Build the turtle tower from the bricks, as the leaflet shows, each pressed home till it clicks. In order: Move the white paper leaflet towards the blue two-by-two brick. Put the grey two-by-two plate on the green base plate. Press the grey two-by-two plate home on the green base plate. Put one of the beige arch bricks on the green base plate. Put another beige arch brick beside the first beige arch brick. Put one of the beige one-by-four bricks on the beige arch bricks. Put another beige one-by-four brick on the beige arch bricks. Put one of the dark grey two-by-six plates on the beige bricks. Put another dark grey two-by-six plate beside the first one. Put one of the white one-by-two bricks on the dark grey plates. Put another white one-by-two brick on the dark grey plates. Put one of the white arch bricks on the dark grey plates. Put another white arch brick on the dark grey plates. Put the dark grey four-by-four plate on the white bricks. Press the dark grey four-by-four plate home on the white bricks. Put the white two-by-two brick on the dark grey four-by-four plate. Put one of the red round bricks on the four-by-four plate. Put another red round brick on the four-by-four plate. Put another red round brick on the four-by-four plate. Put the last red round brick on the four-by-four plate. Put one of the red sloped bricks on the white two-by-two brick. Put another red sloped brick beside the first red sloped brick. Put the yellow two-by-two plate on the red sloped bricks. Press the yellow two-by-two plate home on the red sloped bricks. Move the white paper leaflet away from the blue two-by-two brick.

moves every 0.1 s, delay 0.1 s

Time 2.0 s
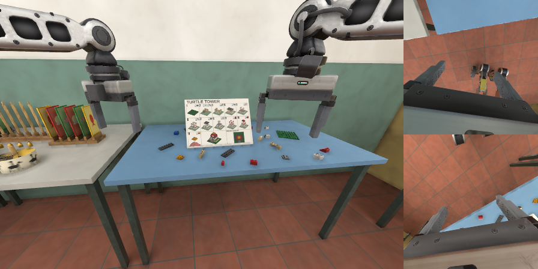C523 R550533321500600500404500527110e583491258 L441535337500600500596500472110e402490277 E515523

hold
R500498500 L500498500
R500492500e500492500 L500492500e500492500
R500484500e500484500 L500485500e500484500
R500478500e500480500 L500479500e500479500
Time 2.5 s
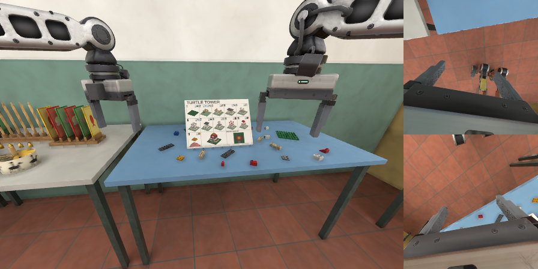C523 R550532321500600500404500527110e583492258 L441535337500600500596500472110e403491277 E515523

R500475500e498478500 L500474500e501478500
R500476500e498478500 L500474500e501478500
R500479500e500480500 L500479500e500479500
R500480500e500480500 L500480500e500479500
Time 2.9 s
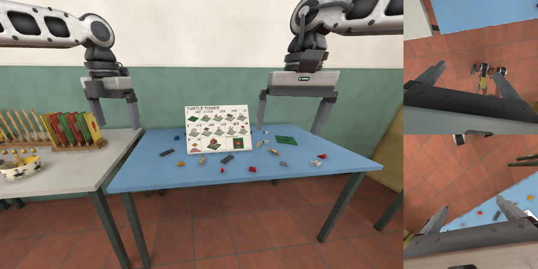C523 R551531321500600500404500527110e582492258 L441533337500600500596500472110e403491277 E515523

R500481500e500480500 L500481500e500480500
R500481500e500480500 L500481500e500480500
R500481500e500480500 L500481500e500480500
R500480500e500480500 L500480500e500480500
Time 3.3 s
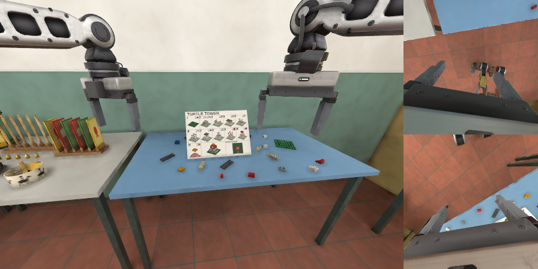C523 R551531321500600500404500528110e582490258 L441534337500600500596500472110e403489277 E515523

R500483500e501481500 L500483500e499481500
R500489500e503484500 L500490500e498485501
R500497500
hold
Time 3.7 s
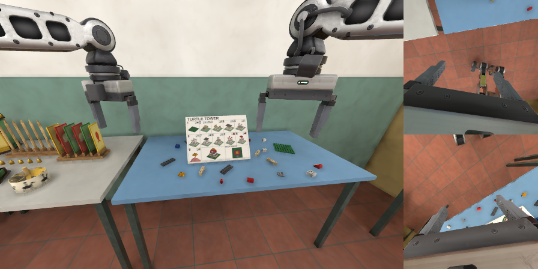C523 R550533321500600500404500527110e583491258 L441536337500600500596500472110e403491277 E515523

hold
hold
hold
L500499500 B503500498
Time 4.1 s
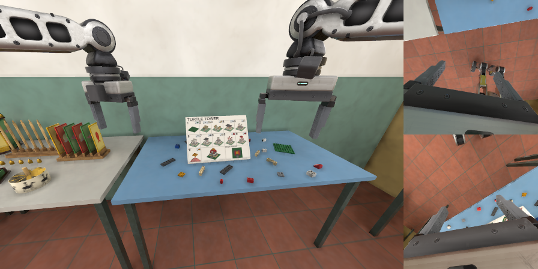C523 R550533321500600500404500527110e583491258 L441536337500600500596500472110e402490277 E515523

B513500490
B529499479
L502501503 B543499470
B550499465
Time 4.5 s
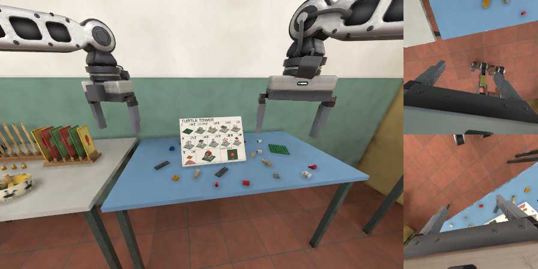C523 R550533321500600500404500527110e582491257 L441535337500600500596500472110e401490274 E515523

R501500500 B549499465
B541499470
R500499499 B528499480
B512499492
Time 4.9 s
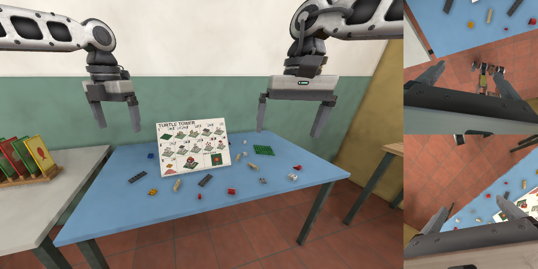C523 R551533321500600500404500527110e582491256 L441536337500600500596500472110e401490274 E515523

L498499497 B509500499
B521500501
B537500500
B549500499
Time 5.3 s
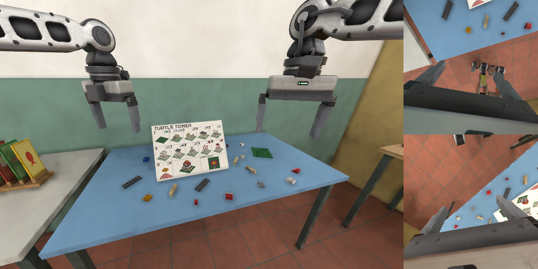C523 R551532321500600500404500527110e583491256 L441535337500600501596500472110e402490276 E515523

B554500499
B551500500
B542500500
R499499499 B529500500
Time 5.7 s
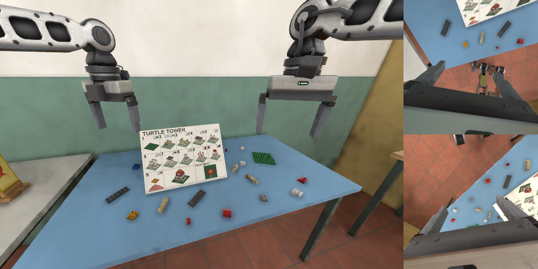C523 R551533321500600500404500527110e582491255 L441536337500600500596500472110e402490274 E515523

B514500500
B507500505
B512500517
B524501532
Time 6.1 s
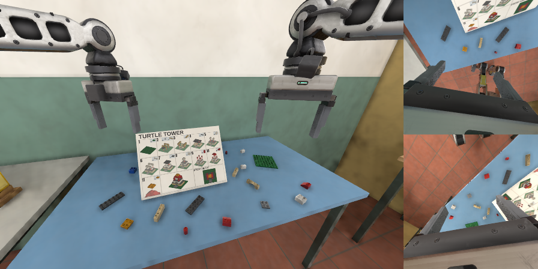C523 R550532321500600500404500527110e583491257 L441535337500600500596500472110e403490277 E515523

L499502503 B536502545
R499501503 B545502555
B552502563
B556503568
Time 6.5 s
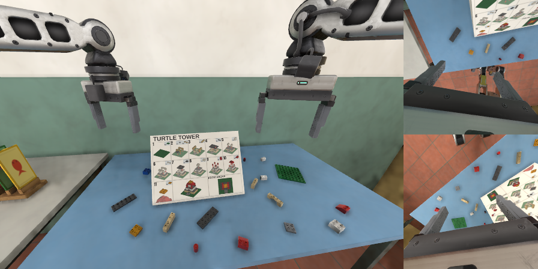C523 R550533321500600500404500527110e583491253 L440536337500600500596500472110e403490276 E515523

R499501501 B558504571
L499500500 B557504571
B554504567
B549503560
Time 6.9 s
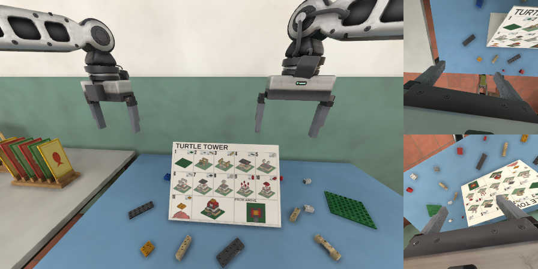C523 R550533321500600500404500527110e583491253 L440536337500600500596500472110e403490276 E515523

B541502551
B531501540
R501499498 B521501527
L501499499 B510500513
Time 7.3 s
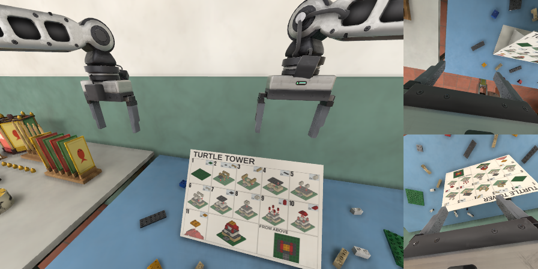C523 R550533321500600499404500527110e583491256 L440536337500600500596500472110e402490276 E515523

R501499498
R501499498
hold
L500501501
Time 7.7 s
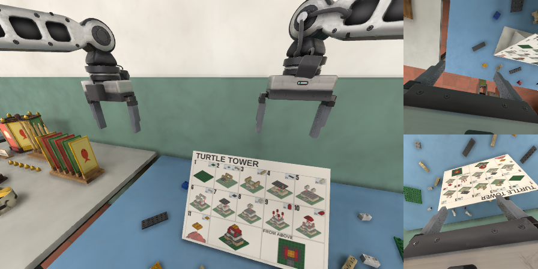C523 R550533321500600500404500527110e583491258 L441535337500600500596500472110e402490277 E515523

hold
hold
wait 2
E489504
E465514
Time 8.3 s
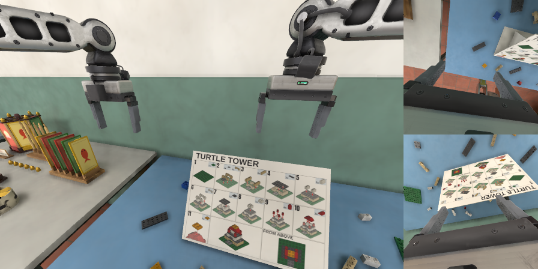C523 R550533321500600500404500527110e583491258 L441536337500600500596500472110e402490277 E515523

E433527
E400539
E376549
E362554
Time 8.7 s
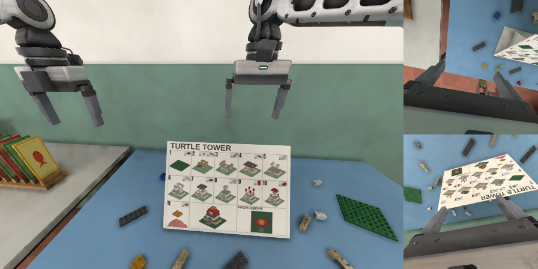C529 R525530331500600500400500504110e572488277 L415533321500600500600500496110e392487253 E501529

E363554
E376549
E402539
E436525
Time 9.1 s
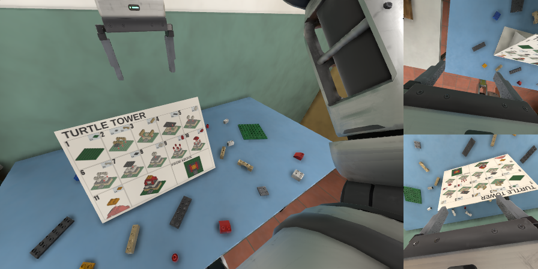C542 R461524330500600500415500447110e529482312 L375527260500600500585500553110e394481191 E467542

hold
hold
hold
hold
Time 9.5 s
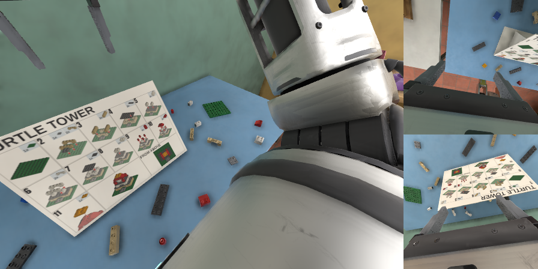C547 R439522320500600500429500430110e510480317 L370525233500600500571500570110e404479170 E455547

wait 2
E501500
E513499
E539497
E571495
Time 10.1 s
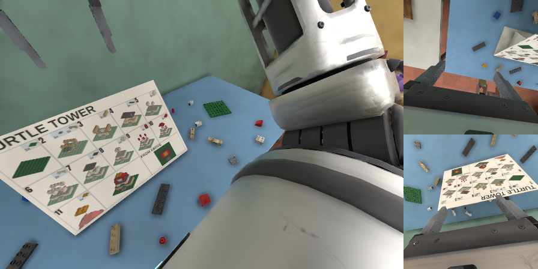C547 R441522322500600500427500432110e512480317 L370525236500600500573500568110e402479172 E456547

E594493
E598493
E580494
E549497
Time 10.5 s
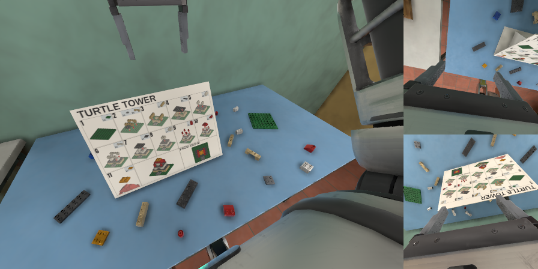C545 R481523336500600500407500464110e545481305 L383525283500600500593500536110e389480211 E478545

hold
hold
hold
hold
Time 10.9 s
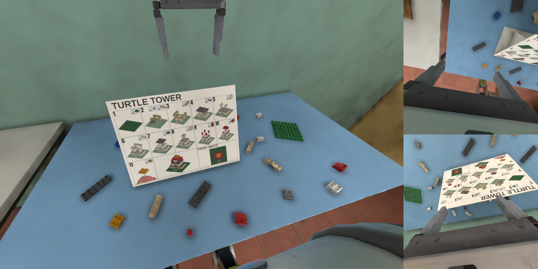C545 R494523337500600500403500476110e554481299 L391526296500600500597500524110e388480225 E485545

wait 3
L497502498500499500500
L491507494499496501500
L485514488499493501500
L480520483498490501500e486516486
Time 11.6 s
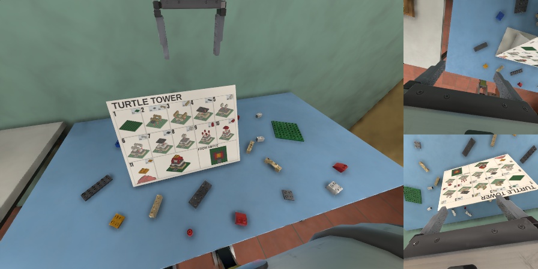C545 R494523337500600500403500476110e554481299 L389527295499600499596501527110e388481224 E485545

L475527479498487502500e482522484
L474534476497485502500e481526481
L476540473497485502500e482530479
L480546472497485501500e482536478
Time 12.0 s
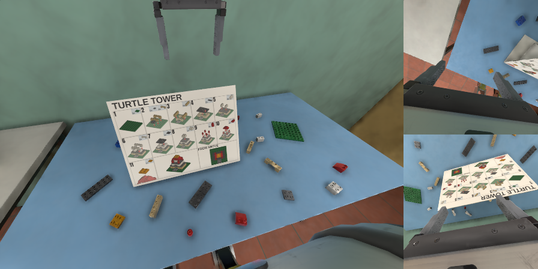C545 R494523337500600500403500476110e554481299 L378541285497600495588505547110e380490216 E485545

L486550473497484501500e483541478
L493552475498485502500e486544480
L500552480499487501500e489546482
L508550485500489500500
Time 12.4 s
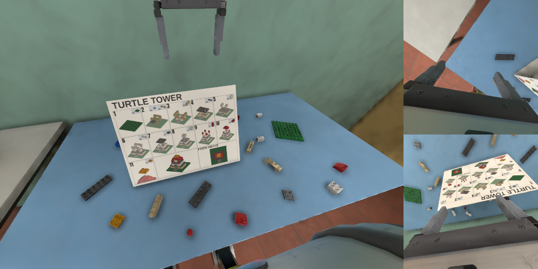C545 R494523337500600500403500476110e554481299 L373563273497600492575508566110e373508207 E485545

L514547489501490500500
L519541494503491500500
L522535498503493500500
L523529501503495499500e502531496
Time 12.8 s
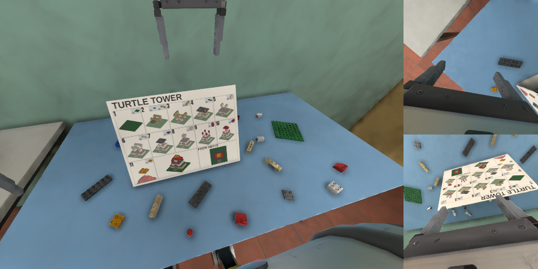C545 R494523337500600500403500476110e554481299 L379583269498600494564505577110e370529201 E485545

L521522503504496499500e504533499
L517516504504496499500e504527500
L513511503e502515500
L508506502501499499500e502510502
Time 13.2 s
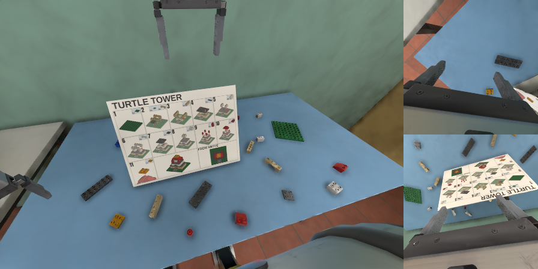C545 R494523337500600500403500476110e554481299 L388592270500600499559501581110e372542201 E485545

hold
hold
hold
R502486499501500500500 L505503508e500509509
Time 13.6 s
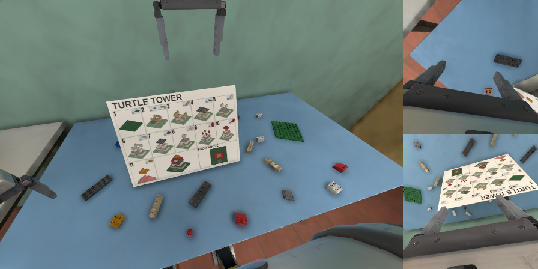C545 R494523337500600500403500476110e554481299 L389594271500600500559500581110e372545201 E485545

R506473498502500501500 L510507518
R521475494506500502500 L513509527
R539484489511500503500 L517512533e508531538
R549491486515500504500 L521512536e508521541
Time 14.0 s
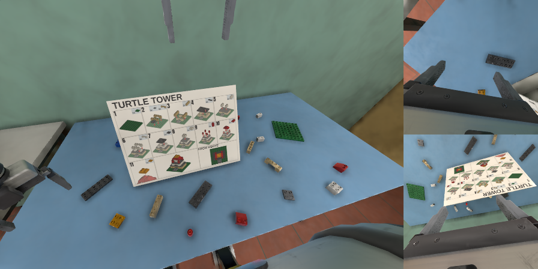C545 R501514335498600507403500476110e559478296 L394597280501600499559500581110e374554210 E485545

R550496485516500504500 L521512536e508514539
R549499485517500504500 L519513534e510512536
R548500485517500504500 L517513532
R548499484515500504500e555533479 L512514522
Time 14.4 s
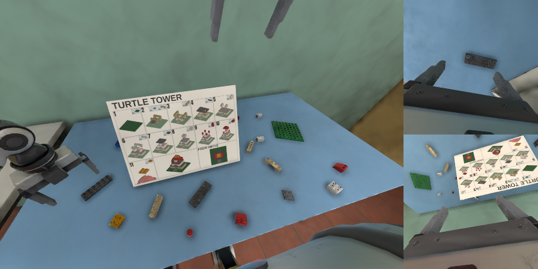C545 R523512328492594533403500476110e588479284 L403603295500600499559501581110e378562227 E485545

R547499485512500503500e548543486 L506514512
R539499488508500502500 L502509505
R529500492504500500500
R515500495
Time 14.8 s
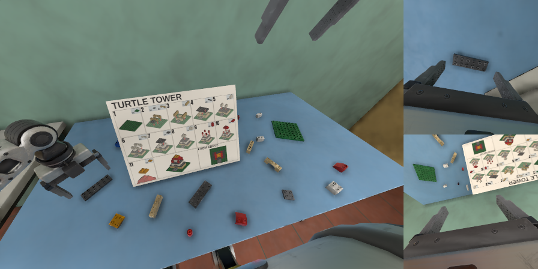C545 R541511322487587548403499475110e608494275 L405607300500600499559500581110e382566233 E485545

R505500498 L500500500
R500500500500500500500
hold
L500501500
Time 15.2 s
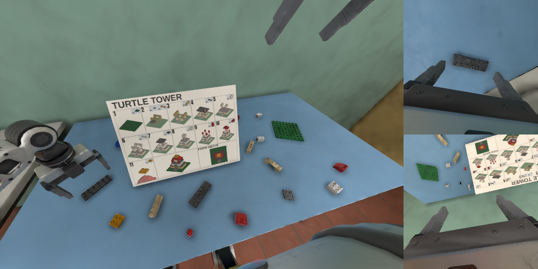C545 R544511321488586549403500475110e611497274 L405607300500600500559500581110e382566233 E485545

L500510500
L500521500
L500523499
L499519499501501501500
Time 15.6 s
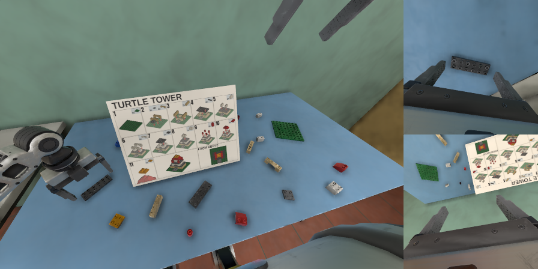C545 R544511321488586549403500476110e611497274 L405613300500600499559500581110e382567233 E485545

L500512500
L500506500500500500500
hold
L500501500
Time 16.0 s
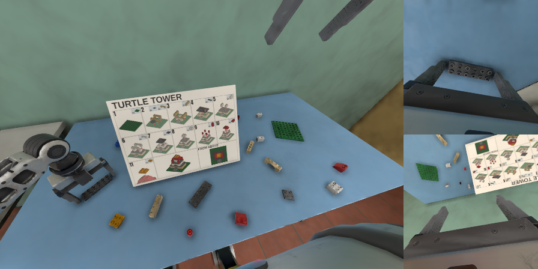C545 R544511321488586549403500476110e611497274 L405618300500600500559500581110e383569231 E485545

L500500500500500500460
L500500500500500500460
L500500500500500500460
L500500500500500500490
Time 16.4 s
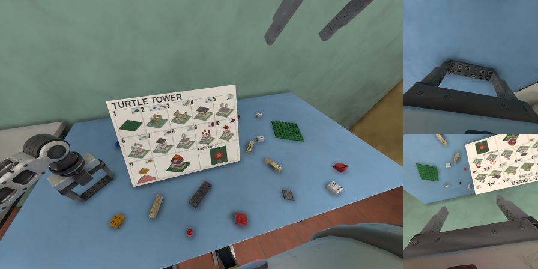C545 R544511321488586549403500476110e611497274 L405618300500600500559500581095e383569231 E485545

L500500500500500500490
L500500500500500500490
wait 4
L500486500
L500473500
L500470500
L500476500
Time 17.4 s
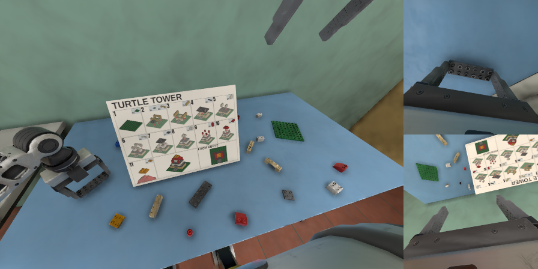C545 R544511321488586549403500476110e611497274 L405610300500600500559500581095e382567232 E485545

L500486500
hold
hold
hold
L505500488
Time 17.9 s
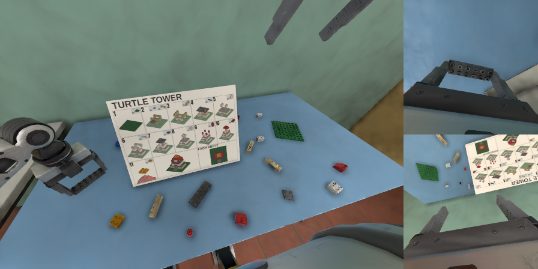C545 R544511321488586549403500476110e611497274 L405605300500600500559500581095e382566233 E485545

L512500475
L517500464500499500500
L523501459
L533501467e498499486
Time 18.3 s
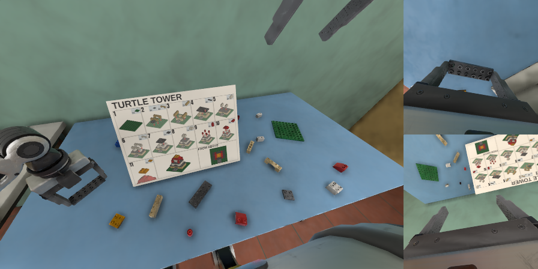C545 R544511321488586549403500475110e611497274 L410605290500600501559500581095e379565226 E485545

L542501480500499500500e503503506
L548502492e508508524
L551502500499499499500e512509536
L551502503499499499500e515506542
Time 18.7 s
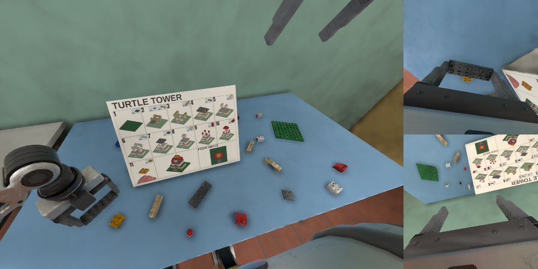C545 R544512321488586549403500476110e611498274 L427606280499600501558500582095e380566227 E485545

L551502503500499500500e517502544
L551502502500498500500e520499545
L551502502e523496546
L551502502500499499500e527492546
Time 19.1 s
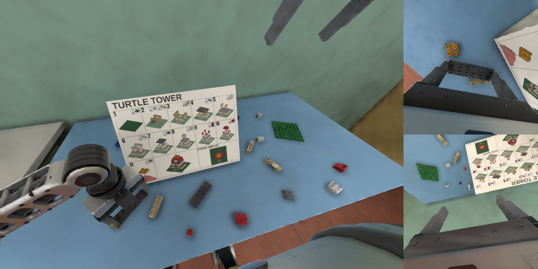C545 R544512321488586549403500476110e611498274 L450607280499600500556501583095e389568247 E485545

L551501502500499499500e532493543
L551501503500499499500e537494540
L551502503500499499500e541499534
L550502502e546504527
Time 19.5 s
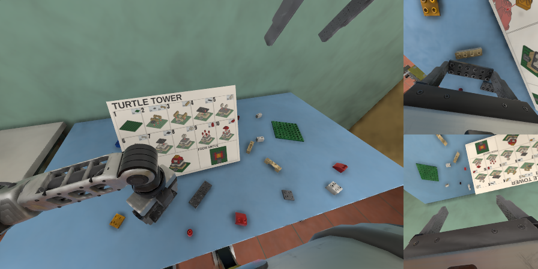C545 R544512321488586549403500476110e611498274 L473608281499600500555500584095e404565266 E485545

L551501502500499500500
L551501503
L550503503501499499500
L548506502501499499500
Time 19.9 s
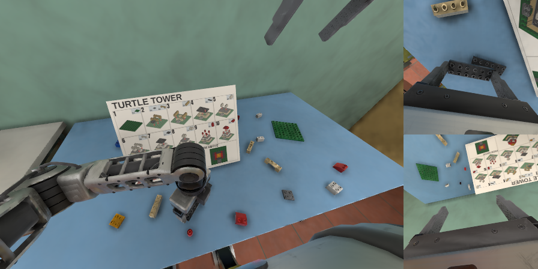C545 R544512321488586549403500476110e611497274 L495609282499600499553501585095e425567276 E485545

L544510502
L528516502
L511519501
L502515500e499503498
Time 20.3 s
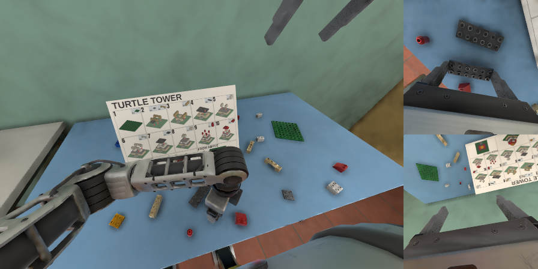C545 R544512321488586549403500476110e611497274 L513613282499600500552501585095e442569278 E485545

L500509500
L500505501
L499503500
L499502500
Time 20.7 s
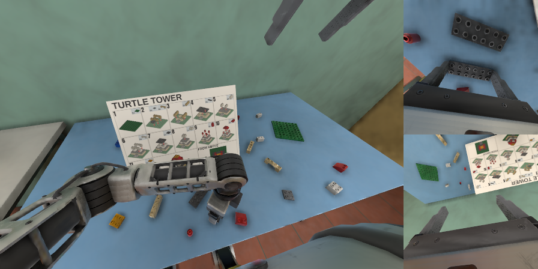C545 R544512321488586549403500476110e611498274 L514618282500600500553500585095e443570277 E485545

hold
L500501500
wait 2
L500501500500499500515
hold
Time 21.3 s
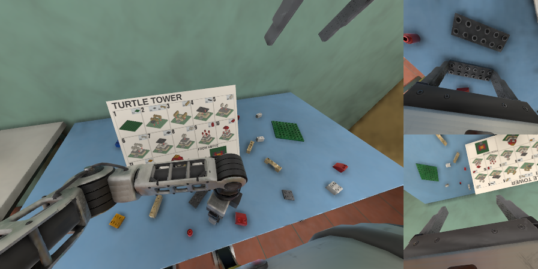C545 R544512321488586549403500476110e611498274 L514618283500600500552500585095e442570277 E485545

L500501500500500500500
hold
L500498500
L500494500
L500485500
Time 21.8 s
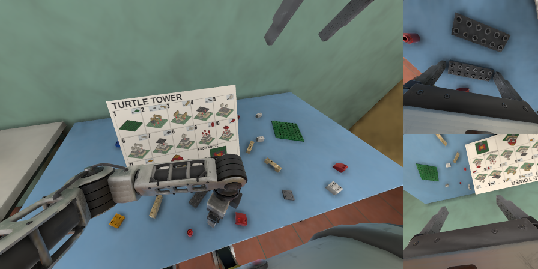C545 R544512321488586549403500476110e611498274 L514618282500600500552500585110e442570277 E485545

L500475500501499498500
L500466500502496495500
L500458500504492492500
L499454500505489488460e487492504
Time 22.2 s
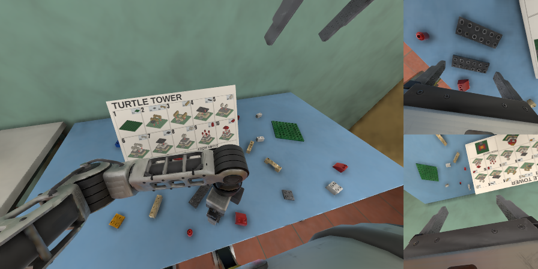C545 R544512321488586549403500476110e611498274 L514608282504600502550497587110e441568278 E485545

L498453500505487485460
L489459501505485482460
L473470503505484480479
L460482505504484479500
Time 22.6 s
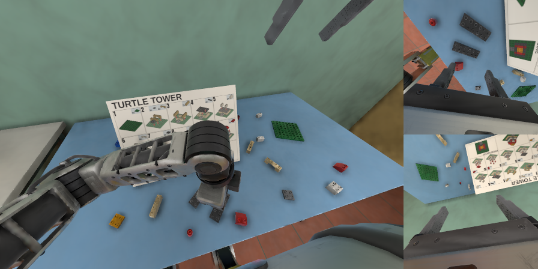C545 R544512321488586549403500475110e611497274 L512587283525596512529481594062e433566278 E485545

L455492506503484477500
L454498506501484476500
L455499506500485475500
L456498505499486474500e441500413
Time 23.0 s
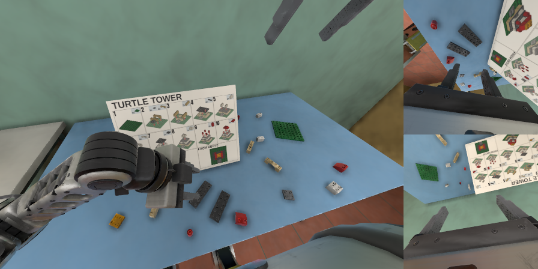C545 R544511321488586549403500475110e611498274 L493582285552582525497472596050e405575259 E485545

L456498505499487473500e449486411
L457498505498488474500e460475418
L459498505497490474500
L460498507496491474500e484472445
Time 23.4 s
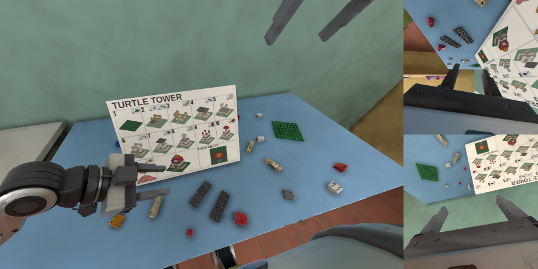C545 R544512321488586549403500475110e611498274 L474581287574557536468483593050e382570222 E485545

L459499508495492474500e499490455
L458499507495493474500e510507463
L456498507495494473500
L454498507495496472500
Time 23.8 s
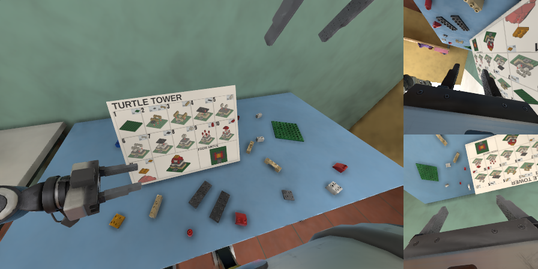C545 R544512321488586549403500475110e611498274 L456580290586529542455505589050e380565201 E485545

L453497507495498472500
L454497509495500473500
L460498519495501475500e522533524
L469499530495502477500e527538539
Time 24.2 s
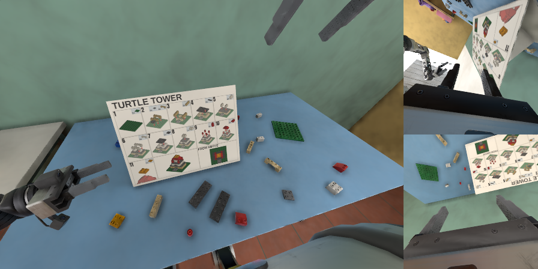C545 R544512321488586549403500475110e611498274 L435578294589496545459531586050e387574198 E485545

L481500538496503479500e524531550
L490501541496503483500e522523553
L495500536497503489500e516512544
L499500526499502494500
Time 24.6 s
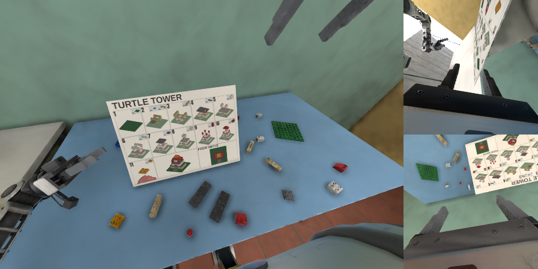C545 R544512321488586549403500476110e611498274 L425578310586472543474547584050e398588217 E485545

L508500516
L518501509
L522500506
L522500506
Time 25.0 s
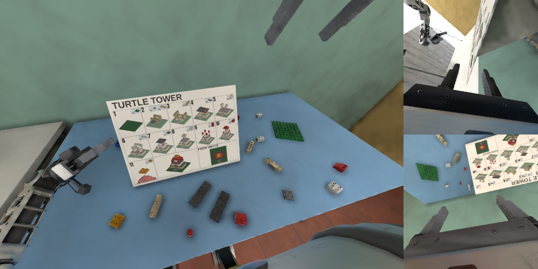C545 R544512321488586549403500476110e611498274 L428578318585467541478549584050e402589226 E485545

L522500506
L520500505
L511500503
L503501501500500500460
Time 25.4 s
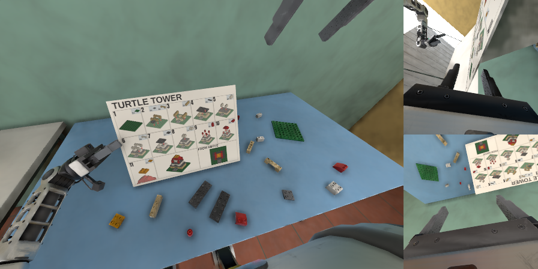C545 R544512321488586549403500476110e611498274 L438578320585467542478549584050e405592227 E485545

L500501500500500500460
L500500500500500500460
L500499500500500500486
hold
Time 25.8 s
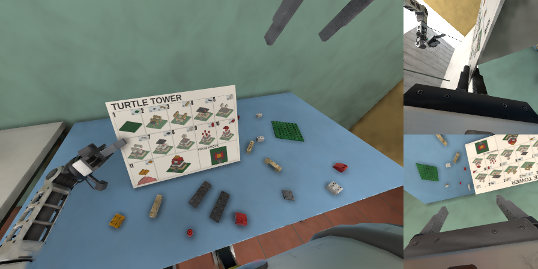C545 R544512321488586549403500476110e611498274 L438578320585467542478550584005e406592227 E485545

hold
L500499500500500500500
hold
hold
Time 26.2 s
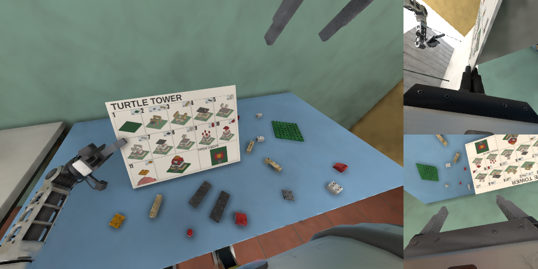C545 R544512321488586549403500476110e611497274 L439578320585468542477550584003e405592226 E485545

L500491499
L500483499
L499477500
L500476500
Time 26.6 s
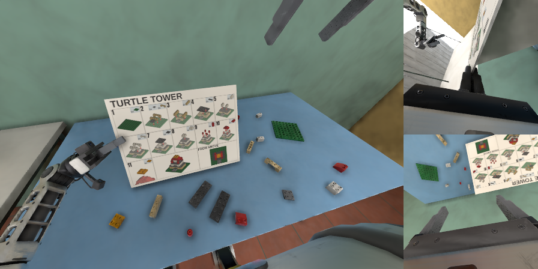C545 R544512321488586549403500476110e611497274 L439575320585470542476550583003e404591226 E485545

L500479500501500497500
L500484500
L500491500
hold
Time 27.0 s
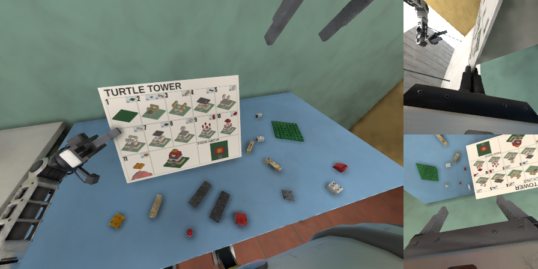C545 R544512321488586549403500476110e611497274 L439566320585469542477550584003e402590226 E485545

L500499499501500497500
hold
hold
L497496498500498498500
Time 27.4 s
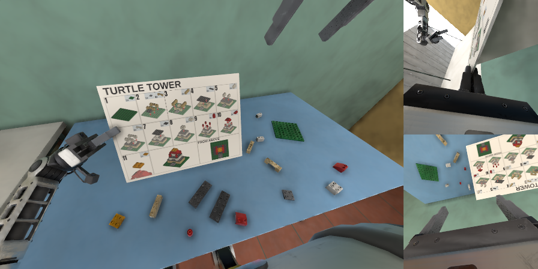C545 R544512321488586549403500476110e611497274 L439566320585468542477550584003e402590226 E485545

L494494496500495498500
L492493494501493498500
L491494493501493498500
L489493492501492498500
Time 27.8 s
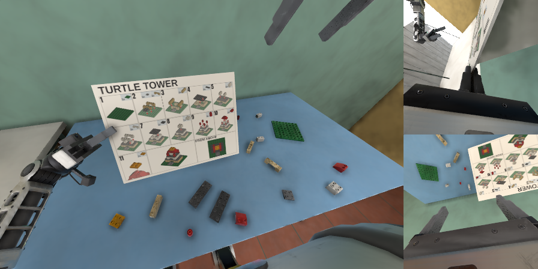C545 R544512321488586549403500476110e611497274 L436564319582468548472550582003e401590221 E485545

L487493491501491498500
L486496490501490498500
L485498490501489498500
L484499489501488498500
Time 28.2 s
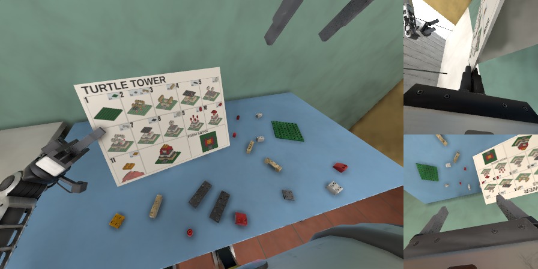C545 R544512321488586549403500475110e611498274 L431562315574468559460550577003e401590212 E485545

L483499489501487498500
L482499489501486498500
L481499488501486498500
L480499488501486498500
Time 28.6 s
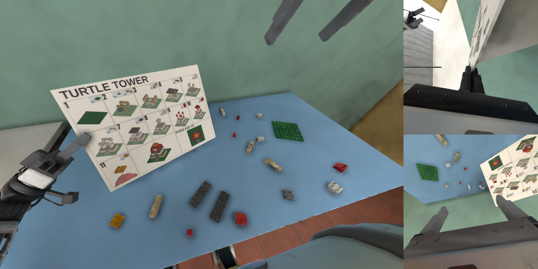C545 R544512321488586549403500476110e611498274 L423562310560468573445550567003e404591200 E485545

L480499488501485498500
L480498488502484498500
L480498489502485498500
L479499489502485499500
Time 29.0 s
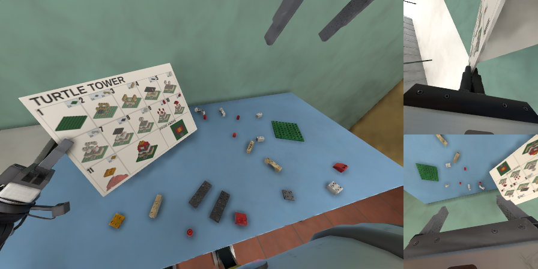C545 R544512321488586549403500476110e611498274 L414562305541468586431551552003e411591189 E485545

L479499489501485499500
L480499490501485499500
L480499490502485499500
L480498490502485499500
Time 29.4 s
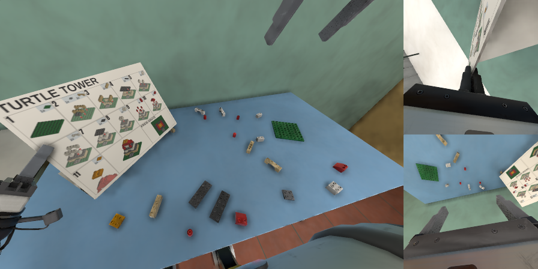C545 R544512321488586549403500476110e611498274 L404562300519469593421551533003e419592183 E485545

L480498491502486499500
L481498492502486499500
L482499493502487499500
L483499493502488500500
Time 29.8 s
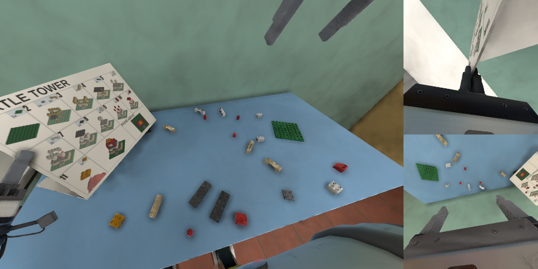C545 R544512321488586549403500476110e611497274 L395562296497468595415551514003e427593180 E485545

L484499493502488500500
L485498494502489500500
L486498495502491501500
L488498496503492501500
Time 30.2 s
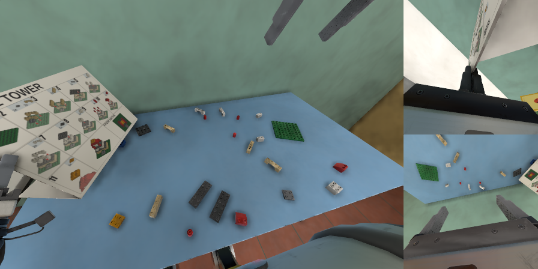C545 R544512321488586549403500476110e611497274 L388562293479469593414551498003e432594180 E485545

L489499496503492500500
L491498497502493500500
L493498498502495500500
L497502499
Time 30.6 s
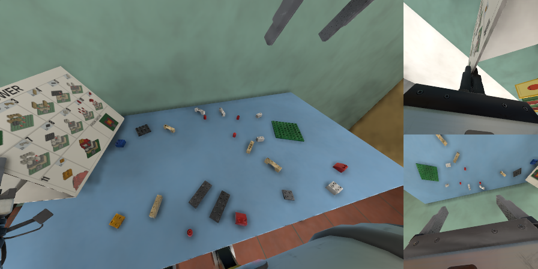C545 R544512321488586549403500476110e611497274 L383562292468468589415550487003e437596182 E485545

L499506499
L500511500502500501500
L500516500
L501517500
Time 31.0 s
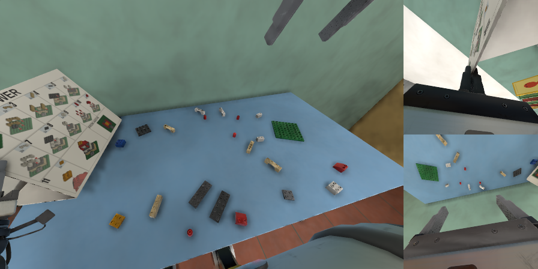C545 R544512321488586549403500476110e611498274 L382566291467467588415550486003e441598185 E485545

L500517500501499500500
L500516501
L499515501
L499513500
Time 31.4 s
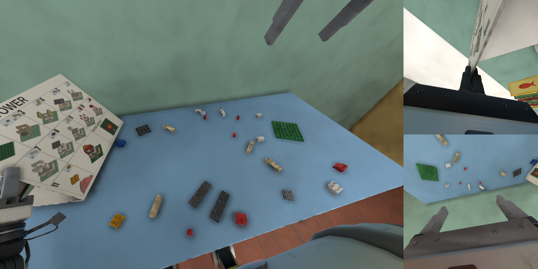C545 R544512321488586549403500476110e611498274 L382573292466464587414550487003e451600192 E485545

L499512500
L500511501e496498492
L500499500502500500500
hold
hold
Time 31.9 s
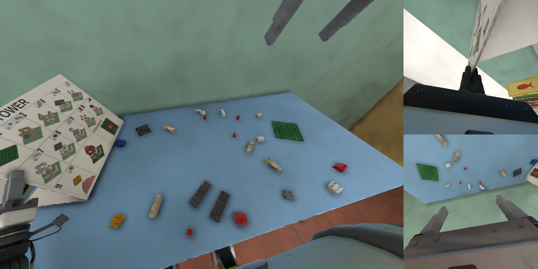C545 R544512321488586549403500476110e611498274 L382575291467464587414549488003e451600193 E485545

L500498500502500500500
hold
L500499500
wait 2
L500499500501500500500
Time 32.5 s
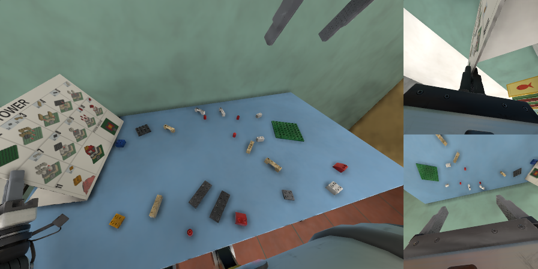C545 R544512321488586549403500476110e611498274 L382576291467464587414549488003e451600194 E485545

Le492498492
Le487497486
Le486496486
Le486496487
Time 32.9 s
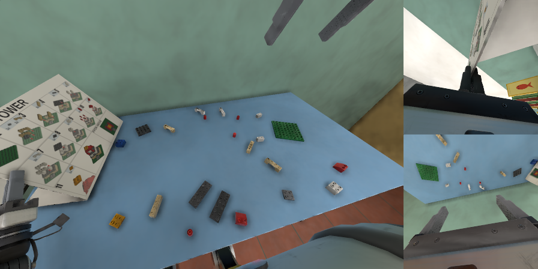C545 R544512321488586549403500476110e611498274 L381576291467463587414550488003e449599191 E485545

hold
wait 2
L501501501499501500500
L501503501498501500500
L501505501497501500500
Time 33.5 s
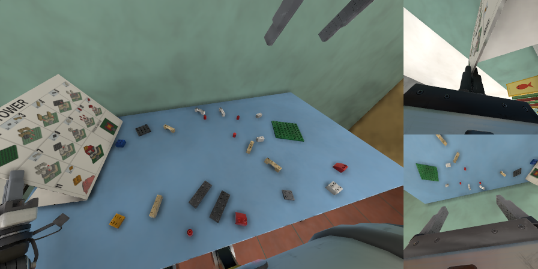C545 R544512321488586549403500476110e611498274 L382576292467463587414550488003e445599188 E485545

L500506500496500500500e500499496
L500506500496500499500e500499497
L499505501496500499500e499499496
L499504501
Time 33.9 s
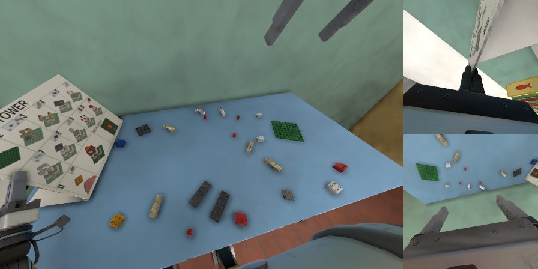C545 R544512321488586549403500476110e611498274 L382577291467465588414550488003e446599188 E485545

hold
hold
hold
L500502501496499500537
hold
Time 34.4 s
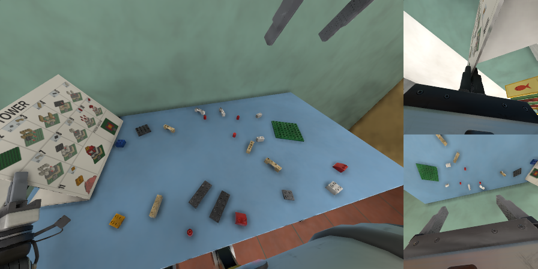C545 R544512321488586549403500476110e611498274 L382578292467465588414550488003e447599188 E485545

hold
L500500500
hold
hold
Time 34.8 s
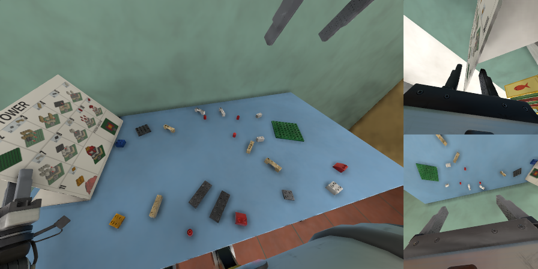C545 R544512321488586549403500476110e611498274 L382578292467468589414549486040e446598187 E485545

L499497494498501499500
L497491485496502499500e487489476
L496487479494504499500e480482466
L496485477492505498500e472474459
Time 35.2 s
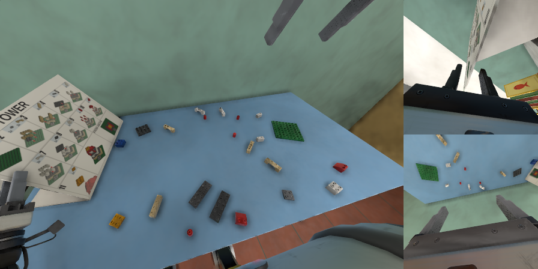C545 R544512321488586549403500476110e611498274 L381576289468471590414549485040e443596182 E485545

L495485477491505498500
L495485478492504499500
L497489483495503499500e489477478
L499495492
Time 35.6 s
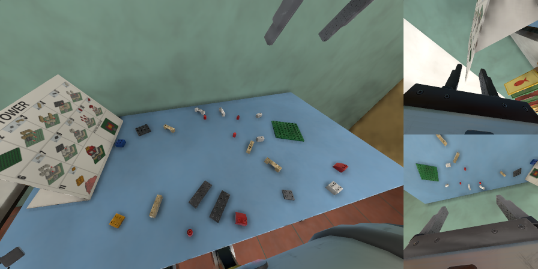C545 R544512321488586549403500476110e611497274 L379570278474484595414549485040e430582164 E485545

hold
hold
R504513496498501500460 L510496501498505503500
R509527491495501501460 L520491502497509507500
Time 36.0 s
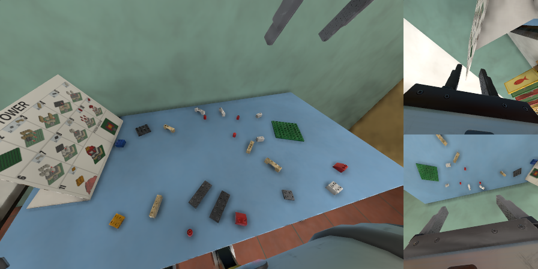C545 R544512321488586549403500476110e611497274 L379569276475486596415550485040e430580162 E485545

R513539488492502501460 L524489503497512509500e492491494
R514545486490503501500 L523490503497514510500e491494497
R514548485487504501500 L523490503497516511500e487493499
R515548484485505500460 L523490502497517512500e482492500
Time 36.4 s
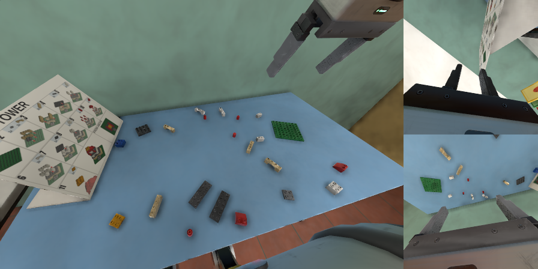C545 R549527316488591540402496479105e617508271 L388564277494488599408538499040e426576160 E485545

R515548484485505500479 L523490502497519513500
R515548485484506500500 L523490503498520513500e479499508
R515548485484506499500 L523490503500519513500e482505513
R515548485483506499500 L523490503501519512500e479503514
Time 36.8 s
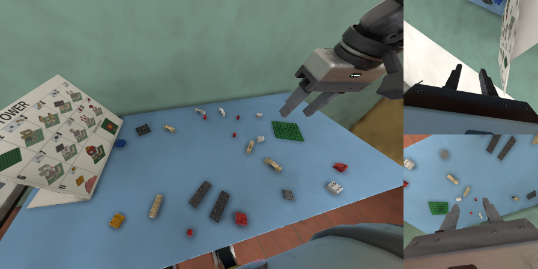C545 R555549309489598519401491488053e621521268 L399560278524494597405520525040e417573161 E485545

R515547485483506498500 L523490502501519512500
R515547485484506498500 L522490502501518511500
R515548485485506498500 L522490503502517510500
R516548485485505498500 L523490503503516509500
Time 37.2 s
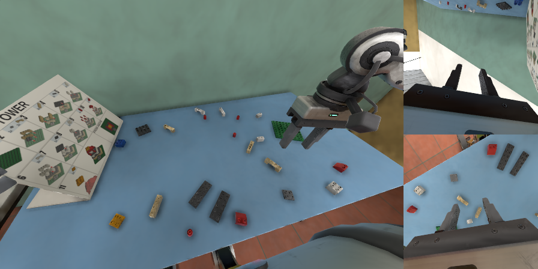C545 R562570302492599494400492500053e623529263 L409556279551499586414503551040e407573167 E485545

R515548485486505497500 L523490502502514507500
R515547485487505497500 L522489504502511507500
R515546485489504497500 L514487516503505511500
R514544486491503497500 L505486529503499516500
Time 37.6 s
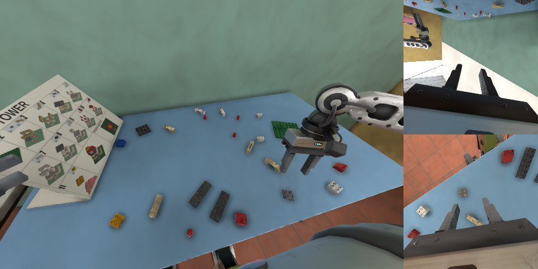C545 R568592295494596473401496509053e624532261 L419551280568504573427490568040e398571173 E485545

R509536491494502498500 L501485534503497520500
R505526495 L500484534504497523500
R502513498500500500500 L500484534504497526500
L500485534503498528500
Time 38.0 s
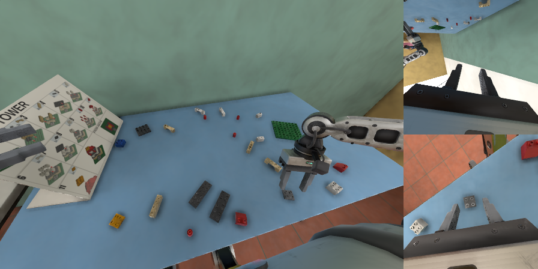C545 R573608291495593463401500513053e623532263 L420544294563519575433466565040e382558185 E485545

R500500501 L500484535503500530500
L500484534502501532500
L500485533501502533500
L500484532500504533500e503431541
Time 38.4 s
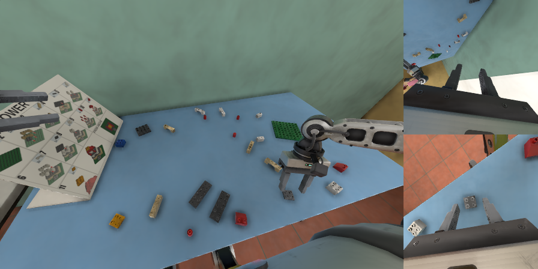C545 R573609291495593464401500513053e623532263 L421538309549542576456436563040e371529201 E485545

L499481527498506533500
L498479518497507532500
L496479498496509531500
L494481478494510530500
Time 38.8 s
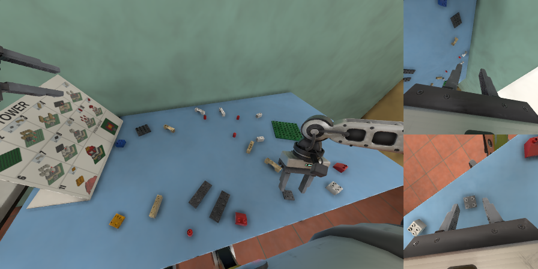C545 R573609291495593464401500513053e623531263 L421530321529563572498425567040e374502216 E485545

L492482469492510529500
L493483467491511527500
L494485467491512525500
L494485467490511522500
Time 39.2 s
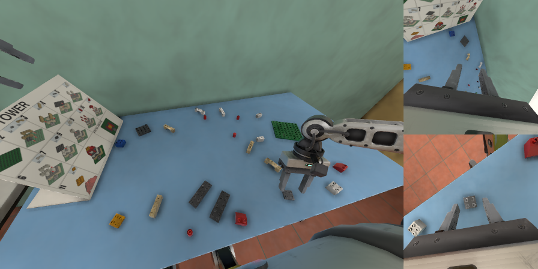C545 R573609291495593464401500513053e623531263 L418521309508578562540441570040e378493214 E485545

L494485467490510519500e505492493
L494486468491509516500
L494488472493506511500
L496490478496504506500
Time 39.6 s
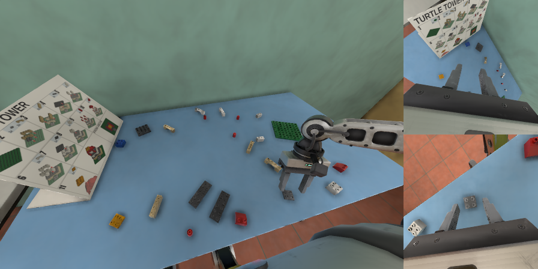C545 R573609291495593464401500513053e623532263 L415515295491586551565466568040e381489210 E485545

L498495488498502503500
L499499496
R500500500
hold
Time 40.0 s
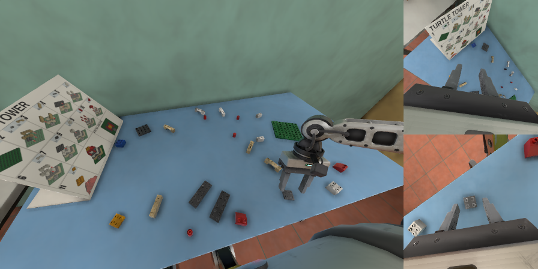C545 R573609291495593464401500513053e623532263 L413512289488587548570473567040e381489207 E485545

R500501499
R501508497499501500500
R502515495
R502516496
R501513498
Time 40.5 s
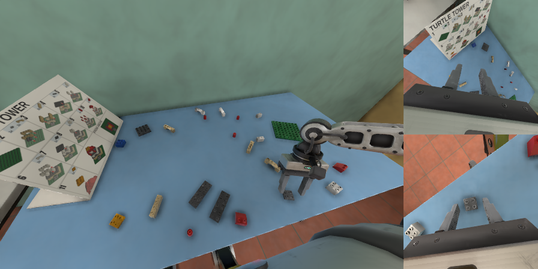C545 R573613289495593463401500514053e623531264 L413512289488587548570473567040e381489207 E485545

R500508499
R500504500
R500502500
hold
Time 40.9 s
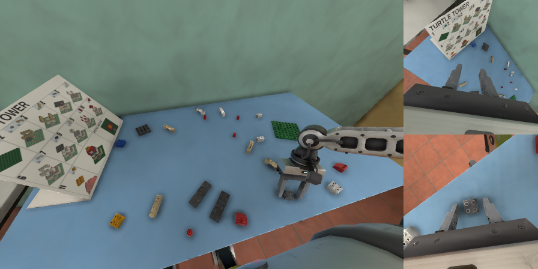C545 R573617289495593463401500514053e622531266 L413512289488587548570473567040e381489207 E485545

hold
R500500500500500500460
R500500500500500500460
R500500500500500500460
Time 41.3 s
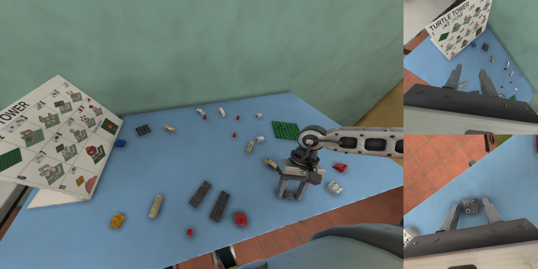C545 R573617289495593463401500514036e622531266 L413512289488587548570473567040e381489207 E485545

R500500500500500500490
R500500500500500500490
R500500500500500500490
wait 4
R500487500501502499500
R501474503501504498500
R506474514502511496500
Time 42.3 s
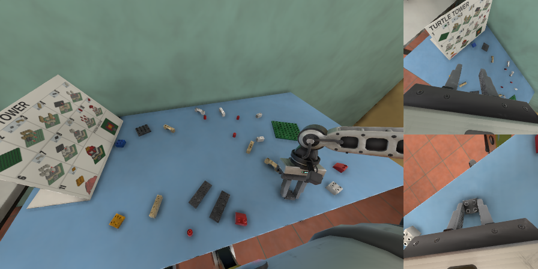C545 R573615289495593463401501515030e623531264 L413512289488587548570473567040e381489207 E485545

R510481525503519493500
R513490533505524491500
R514497536506527490500
R515500537506530490500
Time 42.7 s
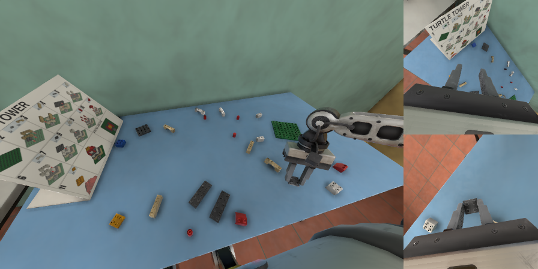C545 R577606299495595469409508540030e623532262 L413512289488587548570473567040e381489207 E485545

R515501537507533490500
R515501536508535490500
R514500535509536491500
R514500535509537493500
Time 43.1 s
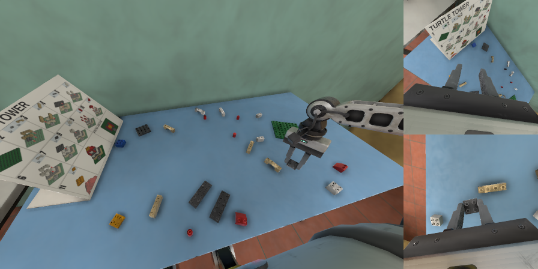C545 R584607315498598481441514580030e622530267 L413512289488587548570473567040e381489207 E485545

R514500534509538494500
R513501533509538495500
R513501533510538497500
R513500533510538498500
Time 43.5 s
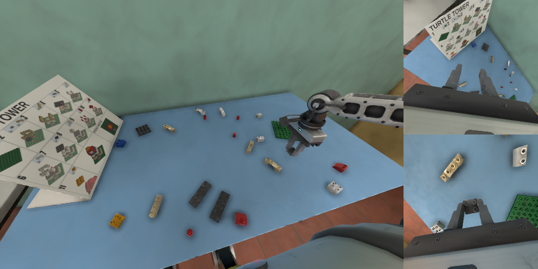C545 R591607330500600494496506600030e620528271 L413512289488587548570473567040e381489207 E485545

R513500533510538499500
R513500534511538501500
R514501534511538502500
R514501534510538503500
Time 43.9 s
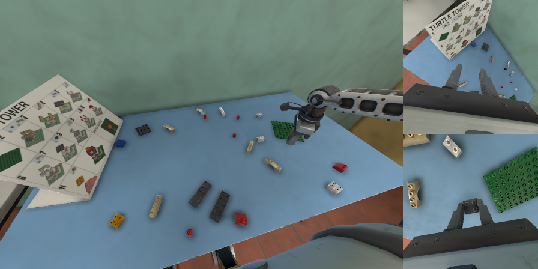C545 R597607345502600509552491585030e618528276 L413512289488587548570473567040e381489207 E485545

R513500535510537505500
R514500535511536506500
R515500536511534506500
R514500536510532507500
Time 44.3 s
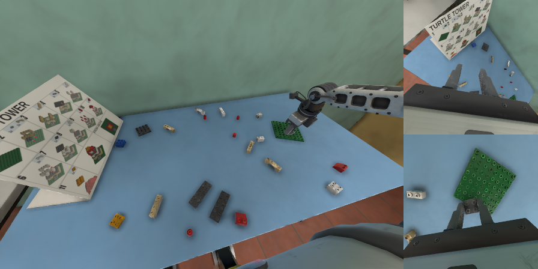C545 R603607360505597522590486541030e614528282 L413512289488587548570473567040e381489207 E485545

R514501536509529507500
R514501536508525507500
R513502534507522507500
R511508525505515505500
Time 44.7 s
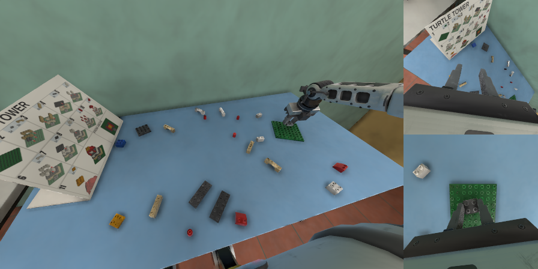C545 R610607376507594533600494496030e608530291 L413512289488587548570473567040e381489207 E485545

R507512516504509502500
R503508508502504501500
hold
hold
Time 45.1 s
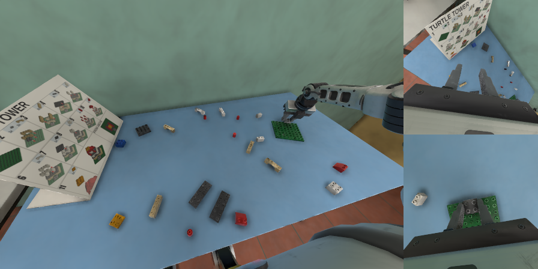C545 R613611384507593537598500479030e602535297 L413512289488587548570473567040e381489207 E485545

hold
R499502497
R498503495
R498505497
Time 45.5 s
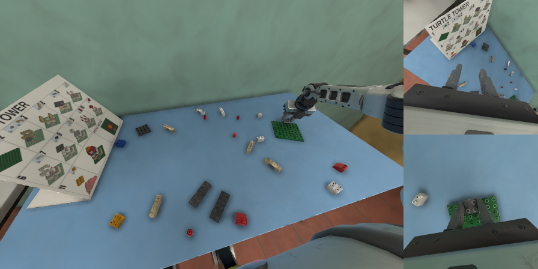C545 R613611384507593537598500480030e602535296 L413512289488587548570473567040e381489207 E485545

R499506500
R499506500
R500504500
R500503500
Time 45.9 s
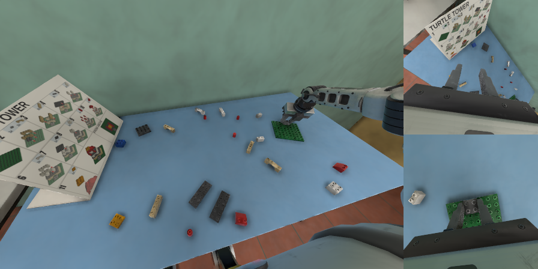C545 R612614383507593537598500480030e602535296 L413512289488587548570473567040e381489207 E485545

R500502500
R500502500
R500503500
R500504500
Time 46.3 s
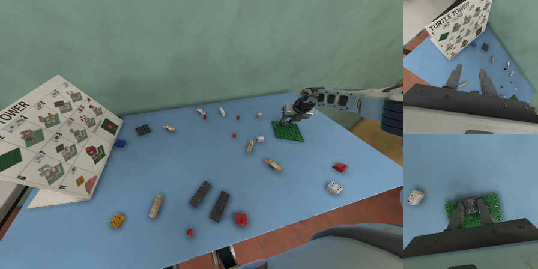C545 R612615383507593537598500480030e602536296 L413512289488587548570473567040e381489207 E485545

R500505500
hold
hold
R500503500
R500502500
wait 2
R500501500499500500511
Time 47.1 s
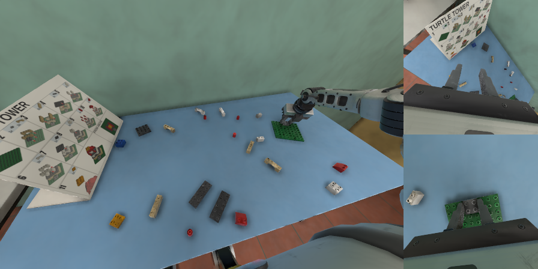C545 R612615383507593537598500480030e602536296 L413512289488587548570473567040e381489207 E485545

hold
hold
hold
R500498499
R500493499501500500500
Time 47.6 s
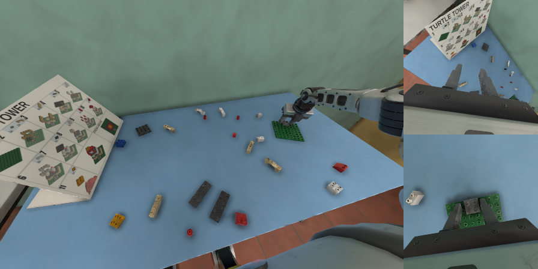C545 R612615383507593537598500480041e601536297 L413512289488587548570473567040e381489207 E485545

R500490499
R499491497
R499496497
R499498498
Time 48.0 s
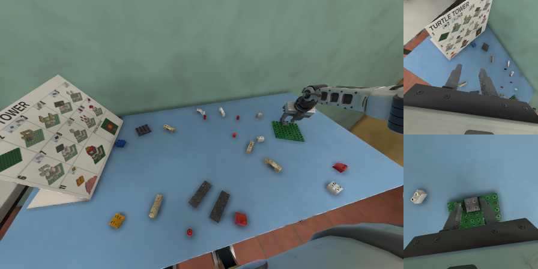C545 R612612382508592537598500480041e604534295 L413512289488587548570473567040e381489207 E485545

hold
R500500500
R500501500500500500460
R500501500500500500460
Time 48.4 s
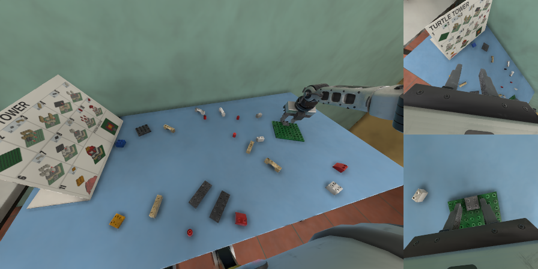C545 R612611382507592537598500480041e604533294 L413512289488587548570473567040e381489207 E485545

R500500500500500500467
hold
R500501501
R500503500
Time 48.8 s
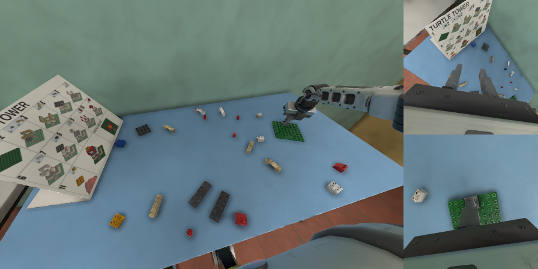C545 R612611382507592537598500480000e604534294 L413512289488587548570473567040e381489207 E485545

R500505500
R500506500
R500505500
R500507500
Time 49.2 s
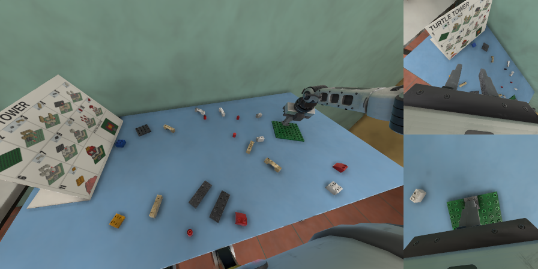C545 R612613382507592538598500480000e604534295 L413512289488587548570473567040e381489208 E485545

R500509500
R500510500
R500511500
hold
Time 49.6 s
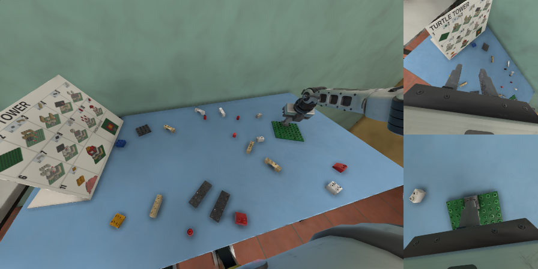C545 R612613382507592538598501479000e604535295 L413512289488587548569473567040e381490208 E485545

R500508500
R500501500
R500498500
hold
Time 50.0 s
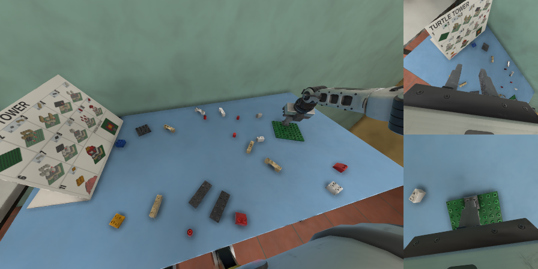C545 R612613382507592537598500480000e604535295 L413512289488587548570473567040e381489207 E485545

hold
hold
hold
R500499499
hold
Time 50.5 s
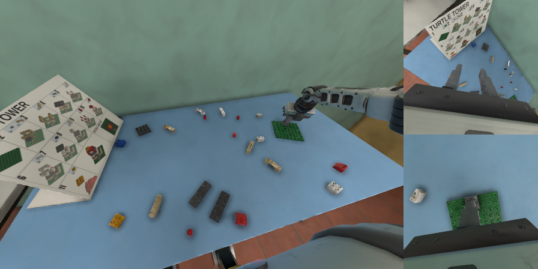C545 R612613382507592537598500480000e604534295 L413512289488587548570473567040e381489207 E485545

R500502500
R500505500
R500505500
R500506500
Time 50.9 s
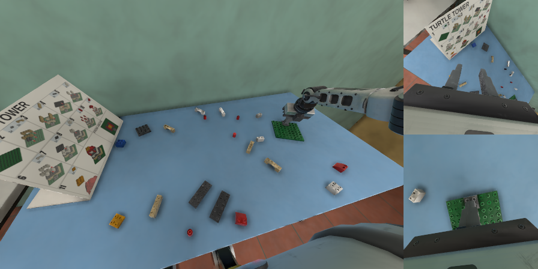C545 R612613382507592538598500480000e604535295 L413512289488587548570473567040e381489207 E485545

R500509500
R500511500
R500513500
R500515500
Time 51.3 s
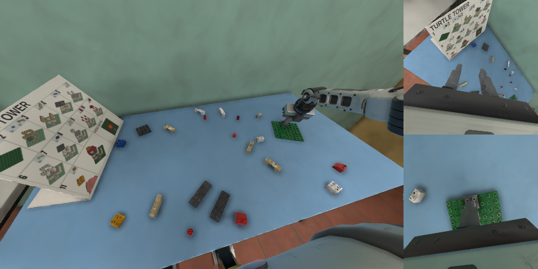C545 R612613382507592538598501479000e604535295 L413512289488587548569473567040e381490208 E485545

hold
R500514500
R500507499
R500499499
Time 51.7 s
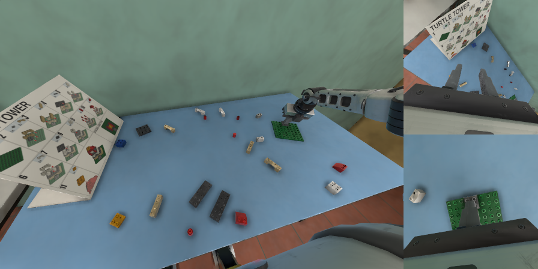C545 R612613382508592538598501479000e604535295 L413512289488587548569473567040e381490208 E485545

R500498500
R500498500
hold
hold
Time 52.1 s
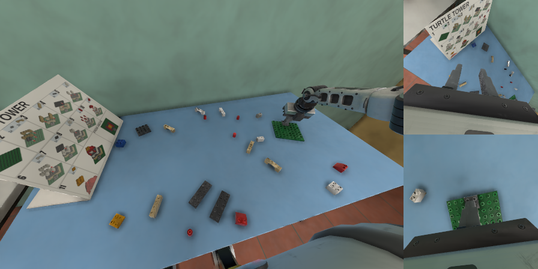C545 R612613382507592537598500480000e604534295 L413512289488587548570473567040e381489207 E485545

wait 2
R500501500
R500504500
R500505500
R500506500
R500508500
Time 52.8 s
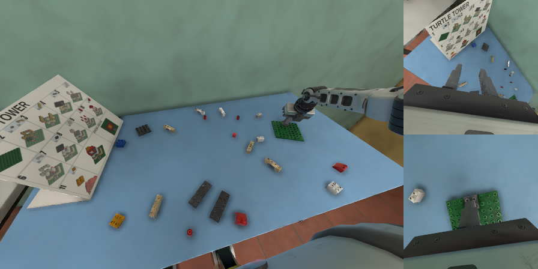C545 R612613382507592538598500479000e604535295 L413512289488587548570473567040e381489208 E485545

R500510500
R500513500
R500515500
R500517500
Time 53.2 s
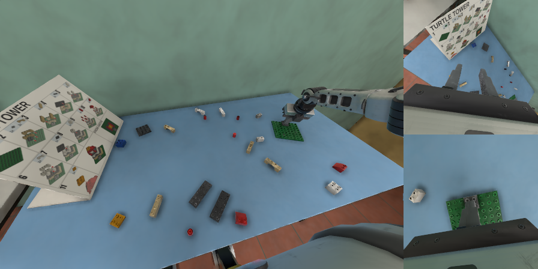C545 R612613382507592538598501479000e604535295 L413512289488587548569473567040e381490208 E485545

R500519500
hold
R500517499
R500508499
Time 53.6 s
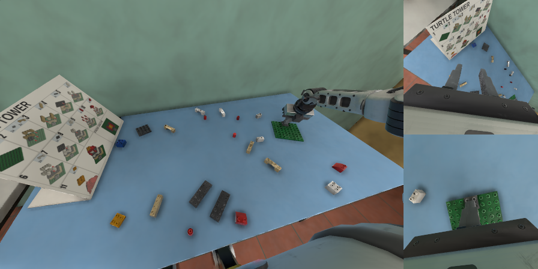C545 R612614383508592539598501479000e604536296 L413512289488587548569473567040e381490208 E485545

R500499499 L502500503
R499497499
hold
hold
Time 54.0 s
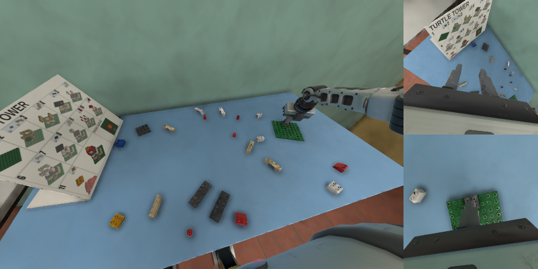C545 R612613382507592537598500480000e604535294 L413512289488587548569473567040e381489207 E485545

hold
R501496500
R499491500
R490485499500499500500
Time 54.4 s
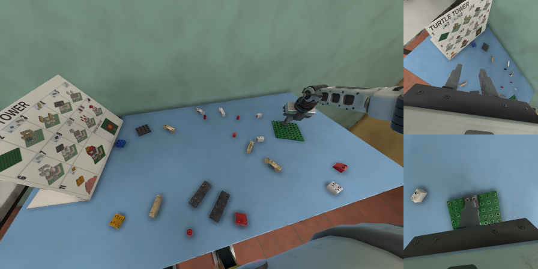C545 R612611382508592537598500479000e604534294 L413512289488587548570473567040e381489207 E485545

R479483499500498500500
R465488498499495500500e501488500
R453495497499493501537e497490504
R447499496499491501500
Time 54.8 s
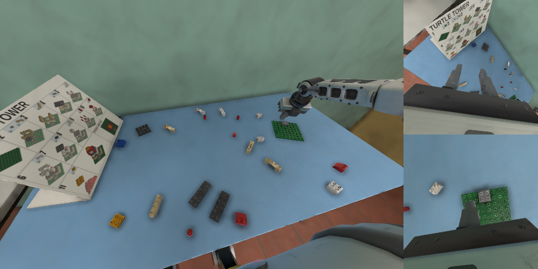C545 R600605381505593537599500485000e605530293 L413512289488587548570473567040e381489207 E485545

R446500495499489501500
R446499496499488501500
R446499496499488501500
R446499496500487501500
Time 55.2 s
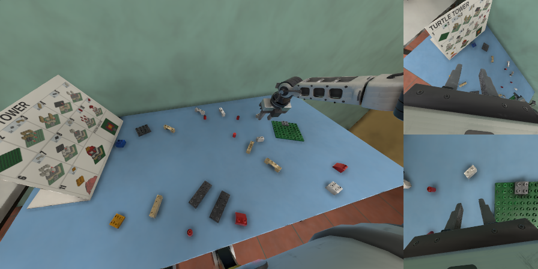C545 R576605380498593536600501502037e602528296 L413512289488587548570473567040e381489207 E485545

R446499496500486502500e485498512
R447499496501485502500e483496513
R447499496501485501500
R446499496501485502500
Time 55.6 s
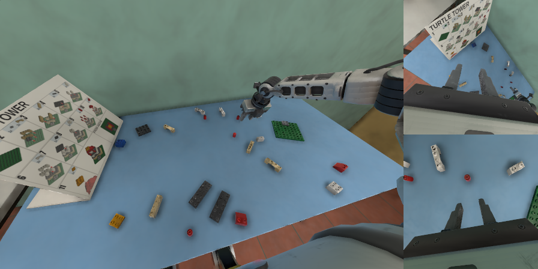C545 R552604378488593536597503523037e596526302 L413511289488587548569473567040e381489207 E485545

R446499496501485502500
R447500496502485502500
R447499496503485502500
R447499496503485502500
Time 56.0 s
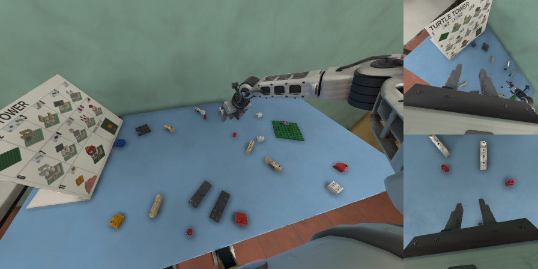C545 R528604377478591534589505545037e587527307 L413511289488587548570473567040e381489207 E485545

R446499496503485502500
R447499496503486502500
R447499496503486502500e468504510
R447499496503487502500e465503509
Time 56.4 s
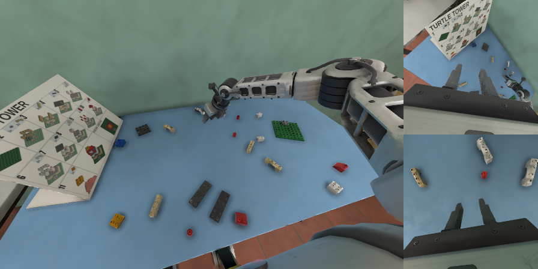C545 R504603375468589532577504564037e575530312 L413511289488587548570473567040e381489207 E485545

R446499496504488501500
R446499496504489502500
R447499496504490502500
R449500496503491501500
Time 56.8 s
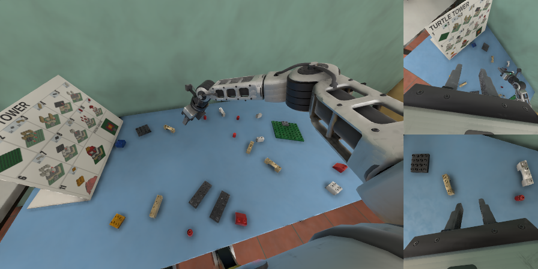C545 R480604374460587530564502577037e559533316 L413512289488587548570473567040e381490207 E485545

R451500497503492501500
R463505497502495501500
R478509498501498501500
R490506500501499501500
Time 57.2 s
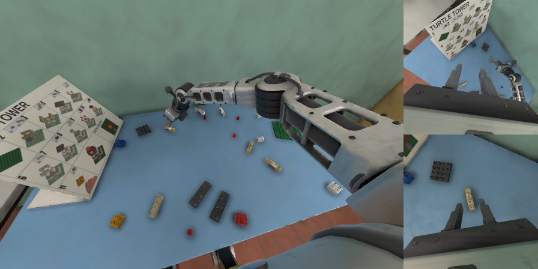C545 R462605373457585529555500583037e542537315 L413512289488587548570473567040e381490207 E485545

hold
R500500500
hold
R500502501
R496510504
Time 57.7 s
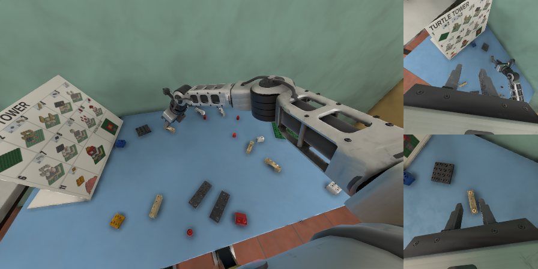C545 R460606373456585529555500584037e539539315 L413512289488587548570473567040e381490207 E485545

R493519506
R495521504
R498517502
R499511501
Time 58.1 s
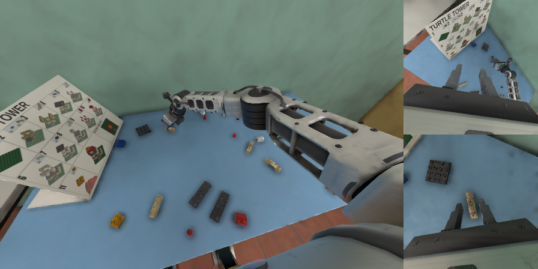C545 R458613374456585529555500584037e534545312 L413512289488587548570473567040e381490207 E485545

R499505500
R500502500
hold
R500500500500500500463
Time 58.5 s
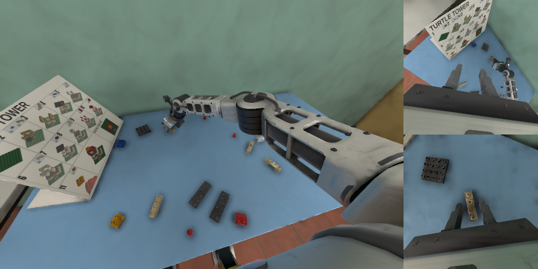C545 R458616375456585529555500584037e532547311 L413512289488587548570473567040e381490207 E485545

hold
R500500500
hold
hold
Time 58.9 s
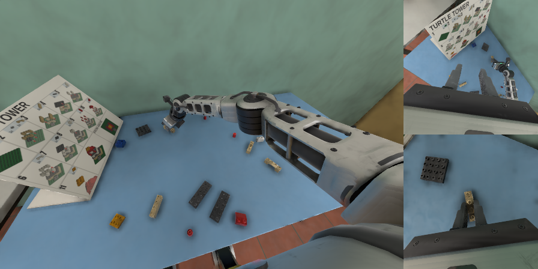C545 R458616375456585529555500584015e532547311 L413512289488587548570473567040e381490207 E485545

hold
R500486500499501500500
R503472500498503500500
R519470499495508499500
R535477498492513498500
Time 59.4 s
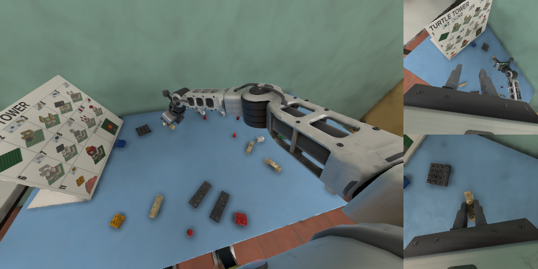C545 R459608375457586529558502581014e534543313 L413512289488587548570473567040e381490207 E485545

R546487498490517498500
R551496497488520498500
R553500497488522497500
R554501497488524496500e530485500
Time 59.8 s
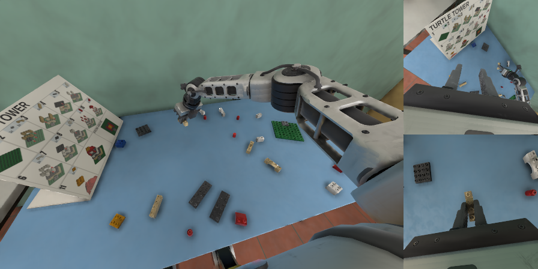C545 R480603373467591526578511561014e550534316 L413512289488587548570473567040e381490207 E485545

R554501497488526496500
R553501497489528496500
R553501496490530495500
R553501496490531494500
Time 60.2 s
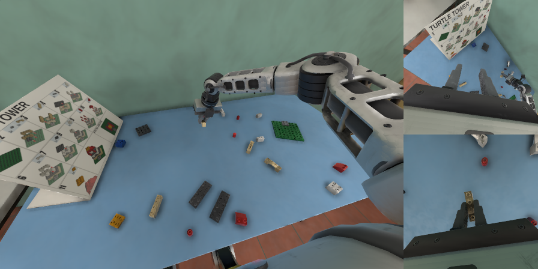C545 R504604372482596520596513523014e563528315 L413512289488587548570473567040e381489207 E485545

R553500497491532493500
R552501497493533492500
R552501497495533492500
R553501497496533492500
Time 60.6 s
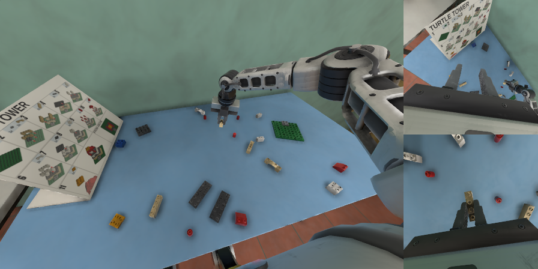C545 R527604370500599513596503472014e572525313 L413512289488587548570473567040e381489207 E485545

R553500498497533491500e510492496
R553500498499533490500e508493497
R552500497501533490500e511500497
R553501497502532489500e514506495
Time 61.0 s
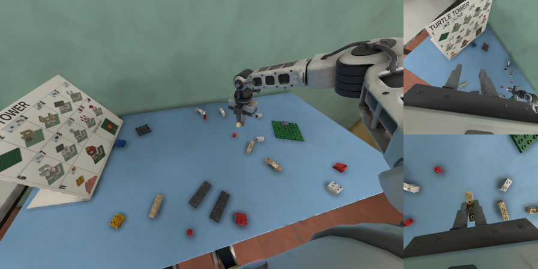C545 R550604368519598505570490429014e578522311 L413512289488587548570473567040e381489207 E485545

R553501497503530489500e513506495
R552500497504528489500e511504496
R552500497505527489500e514507493
R553501496506525489500
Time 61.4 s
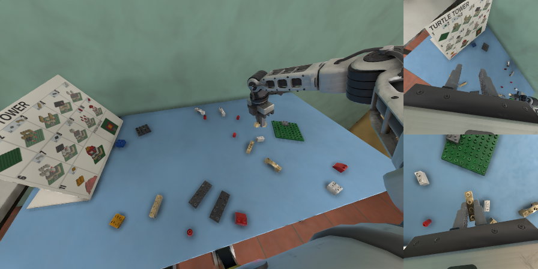C545 R574604367535594497529487405014e584524309 L413512289488587548570473567040e381490207 E485545

R553501497506523490500
R551500498506521491500
R551502497506518491500e513510494
R547505497506515492500
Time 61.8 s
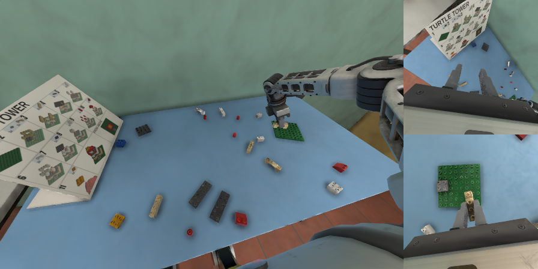C545 R597604365547588491493494400014e589527306 L413512289488587548570473567040e381489207 E485545

R532512498504510495500
R516516499502505497500
R505511500
hold
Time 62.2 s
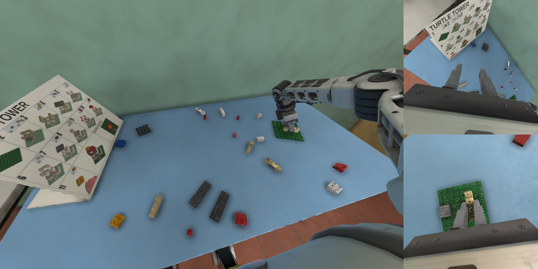C545 R609610364552585489479500402014e591532305 L413512289488587548570473567040e381489207 E485545

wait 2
R500500500
R500501501
R500502502500501500500
R500504503
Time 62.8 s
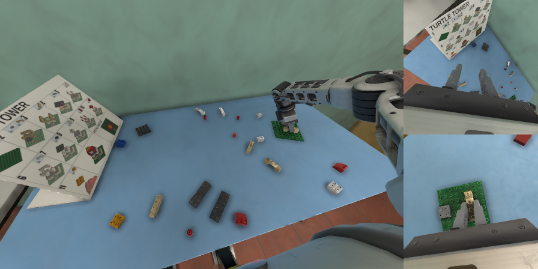C545 R609610364552585489480500402014e590533305 L413512289488587548570473567040e381489207 E485545

R500505502
R500505500
R500504500
R500503500
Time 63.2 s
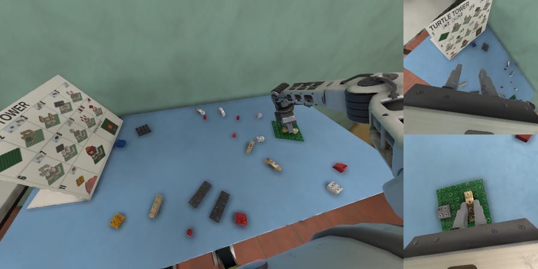C545 R609612365552585489479500402014e589534306 L413512289488587548570473567040e381489207 E485545

R499503500
R499503500
R500504500
R500505500
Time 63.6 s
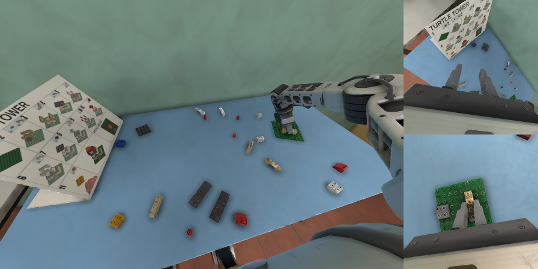C545 R609613365552585489479500402014e588535306 L413512289488587548570473567040e381489207 E485545

R500507500
R500507500
hold
R500504500
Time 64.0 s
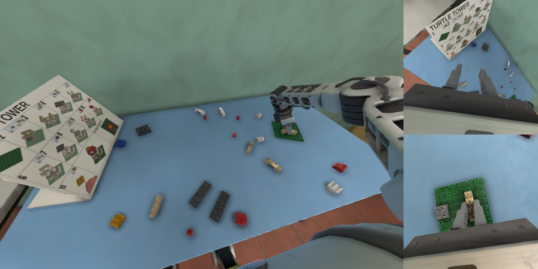C545 R609614365552585489479500402014e588536307 L413512289488587548570473567040e381490208 E485545

R500502500
R500501500
hold
hold
R500501500500500500512
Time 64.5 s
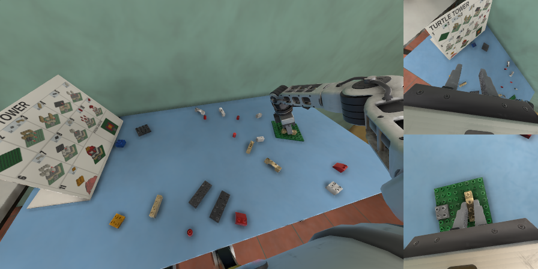C545 R609614365552585489479500402014e588536306 L413512289488587548570473567040e381489207 E485545

hold
hold
hold
R500498500
R500493500
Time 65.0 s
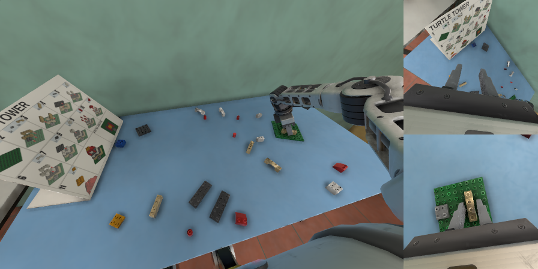C545 R609614365552585489479500402026e588536306 L413512289488587548570473567040e381489207 E485545

R498487497500499501500
R493483491
R486484481499495503500
R476489471497489506500
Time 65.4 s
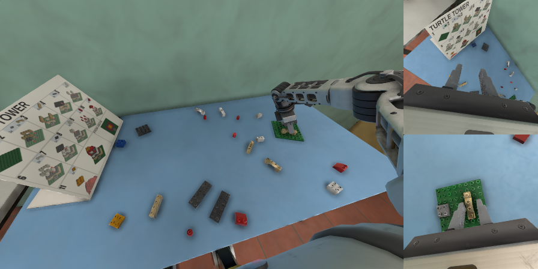C545 R608609363551585489480500402026e592532304 L413512289488587548570473567040e381489207 E485545

R470494464496484509540
R469497462496480510540
R469498461496478511540
R468498461497476511515
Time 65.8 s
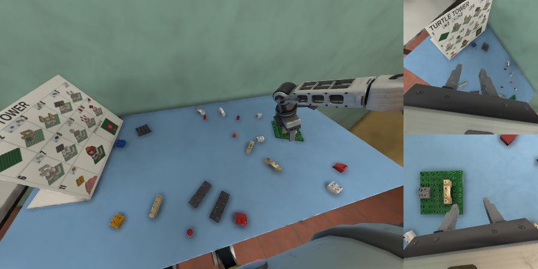C545 R595606348542590497503495400067e605526293 L413512289488587548570473567040e381489207 E485545

R468498462498475511500
R469497463498476510500
R470498463499478508500
R470499463500481507500
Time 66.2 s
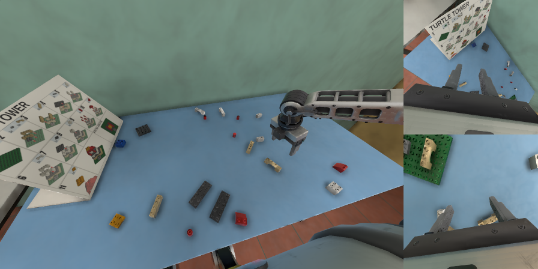C545 R581605332527596507540495408082e615527281 L413512289488587548570473567040e381489207 E485545

R474502468500486506500
R483507479500492503500
R491509489500496501500
R496505495
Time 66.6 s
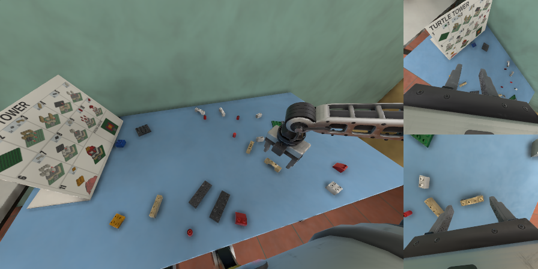C545 R570605319517598513559500419082e618529275 L413512289488587548570473567040e381489207 E485545

hold
R500500500
hold
hold
R503510503
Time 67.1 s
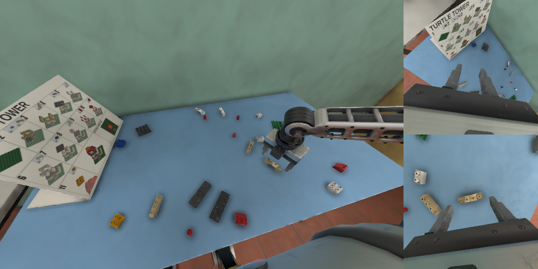C545 R569607317517598513560500420082e618529275 L413512289488587548570473567040e381489207 E485545

R506520506
R505521504
R502516502
R500510500
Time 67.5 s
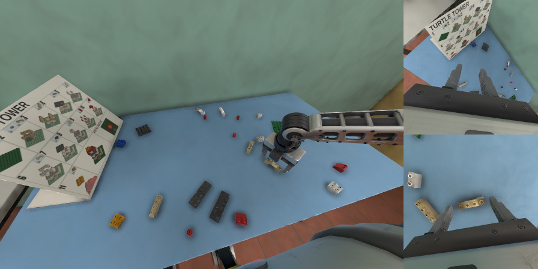C545 R571613319517598513560500420082e617530276 L413512289488587548570473567040e381489207 E485545

R500505500
R500502500
hold
R500500500499500500460
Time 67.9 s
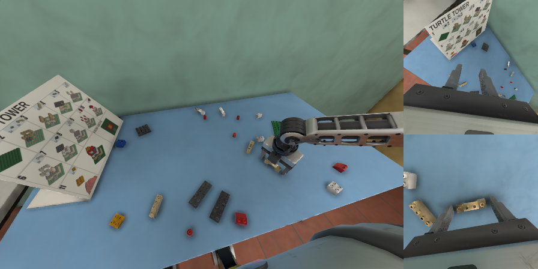C545 R571616319517598513560500420082e617531278 L413512289488587548570473567040e381489207 E485545

R500500500499500500460
R500500500500500500460
R500500500501500500490
R500500500500500500490
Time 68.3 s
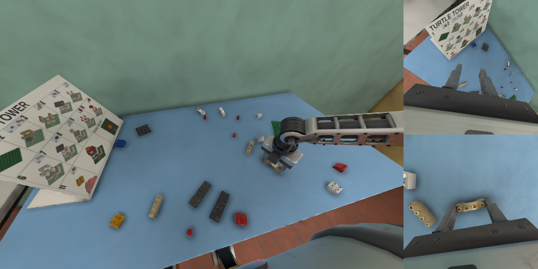C545 R571616319517598512560499420062e617531278 L413512289488587548570473567040e381489207 E485545

R500500500500500500490
hold
hold
hold
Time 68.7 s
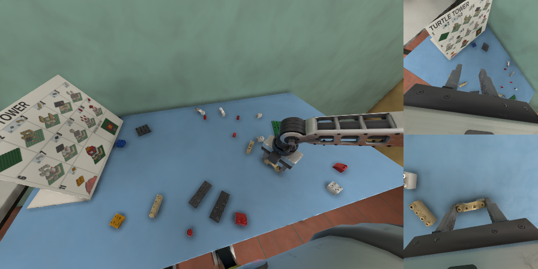C545 R571616319517598513560500420062e617531278 L413512289488587548570473567040e381489207 E485545

hold
R501487501500499500500
R503475505500498500500
R512475518499495501500
R522483532499491501500
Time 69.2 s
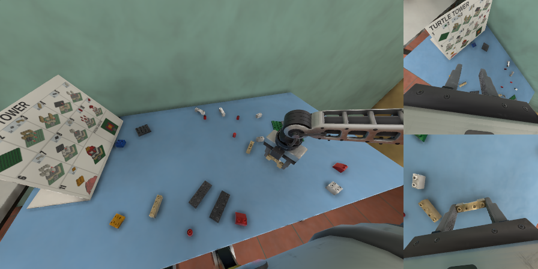C545 R572609321516598513562500422062e618530275 L413512289488587548570473567040e381489207 E485545

R527490540500487500500
R528496542500485500500
R528498542500483500500
R528498542500482500500
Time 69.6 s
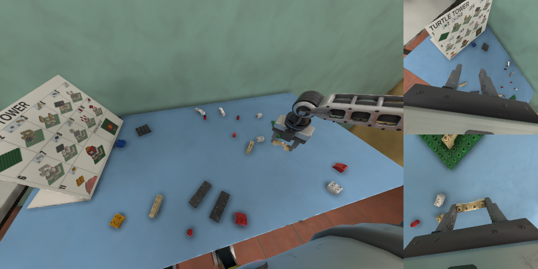C545 R585606338512598514577500436062e618529275 L413512289488587548570473567040e381489207 E485545

R528498542501482500500
R529498542501483500500
R529498542501483499500
R528498542501484499500
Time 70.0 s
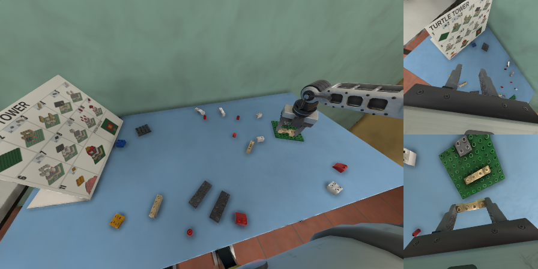C545 R597605357507598517591501458062e615529281 L413512289488587548570473567040e381489207 E485545

R527499541501486499500
R525501538501488499500
R518506527501492499500
R511511516
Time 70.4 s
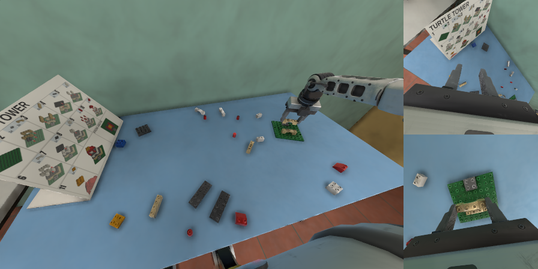C545 R609605374504598519597500477062e606531292 L413512289488587548570473567040e381489207 E485545

R505508507501499500500
R501503502
hold
hold
R500510500
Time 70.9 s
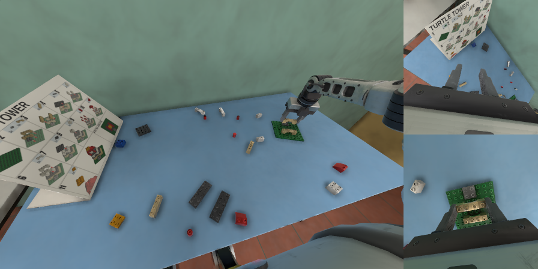C545 R611607377504598521598501479062e602534296 L413512289488587548570473567040e381489207 E485545

R500519500
R500516500
R500507501
hold
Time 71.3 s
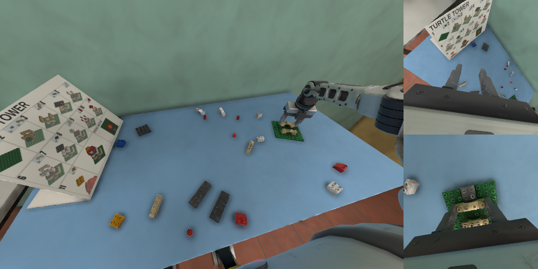C545 R611613376504598520598500479062e600536297 L413512289488587548570473567040e381489207 E485545

R500501500
R500503500
R500505500
R500506500
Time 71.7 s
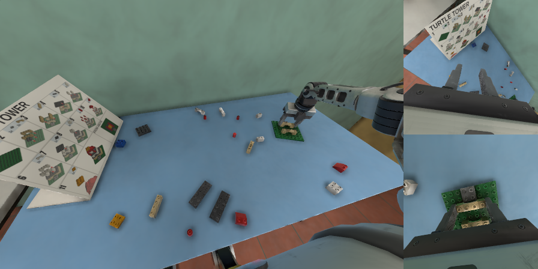C545 R611614377504598521598500479062e600537298 L413512289488587548570473567040e381489207 E485545

R500508500
hold
hold
R500504500499500500500
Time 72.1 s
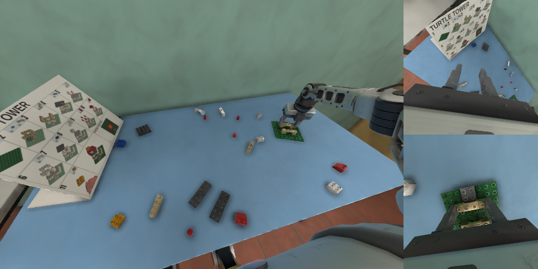C545 R611615377504598521598500479062e600538298 L413512289488587548570473567040e381490208 E485545

R500502500
hold
hold
R500501500500500500512
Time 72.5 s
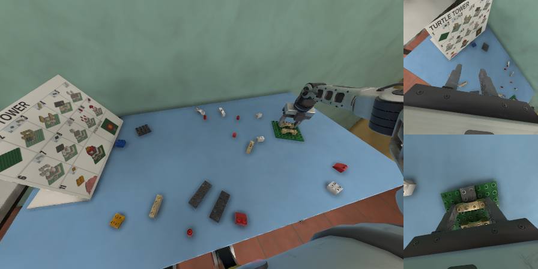C545 R611615377505598520598500479062e599537298 L413512289488587548570473567040e381490207 E485545

hold
hold
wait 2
R499496500
R499491499e503491499
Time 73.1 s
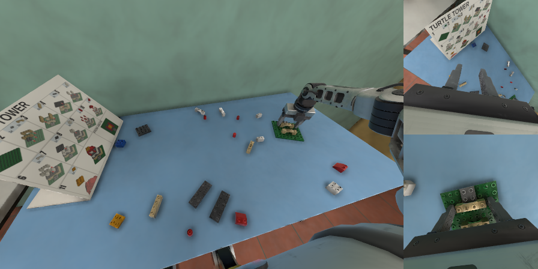C545 R611615377505598520598500478074e599538298 L413512289488587548570473567040e381489207 E485545

R496484497
R490481493
R478485485500502500500
R467491478500505500500
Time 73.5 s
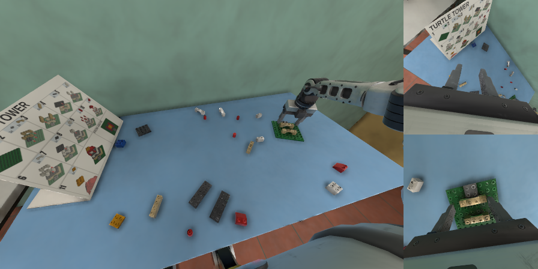C545 R609609375505598520598500479074e603533296 L413512289488587548570473567040e381489207 E485545

R461495475499506500500
R460498474499507501463
R459498474500508501500
R460498474500508500500
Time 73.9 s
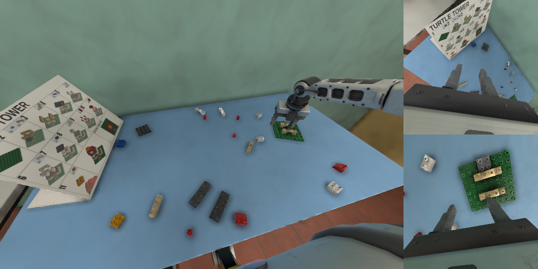C545 R593606365506598520595500470054e609528289 L413512289488587548570473567040e381489207 E485545

R460498474499508500500
R460498474499509501500e497496503
R460497475500508501500e495493505
R460498475500507500500e493495508
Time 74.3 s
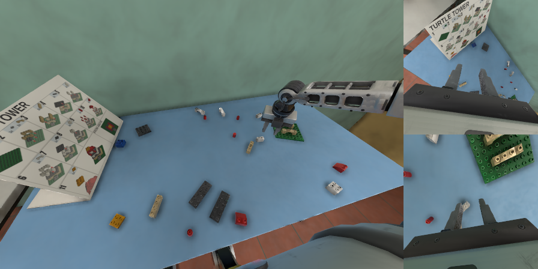C545 R575605354509598519591500458037e610527288 L413512289488587548570473567040e381489207 E485545

R461499475499506500500
R465500477499506500500
R475505483500504500500
R484508490
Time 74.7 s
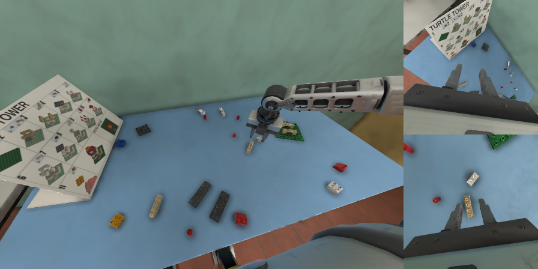C545 R558604343511598518586499449037e606525293 L413512289488587548570473567040e381489207 E485545

R493507495
R498502499
hold
hold
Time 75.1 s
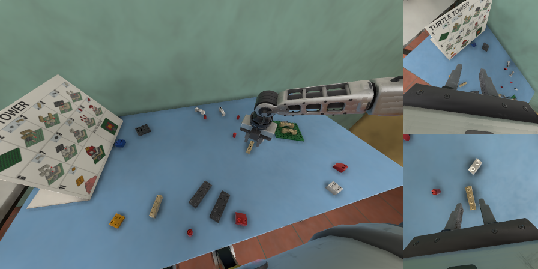C545 R553606341511598518586500448037e604526295 L413512289488587548570473567040e381489207 E485545

hold
R502511503
R504521506
R504521504
R502516502
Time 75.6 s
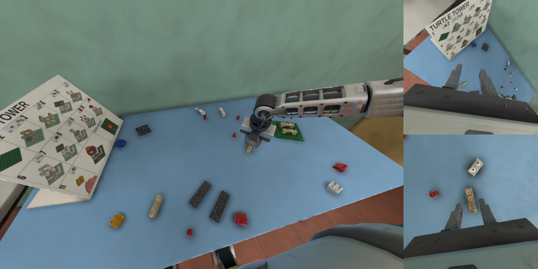C545 R554611342511598518586500448037e603528296 L413512289488587548570473567040e381489207 E485545

R500510500
R500506500
R500502500500501500500
hold
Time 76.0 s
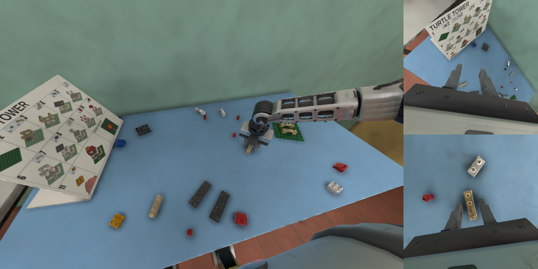C545 R555616342511598518586500449037e602530296 L413512289488587548570473567040e381489207 E485545

hold
R500500500500500500463
hold
hold
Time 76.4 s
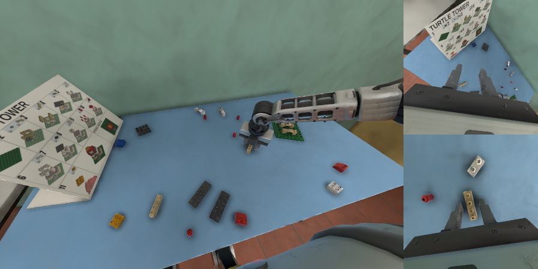C545 R555616342511598518585500448029e602530297 L413512289488587548570473567040e381489207 E485545

hold
hold
hold
R502487501500499500500
R506475502
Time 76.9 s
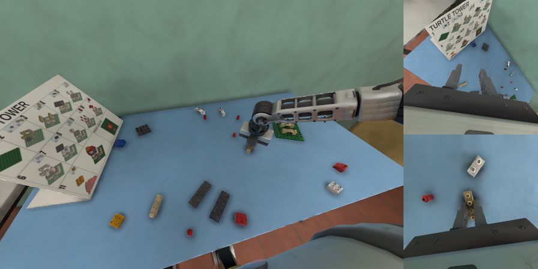C545 R555616342511598517585499448014e602530297 L413512289488587548570473567040e381489207 E485545

R520475508500498500500e514489486
R535482515500495500500
R544491519500494500500
R547496520500493500500
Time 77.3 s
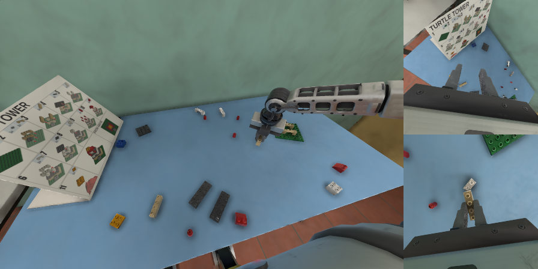C545 R566606347510598518588500453014e608527291 L413512289488587548570473567040e381490207 E485545

R547498520500492500500
R547498520500492500500
R547498520500492500500
R547498519500492499500
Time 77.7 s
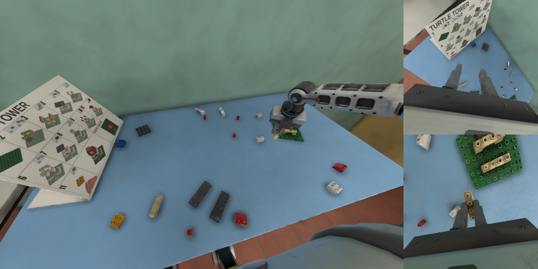C545 R587605355507598519593500463014e613528284 L413512289488587548570473567040e381490207 E485545

R547499519501492499500
R547498520501492500500
R546499519500493500500e493500509 Le501500500
R542501518500495499500
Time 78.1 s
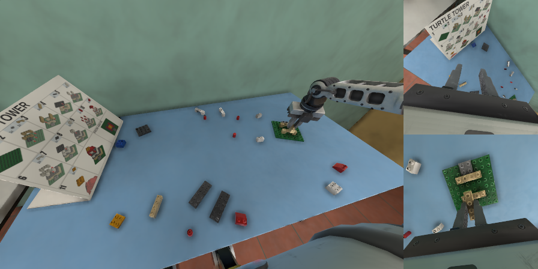C545 R608605364505598520597501474014e613529284 L413512289488587548570473567040e381490207 E485545

R531505514501497499500
R518509508501498499500
R508507503
hold
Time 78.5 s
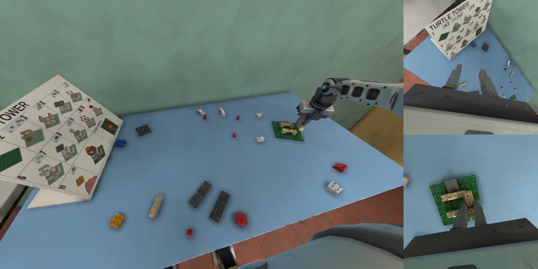C545 R620607369505598520598500479014e609531289 L413512289488587548570473567040e381489207 E485545

R500500500500500500500
hold
hold
R500508500
R501515500
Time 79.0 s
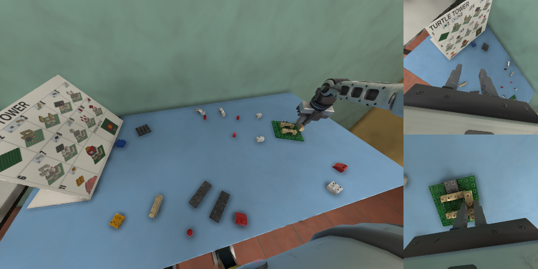C545 R620608369505598521598500479014e609531289 L413512289488587548570473567040e381489207 E485545

R500513501
R498508501
R498505500
R499505500
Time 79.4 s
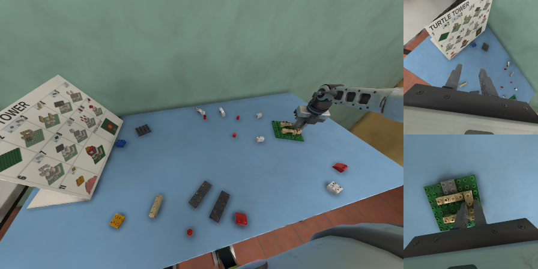C545 R620613369505598520598500479014e607533291 L413512289488587548570473567040e381489207 E485545

R500505500
R500504500
R501505500
R501508500
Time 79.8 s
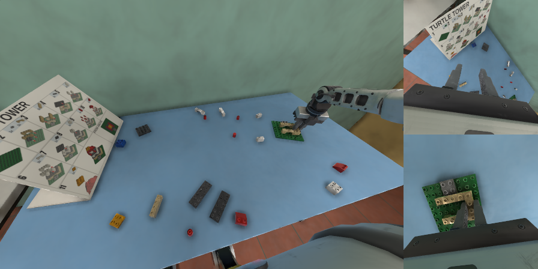C545 R620614369505598521598500479014e607534291 L413512289488587548570473567040e381489207 E485545

R501509499
R500510499499500500500
hold
hold
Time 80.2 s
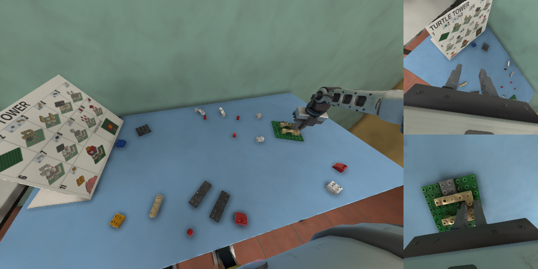C545 R620615369505598521598500479014e607535292 L413512289488587548569473567040e381489208 E485545

R500505499
R501502499
hold
hold
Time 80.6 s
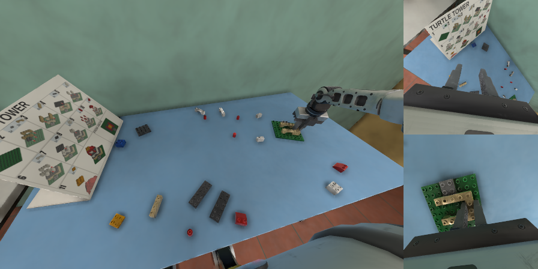C545 R620615369505598521598500479014e607534291 L413512289488587548570473567040e381489207 E485545

R500502500499500500512
hold
R500502499
hold
R500499499
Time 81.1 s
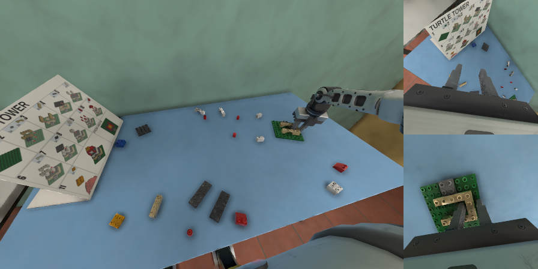C545 R620615369504598520598500479026e606534292 L413512289488587548570473567040e381489207 E485545

R500495500
R499491500
R494484497
R487480492
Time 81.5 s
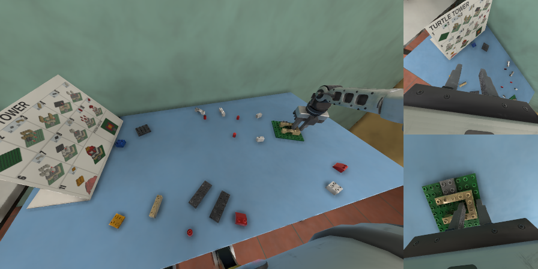C545 R619613369504598520598500479026e607533291 L413512289488587548570473567040e381489207 E485545

R473486484
R461494477500500500511
R456498474
R455499474
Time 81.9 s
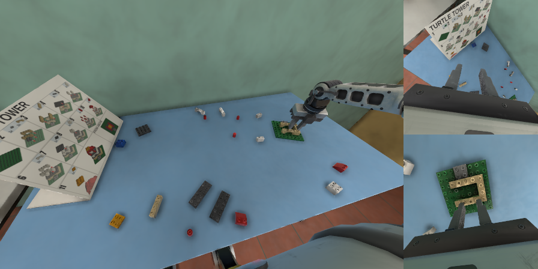C545 R608607362505598520598499479034e613529284 L413512289488587548570473567040e381489207 E485545

R455499474500500501500
R455499474e503496495 Le500500500
R455499474
R454499474
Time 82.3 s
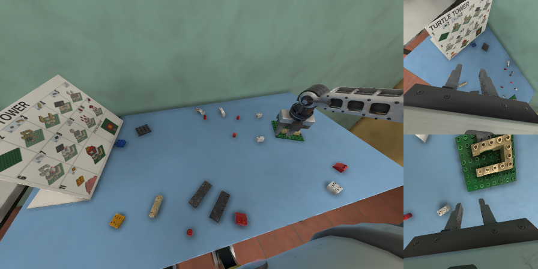C545 R588606351505598520598500479037e616528279 L413512289488587548570473567040e381489207 E485545

R455500474
R455500474
R455499474499499500500
R454499474e486496519
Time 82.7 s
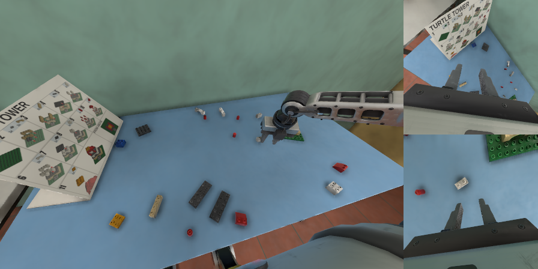C545 R568606340505598520598500479037e615528281 L413512289488587548570473567040e381489207 E485545

R455499474e483495522
R455499474e480496524
R455500474e476499526
R455499474e473499527
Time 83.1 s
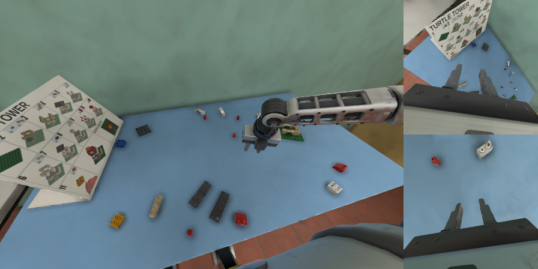C545 R548606328505598520598500480037e607527291 L413512289488587548570473567040e381489207 E485545

R455499474e468500528
R455499474e463501528
R455499474500499500500e458501527
R455499474e454501525
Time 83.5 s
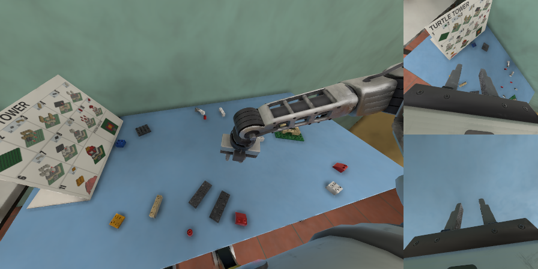C545 R527605317505598520598500480037e593526304 L413512289488587548569473567040e381489207 E485545

R455499474e450505521
R455499474e449506517 Le501504500
R456499474e447505513
R455499474e446504508
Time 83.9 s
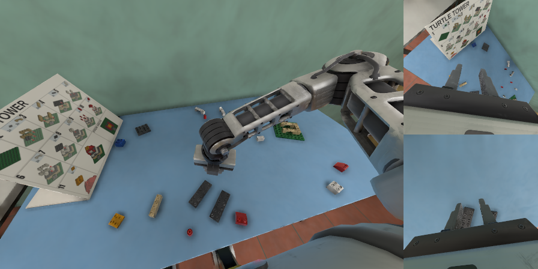C545 R507603306505598520598499481037e570527314 L413511289488587548569473567040e381489207 E485545

R455499474
R455499474
R455499474500499501500
R455499474
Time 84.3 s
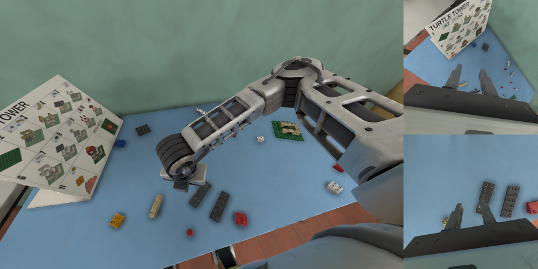C545 R487604294505598520598499480037e546531316 L413512289488587548570473567040e381489207 E485545

R456499475
R459501476
R470506483
R482509490
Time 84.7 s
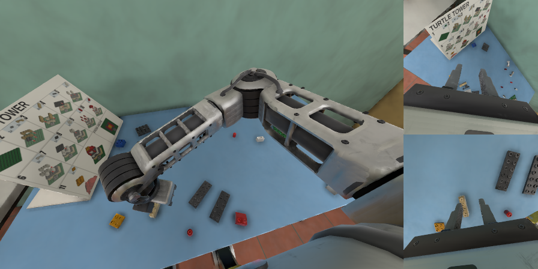C545 R468604283504598520598500481037e524535311 L413512289488587548570473567040e381489207 E485545

R492506495
hold
hold
hold
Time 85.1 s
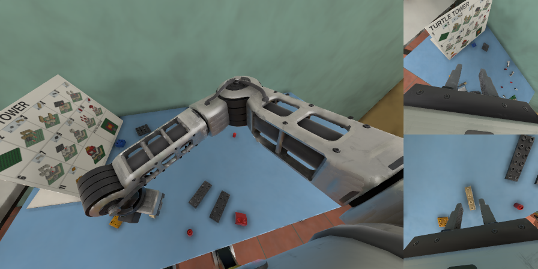C545 R462606280504598520598500481037e519537308 L413512289488587548570473567040e381489207 E485545

hold
R500511504
R500521507e500507499
R501521505500501500500
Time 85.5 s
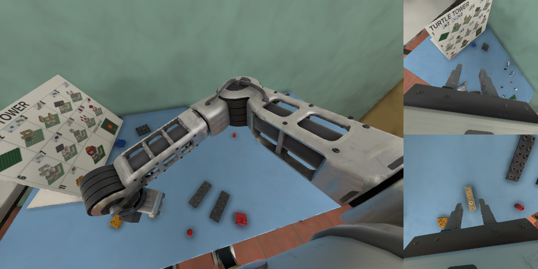C545 R462608281504598520598500481037e519538308 L413512289488587548570473567040e381489207 E485545

R500516502
R500511500500500500500
R500505500
R500502500
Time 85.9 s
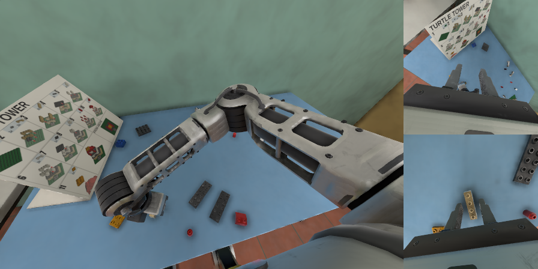C545 R463616283504598520598500481037e519541308 L413512289488587548570473567040e381489207 E485545

hold
hold
R500499500500500500463
hold
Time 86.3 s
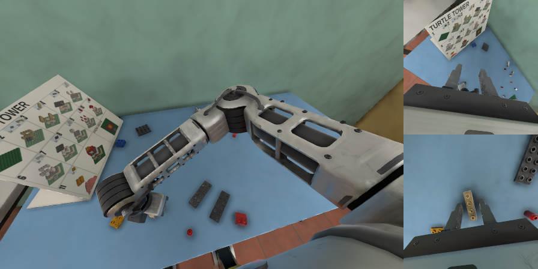C545 R463616283504598520598500481037e519541308 L413512289488587548570473567040e381489207 E485545

R500500500
hold
hold
hold
R502487501
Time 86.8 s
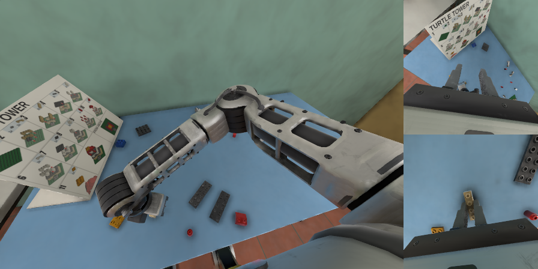C545 R463616282504598520598500481014e519541308 L413512289488587548570473567040e381489207 E485545

R506474504
R519475513
R532484522
R540492528
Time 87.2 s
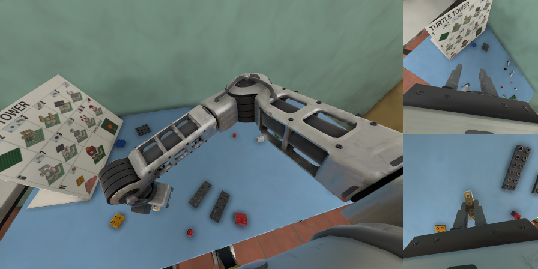C545 R469607286504598520598500481014e524536311 L413512289488587548570473567040e381489207 E485545

R542497529
R543499529
R543500529e551489505
R543500530
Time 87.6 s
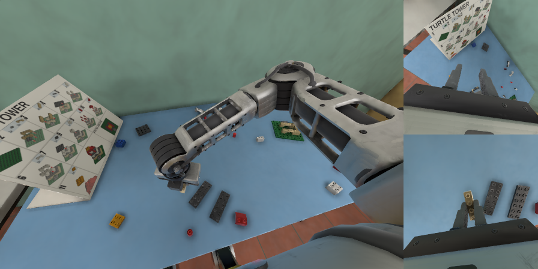C545 R488606299504598520598500481014e546532316 L413512289488587548570473567040e381489207 E485545

R543499530
R543499529
R543499529500501499500
R542499529e544492486
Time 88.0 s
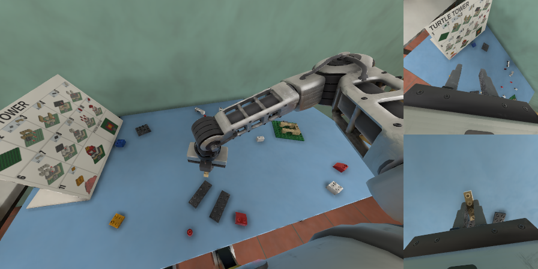C545 R507605312504598520598500481014e569528314 L413511289488587548570473567040e381489207 E485545

R542500529e544493483
R542500530e540496481
R543499530e537496479
R543498529
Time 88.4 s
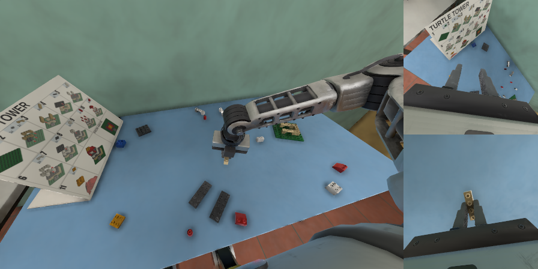C545 R526606325504598520598500480014e589527306 L413512289488587548570473567040e381490207 E485545

R543499528
R543499530500501500500
R543500530
R542499529
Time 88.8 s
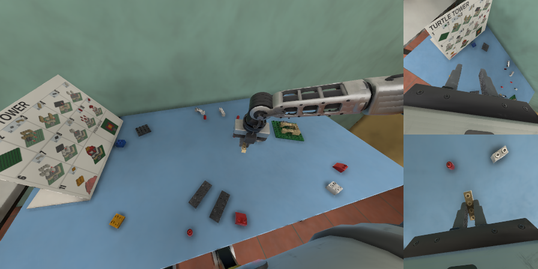C545 R546605337504598519598500479014e602526296 L413512289488587548570473567040e381489207 E485545

R542499529e512499487
R543499529e510498489
R543499529
R543499529
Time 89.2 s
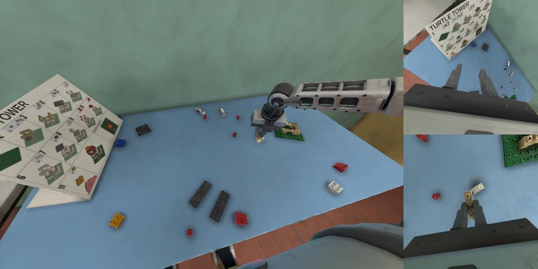C545 R565604350504598519598500479014e608526290 L413511289488587548570473567040e381489207 E485545

R543500529
R542499529
R542499529
R541500528
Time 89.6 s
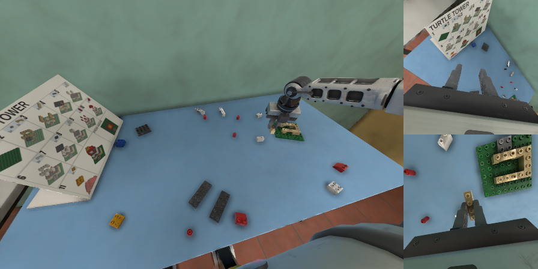C545 R584604363504598519598500479014e609527289 L413512289488587548570473567040e381489207 E485545

R538501527
R528506520
R517511511501501499500
R508508505
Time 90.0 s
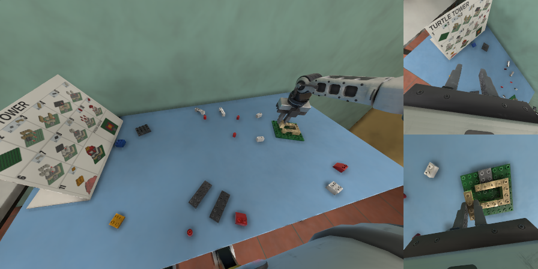C545 R598606372504598519598500479014e605530293 L413512289488587548570473567040e381489207 E485545

hold
hold
hold
R499507500500499500500
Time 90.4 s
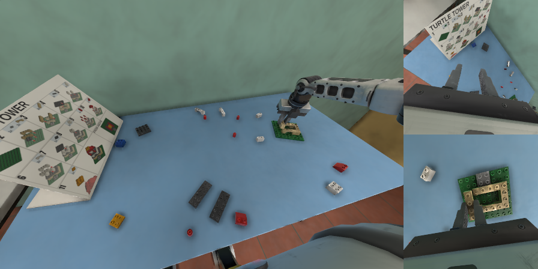C545 R600607373505598520598500478014e605531294 L413512289488587548570473567040e381489207 E485545

R499513500e496502505
R500513500
R502508500
R502506499
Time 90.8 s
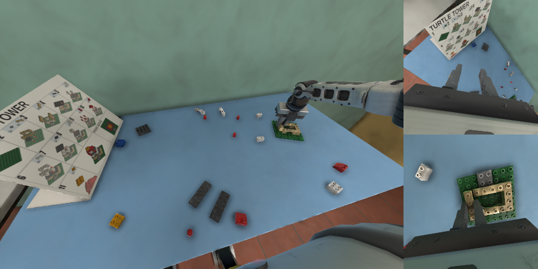C545 R600612373505598520598500479014e603531295 L413512289488587548570473567040e381489207 E485545

R500504500
R500504500
R500505500
R500506500
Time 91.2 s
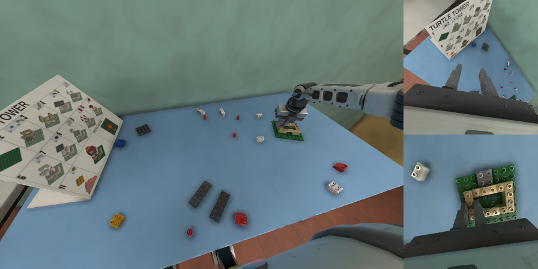C545 R600613373505598520598500479014e603532296 L413512289488587548570473567040e381489207 E485545

R500508500
R500510500
R500512500
hold
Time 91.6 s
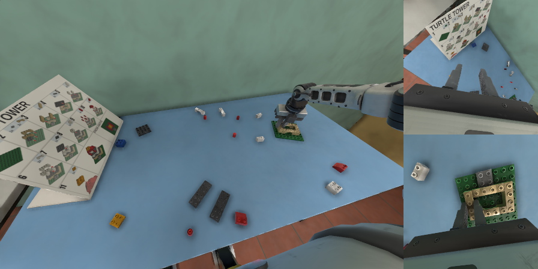C545 R600614374505598520598499479014e603533296 L413512289488587548569473567040e381489208 E485545

hold
R500509500
R500506500
hold
hold
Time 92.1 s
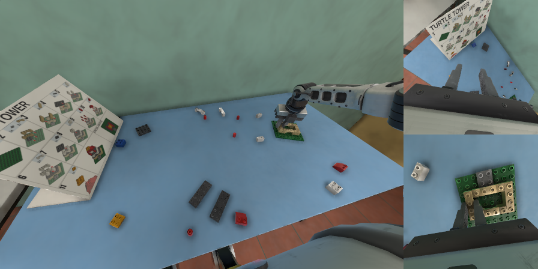C545 R600613373505598520598499479014e603533296 L413512289488587548569473567040e381489208 E485545

R500502500
R500500500
R501499500
hold
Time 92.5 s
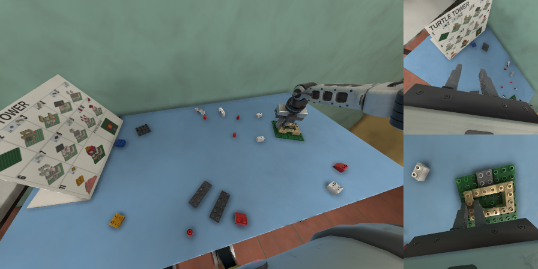C545 R600613373505598520598499479014e603532295 L413512289488587548570473567040e381489207 E485545

R501500500
hold
R500503501
R500504500
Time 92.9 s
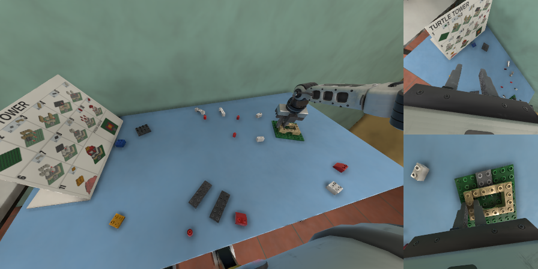C545 R600613373505598520598500479014e603532295 L413512289488587548570473567040e381489207 E485545

R500505500
R500507500
R500509500
R500510500
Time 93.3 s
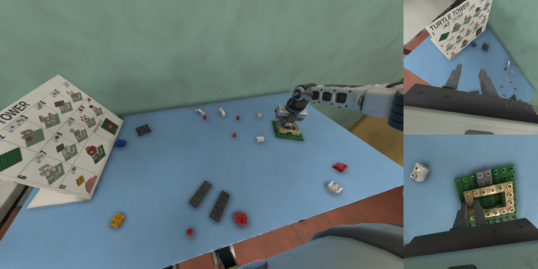C545 R600614374505598521598500479014e603533296 L413512289488587548570473567040e381489208 E485545

hold
hold
R500505499
R500502499
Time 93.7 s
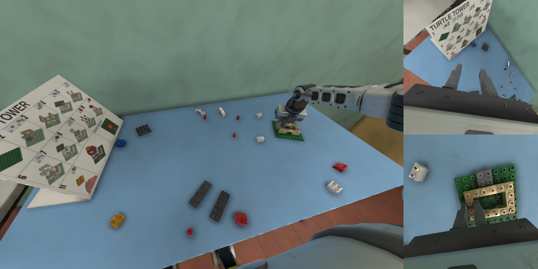C545 R600615374505598520598500479014e603533296 L413512289488587548570473567040e381489208 E485545

hold
hold
R500501500499500500512
hold
hold
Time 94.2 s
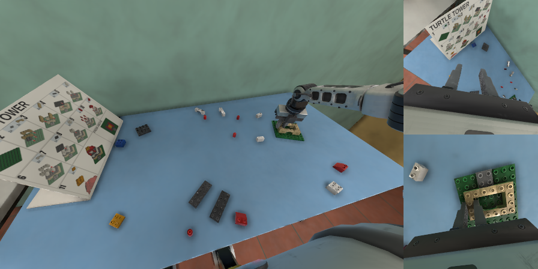C545 R600614373505598520598500479025e603533296 L413512289488587548570473567040e381489207 E485545

hold
hold
R500496500
R499491499
R495484495
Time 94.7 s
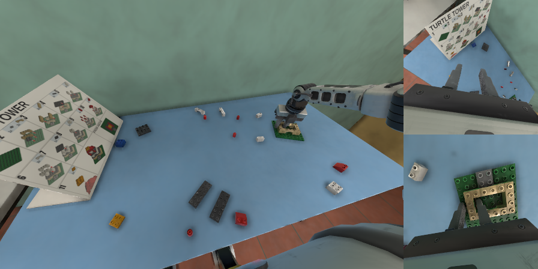C545 R600614373505598520598499479026e603533296 L413512289488587548570473567040e381489207 E485545

R488481490
R477487481499502501500
R466495472499503501527
R461499468498504501500
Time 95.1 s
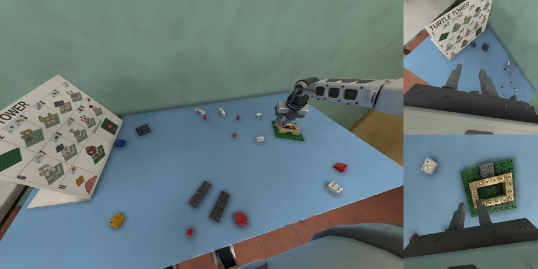C545 R594607369504598519598500478026e607529292 L413512289488587548570473567040e381489207 E485545

R461500467498504502500
R461500468498504502500e503495495
R461500468497505502500
R460500468497505501500
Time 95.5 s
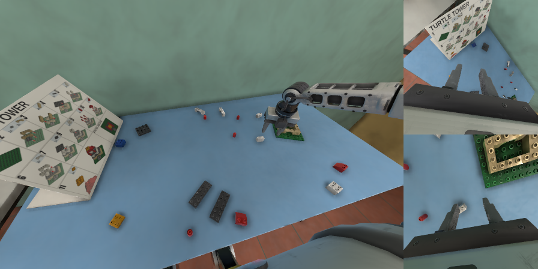C545 R577607354504598517596501472053e610527287 L413512289488587548570473567040e381489207 E485545

R461500467497506501500
R461500467497506502500
R461500468497506502500
R461501468497506502500e489497512
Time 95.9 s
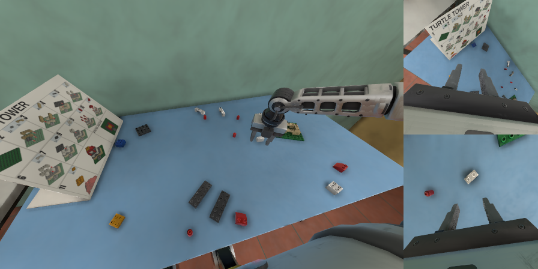C545 R559607340503599513593502464053e609527289 L413512289488587548570473567040e381489207 E485545

R461501468497506502500e484495516
R460500468496506501500e482499518
R461500467496506501500e481501518
R461500467497506501500e478500519
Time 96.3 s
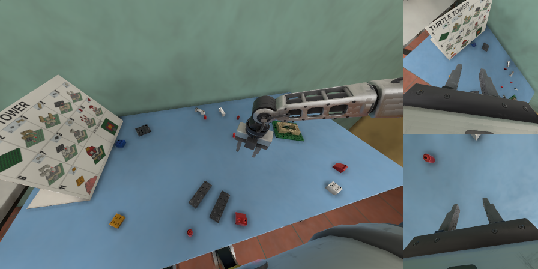C545 R542607326502600508589502455053e603526296 L413512289488587548570473567040e381489207 E485545

R461500468497506501500
R461500468497506501500
R460500467497505501500
R461500467498505501500
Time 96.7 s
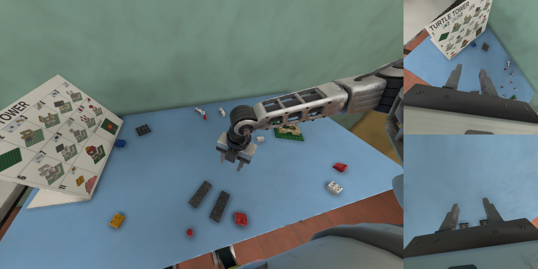C545 R526607314502600505586501448053e591527305 L413512289488587548569473567040e381489207 E485545

R461500468498505501500e460505518
R462500469498504501500e457503515
R465502471498503501500e458507511
R474506478e469509507
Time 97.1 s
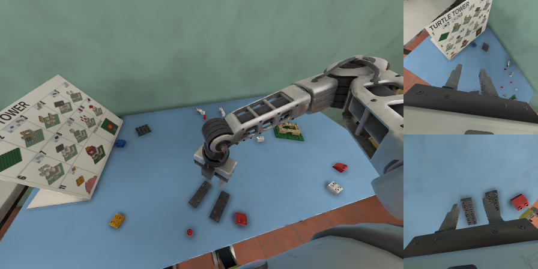C545 R507607298501600501581500442053e573529313 L413512289488587548570473567040e381489207 E485545

R484509487499501501500e479508503
R493507495
R498502499
hold
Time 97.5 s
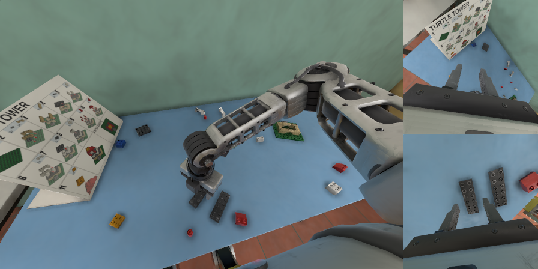C545 R498610291500600500580500440053e563533315 L413512289488587548570473567040e381489207 E485545

hold
R500509501
R500517501
R500517501
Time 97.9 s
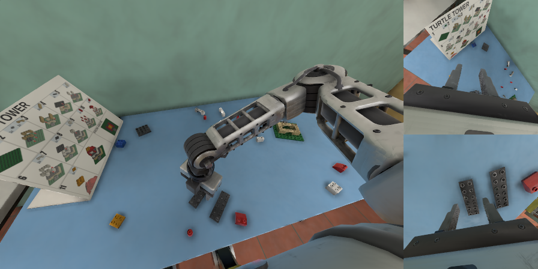C545 R498613291500600500580500440053e563534315 L413512289488587548570473567040e381489207 E485545

R500513501
R500508501
R500505500
hold
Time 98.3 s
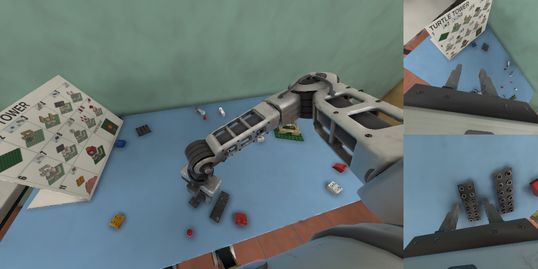C545 R498618292500600500580500440053e562537315 L413512289488587548570473567040e381489207 E485545

hold
R500500500500500500460
R500500500500500500460
R500500500500500500460
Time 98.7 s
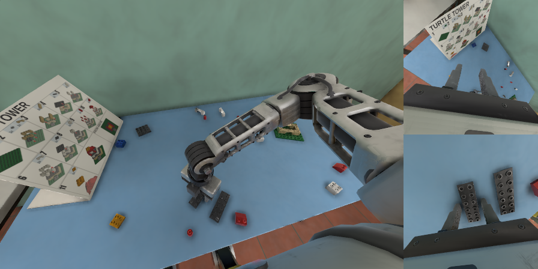C545 R498618292500600500580500440032e562538315 L413512289488587548570473567040e381489207 E485545

R500500500500500500490
R500500500500500500490
R500500500500500500490
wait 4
R502486501500501500500
R506473504500502500500
R520475514500505500500
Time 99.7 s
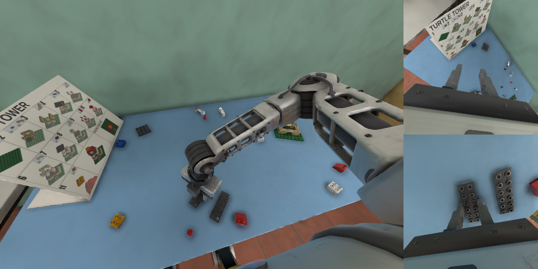C545 R499616292500600500580500440030e563537315 L413512289488587548570473567040e381489207 E485545

R534484524500507499500e542484491
R541492529500509500500e547487486
R543497530500511500500
R544499530500512499500
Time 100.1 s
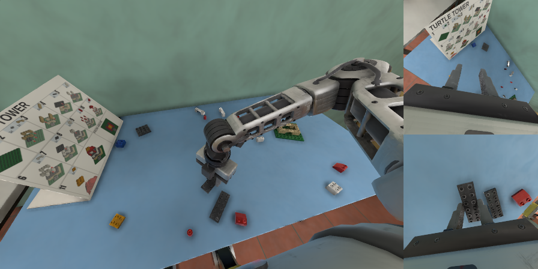C545 R512608301499600500573500432030e579529311 L413512289488587548570473567040e381489207 E485545

R544500531500513499500
R544500531500514500500
R544499530500515500500
R543499530500515499500e526496477
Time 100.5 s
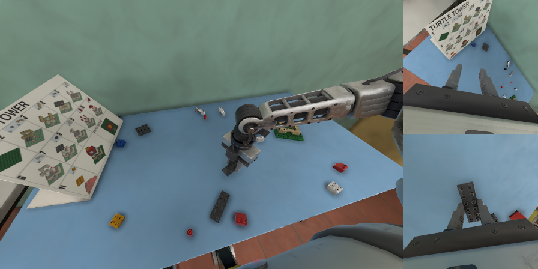C545 R531607314499600499558500419030e598529300 L413512289488587548570473567040e381489207 E485545

R543499531500515499500e520497481
R543499531501516500500e516499482
R544499530501516500500
R544499530500516499500
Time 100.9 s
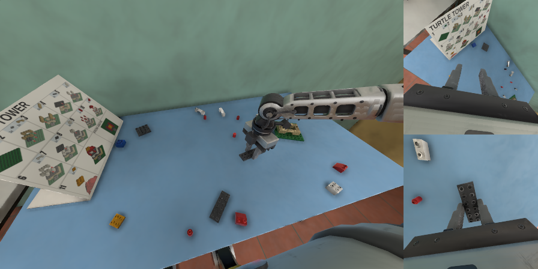C545 R551607327499600500537500407030e608528290 L413512289488587548570473567040e381489207 E485545

R543499530500515499500
R543499531500515500500
R544499530500515500500
R544499530500514499500
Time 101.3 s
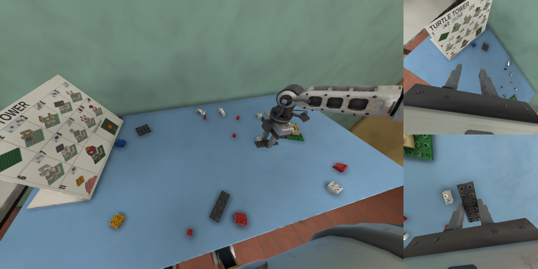C545 R570606341499600499514500401030e612529286 L413512289488587548570473567040e381489207 E485545

R543499531501513499500
R543500531501512500500
R543499530501511500500e490500514
R542499530500510499500
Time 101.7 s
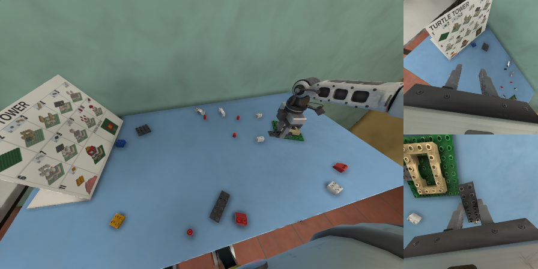C545 R590606354499600500493500400030e610530288 L413512289488587548570473567040e381489207 E485545

R539501528500509499500
R529507520501506499500
R518511513501503499500
R508508506
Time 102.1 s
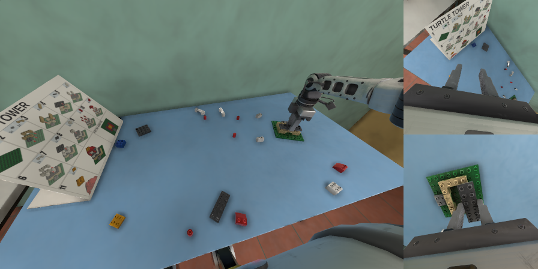C545 R607607365499600500480500402030e603532296 L413512289488587548570473567040e381490207 E485545

hold
hold
hold
R500502501
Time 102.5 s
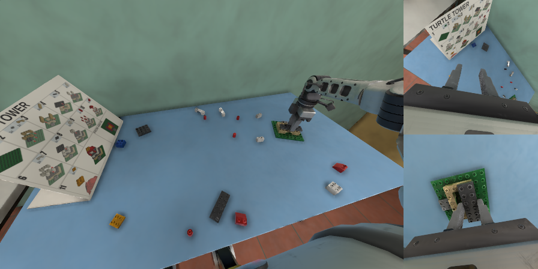C545 R609609367500600500479500402030e600534298 L413512289488587548570473567040e381490207 E485545

R500503503
R499503502
R499503500
R500504500
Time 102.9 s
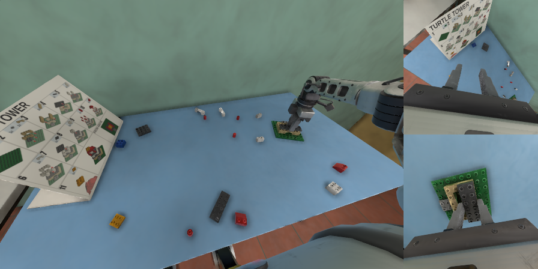C545 R609610367500600500479500402030e599535299 L413512289488587548570473567040e381489207 E485545

R500504500
R500505500
R500507500
R500509500
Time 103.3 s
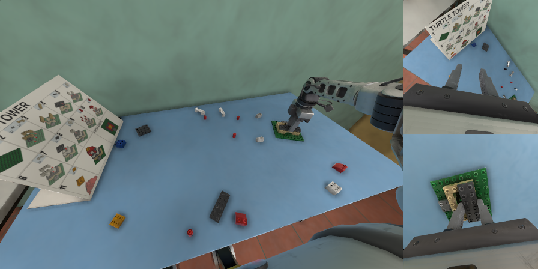C545 R609611367500600500479500402030e599535299 L413512289488587548570473567040e381490207 E485545

R500510500
R500512500
R500514500
hold
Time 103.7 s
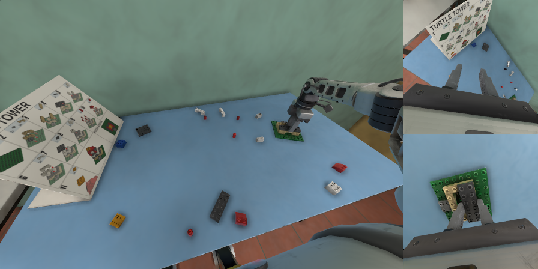C545 R609612368500600500479500402030e599536300 L413512289488587548569473567040e381490208 E485545

hold
R500506500
R500502500
R500501500
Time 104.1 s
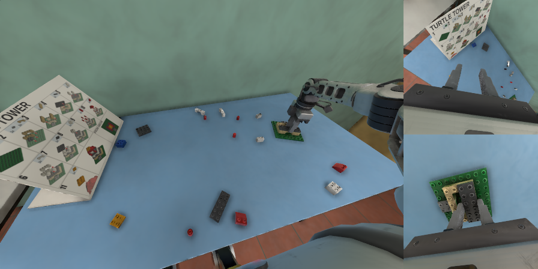C545 R609612367500600500479500402030e599536300 L413512289488587548570473567040e381490208 E485545

hold
hold
R500501500500500500512
hold
hold
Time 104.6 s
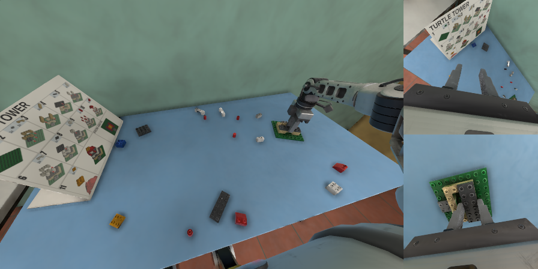C545 R609612367500600500479500402042e599536299 L413512289488587548570473567040e381489207 E485545

hold
R500497500
R500493500
R497488496500499500500
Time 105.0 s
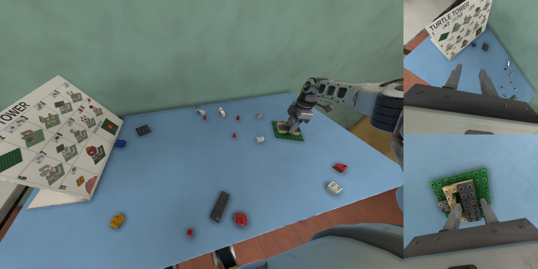C545 R609611367500600500479500402042e599536299 L413512289488587548570473567040e381489207 E485545

R490484491500497500500
R480486482499491500500
R470493472499484499500
R464499466499477499540
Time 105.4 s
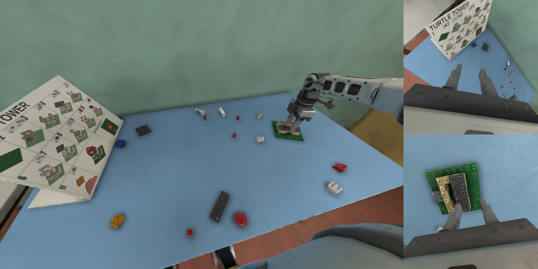C545 R602606361501600500489500401042e605531294 L413512289488587548570473567040e381489207 E485545

R461501464498472499540
R461501463497468499540
R460501463497464499528
R460501463497462499500e503496495 Le501500500
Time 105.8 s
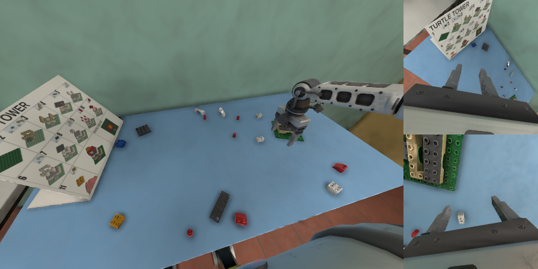C545 R585606346503600498533497406105e612529285 L413512289488587548570473567040e381489207 E485545

R460501463496460499500
R460500463495459499500
R461501464495459499500
R462501464495459500500
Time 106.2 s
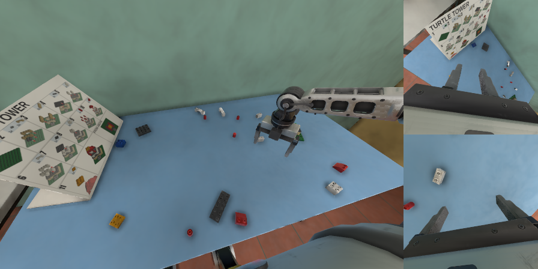C545 R567605329508600496582491443109e613528284 L413512289488587548569473567040e381489207 E485545

R462501464494458500500
R461501464494458500500e482497520
R460501464493459500500e479496524
R461501464493461500500e474499526
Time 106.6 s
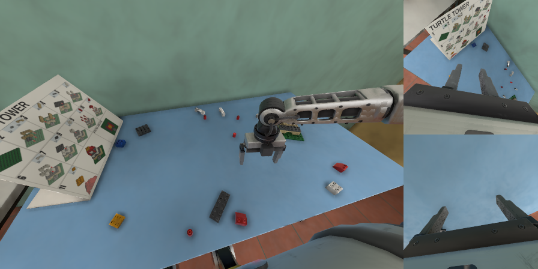C545 R550606314512599494599489505109e608527291 L413512289488587548570473567040e381489207 E485545

R461501463493463501500e469500527
R461501463493465501500e463500528
R461500463493467501500e457500528
R461501464494470501500
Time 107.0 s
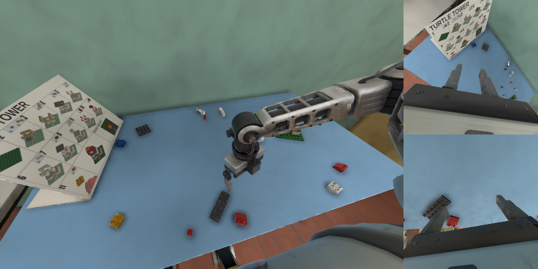C545 R532606298516598491580493559109e594527303 L413512289488587548570473567040e381489207 E485545

R461501465494474502500
R467504469495480501500
R477508479497488501500
R487509489499495501500
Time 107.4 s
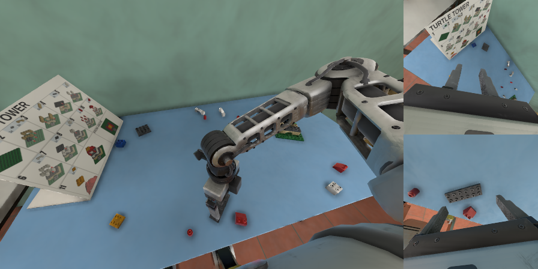C545 R516608283518598490554499584109e572530313 L413512289488587548569473567040e381489207 E485545

R495505496
hold
R501500500499500500500
hold
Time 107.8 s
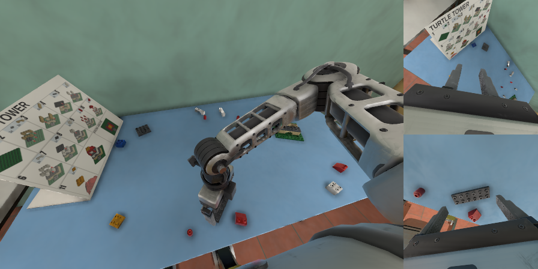C545 R514609282518598490552500585109e567532315 L413512289488587548570473567040e381489207 E485545

R500500500
R501504500
R504512499
R505517499
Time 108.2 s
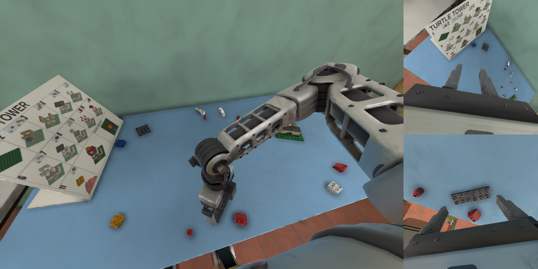C545 R515611282518598489552500586109e567533314 L413512289488587548570473567040e381489207 E485545

R503515500
R501511500
R500507500
R500504500
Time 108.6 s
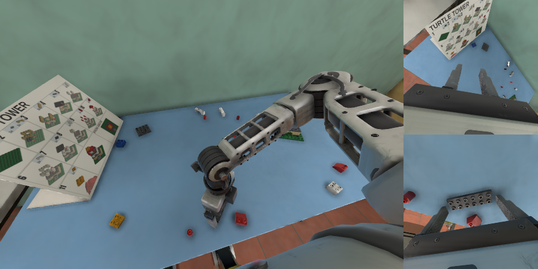C545 R516617281518598489552500586109e568537314 L413512289488587548570473567040e381489207 E485545

hold
hold
R500500500500500500460
R500500500500500500460
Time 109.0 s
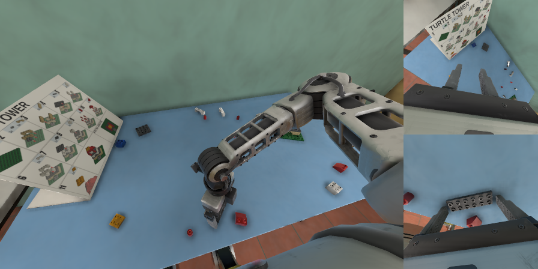C545 R516618281518598489552500586109e568537314 L413512289488587548570473567040e381489207 E485545

R500500500500500500460
R500500500500500500490
R500500500500500500490
R500500500500500500490
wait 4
R501486501500499500500
R505472505500497501500e510478499
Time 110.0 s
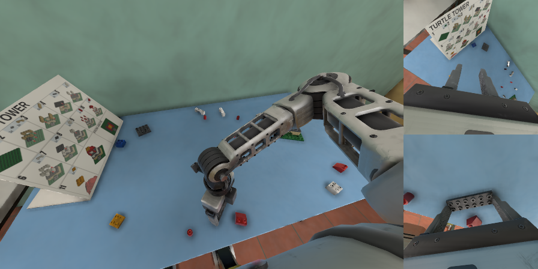C545 R516617281518598489552500586094e568537314 L413512289488587548570473567040e381489207 E485545

R517474518500492502500
R529483530500488502500
R536491536500484502500
R537496538500482502500
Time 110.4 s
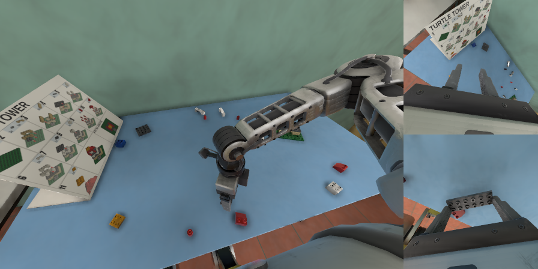C545 R525607291516598491539502592094e580528311 L413512289488587548570473567040e381489207 E485545

R537499539501480502500
R537499539501478502500
R537498539501476502500
R538498539501475502500
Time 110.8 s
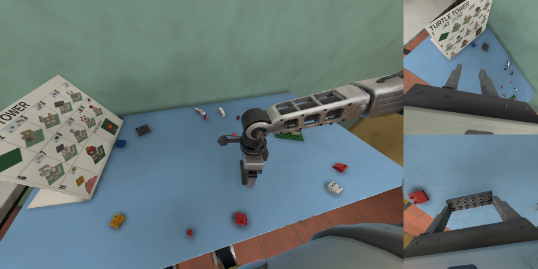C545 R542606308514599497508502600094e599525299 L413512289488587548570473567040e381489207 E485545

R538499539501474501500e523497477
R537499539501473501500e518498480
R536498539501473501500e513500484
R537498538502473500500
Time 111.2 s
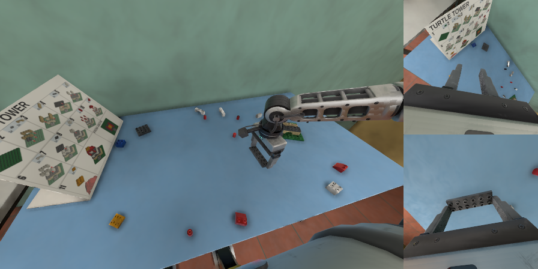C545 R559605325511599503469501595094e609525289 L413512289488587548570473567040e381489207 E485545

R538499539502473500500
R537499539502473499500
R537498539503474499500
R537498538503475499500
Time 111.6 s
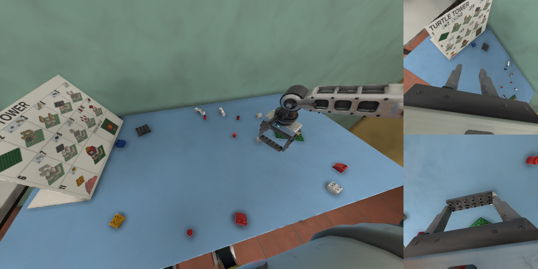C545 R576605342509599510434498575094e613526284 L413512289488587548570473567040e381489207 E485545

R537499538502475498500
R536499539502476498500
R537498539503479498500
R537498539503481498500e487499516
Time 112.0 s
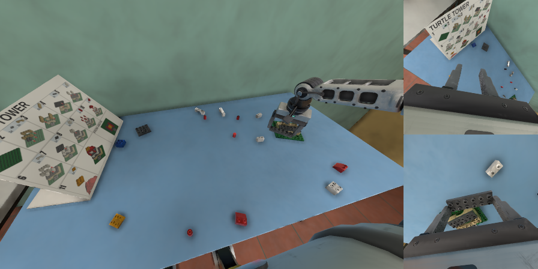C545 R593604359506599515412498547094e612526285 L413512289488587548570473567040e381489207 E485545

R536499538502482498500
R533500536502485498500
R525506526502490498500
R514511516501494498500
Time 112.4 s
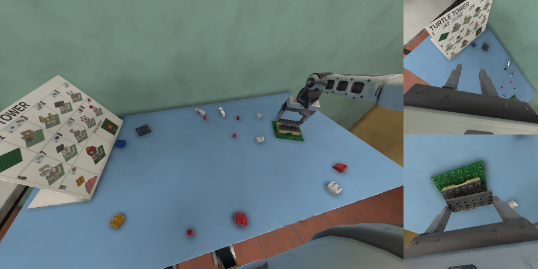C545 R608604374504598519403499524094e605528294 L413512289488587548570473567040e381489207 E485545

R506508507
R501503502
hold
hold
R500504500
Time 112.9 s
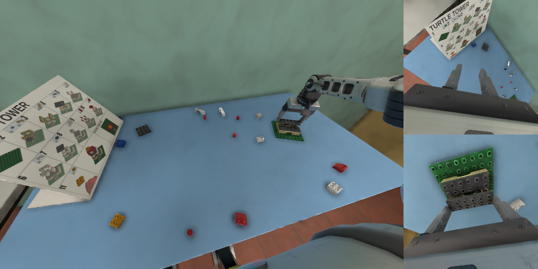C545 R611607377504598520402500521094e601532298 L413512289488587548570473567040e381489207 E485545

R501507500
R500507500
R500505500
hold
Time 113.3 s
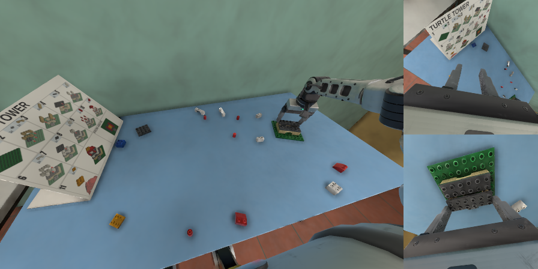C545 R611609377504598520402500521094e600533298 L413512289488587548570473567040e381489207 E485545

R500501500
R500503500
R500505500
R500505500
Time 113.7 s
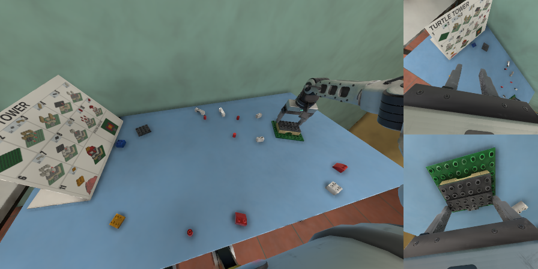C545 R611610377504598520402500521094e600533298 L413512289488587548570473567040e381489207 E485545

R500507500
R500509500
R500511500
R500513500
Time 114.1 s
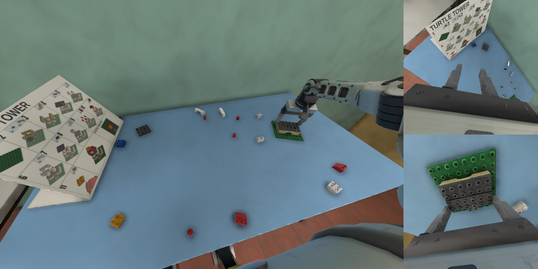C545 R611611378504598521402500521094e600534299 L413512289488587548570473567040e381489208 E485545

R500514500
R500514500
R500511499
R500507499
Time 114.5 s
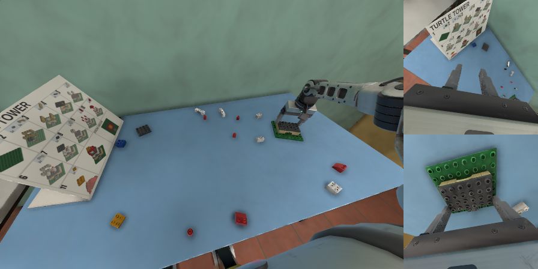C545 R612611378504598521402500521094e600535299 L413512289488587548569473567040e381490208 E485545

R500502499
R500501499
hold
hold
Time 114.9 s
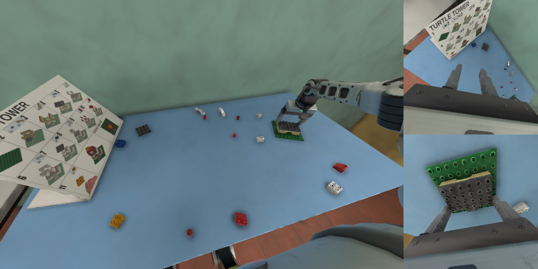C545 R611611377504598521402500521094e600534298 L413512289488587548570473567040e381489207 E485545

hold
R499501500500500500512
hold
R500501500
hold
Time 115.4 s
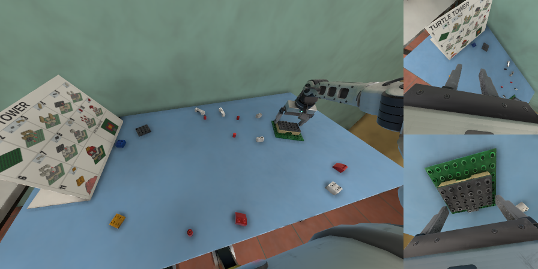C545 R611612377504598521402500521106e600534298 L413512289488587548570473567040e381489207 E485545

R500499500
R500495500
R499491499
R494486496500501501500
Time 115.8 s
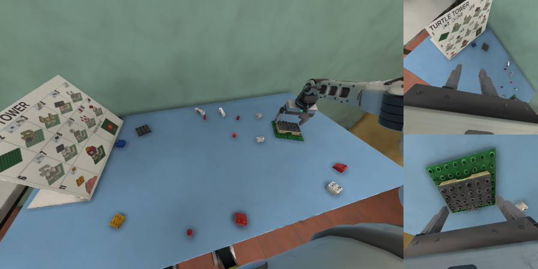C545 R611610377504598521402500521106e600533298 L413512289488587548570473567040e381489207 E485545

R488484493499504502500
R481489489498510504500
R475495486497517507460
R473498485496522509460
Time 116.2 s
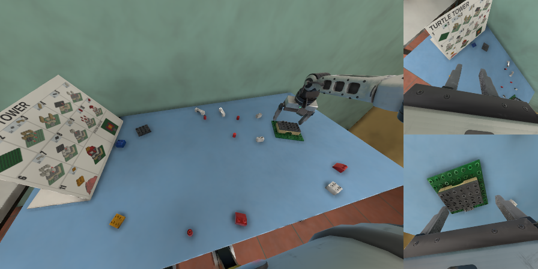C545 R604605373502598519405496531106e604529295 L413512289488587548570473567040e381489207 E485545

R473499484494524509460
R474499484493526509471e501495498
R473499485493528510500e500494500
R473500485492529509500
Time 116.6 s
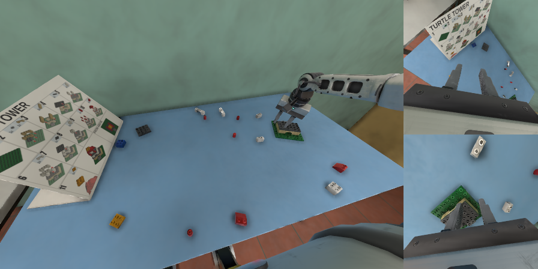C545 R592604366494599511425488565037e606527293 L413512289488587548570473567040e381489207 E485545

R473500485491529508500
R474499485491527507500
R474499485492525507500
R474500485492523505500
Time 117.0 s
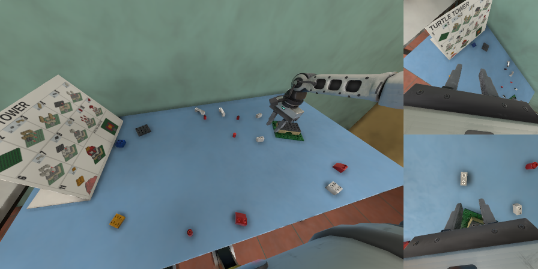C545 R580604360485599503460492591037e606526293 L413512289488587548570473567040e381489207 E485545

R475501485492520504500
R480506488494513503500
R486509492497508502500
R492507496
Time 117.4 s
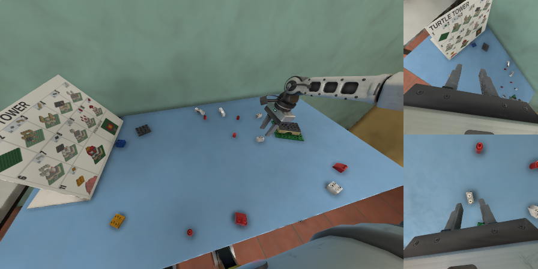C545 R571605354480598498485499599037e606526293 L413512289488587548570473567040e381489207 E485545

R498502499
hold
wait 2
R500511501
R500521502
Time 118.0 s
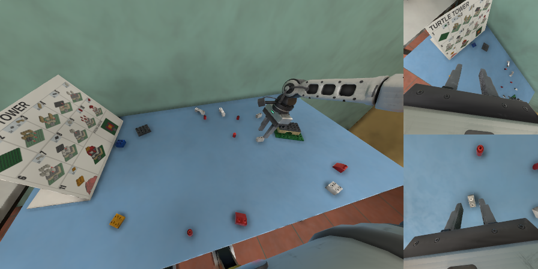C545 R569607354479598498487500599037e606526293 L413512289488587548570473567040e381489207 E485545

R500521501
R500516500500499500500
R500510500
R500505501500500500500
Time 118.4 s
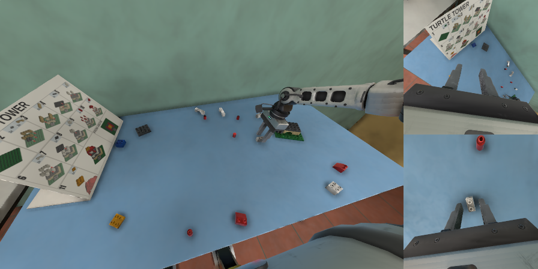C545 R569615354479598497487500599037e604530295 L413512289488587548570473567040e381489207 E485545

R500502501
R500501500
hold
R500500500500500500463
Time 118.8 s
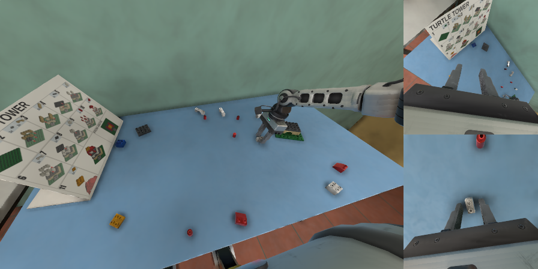C545 R569616354479598497487500599037e603530295 L413512289488587548570473567040e381489207 E485545

R500500500
hold
hold
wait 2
R501487500500502500500
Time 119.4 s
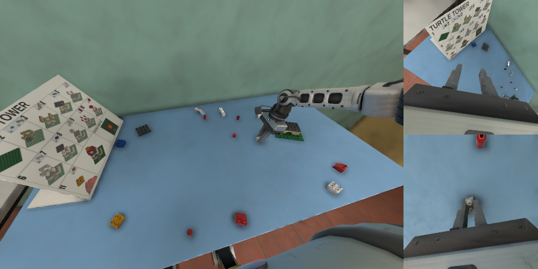C545 R569616354479598497487500599014e603530295 L413512289488587548570473567040e381489207 E485545

R503474501499506499500e505487494
R511473504499514498500e506486493
R518480507498521497500
R525488508498527496500
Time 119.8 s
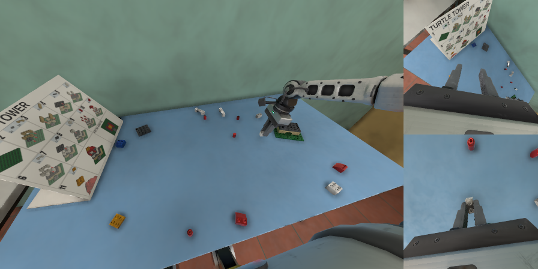C545 R572608355480598499498500600014e605526293 L413512289488587548569473567040e381489207 E485545

R528493510499532496500
R529497510499535497500
R529498511500537497500
R529498511501539497500
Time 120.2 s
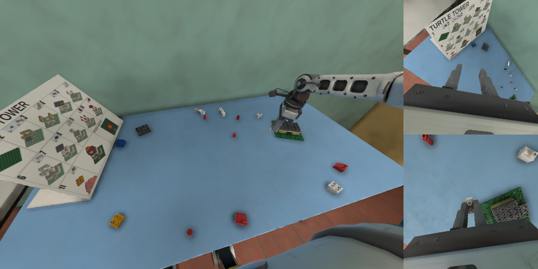C545 R585604360487599505550502587014e607525291 L413512289488587548570473567040e381489207 E485545

R529497511501540498500
R529498511502539499500
R529498510503538499500
R529498510503536500500
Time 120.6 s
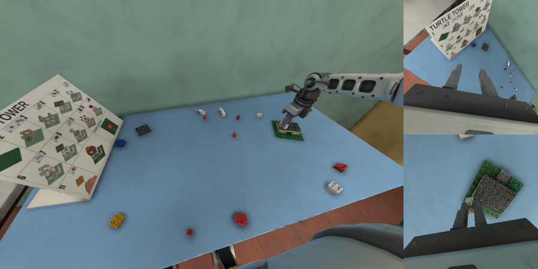C545 R598603364495599513590499543014e609525290 L413512289488587548570473567040e381489207 E485545

R529497511504534501500
R528499511504530501500e500505501
R527501510503526501500e498507503
R521507507502519501500
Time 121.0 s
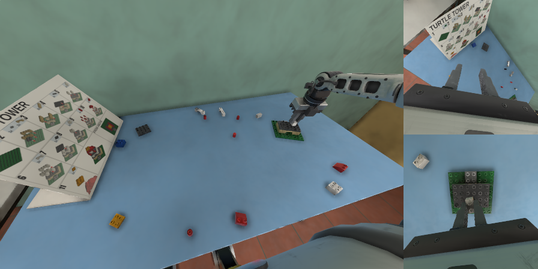C545 R611602369502598519600499495014e609526289 L413512289488587548570473567040e381489207 E485545

R514512505502511500500
R507509503501505500500
hold
hold
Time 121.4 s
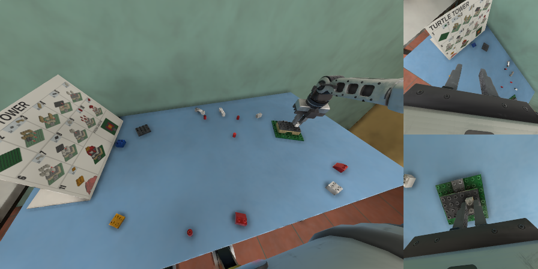C545 R616606370504598520598500479014e607529291 L413512289488587548570473567040e381489207 E485545

hold
R500502499
R499504499
R499504499
R499503499
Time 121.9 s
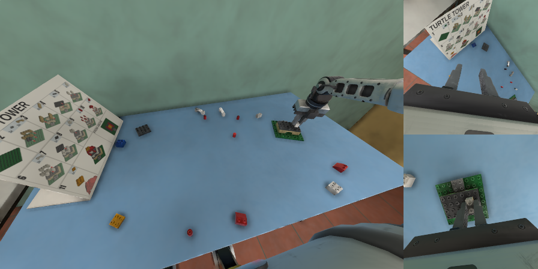C545 R616606370504598520598500479014e607529291 L413512289488587548570473567040e381489207 E485545

R499503500
R500505500500501500500
R500506500
R500507500500500500500
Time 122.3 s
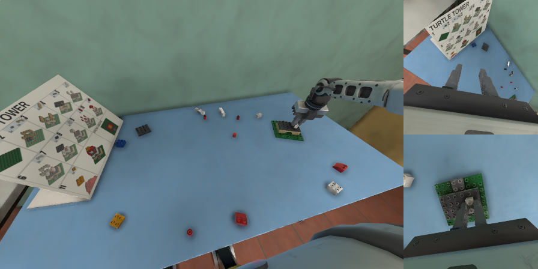C545 R616608370504598520598500479014e607530292 L413512289488587548570473567040e381489207 E485545

R500506500
R500505500
R500503500
R500501500
hold
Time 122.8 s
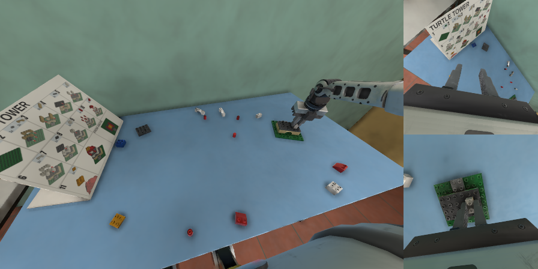C545 R616608370504598520598500479014e607530292 L413512289488587548570473567040e381489207 E485545

hold
R500501500500500500512
hold
hold
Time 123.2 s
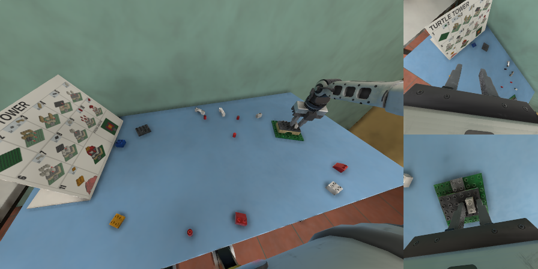C545 R616608370504598520598500479026e607530292 L413512289488587548570473567040e381489207 E485545

hold
R500499500
R500495500
R500490500
R499480499500499500500
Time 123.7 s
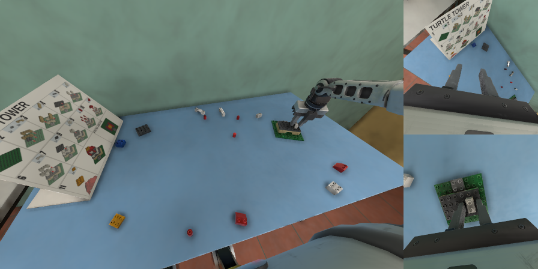C545 R616607370504598520598500479026e607530291 L413512289488587548570473567040e381489207 E485545

R496470498500498500500
R488463492501495500500
R480460485502492499500
R474460481503489499500
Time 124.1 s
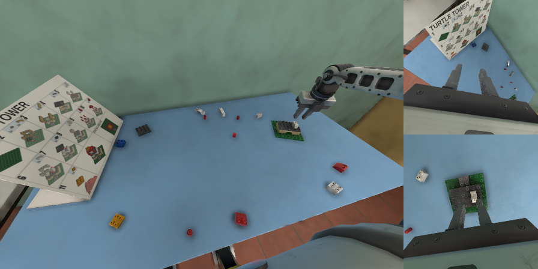C545 R612593368503598522599500484026e611525286 L413512289488587548570473567040e381489207 E485545

R470462479503487499500
R468464478503486499500
R468464478503485498500
R469463478503484498500
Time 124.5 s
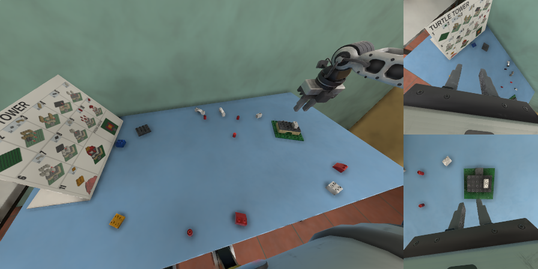C545 R599576359501596528600498504026e618524275 L413512289488587548570473567040e381489207 E485545

R469463478504483498500
R468464477504483498500
R468464478504483497500
R468464478504483496500
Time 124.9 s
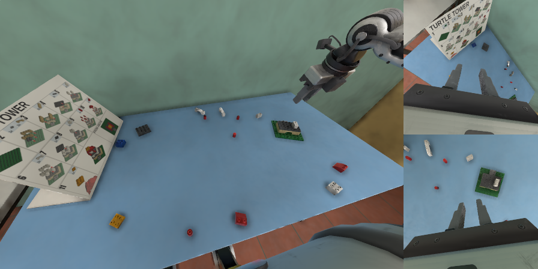C545 R585560349497594534596493529026e621525269 L413512289488587548570473567040e381489207 E485545

R468464478505482496500
R468463478505483497500
R468463478505484497500
R468464478505484496500e495483506
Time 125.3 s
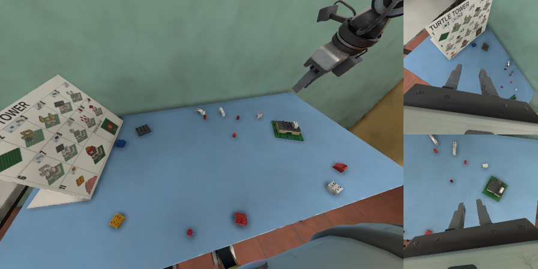C545 R573545341494591540586485548026e621523269 L413512289488587548570473567040e381489207 E485545

R468464478505485496500
R468463478504487496500
R468464478504488496500
R469464479504489496500
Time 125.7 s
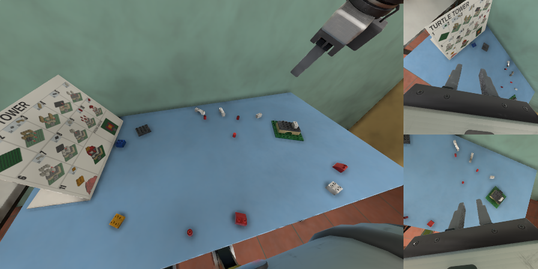C545 R557527330490588546570474566026e618515273 L413512289488587548570473567040e381489207 E485545

R471466480503491497500
R477473484502494499500
R484481488501497500500
R491490494
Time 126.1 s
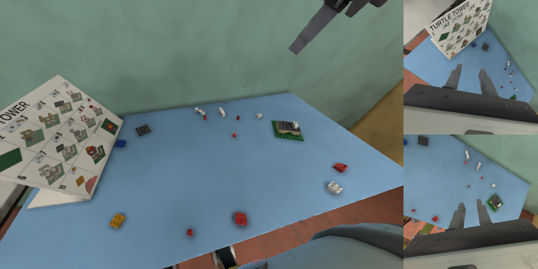C545 R545513322488587549561468572026e612504277 L413512289488587548570473567040e381489207 E485545

hold
hold
hold
hold
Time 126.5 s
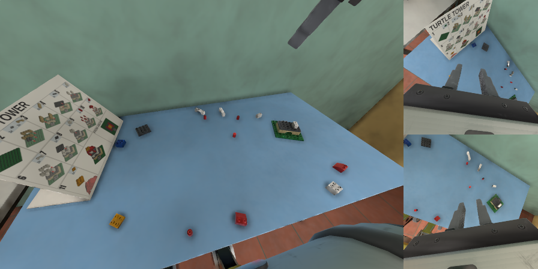C545 R544512321488587549561468573026e610501278 L413512289488587548570473567040e381489207 E485545

B500500501
B500500511
B500500526
B500500537
R499500500 B500500535
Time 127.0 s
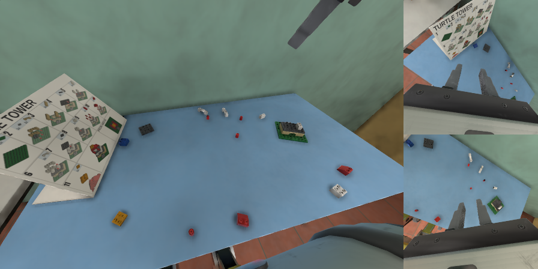C545 R544512321487587548561468573026e610501278 L413512289488587548570473567040e381489207 E485545

B500500521
hold
R501500500
hold
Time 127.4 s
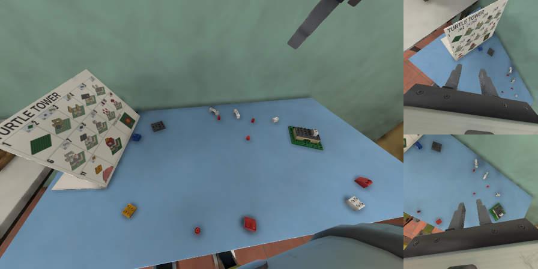C545 R544512321488587548561468573026e610501278 L413512289488587548570473567040e381489207 E485545

hold
hold
R500502500 L500502500
R500508500e500508500 L500508500e500508500
R500516500e500517500 L500516500e500517500
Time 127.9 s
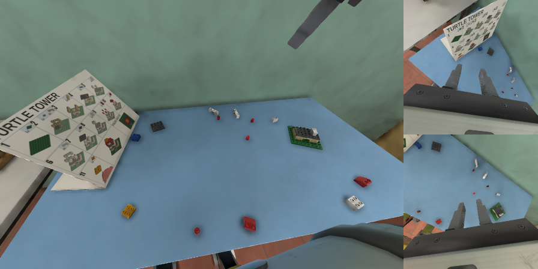C545 R544512321488587549561468573026e611501278 L413512289488587548570473567040e381489207 E485545

R500523500e500522500 L500522500e500522500
R500526500e501523500 L500526500e499523500
R500523500e501522500 L500524500e499522500
R500520500e500520500 L500521500e500520500
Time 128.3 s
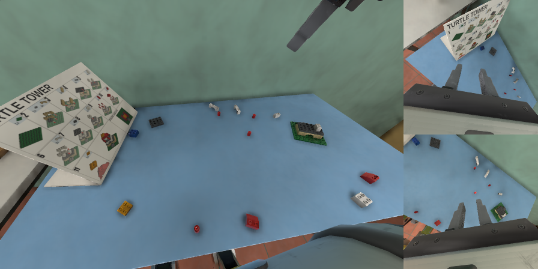C545 R544513321488587548561468573026e611502278 L413513289488587548570473567040e381490207 E485545

R500520500e500520500 L500519500e500520500
R500521500e500520500 L500520500e500520500
R500519501e500519500 L500519500e500520500
R500517500e499518500 L500517500e501519500
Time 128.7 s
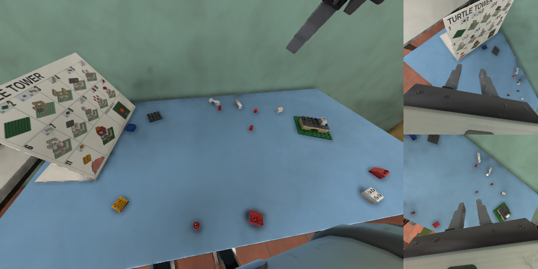C545 R544514321488587548561468573026e611502278 L413514289488587548570473567040e381490207 E485545

R500512500e498516501 L500513500e502516500
R500505500
hold
hold
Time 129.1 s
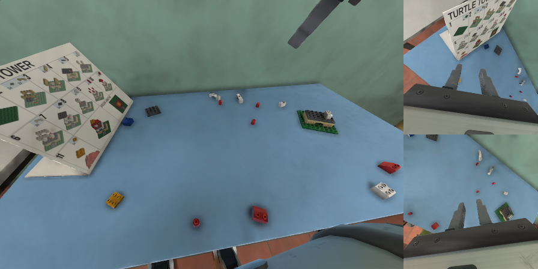C545 R544512321488587548561468573026e610501278 L413512289488587548570473567040e381489207 E485545

hold
hold
R507509508499501501527
R514518517499502501500
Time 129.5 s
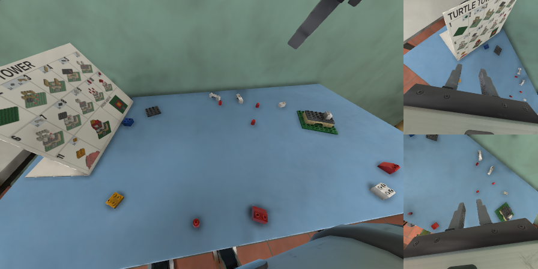C545 R544512321487587548561468573029e610501278 L413512289488587548570473567040e381489207 E485545

R521525525499503502500
R524529529498505503500
R526530531497506503500
R526531531497506503500
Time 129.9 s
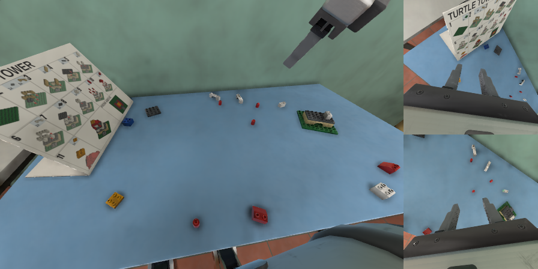C545 R554524333487588546567473570053e615510276 L413512289488587548570473567040e381489207 E485545

R526531531497506503500
R526530531497507504500
R526530531497508504500
R526531531497508504500
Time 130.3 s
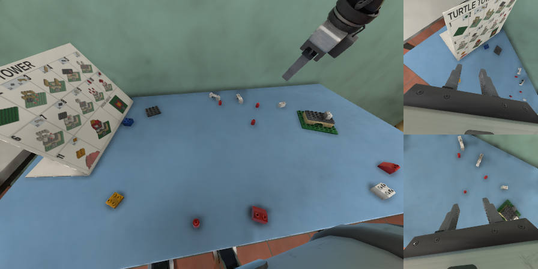C545 R566537346487589543575481564053e617518274 L413512289488587548570473567040e381489207 E485545

R525531531497508504500
R525530532497508503500
R525530532497508503500
R525530531497508504500e494499510
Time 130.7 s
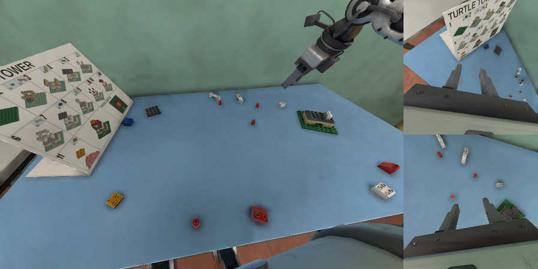C545 R576550358487591540582487556053e617520276 L413512289488587548570473567040e381489207 E485545

R526530531497507504500e492497512
R525529532498507503500
R525530532498507503500
R525530532497506502500
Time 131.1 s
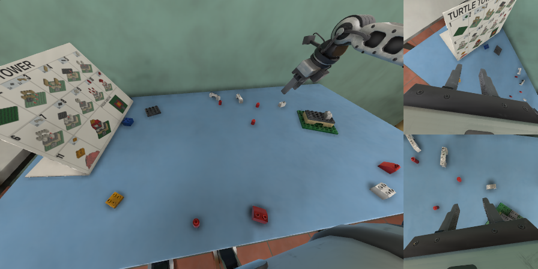C545 R589565374486592537589495546053e613520282 L413512289488587548570473567040e381489207 E485545

R524530531498505502500
R521528529499505502500
R515524520
R507519512500501500500
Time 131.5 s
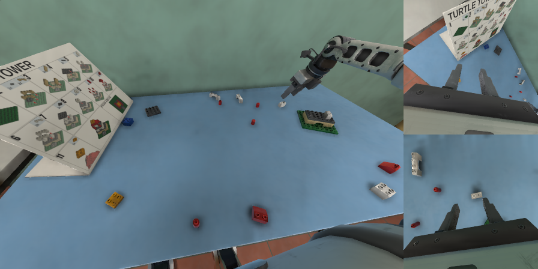C545 R600578386486593534592500539053e604522294 L413512289488587548570473567040e381489207 E485545

R502510506500501500500
R500503502
hold
hold
R499510506
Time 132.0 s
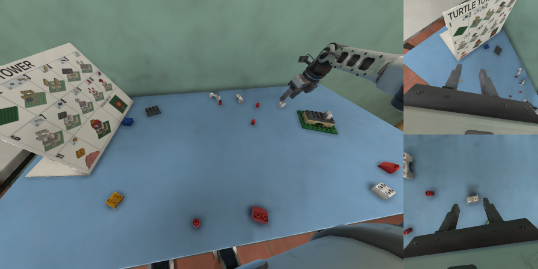C545 R601582388486593534593500538053e601525298 L413512289488587548570473567040e381489207 E485545

R499519510
R499520508
R500516504
R500510501
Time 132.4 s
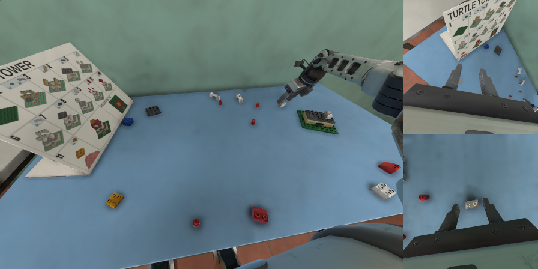C545 R601588391486593534593500538053e596529301 L413512289488587548570473567040e381489207 E485545

R500505500
R500502500
hold
hold
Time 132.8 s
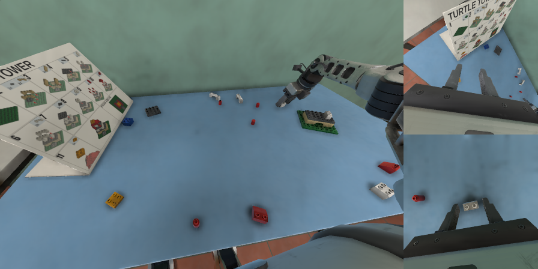C545 R601591391486593535593500538053e595530302 L413512289488587548570473567040e381489207 E485545

R500500500500501500460
R500500500500501500460
R500500500500500500460
hold
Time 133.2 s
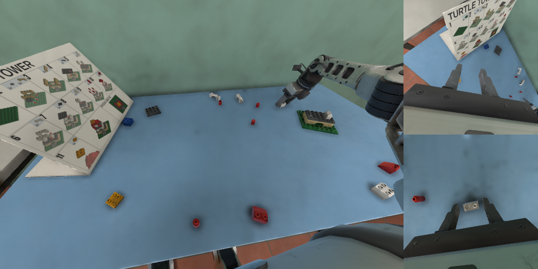C545 R601591391486593535593500537053e596530302 L413512289488587548570473567040e381489207 E485545

hold
hold
R500500500500500500469
hold
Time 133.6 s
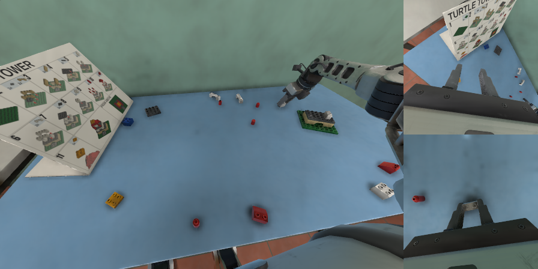C545 R601591391486593535593500537030e595530302 L413512289488587548570473567040e381489207 E485545

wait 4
R501488500500499500500
R502476498500497500500
R505472491499491500500
R510475484498485499500
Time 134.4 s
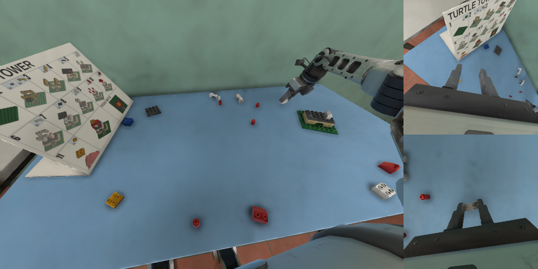C545 R602585390485593534591500541030e596528301 L413512289488587548570473567040e381489207 E485545

R514480478498480499500
R516485475499478499500
R517489474499476500500
R517491474499475500500
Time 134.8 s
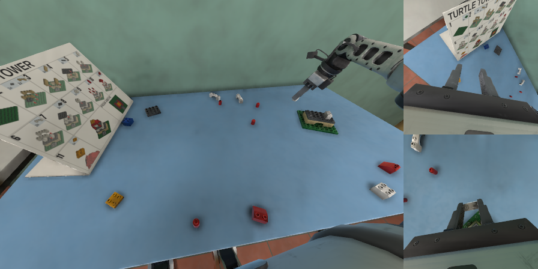C545 R608576380477594526574499567030e602525297 L413512289488587548570473567040e381489207 E485545

R517491474500476501500
R517491473500477501500
R517492473500479501500
R516495474500482502500
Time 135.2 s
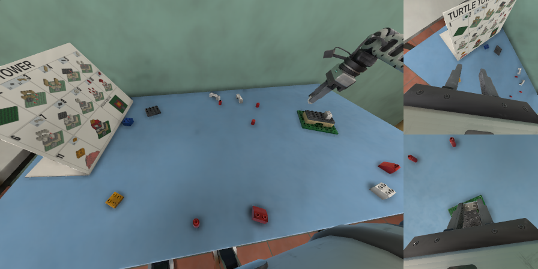C545 R615572369468593516546500589030e605524293 L413512289488587548570473567040e381489207 E485545

R512503481500488502500
R507510490500493501500
R503509496500497500500
hold
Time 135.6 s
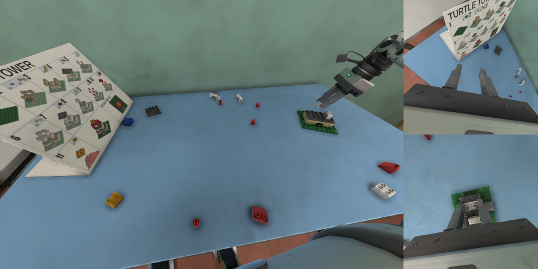C545 R620574361464593511530500595030e607525291 L413512289488587548570473567040e381489207 E485545

hold
hold
R498501499
R496504499500501500500
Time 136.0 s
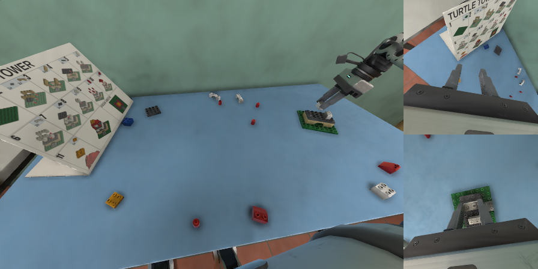C545 R620574361464593511531500595030e608525290 L413512289488587548570473567040e381489207 E485545

R498514499
R500522499
R500517500
R500507500
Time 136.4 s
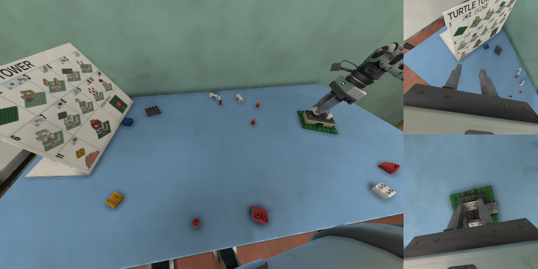C545 R619581361464593511531500595030e609527289 L413512289488587548570473567040e381489207 E485545

R500503500
hold
R500503500
R500505500
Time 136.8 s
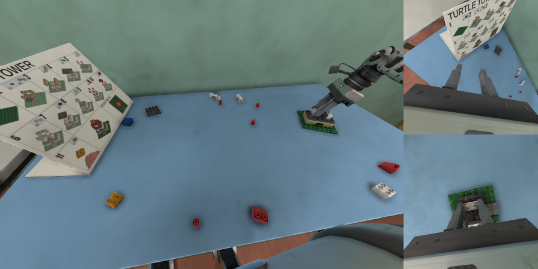C545 R619582361464593512531500595030e609528289 L413512289488587548570473567040e381489207 E485545

R500507500
R500507500
R500506500
hold
R500504500
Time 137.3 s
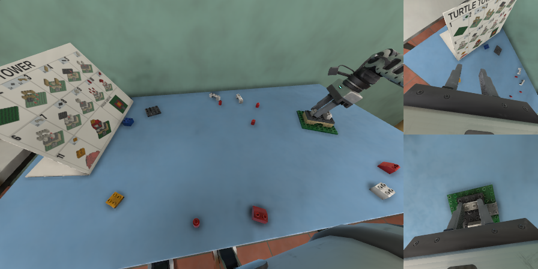C545 R619583361464593512531500595030e609529289 L413512289488587548570473567040e381489207 E485545

R500502500
R500501500
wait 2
R500501500500500500512
hold
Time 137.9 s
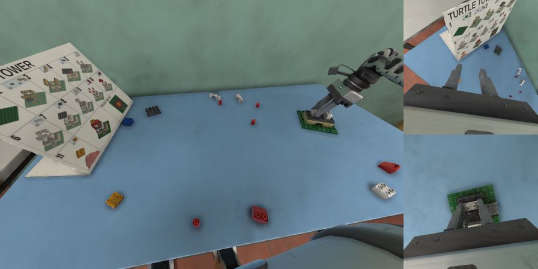C545 R619583361464593512531500595030e609529289 L413512289488587548570473567040e381489207 E485545

hold
hold
R500498500
R500494500
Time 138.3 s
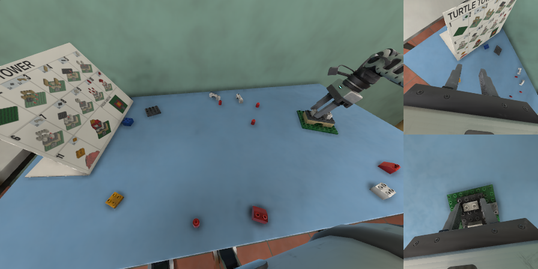C545 R619584361464593512531500595042e609529289 L413512289488587548570473567040e381489207 E485545

R498488502500501500500
R493482505
R482484511499505499500e497488502
R469491519499510498500e497490504
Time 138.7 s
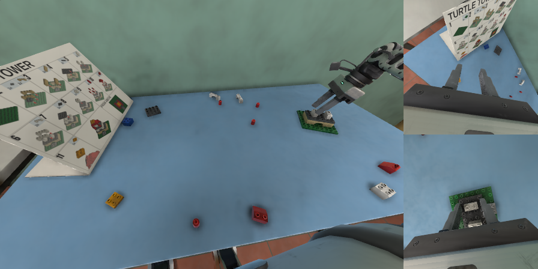C545 R618579362464593512532500595042e609527289 L413512289488587548570473567040e381489207 E485545

R461497523499514498495
R459501525499518498500
R458502525499521498500
R458502525499523499500
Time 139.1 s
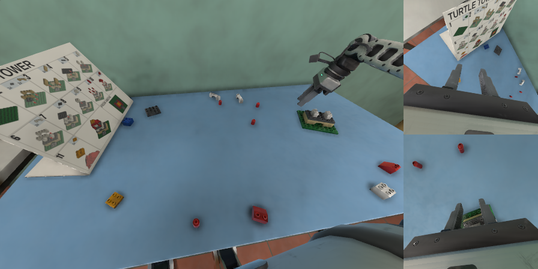C545 R602576372470594517551501586037e607524291 L413512289488587548570473567040e381489207 E485545

R459501525500524499500
R459501525500524499500
R459501525501525500500
R459502525502525500500
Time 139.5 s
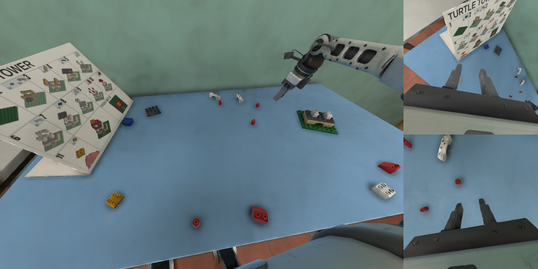C545 R584577383480595525578500563037e600522298 L413512289488587548570473567040e381489207 E485545

R459502525502523501500
R459501526502521501500
R460502525502519501500
R461503523503517501500
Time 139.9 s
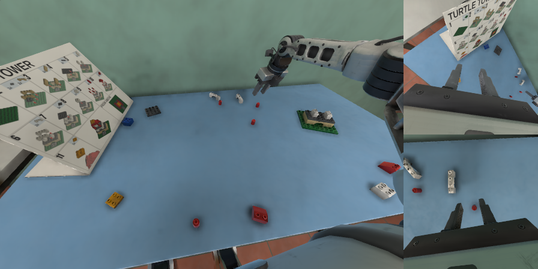C545 R566578395490594533595499532037e587521307 L413512289488587548570473567040e381489207 E485545

R468505519503512501500
R479509513501507501500
R490509507
hold
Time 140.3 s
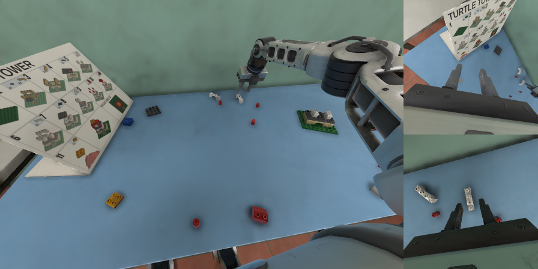C545 R552580403495593537599500513037e572523313 L413512289488587548570473567040e381489207 E485545

R500500500501500500500
R500500500
hold
R500506502
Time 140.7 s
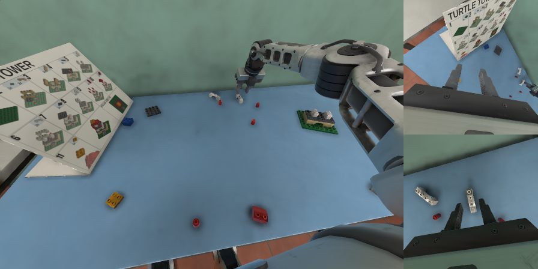C545 R551582404495593537599500512037e571524314 L413512289488587548570473567040e381489207 E485545

R499515505
R499521506
R500519504
R500513501
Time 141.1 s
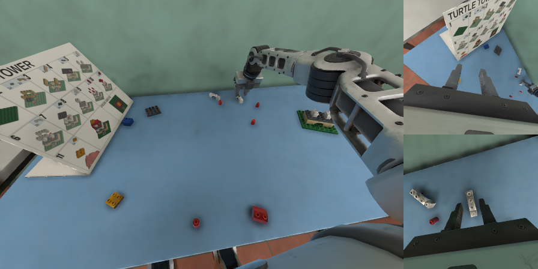C545 R551587405495593537599500512037e567528315 L413512289488587548570473567040e381489207 E485545

R500507500
R500503500
hold
hold
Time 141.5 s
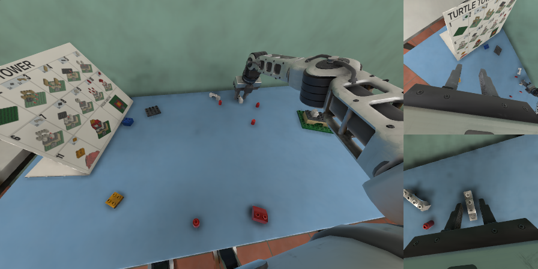C545 R551591406495593537599500512037e566530315 L413512289488587548570473567040e381489207 E485545

R500500500500500500463
hold
R500501500
hold
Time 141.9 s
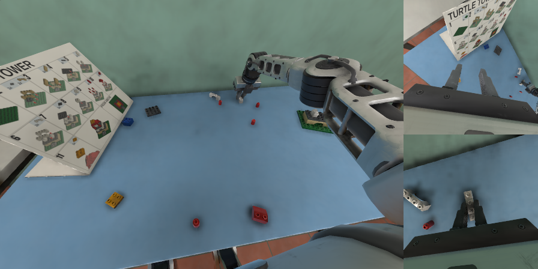C545 R551591406495593537599500512015e566530315 L413512289488587548570473567040e381489207 E485545

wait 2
R501486500499501500500
R504472498499504500500
R516469489497511501500
R530476479495519503500
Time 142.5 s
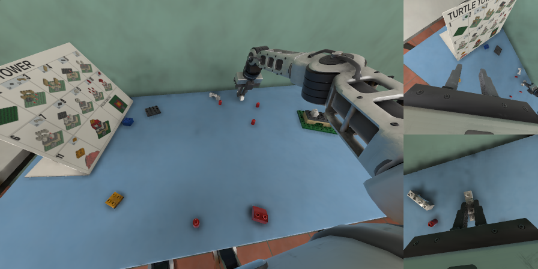C545 R552585405496593537600500510014e567527315 L413512289488587548570473567040e381489207 E485545

R538485474494525504500e536478487
R540492471493529503500e531483487
R541495470493532502500
R542495470493535501500
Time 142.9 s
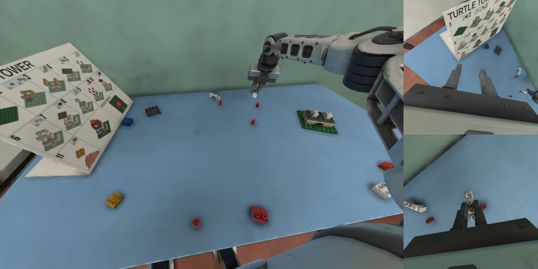C545 R567578395504596529596504474014e582518309 L413512289488587548570473567040e381489207 E485545

R542495471494537500500
R541495471495538499500
R541495471496538498500
R542495471497538497500
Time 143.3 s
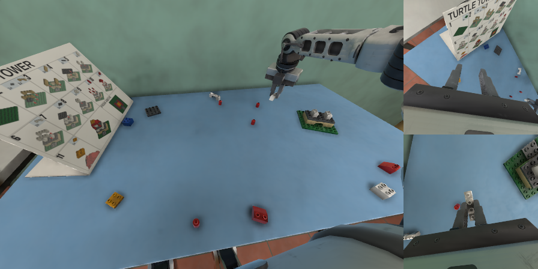C545 R585576381515598515568501426014e592515303 L413512289488587548570473567040e381489207 E485545

R542495470499537495500
R541494471500536494500
R541495471500534493500e517504486
R541496471501530493500e519509486
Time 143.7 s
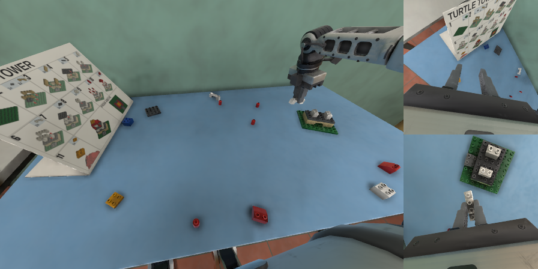C545 R601574369525597503524497403014e600514296 L413512289488587548570473567040e381489207 E485545

R540497472502526493500e519507483
R537499474502522494500e517506483
R526507481501515496500
R514514490500508498500
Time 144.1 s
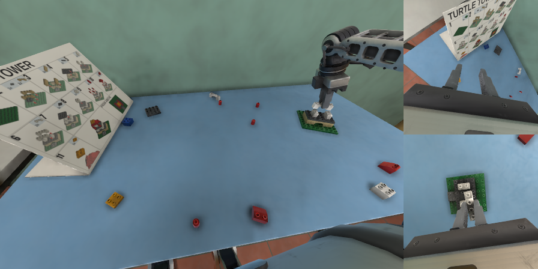C545 R621572355535593491476499403014e608517288 L413512289488587548570473567040e381489207 E485545

R506511496
hold
hold
R499500500500500500500
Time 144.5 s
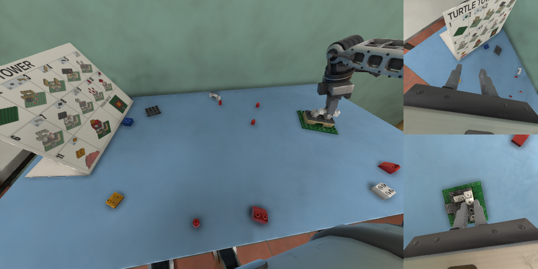C545 R625576352535593488469500405014e610519287 L413512289488587548570473567040e381489207 E485545

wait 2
R499501501
R498502502
R498502501
R499502500
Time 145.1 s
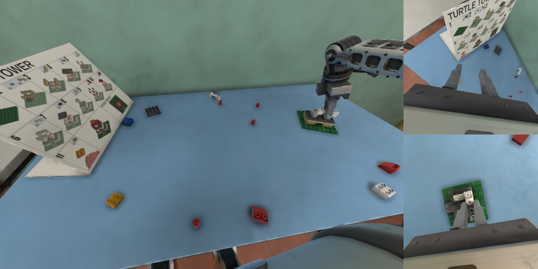C545 R624576353536593488469500405014e609519287 L413512289488587548570473567040e381489207 E485545

R500507500
R500511500
R501510501
R501508502
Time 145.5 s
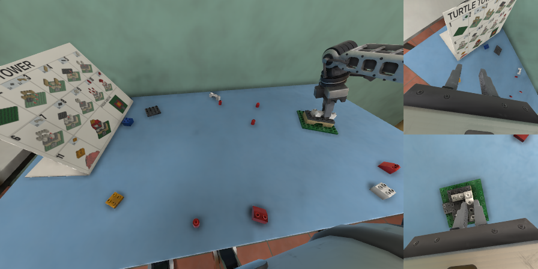C545 R624580353536593488469500405014e609519288 L413512289488587548570473567040e381489207 E485545

R500506501
R500504501
R500504500
R500505500
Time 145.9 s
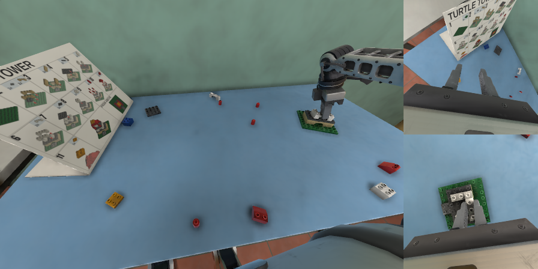C545 R624582353536593488469500405014e609520289 L413512289488587548570473567040e381489207 E485545

R500508500
R500510500
hold
hold
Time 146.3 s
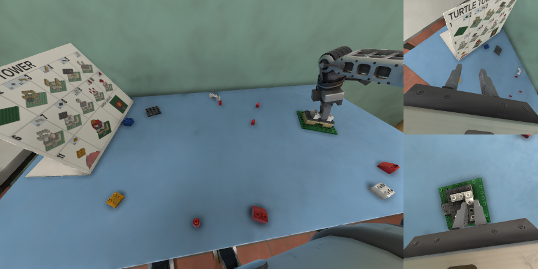C545 R624583354536592488469500405014e609520289 L413512289488587548569473567040e381489208 E485545

R501504500
R501502500
hold
hold
R500500500500500500500
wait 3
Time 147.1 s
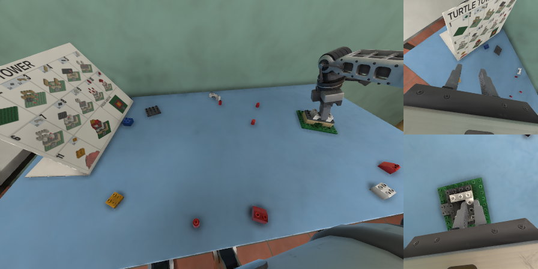C545 R624583353536593488469500405014e609521289 L413512289488587548570473567040e381489207 E485545

R500500500500500500512
hold
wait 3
R501497500
R500493500
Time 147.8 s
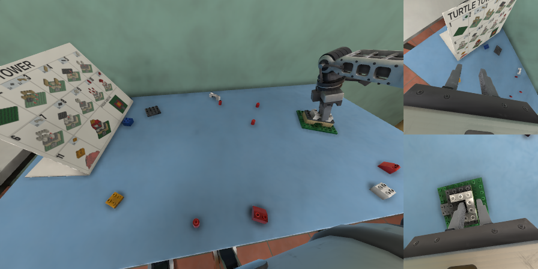C545 R624583353536593488469500405026e609521289 L413512289488587548570473567040e381489207 E485545

R495487502500499501500
R487482506500497502500
R474485513500490504500
R462494520500483506520
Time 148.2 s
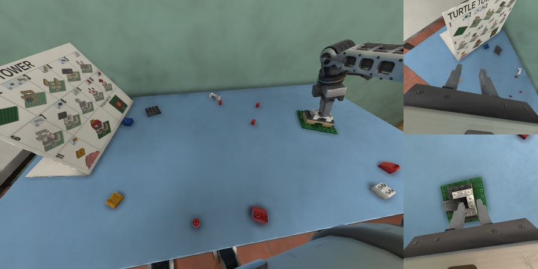C545 R621578355535593489471499404026e608519289 L413512289488587548570473567040e381489207 E485545

R456500523500477508500
R455502524501473508500
R455501523502470508500
R455501523503468508500
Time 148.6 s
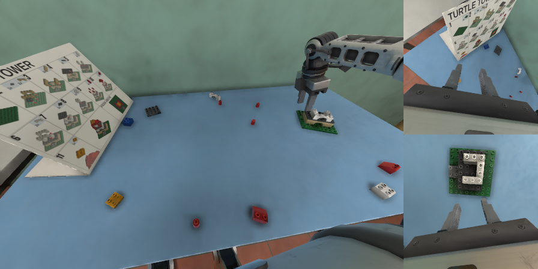C545 R603576364527596500504499400046e603518294 L413512289488587548570473567040e381489207 E485545

R456502523504466508500
R456502523506465507500
R457501522508464505500e493501507
R457501522509464503500e492499506
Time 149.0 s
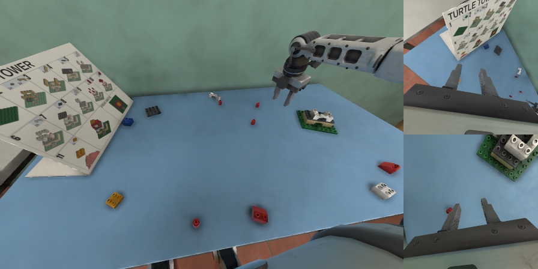C545 R584577375511598516553508415046e600518298 L413512289488587548570473567040e381489207 E485545

R458501522510464502500
R458502522511464501500
R458501522513465499500
R457501522515466498500
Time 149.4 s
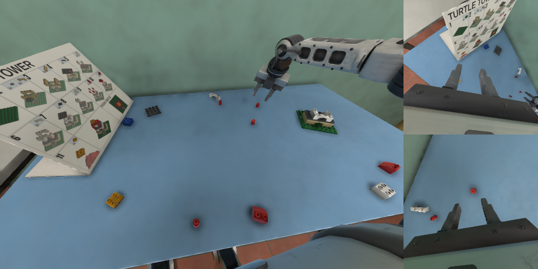C545 R565578385495595532589519458046e595519301 L413512289488587548570473567040e381489207 E485545

R457501523516468497500
R457501523516470496500
R456501523516472496500
R456501523516475495500
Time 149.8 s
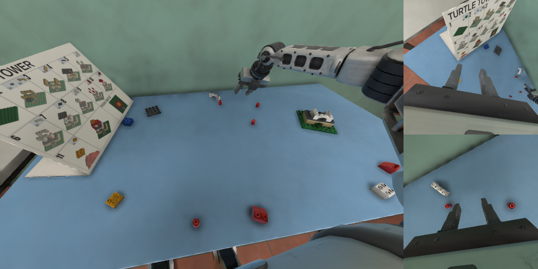C545 R545578395479586547598518510046e589523306 L413512289488587548570473567040e381489207 E485545

R457502523515478495500
R458503522513482495500
R468507517510488497500
R479510511506493498500
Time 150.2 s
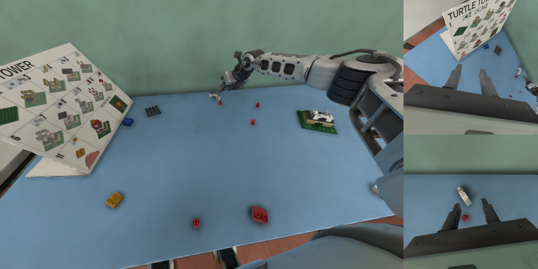C545 R526579406468577555589504545046e577528312 L413512289488587548570473567040e381489207 E485545

R491508506503497499500
R497503502
hold
hold
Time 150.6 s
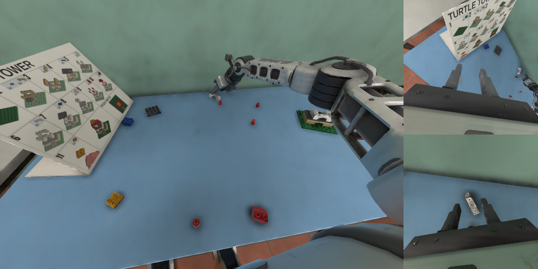C545 R520582409466574558586500551046e572531313 L413512289488587548570473567040e381489207 E485545

R496510506500499500500
R492519512
R493522509
R497518504500500500500
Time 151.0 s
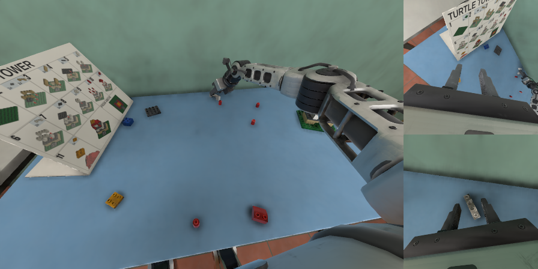C545 R518588412465574557585500552046e566534314 L413512289488587548570473567040e381489207 E485545

R500512501
R500506501
hold
hold
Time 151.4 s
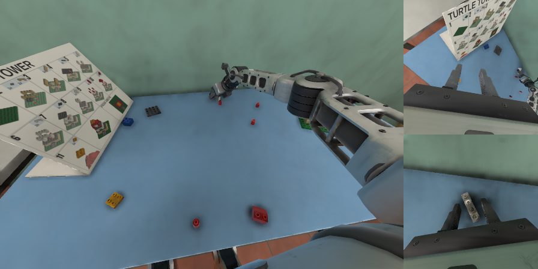C545 R518592412465574557585500552046e563538315 L413512289488587548570473567040e381489207 E485545

R500500500500500500460
R500500500500500500460
R500500500500500500465
hold
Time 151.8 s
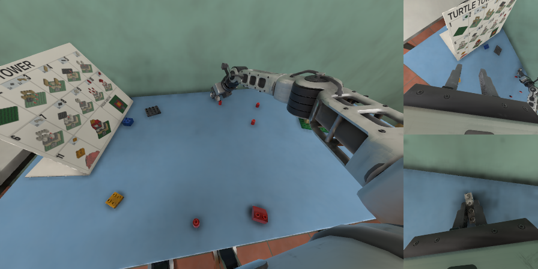C545 R518592413465574557585500552015e563538315 L413512289488587548570473567040e381489207 E485545

hold
hold
R501488499
R505476497500499500500
R518475489499495499500
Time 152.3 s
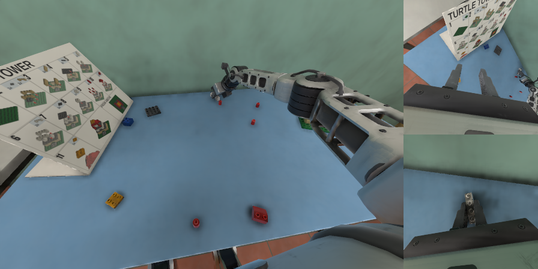C545 R518590412465574557585500552015e564537315 L413512289488587548570473567040e381489207 E485545

R531483481499492499500
R538491477499489500500
R541498474498487499500
R542501473498486499500
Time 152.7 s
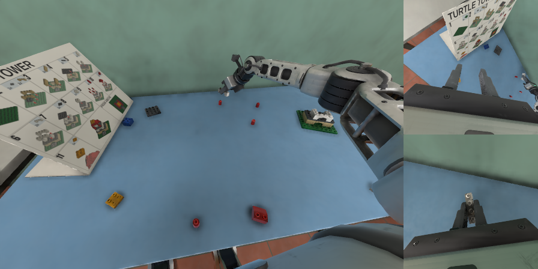C545 R530582405460575553579499561015e580533310 L413512289488587548570473567040e381489207 E485545

R542501473499486500500
R542501474499485500500
R542502474499484500500
R542501474500484501500
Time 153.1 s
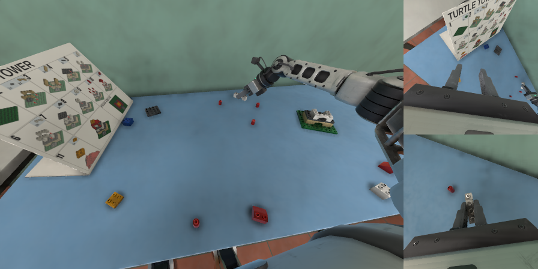C545 R548582393451576542564500577015e596534301 L413512289488587548570473567040e381489207 E485545

R543501474500485501500
R543501474500486501500
R541502474500487501500
R539506476500489501500
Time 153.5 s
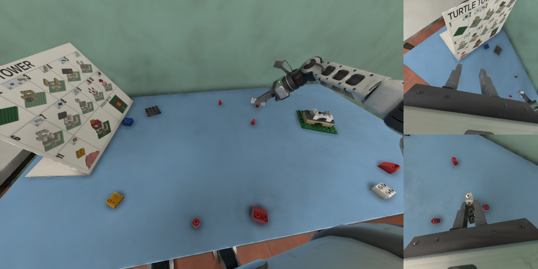C545 R567583381442576530545500589015e605536293 L413512289488587548570473567040e381489207 E485545

R535511479500491501500
R522516487500494501500e503501495
R508519495500497500500
R501515499
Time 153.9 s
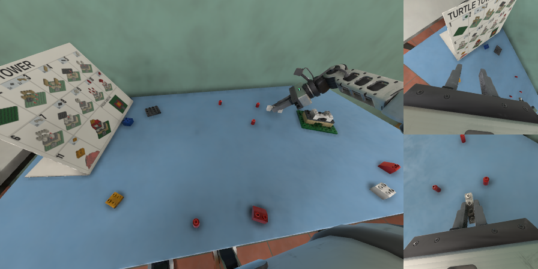C545 R581587372437574522533500595015e609536289 L413512289488587548570473567040e381489207 E485545

R500509500500500500500
R500505500
R500503500
hold
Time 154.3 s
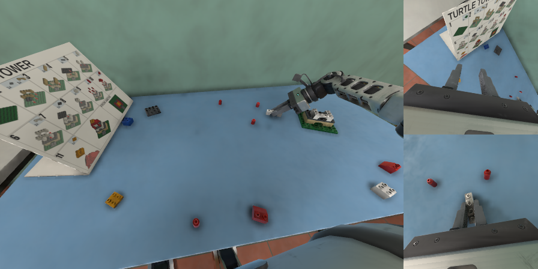C545 R581591372437574521532500595015e608538290 L413511289488587548570473567040e381489207 E485545

hold
hold
R500486500
R500474500
R500479500
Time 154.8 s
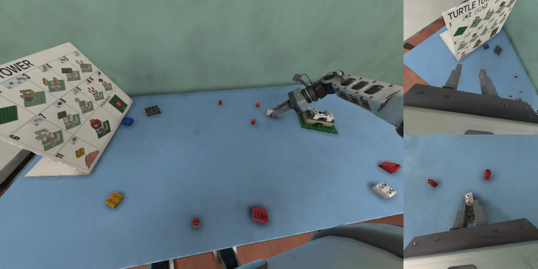C545 R581589372437574521532500595015e608537289 L413511289488587548570473567040e381489207 E485545

R500493500
hold
hold
R500503500500500501500
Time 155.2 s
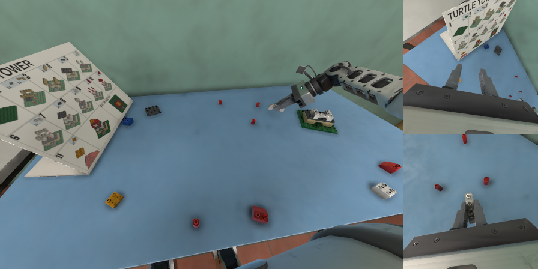C545 R581584372437574521532500595015e609535289 L413511289488587548570473567040e381489207 E485545

R500507500500500502500
R499513501500500502500
R500516500
R500513500500500501500
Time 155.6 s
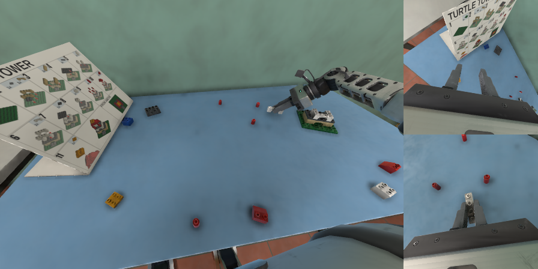C545 R581588372435573521532501595015e608537290 L413511289488587548570473567040e381489207 E485545

R500508500
R500505500
R500503500
R500502500
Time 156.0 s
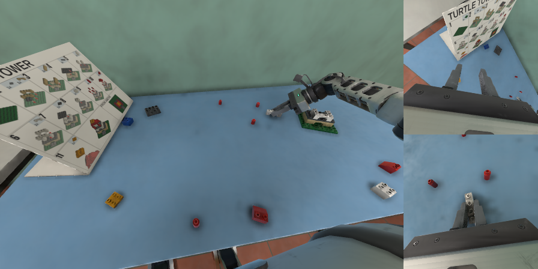C545 R581591372434572521532501595015e608538290 L413511289488587548570473567040e381489207 E485545

hold
hold
R500500500
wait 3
R500500500500500500522
hold
hold
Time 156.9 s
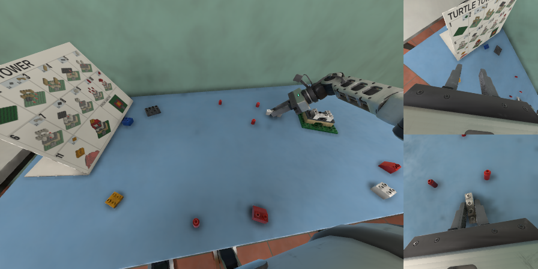C545 R581591372434573521532501595034e608538290 L413511289488587548570473567040e381489207 E485545

hold
R501499500
R502496500
R503491499500500499500
R502484499499500498500
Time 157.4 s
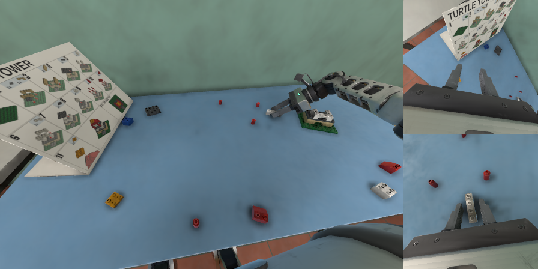C545 R582590372435573521532501595037e608538290 L413511289488587548570473567040e381489207 E485545

R501482499498499495500
R500487500497499490500
R500493500496500487500
R501494500496500485500
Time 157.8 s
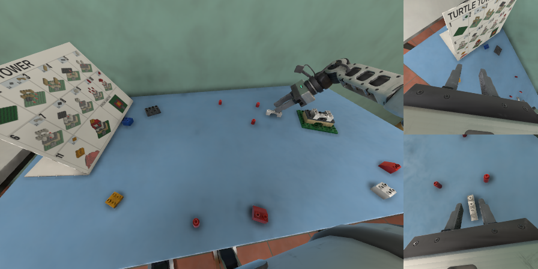C545 R582584372443580518531501595037e608534290 L413511289488587548570473567040e381489207 E485545

R501495499495499484500
R501495499495499484500
R502495500496500484500
R502495500496500485500
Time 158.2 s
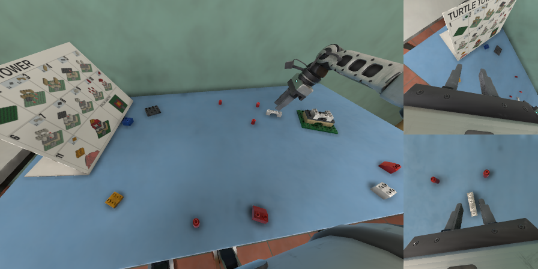C545 R583581371464592511531500595037e606530293 L413511289488587548570473567040e381489207 E485545

R502497500496500488500
R503502499498500492500
R503504499499500495500
hold
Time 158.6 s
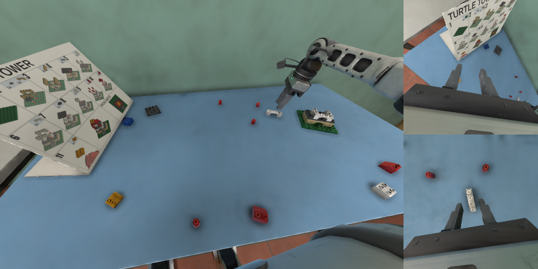C545 R584581371479598507531500595037e603528295 L413511289488587548570473567040e381489207 E485545

R500501500
hold
hold
R498511500
R496521501
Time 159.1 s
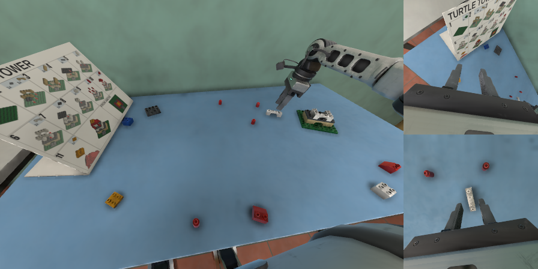C545 R584582371480598507531500595037e603528296 L413511289488587548570473567040e381489207 E485545

R497522501
R499517500
R500510500500501500500
R500505501
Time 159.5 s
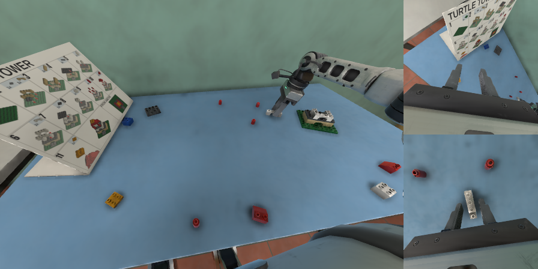C545 R583591371480598506531500595037e602531296 L413511289488587548570473567040e381489207 E485545

hold
hold
R500500500500500500463
hold
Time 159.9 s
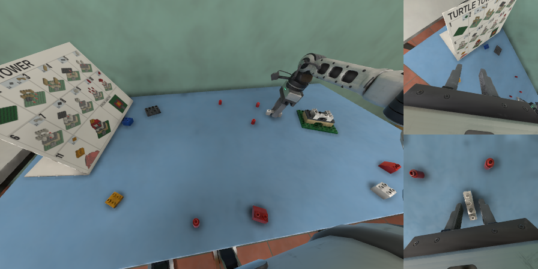C545 R583591371480598507531500595037e602531296 L413511289488587548570473567040e381489207 E485545

hold
hold
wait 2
R500488499499502499500
R500477499499505499500
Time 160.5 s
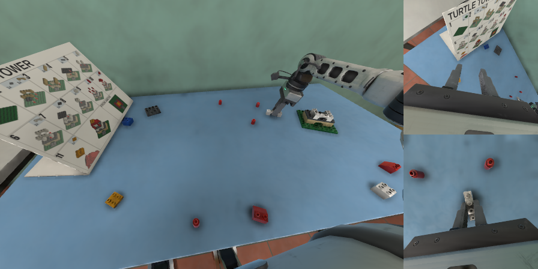C545 R583591371480598507531500595015e602531296 L413511289488587548570473567040e381489207 E485545

R501474500497513499500
R503478500495521499500
R508481500494526498500
R514484499494530497500
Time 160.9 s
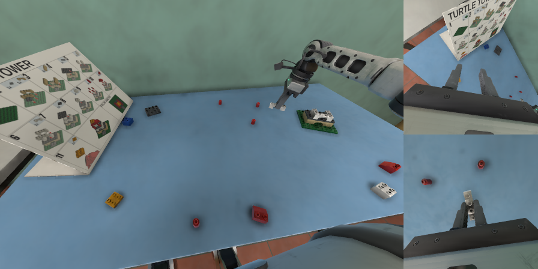C545 R584581371483598506549504587015e602528296 L413511289488587548570473567040e381489207 E485545

R517489498494534497500e500491499
R519492497494537497500
R521494497495538497500
R521496497495539496500
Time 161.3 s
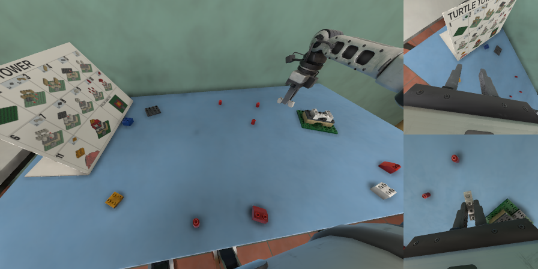C545 R591576370489599504586507551015e602524297 L413511289488587548570473567040e381489207 E485545

R520496498496540495500
R519496498497540495500
R520496497497541495500
R520496498498541495500
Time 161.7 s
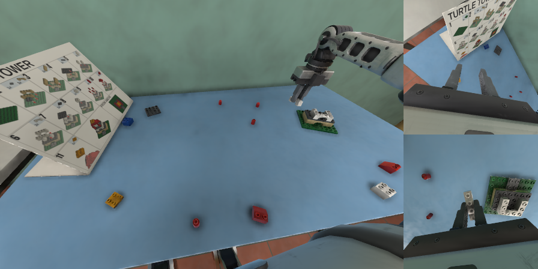C545 R600574369497600501600503492015e602523296 L413511289488587548570473567040e381489207 E485545

R519496498499541495500
R519497497500541494500
R520497497501540494500
R520496498501540494500
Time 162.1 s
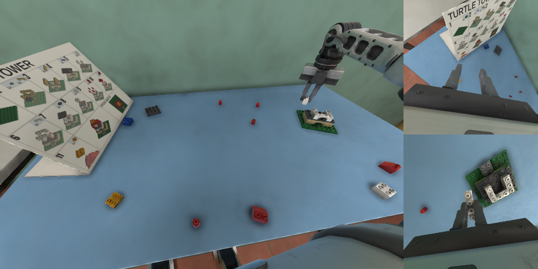C545 R609572368505600499576495435015e601523297 L413511289488587548570473567040e381489207 E485545

R520496498502539494500
R520496498503537494500
R522497497503535494500
R521498497503532494500
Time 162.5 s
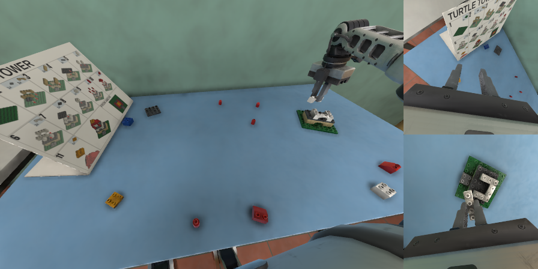C545 R618571367513599496525493403015e600522298 L413511289488587548570473567040e381489207 E485545

R520502498504529494500
R518507498504525495500
R511513499503518497500
R504516500502511498500
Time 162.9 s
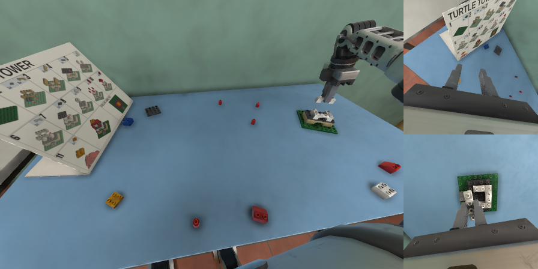C545 R627572365519598494480498402015e599522299 L413511289488587548570473567040e381489207 E485545

R501511500501506499500
hold
hold
hold
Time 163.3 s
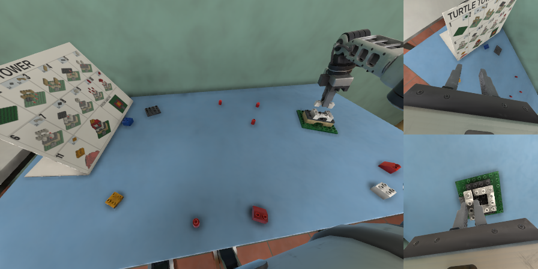C545 R628576365520598494469500405015e599524299 L413511289488587548570473567040e381489207 E485545

R499508500
R498515500
R499514500e501502498
R499509498
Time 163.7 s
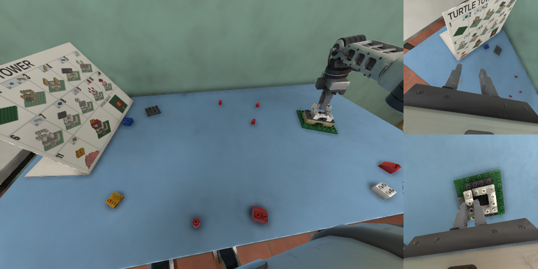C545 R627580365520598494469500405015e600526298 L413511289488587548570473567040e381489207 E485545

R500505499
R500504500
R499504500
R500505500
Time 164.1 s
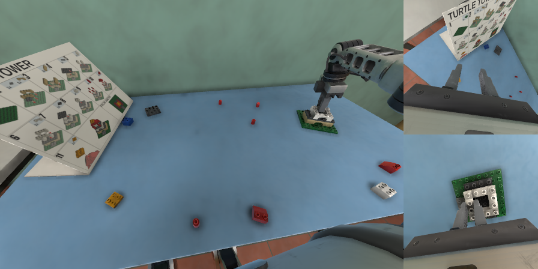C545 R627582365520598494469500405015e600526298 L413511289488587548570473567040e381489207 E485545

R501506500
R501508500
hold
hold
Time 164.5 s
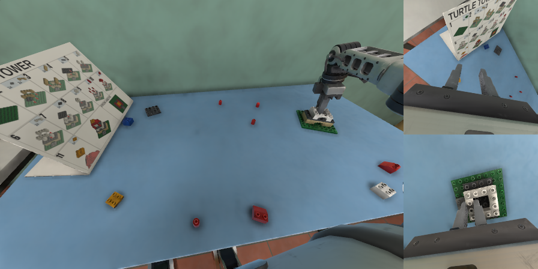C545 R627584365520598494469500405015e600527298 L413511289488587548570473567040e381489207 E485545

R501504500
R501502500
hold
hold
R500500500
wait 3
R500500500500500500512
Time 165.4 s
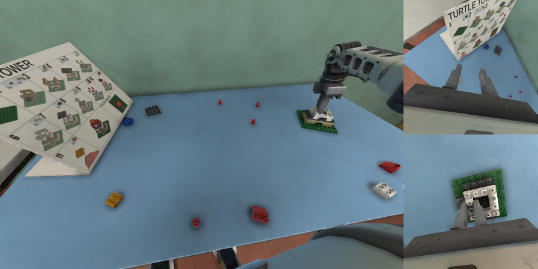C545 R627583365520598494469500405015e600526298 L413511289488587548570473567040e381489207 E485545

hold
hold
R500497500
R500493500
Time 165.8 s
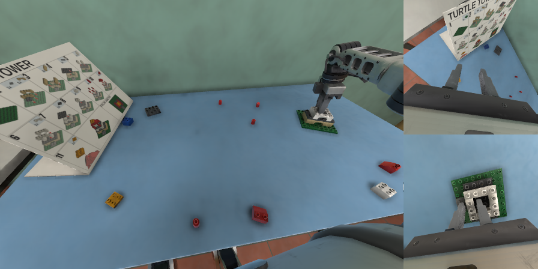C545 R627583365520598494469500405027e600526298 L413511289488587548570473567040e381489207 E485545

R495486500500499500500
R487480500500498501500
R471484501501494502500
R456494502502490503540
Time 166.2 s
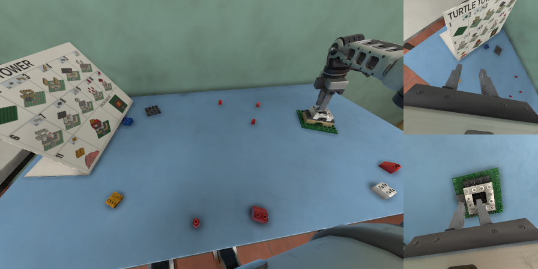C545 R624578365519598494471500404027e601524297 L413511289488587548570473567040e381489207 E485545

R449500503502487503540
R447501503503485504540
R446501503503483504517
R447502503504482504500
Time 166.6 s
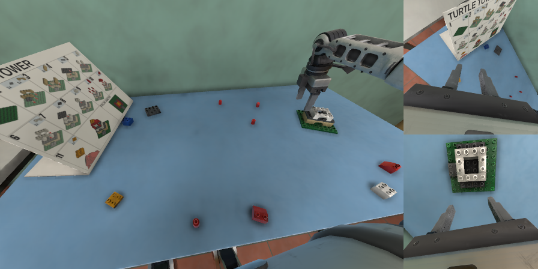C545 R603576367516599502490503401075e604523294 L413511289488587548570473567040e381489207 E485545

R446502503505480504500
R447502502505479504500
R447501503505478503500e493497506
R447501503506478503500
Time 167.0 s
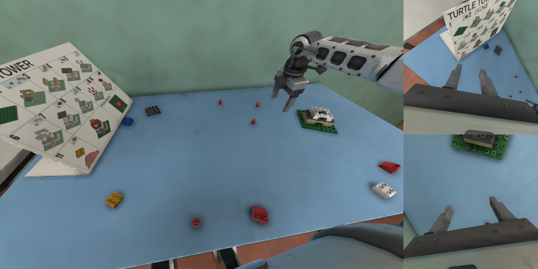C545 R579577368509599512519510402082e603524295 L413511289488587548570473567040e381489207 E485545

R447501503507477502500
R448502503508477501500
R447502503509477501500
R447501503509476500500
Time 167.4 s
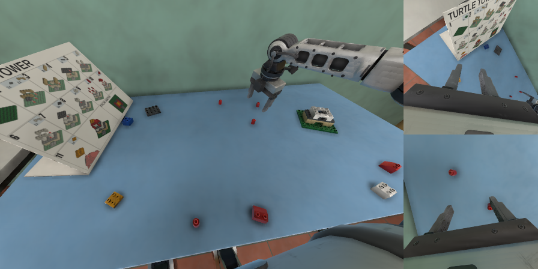C545 R556577370500597524551521417082e599523299 L413511289488587548570473567040e381489207 E485545

R447501503510476499500
R447502503511476498500e482499512
R447502503511477497500e480498512
R447501503512477497500e477500513
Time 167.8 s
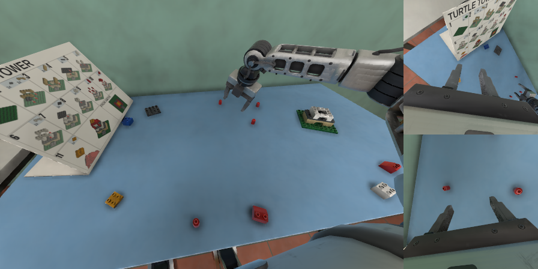C545 R532578371490593537578530445082e592524304 L413511289488587548570473567040e381489207 E485545

R447501503512478496500
R448501503512479496500
R448501503513480495500
R448502502513480495500
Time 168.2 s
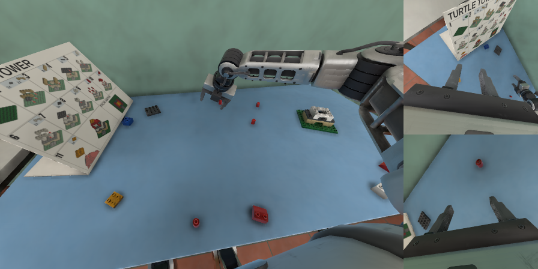C545 R508578373481586548593531480082e580524310 L413511289488587548570473567040e381489207 E485545

R447502502513481495500e465500510
R447501503513483494500
R447500503513485494500
R447501503512486494500
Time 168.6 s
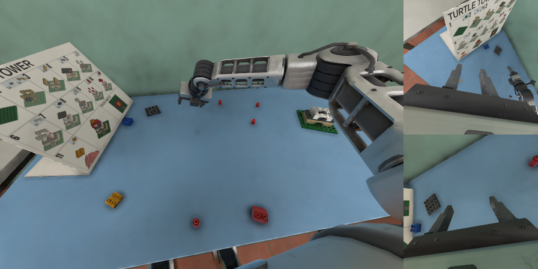C545 R485579375474577558596523513082e565525315 L413511289488587548570473567040e381489207 E485545

R448502503511486494500
R448502503511488495500
R448501503510490495500e454504494
R450502502509491495500e452506492
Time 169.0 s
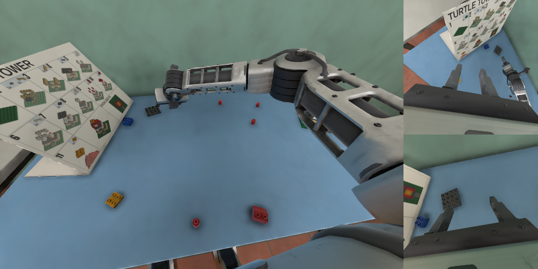C545 R461580376468569564593510536082e545528316 L413511289488587548570473567040e381489207 E485545

R462505502507494497500e461508491
R477511502504497499500
R489508502
hold
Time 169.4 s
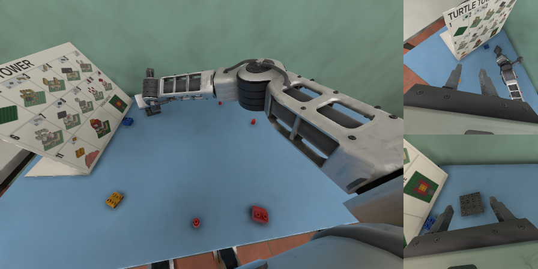C545 R444583377465565568589500546082e528531312 L413511289488587548570473567040e381489207 E485545

R500500501500500500500
R501500500
hold
R500500501
R497505507
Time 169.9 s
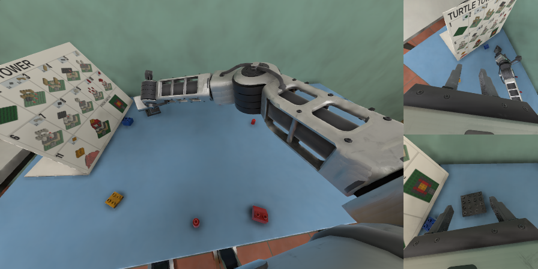C545 R443584377465565568589500546082e527531312 L413511289488587548570473567040e381489207 E485545

R494512513
R495516512
R497515507
R499511502
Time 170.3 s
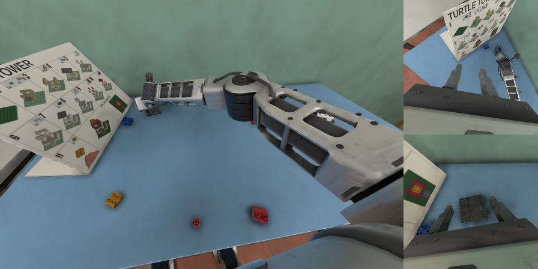C545 R442588382465565568589500546082e522536310 L413511289488587548570473567040e381489207 E485545

R500506500
R500503500
hold
hold
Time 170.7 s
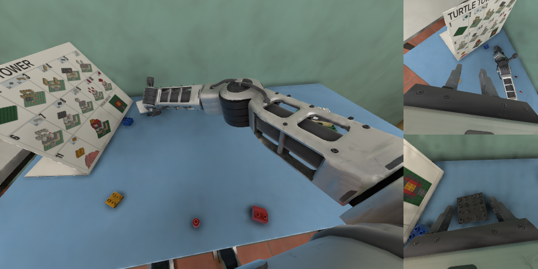C545 R441591382465565568589500546082e521538309 L413511289488587548570473567040e381489207 E485545

R500500500501500500460
R500500500501500500460
R500500501500500500460
R500500501500500500490
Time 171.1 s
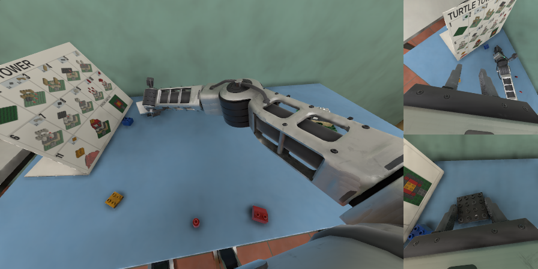C545 R441591382465564568589500546063e521538309 L413511289488587548570473567040e381489207 E485545

R500500500500500500490
R500500499500500500490
hold
hold
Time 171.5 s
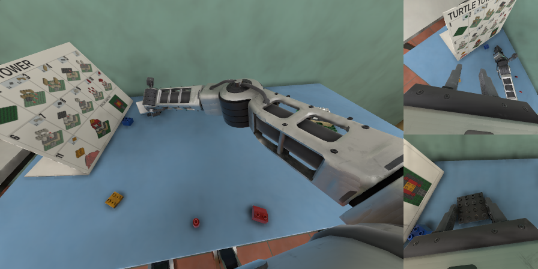C545 R441591382465564568589500546062e521538309 L413511289488587548570473567040e381489207 E485545

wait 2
R500486500499500500500
R503472500498502500500
R517468498496505500500
R533473496493508501500
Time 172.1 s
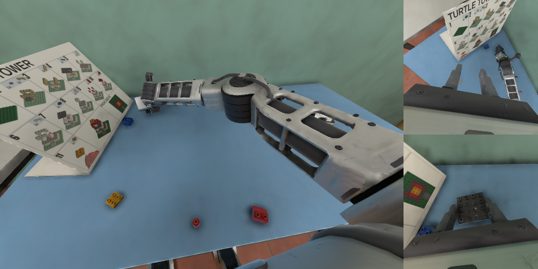C545 R442585382465565568589501545062e522534310 L413511289488587548570473567040e381489207 E485545

R545483496491511501500
R550493495491513501500
R552498494490514501500e539488507
R553499494490515501500e537487504
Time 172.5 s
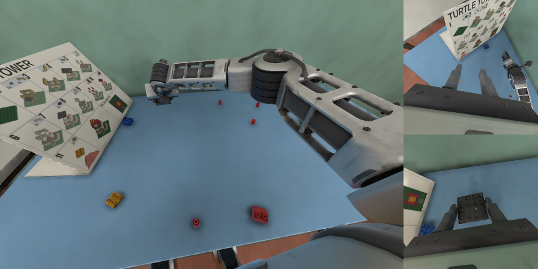C545 R459577380474572565595507530062e539526315 L413511289488587548570473567040e381489207 E485545

R554499494490517500500
R554499494490518500500
R553498494490519500500
R553498495490521500500
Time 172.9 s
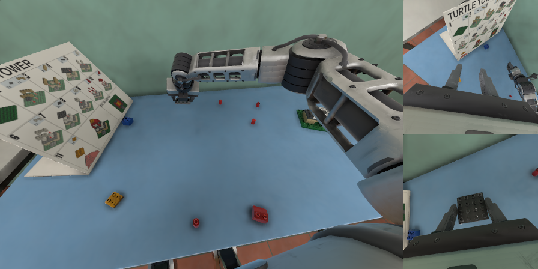C545 R483576377488580558599511505062e555522316 L413511289488587548570473567040e381489207 E485545

R553499495490522499500
R554499494491522499500
R554498494492523498500
R553498494493524497500
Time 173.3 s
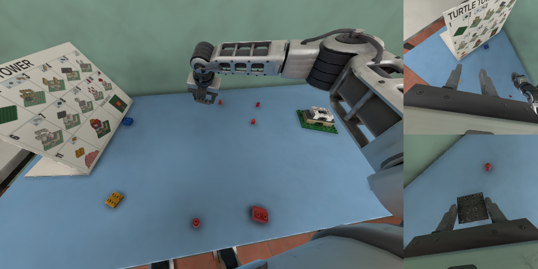C545 R506575374506588547596509472062e567520314 L413511289488587548570473567040e381489207 E485545

R553499494494525496500e516493495
R553499494495525496500e517494494
R553497495496524496500
R553498494496524495500
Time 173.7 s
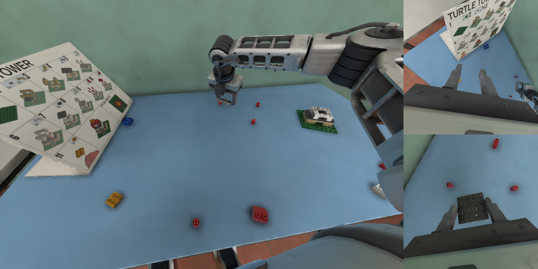C545 R530574371525591534579501438062e575518312 L413511289488587548570473567040e381489207 E485545

R553498494497524494500
R553498495499524493500
R553497495500523492500
R552497494500522491500
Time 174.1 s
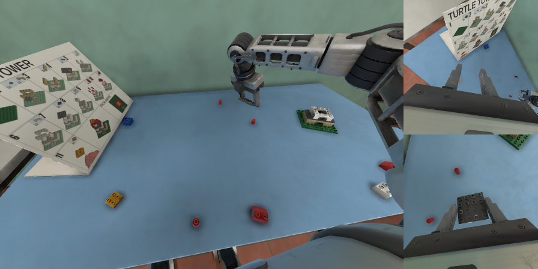C545 R553573368542589517551493414062e582518309 L413511289488587548570473567040e381489207 E485545

R552498494501522491500
R552498494501521491500
R552498494502519491500
R553498494502518490500
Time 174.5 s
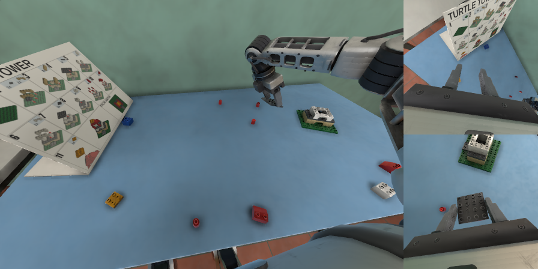C545 R576572365556583501518489402062e587519306 L413511289488587548570473567040e381489207 E485545

R553497495503517490500e509500495
R552497495503515491500e509499495
R552497494503514491500
R552498494503513491500
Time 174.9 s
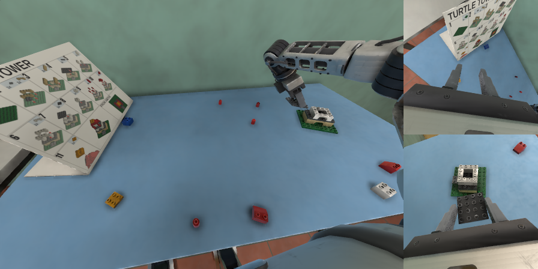C545 R597571363566575490494492401062e592519304 L413511289488587548570473567040e381489207 E485545

R551500495503511492500
R547503495502509493500
R531510496502506495500
R515516498501503497500
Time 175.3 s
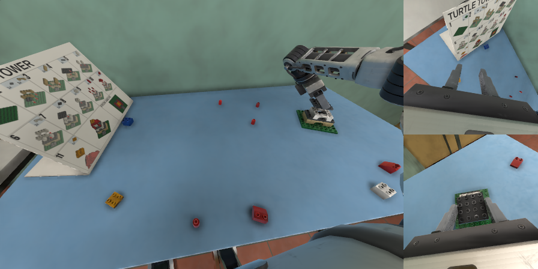C545 R622571360572566478472498404062e595522302 L413511289488587548570473567040e381489207 E485545

R505512500500501498500
hold
hold
hold
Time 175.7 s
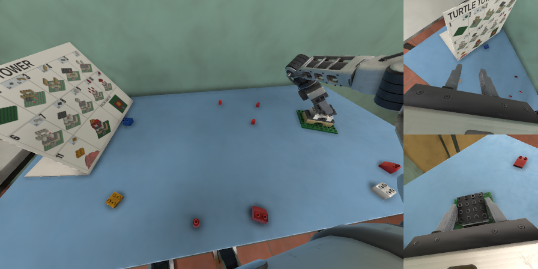C545 R626576359573564476470500405062e595525302 L413511289488587548570473567040e381489207 E485545

R500502500
R499505500
R499505500
R500503500
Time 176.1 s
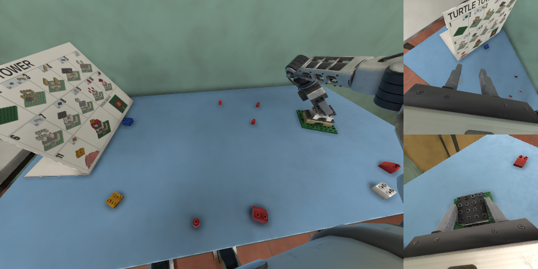C545 R626577359573564476470500405062e595525302 L413511289488587548570473567040e381489207 E485545

R500503500
R500504500
R500504500
R500506500
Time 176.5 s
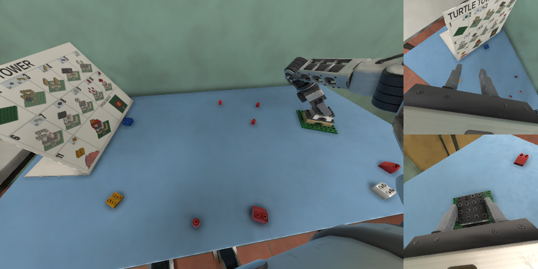C545 R626578359573564476470500405062e595526302 L413511289488587548570473567040e381489207 E485545

R500508500
R500509500
R500510500
R500509500
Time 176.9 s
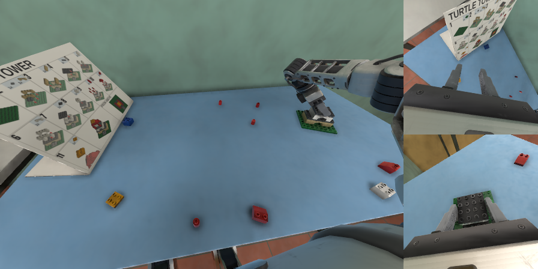C545 R626578359574563477470500405062e595526303 L413512289488587548569473567040e382489208 E485545

R500507500
R500504500
R500503500
hold
hold
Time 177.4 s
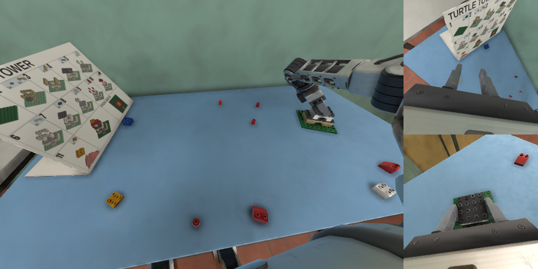C545 R626578359574563477470500405062e595526303 L413511289488587548569473567040e381489207 E485545

R500501500500500500500
hold
hold
hold
R500500500
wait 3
R500500500500500500511
hold
hold
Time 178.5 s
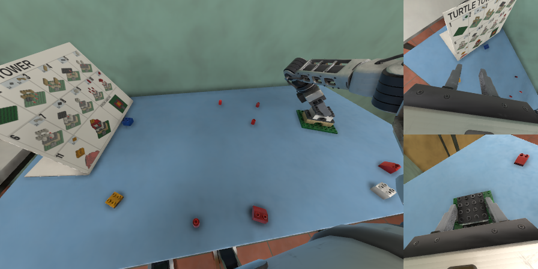C545 R626578359574563477470500405074e595526302 L413511289488587548570473567040e381489207 E485545

hold
R500500500500500502500
R500497500502500508500
R500495500505500514500
R499496500506500518500
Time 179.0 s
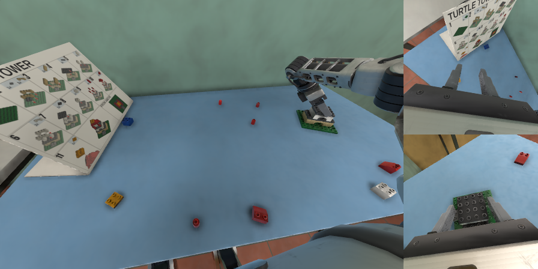C545 R626577359570567477470500405073e596525301 L413511289488587548570473567040e381489207 E485545

R499498501506500520500
R499499501506500520500
R500499500505500518500
R500500500504500514500
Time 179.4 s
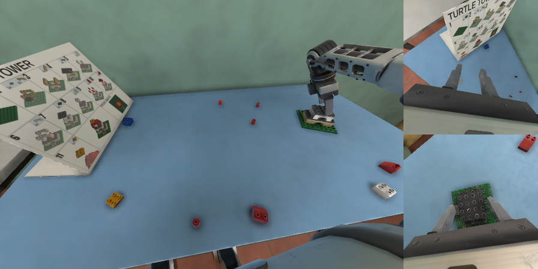C545 R626576359548586485469500405073e603523296 L413511289488587548570473567040e381489207 E485545

R499500500504500512500
R499500500504500511500
R500500500503500511500
R499500501503500511500
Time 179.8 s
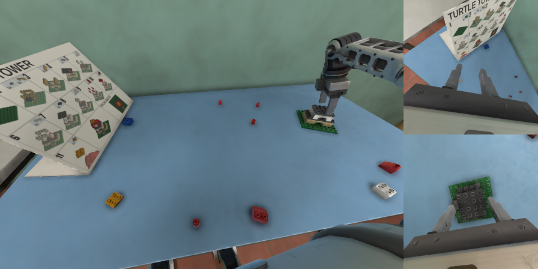C545 R625576359530595491470501405073e606523292 L413511289488587548570473567040e381489207 E485545

R499500501503500511500
R500500500503500511500
R499501500503500511500
R499500500504500510500
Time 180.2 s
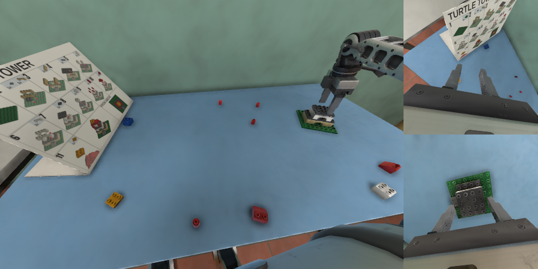C545 R625576360513599496469500405073e608524290 L413511289488587548570473567040e381489207 E485545

R499500500503500509460
R500500500502500506460
R500500501501500502460
R500500500500500500467
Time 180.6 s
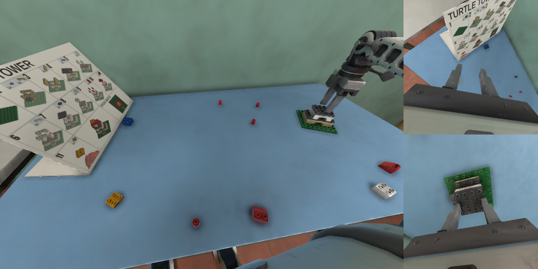C545 R625576360500600500469500405033e609524289 L413511289488587548570473567040e381489207 E485545

hold
hold
hold
R500503500
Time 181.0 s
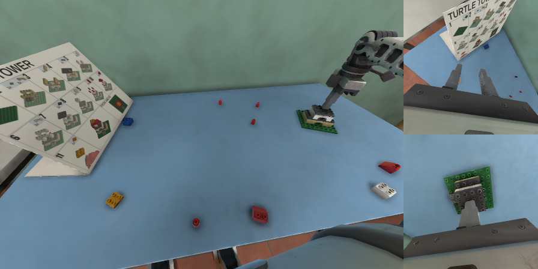C545 R625576360500600500469500405000e609524289 L413511289488587548570473567040e381489207 E485545

R500505500
R500506500
R500505500
R500507500
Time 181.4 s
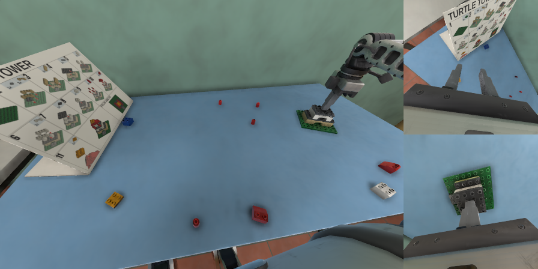C545 R625577360500600501469501405000e609525289 L413511289488587548570473567040e381489207 E485545

R500509500
R500512500
R500514500
R500516500
R500518500
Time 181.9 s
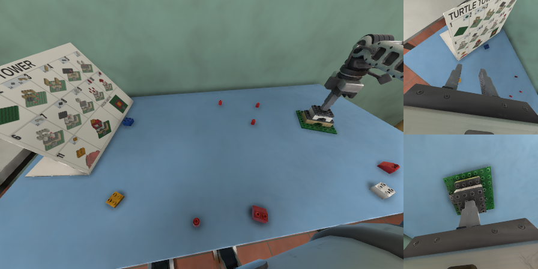C545 R625578360501600501469501405000e609525290 L413512289488587548569473567040e382489208 E485545

hold
R500514500
R500506500
R500499500
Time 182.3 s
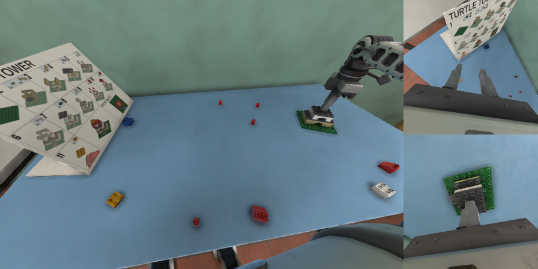C545 R625578360500600501469501405000e609525290 L413512289488587548569473567040e382489208 E485545

R500497500
hold
hold
R500500500
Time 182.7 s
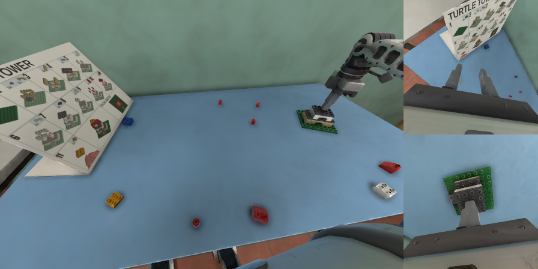C545 R625577360500600500469500405000e609525289 L413511289488587548570473567040e381489207 E485545

R500499500
R500495500
R500490500
R500482500
R500478500
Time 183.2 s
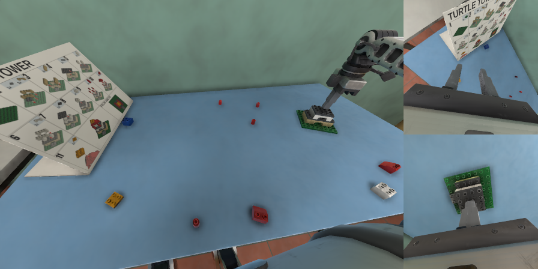C545 R625575360500600500469500405000e609524289 L413511289488587548570473567040e381489207 E485545

R500485500
hold
hold
hold
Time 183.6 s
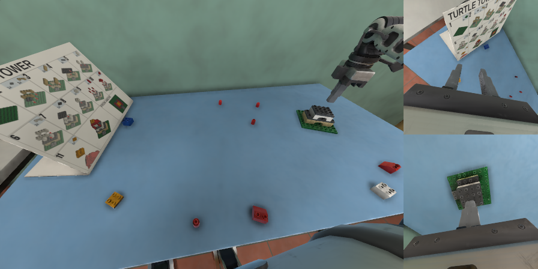C545 R625569360500600500470500405000e608522290 L413511289488587548570473567040e381489207 E485545

R500500500
R500495500e500493500 L500495500e500496500
R500488500e500486500 L500488500e500488500
R500481500e500481500 L500481500e500481500
R500476500e499478501 L500476500e501478500
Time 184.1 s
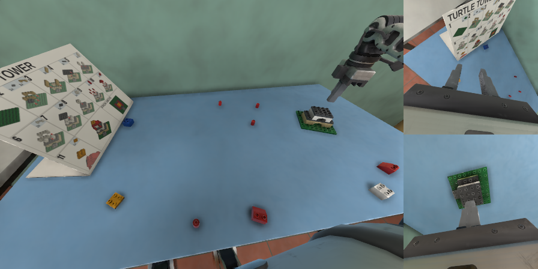C545 R625568360500600500469500405000e608522290 L413511289488587548570473567040e381489207 E485545

R500476500e499479501 L500476500e501478500
R499479500e500480500 L500478500e501479500
R500481500e500480500 L500481500e500481500
R500481500e500481500 L500481500e500481500
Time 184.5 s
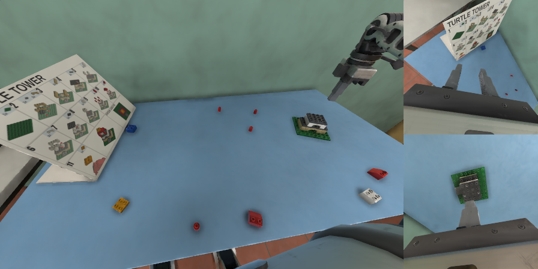C545 R625567360500600500469500405000e608521290 L413509289488587548570473567040e382488207 E485545

R500481500e500481500 L500481500e500481500
R500481500e500481500 L500481500e500481500
R500482500e500481500 L500482500e499482500
R500486500e501483500 L500487500e498483499
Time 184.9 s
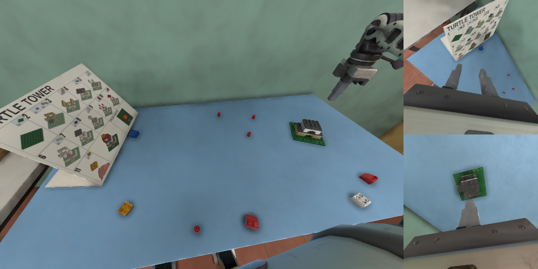C545 R625567360500600500469500405000e608521290 L413509289488587548570473567040e382488207 E485545

R500493500e501489499 L500494500e498490499
hold
L500500500
hold
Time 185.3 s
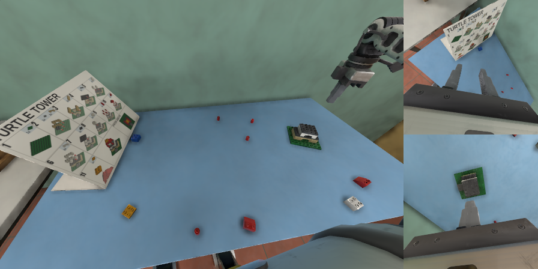C545 R625569360500600500470500405000e608522290 L413512289488587548570473567040e381489207 E485545

hold
R500500500
B500500491
B500500475
R502500499 B500500460
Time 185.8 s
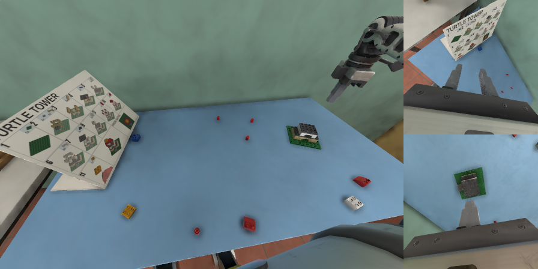C545 R625569360500600500470500405000e608522290 L413511289488587548570473567040e381489207 E485545

L501500501 B500500454
B500500459
B500500474
hold
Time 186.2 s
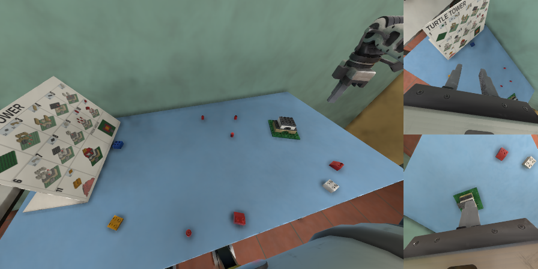C545 R625569359500600500469500405000e608522289 L414511289488587548570473567040e381489207 E485545

R498500501 L499500499
hold
hold
hold
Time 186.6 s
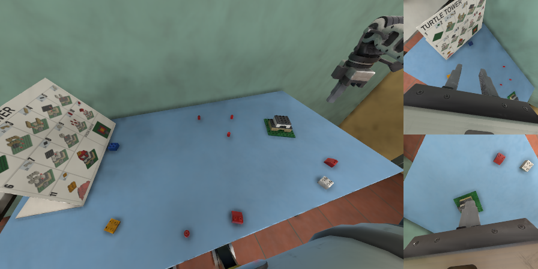C545 R625569360500600500470500405000e608522290 L413511289488587548569473567040e381489207 E485545

R498505492499491502540
R497509484498480503540
R498511480499474504540
R497511480499471505523
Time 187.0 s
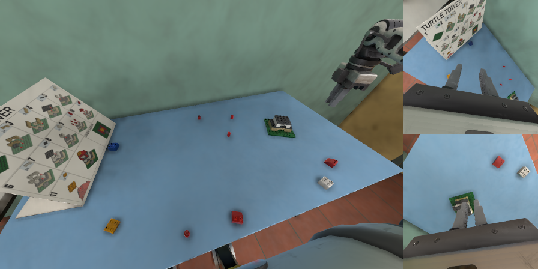C545 R624571356498600499484498401030e611523286 L413511289488587548570473567040e381489207 E485545

R496511480498468507500
R496512480499465508500
R497512481500463508500
R497511481501461509500
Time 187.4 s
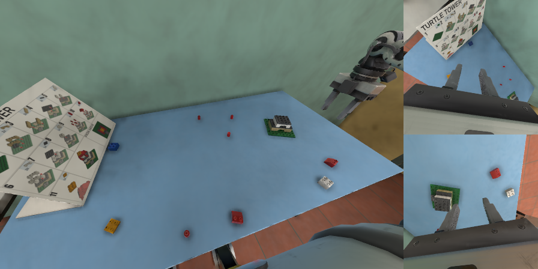C545 R622576347490599495532498405053e616526279 L413511289488587548570473567040e381489207 E485545

R497510481502461510500
R497510482503461510500
R497510483504460511500
R497510483505460512500
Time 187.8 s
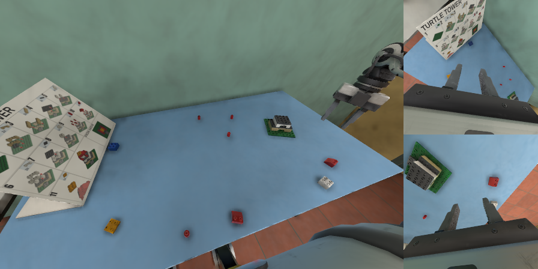C545 R621581339481597489580509440053e619528274 L413511289488587548570473567040e381489207 E485545

R497510483506461513500
R498509482507462513500
R498509483508462513500
R497510483509462514500
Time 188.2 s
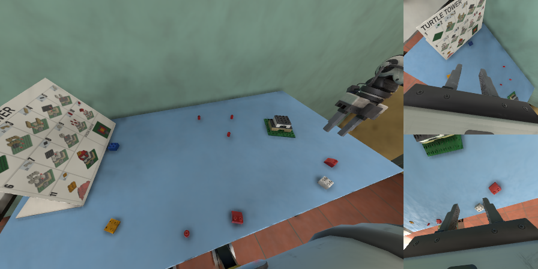C545 R620585331471594483596529497053e620529270 L413511289488587548570473567040e381489207 E485545

R497510483510462515500
R498510483511463515500
R498510483511463516500
R497510483512464516500
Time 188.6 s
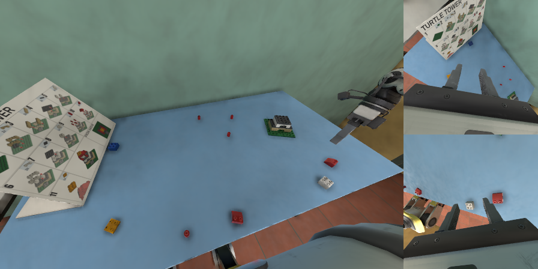C545 R618590324462590478573544553053e622530267 L413511289488587548570473567040e381489207 E485545

R497510482513465517500
R497510481514466517500
R497511481515467517500
R497511481515469517500
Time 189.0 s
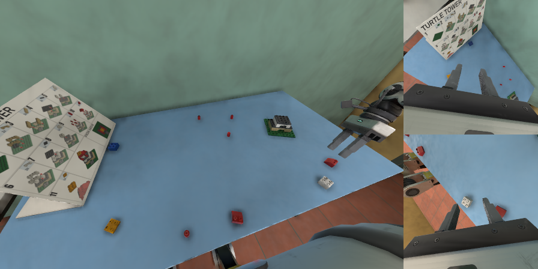C545 R617594316453584472522541588053e623530264 L413511289488587548570473567040e381489207 E485545

R497511481514471517500
R496511481514473516500
R497511481513477514500
R498512482511481512500
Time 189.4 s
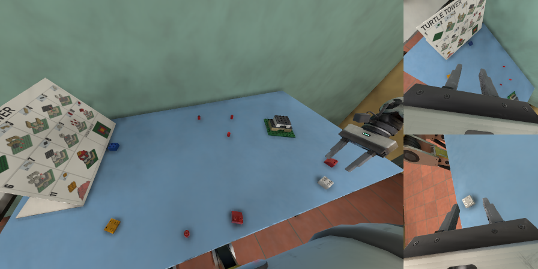C545 R615599307446578468472519594053e624530261 L413511289488587548570473567040e381489207 E485545

R498514486509485509500
R498514491506490506500
R499509496
R500503499501499501500
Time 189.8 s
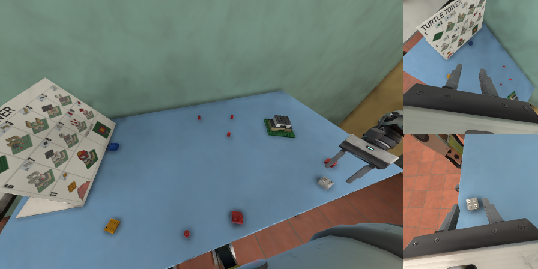C545 R614605301443575466449501586053e624530260 L413511289488587548570473567040e381489207 E485545

hold
hold
R494510497
R489520495499501500500
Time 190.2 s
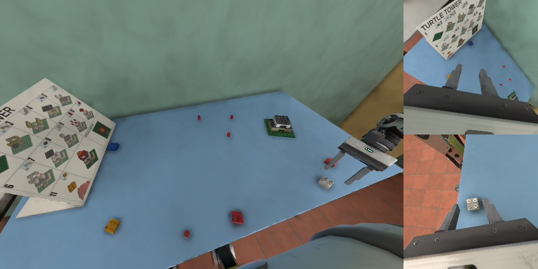C545 R614606301442574466449499586053e624530260 L413511289488587548570473567040e381489207 E485545

R492521496
R497517498
R499511500
R500506500
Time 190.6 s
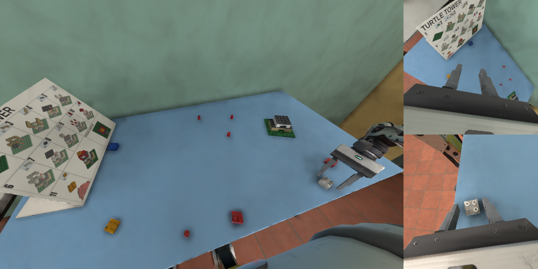C545 R611614299442574466449500586053e623532262 L413511289488587548570473567040e381489207 E485545

hold
hold
R500500501500500500460
R500500501500500500460
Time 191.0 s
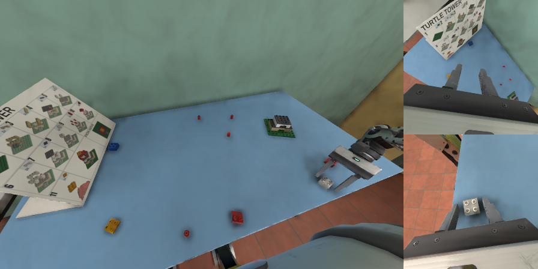C545 R611616299442574466449500586053e623532263 L413511289488587548570473567040e381489207 E485545

R500500500500500500461
hold
hold
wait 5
R500487501500501499500
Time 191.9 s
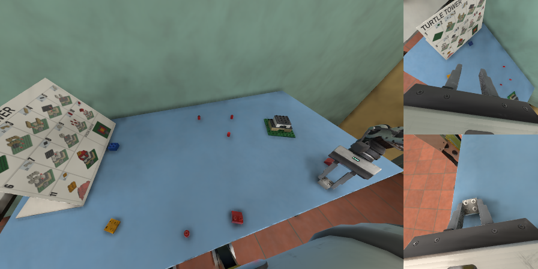C545 R611616299442574466449500586030e623532263 L413511289488587548570473567040e381489207 E485545

R499474504500504497500
R498473513500509494500
R497478523499515491500
R497485531499520489500
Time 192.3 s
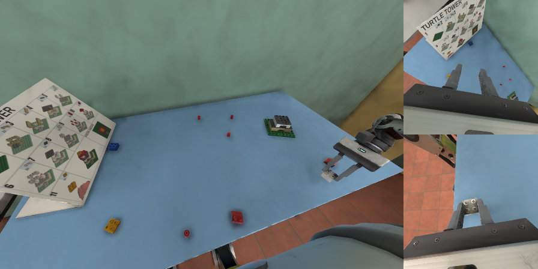C545 R610606303444578472458504591030e624530258 L413511289488587548570473567040e381489207 E485545

R496491535500523488500
R496494536500526488500
R496495536501529489500
R496495535502531489500
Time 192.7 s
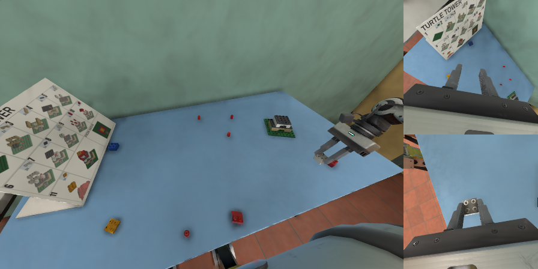C545 R609602319452587490496509599030e624529257 L413511289488587548570473567040e381489207 E485545

R496494534502533490500
R496494534503534493500
R497495534505534494500
R497495534506534496500
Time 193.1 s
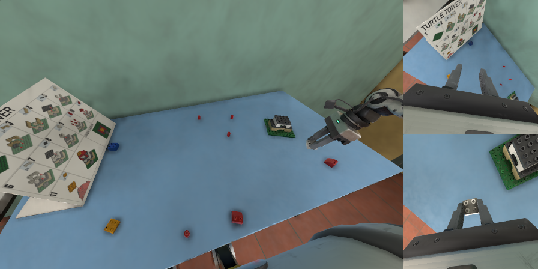C545 R608600334466593514545503589030e624528257 L413511289488587548570473567040e381489207 E485545

R496495534507534498500
R496495533508534499500
R496494534509533501500
R496495535510532503500
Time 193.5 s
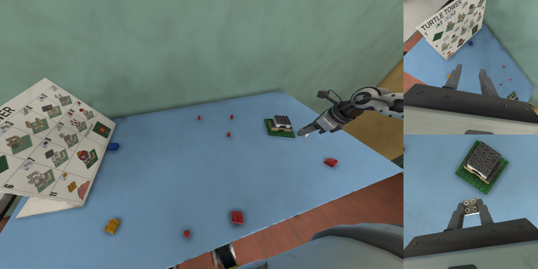C545 R606597349483591538583493555030e624528258 L413511289488587548570473567040e381489207 E485545

R496495535510531504500
R496495535511528504500
R496495535511526505500
R496495535511523506500
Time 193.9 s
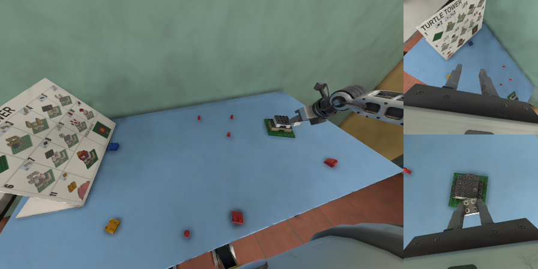C545 R605595365499583556599493513030e622531265 L413511289488587548570473567040e381489207 E485545

R497497533510519505500e491506523
R498505525507513504500e491504520
R499510516505508502500
R500508507502504501500
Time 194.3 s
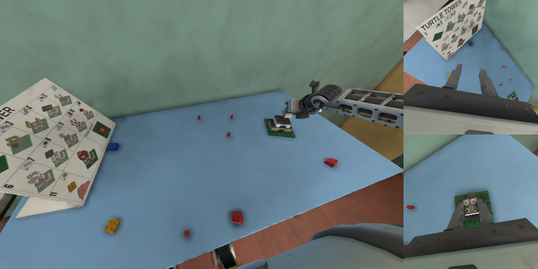C545 R603596377509575565599500487030e618533274 L413511289488587548569473567040e381489207 E485545

R500503502
hold
hold
R498502498500501500500
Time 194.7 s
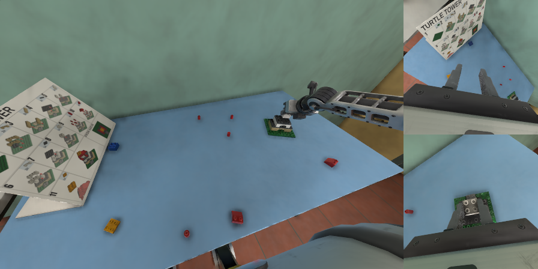C545 R603597379510575566599500485030e617534276 L413511289488587548570473567040e381489207 E485545

R496503496
R497504497
R499506499
R500505500
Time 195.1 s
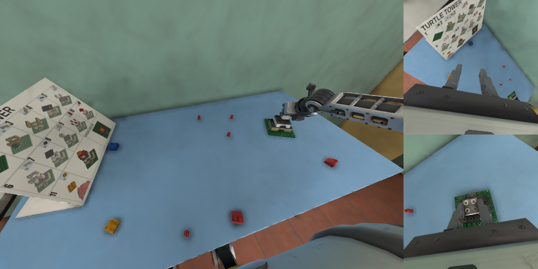C545 R602598378510574566599500484030e617534276 L413511289488587548570473567040e381489207 E485545

R500504500
hold
R500502500
R500503500
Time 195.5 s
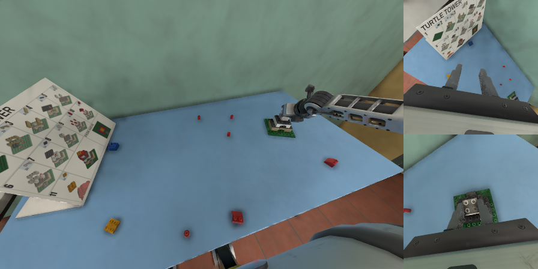C545 R602600378510574566599500484030e617535277 L413511289488587548570473567040e381489207 E485545

R500504500
R500505500
R500507500
R500509500
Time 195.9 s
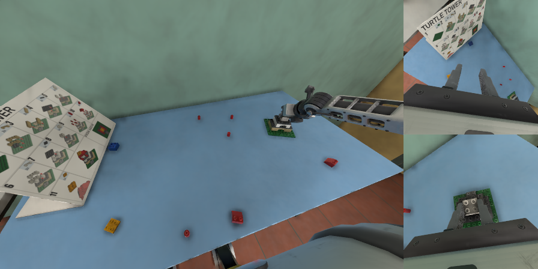C545 R602600378510574567599500484030e617535277 L413511289488587548570473567040e381489207 E485545

R500511500
hold
R500508499
R500505499
R500502499
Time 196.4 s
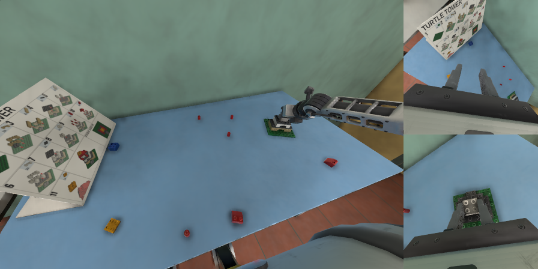C545 R602601378510574567599500484030e617535277 L413511289488587548570473567040e382489207 E485545

hold
hold
R500502500499500500512
hold
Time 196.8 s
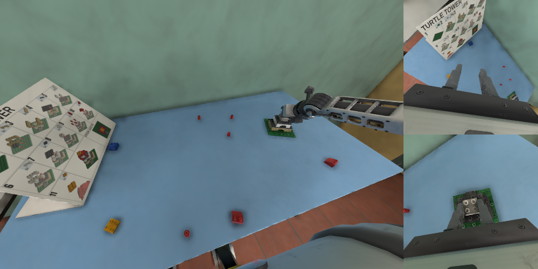C545 R602601378510574567599500484031e617535277 L413511289488587548570473567040e381489207 E485545

R500500500
hold
hold
R500496500
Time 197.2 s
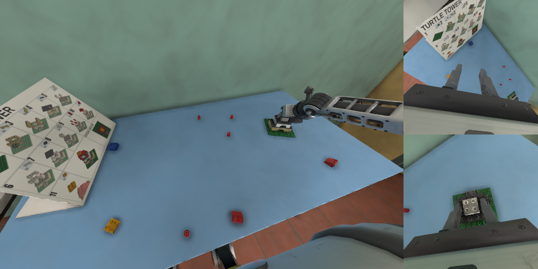C545 R602601378510574566599500484042e617535277 L413511289488587548570473567040e381489207 E485545

R499490500
R495482501
R488478504499500500500
R473486508496500500500
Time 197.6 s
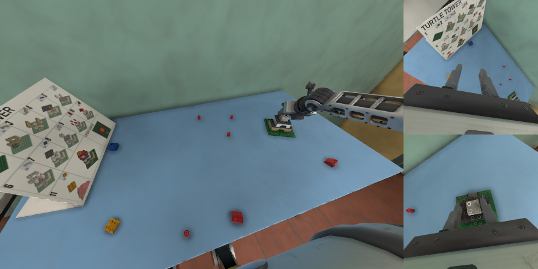C545 R601596378510575566599500484042e617534276 L413511289488587548570473567040e381489207 E485545

R457499512494499501495
R451506515492499501500
R451508515491499501500
R450508514490499501500e467503535
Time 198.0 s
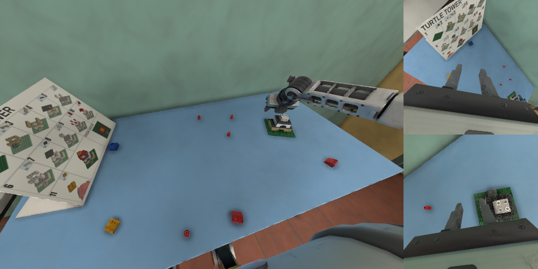C545 R582595384509581558599500486037e611536287 L413511289488587548570473567040e381489207 E485545

R450508514490498501500e464501533
R451508514491498501500
R451509514491499501500
R452509514492499501500
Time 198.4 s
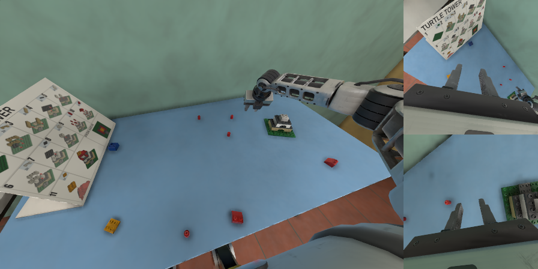C545 R560599390506589545599500488037e595538302 L413511289488587548570473567040e381489207 E485545

R456511512493499501500
R469515508
R483516505499499500500
R495511502
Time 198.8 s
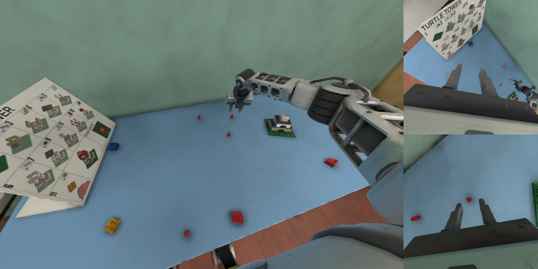C545 R544605395504593538599500489037e576541311 L413511289488587548570473567040e382489207 E485545

R499503500500500500500
hold
hold
R501510505
R501520510
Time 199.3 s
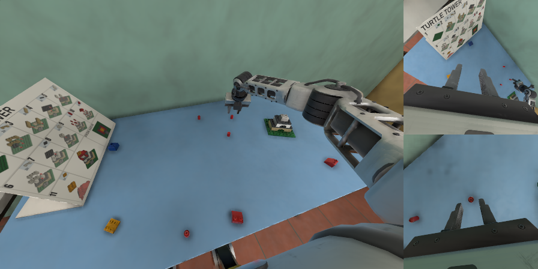C545 R543606395504593537599500489037e573542312 L413511289488587548570473567040e381489207 E485545

R500522507
R500517503
R500511501
R500505500
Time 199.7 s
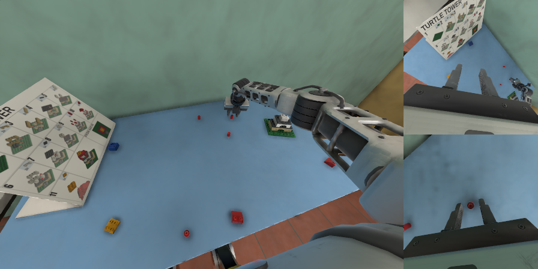C545 R544615398504593537599500489037e567546313 L413511289488587548570473567040e381489207 E485545

R500502500
hold
hold
R499500500500500500463
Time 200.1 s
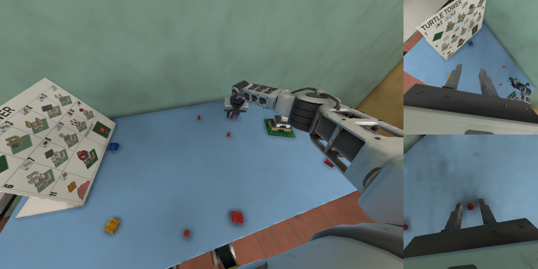C545 R544616398504593538599500489037e566547313 L413511289488587548570473567040e381489207 E485545

hold
R500500500
hold
hold
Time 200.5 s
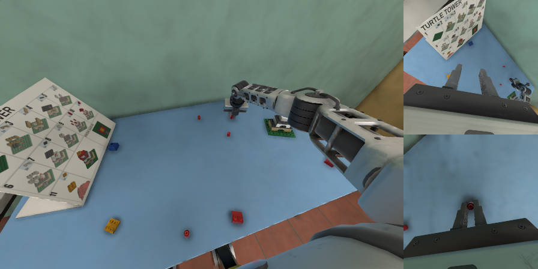C545 R543616398504593538599500489014e566547313 L413511289488587548570473567040e381489207 E485545

hold
R500487500
R502474499499498500500
R512467495499495500500
R523468490499492500500
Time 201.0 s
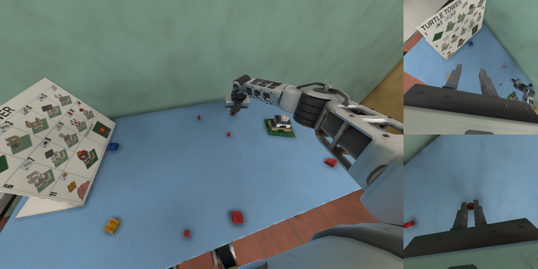C545 R544609398503593537600500492014e569544313 L413511289488587548570473567040e381489207 E485545

R534474486499490500500
R540483483499488500500
R543488481498486501500
R544489481498485501500
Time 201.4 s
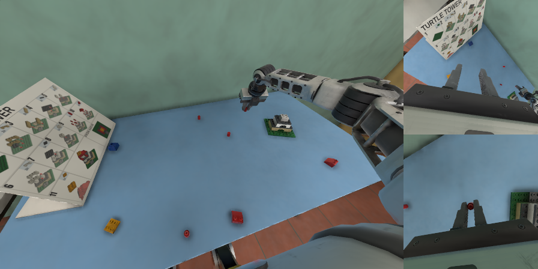C545 R560598391498593536600499508014e587539307 L413511289488587548570473567040e381489207 E485545

R544488481499484500500
R544488481500484500500
R544488482500484500500
R544489482500484500500
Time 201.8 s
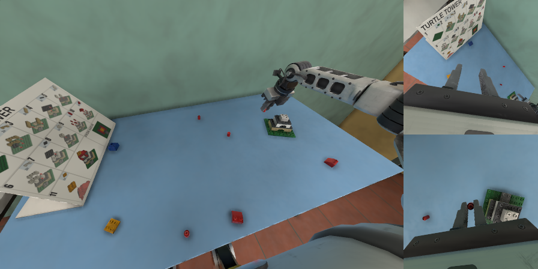C545 R579593382489593534595500532014e603536296 L413511289488587548570473567040e381489207 E485545

R544488482500486501500
R543490481501487501500
R541496482501488500500
R537504484501490500500
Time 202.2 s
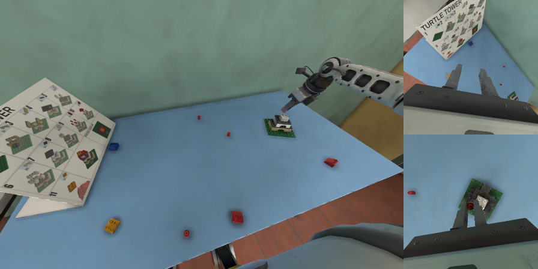C545 R598589374481593532586500552014e612534286 L413511289488587548570473567040e381489207 E485545

R522513491500494500500
R508518497500497500500
R501512500
R500504500
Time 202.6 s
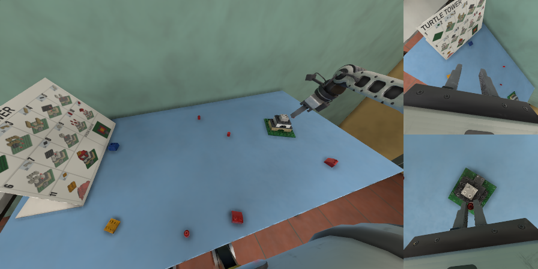C545 R607594370478593530581500559014e614535282 L413511289488587548570473567040e381489207 E485545

hold
hold
R500510500
R500519500
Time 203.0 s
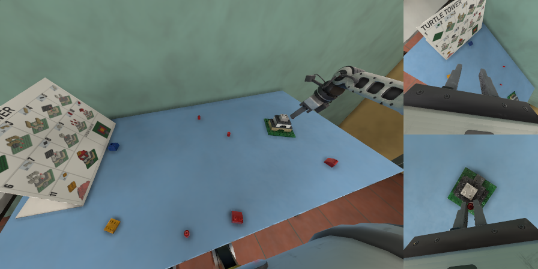C545 R606594370478593530581500558014e614535282 L413511289488587548570473567040e381489207 E485545

R500516500
R500507500
R500502500
R500502500
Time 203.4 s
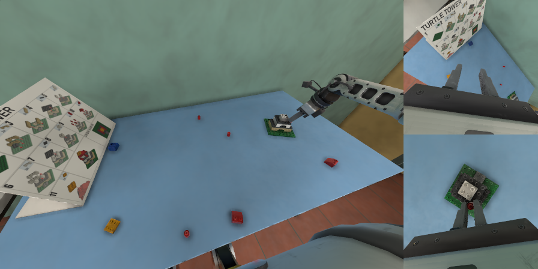C545 R607600370478593530581500558014e613537283 L413511289488587548570473567040e381489207 E485545

R500503500
R500505500
R500506500
R500506500
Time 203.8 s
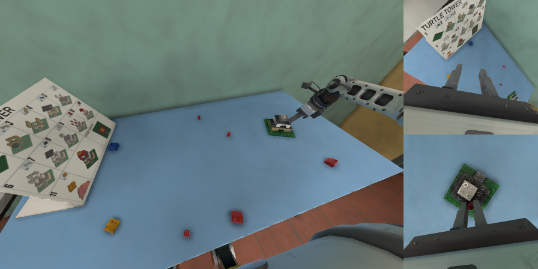C545 R607602370478593531581500558014e613537283 L413511289488587548570473567040e381489207 E485545

R500505500
hold
R500503500
R500502500
hold
R500501500
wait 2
R500501500500500500512
hold
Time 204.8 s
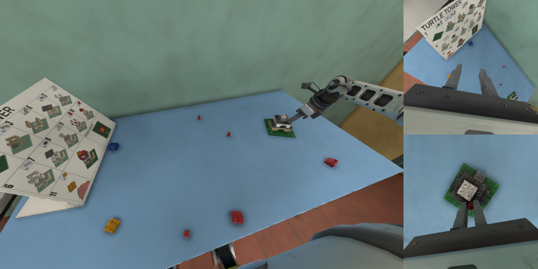C545 R607602370478593531581500558014e613538283 L413511289488587548570473567040e381489207 E485545

hold
hold
R500498500
R500494500
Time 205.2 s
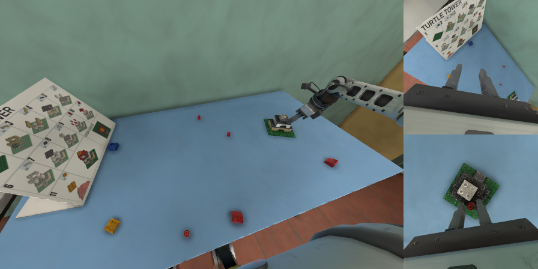C545 R607602370478593530581500558026e613538283 L413511289488587548570473567040e381489207 E485545

R498486500499501500500
R494477499499502500500
R481478498497506500500
R463490495493513501500e499492502
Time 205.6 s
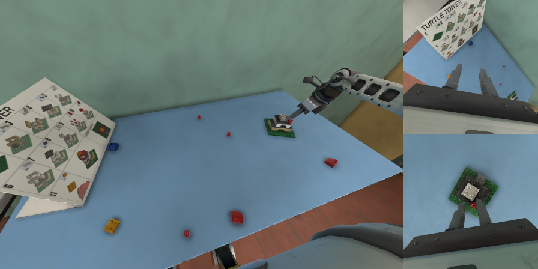C545 R604595370479593530583501556026e614536282 L413511289488587548570473567040e381489207 E485545

R451501494491519502511
R449506495490523502500
R448508494488526501500
R448508494488529501500
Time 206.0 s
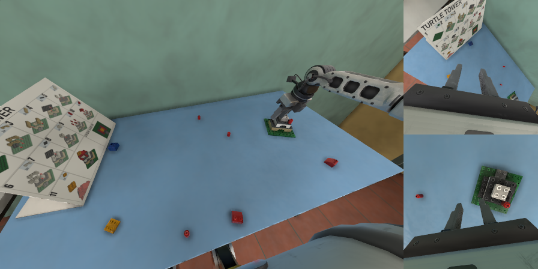C545 R583595368484596522596509528037e612534285 L413511289488587548570473567040e381489207 E485545

R448508494489531500500
R448508493489531499500
R448508493490530498500
R448508494491528498500
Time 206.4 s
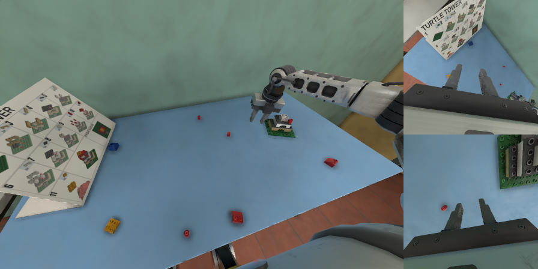C545 R560599365493599511598509481037e602536296 L413511289488587548570473567040e381489207 E485545

R449508494493526497500
R451509494494523497500
R461513495495517498500
R476517497497510499500
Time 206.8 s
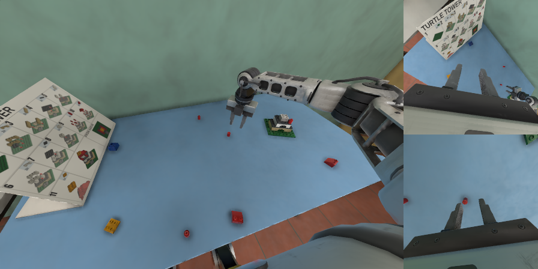C545 R538602363499600502584502446037e587539307 L413511289488587548570473567040e381489207 E485545

R489514498
R496507499500501500500
hold
hold
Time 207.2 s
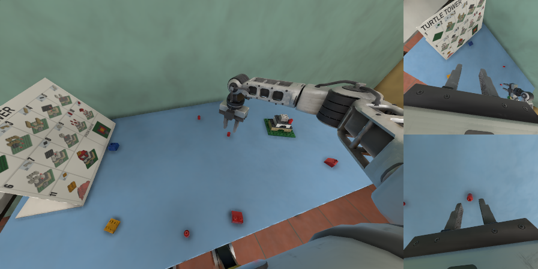C545 R533607362500600500581500441037e581541309 L413511289488587548570473567040e381489207 E485545

hold
R501510502
R501520503
R500521502e495504501
R500516501e496503501
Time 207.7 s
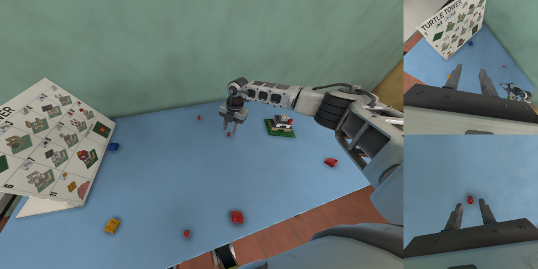C545 R534612363500600500581500441037e580543309 L413511289488587548570473567040e381489207 E485545

R500510500
R500506500
R500502500
hold
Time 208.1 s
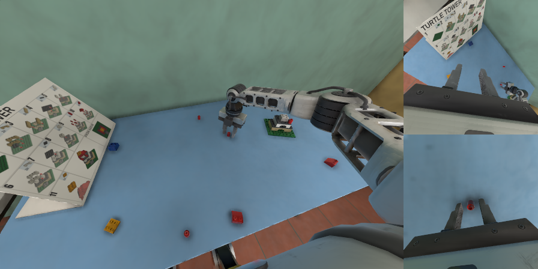C545 R534617363500600500581500441037e578545309 L413511289488587548570473567040e381489207 E485545

R500500500500500500463
hold
hold
hold
hold
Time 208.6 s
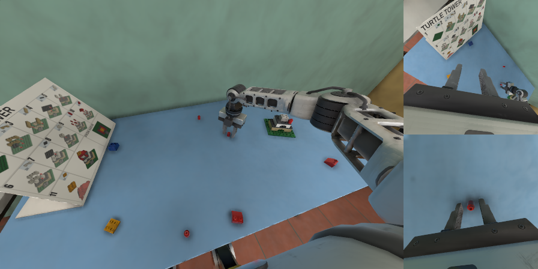C545 R534617363500600500581500441035e578545309 L413511289488587548570473567040e381489207 E485545

hold
hold
hold
R501487500
R504475500
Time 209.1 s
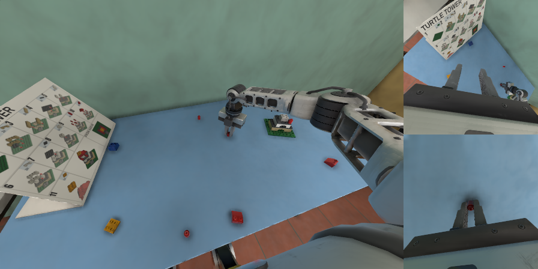C545 R534617363500600500581500441014e578545309 L413511289488587548570473567040e381489207 E485545

R517471502
R531473505500501500500
R541479506
R545485506500501500500
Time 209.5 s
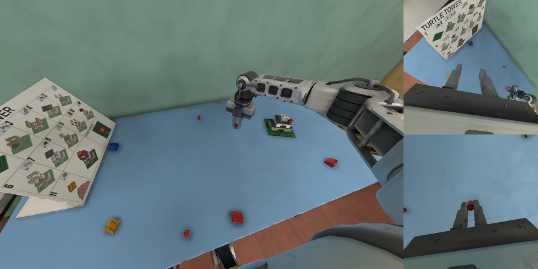C545 R543604364500600500581500441014e585540308 L413511289488587548570473567040e381489207 E485545

R546487507500502500500
R546487507
R546488507500501499500
R547488507500501499500
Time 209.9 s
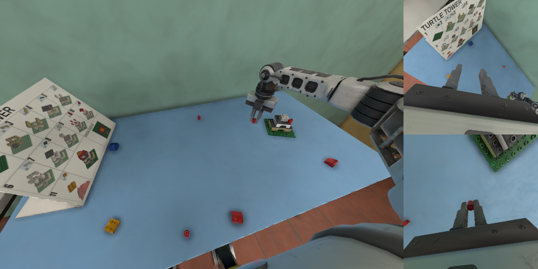C545 R564598367500600500579500439014e594537303 L413511289488587548570473567040e381489207 E485545

R547488507500502500500
R546488507
R545489507
R542493506500501499500
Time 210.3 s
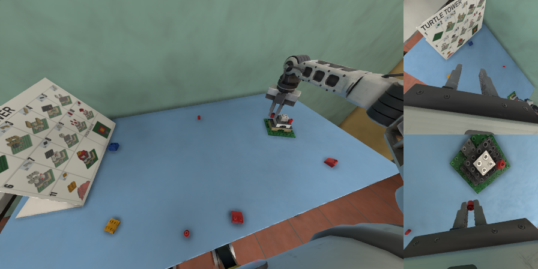C545 R584593370500600500578500438014e599534299 L413511289488587548570473567040e381489207 E485545

R528503504
R514511502
R505510501
hold
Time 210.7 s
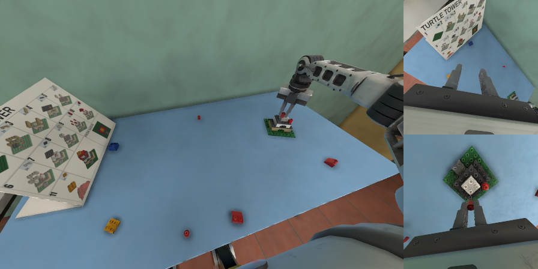C545 R595595371500600500578500437014e599534299 L413511289488587548570473567040e381489207 E485545

hold
R500500500
R500502500
R500510501
R499517501
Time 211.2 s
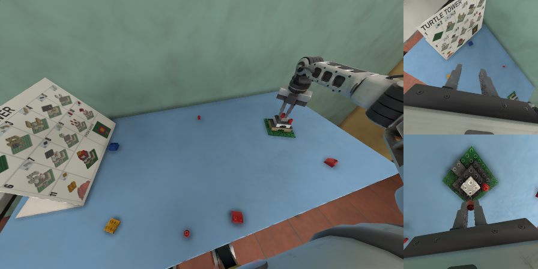C545 R595595371500600500578500437014e598535299 L413511289488587548570473567040e381489207 E485545

R499514501
R500507501
R500503500
R500502500
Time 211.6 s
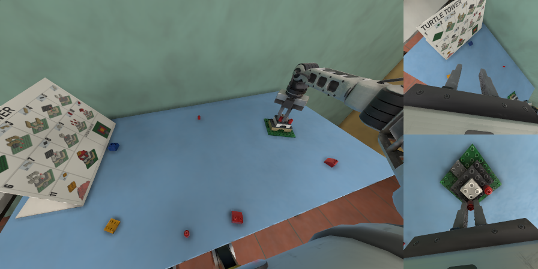C545 R595601372500600500578500437014e597537300 L413511289488587548570473567040e381489207 E485545

R500503500
R500504500
R500505500
R500507500
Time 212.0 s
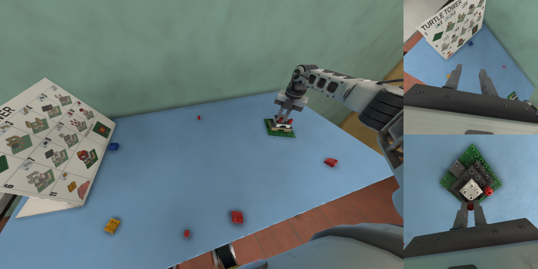C545 R595602372500600500578500437014e597538300 L413511289488587548570473567040e381489207 E485545

hold
hold
R500506500
R500504500
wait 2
R500501500
R500499500
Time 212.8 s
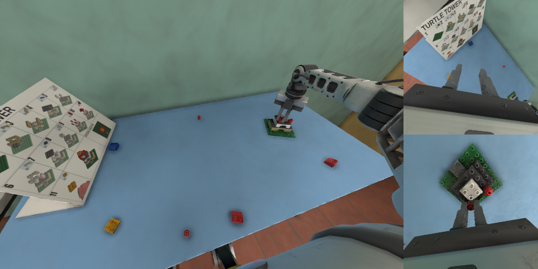C545 R595602372500600500578500437014e597538300 L413511289488587548570473567040e381489207 E485545

hold
R499499500
hold
R500501500
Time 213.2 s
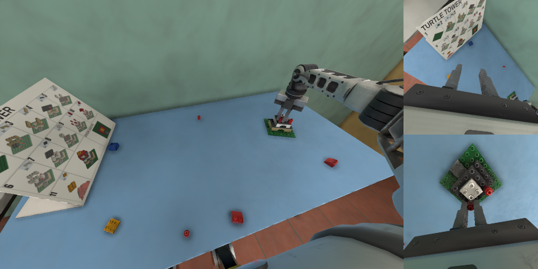C545 R595601372500600500578500437014e597537300 L413511289488587548570473567040e381489207 E485545

R500503500
R500504500
R500505500
R500506500
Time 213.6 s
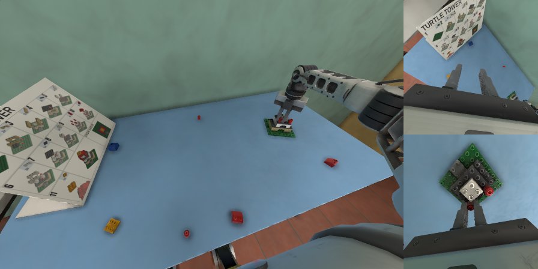C545 R595602372500600500578500437014e597538300 L413511289488587548570473567040e381489207 E485545

R500505500
R500504500
R500503500
R500501500
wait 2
R500501500500500500512
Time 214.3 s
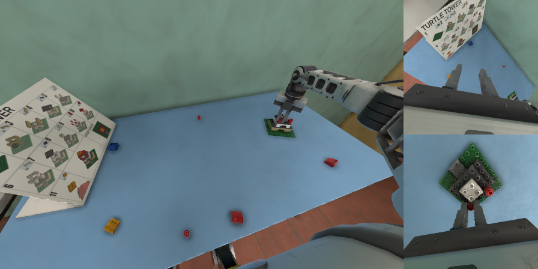C545 R595603372500600500578500437014e597538300 L413511289488587548570473567040e381489207 E485545

hold
hold
hold
R500499500
R500495500
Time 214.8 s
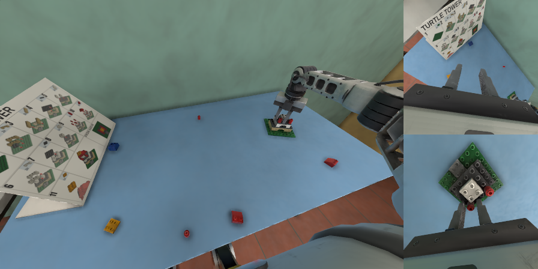C545 R595603372500600500578500437026e597538300 L413511289488587548570473567040e381489207 E485545

R499490500
R494482501500499500500
R487478503501498500500
R471485506503495501500
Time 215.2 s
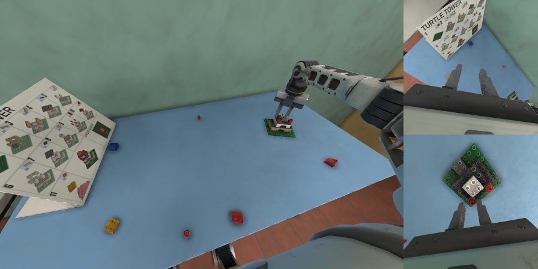C545 R593597372500600500578500438026e597536300 L413511289488587548570473567040e381489207 E485545

R456496510506492501511
R448503512507489501500e491498506
R448505511508488500500e489500508
R448504511509487500500
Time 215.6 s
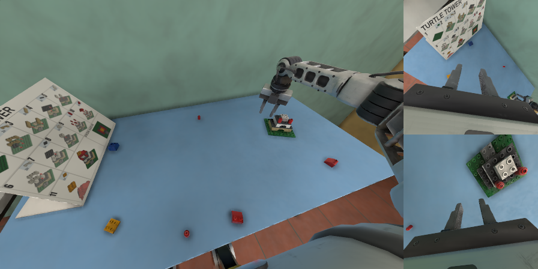C545 R574595377499600509586506449037e595535302 L413511289488587548570473567040e381489207 E485545

R448505511510486500500
R448505511511485499500
R448505511511485499500
R448505511511485498500
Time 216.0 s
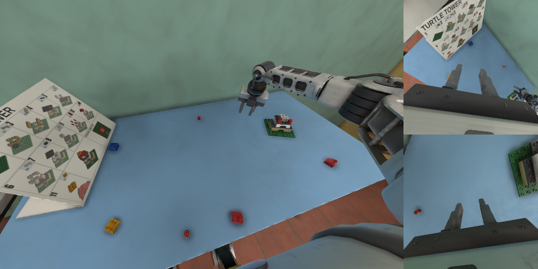C545 R551598382497597524595511471037e589537306 L413511289488587548570473567040e381489207 E485545

R448505511511485497500
R448505511511485497500
R449504512511486497500
R449504512510488496500
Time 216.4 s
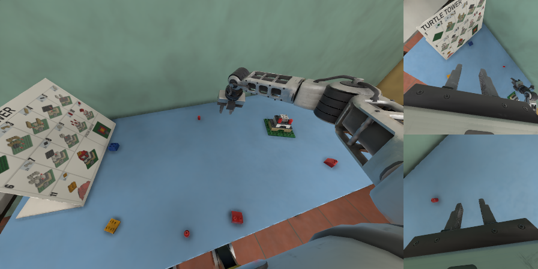C545 R528600387494592539599509495037e579539310 L413511289488587548570473567040e381489207 E485545

R448505511509489496500
R449505510508490496500
R453506510507492497500
R466510507505495498500
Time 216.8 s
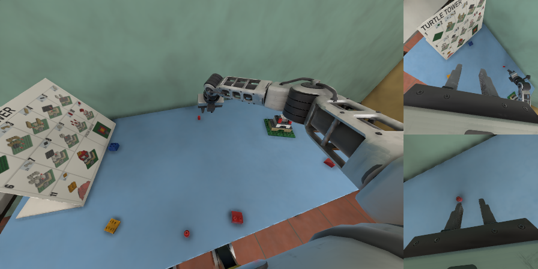C545 R505602392492587549599502512037e562542314 L413511289488587548570473567040e381489207 E485545

R480513504503497499500
R492508502
R498502501501500500500
hold
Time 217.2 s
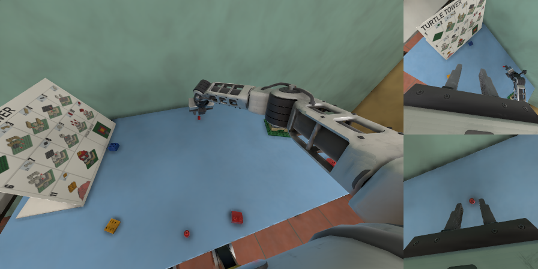C545 R497606394492585552599500516037e551545315 L413511289488587548570473567040e381489207 E485545

hold
R500510507
R499520513
R499522509
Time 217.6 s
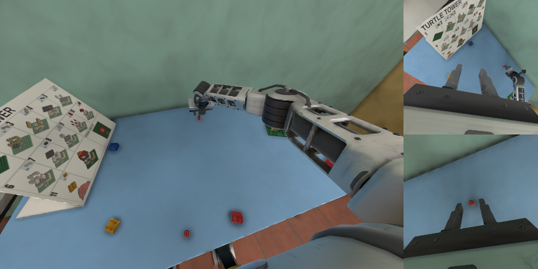C545 R497609396492585552599500516037e549546314 L413511289488587548570473567040e381489207 E485545

R500517504
R500511501
R499506500
hold
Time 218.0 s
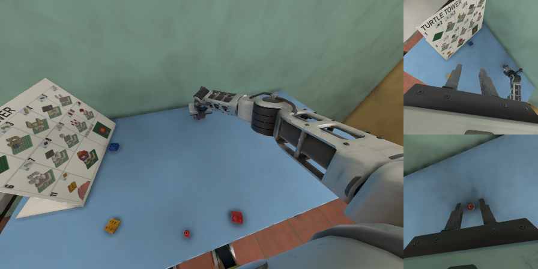C545 R497616398492585552599500516037e542550313 L413511289488587548570473567040e381489207 E485545

hold
R501500500500500500463
hold
hold
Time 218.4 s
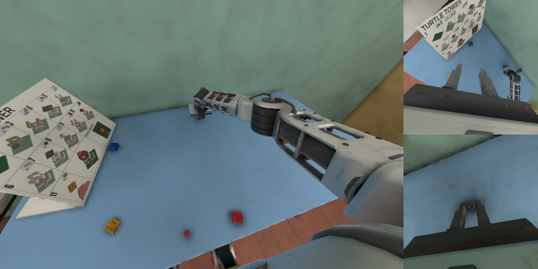C545 R497616398492585552599500516014e542550313 L413511289488587548570473567040e381489207 E485545

hold
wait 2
R501486500
R505473500500501500500
R520471498499504500500
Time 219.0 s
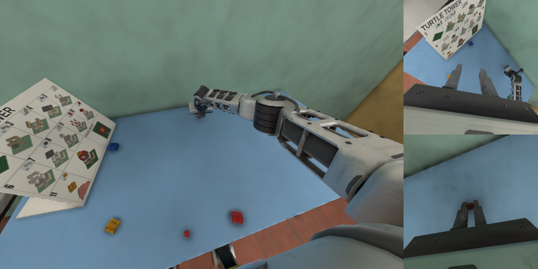C545 R497612398492585553599500516014e544549313 L413511289488587548570473567040e381489207 E485545

R535477495498506500500
R546484494498508500500
R550490494498509500500e544487497
R551492494499510500500e541488495
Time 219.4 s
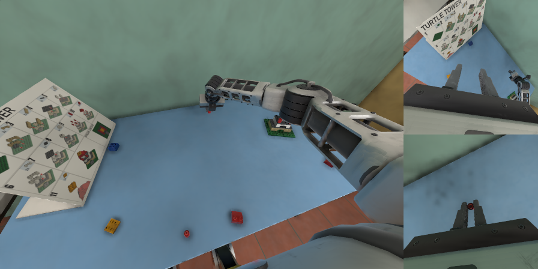C545 R514603396497586552600500505014e560543314 L413511289488587548570473567040e381489207 E485545

R551493493498511500500e537494492
R551493494498512500500e533494491
R551494494499513500500
R550493494499513500500
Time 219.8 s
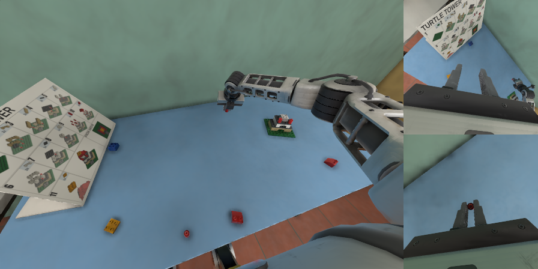C545 R536599393506587550599500488014e577538311 L413511289488587548570473567040e381489207 E485545

R550492494499513500500
R551492494500513500500
R551492494500513499500
R550492494500512499500
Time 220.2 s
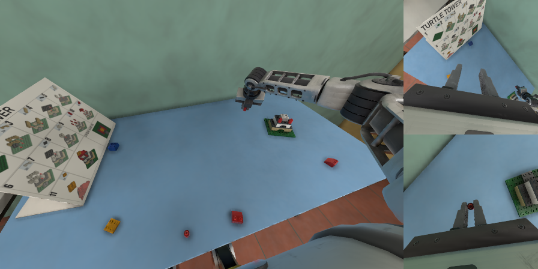C545 R559595389515587547595500468014e589536306 L413511289488587548570473567040e381489207 E485545

R550493493500512499500
R551493493501512499500
R551493494501512499500
R551493494501511499500
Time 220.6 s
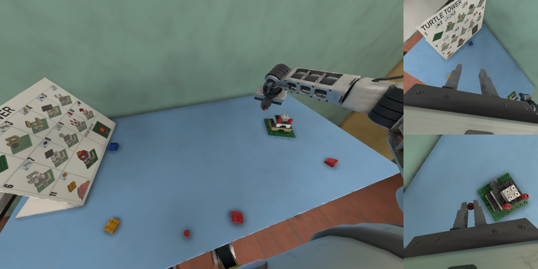C545 R581592386525586544587500451014e599535299 L413511289488587548570473567040e381489207 E485545

R550493494501509500500
R549495494501508500500e515495485
R546499494501507499500e512494488
R531507496501505499500e506500494
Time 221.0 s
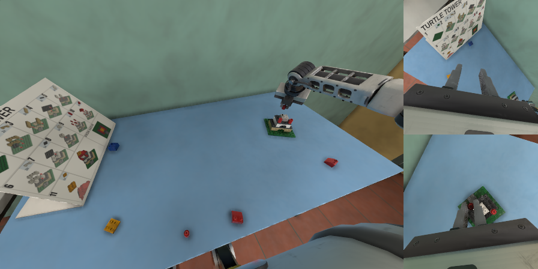C545 R603590383531585542580500440014e606533292 L413511289488587548570473567040e381489207 E485545

R514514498
R504511500
R501504500
hold
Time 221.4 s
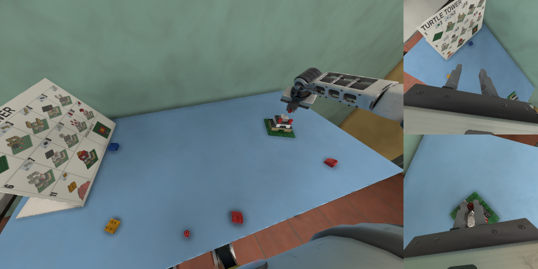C545 R609594382533585541578500437014e608534291 L413511289488587548570473567040e381489207 E485545

R500500500500501500500
hold
hold
R500510500
R500519501
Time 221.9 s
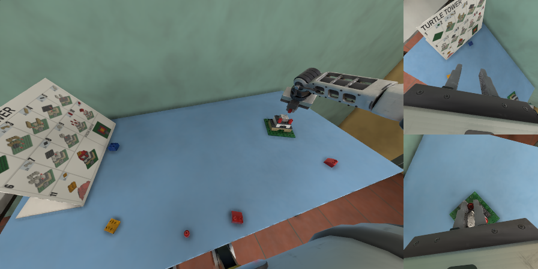C545 R610594382534585541577500437014e607534291 L413511289488587548570473567040e381489207 E485545

R500516501
R499507500
R500503499
R500502500
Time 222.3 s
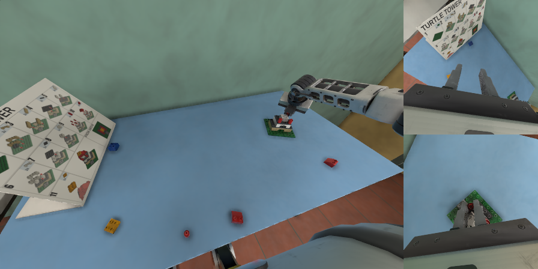C545 R609600382534585541577500437014e606536292 L413511289488587548570473567040e381489207 E485545

R500503500
R500505500
R500506500
R500507500
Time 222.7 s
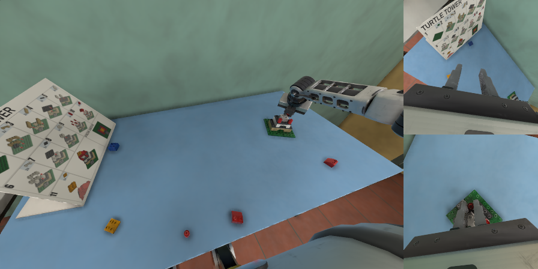C545 R609601382534585541577500437014e606537292 L413511289488587548570473567040e381489207 E485545

hold
hold
R500504500
R500502500
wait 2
R500500500500500500500
hold
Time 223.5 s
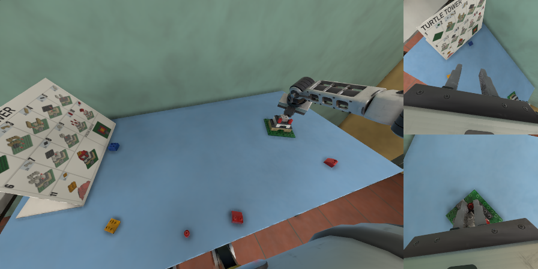C545 R609601382534585541577500437014e606537292 L413511289488587548570473567040e381489207 E485545

hold
hold
R500500500500500500512
hold
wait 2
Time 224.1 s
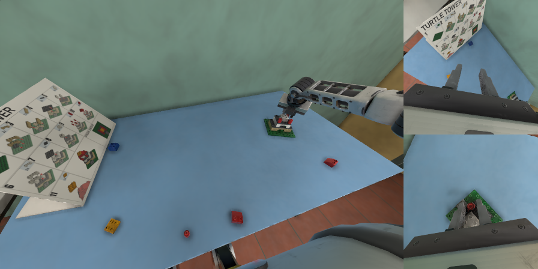C545 R609602382534585541577500437026e606537292 L413511289488587548570473567040e381489207 E485545

hold
R500497500
R499494500
R496486497499499500500
R492479492498497500500
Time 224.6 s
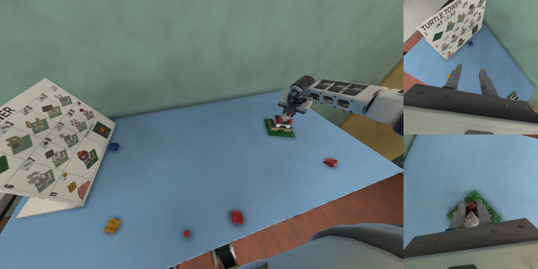C545 R609600382534585541578500437026e607536291 L413511289488587548570473567040e381489207 E485545

R481484481495492498500
R470494469492487496511
R465501464490484495500
R464503463489481495500
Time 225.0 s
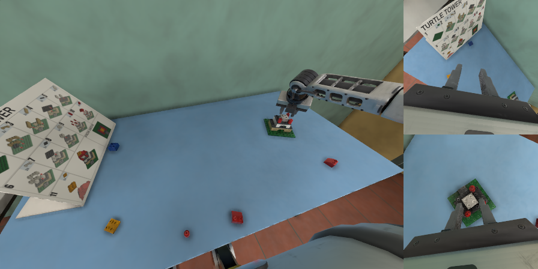C545 R599594372531587538586492449037e611534287 L413511289488587548570473567040e381489207 E485545

R463504462488478495500
R463505462487476495500
R463505462486474495500
R462504462486472495500
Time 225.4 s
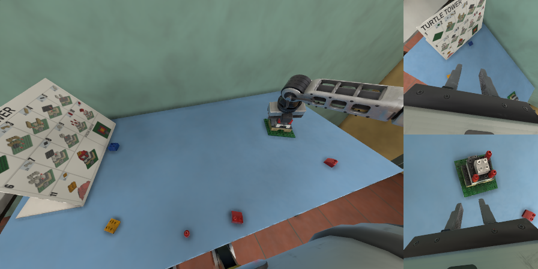C545 R583595356526591532596478484037e613533283 L413511289488587548570473567040e381489207 E485545

R462504462486471496500e498498503
R463504462486469496500e497496505
R462504462487467497500
R462504462487467498500
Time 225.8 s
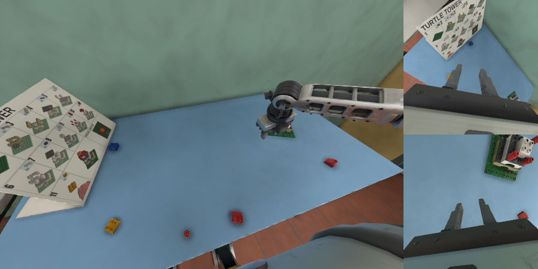C545 R566597340519595524591473533037e613532284 L413511289488587548570473567040e381489207 E485545

R463504463487466498500
R463504463488465499500
R463504463488466500500
R463504463489466501500
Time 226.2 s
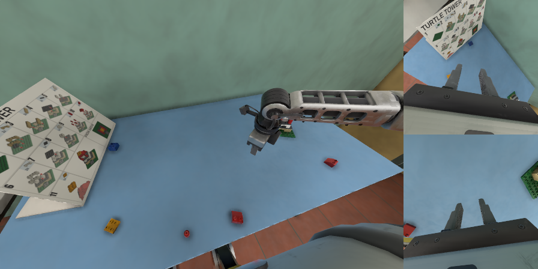C545 R549598323511598514560482578037e610533288 L413511289488587548570473567040e381489207 E485545

R463503463490465502500
R463503462491465503500e481501518
R463503463492466504500
R463503463493467505500
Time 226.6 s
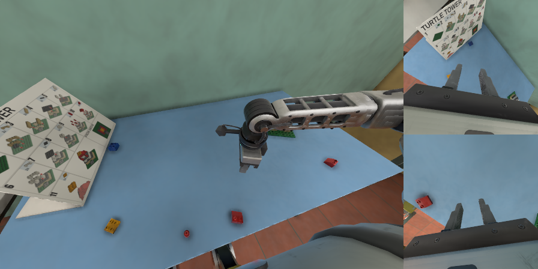C545 R532600307504600503511496599037e602534296 L413511289488587548570473567040e381489207 E485545

R463503463493468505500
R464503463494470506500
R464504463495471506500
R463503463496472506500e462508519
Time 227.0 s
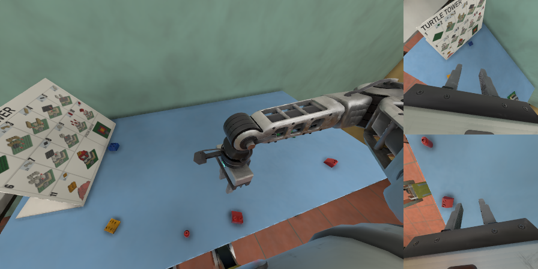C545 R516601290496600494463504593037e591537305 L413511289488587548570473567040e381489207 E485545

R463503463496475507500e459508516
R463503463497477507500
R464504463498479506500
R466505465498482505500
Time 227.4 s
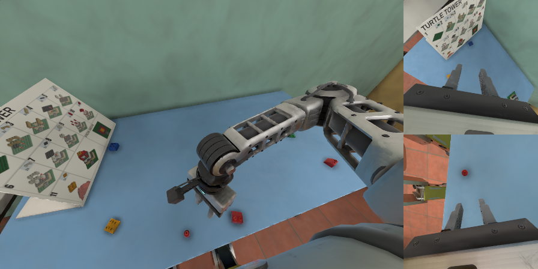C545 R499603274490599487430503572037e572542312 L413511289488587548570473567040e381489207 E485545

R474508474498487504500
R484511484499493503500
R492509492500497502500
hold
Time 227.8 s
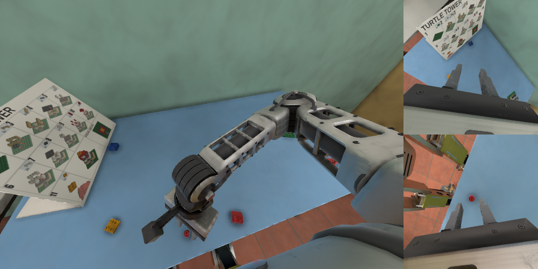C545 R489606264488598483419500559037e556548314 L413511289488587548570473567040e381489207 E485545

hold
hold
R499511500
R498521499
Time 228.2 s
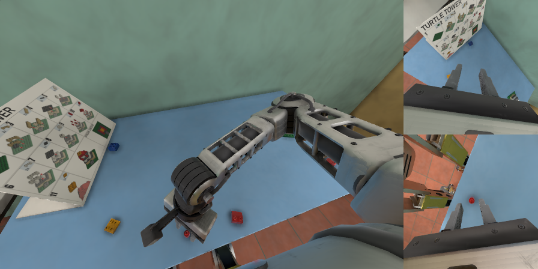C545 R489607264488598483419500558037e555548314 L413511289488587548570473567040e381489207 E485545

R499521499
R500516500
R500510500
R500505501
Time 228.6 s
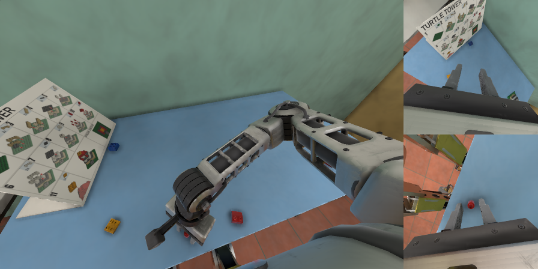C545 R488616263488598483419500559037e555553312 L413511289488587548570473567040e381489207 E485545

R500502501
R500501500
hold
R500500500500500500463
hold
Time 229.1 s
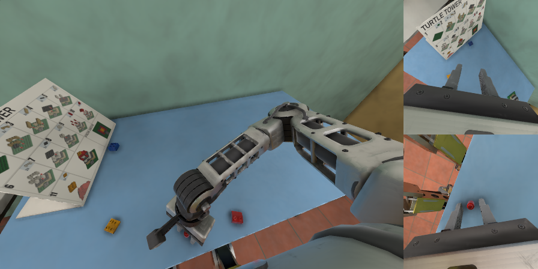C545 R488617264488598483419500559037e555554312 L413511289488587548570473567040e381489207 E485545

hold
hold
hold
hold
R501486501500501500500
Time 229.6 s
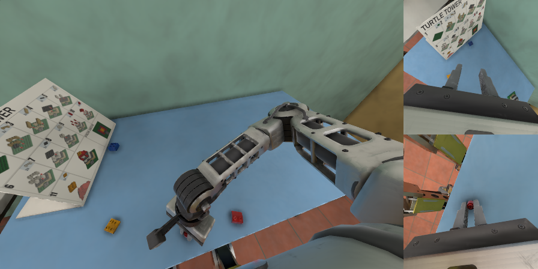C545 R488617264488598483419500559014e555554312 L413511289488587548570473567040e381489207 E485545

R504474504500503499500
R514474516500506498500
R525480529500510498500
R531487536500513498500
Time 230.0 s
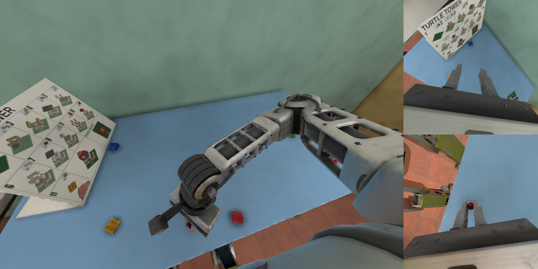C545 R493607269488598484423501564014e559549313 L413511289488587548570473567040e381489207 E485545

R533493538501515497500e549483491
R534495538501517497500e549482487
R535495538501518497500
R534495539501519497500
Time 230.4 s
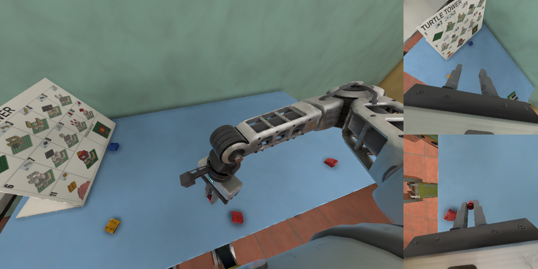C545 R508603285488599488441503581014e582540309 L413511289488587548570473567040e381489207 E485545

R534495539502520497500
R534496539502521497500
R534496539502522498500
R534495539501523498500
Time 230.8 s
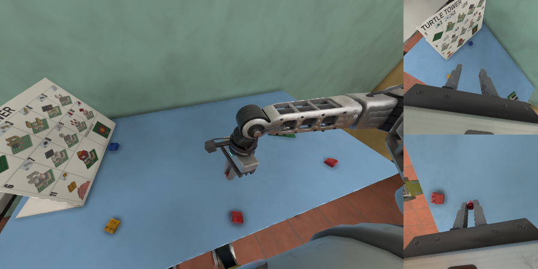C545 R523601302489599494470503595014e599536299 L413511289488587548570473567040e381489207 E485545

R533495539502523498500
R533495539502524499500
R534495538502524499500
R534495538502524499500
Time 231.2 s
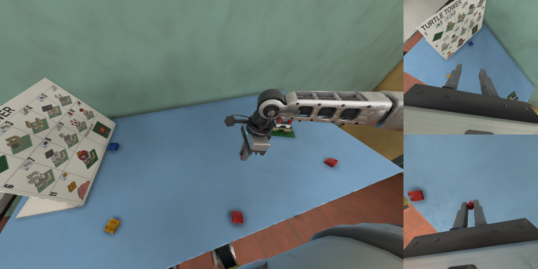C545 R539599319489599500506501600014e608534290 L413511289488587548570473567040e381489207 E485545

R534495539502524500500e507495491
R534495539502524500500e506494493
R534495538502523500500
R533496538502523501500
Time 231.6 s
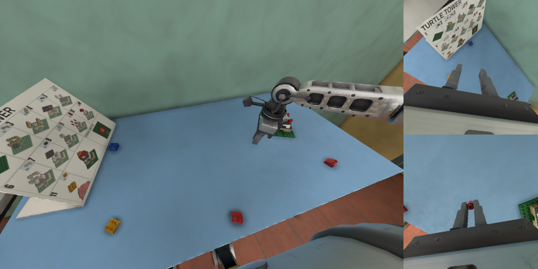C545 R554597336491599506542499591014e612532285 L413511289488587548570473567040e381489207 E485545

R533495539502522501500
R534495539502521501500
R534495539503521502500
R534495538503520502500
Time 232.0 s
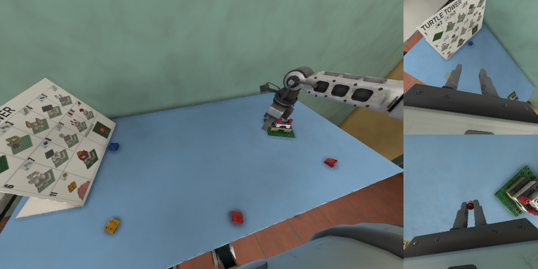C545 R569595353491599511570498572014e612532286 L413511289488587548570473567040e381489207 E485545

R534495538502518502500
R533495539502517502500
R533496539502516501500
R532497537502514501500
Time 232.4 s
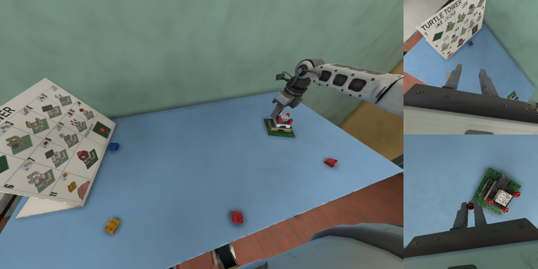C545 R585592370492598516587499549014e608532290 L413511289488587548570473567040e381489207 E485545

R529498535502511501500
R521505526501507500500
R512512515501504500500
R505509507
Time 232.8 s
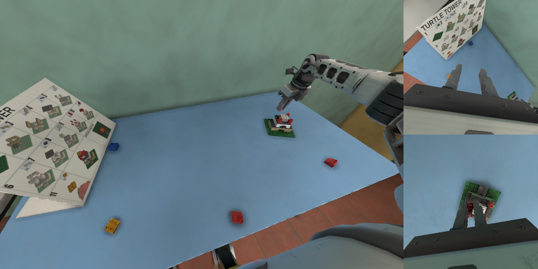C545 R596593383493598519593500536014e598533300 L413511289488587548570473567040e381489207 E485545

R501503502
hold
hold
R500511499
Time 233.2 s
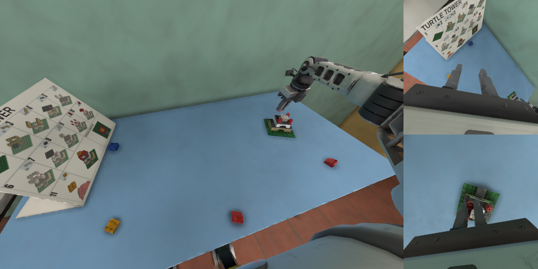C545 R597595384493598520594500535014e596535301 L413511289488587548570473567040e381489207 E485545

R500519499
R499515500
R499507500
R500502500
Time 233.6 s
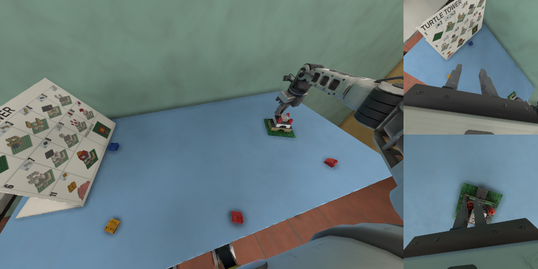C545 R597601384493598519594500535014e595537301 L413511289488587548570473567040e381489207 E485545

R500502500
R500503500
R500505500
R500506500
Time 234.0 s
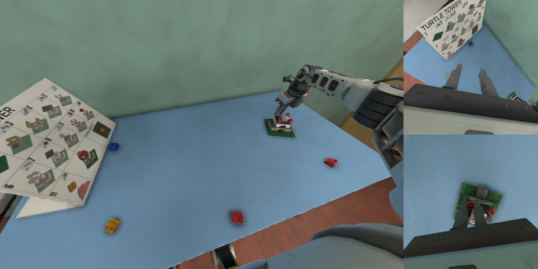C545 R597602384493598520594500535014e595538302 L413511289488587548570473567040e381489207 E485545

R500507500
hold
hold
R500503500
R500502500
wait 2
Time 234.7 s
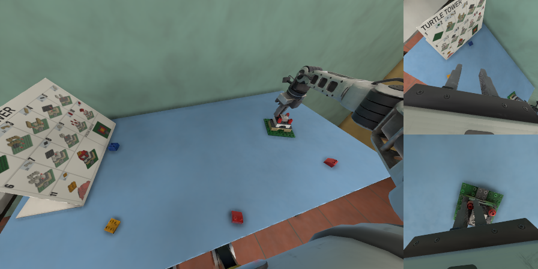C545 R597602384493598520594500535014e595538302 L413511289488587548570473567040e381489207 E485545

R500500500
hold
hold
hold
R500500500500500500512
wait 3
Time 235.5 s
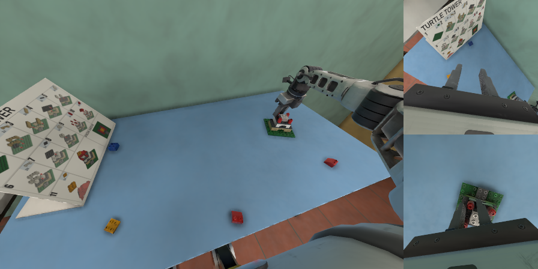C545 R597602384493598520594500535026e595538302 L413511289488587548570473567040e381489207 E485545

R500499500
R500496500
R501489499
R502478496499500500500
R507475488498499499500
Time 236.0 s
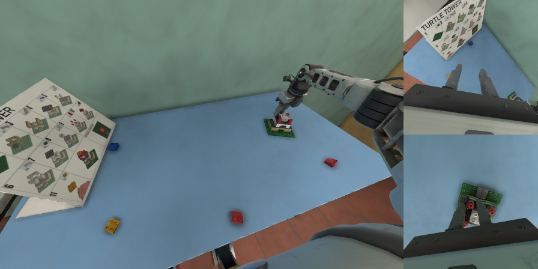C545 R597601384493598520594500535026e596537301 L413511289488587548570473567040e381489207 E485545

R516485472496498497500
R523497459495497496527
R526503455493496496500
R525506454492495496500
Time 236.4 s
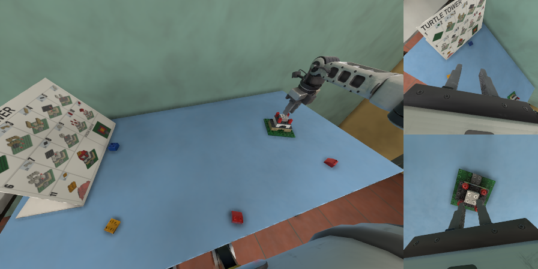C545 R603593372496599515593498538037e606533292 L413511289488587548570473567040e381489207 E485545

R525508454491495496500
R526508453490495496500
R526508454490495495500
R526507454490495495500
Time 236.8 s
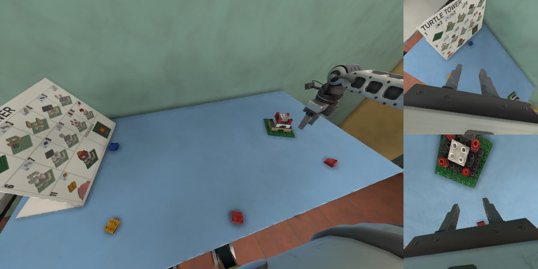C545 R614596352502600502589498545053e616532279 L413511289488587548570473567040e381489207 E485545

R526507454491495496500
R525508455492495497500
R524510456492496497500
R521513463494497498500
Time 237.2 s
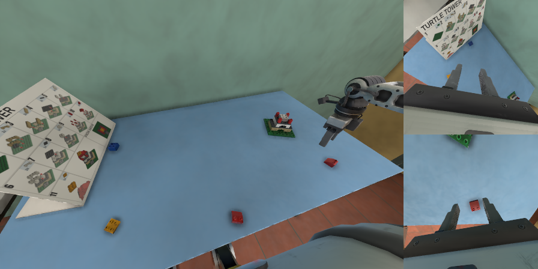C545 R625599331509599489585498552053e622530267 L413511289488587548570473567040e381489207 E485545

R513517477496498499500
R505517490
R501510498
hold
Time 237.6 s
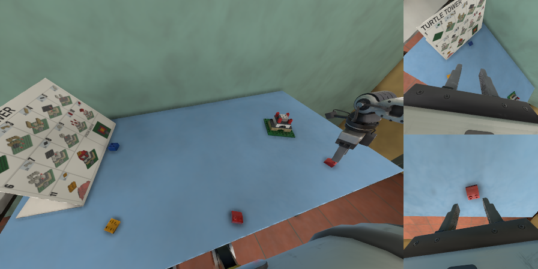C545 R631606320511598483584500555053e624530261 L413511289488587548570473567040e381489207 E485545

hold
R505510500
R509520500
R507521500
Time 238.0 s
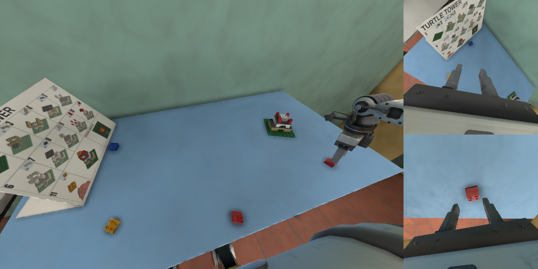C545 R632609320511598483584500555053e623530262 L413511289488587548570473567040e381489207 E485545

R502517500
R500510500
R500505500
hold
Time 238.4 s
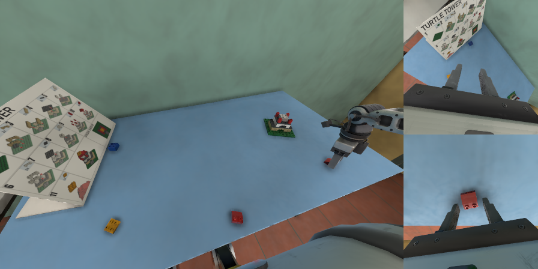C545 R634616320511598482584500555053e623531264 L413511289488587548570473567040e381489207 E485545

R500501500
R500500500500500500460
R500500500500500500460
R500500500500500500464
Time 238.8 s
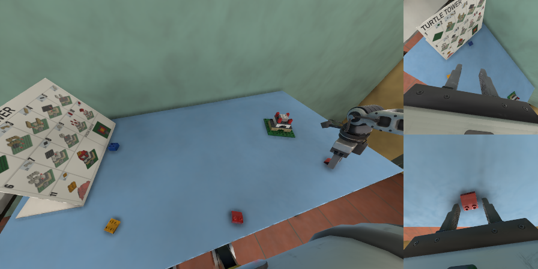C545 R634617320511598483584500555035e622531264 L413511289488587548570473567040e381489207 E485545

hold
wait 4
R500486501
R498472503500498500500
R491468515500493500500
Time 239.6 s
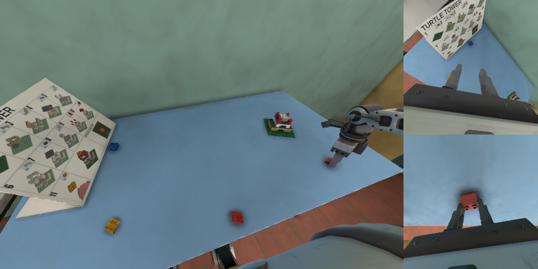C545 R634614320511598483584500555030e623531264 L413511289488587548570473567040e381489207 E485545

R483471528500488500500
R477477538500485500500
R474484542501483501500
R473487543501481501500e484502535
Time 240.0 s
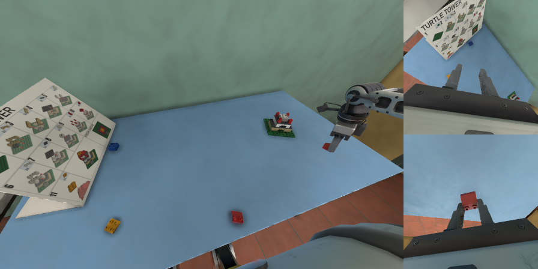C545 R629603328513598485576500565030e621531269 L413511289488587548570473567040e381489207 E485545

R473487544500480500500e480499536
R474486544500480499500e477499535
R474487543501479499500e475500536
R474487543500480500500
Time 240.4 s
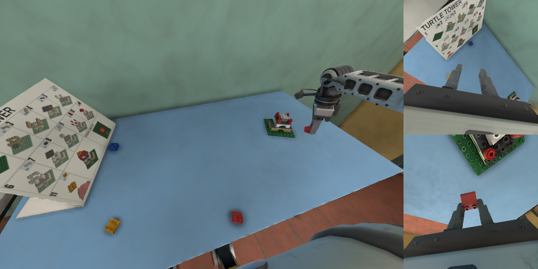C545 R616596350517598490550500586030e612532285 L413511289488587548569473567040e381489207 E485545

R474488543500482499500
R474491543501484499500
R476496540501487499500
R484507526500491499500
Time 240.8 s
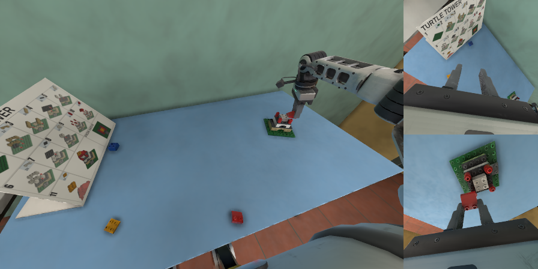C545 R605590370519598495524500597030e597532301 L413511289488587548570473567040e381489207 E485545

R493517511
R500514503501499500500
hold
R500500500500500500500
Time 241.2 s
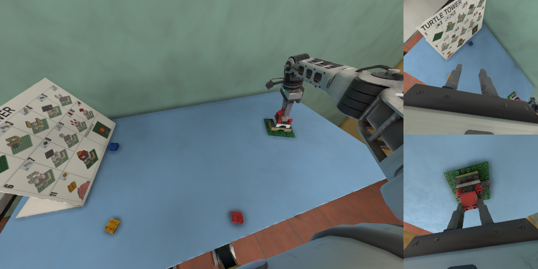C545 R600595377521598497516500599030e587534307 L413511289488587548570473567040e381489207 E485545

hold
hold
R501502500500499500500
R501504500
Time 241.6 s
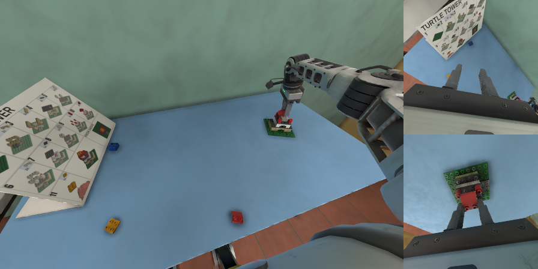C545 R600595377521598497516500599030e587534307 L413511289488587548570473567040e381489207 E485545

R501504500
R500503500
R499504500
R500505500
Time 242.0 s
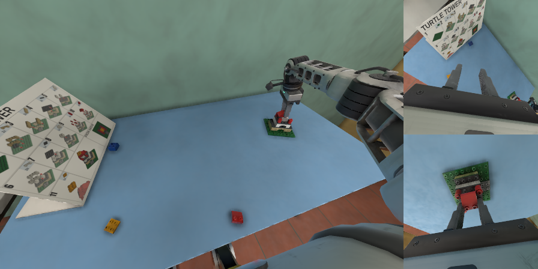C545 R601596377521598497515500599030e587535307 L413511289488587548570473567040e381489207 E485545

R500506500
R500508500
hold
hold
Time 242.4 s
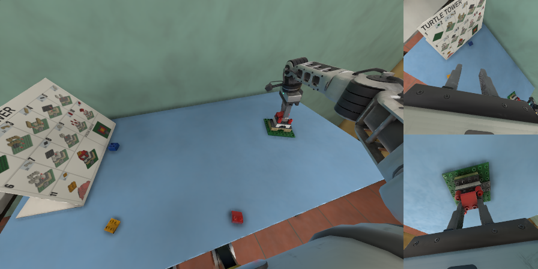C545 R601597377521598497515500599030e587535307 L413511289488587548570473567040e381489207 E485545

R500504500
R500502500
hold
hold
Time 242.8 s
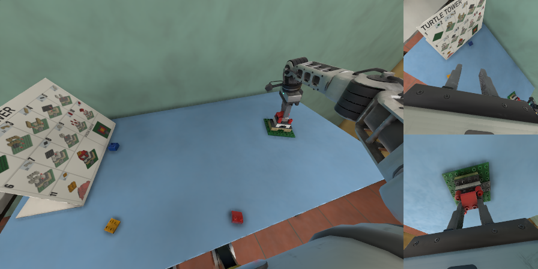C545 R601597377521598497515500599030e587535307 L413511289488587548570473567040e381489207 E485545

R500500500
hold
hold
hold
R500500500500500500512
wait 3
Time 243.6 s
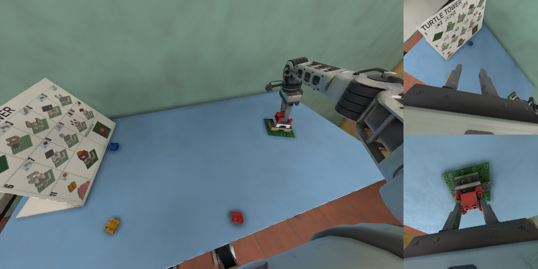C545 R600597377521598497515500599042e587535307 L413511289488587548570473567040e381489207 E485545

hold
R500497500
R500493500
R498485498
R495478494499498500500
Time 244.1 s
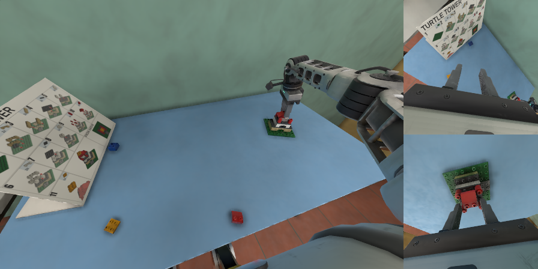C545 R600595377521598497515500599042e587534307 L413511289488587548570473567040e381489207 E485545

R488483482497495501500
R479493469495492502511
R473501462493489503500
R471505460492486504500
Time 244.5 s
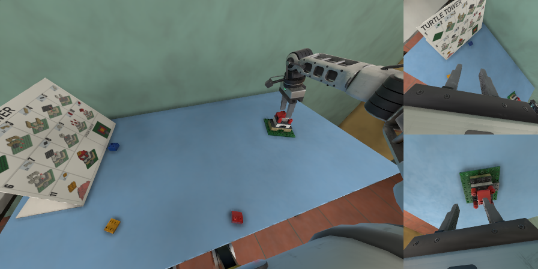C545 R593589367519598494505505600053e596531301 L413511289488587548570473567040e381489207 E485545

R471507459491484505500
R471507459490483506500
R470507458490482507500
R470507458490482507500
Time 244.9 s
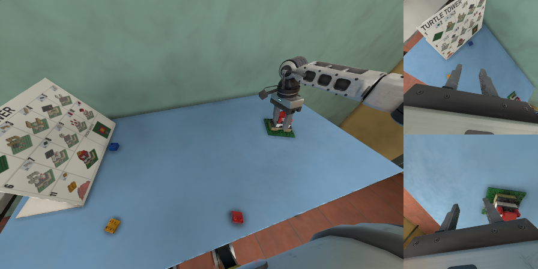C545 R580592350515598486480517596053e604532294 L413511289488587548570473567040e381489207 E485545

R471507459489481508500
R470507459489480509500
R470507459490479510500
R471507459490479511500
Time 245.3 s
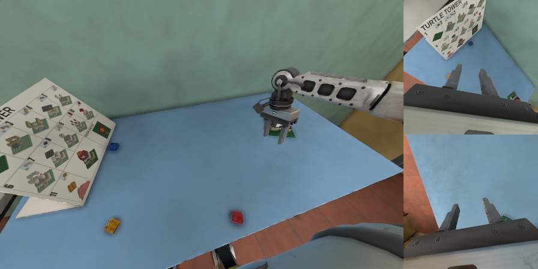C545 R567595331509596475450526583053e608533290 L413511289488587548570473567040e381489207 E485545

R471507459490480511500
R470507459491481511500
R470507459492481512500e499501501
R471507460492482513500e499502501
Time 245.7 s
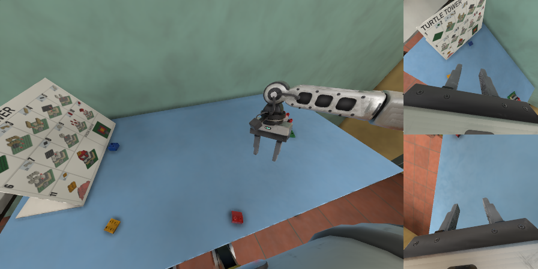C545 R554598313503593464424525559053e609536289 L413511289488587548570473567040e381489207 E485545

R471506460493483512500
R471506459493484512500
R471506460494485512500
R470506460495486511500
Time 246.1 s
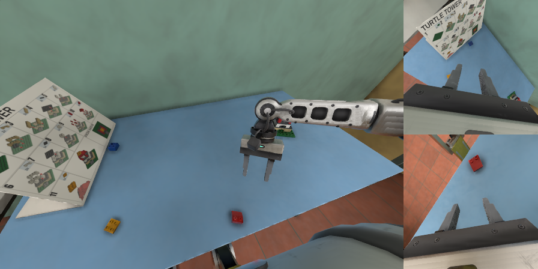C545 R541600296496589454407514535053e607538290 L413511289488587548570473567040e381489207 E485545

R471507461496488510500
R473508462496490509500
R480510470497493506500
R488513482499496503500
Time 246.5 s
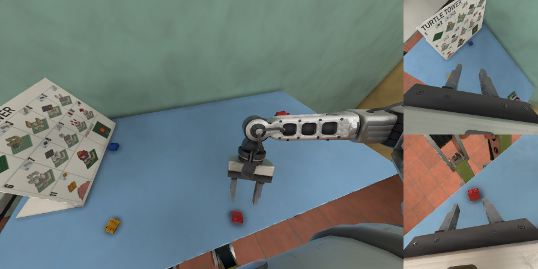C545 R528604279493585448402502517053e603543294 L413511289488587548570473567040e381489207 E485545

R494510492499499502500
R498504498
R500501500500500500500
hold
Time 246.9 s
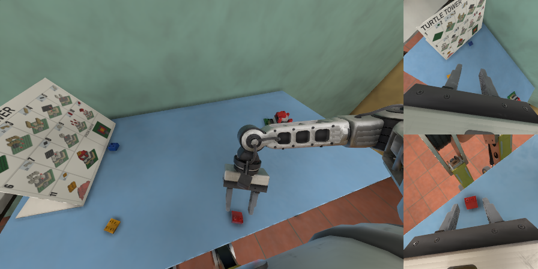C545 R526607276492585447401500516053e601546295 L413511289488587548570473567040e381489207 E485545

hold
R500507497
R500517492
R500521493e498506500
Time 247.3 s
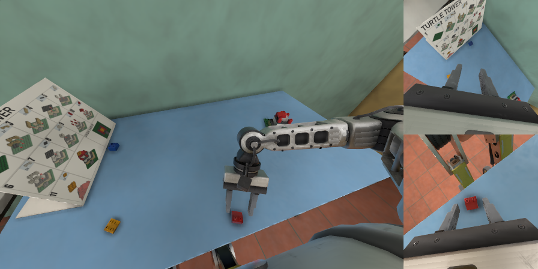C545 R526610274492585447401500515053e600547295 L413511289488587548570473567040e381489207 E485545

R500518497
R500512499
R500507499
R500503500
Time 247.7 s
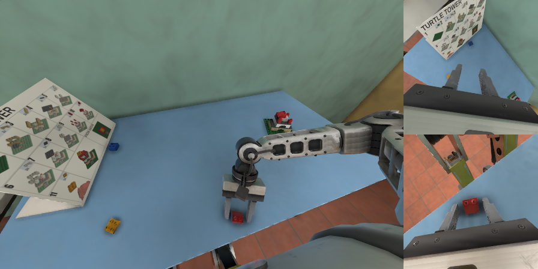C545 R526617273492585447401500515053e599550295 L413511289488587548570473567040e381489207 E485545

hold
R500501500
R500501500500501500460
R500500500500501500460
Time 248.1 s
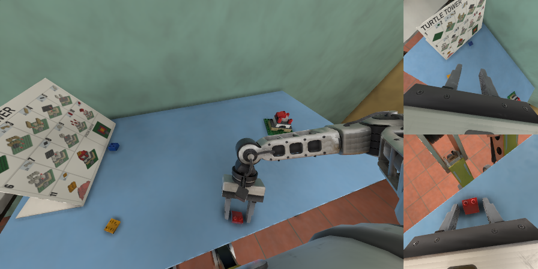C545 R526617273492585448401500515053e599550295 L413511289488587548570473567040e381489207 E485545

R500499500500500500460
R500500500500500500490
R500500500500500500490
R500500500500500500490
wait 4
R501487502
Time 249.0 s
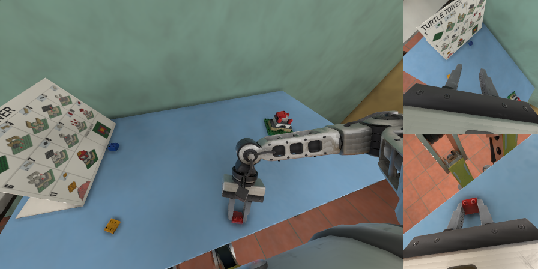C545 R526617273492585448401500516030e599550295 L413511289488587548570473567040e381489207 E485545

R504475505
R512476518
R521484533
R526492541
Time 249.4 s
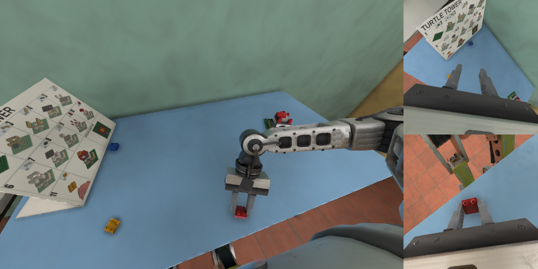C545 R529609277492585448401500516030e603546294 L413511289488587548570473567040e381489207 E485545

R528499542
R528501542
R528501543
R528501543
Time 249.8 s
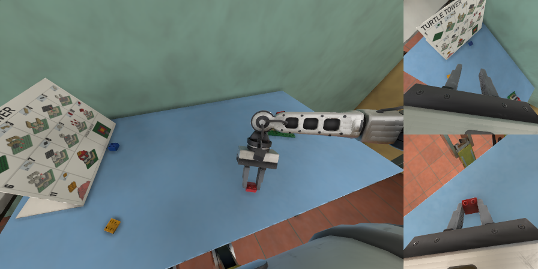C545 R541607295491584447401500516030e607542290 L413511289488587548570473567040e381489207 E485545

R529501542
R528501542e494497507
R527501543e491497510
R528502543
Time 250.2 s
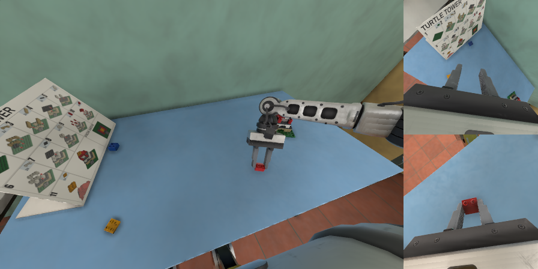C545 R554608314491584447401500516030e606541292 L413511289488587548570473567040e381489207 E485545

R528503542
R527505541
R524510537
R515516524
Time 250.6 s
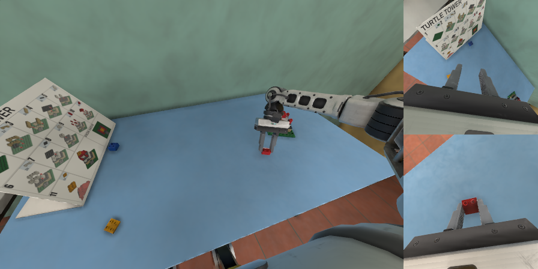C545 R566609332491584447401499516030e599542298 L413511289488587548570473567040e381489207 E485545

R506520510
R501517503
R500511500
R500506500
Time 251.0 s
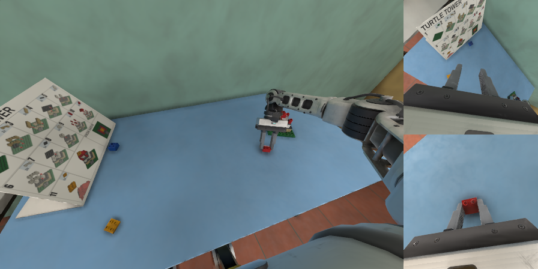C545 R571616338491584447401500516030e593545302 L413511289488587548570473567040e381489207 E485545

R500503500
hold
hold
hold
R500500500500500500522
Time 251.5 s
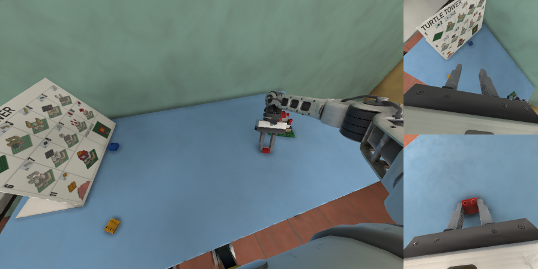C545 R571617338491585448401500516030e592546302 L413511289488587548570473567040e381489207 E485545

hold
hold
hold
R500498501
R500494502
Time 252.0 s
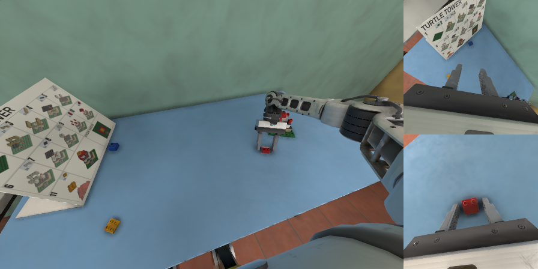C545 R571617338491585448401500516052e592546302 L413511289488587548570473567040e381489207 E485545

R500488502501500500500
R500482501503500500500
R500483500507500499500
R500490499512500498500
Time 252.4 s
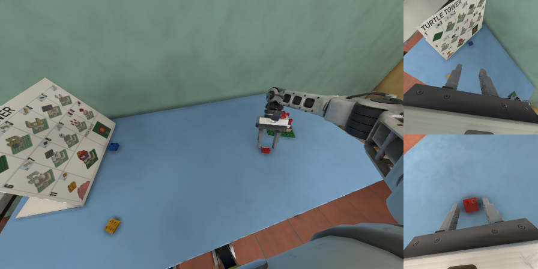C545 R571612339492586449401500516052e595543301 L413511289488587548570473567040e381489207 E485545

R500494499516500498500
R500495500519500497500
R500495500520500497500
R500495500520500498500
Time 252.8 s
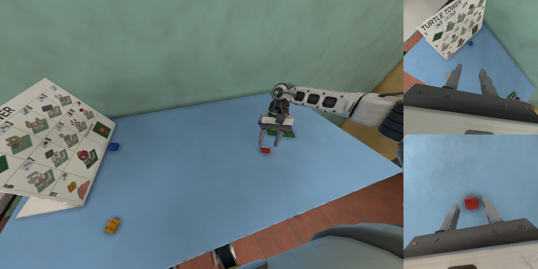C545 R571609339496596471401500516052e605539293 L413511289488587548570473567040e381489207 E485545

R500496500519500498500
R500496499518500497500
R500496499517499497500
R500496499515499498500
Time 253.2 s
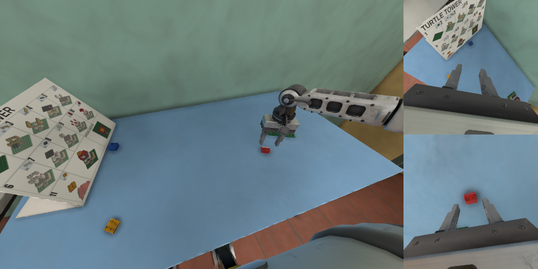C545 R571607339500600500401500516052e613536283 L413511289488587548570473567040e381489207 E485545

R500499499512500499500
R500503499508500499500
R500504499504500499500
R500502499502500500500
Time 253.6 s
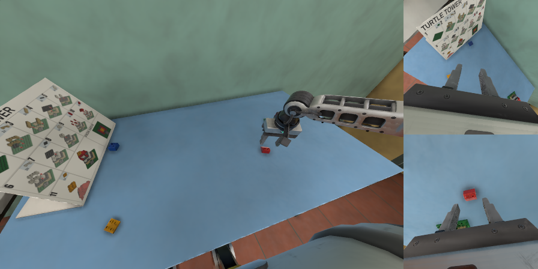C545 R571606338503598519401500515052e617535277 L413511289488587548570473567040e381489207 E485545

hold
hold
hold
R500511503
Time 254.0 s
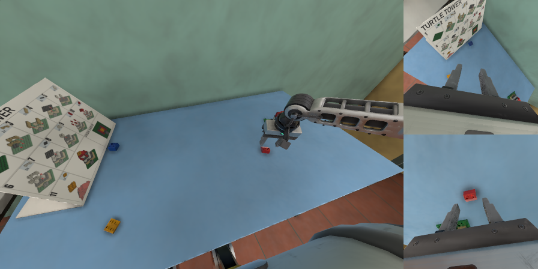C545 R571607338503598521401500515052e617534276 L413511289488587548570473567040e381489207 E485545

R500521504
R500522503
R500516501
R500510500500501500500
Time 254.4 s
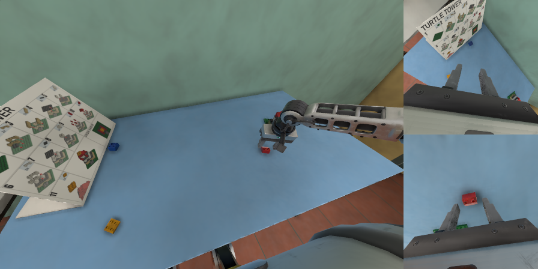C545 R571614339503598520401500515052e616536278 L413511289488587548570473567040e381489207 E485545

R500505500
hold
hold
R500500500500500500460
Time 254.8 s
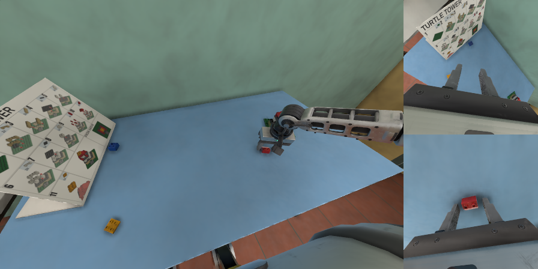C545 R571616339503598520401500516052e615537279 L413511289488587548570473567040e381489207 E485545

R500500500500500500460
R500500500500500500460
hold
R500500500500500500460
R500500500500500500490
R500500500500500500490
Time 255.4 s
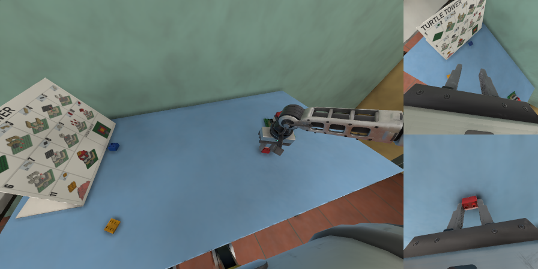C545 R571617339503598520401500516030e615537279 L413511289488587548570473567040e381489207 E485545

R500500500500500500490
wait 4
R500488500500501500500
R501474501500503500500
R503465504499510501500
R507463508498518502500
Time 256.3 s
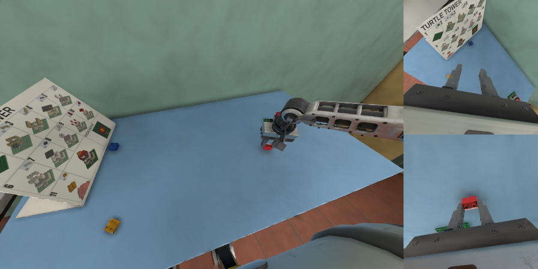C545 R571609340504598520402500520030e616536278 L413511289488587548570473567040e381489207 E485545

R515468515497523501500e498490506
R521475522497526501500e495493509
R524479527498530501500
R526483528498532500500
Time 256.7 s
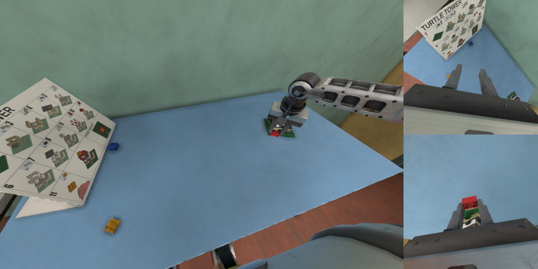C545 R578596347508599514416499554030e615533280 L413511289488587548570473567040e381489207 E485545

R527483529499533500500
R527483529499534499500
R527483529500533498500
R527484529500532497500
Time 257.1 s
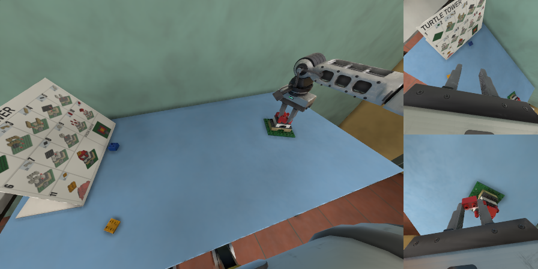C545 R590588360513599506454501589030e610532288 L413511289488587548570473567040e381489207 E485545

R527484529501530497500
R525486528501528497500
R523498525501524497500
R519512521501520496500
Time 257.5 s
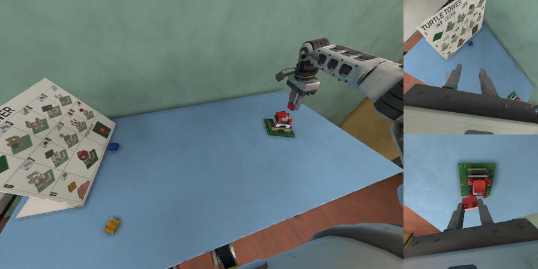C545 R602582372517598499498502600030e599531299 L413511289488587548570473567040e381489207 E485545

R512520512501513497500
R504521504501506498500
R501513501501502498500
hold
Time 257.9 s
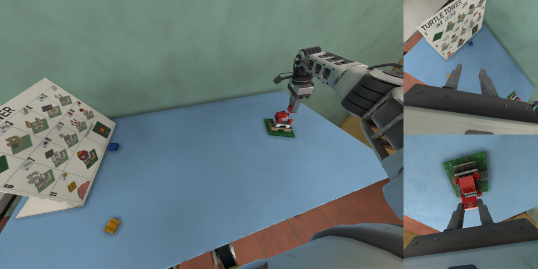C545 R606590376520598496516501599030e589533306 L413511289488587548570473567040e381489207 E485545

hold
hold
R501508500500500501500
R501515499
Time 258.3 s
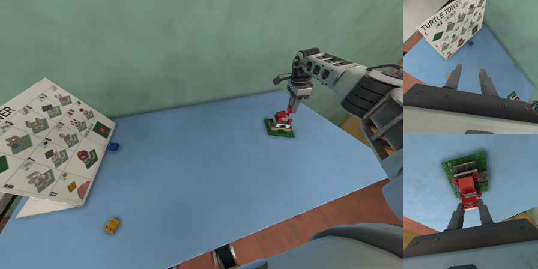C545 R606590376521598497515500599030e589533306 L413511289488587548570473567040e381489207 E485545

R499514500
R498509501
R498505500
R499504500
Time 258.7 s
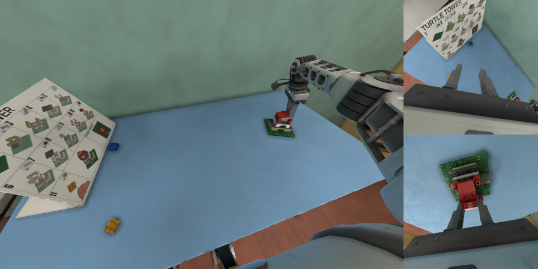C545 R606596376520598496516500599030e588536306 L413511289488587548570473567040e381489207 E485545

R500505500
R500506500
R500507500
R500508500
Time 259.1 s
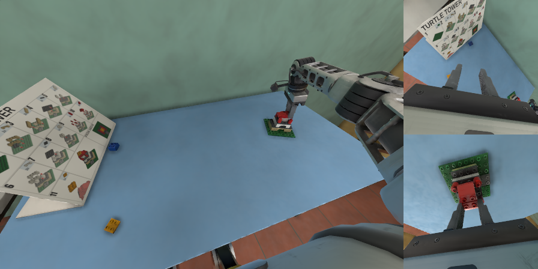C545 R606597376520598497516500599030e588537307 L413511289488587548570473567040e381489207 E485545

hold
hold
R500504500
R500502500
hold
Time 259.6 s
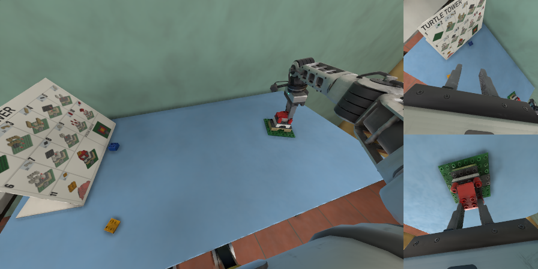C545 R606597376520598497516500599030e587537307 L413511289488587548570473567040e381489207 E485545

hold
R500500500
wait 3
R500500500500500500512
hold
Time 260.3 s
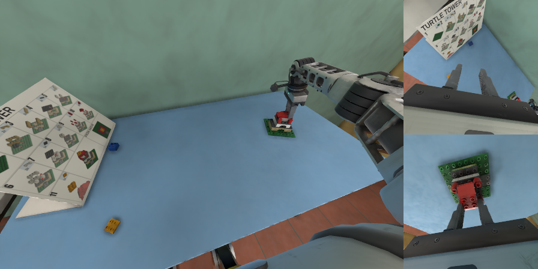C545 R606597376520598497515500599031e588537306 L413511289488587548570473567040e381489207 E485545

hold
R500497500
R500493500
R497485498
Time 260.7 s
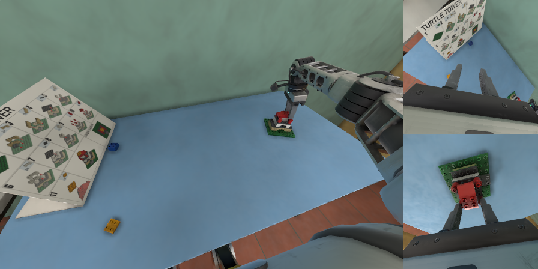C545 R606596376520598497515500599042e588536306 L413511289488587548570473567040e381489207 E485545

R492478495
R480483487500501501500
R467494479500501502511
R460501474500500502500
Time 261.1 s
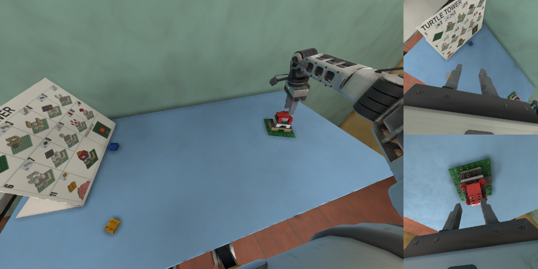C545 R599589372519598497516500599047e594534303 L413511289488587548570473567040e381489207 E485545

R457503472500500503500
R456505471500501503500
R456506471500501503500
R455506471500501503500
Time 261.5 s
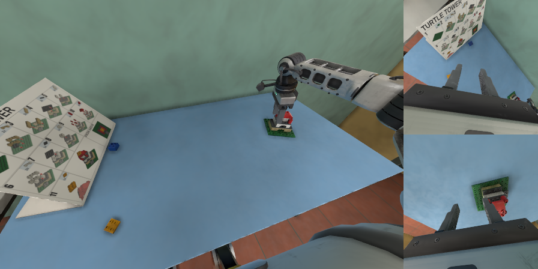C545 R580591360516599498517499599053e602535297 L413511289488587548570473567040e381489207 E485545

R455505472500501504500
R455505472500501504500
R455506471500501504500
R455506472501501504500
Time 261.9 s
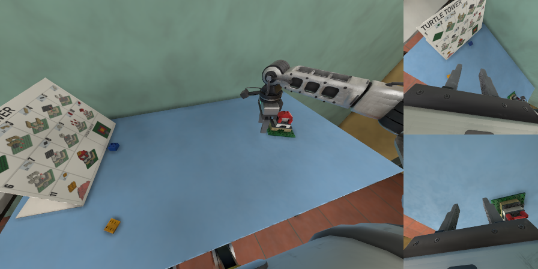C545 R560593348512599499518499598053e603536295 L413511289488587548570473567040e381489207 E485545

R456505472501502504500
R456505472500502504500e489502509
R456505472500501504500
R456505472500501504500
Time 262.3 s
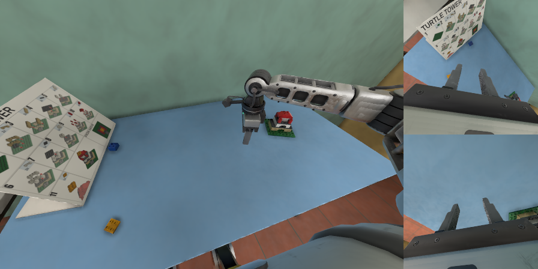C545 R540595336506600500520499598053e600538298 L413511289488587548570473567040e381489207 E485545

R456505472500501504500
R456504472501501504500
R456505472501501504500
R456505472500501504500
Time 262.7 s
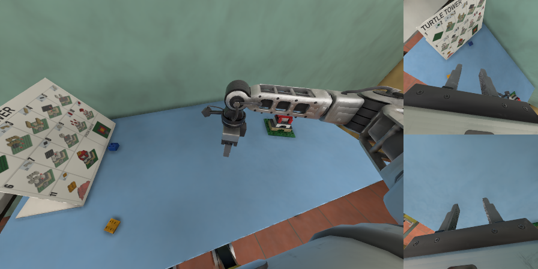C545 R521597323500600501522498598053e592542303 L413511289488587548570473567040e381489207 E485545

R456505472500501504500
R456505471501501504500
R456505472501501504500
R456504472501501504500
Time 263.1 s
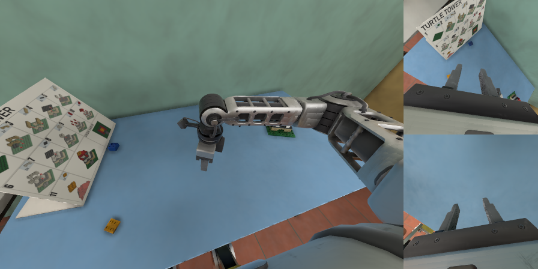C545 R501599311495600503524499597053e578547309 L413511289488587548570473567040e381489207 E485545

R456505472500501504500
R456505472500501504500
R456504472501501504500
R457504472501501503500
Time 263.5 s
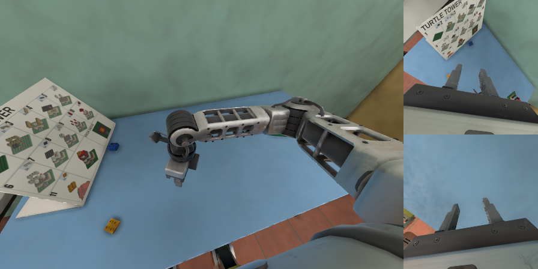C545 R481601299489599504525499597053e559552312 L413511289488587548570473567040e381489207 E485545

R457505472500501503500
R456505472500501504500
R456504472
R456504472501500503500
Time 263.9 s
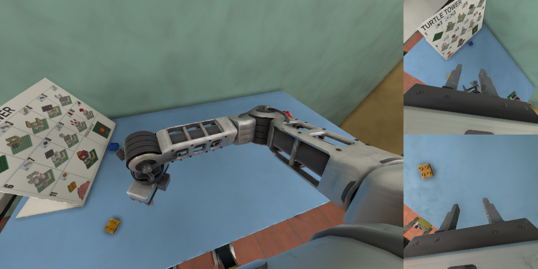C545 R461604286485599504527500596053e539556310 L413511289488587548570473567040e381489207 E485545

R456505472501500503500
R457505472500501503500
R458505473500501503500
R466508479
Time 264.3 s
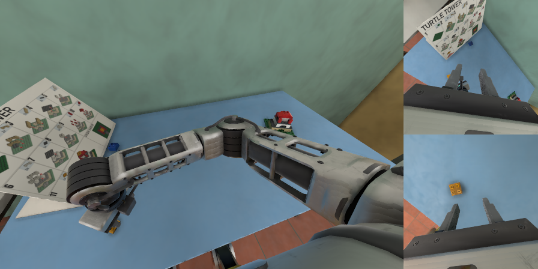C545 R441606274482598505528500596053e519557303 L413511289488587548570473567040e381489207 E485545

R479512486
R489510493500500501500
hold
hold
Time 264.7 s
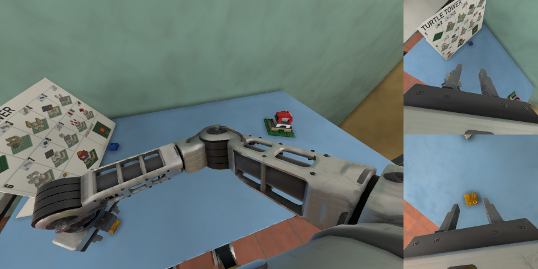C545 R433610269481598506528500596053e509558296 L413511289488587548570473567040e381489207 E485545

R500502501
R498509501
R496516502
R496516502
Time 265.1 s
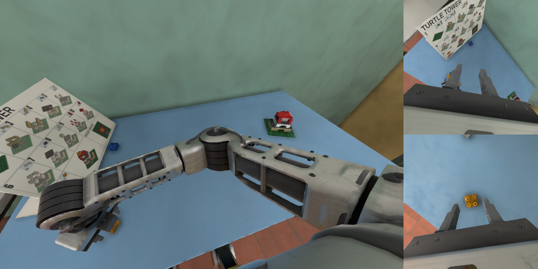C545 R432613269480598506528500596053e509559295 L413511289488587548570473567040e381489207 E485545

R498513501
R500508500
R500504500
R500502501
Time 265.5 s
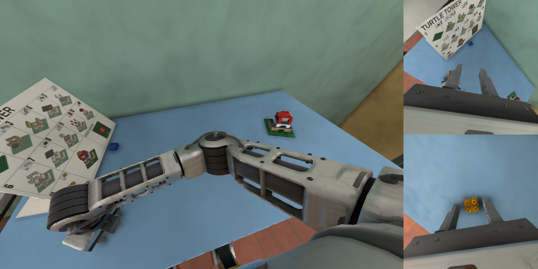C545 R431617270480598506528500596053e509561294 L413511289488587548570473567040e381489207 E485545

hold
R500501500
R500501500500500500460
R500500500500500500460
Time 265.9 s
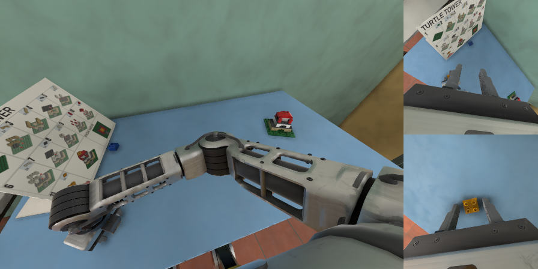C545 R431618270480598506528500596053e509561294 L413511289488587548570473567040e381489207 E485545

R500499500500500500460
R500500500500500500469
R500500500
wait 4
R502486501500501500500
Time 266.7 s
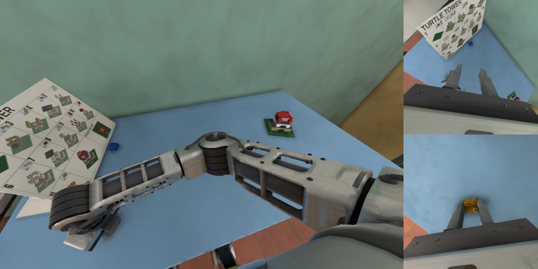C545 R431618270480598506528500596030e509561294 L413511289488587548570473567040e381489207 E485545

R506473503
R519473512500503500500
R533480522500506500500
R541487527499507499500
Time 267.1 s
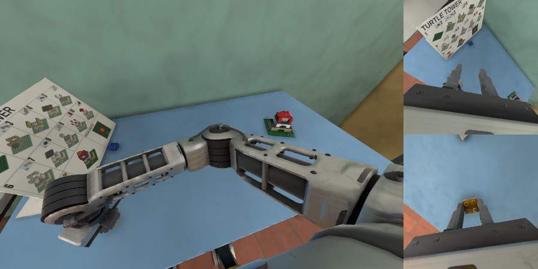C545 R436609272480598506530500595030e513558298 L413511289488587548570473567040e381489207 E485545

R543492528499508498500
R544495529499509499500
R545496529499510499500
R545496529499510498500
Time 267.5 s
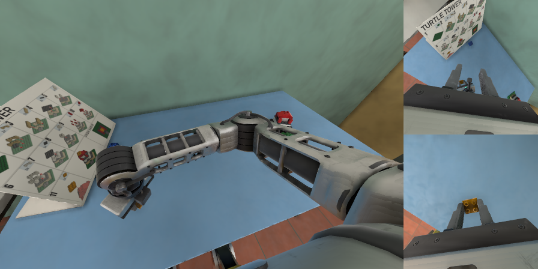C545 R454605284481598508542501591030e531557308 L413511289488587548570473567040e381489207 E485545

R544495529499510498500
R544495529499511499500
R544495529500512499500
R544495529500512499500
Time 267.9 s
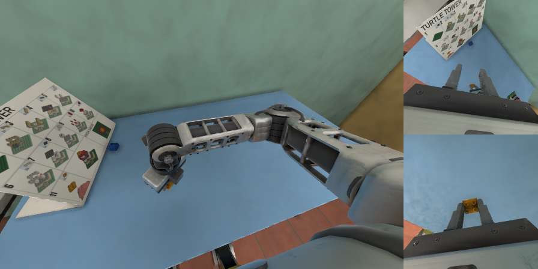C545 R474602297484598509556502583030e552555311 L413511289488587548570473567040e381489207 E485545

R544495529500512499500
R544495528499512498500
R544495528499513499500
R544495529500513499500
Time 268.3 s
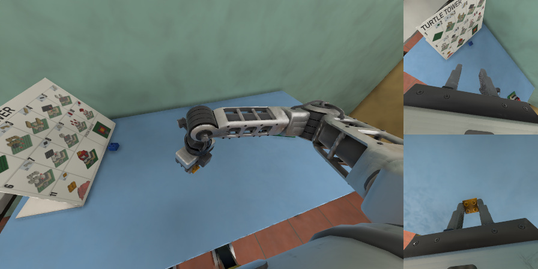C545 R494600309487599511570501571030e573552309 L413511289488587548570473567040e381489207 E485545

R544495529500513499500
R544495529500513499500
R544495528500513499500
R544495529501513499500
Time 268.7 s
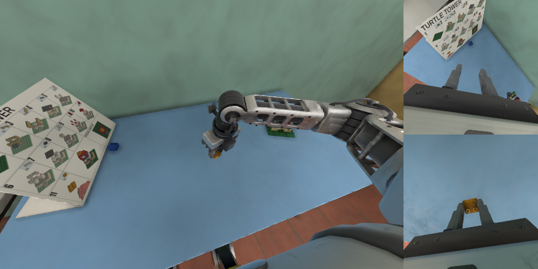C545 R514598322491599513583501555030e590548303 L413511289488587548570473567040e381489207 E485545

R544495529501514499500
R544495529501513500500
R544495529501513500500
R544495528501513500500
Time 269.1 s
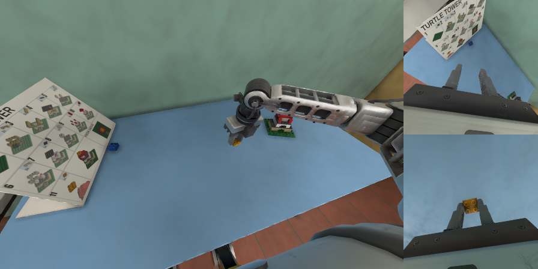C545 R534595334494599515593500537030e602543294 L413511289488587548570473567040e381489207 E485545

R544495529501512500500
R544494529501512500500
R544494528501512499500
R544494529501511499500
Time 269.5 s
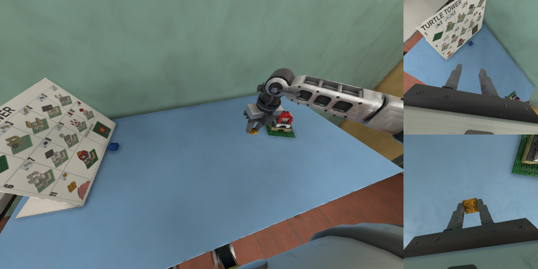C545 R554593347497598517598500519030e609540288 L413511289488587548570473567040e381489207 E485545

R544495529501511500500
R544495528502510500500e502494499
R544494529502509500500e500494501
R544495529501509500500
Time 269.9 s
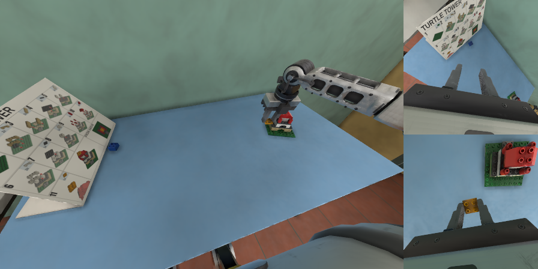C545 R574591359500598519600500502030e610538287 L413511289488587548570473567040e381489207 E485545

R544496528501509500500
R543496528501507500500
R540497526502506500500
R528505519501504499500
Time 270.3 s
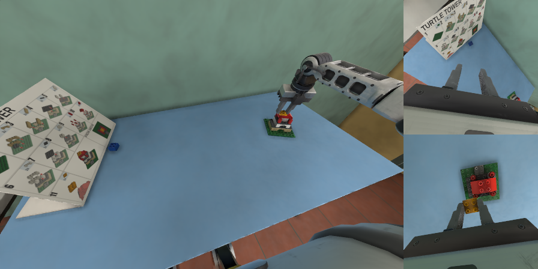C545 R594589372502598519599501489030e607538290 L413511289488587548570473567040e381489207 E485545

R515512511501503499500
R506509505
hold
hold
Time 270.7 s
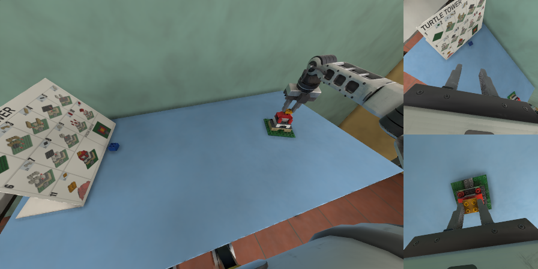C545 R602592377503598521599500484030e604539293 L413511289488587548570473567040e381489207 E485545

hold
R499503501
R498504501500499500500
R498504501
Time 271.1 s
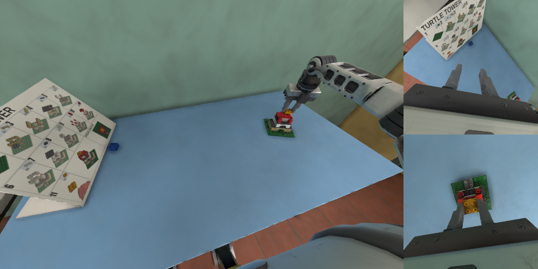C545 R602592377503598521599500484030e604539294 L413511289488587548570473567040e381489207 E485545

R499503500
R500504500
R500505500
R500507500
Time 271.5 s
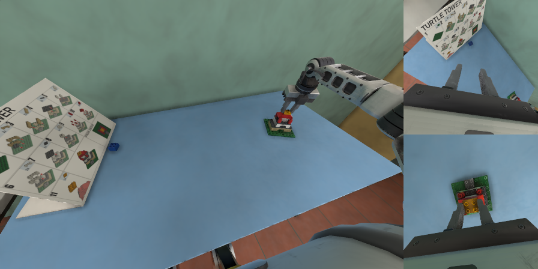C545 R602593378503598521599500485030e604539294 L413511289488587548570473567040e381489207 E485545

R500510500
R500512500
R500514500
hold
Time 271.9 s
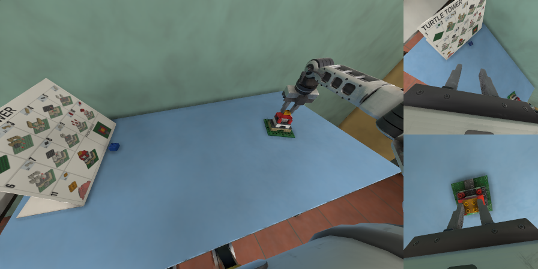C545 R602593378504598522599500485030e604540294 L413512289488587548569473567040e382489208 E485545

hold
R500510500
R500506500
hold
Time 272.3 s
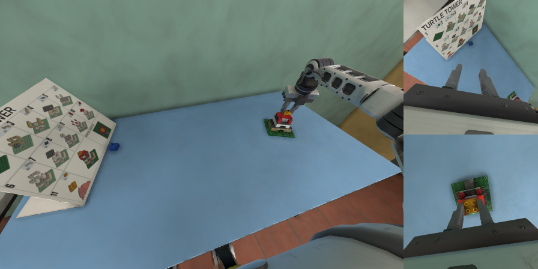C545 R602593378504598522599500485030e604540294 L413512289488587548569473567040e381489207 E485545

hold
hold
R500503500
R500500500500500500500
hold
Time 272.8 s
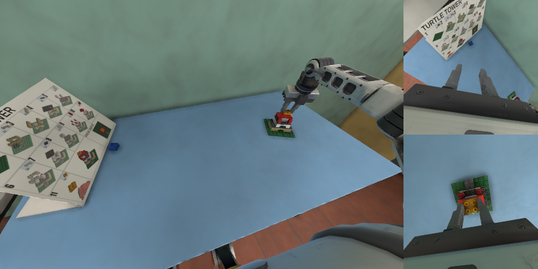C545 R602593378503598521599500485030e604539294 L413511289488587548570473567040e381489207 E485545

R501500500
hold
hold
R500503500
R500505500
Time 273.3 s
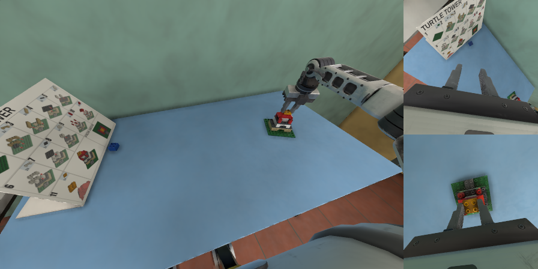C545 R602593378503598522599500485030e604539294 L413511289488587548570473567040e381489207 E485545

R500507500
R500509500
R500512500
R500514500499500501500
hold
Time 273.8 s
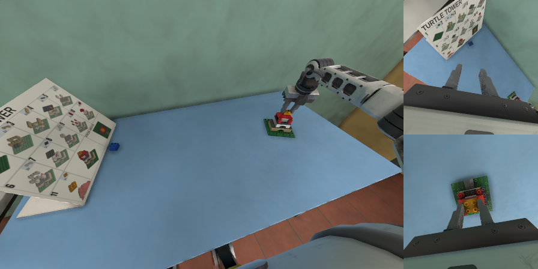C545 R602593378504597522599499485030e604540294 L413512289488587548569473567040e382489208 E485545

R500513500
R500510500
R500506500
hold
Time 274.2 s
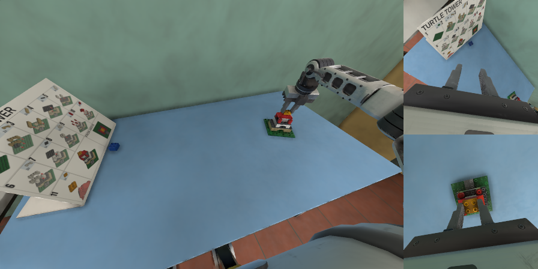C545 R602593378504597522599500485030e604540294 L413512289488587548569473567040e381489207 E485545

hold
hold
R500503500
R500500500
R500500500500500500500
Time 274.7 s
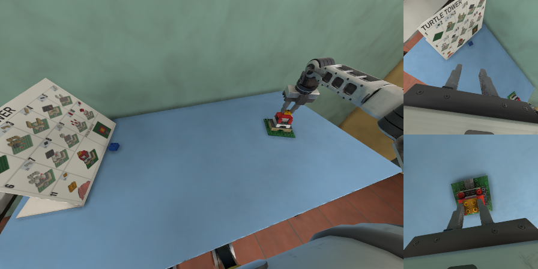C545 R602593378503598522599500485030e604539294 L413511289488587548570473567040e381489207 E485545

hold
R501500500
hold
R500503500
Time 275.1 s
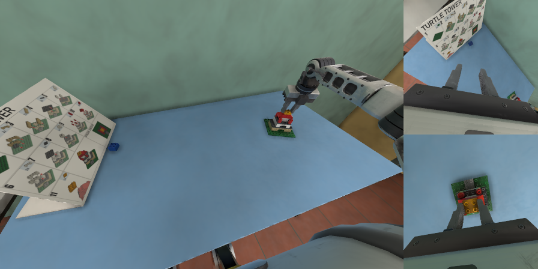C545 R602593378503598522599500485030e604539293 L413511289488587548570473567040e381489207 E485545

R500505500
R500507500
R500509500
R500510500
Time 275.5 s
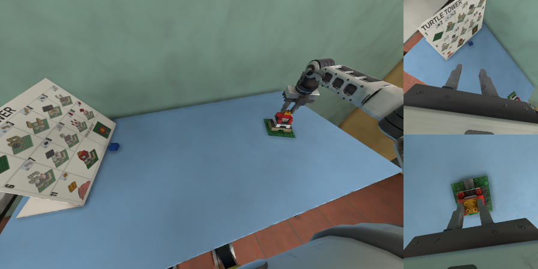C545 R602594378503597523599500485030e604540294 L413511289488587548570473567040e381489207 E485545

R500511500
R500510500
hold
R500506500
R500503500
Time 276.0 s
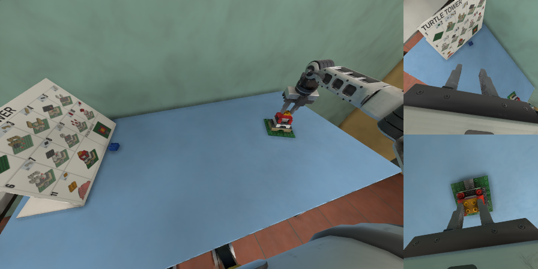C545 R602594378503597523599501485030e604540294 L413512289488587548570473567040e381489207 E485545

R500502500
hold
hold
R500502500500500500512
hold
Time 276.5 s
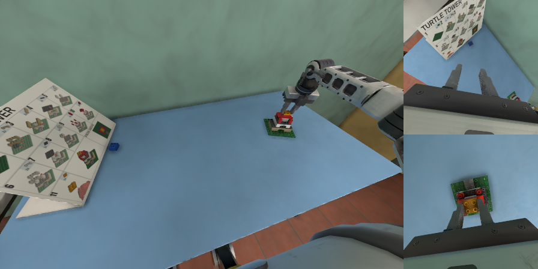C545 R602594378503597522599500485033e604540293 L413511289488587548570473567040e381489207 E485545

hold
hold
R499498500
R500493500
R500490500498500500500
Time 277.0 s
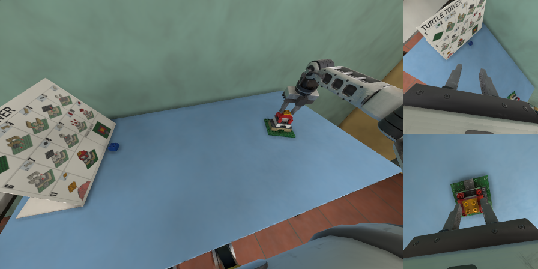C545 R602594377503597522599500485042e604540293 L413511289488587548570473567040e381489207 E485545

R500490500494500501500
R499493500491500501500
R499495500490500501500
R500496499490500501500
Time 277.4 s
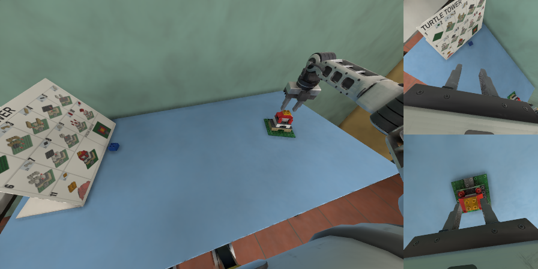C545 R602590377502599514599500485042e600538297 L413511289488587548570473567040e381489207 E485545

R499497497490500501500
R499498497492500501500
hold
hold
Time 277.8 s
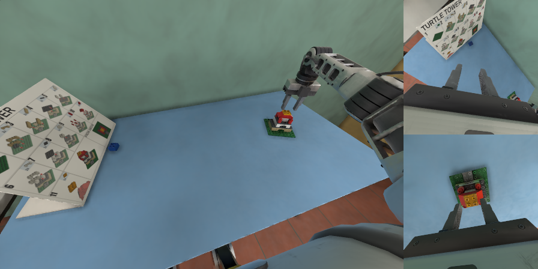C545 R602589377500600500599501485042e590535305 L413511289488587548570473567040e381489207 E485545

hold
R500500500500500500460
R500500500500500500460
R500500500500500500462
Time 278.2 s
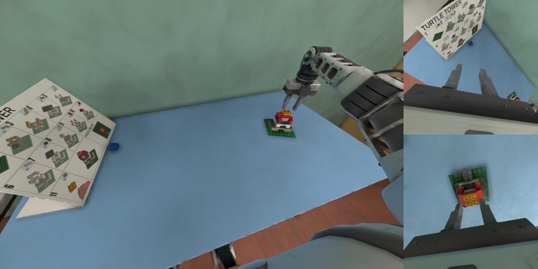C545 R602589376500600500599500485022e589535306 L413511289488587548570473567040e381489207 E485545

hold
R500502500
R500505500
R500507500
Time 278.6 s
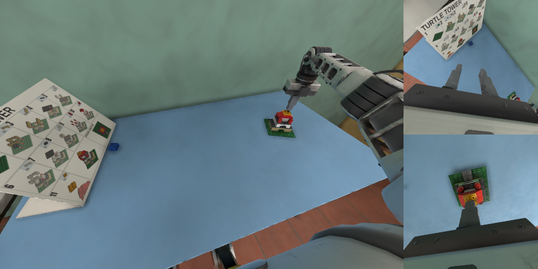C545 R602589376500600500599500485000e589535306 L413511289488587548570473567040e381489207 E485545

R500507500
R500506500
R500505500
R500505500
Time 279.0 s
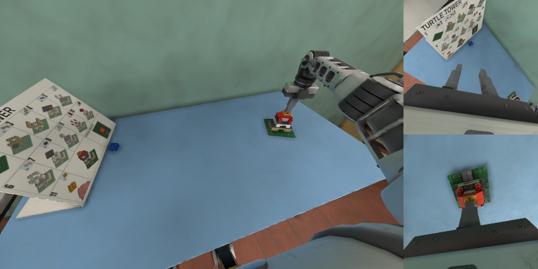C545 R602592376500600500599500485000e589536306 L413511289488587548570473567040e381489207 E485545

R500508500
R500510500500500500500
R500512500
R500514500
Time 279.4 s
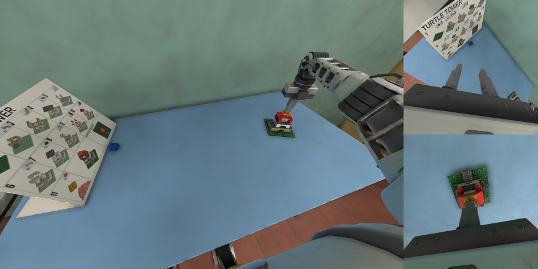C545 R602592377500600501599500485000e589537306 L413512289488587548570473567040e382489208 E485545

hold
R500509500
R500502500
R500498500
hold
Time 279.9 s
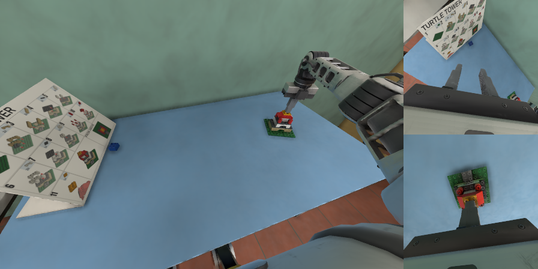C545 R602592377500600500599500485000e589537306 L413512289488587548570473567040e381489207 E485545

R500498500
hold
hold
R500495500 L501513505503497495510
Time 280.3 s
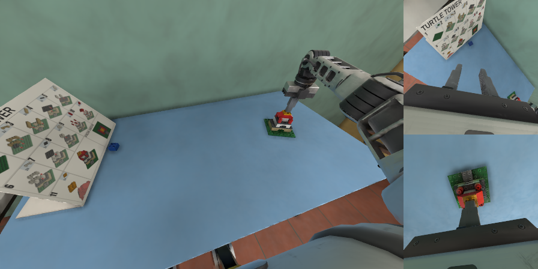C545 R602592376500600500599500485000e589536305 L413511289488587548570473567040e381489207 E485545

R499490500 L502525511506494489500
R499483500 L502531513507493483500
R499477498 L503532514508492480500
R494471491 L503533514509490477500
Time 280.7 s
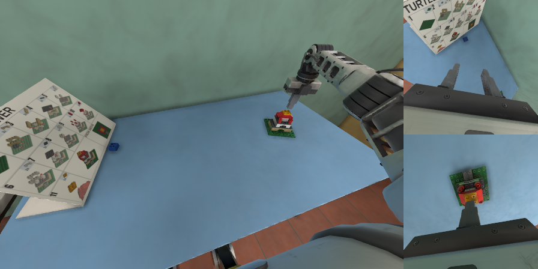C545 R602586376500600500599500485000e590534305 L414522293500584555556455569050e377496206 E485545

R488469483 L503533514509489474500
R483471475 L503533514507490471500
R480475471500500500540 L503532514506491470500
R480478470499500500540 L503532514505491469500
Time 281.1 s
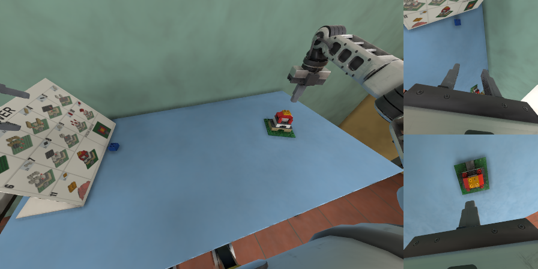C545 R596573368500600500599500485000e600532299 L416537300523572565521431569050e371515204 E485545

R481481472499500501540 L503532513503492468500
R485485478499500501540 L503532512501493467500
R489490485499500501540 L505530508500495467500
R494495492499500501534 L509525495499496467500e510540481
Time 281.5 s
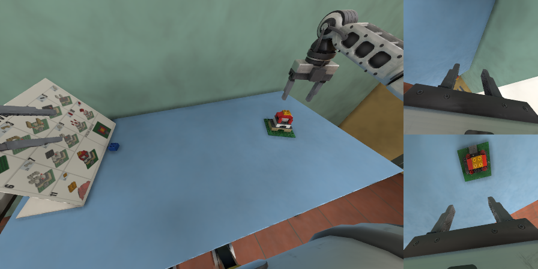C545 R588565357500600500599500485086e607531291 L418551305547553571477430567050e371534199 E485545

L512518481498498467500e519553475
R499500500500500500500 L514510471496500469500
R499500500 L515505468495501471500
L516504468495502473500
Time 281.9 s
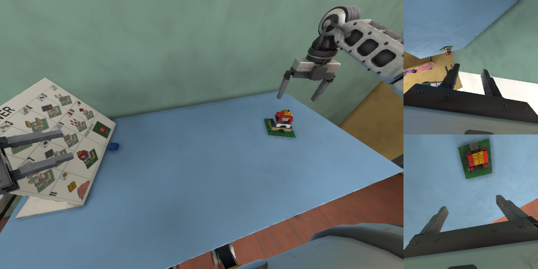C545 R587564356500600500599500485109e608531290 L423557296565528570445453569050e379555189 E485545

L515503468495504476500
L515503468495505479500
L512504469495503482500
L497508479495497488500
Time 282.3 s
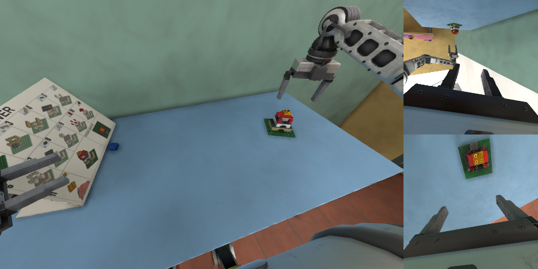C545 R587564356500600500599500485109e608531290 L429559282575509566436481575050e394570177 E485545

L481513490495490492500
L474515496494486493500
L474514497494483492500
L474514496494480490500
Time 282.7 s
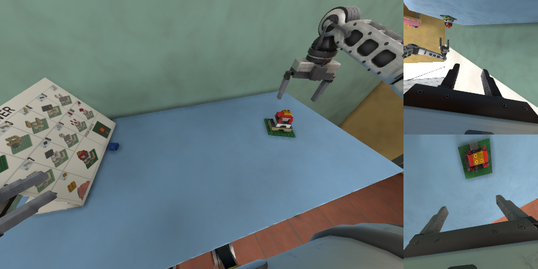C545 R587564356500600500599500485109e608531290 L421564277564505577423497564050e405572168 E485545

L474514496494479489500
L474513496495478488500
L473514496496477487500e534505489
L474514496497478486500e534507493
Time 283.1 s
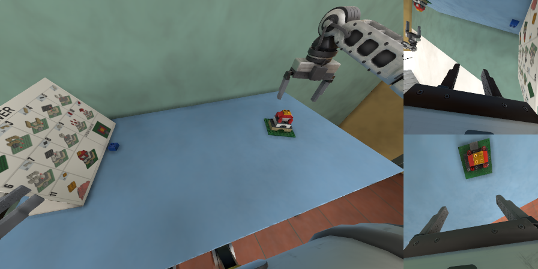C545 R587564356500600500599500485109e608531290 L409570276536503593408516535050e418572160 E485545

L474514496498478486500e529504495
L474514496499479487500
L474514496500480488500
L474513496501482489500
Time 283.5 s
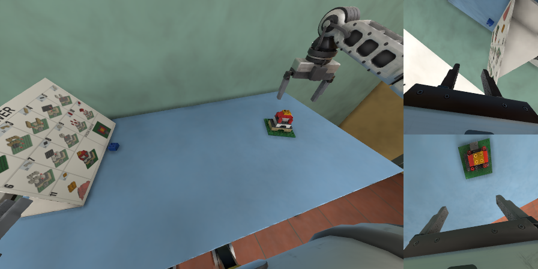C545 R587564356500600500599500485109e608531290 L397577274504501600407536503050e431575157 E485545

L475513496502485490500
L477512497502489492500
L481510498501492495500
L489506499
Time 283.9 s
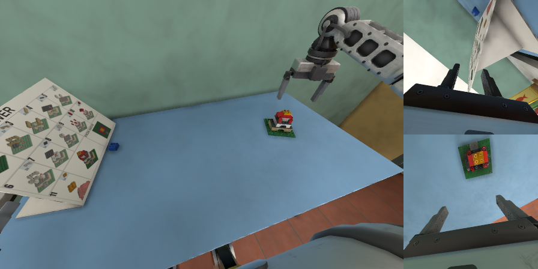C545 R587564356500600500599500485109e608531290 L387582273483500599414549486050e437578159 E485545

L496502499
L499500500500500500500
hold
L501500501
L500502508
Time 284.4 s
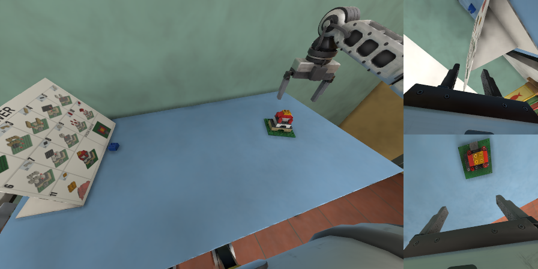C545 R587564356500600500599500485109e608531290 L385583273481500598415550484050e437579160 E485545

L498504516
L497506519
L498506519
L498506519
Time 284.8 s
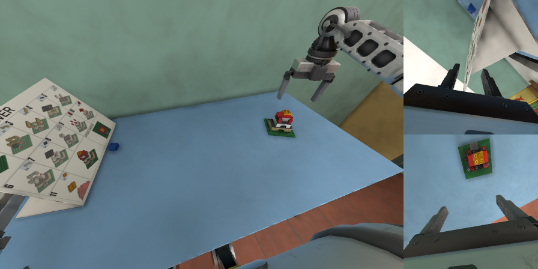C545 R587564356500600500599500485109e608531290 L384585278481500598415550484050e432581163 E485545

L498506518
L499503511
hold
hold
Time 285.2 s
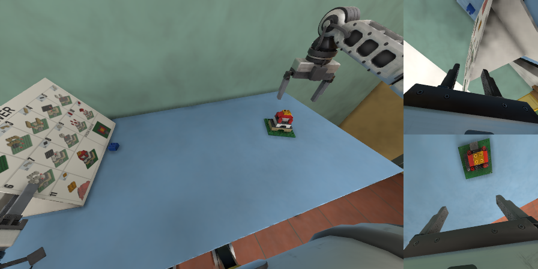C545 R587564356500600500599500485109e608531290 L384587285481500598415550484050e426584167 E485545

L500500500500500500460
L500500500500500500460
L500500500500500500471
hold
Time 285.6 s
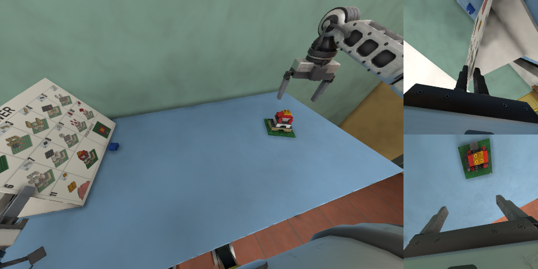C545 R587564356500600500599500485109e608531290 L384587285481500598415550484010e426584167 E485545

hold
hold
L500492500
L499484500
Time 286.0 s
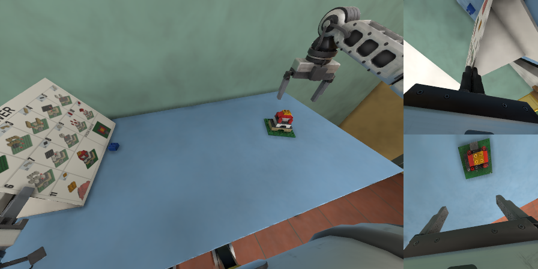C545 R587564356500600500599500485109e608531290 L384587285482500598415550484003e426584167 E485545

L500479500
L501477500
L500475501
L500476501503500501500
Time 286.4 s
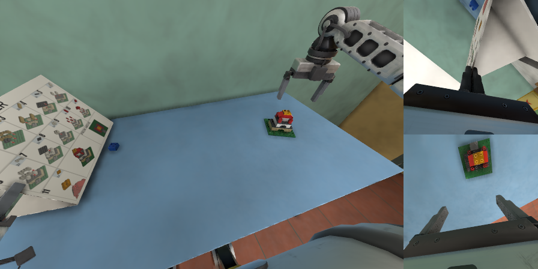C545 R587564356500600500599500485109e608531290 L384581285481502598415550483003e416574162 E485545

L500480500
L500485500
L501491501
hold
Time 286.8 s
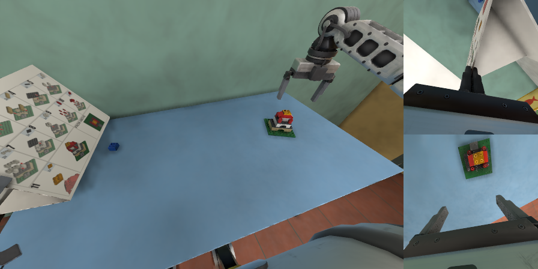C545 R587564356500600500599500485109e608531290 L384572285481501598415550483003e408566161 E485545

L500497500503500501500
hold
hold
hold
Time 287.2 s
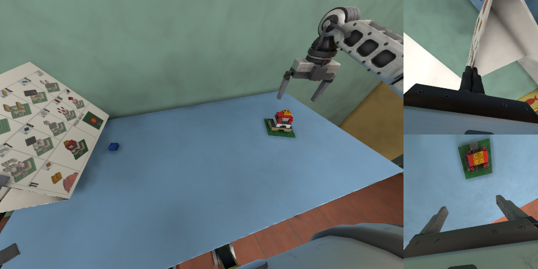C545 R587564356500600500599500485109e608531290 L384571285481500598415550484003e409567161 E485545

hold
hold
L500497501
hold
hold
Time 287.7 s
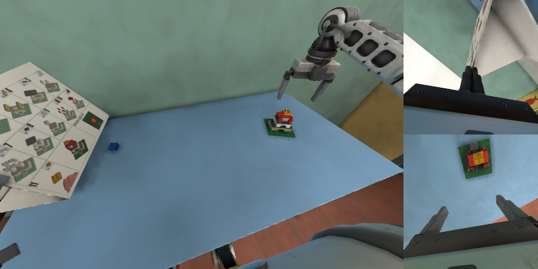C545 R587564356500600500599500485109e608531290 L384571285481500598415550483003e408567161 E485545

L501498500
hold
L502498501502501500500
L504498502502503500500
L507498503502505501500
L509498503503507501500
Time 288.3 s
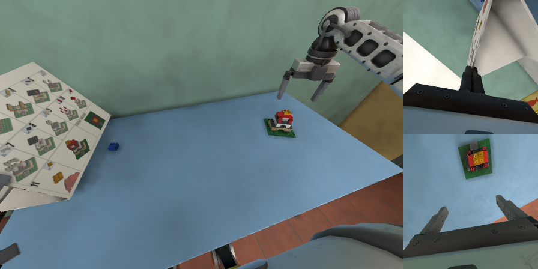C545 R587564356500600500599500485109e608531290 L385571286483501599415550485003e408567161 E485545

L510498504503508501500
L511498504502508501500
L513498505502509501500
L515498506502511500500
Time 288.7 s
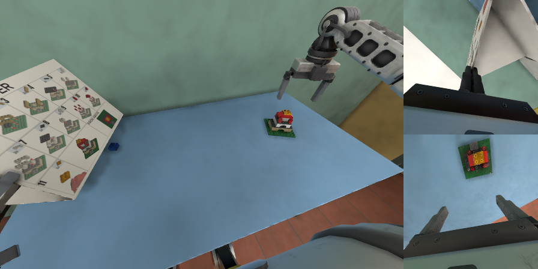C545 R587564356500600500599500485109e608531290 L389571287496500600413550496003e410570162 E485545

L516498507502512500500
L516498507502512500500
L517499508502513500500
L518499509502513500500
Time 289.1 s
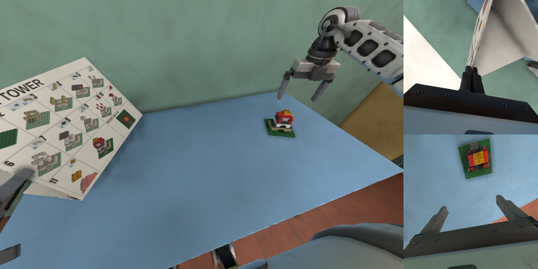C545 R587564356500600500599500485109e608531290 L396571290514500599414550512003e408573166 E485545

L518498509502514500500
L519498509502515500500
L519499510502515500500
L519499510502514500500
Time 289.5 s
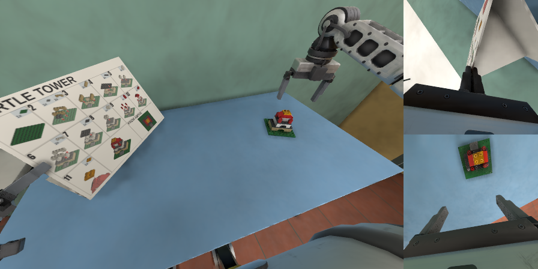C545 R587564356500600500599500485109e608531290 L404571294536500593419549532003e402574173 E485545

L519499510502515499500e481498521
L519499511502515499500e480497524
L519499511501515500500e485502526
L519498511501515500500e488504528
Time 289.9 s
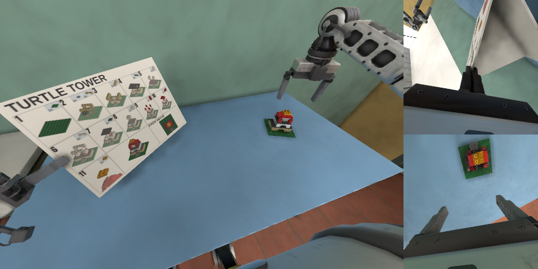C545 R587564356500600500599500485109e608531290 L413571299558500582429549550003e393573183 E485545

L518499511502514499500e489504529
L517499511502513499500e492505530
L517498511501513499500e494505531
L516498511501513499500e496506532
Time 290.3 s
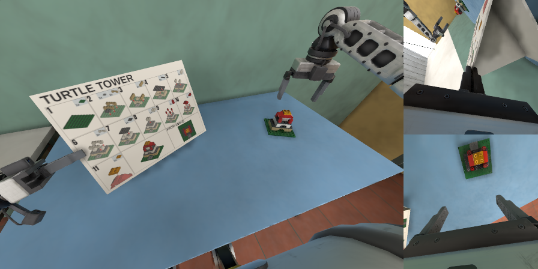C545 R587564356500600500599500485109e608531290 L421571304575500566442549565003e387573195 E485545

L515499511502513499500e498507531
L515499511502512499500e501507531
L514498510501510498500e503507529
L513498509501509498500e504507526
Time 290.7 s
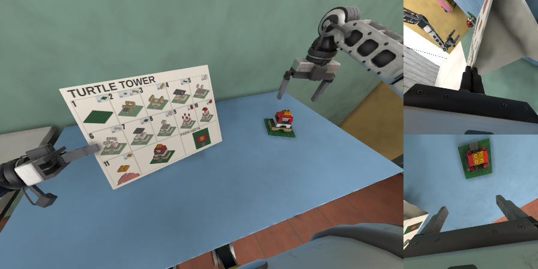C545 R587564356500600500599500485109e608531290 L428571308587501549457549576003e385575210 E485545

L511499508501509499500e505506525
L509499508501508498500
L508498507501506497500
L507498505501505497500
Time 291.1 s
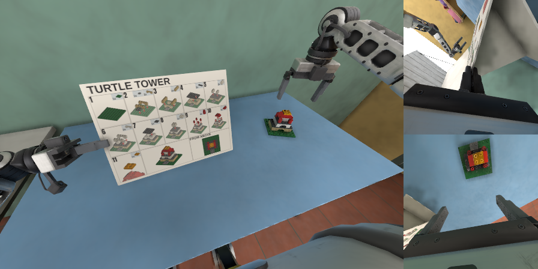C545 R587564356500600500599500485109e608531290 L433571312594501535469549581003e387577221 E485545

L505501503501503498500
L502505502501501498500
L501509500
L500514500500500497500
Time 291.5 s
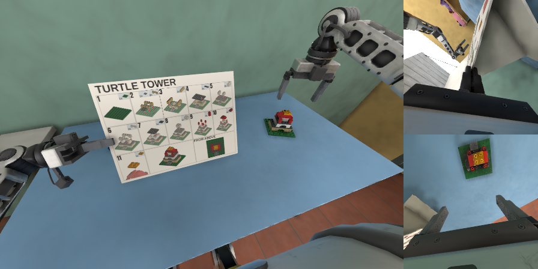C545 R587564356500600500599500485109e608531290 L436572314595501530473549583003e388578225 E485545

L500517500
L500518500
L500517500
L500514500
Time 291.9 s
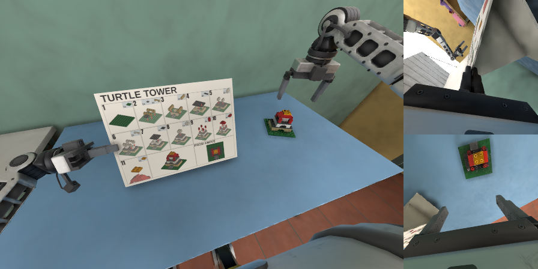C545 R587564356500600500599500485109e608531290 L436580314595500530474550583003e390580225 E485545

L500511500
L500509500
L501507499
L500506499
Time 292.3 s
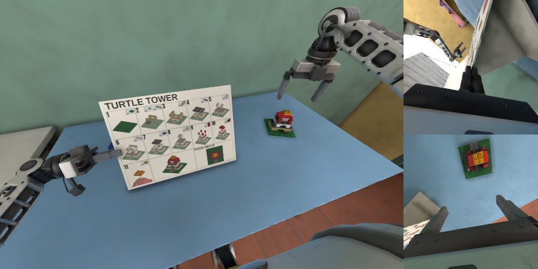C545 R587564356500600500599500485109e608531290 L435585314595499531474550583003e392582225 E485545

L500504500500501501500
hold
hold
hold
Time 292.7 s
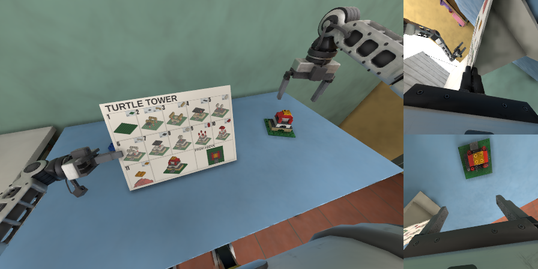C545 R587564356500600500599500485109e608531290 L435587314595498531474550583003e393583226 E485545

hold
L501501499499501502540
L500501499499501502540
L500500500499501502539
hold
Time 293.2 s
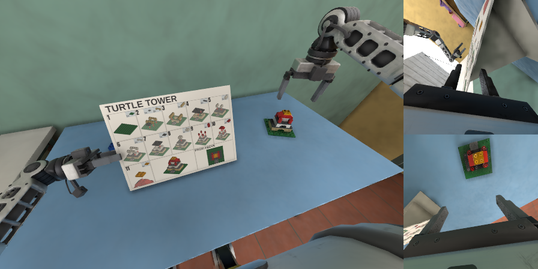C545 R587564356500600500599500485109e608531290 L435587314595499530474550583045e393582225 E485545

hold
hold
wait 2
L494499498
L484497495
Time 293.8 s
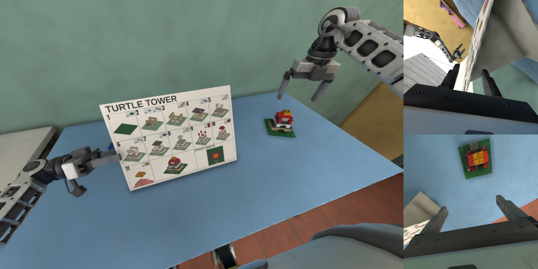C545 R587564356500600500599500485109e608531290 L436587314595500530474550582050e392582226 E485545

L475494491
L469490488
L469482484
L475473482
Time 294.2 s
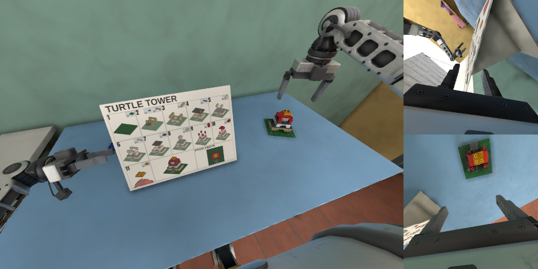C545 R587564356500600500599500485109e608531290 L425584310595500530474550582050e389579223 E485545

L482468482
L486467483
L489471485500500500540
L492478489501500500540
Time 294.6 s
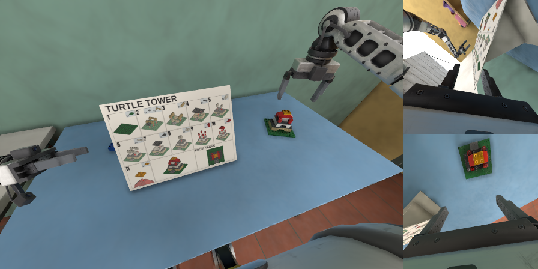C545 R587564356500600500599500485109e608531290 L416571302595501530474550582050e383572216 E485545

L496486493501500499540
L499494497500501499531
hold
L500500501500500500500
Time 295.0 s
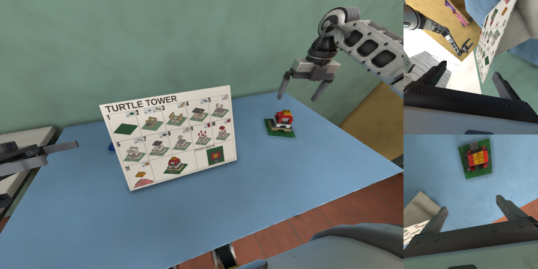C545 R587564356500600500599500485109e608531290 L414564299595500530474550583110e381569213 E485545

L500501500
hold
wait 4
L499501500
hold
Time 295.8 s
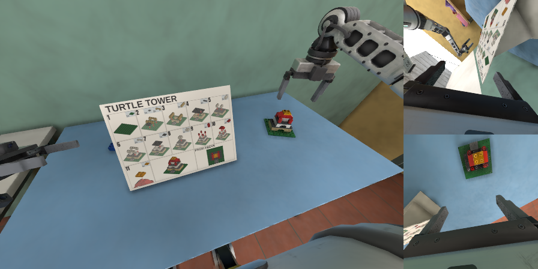C545 R587564356500600500599500485109e608531290 L414565299595500530474550583110e381569213 E485545

hold
hold
hold
hold
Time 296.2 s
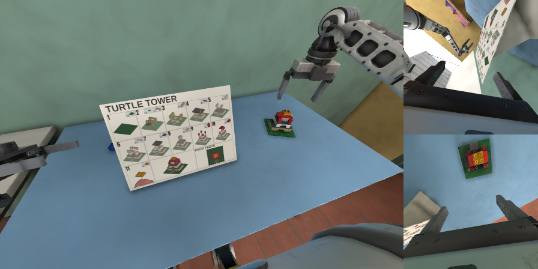C545 R587564356500600500599500485109e608531290 L414565299595500530474550583110e381569213 E485545

hold
hold
hold
hold
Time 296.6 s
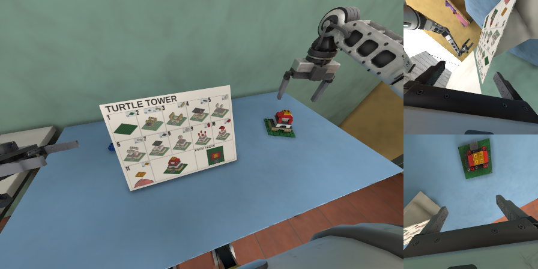C545 R587564356500600500599500485109e608531290 L414565299595500530474550583110e381569213 E485545

done
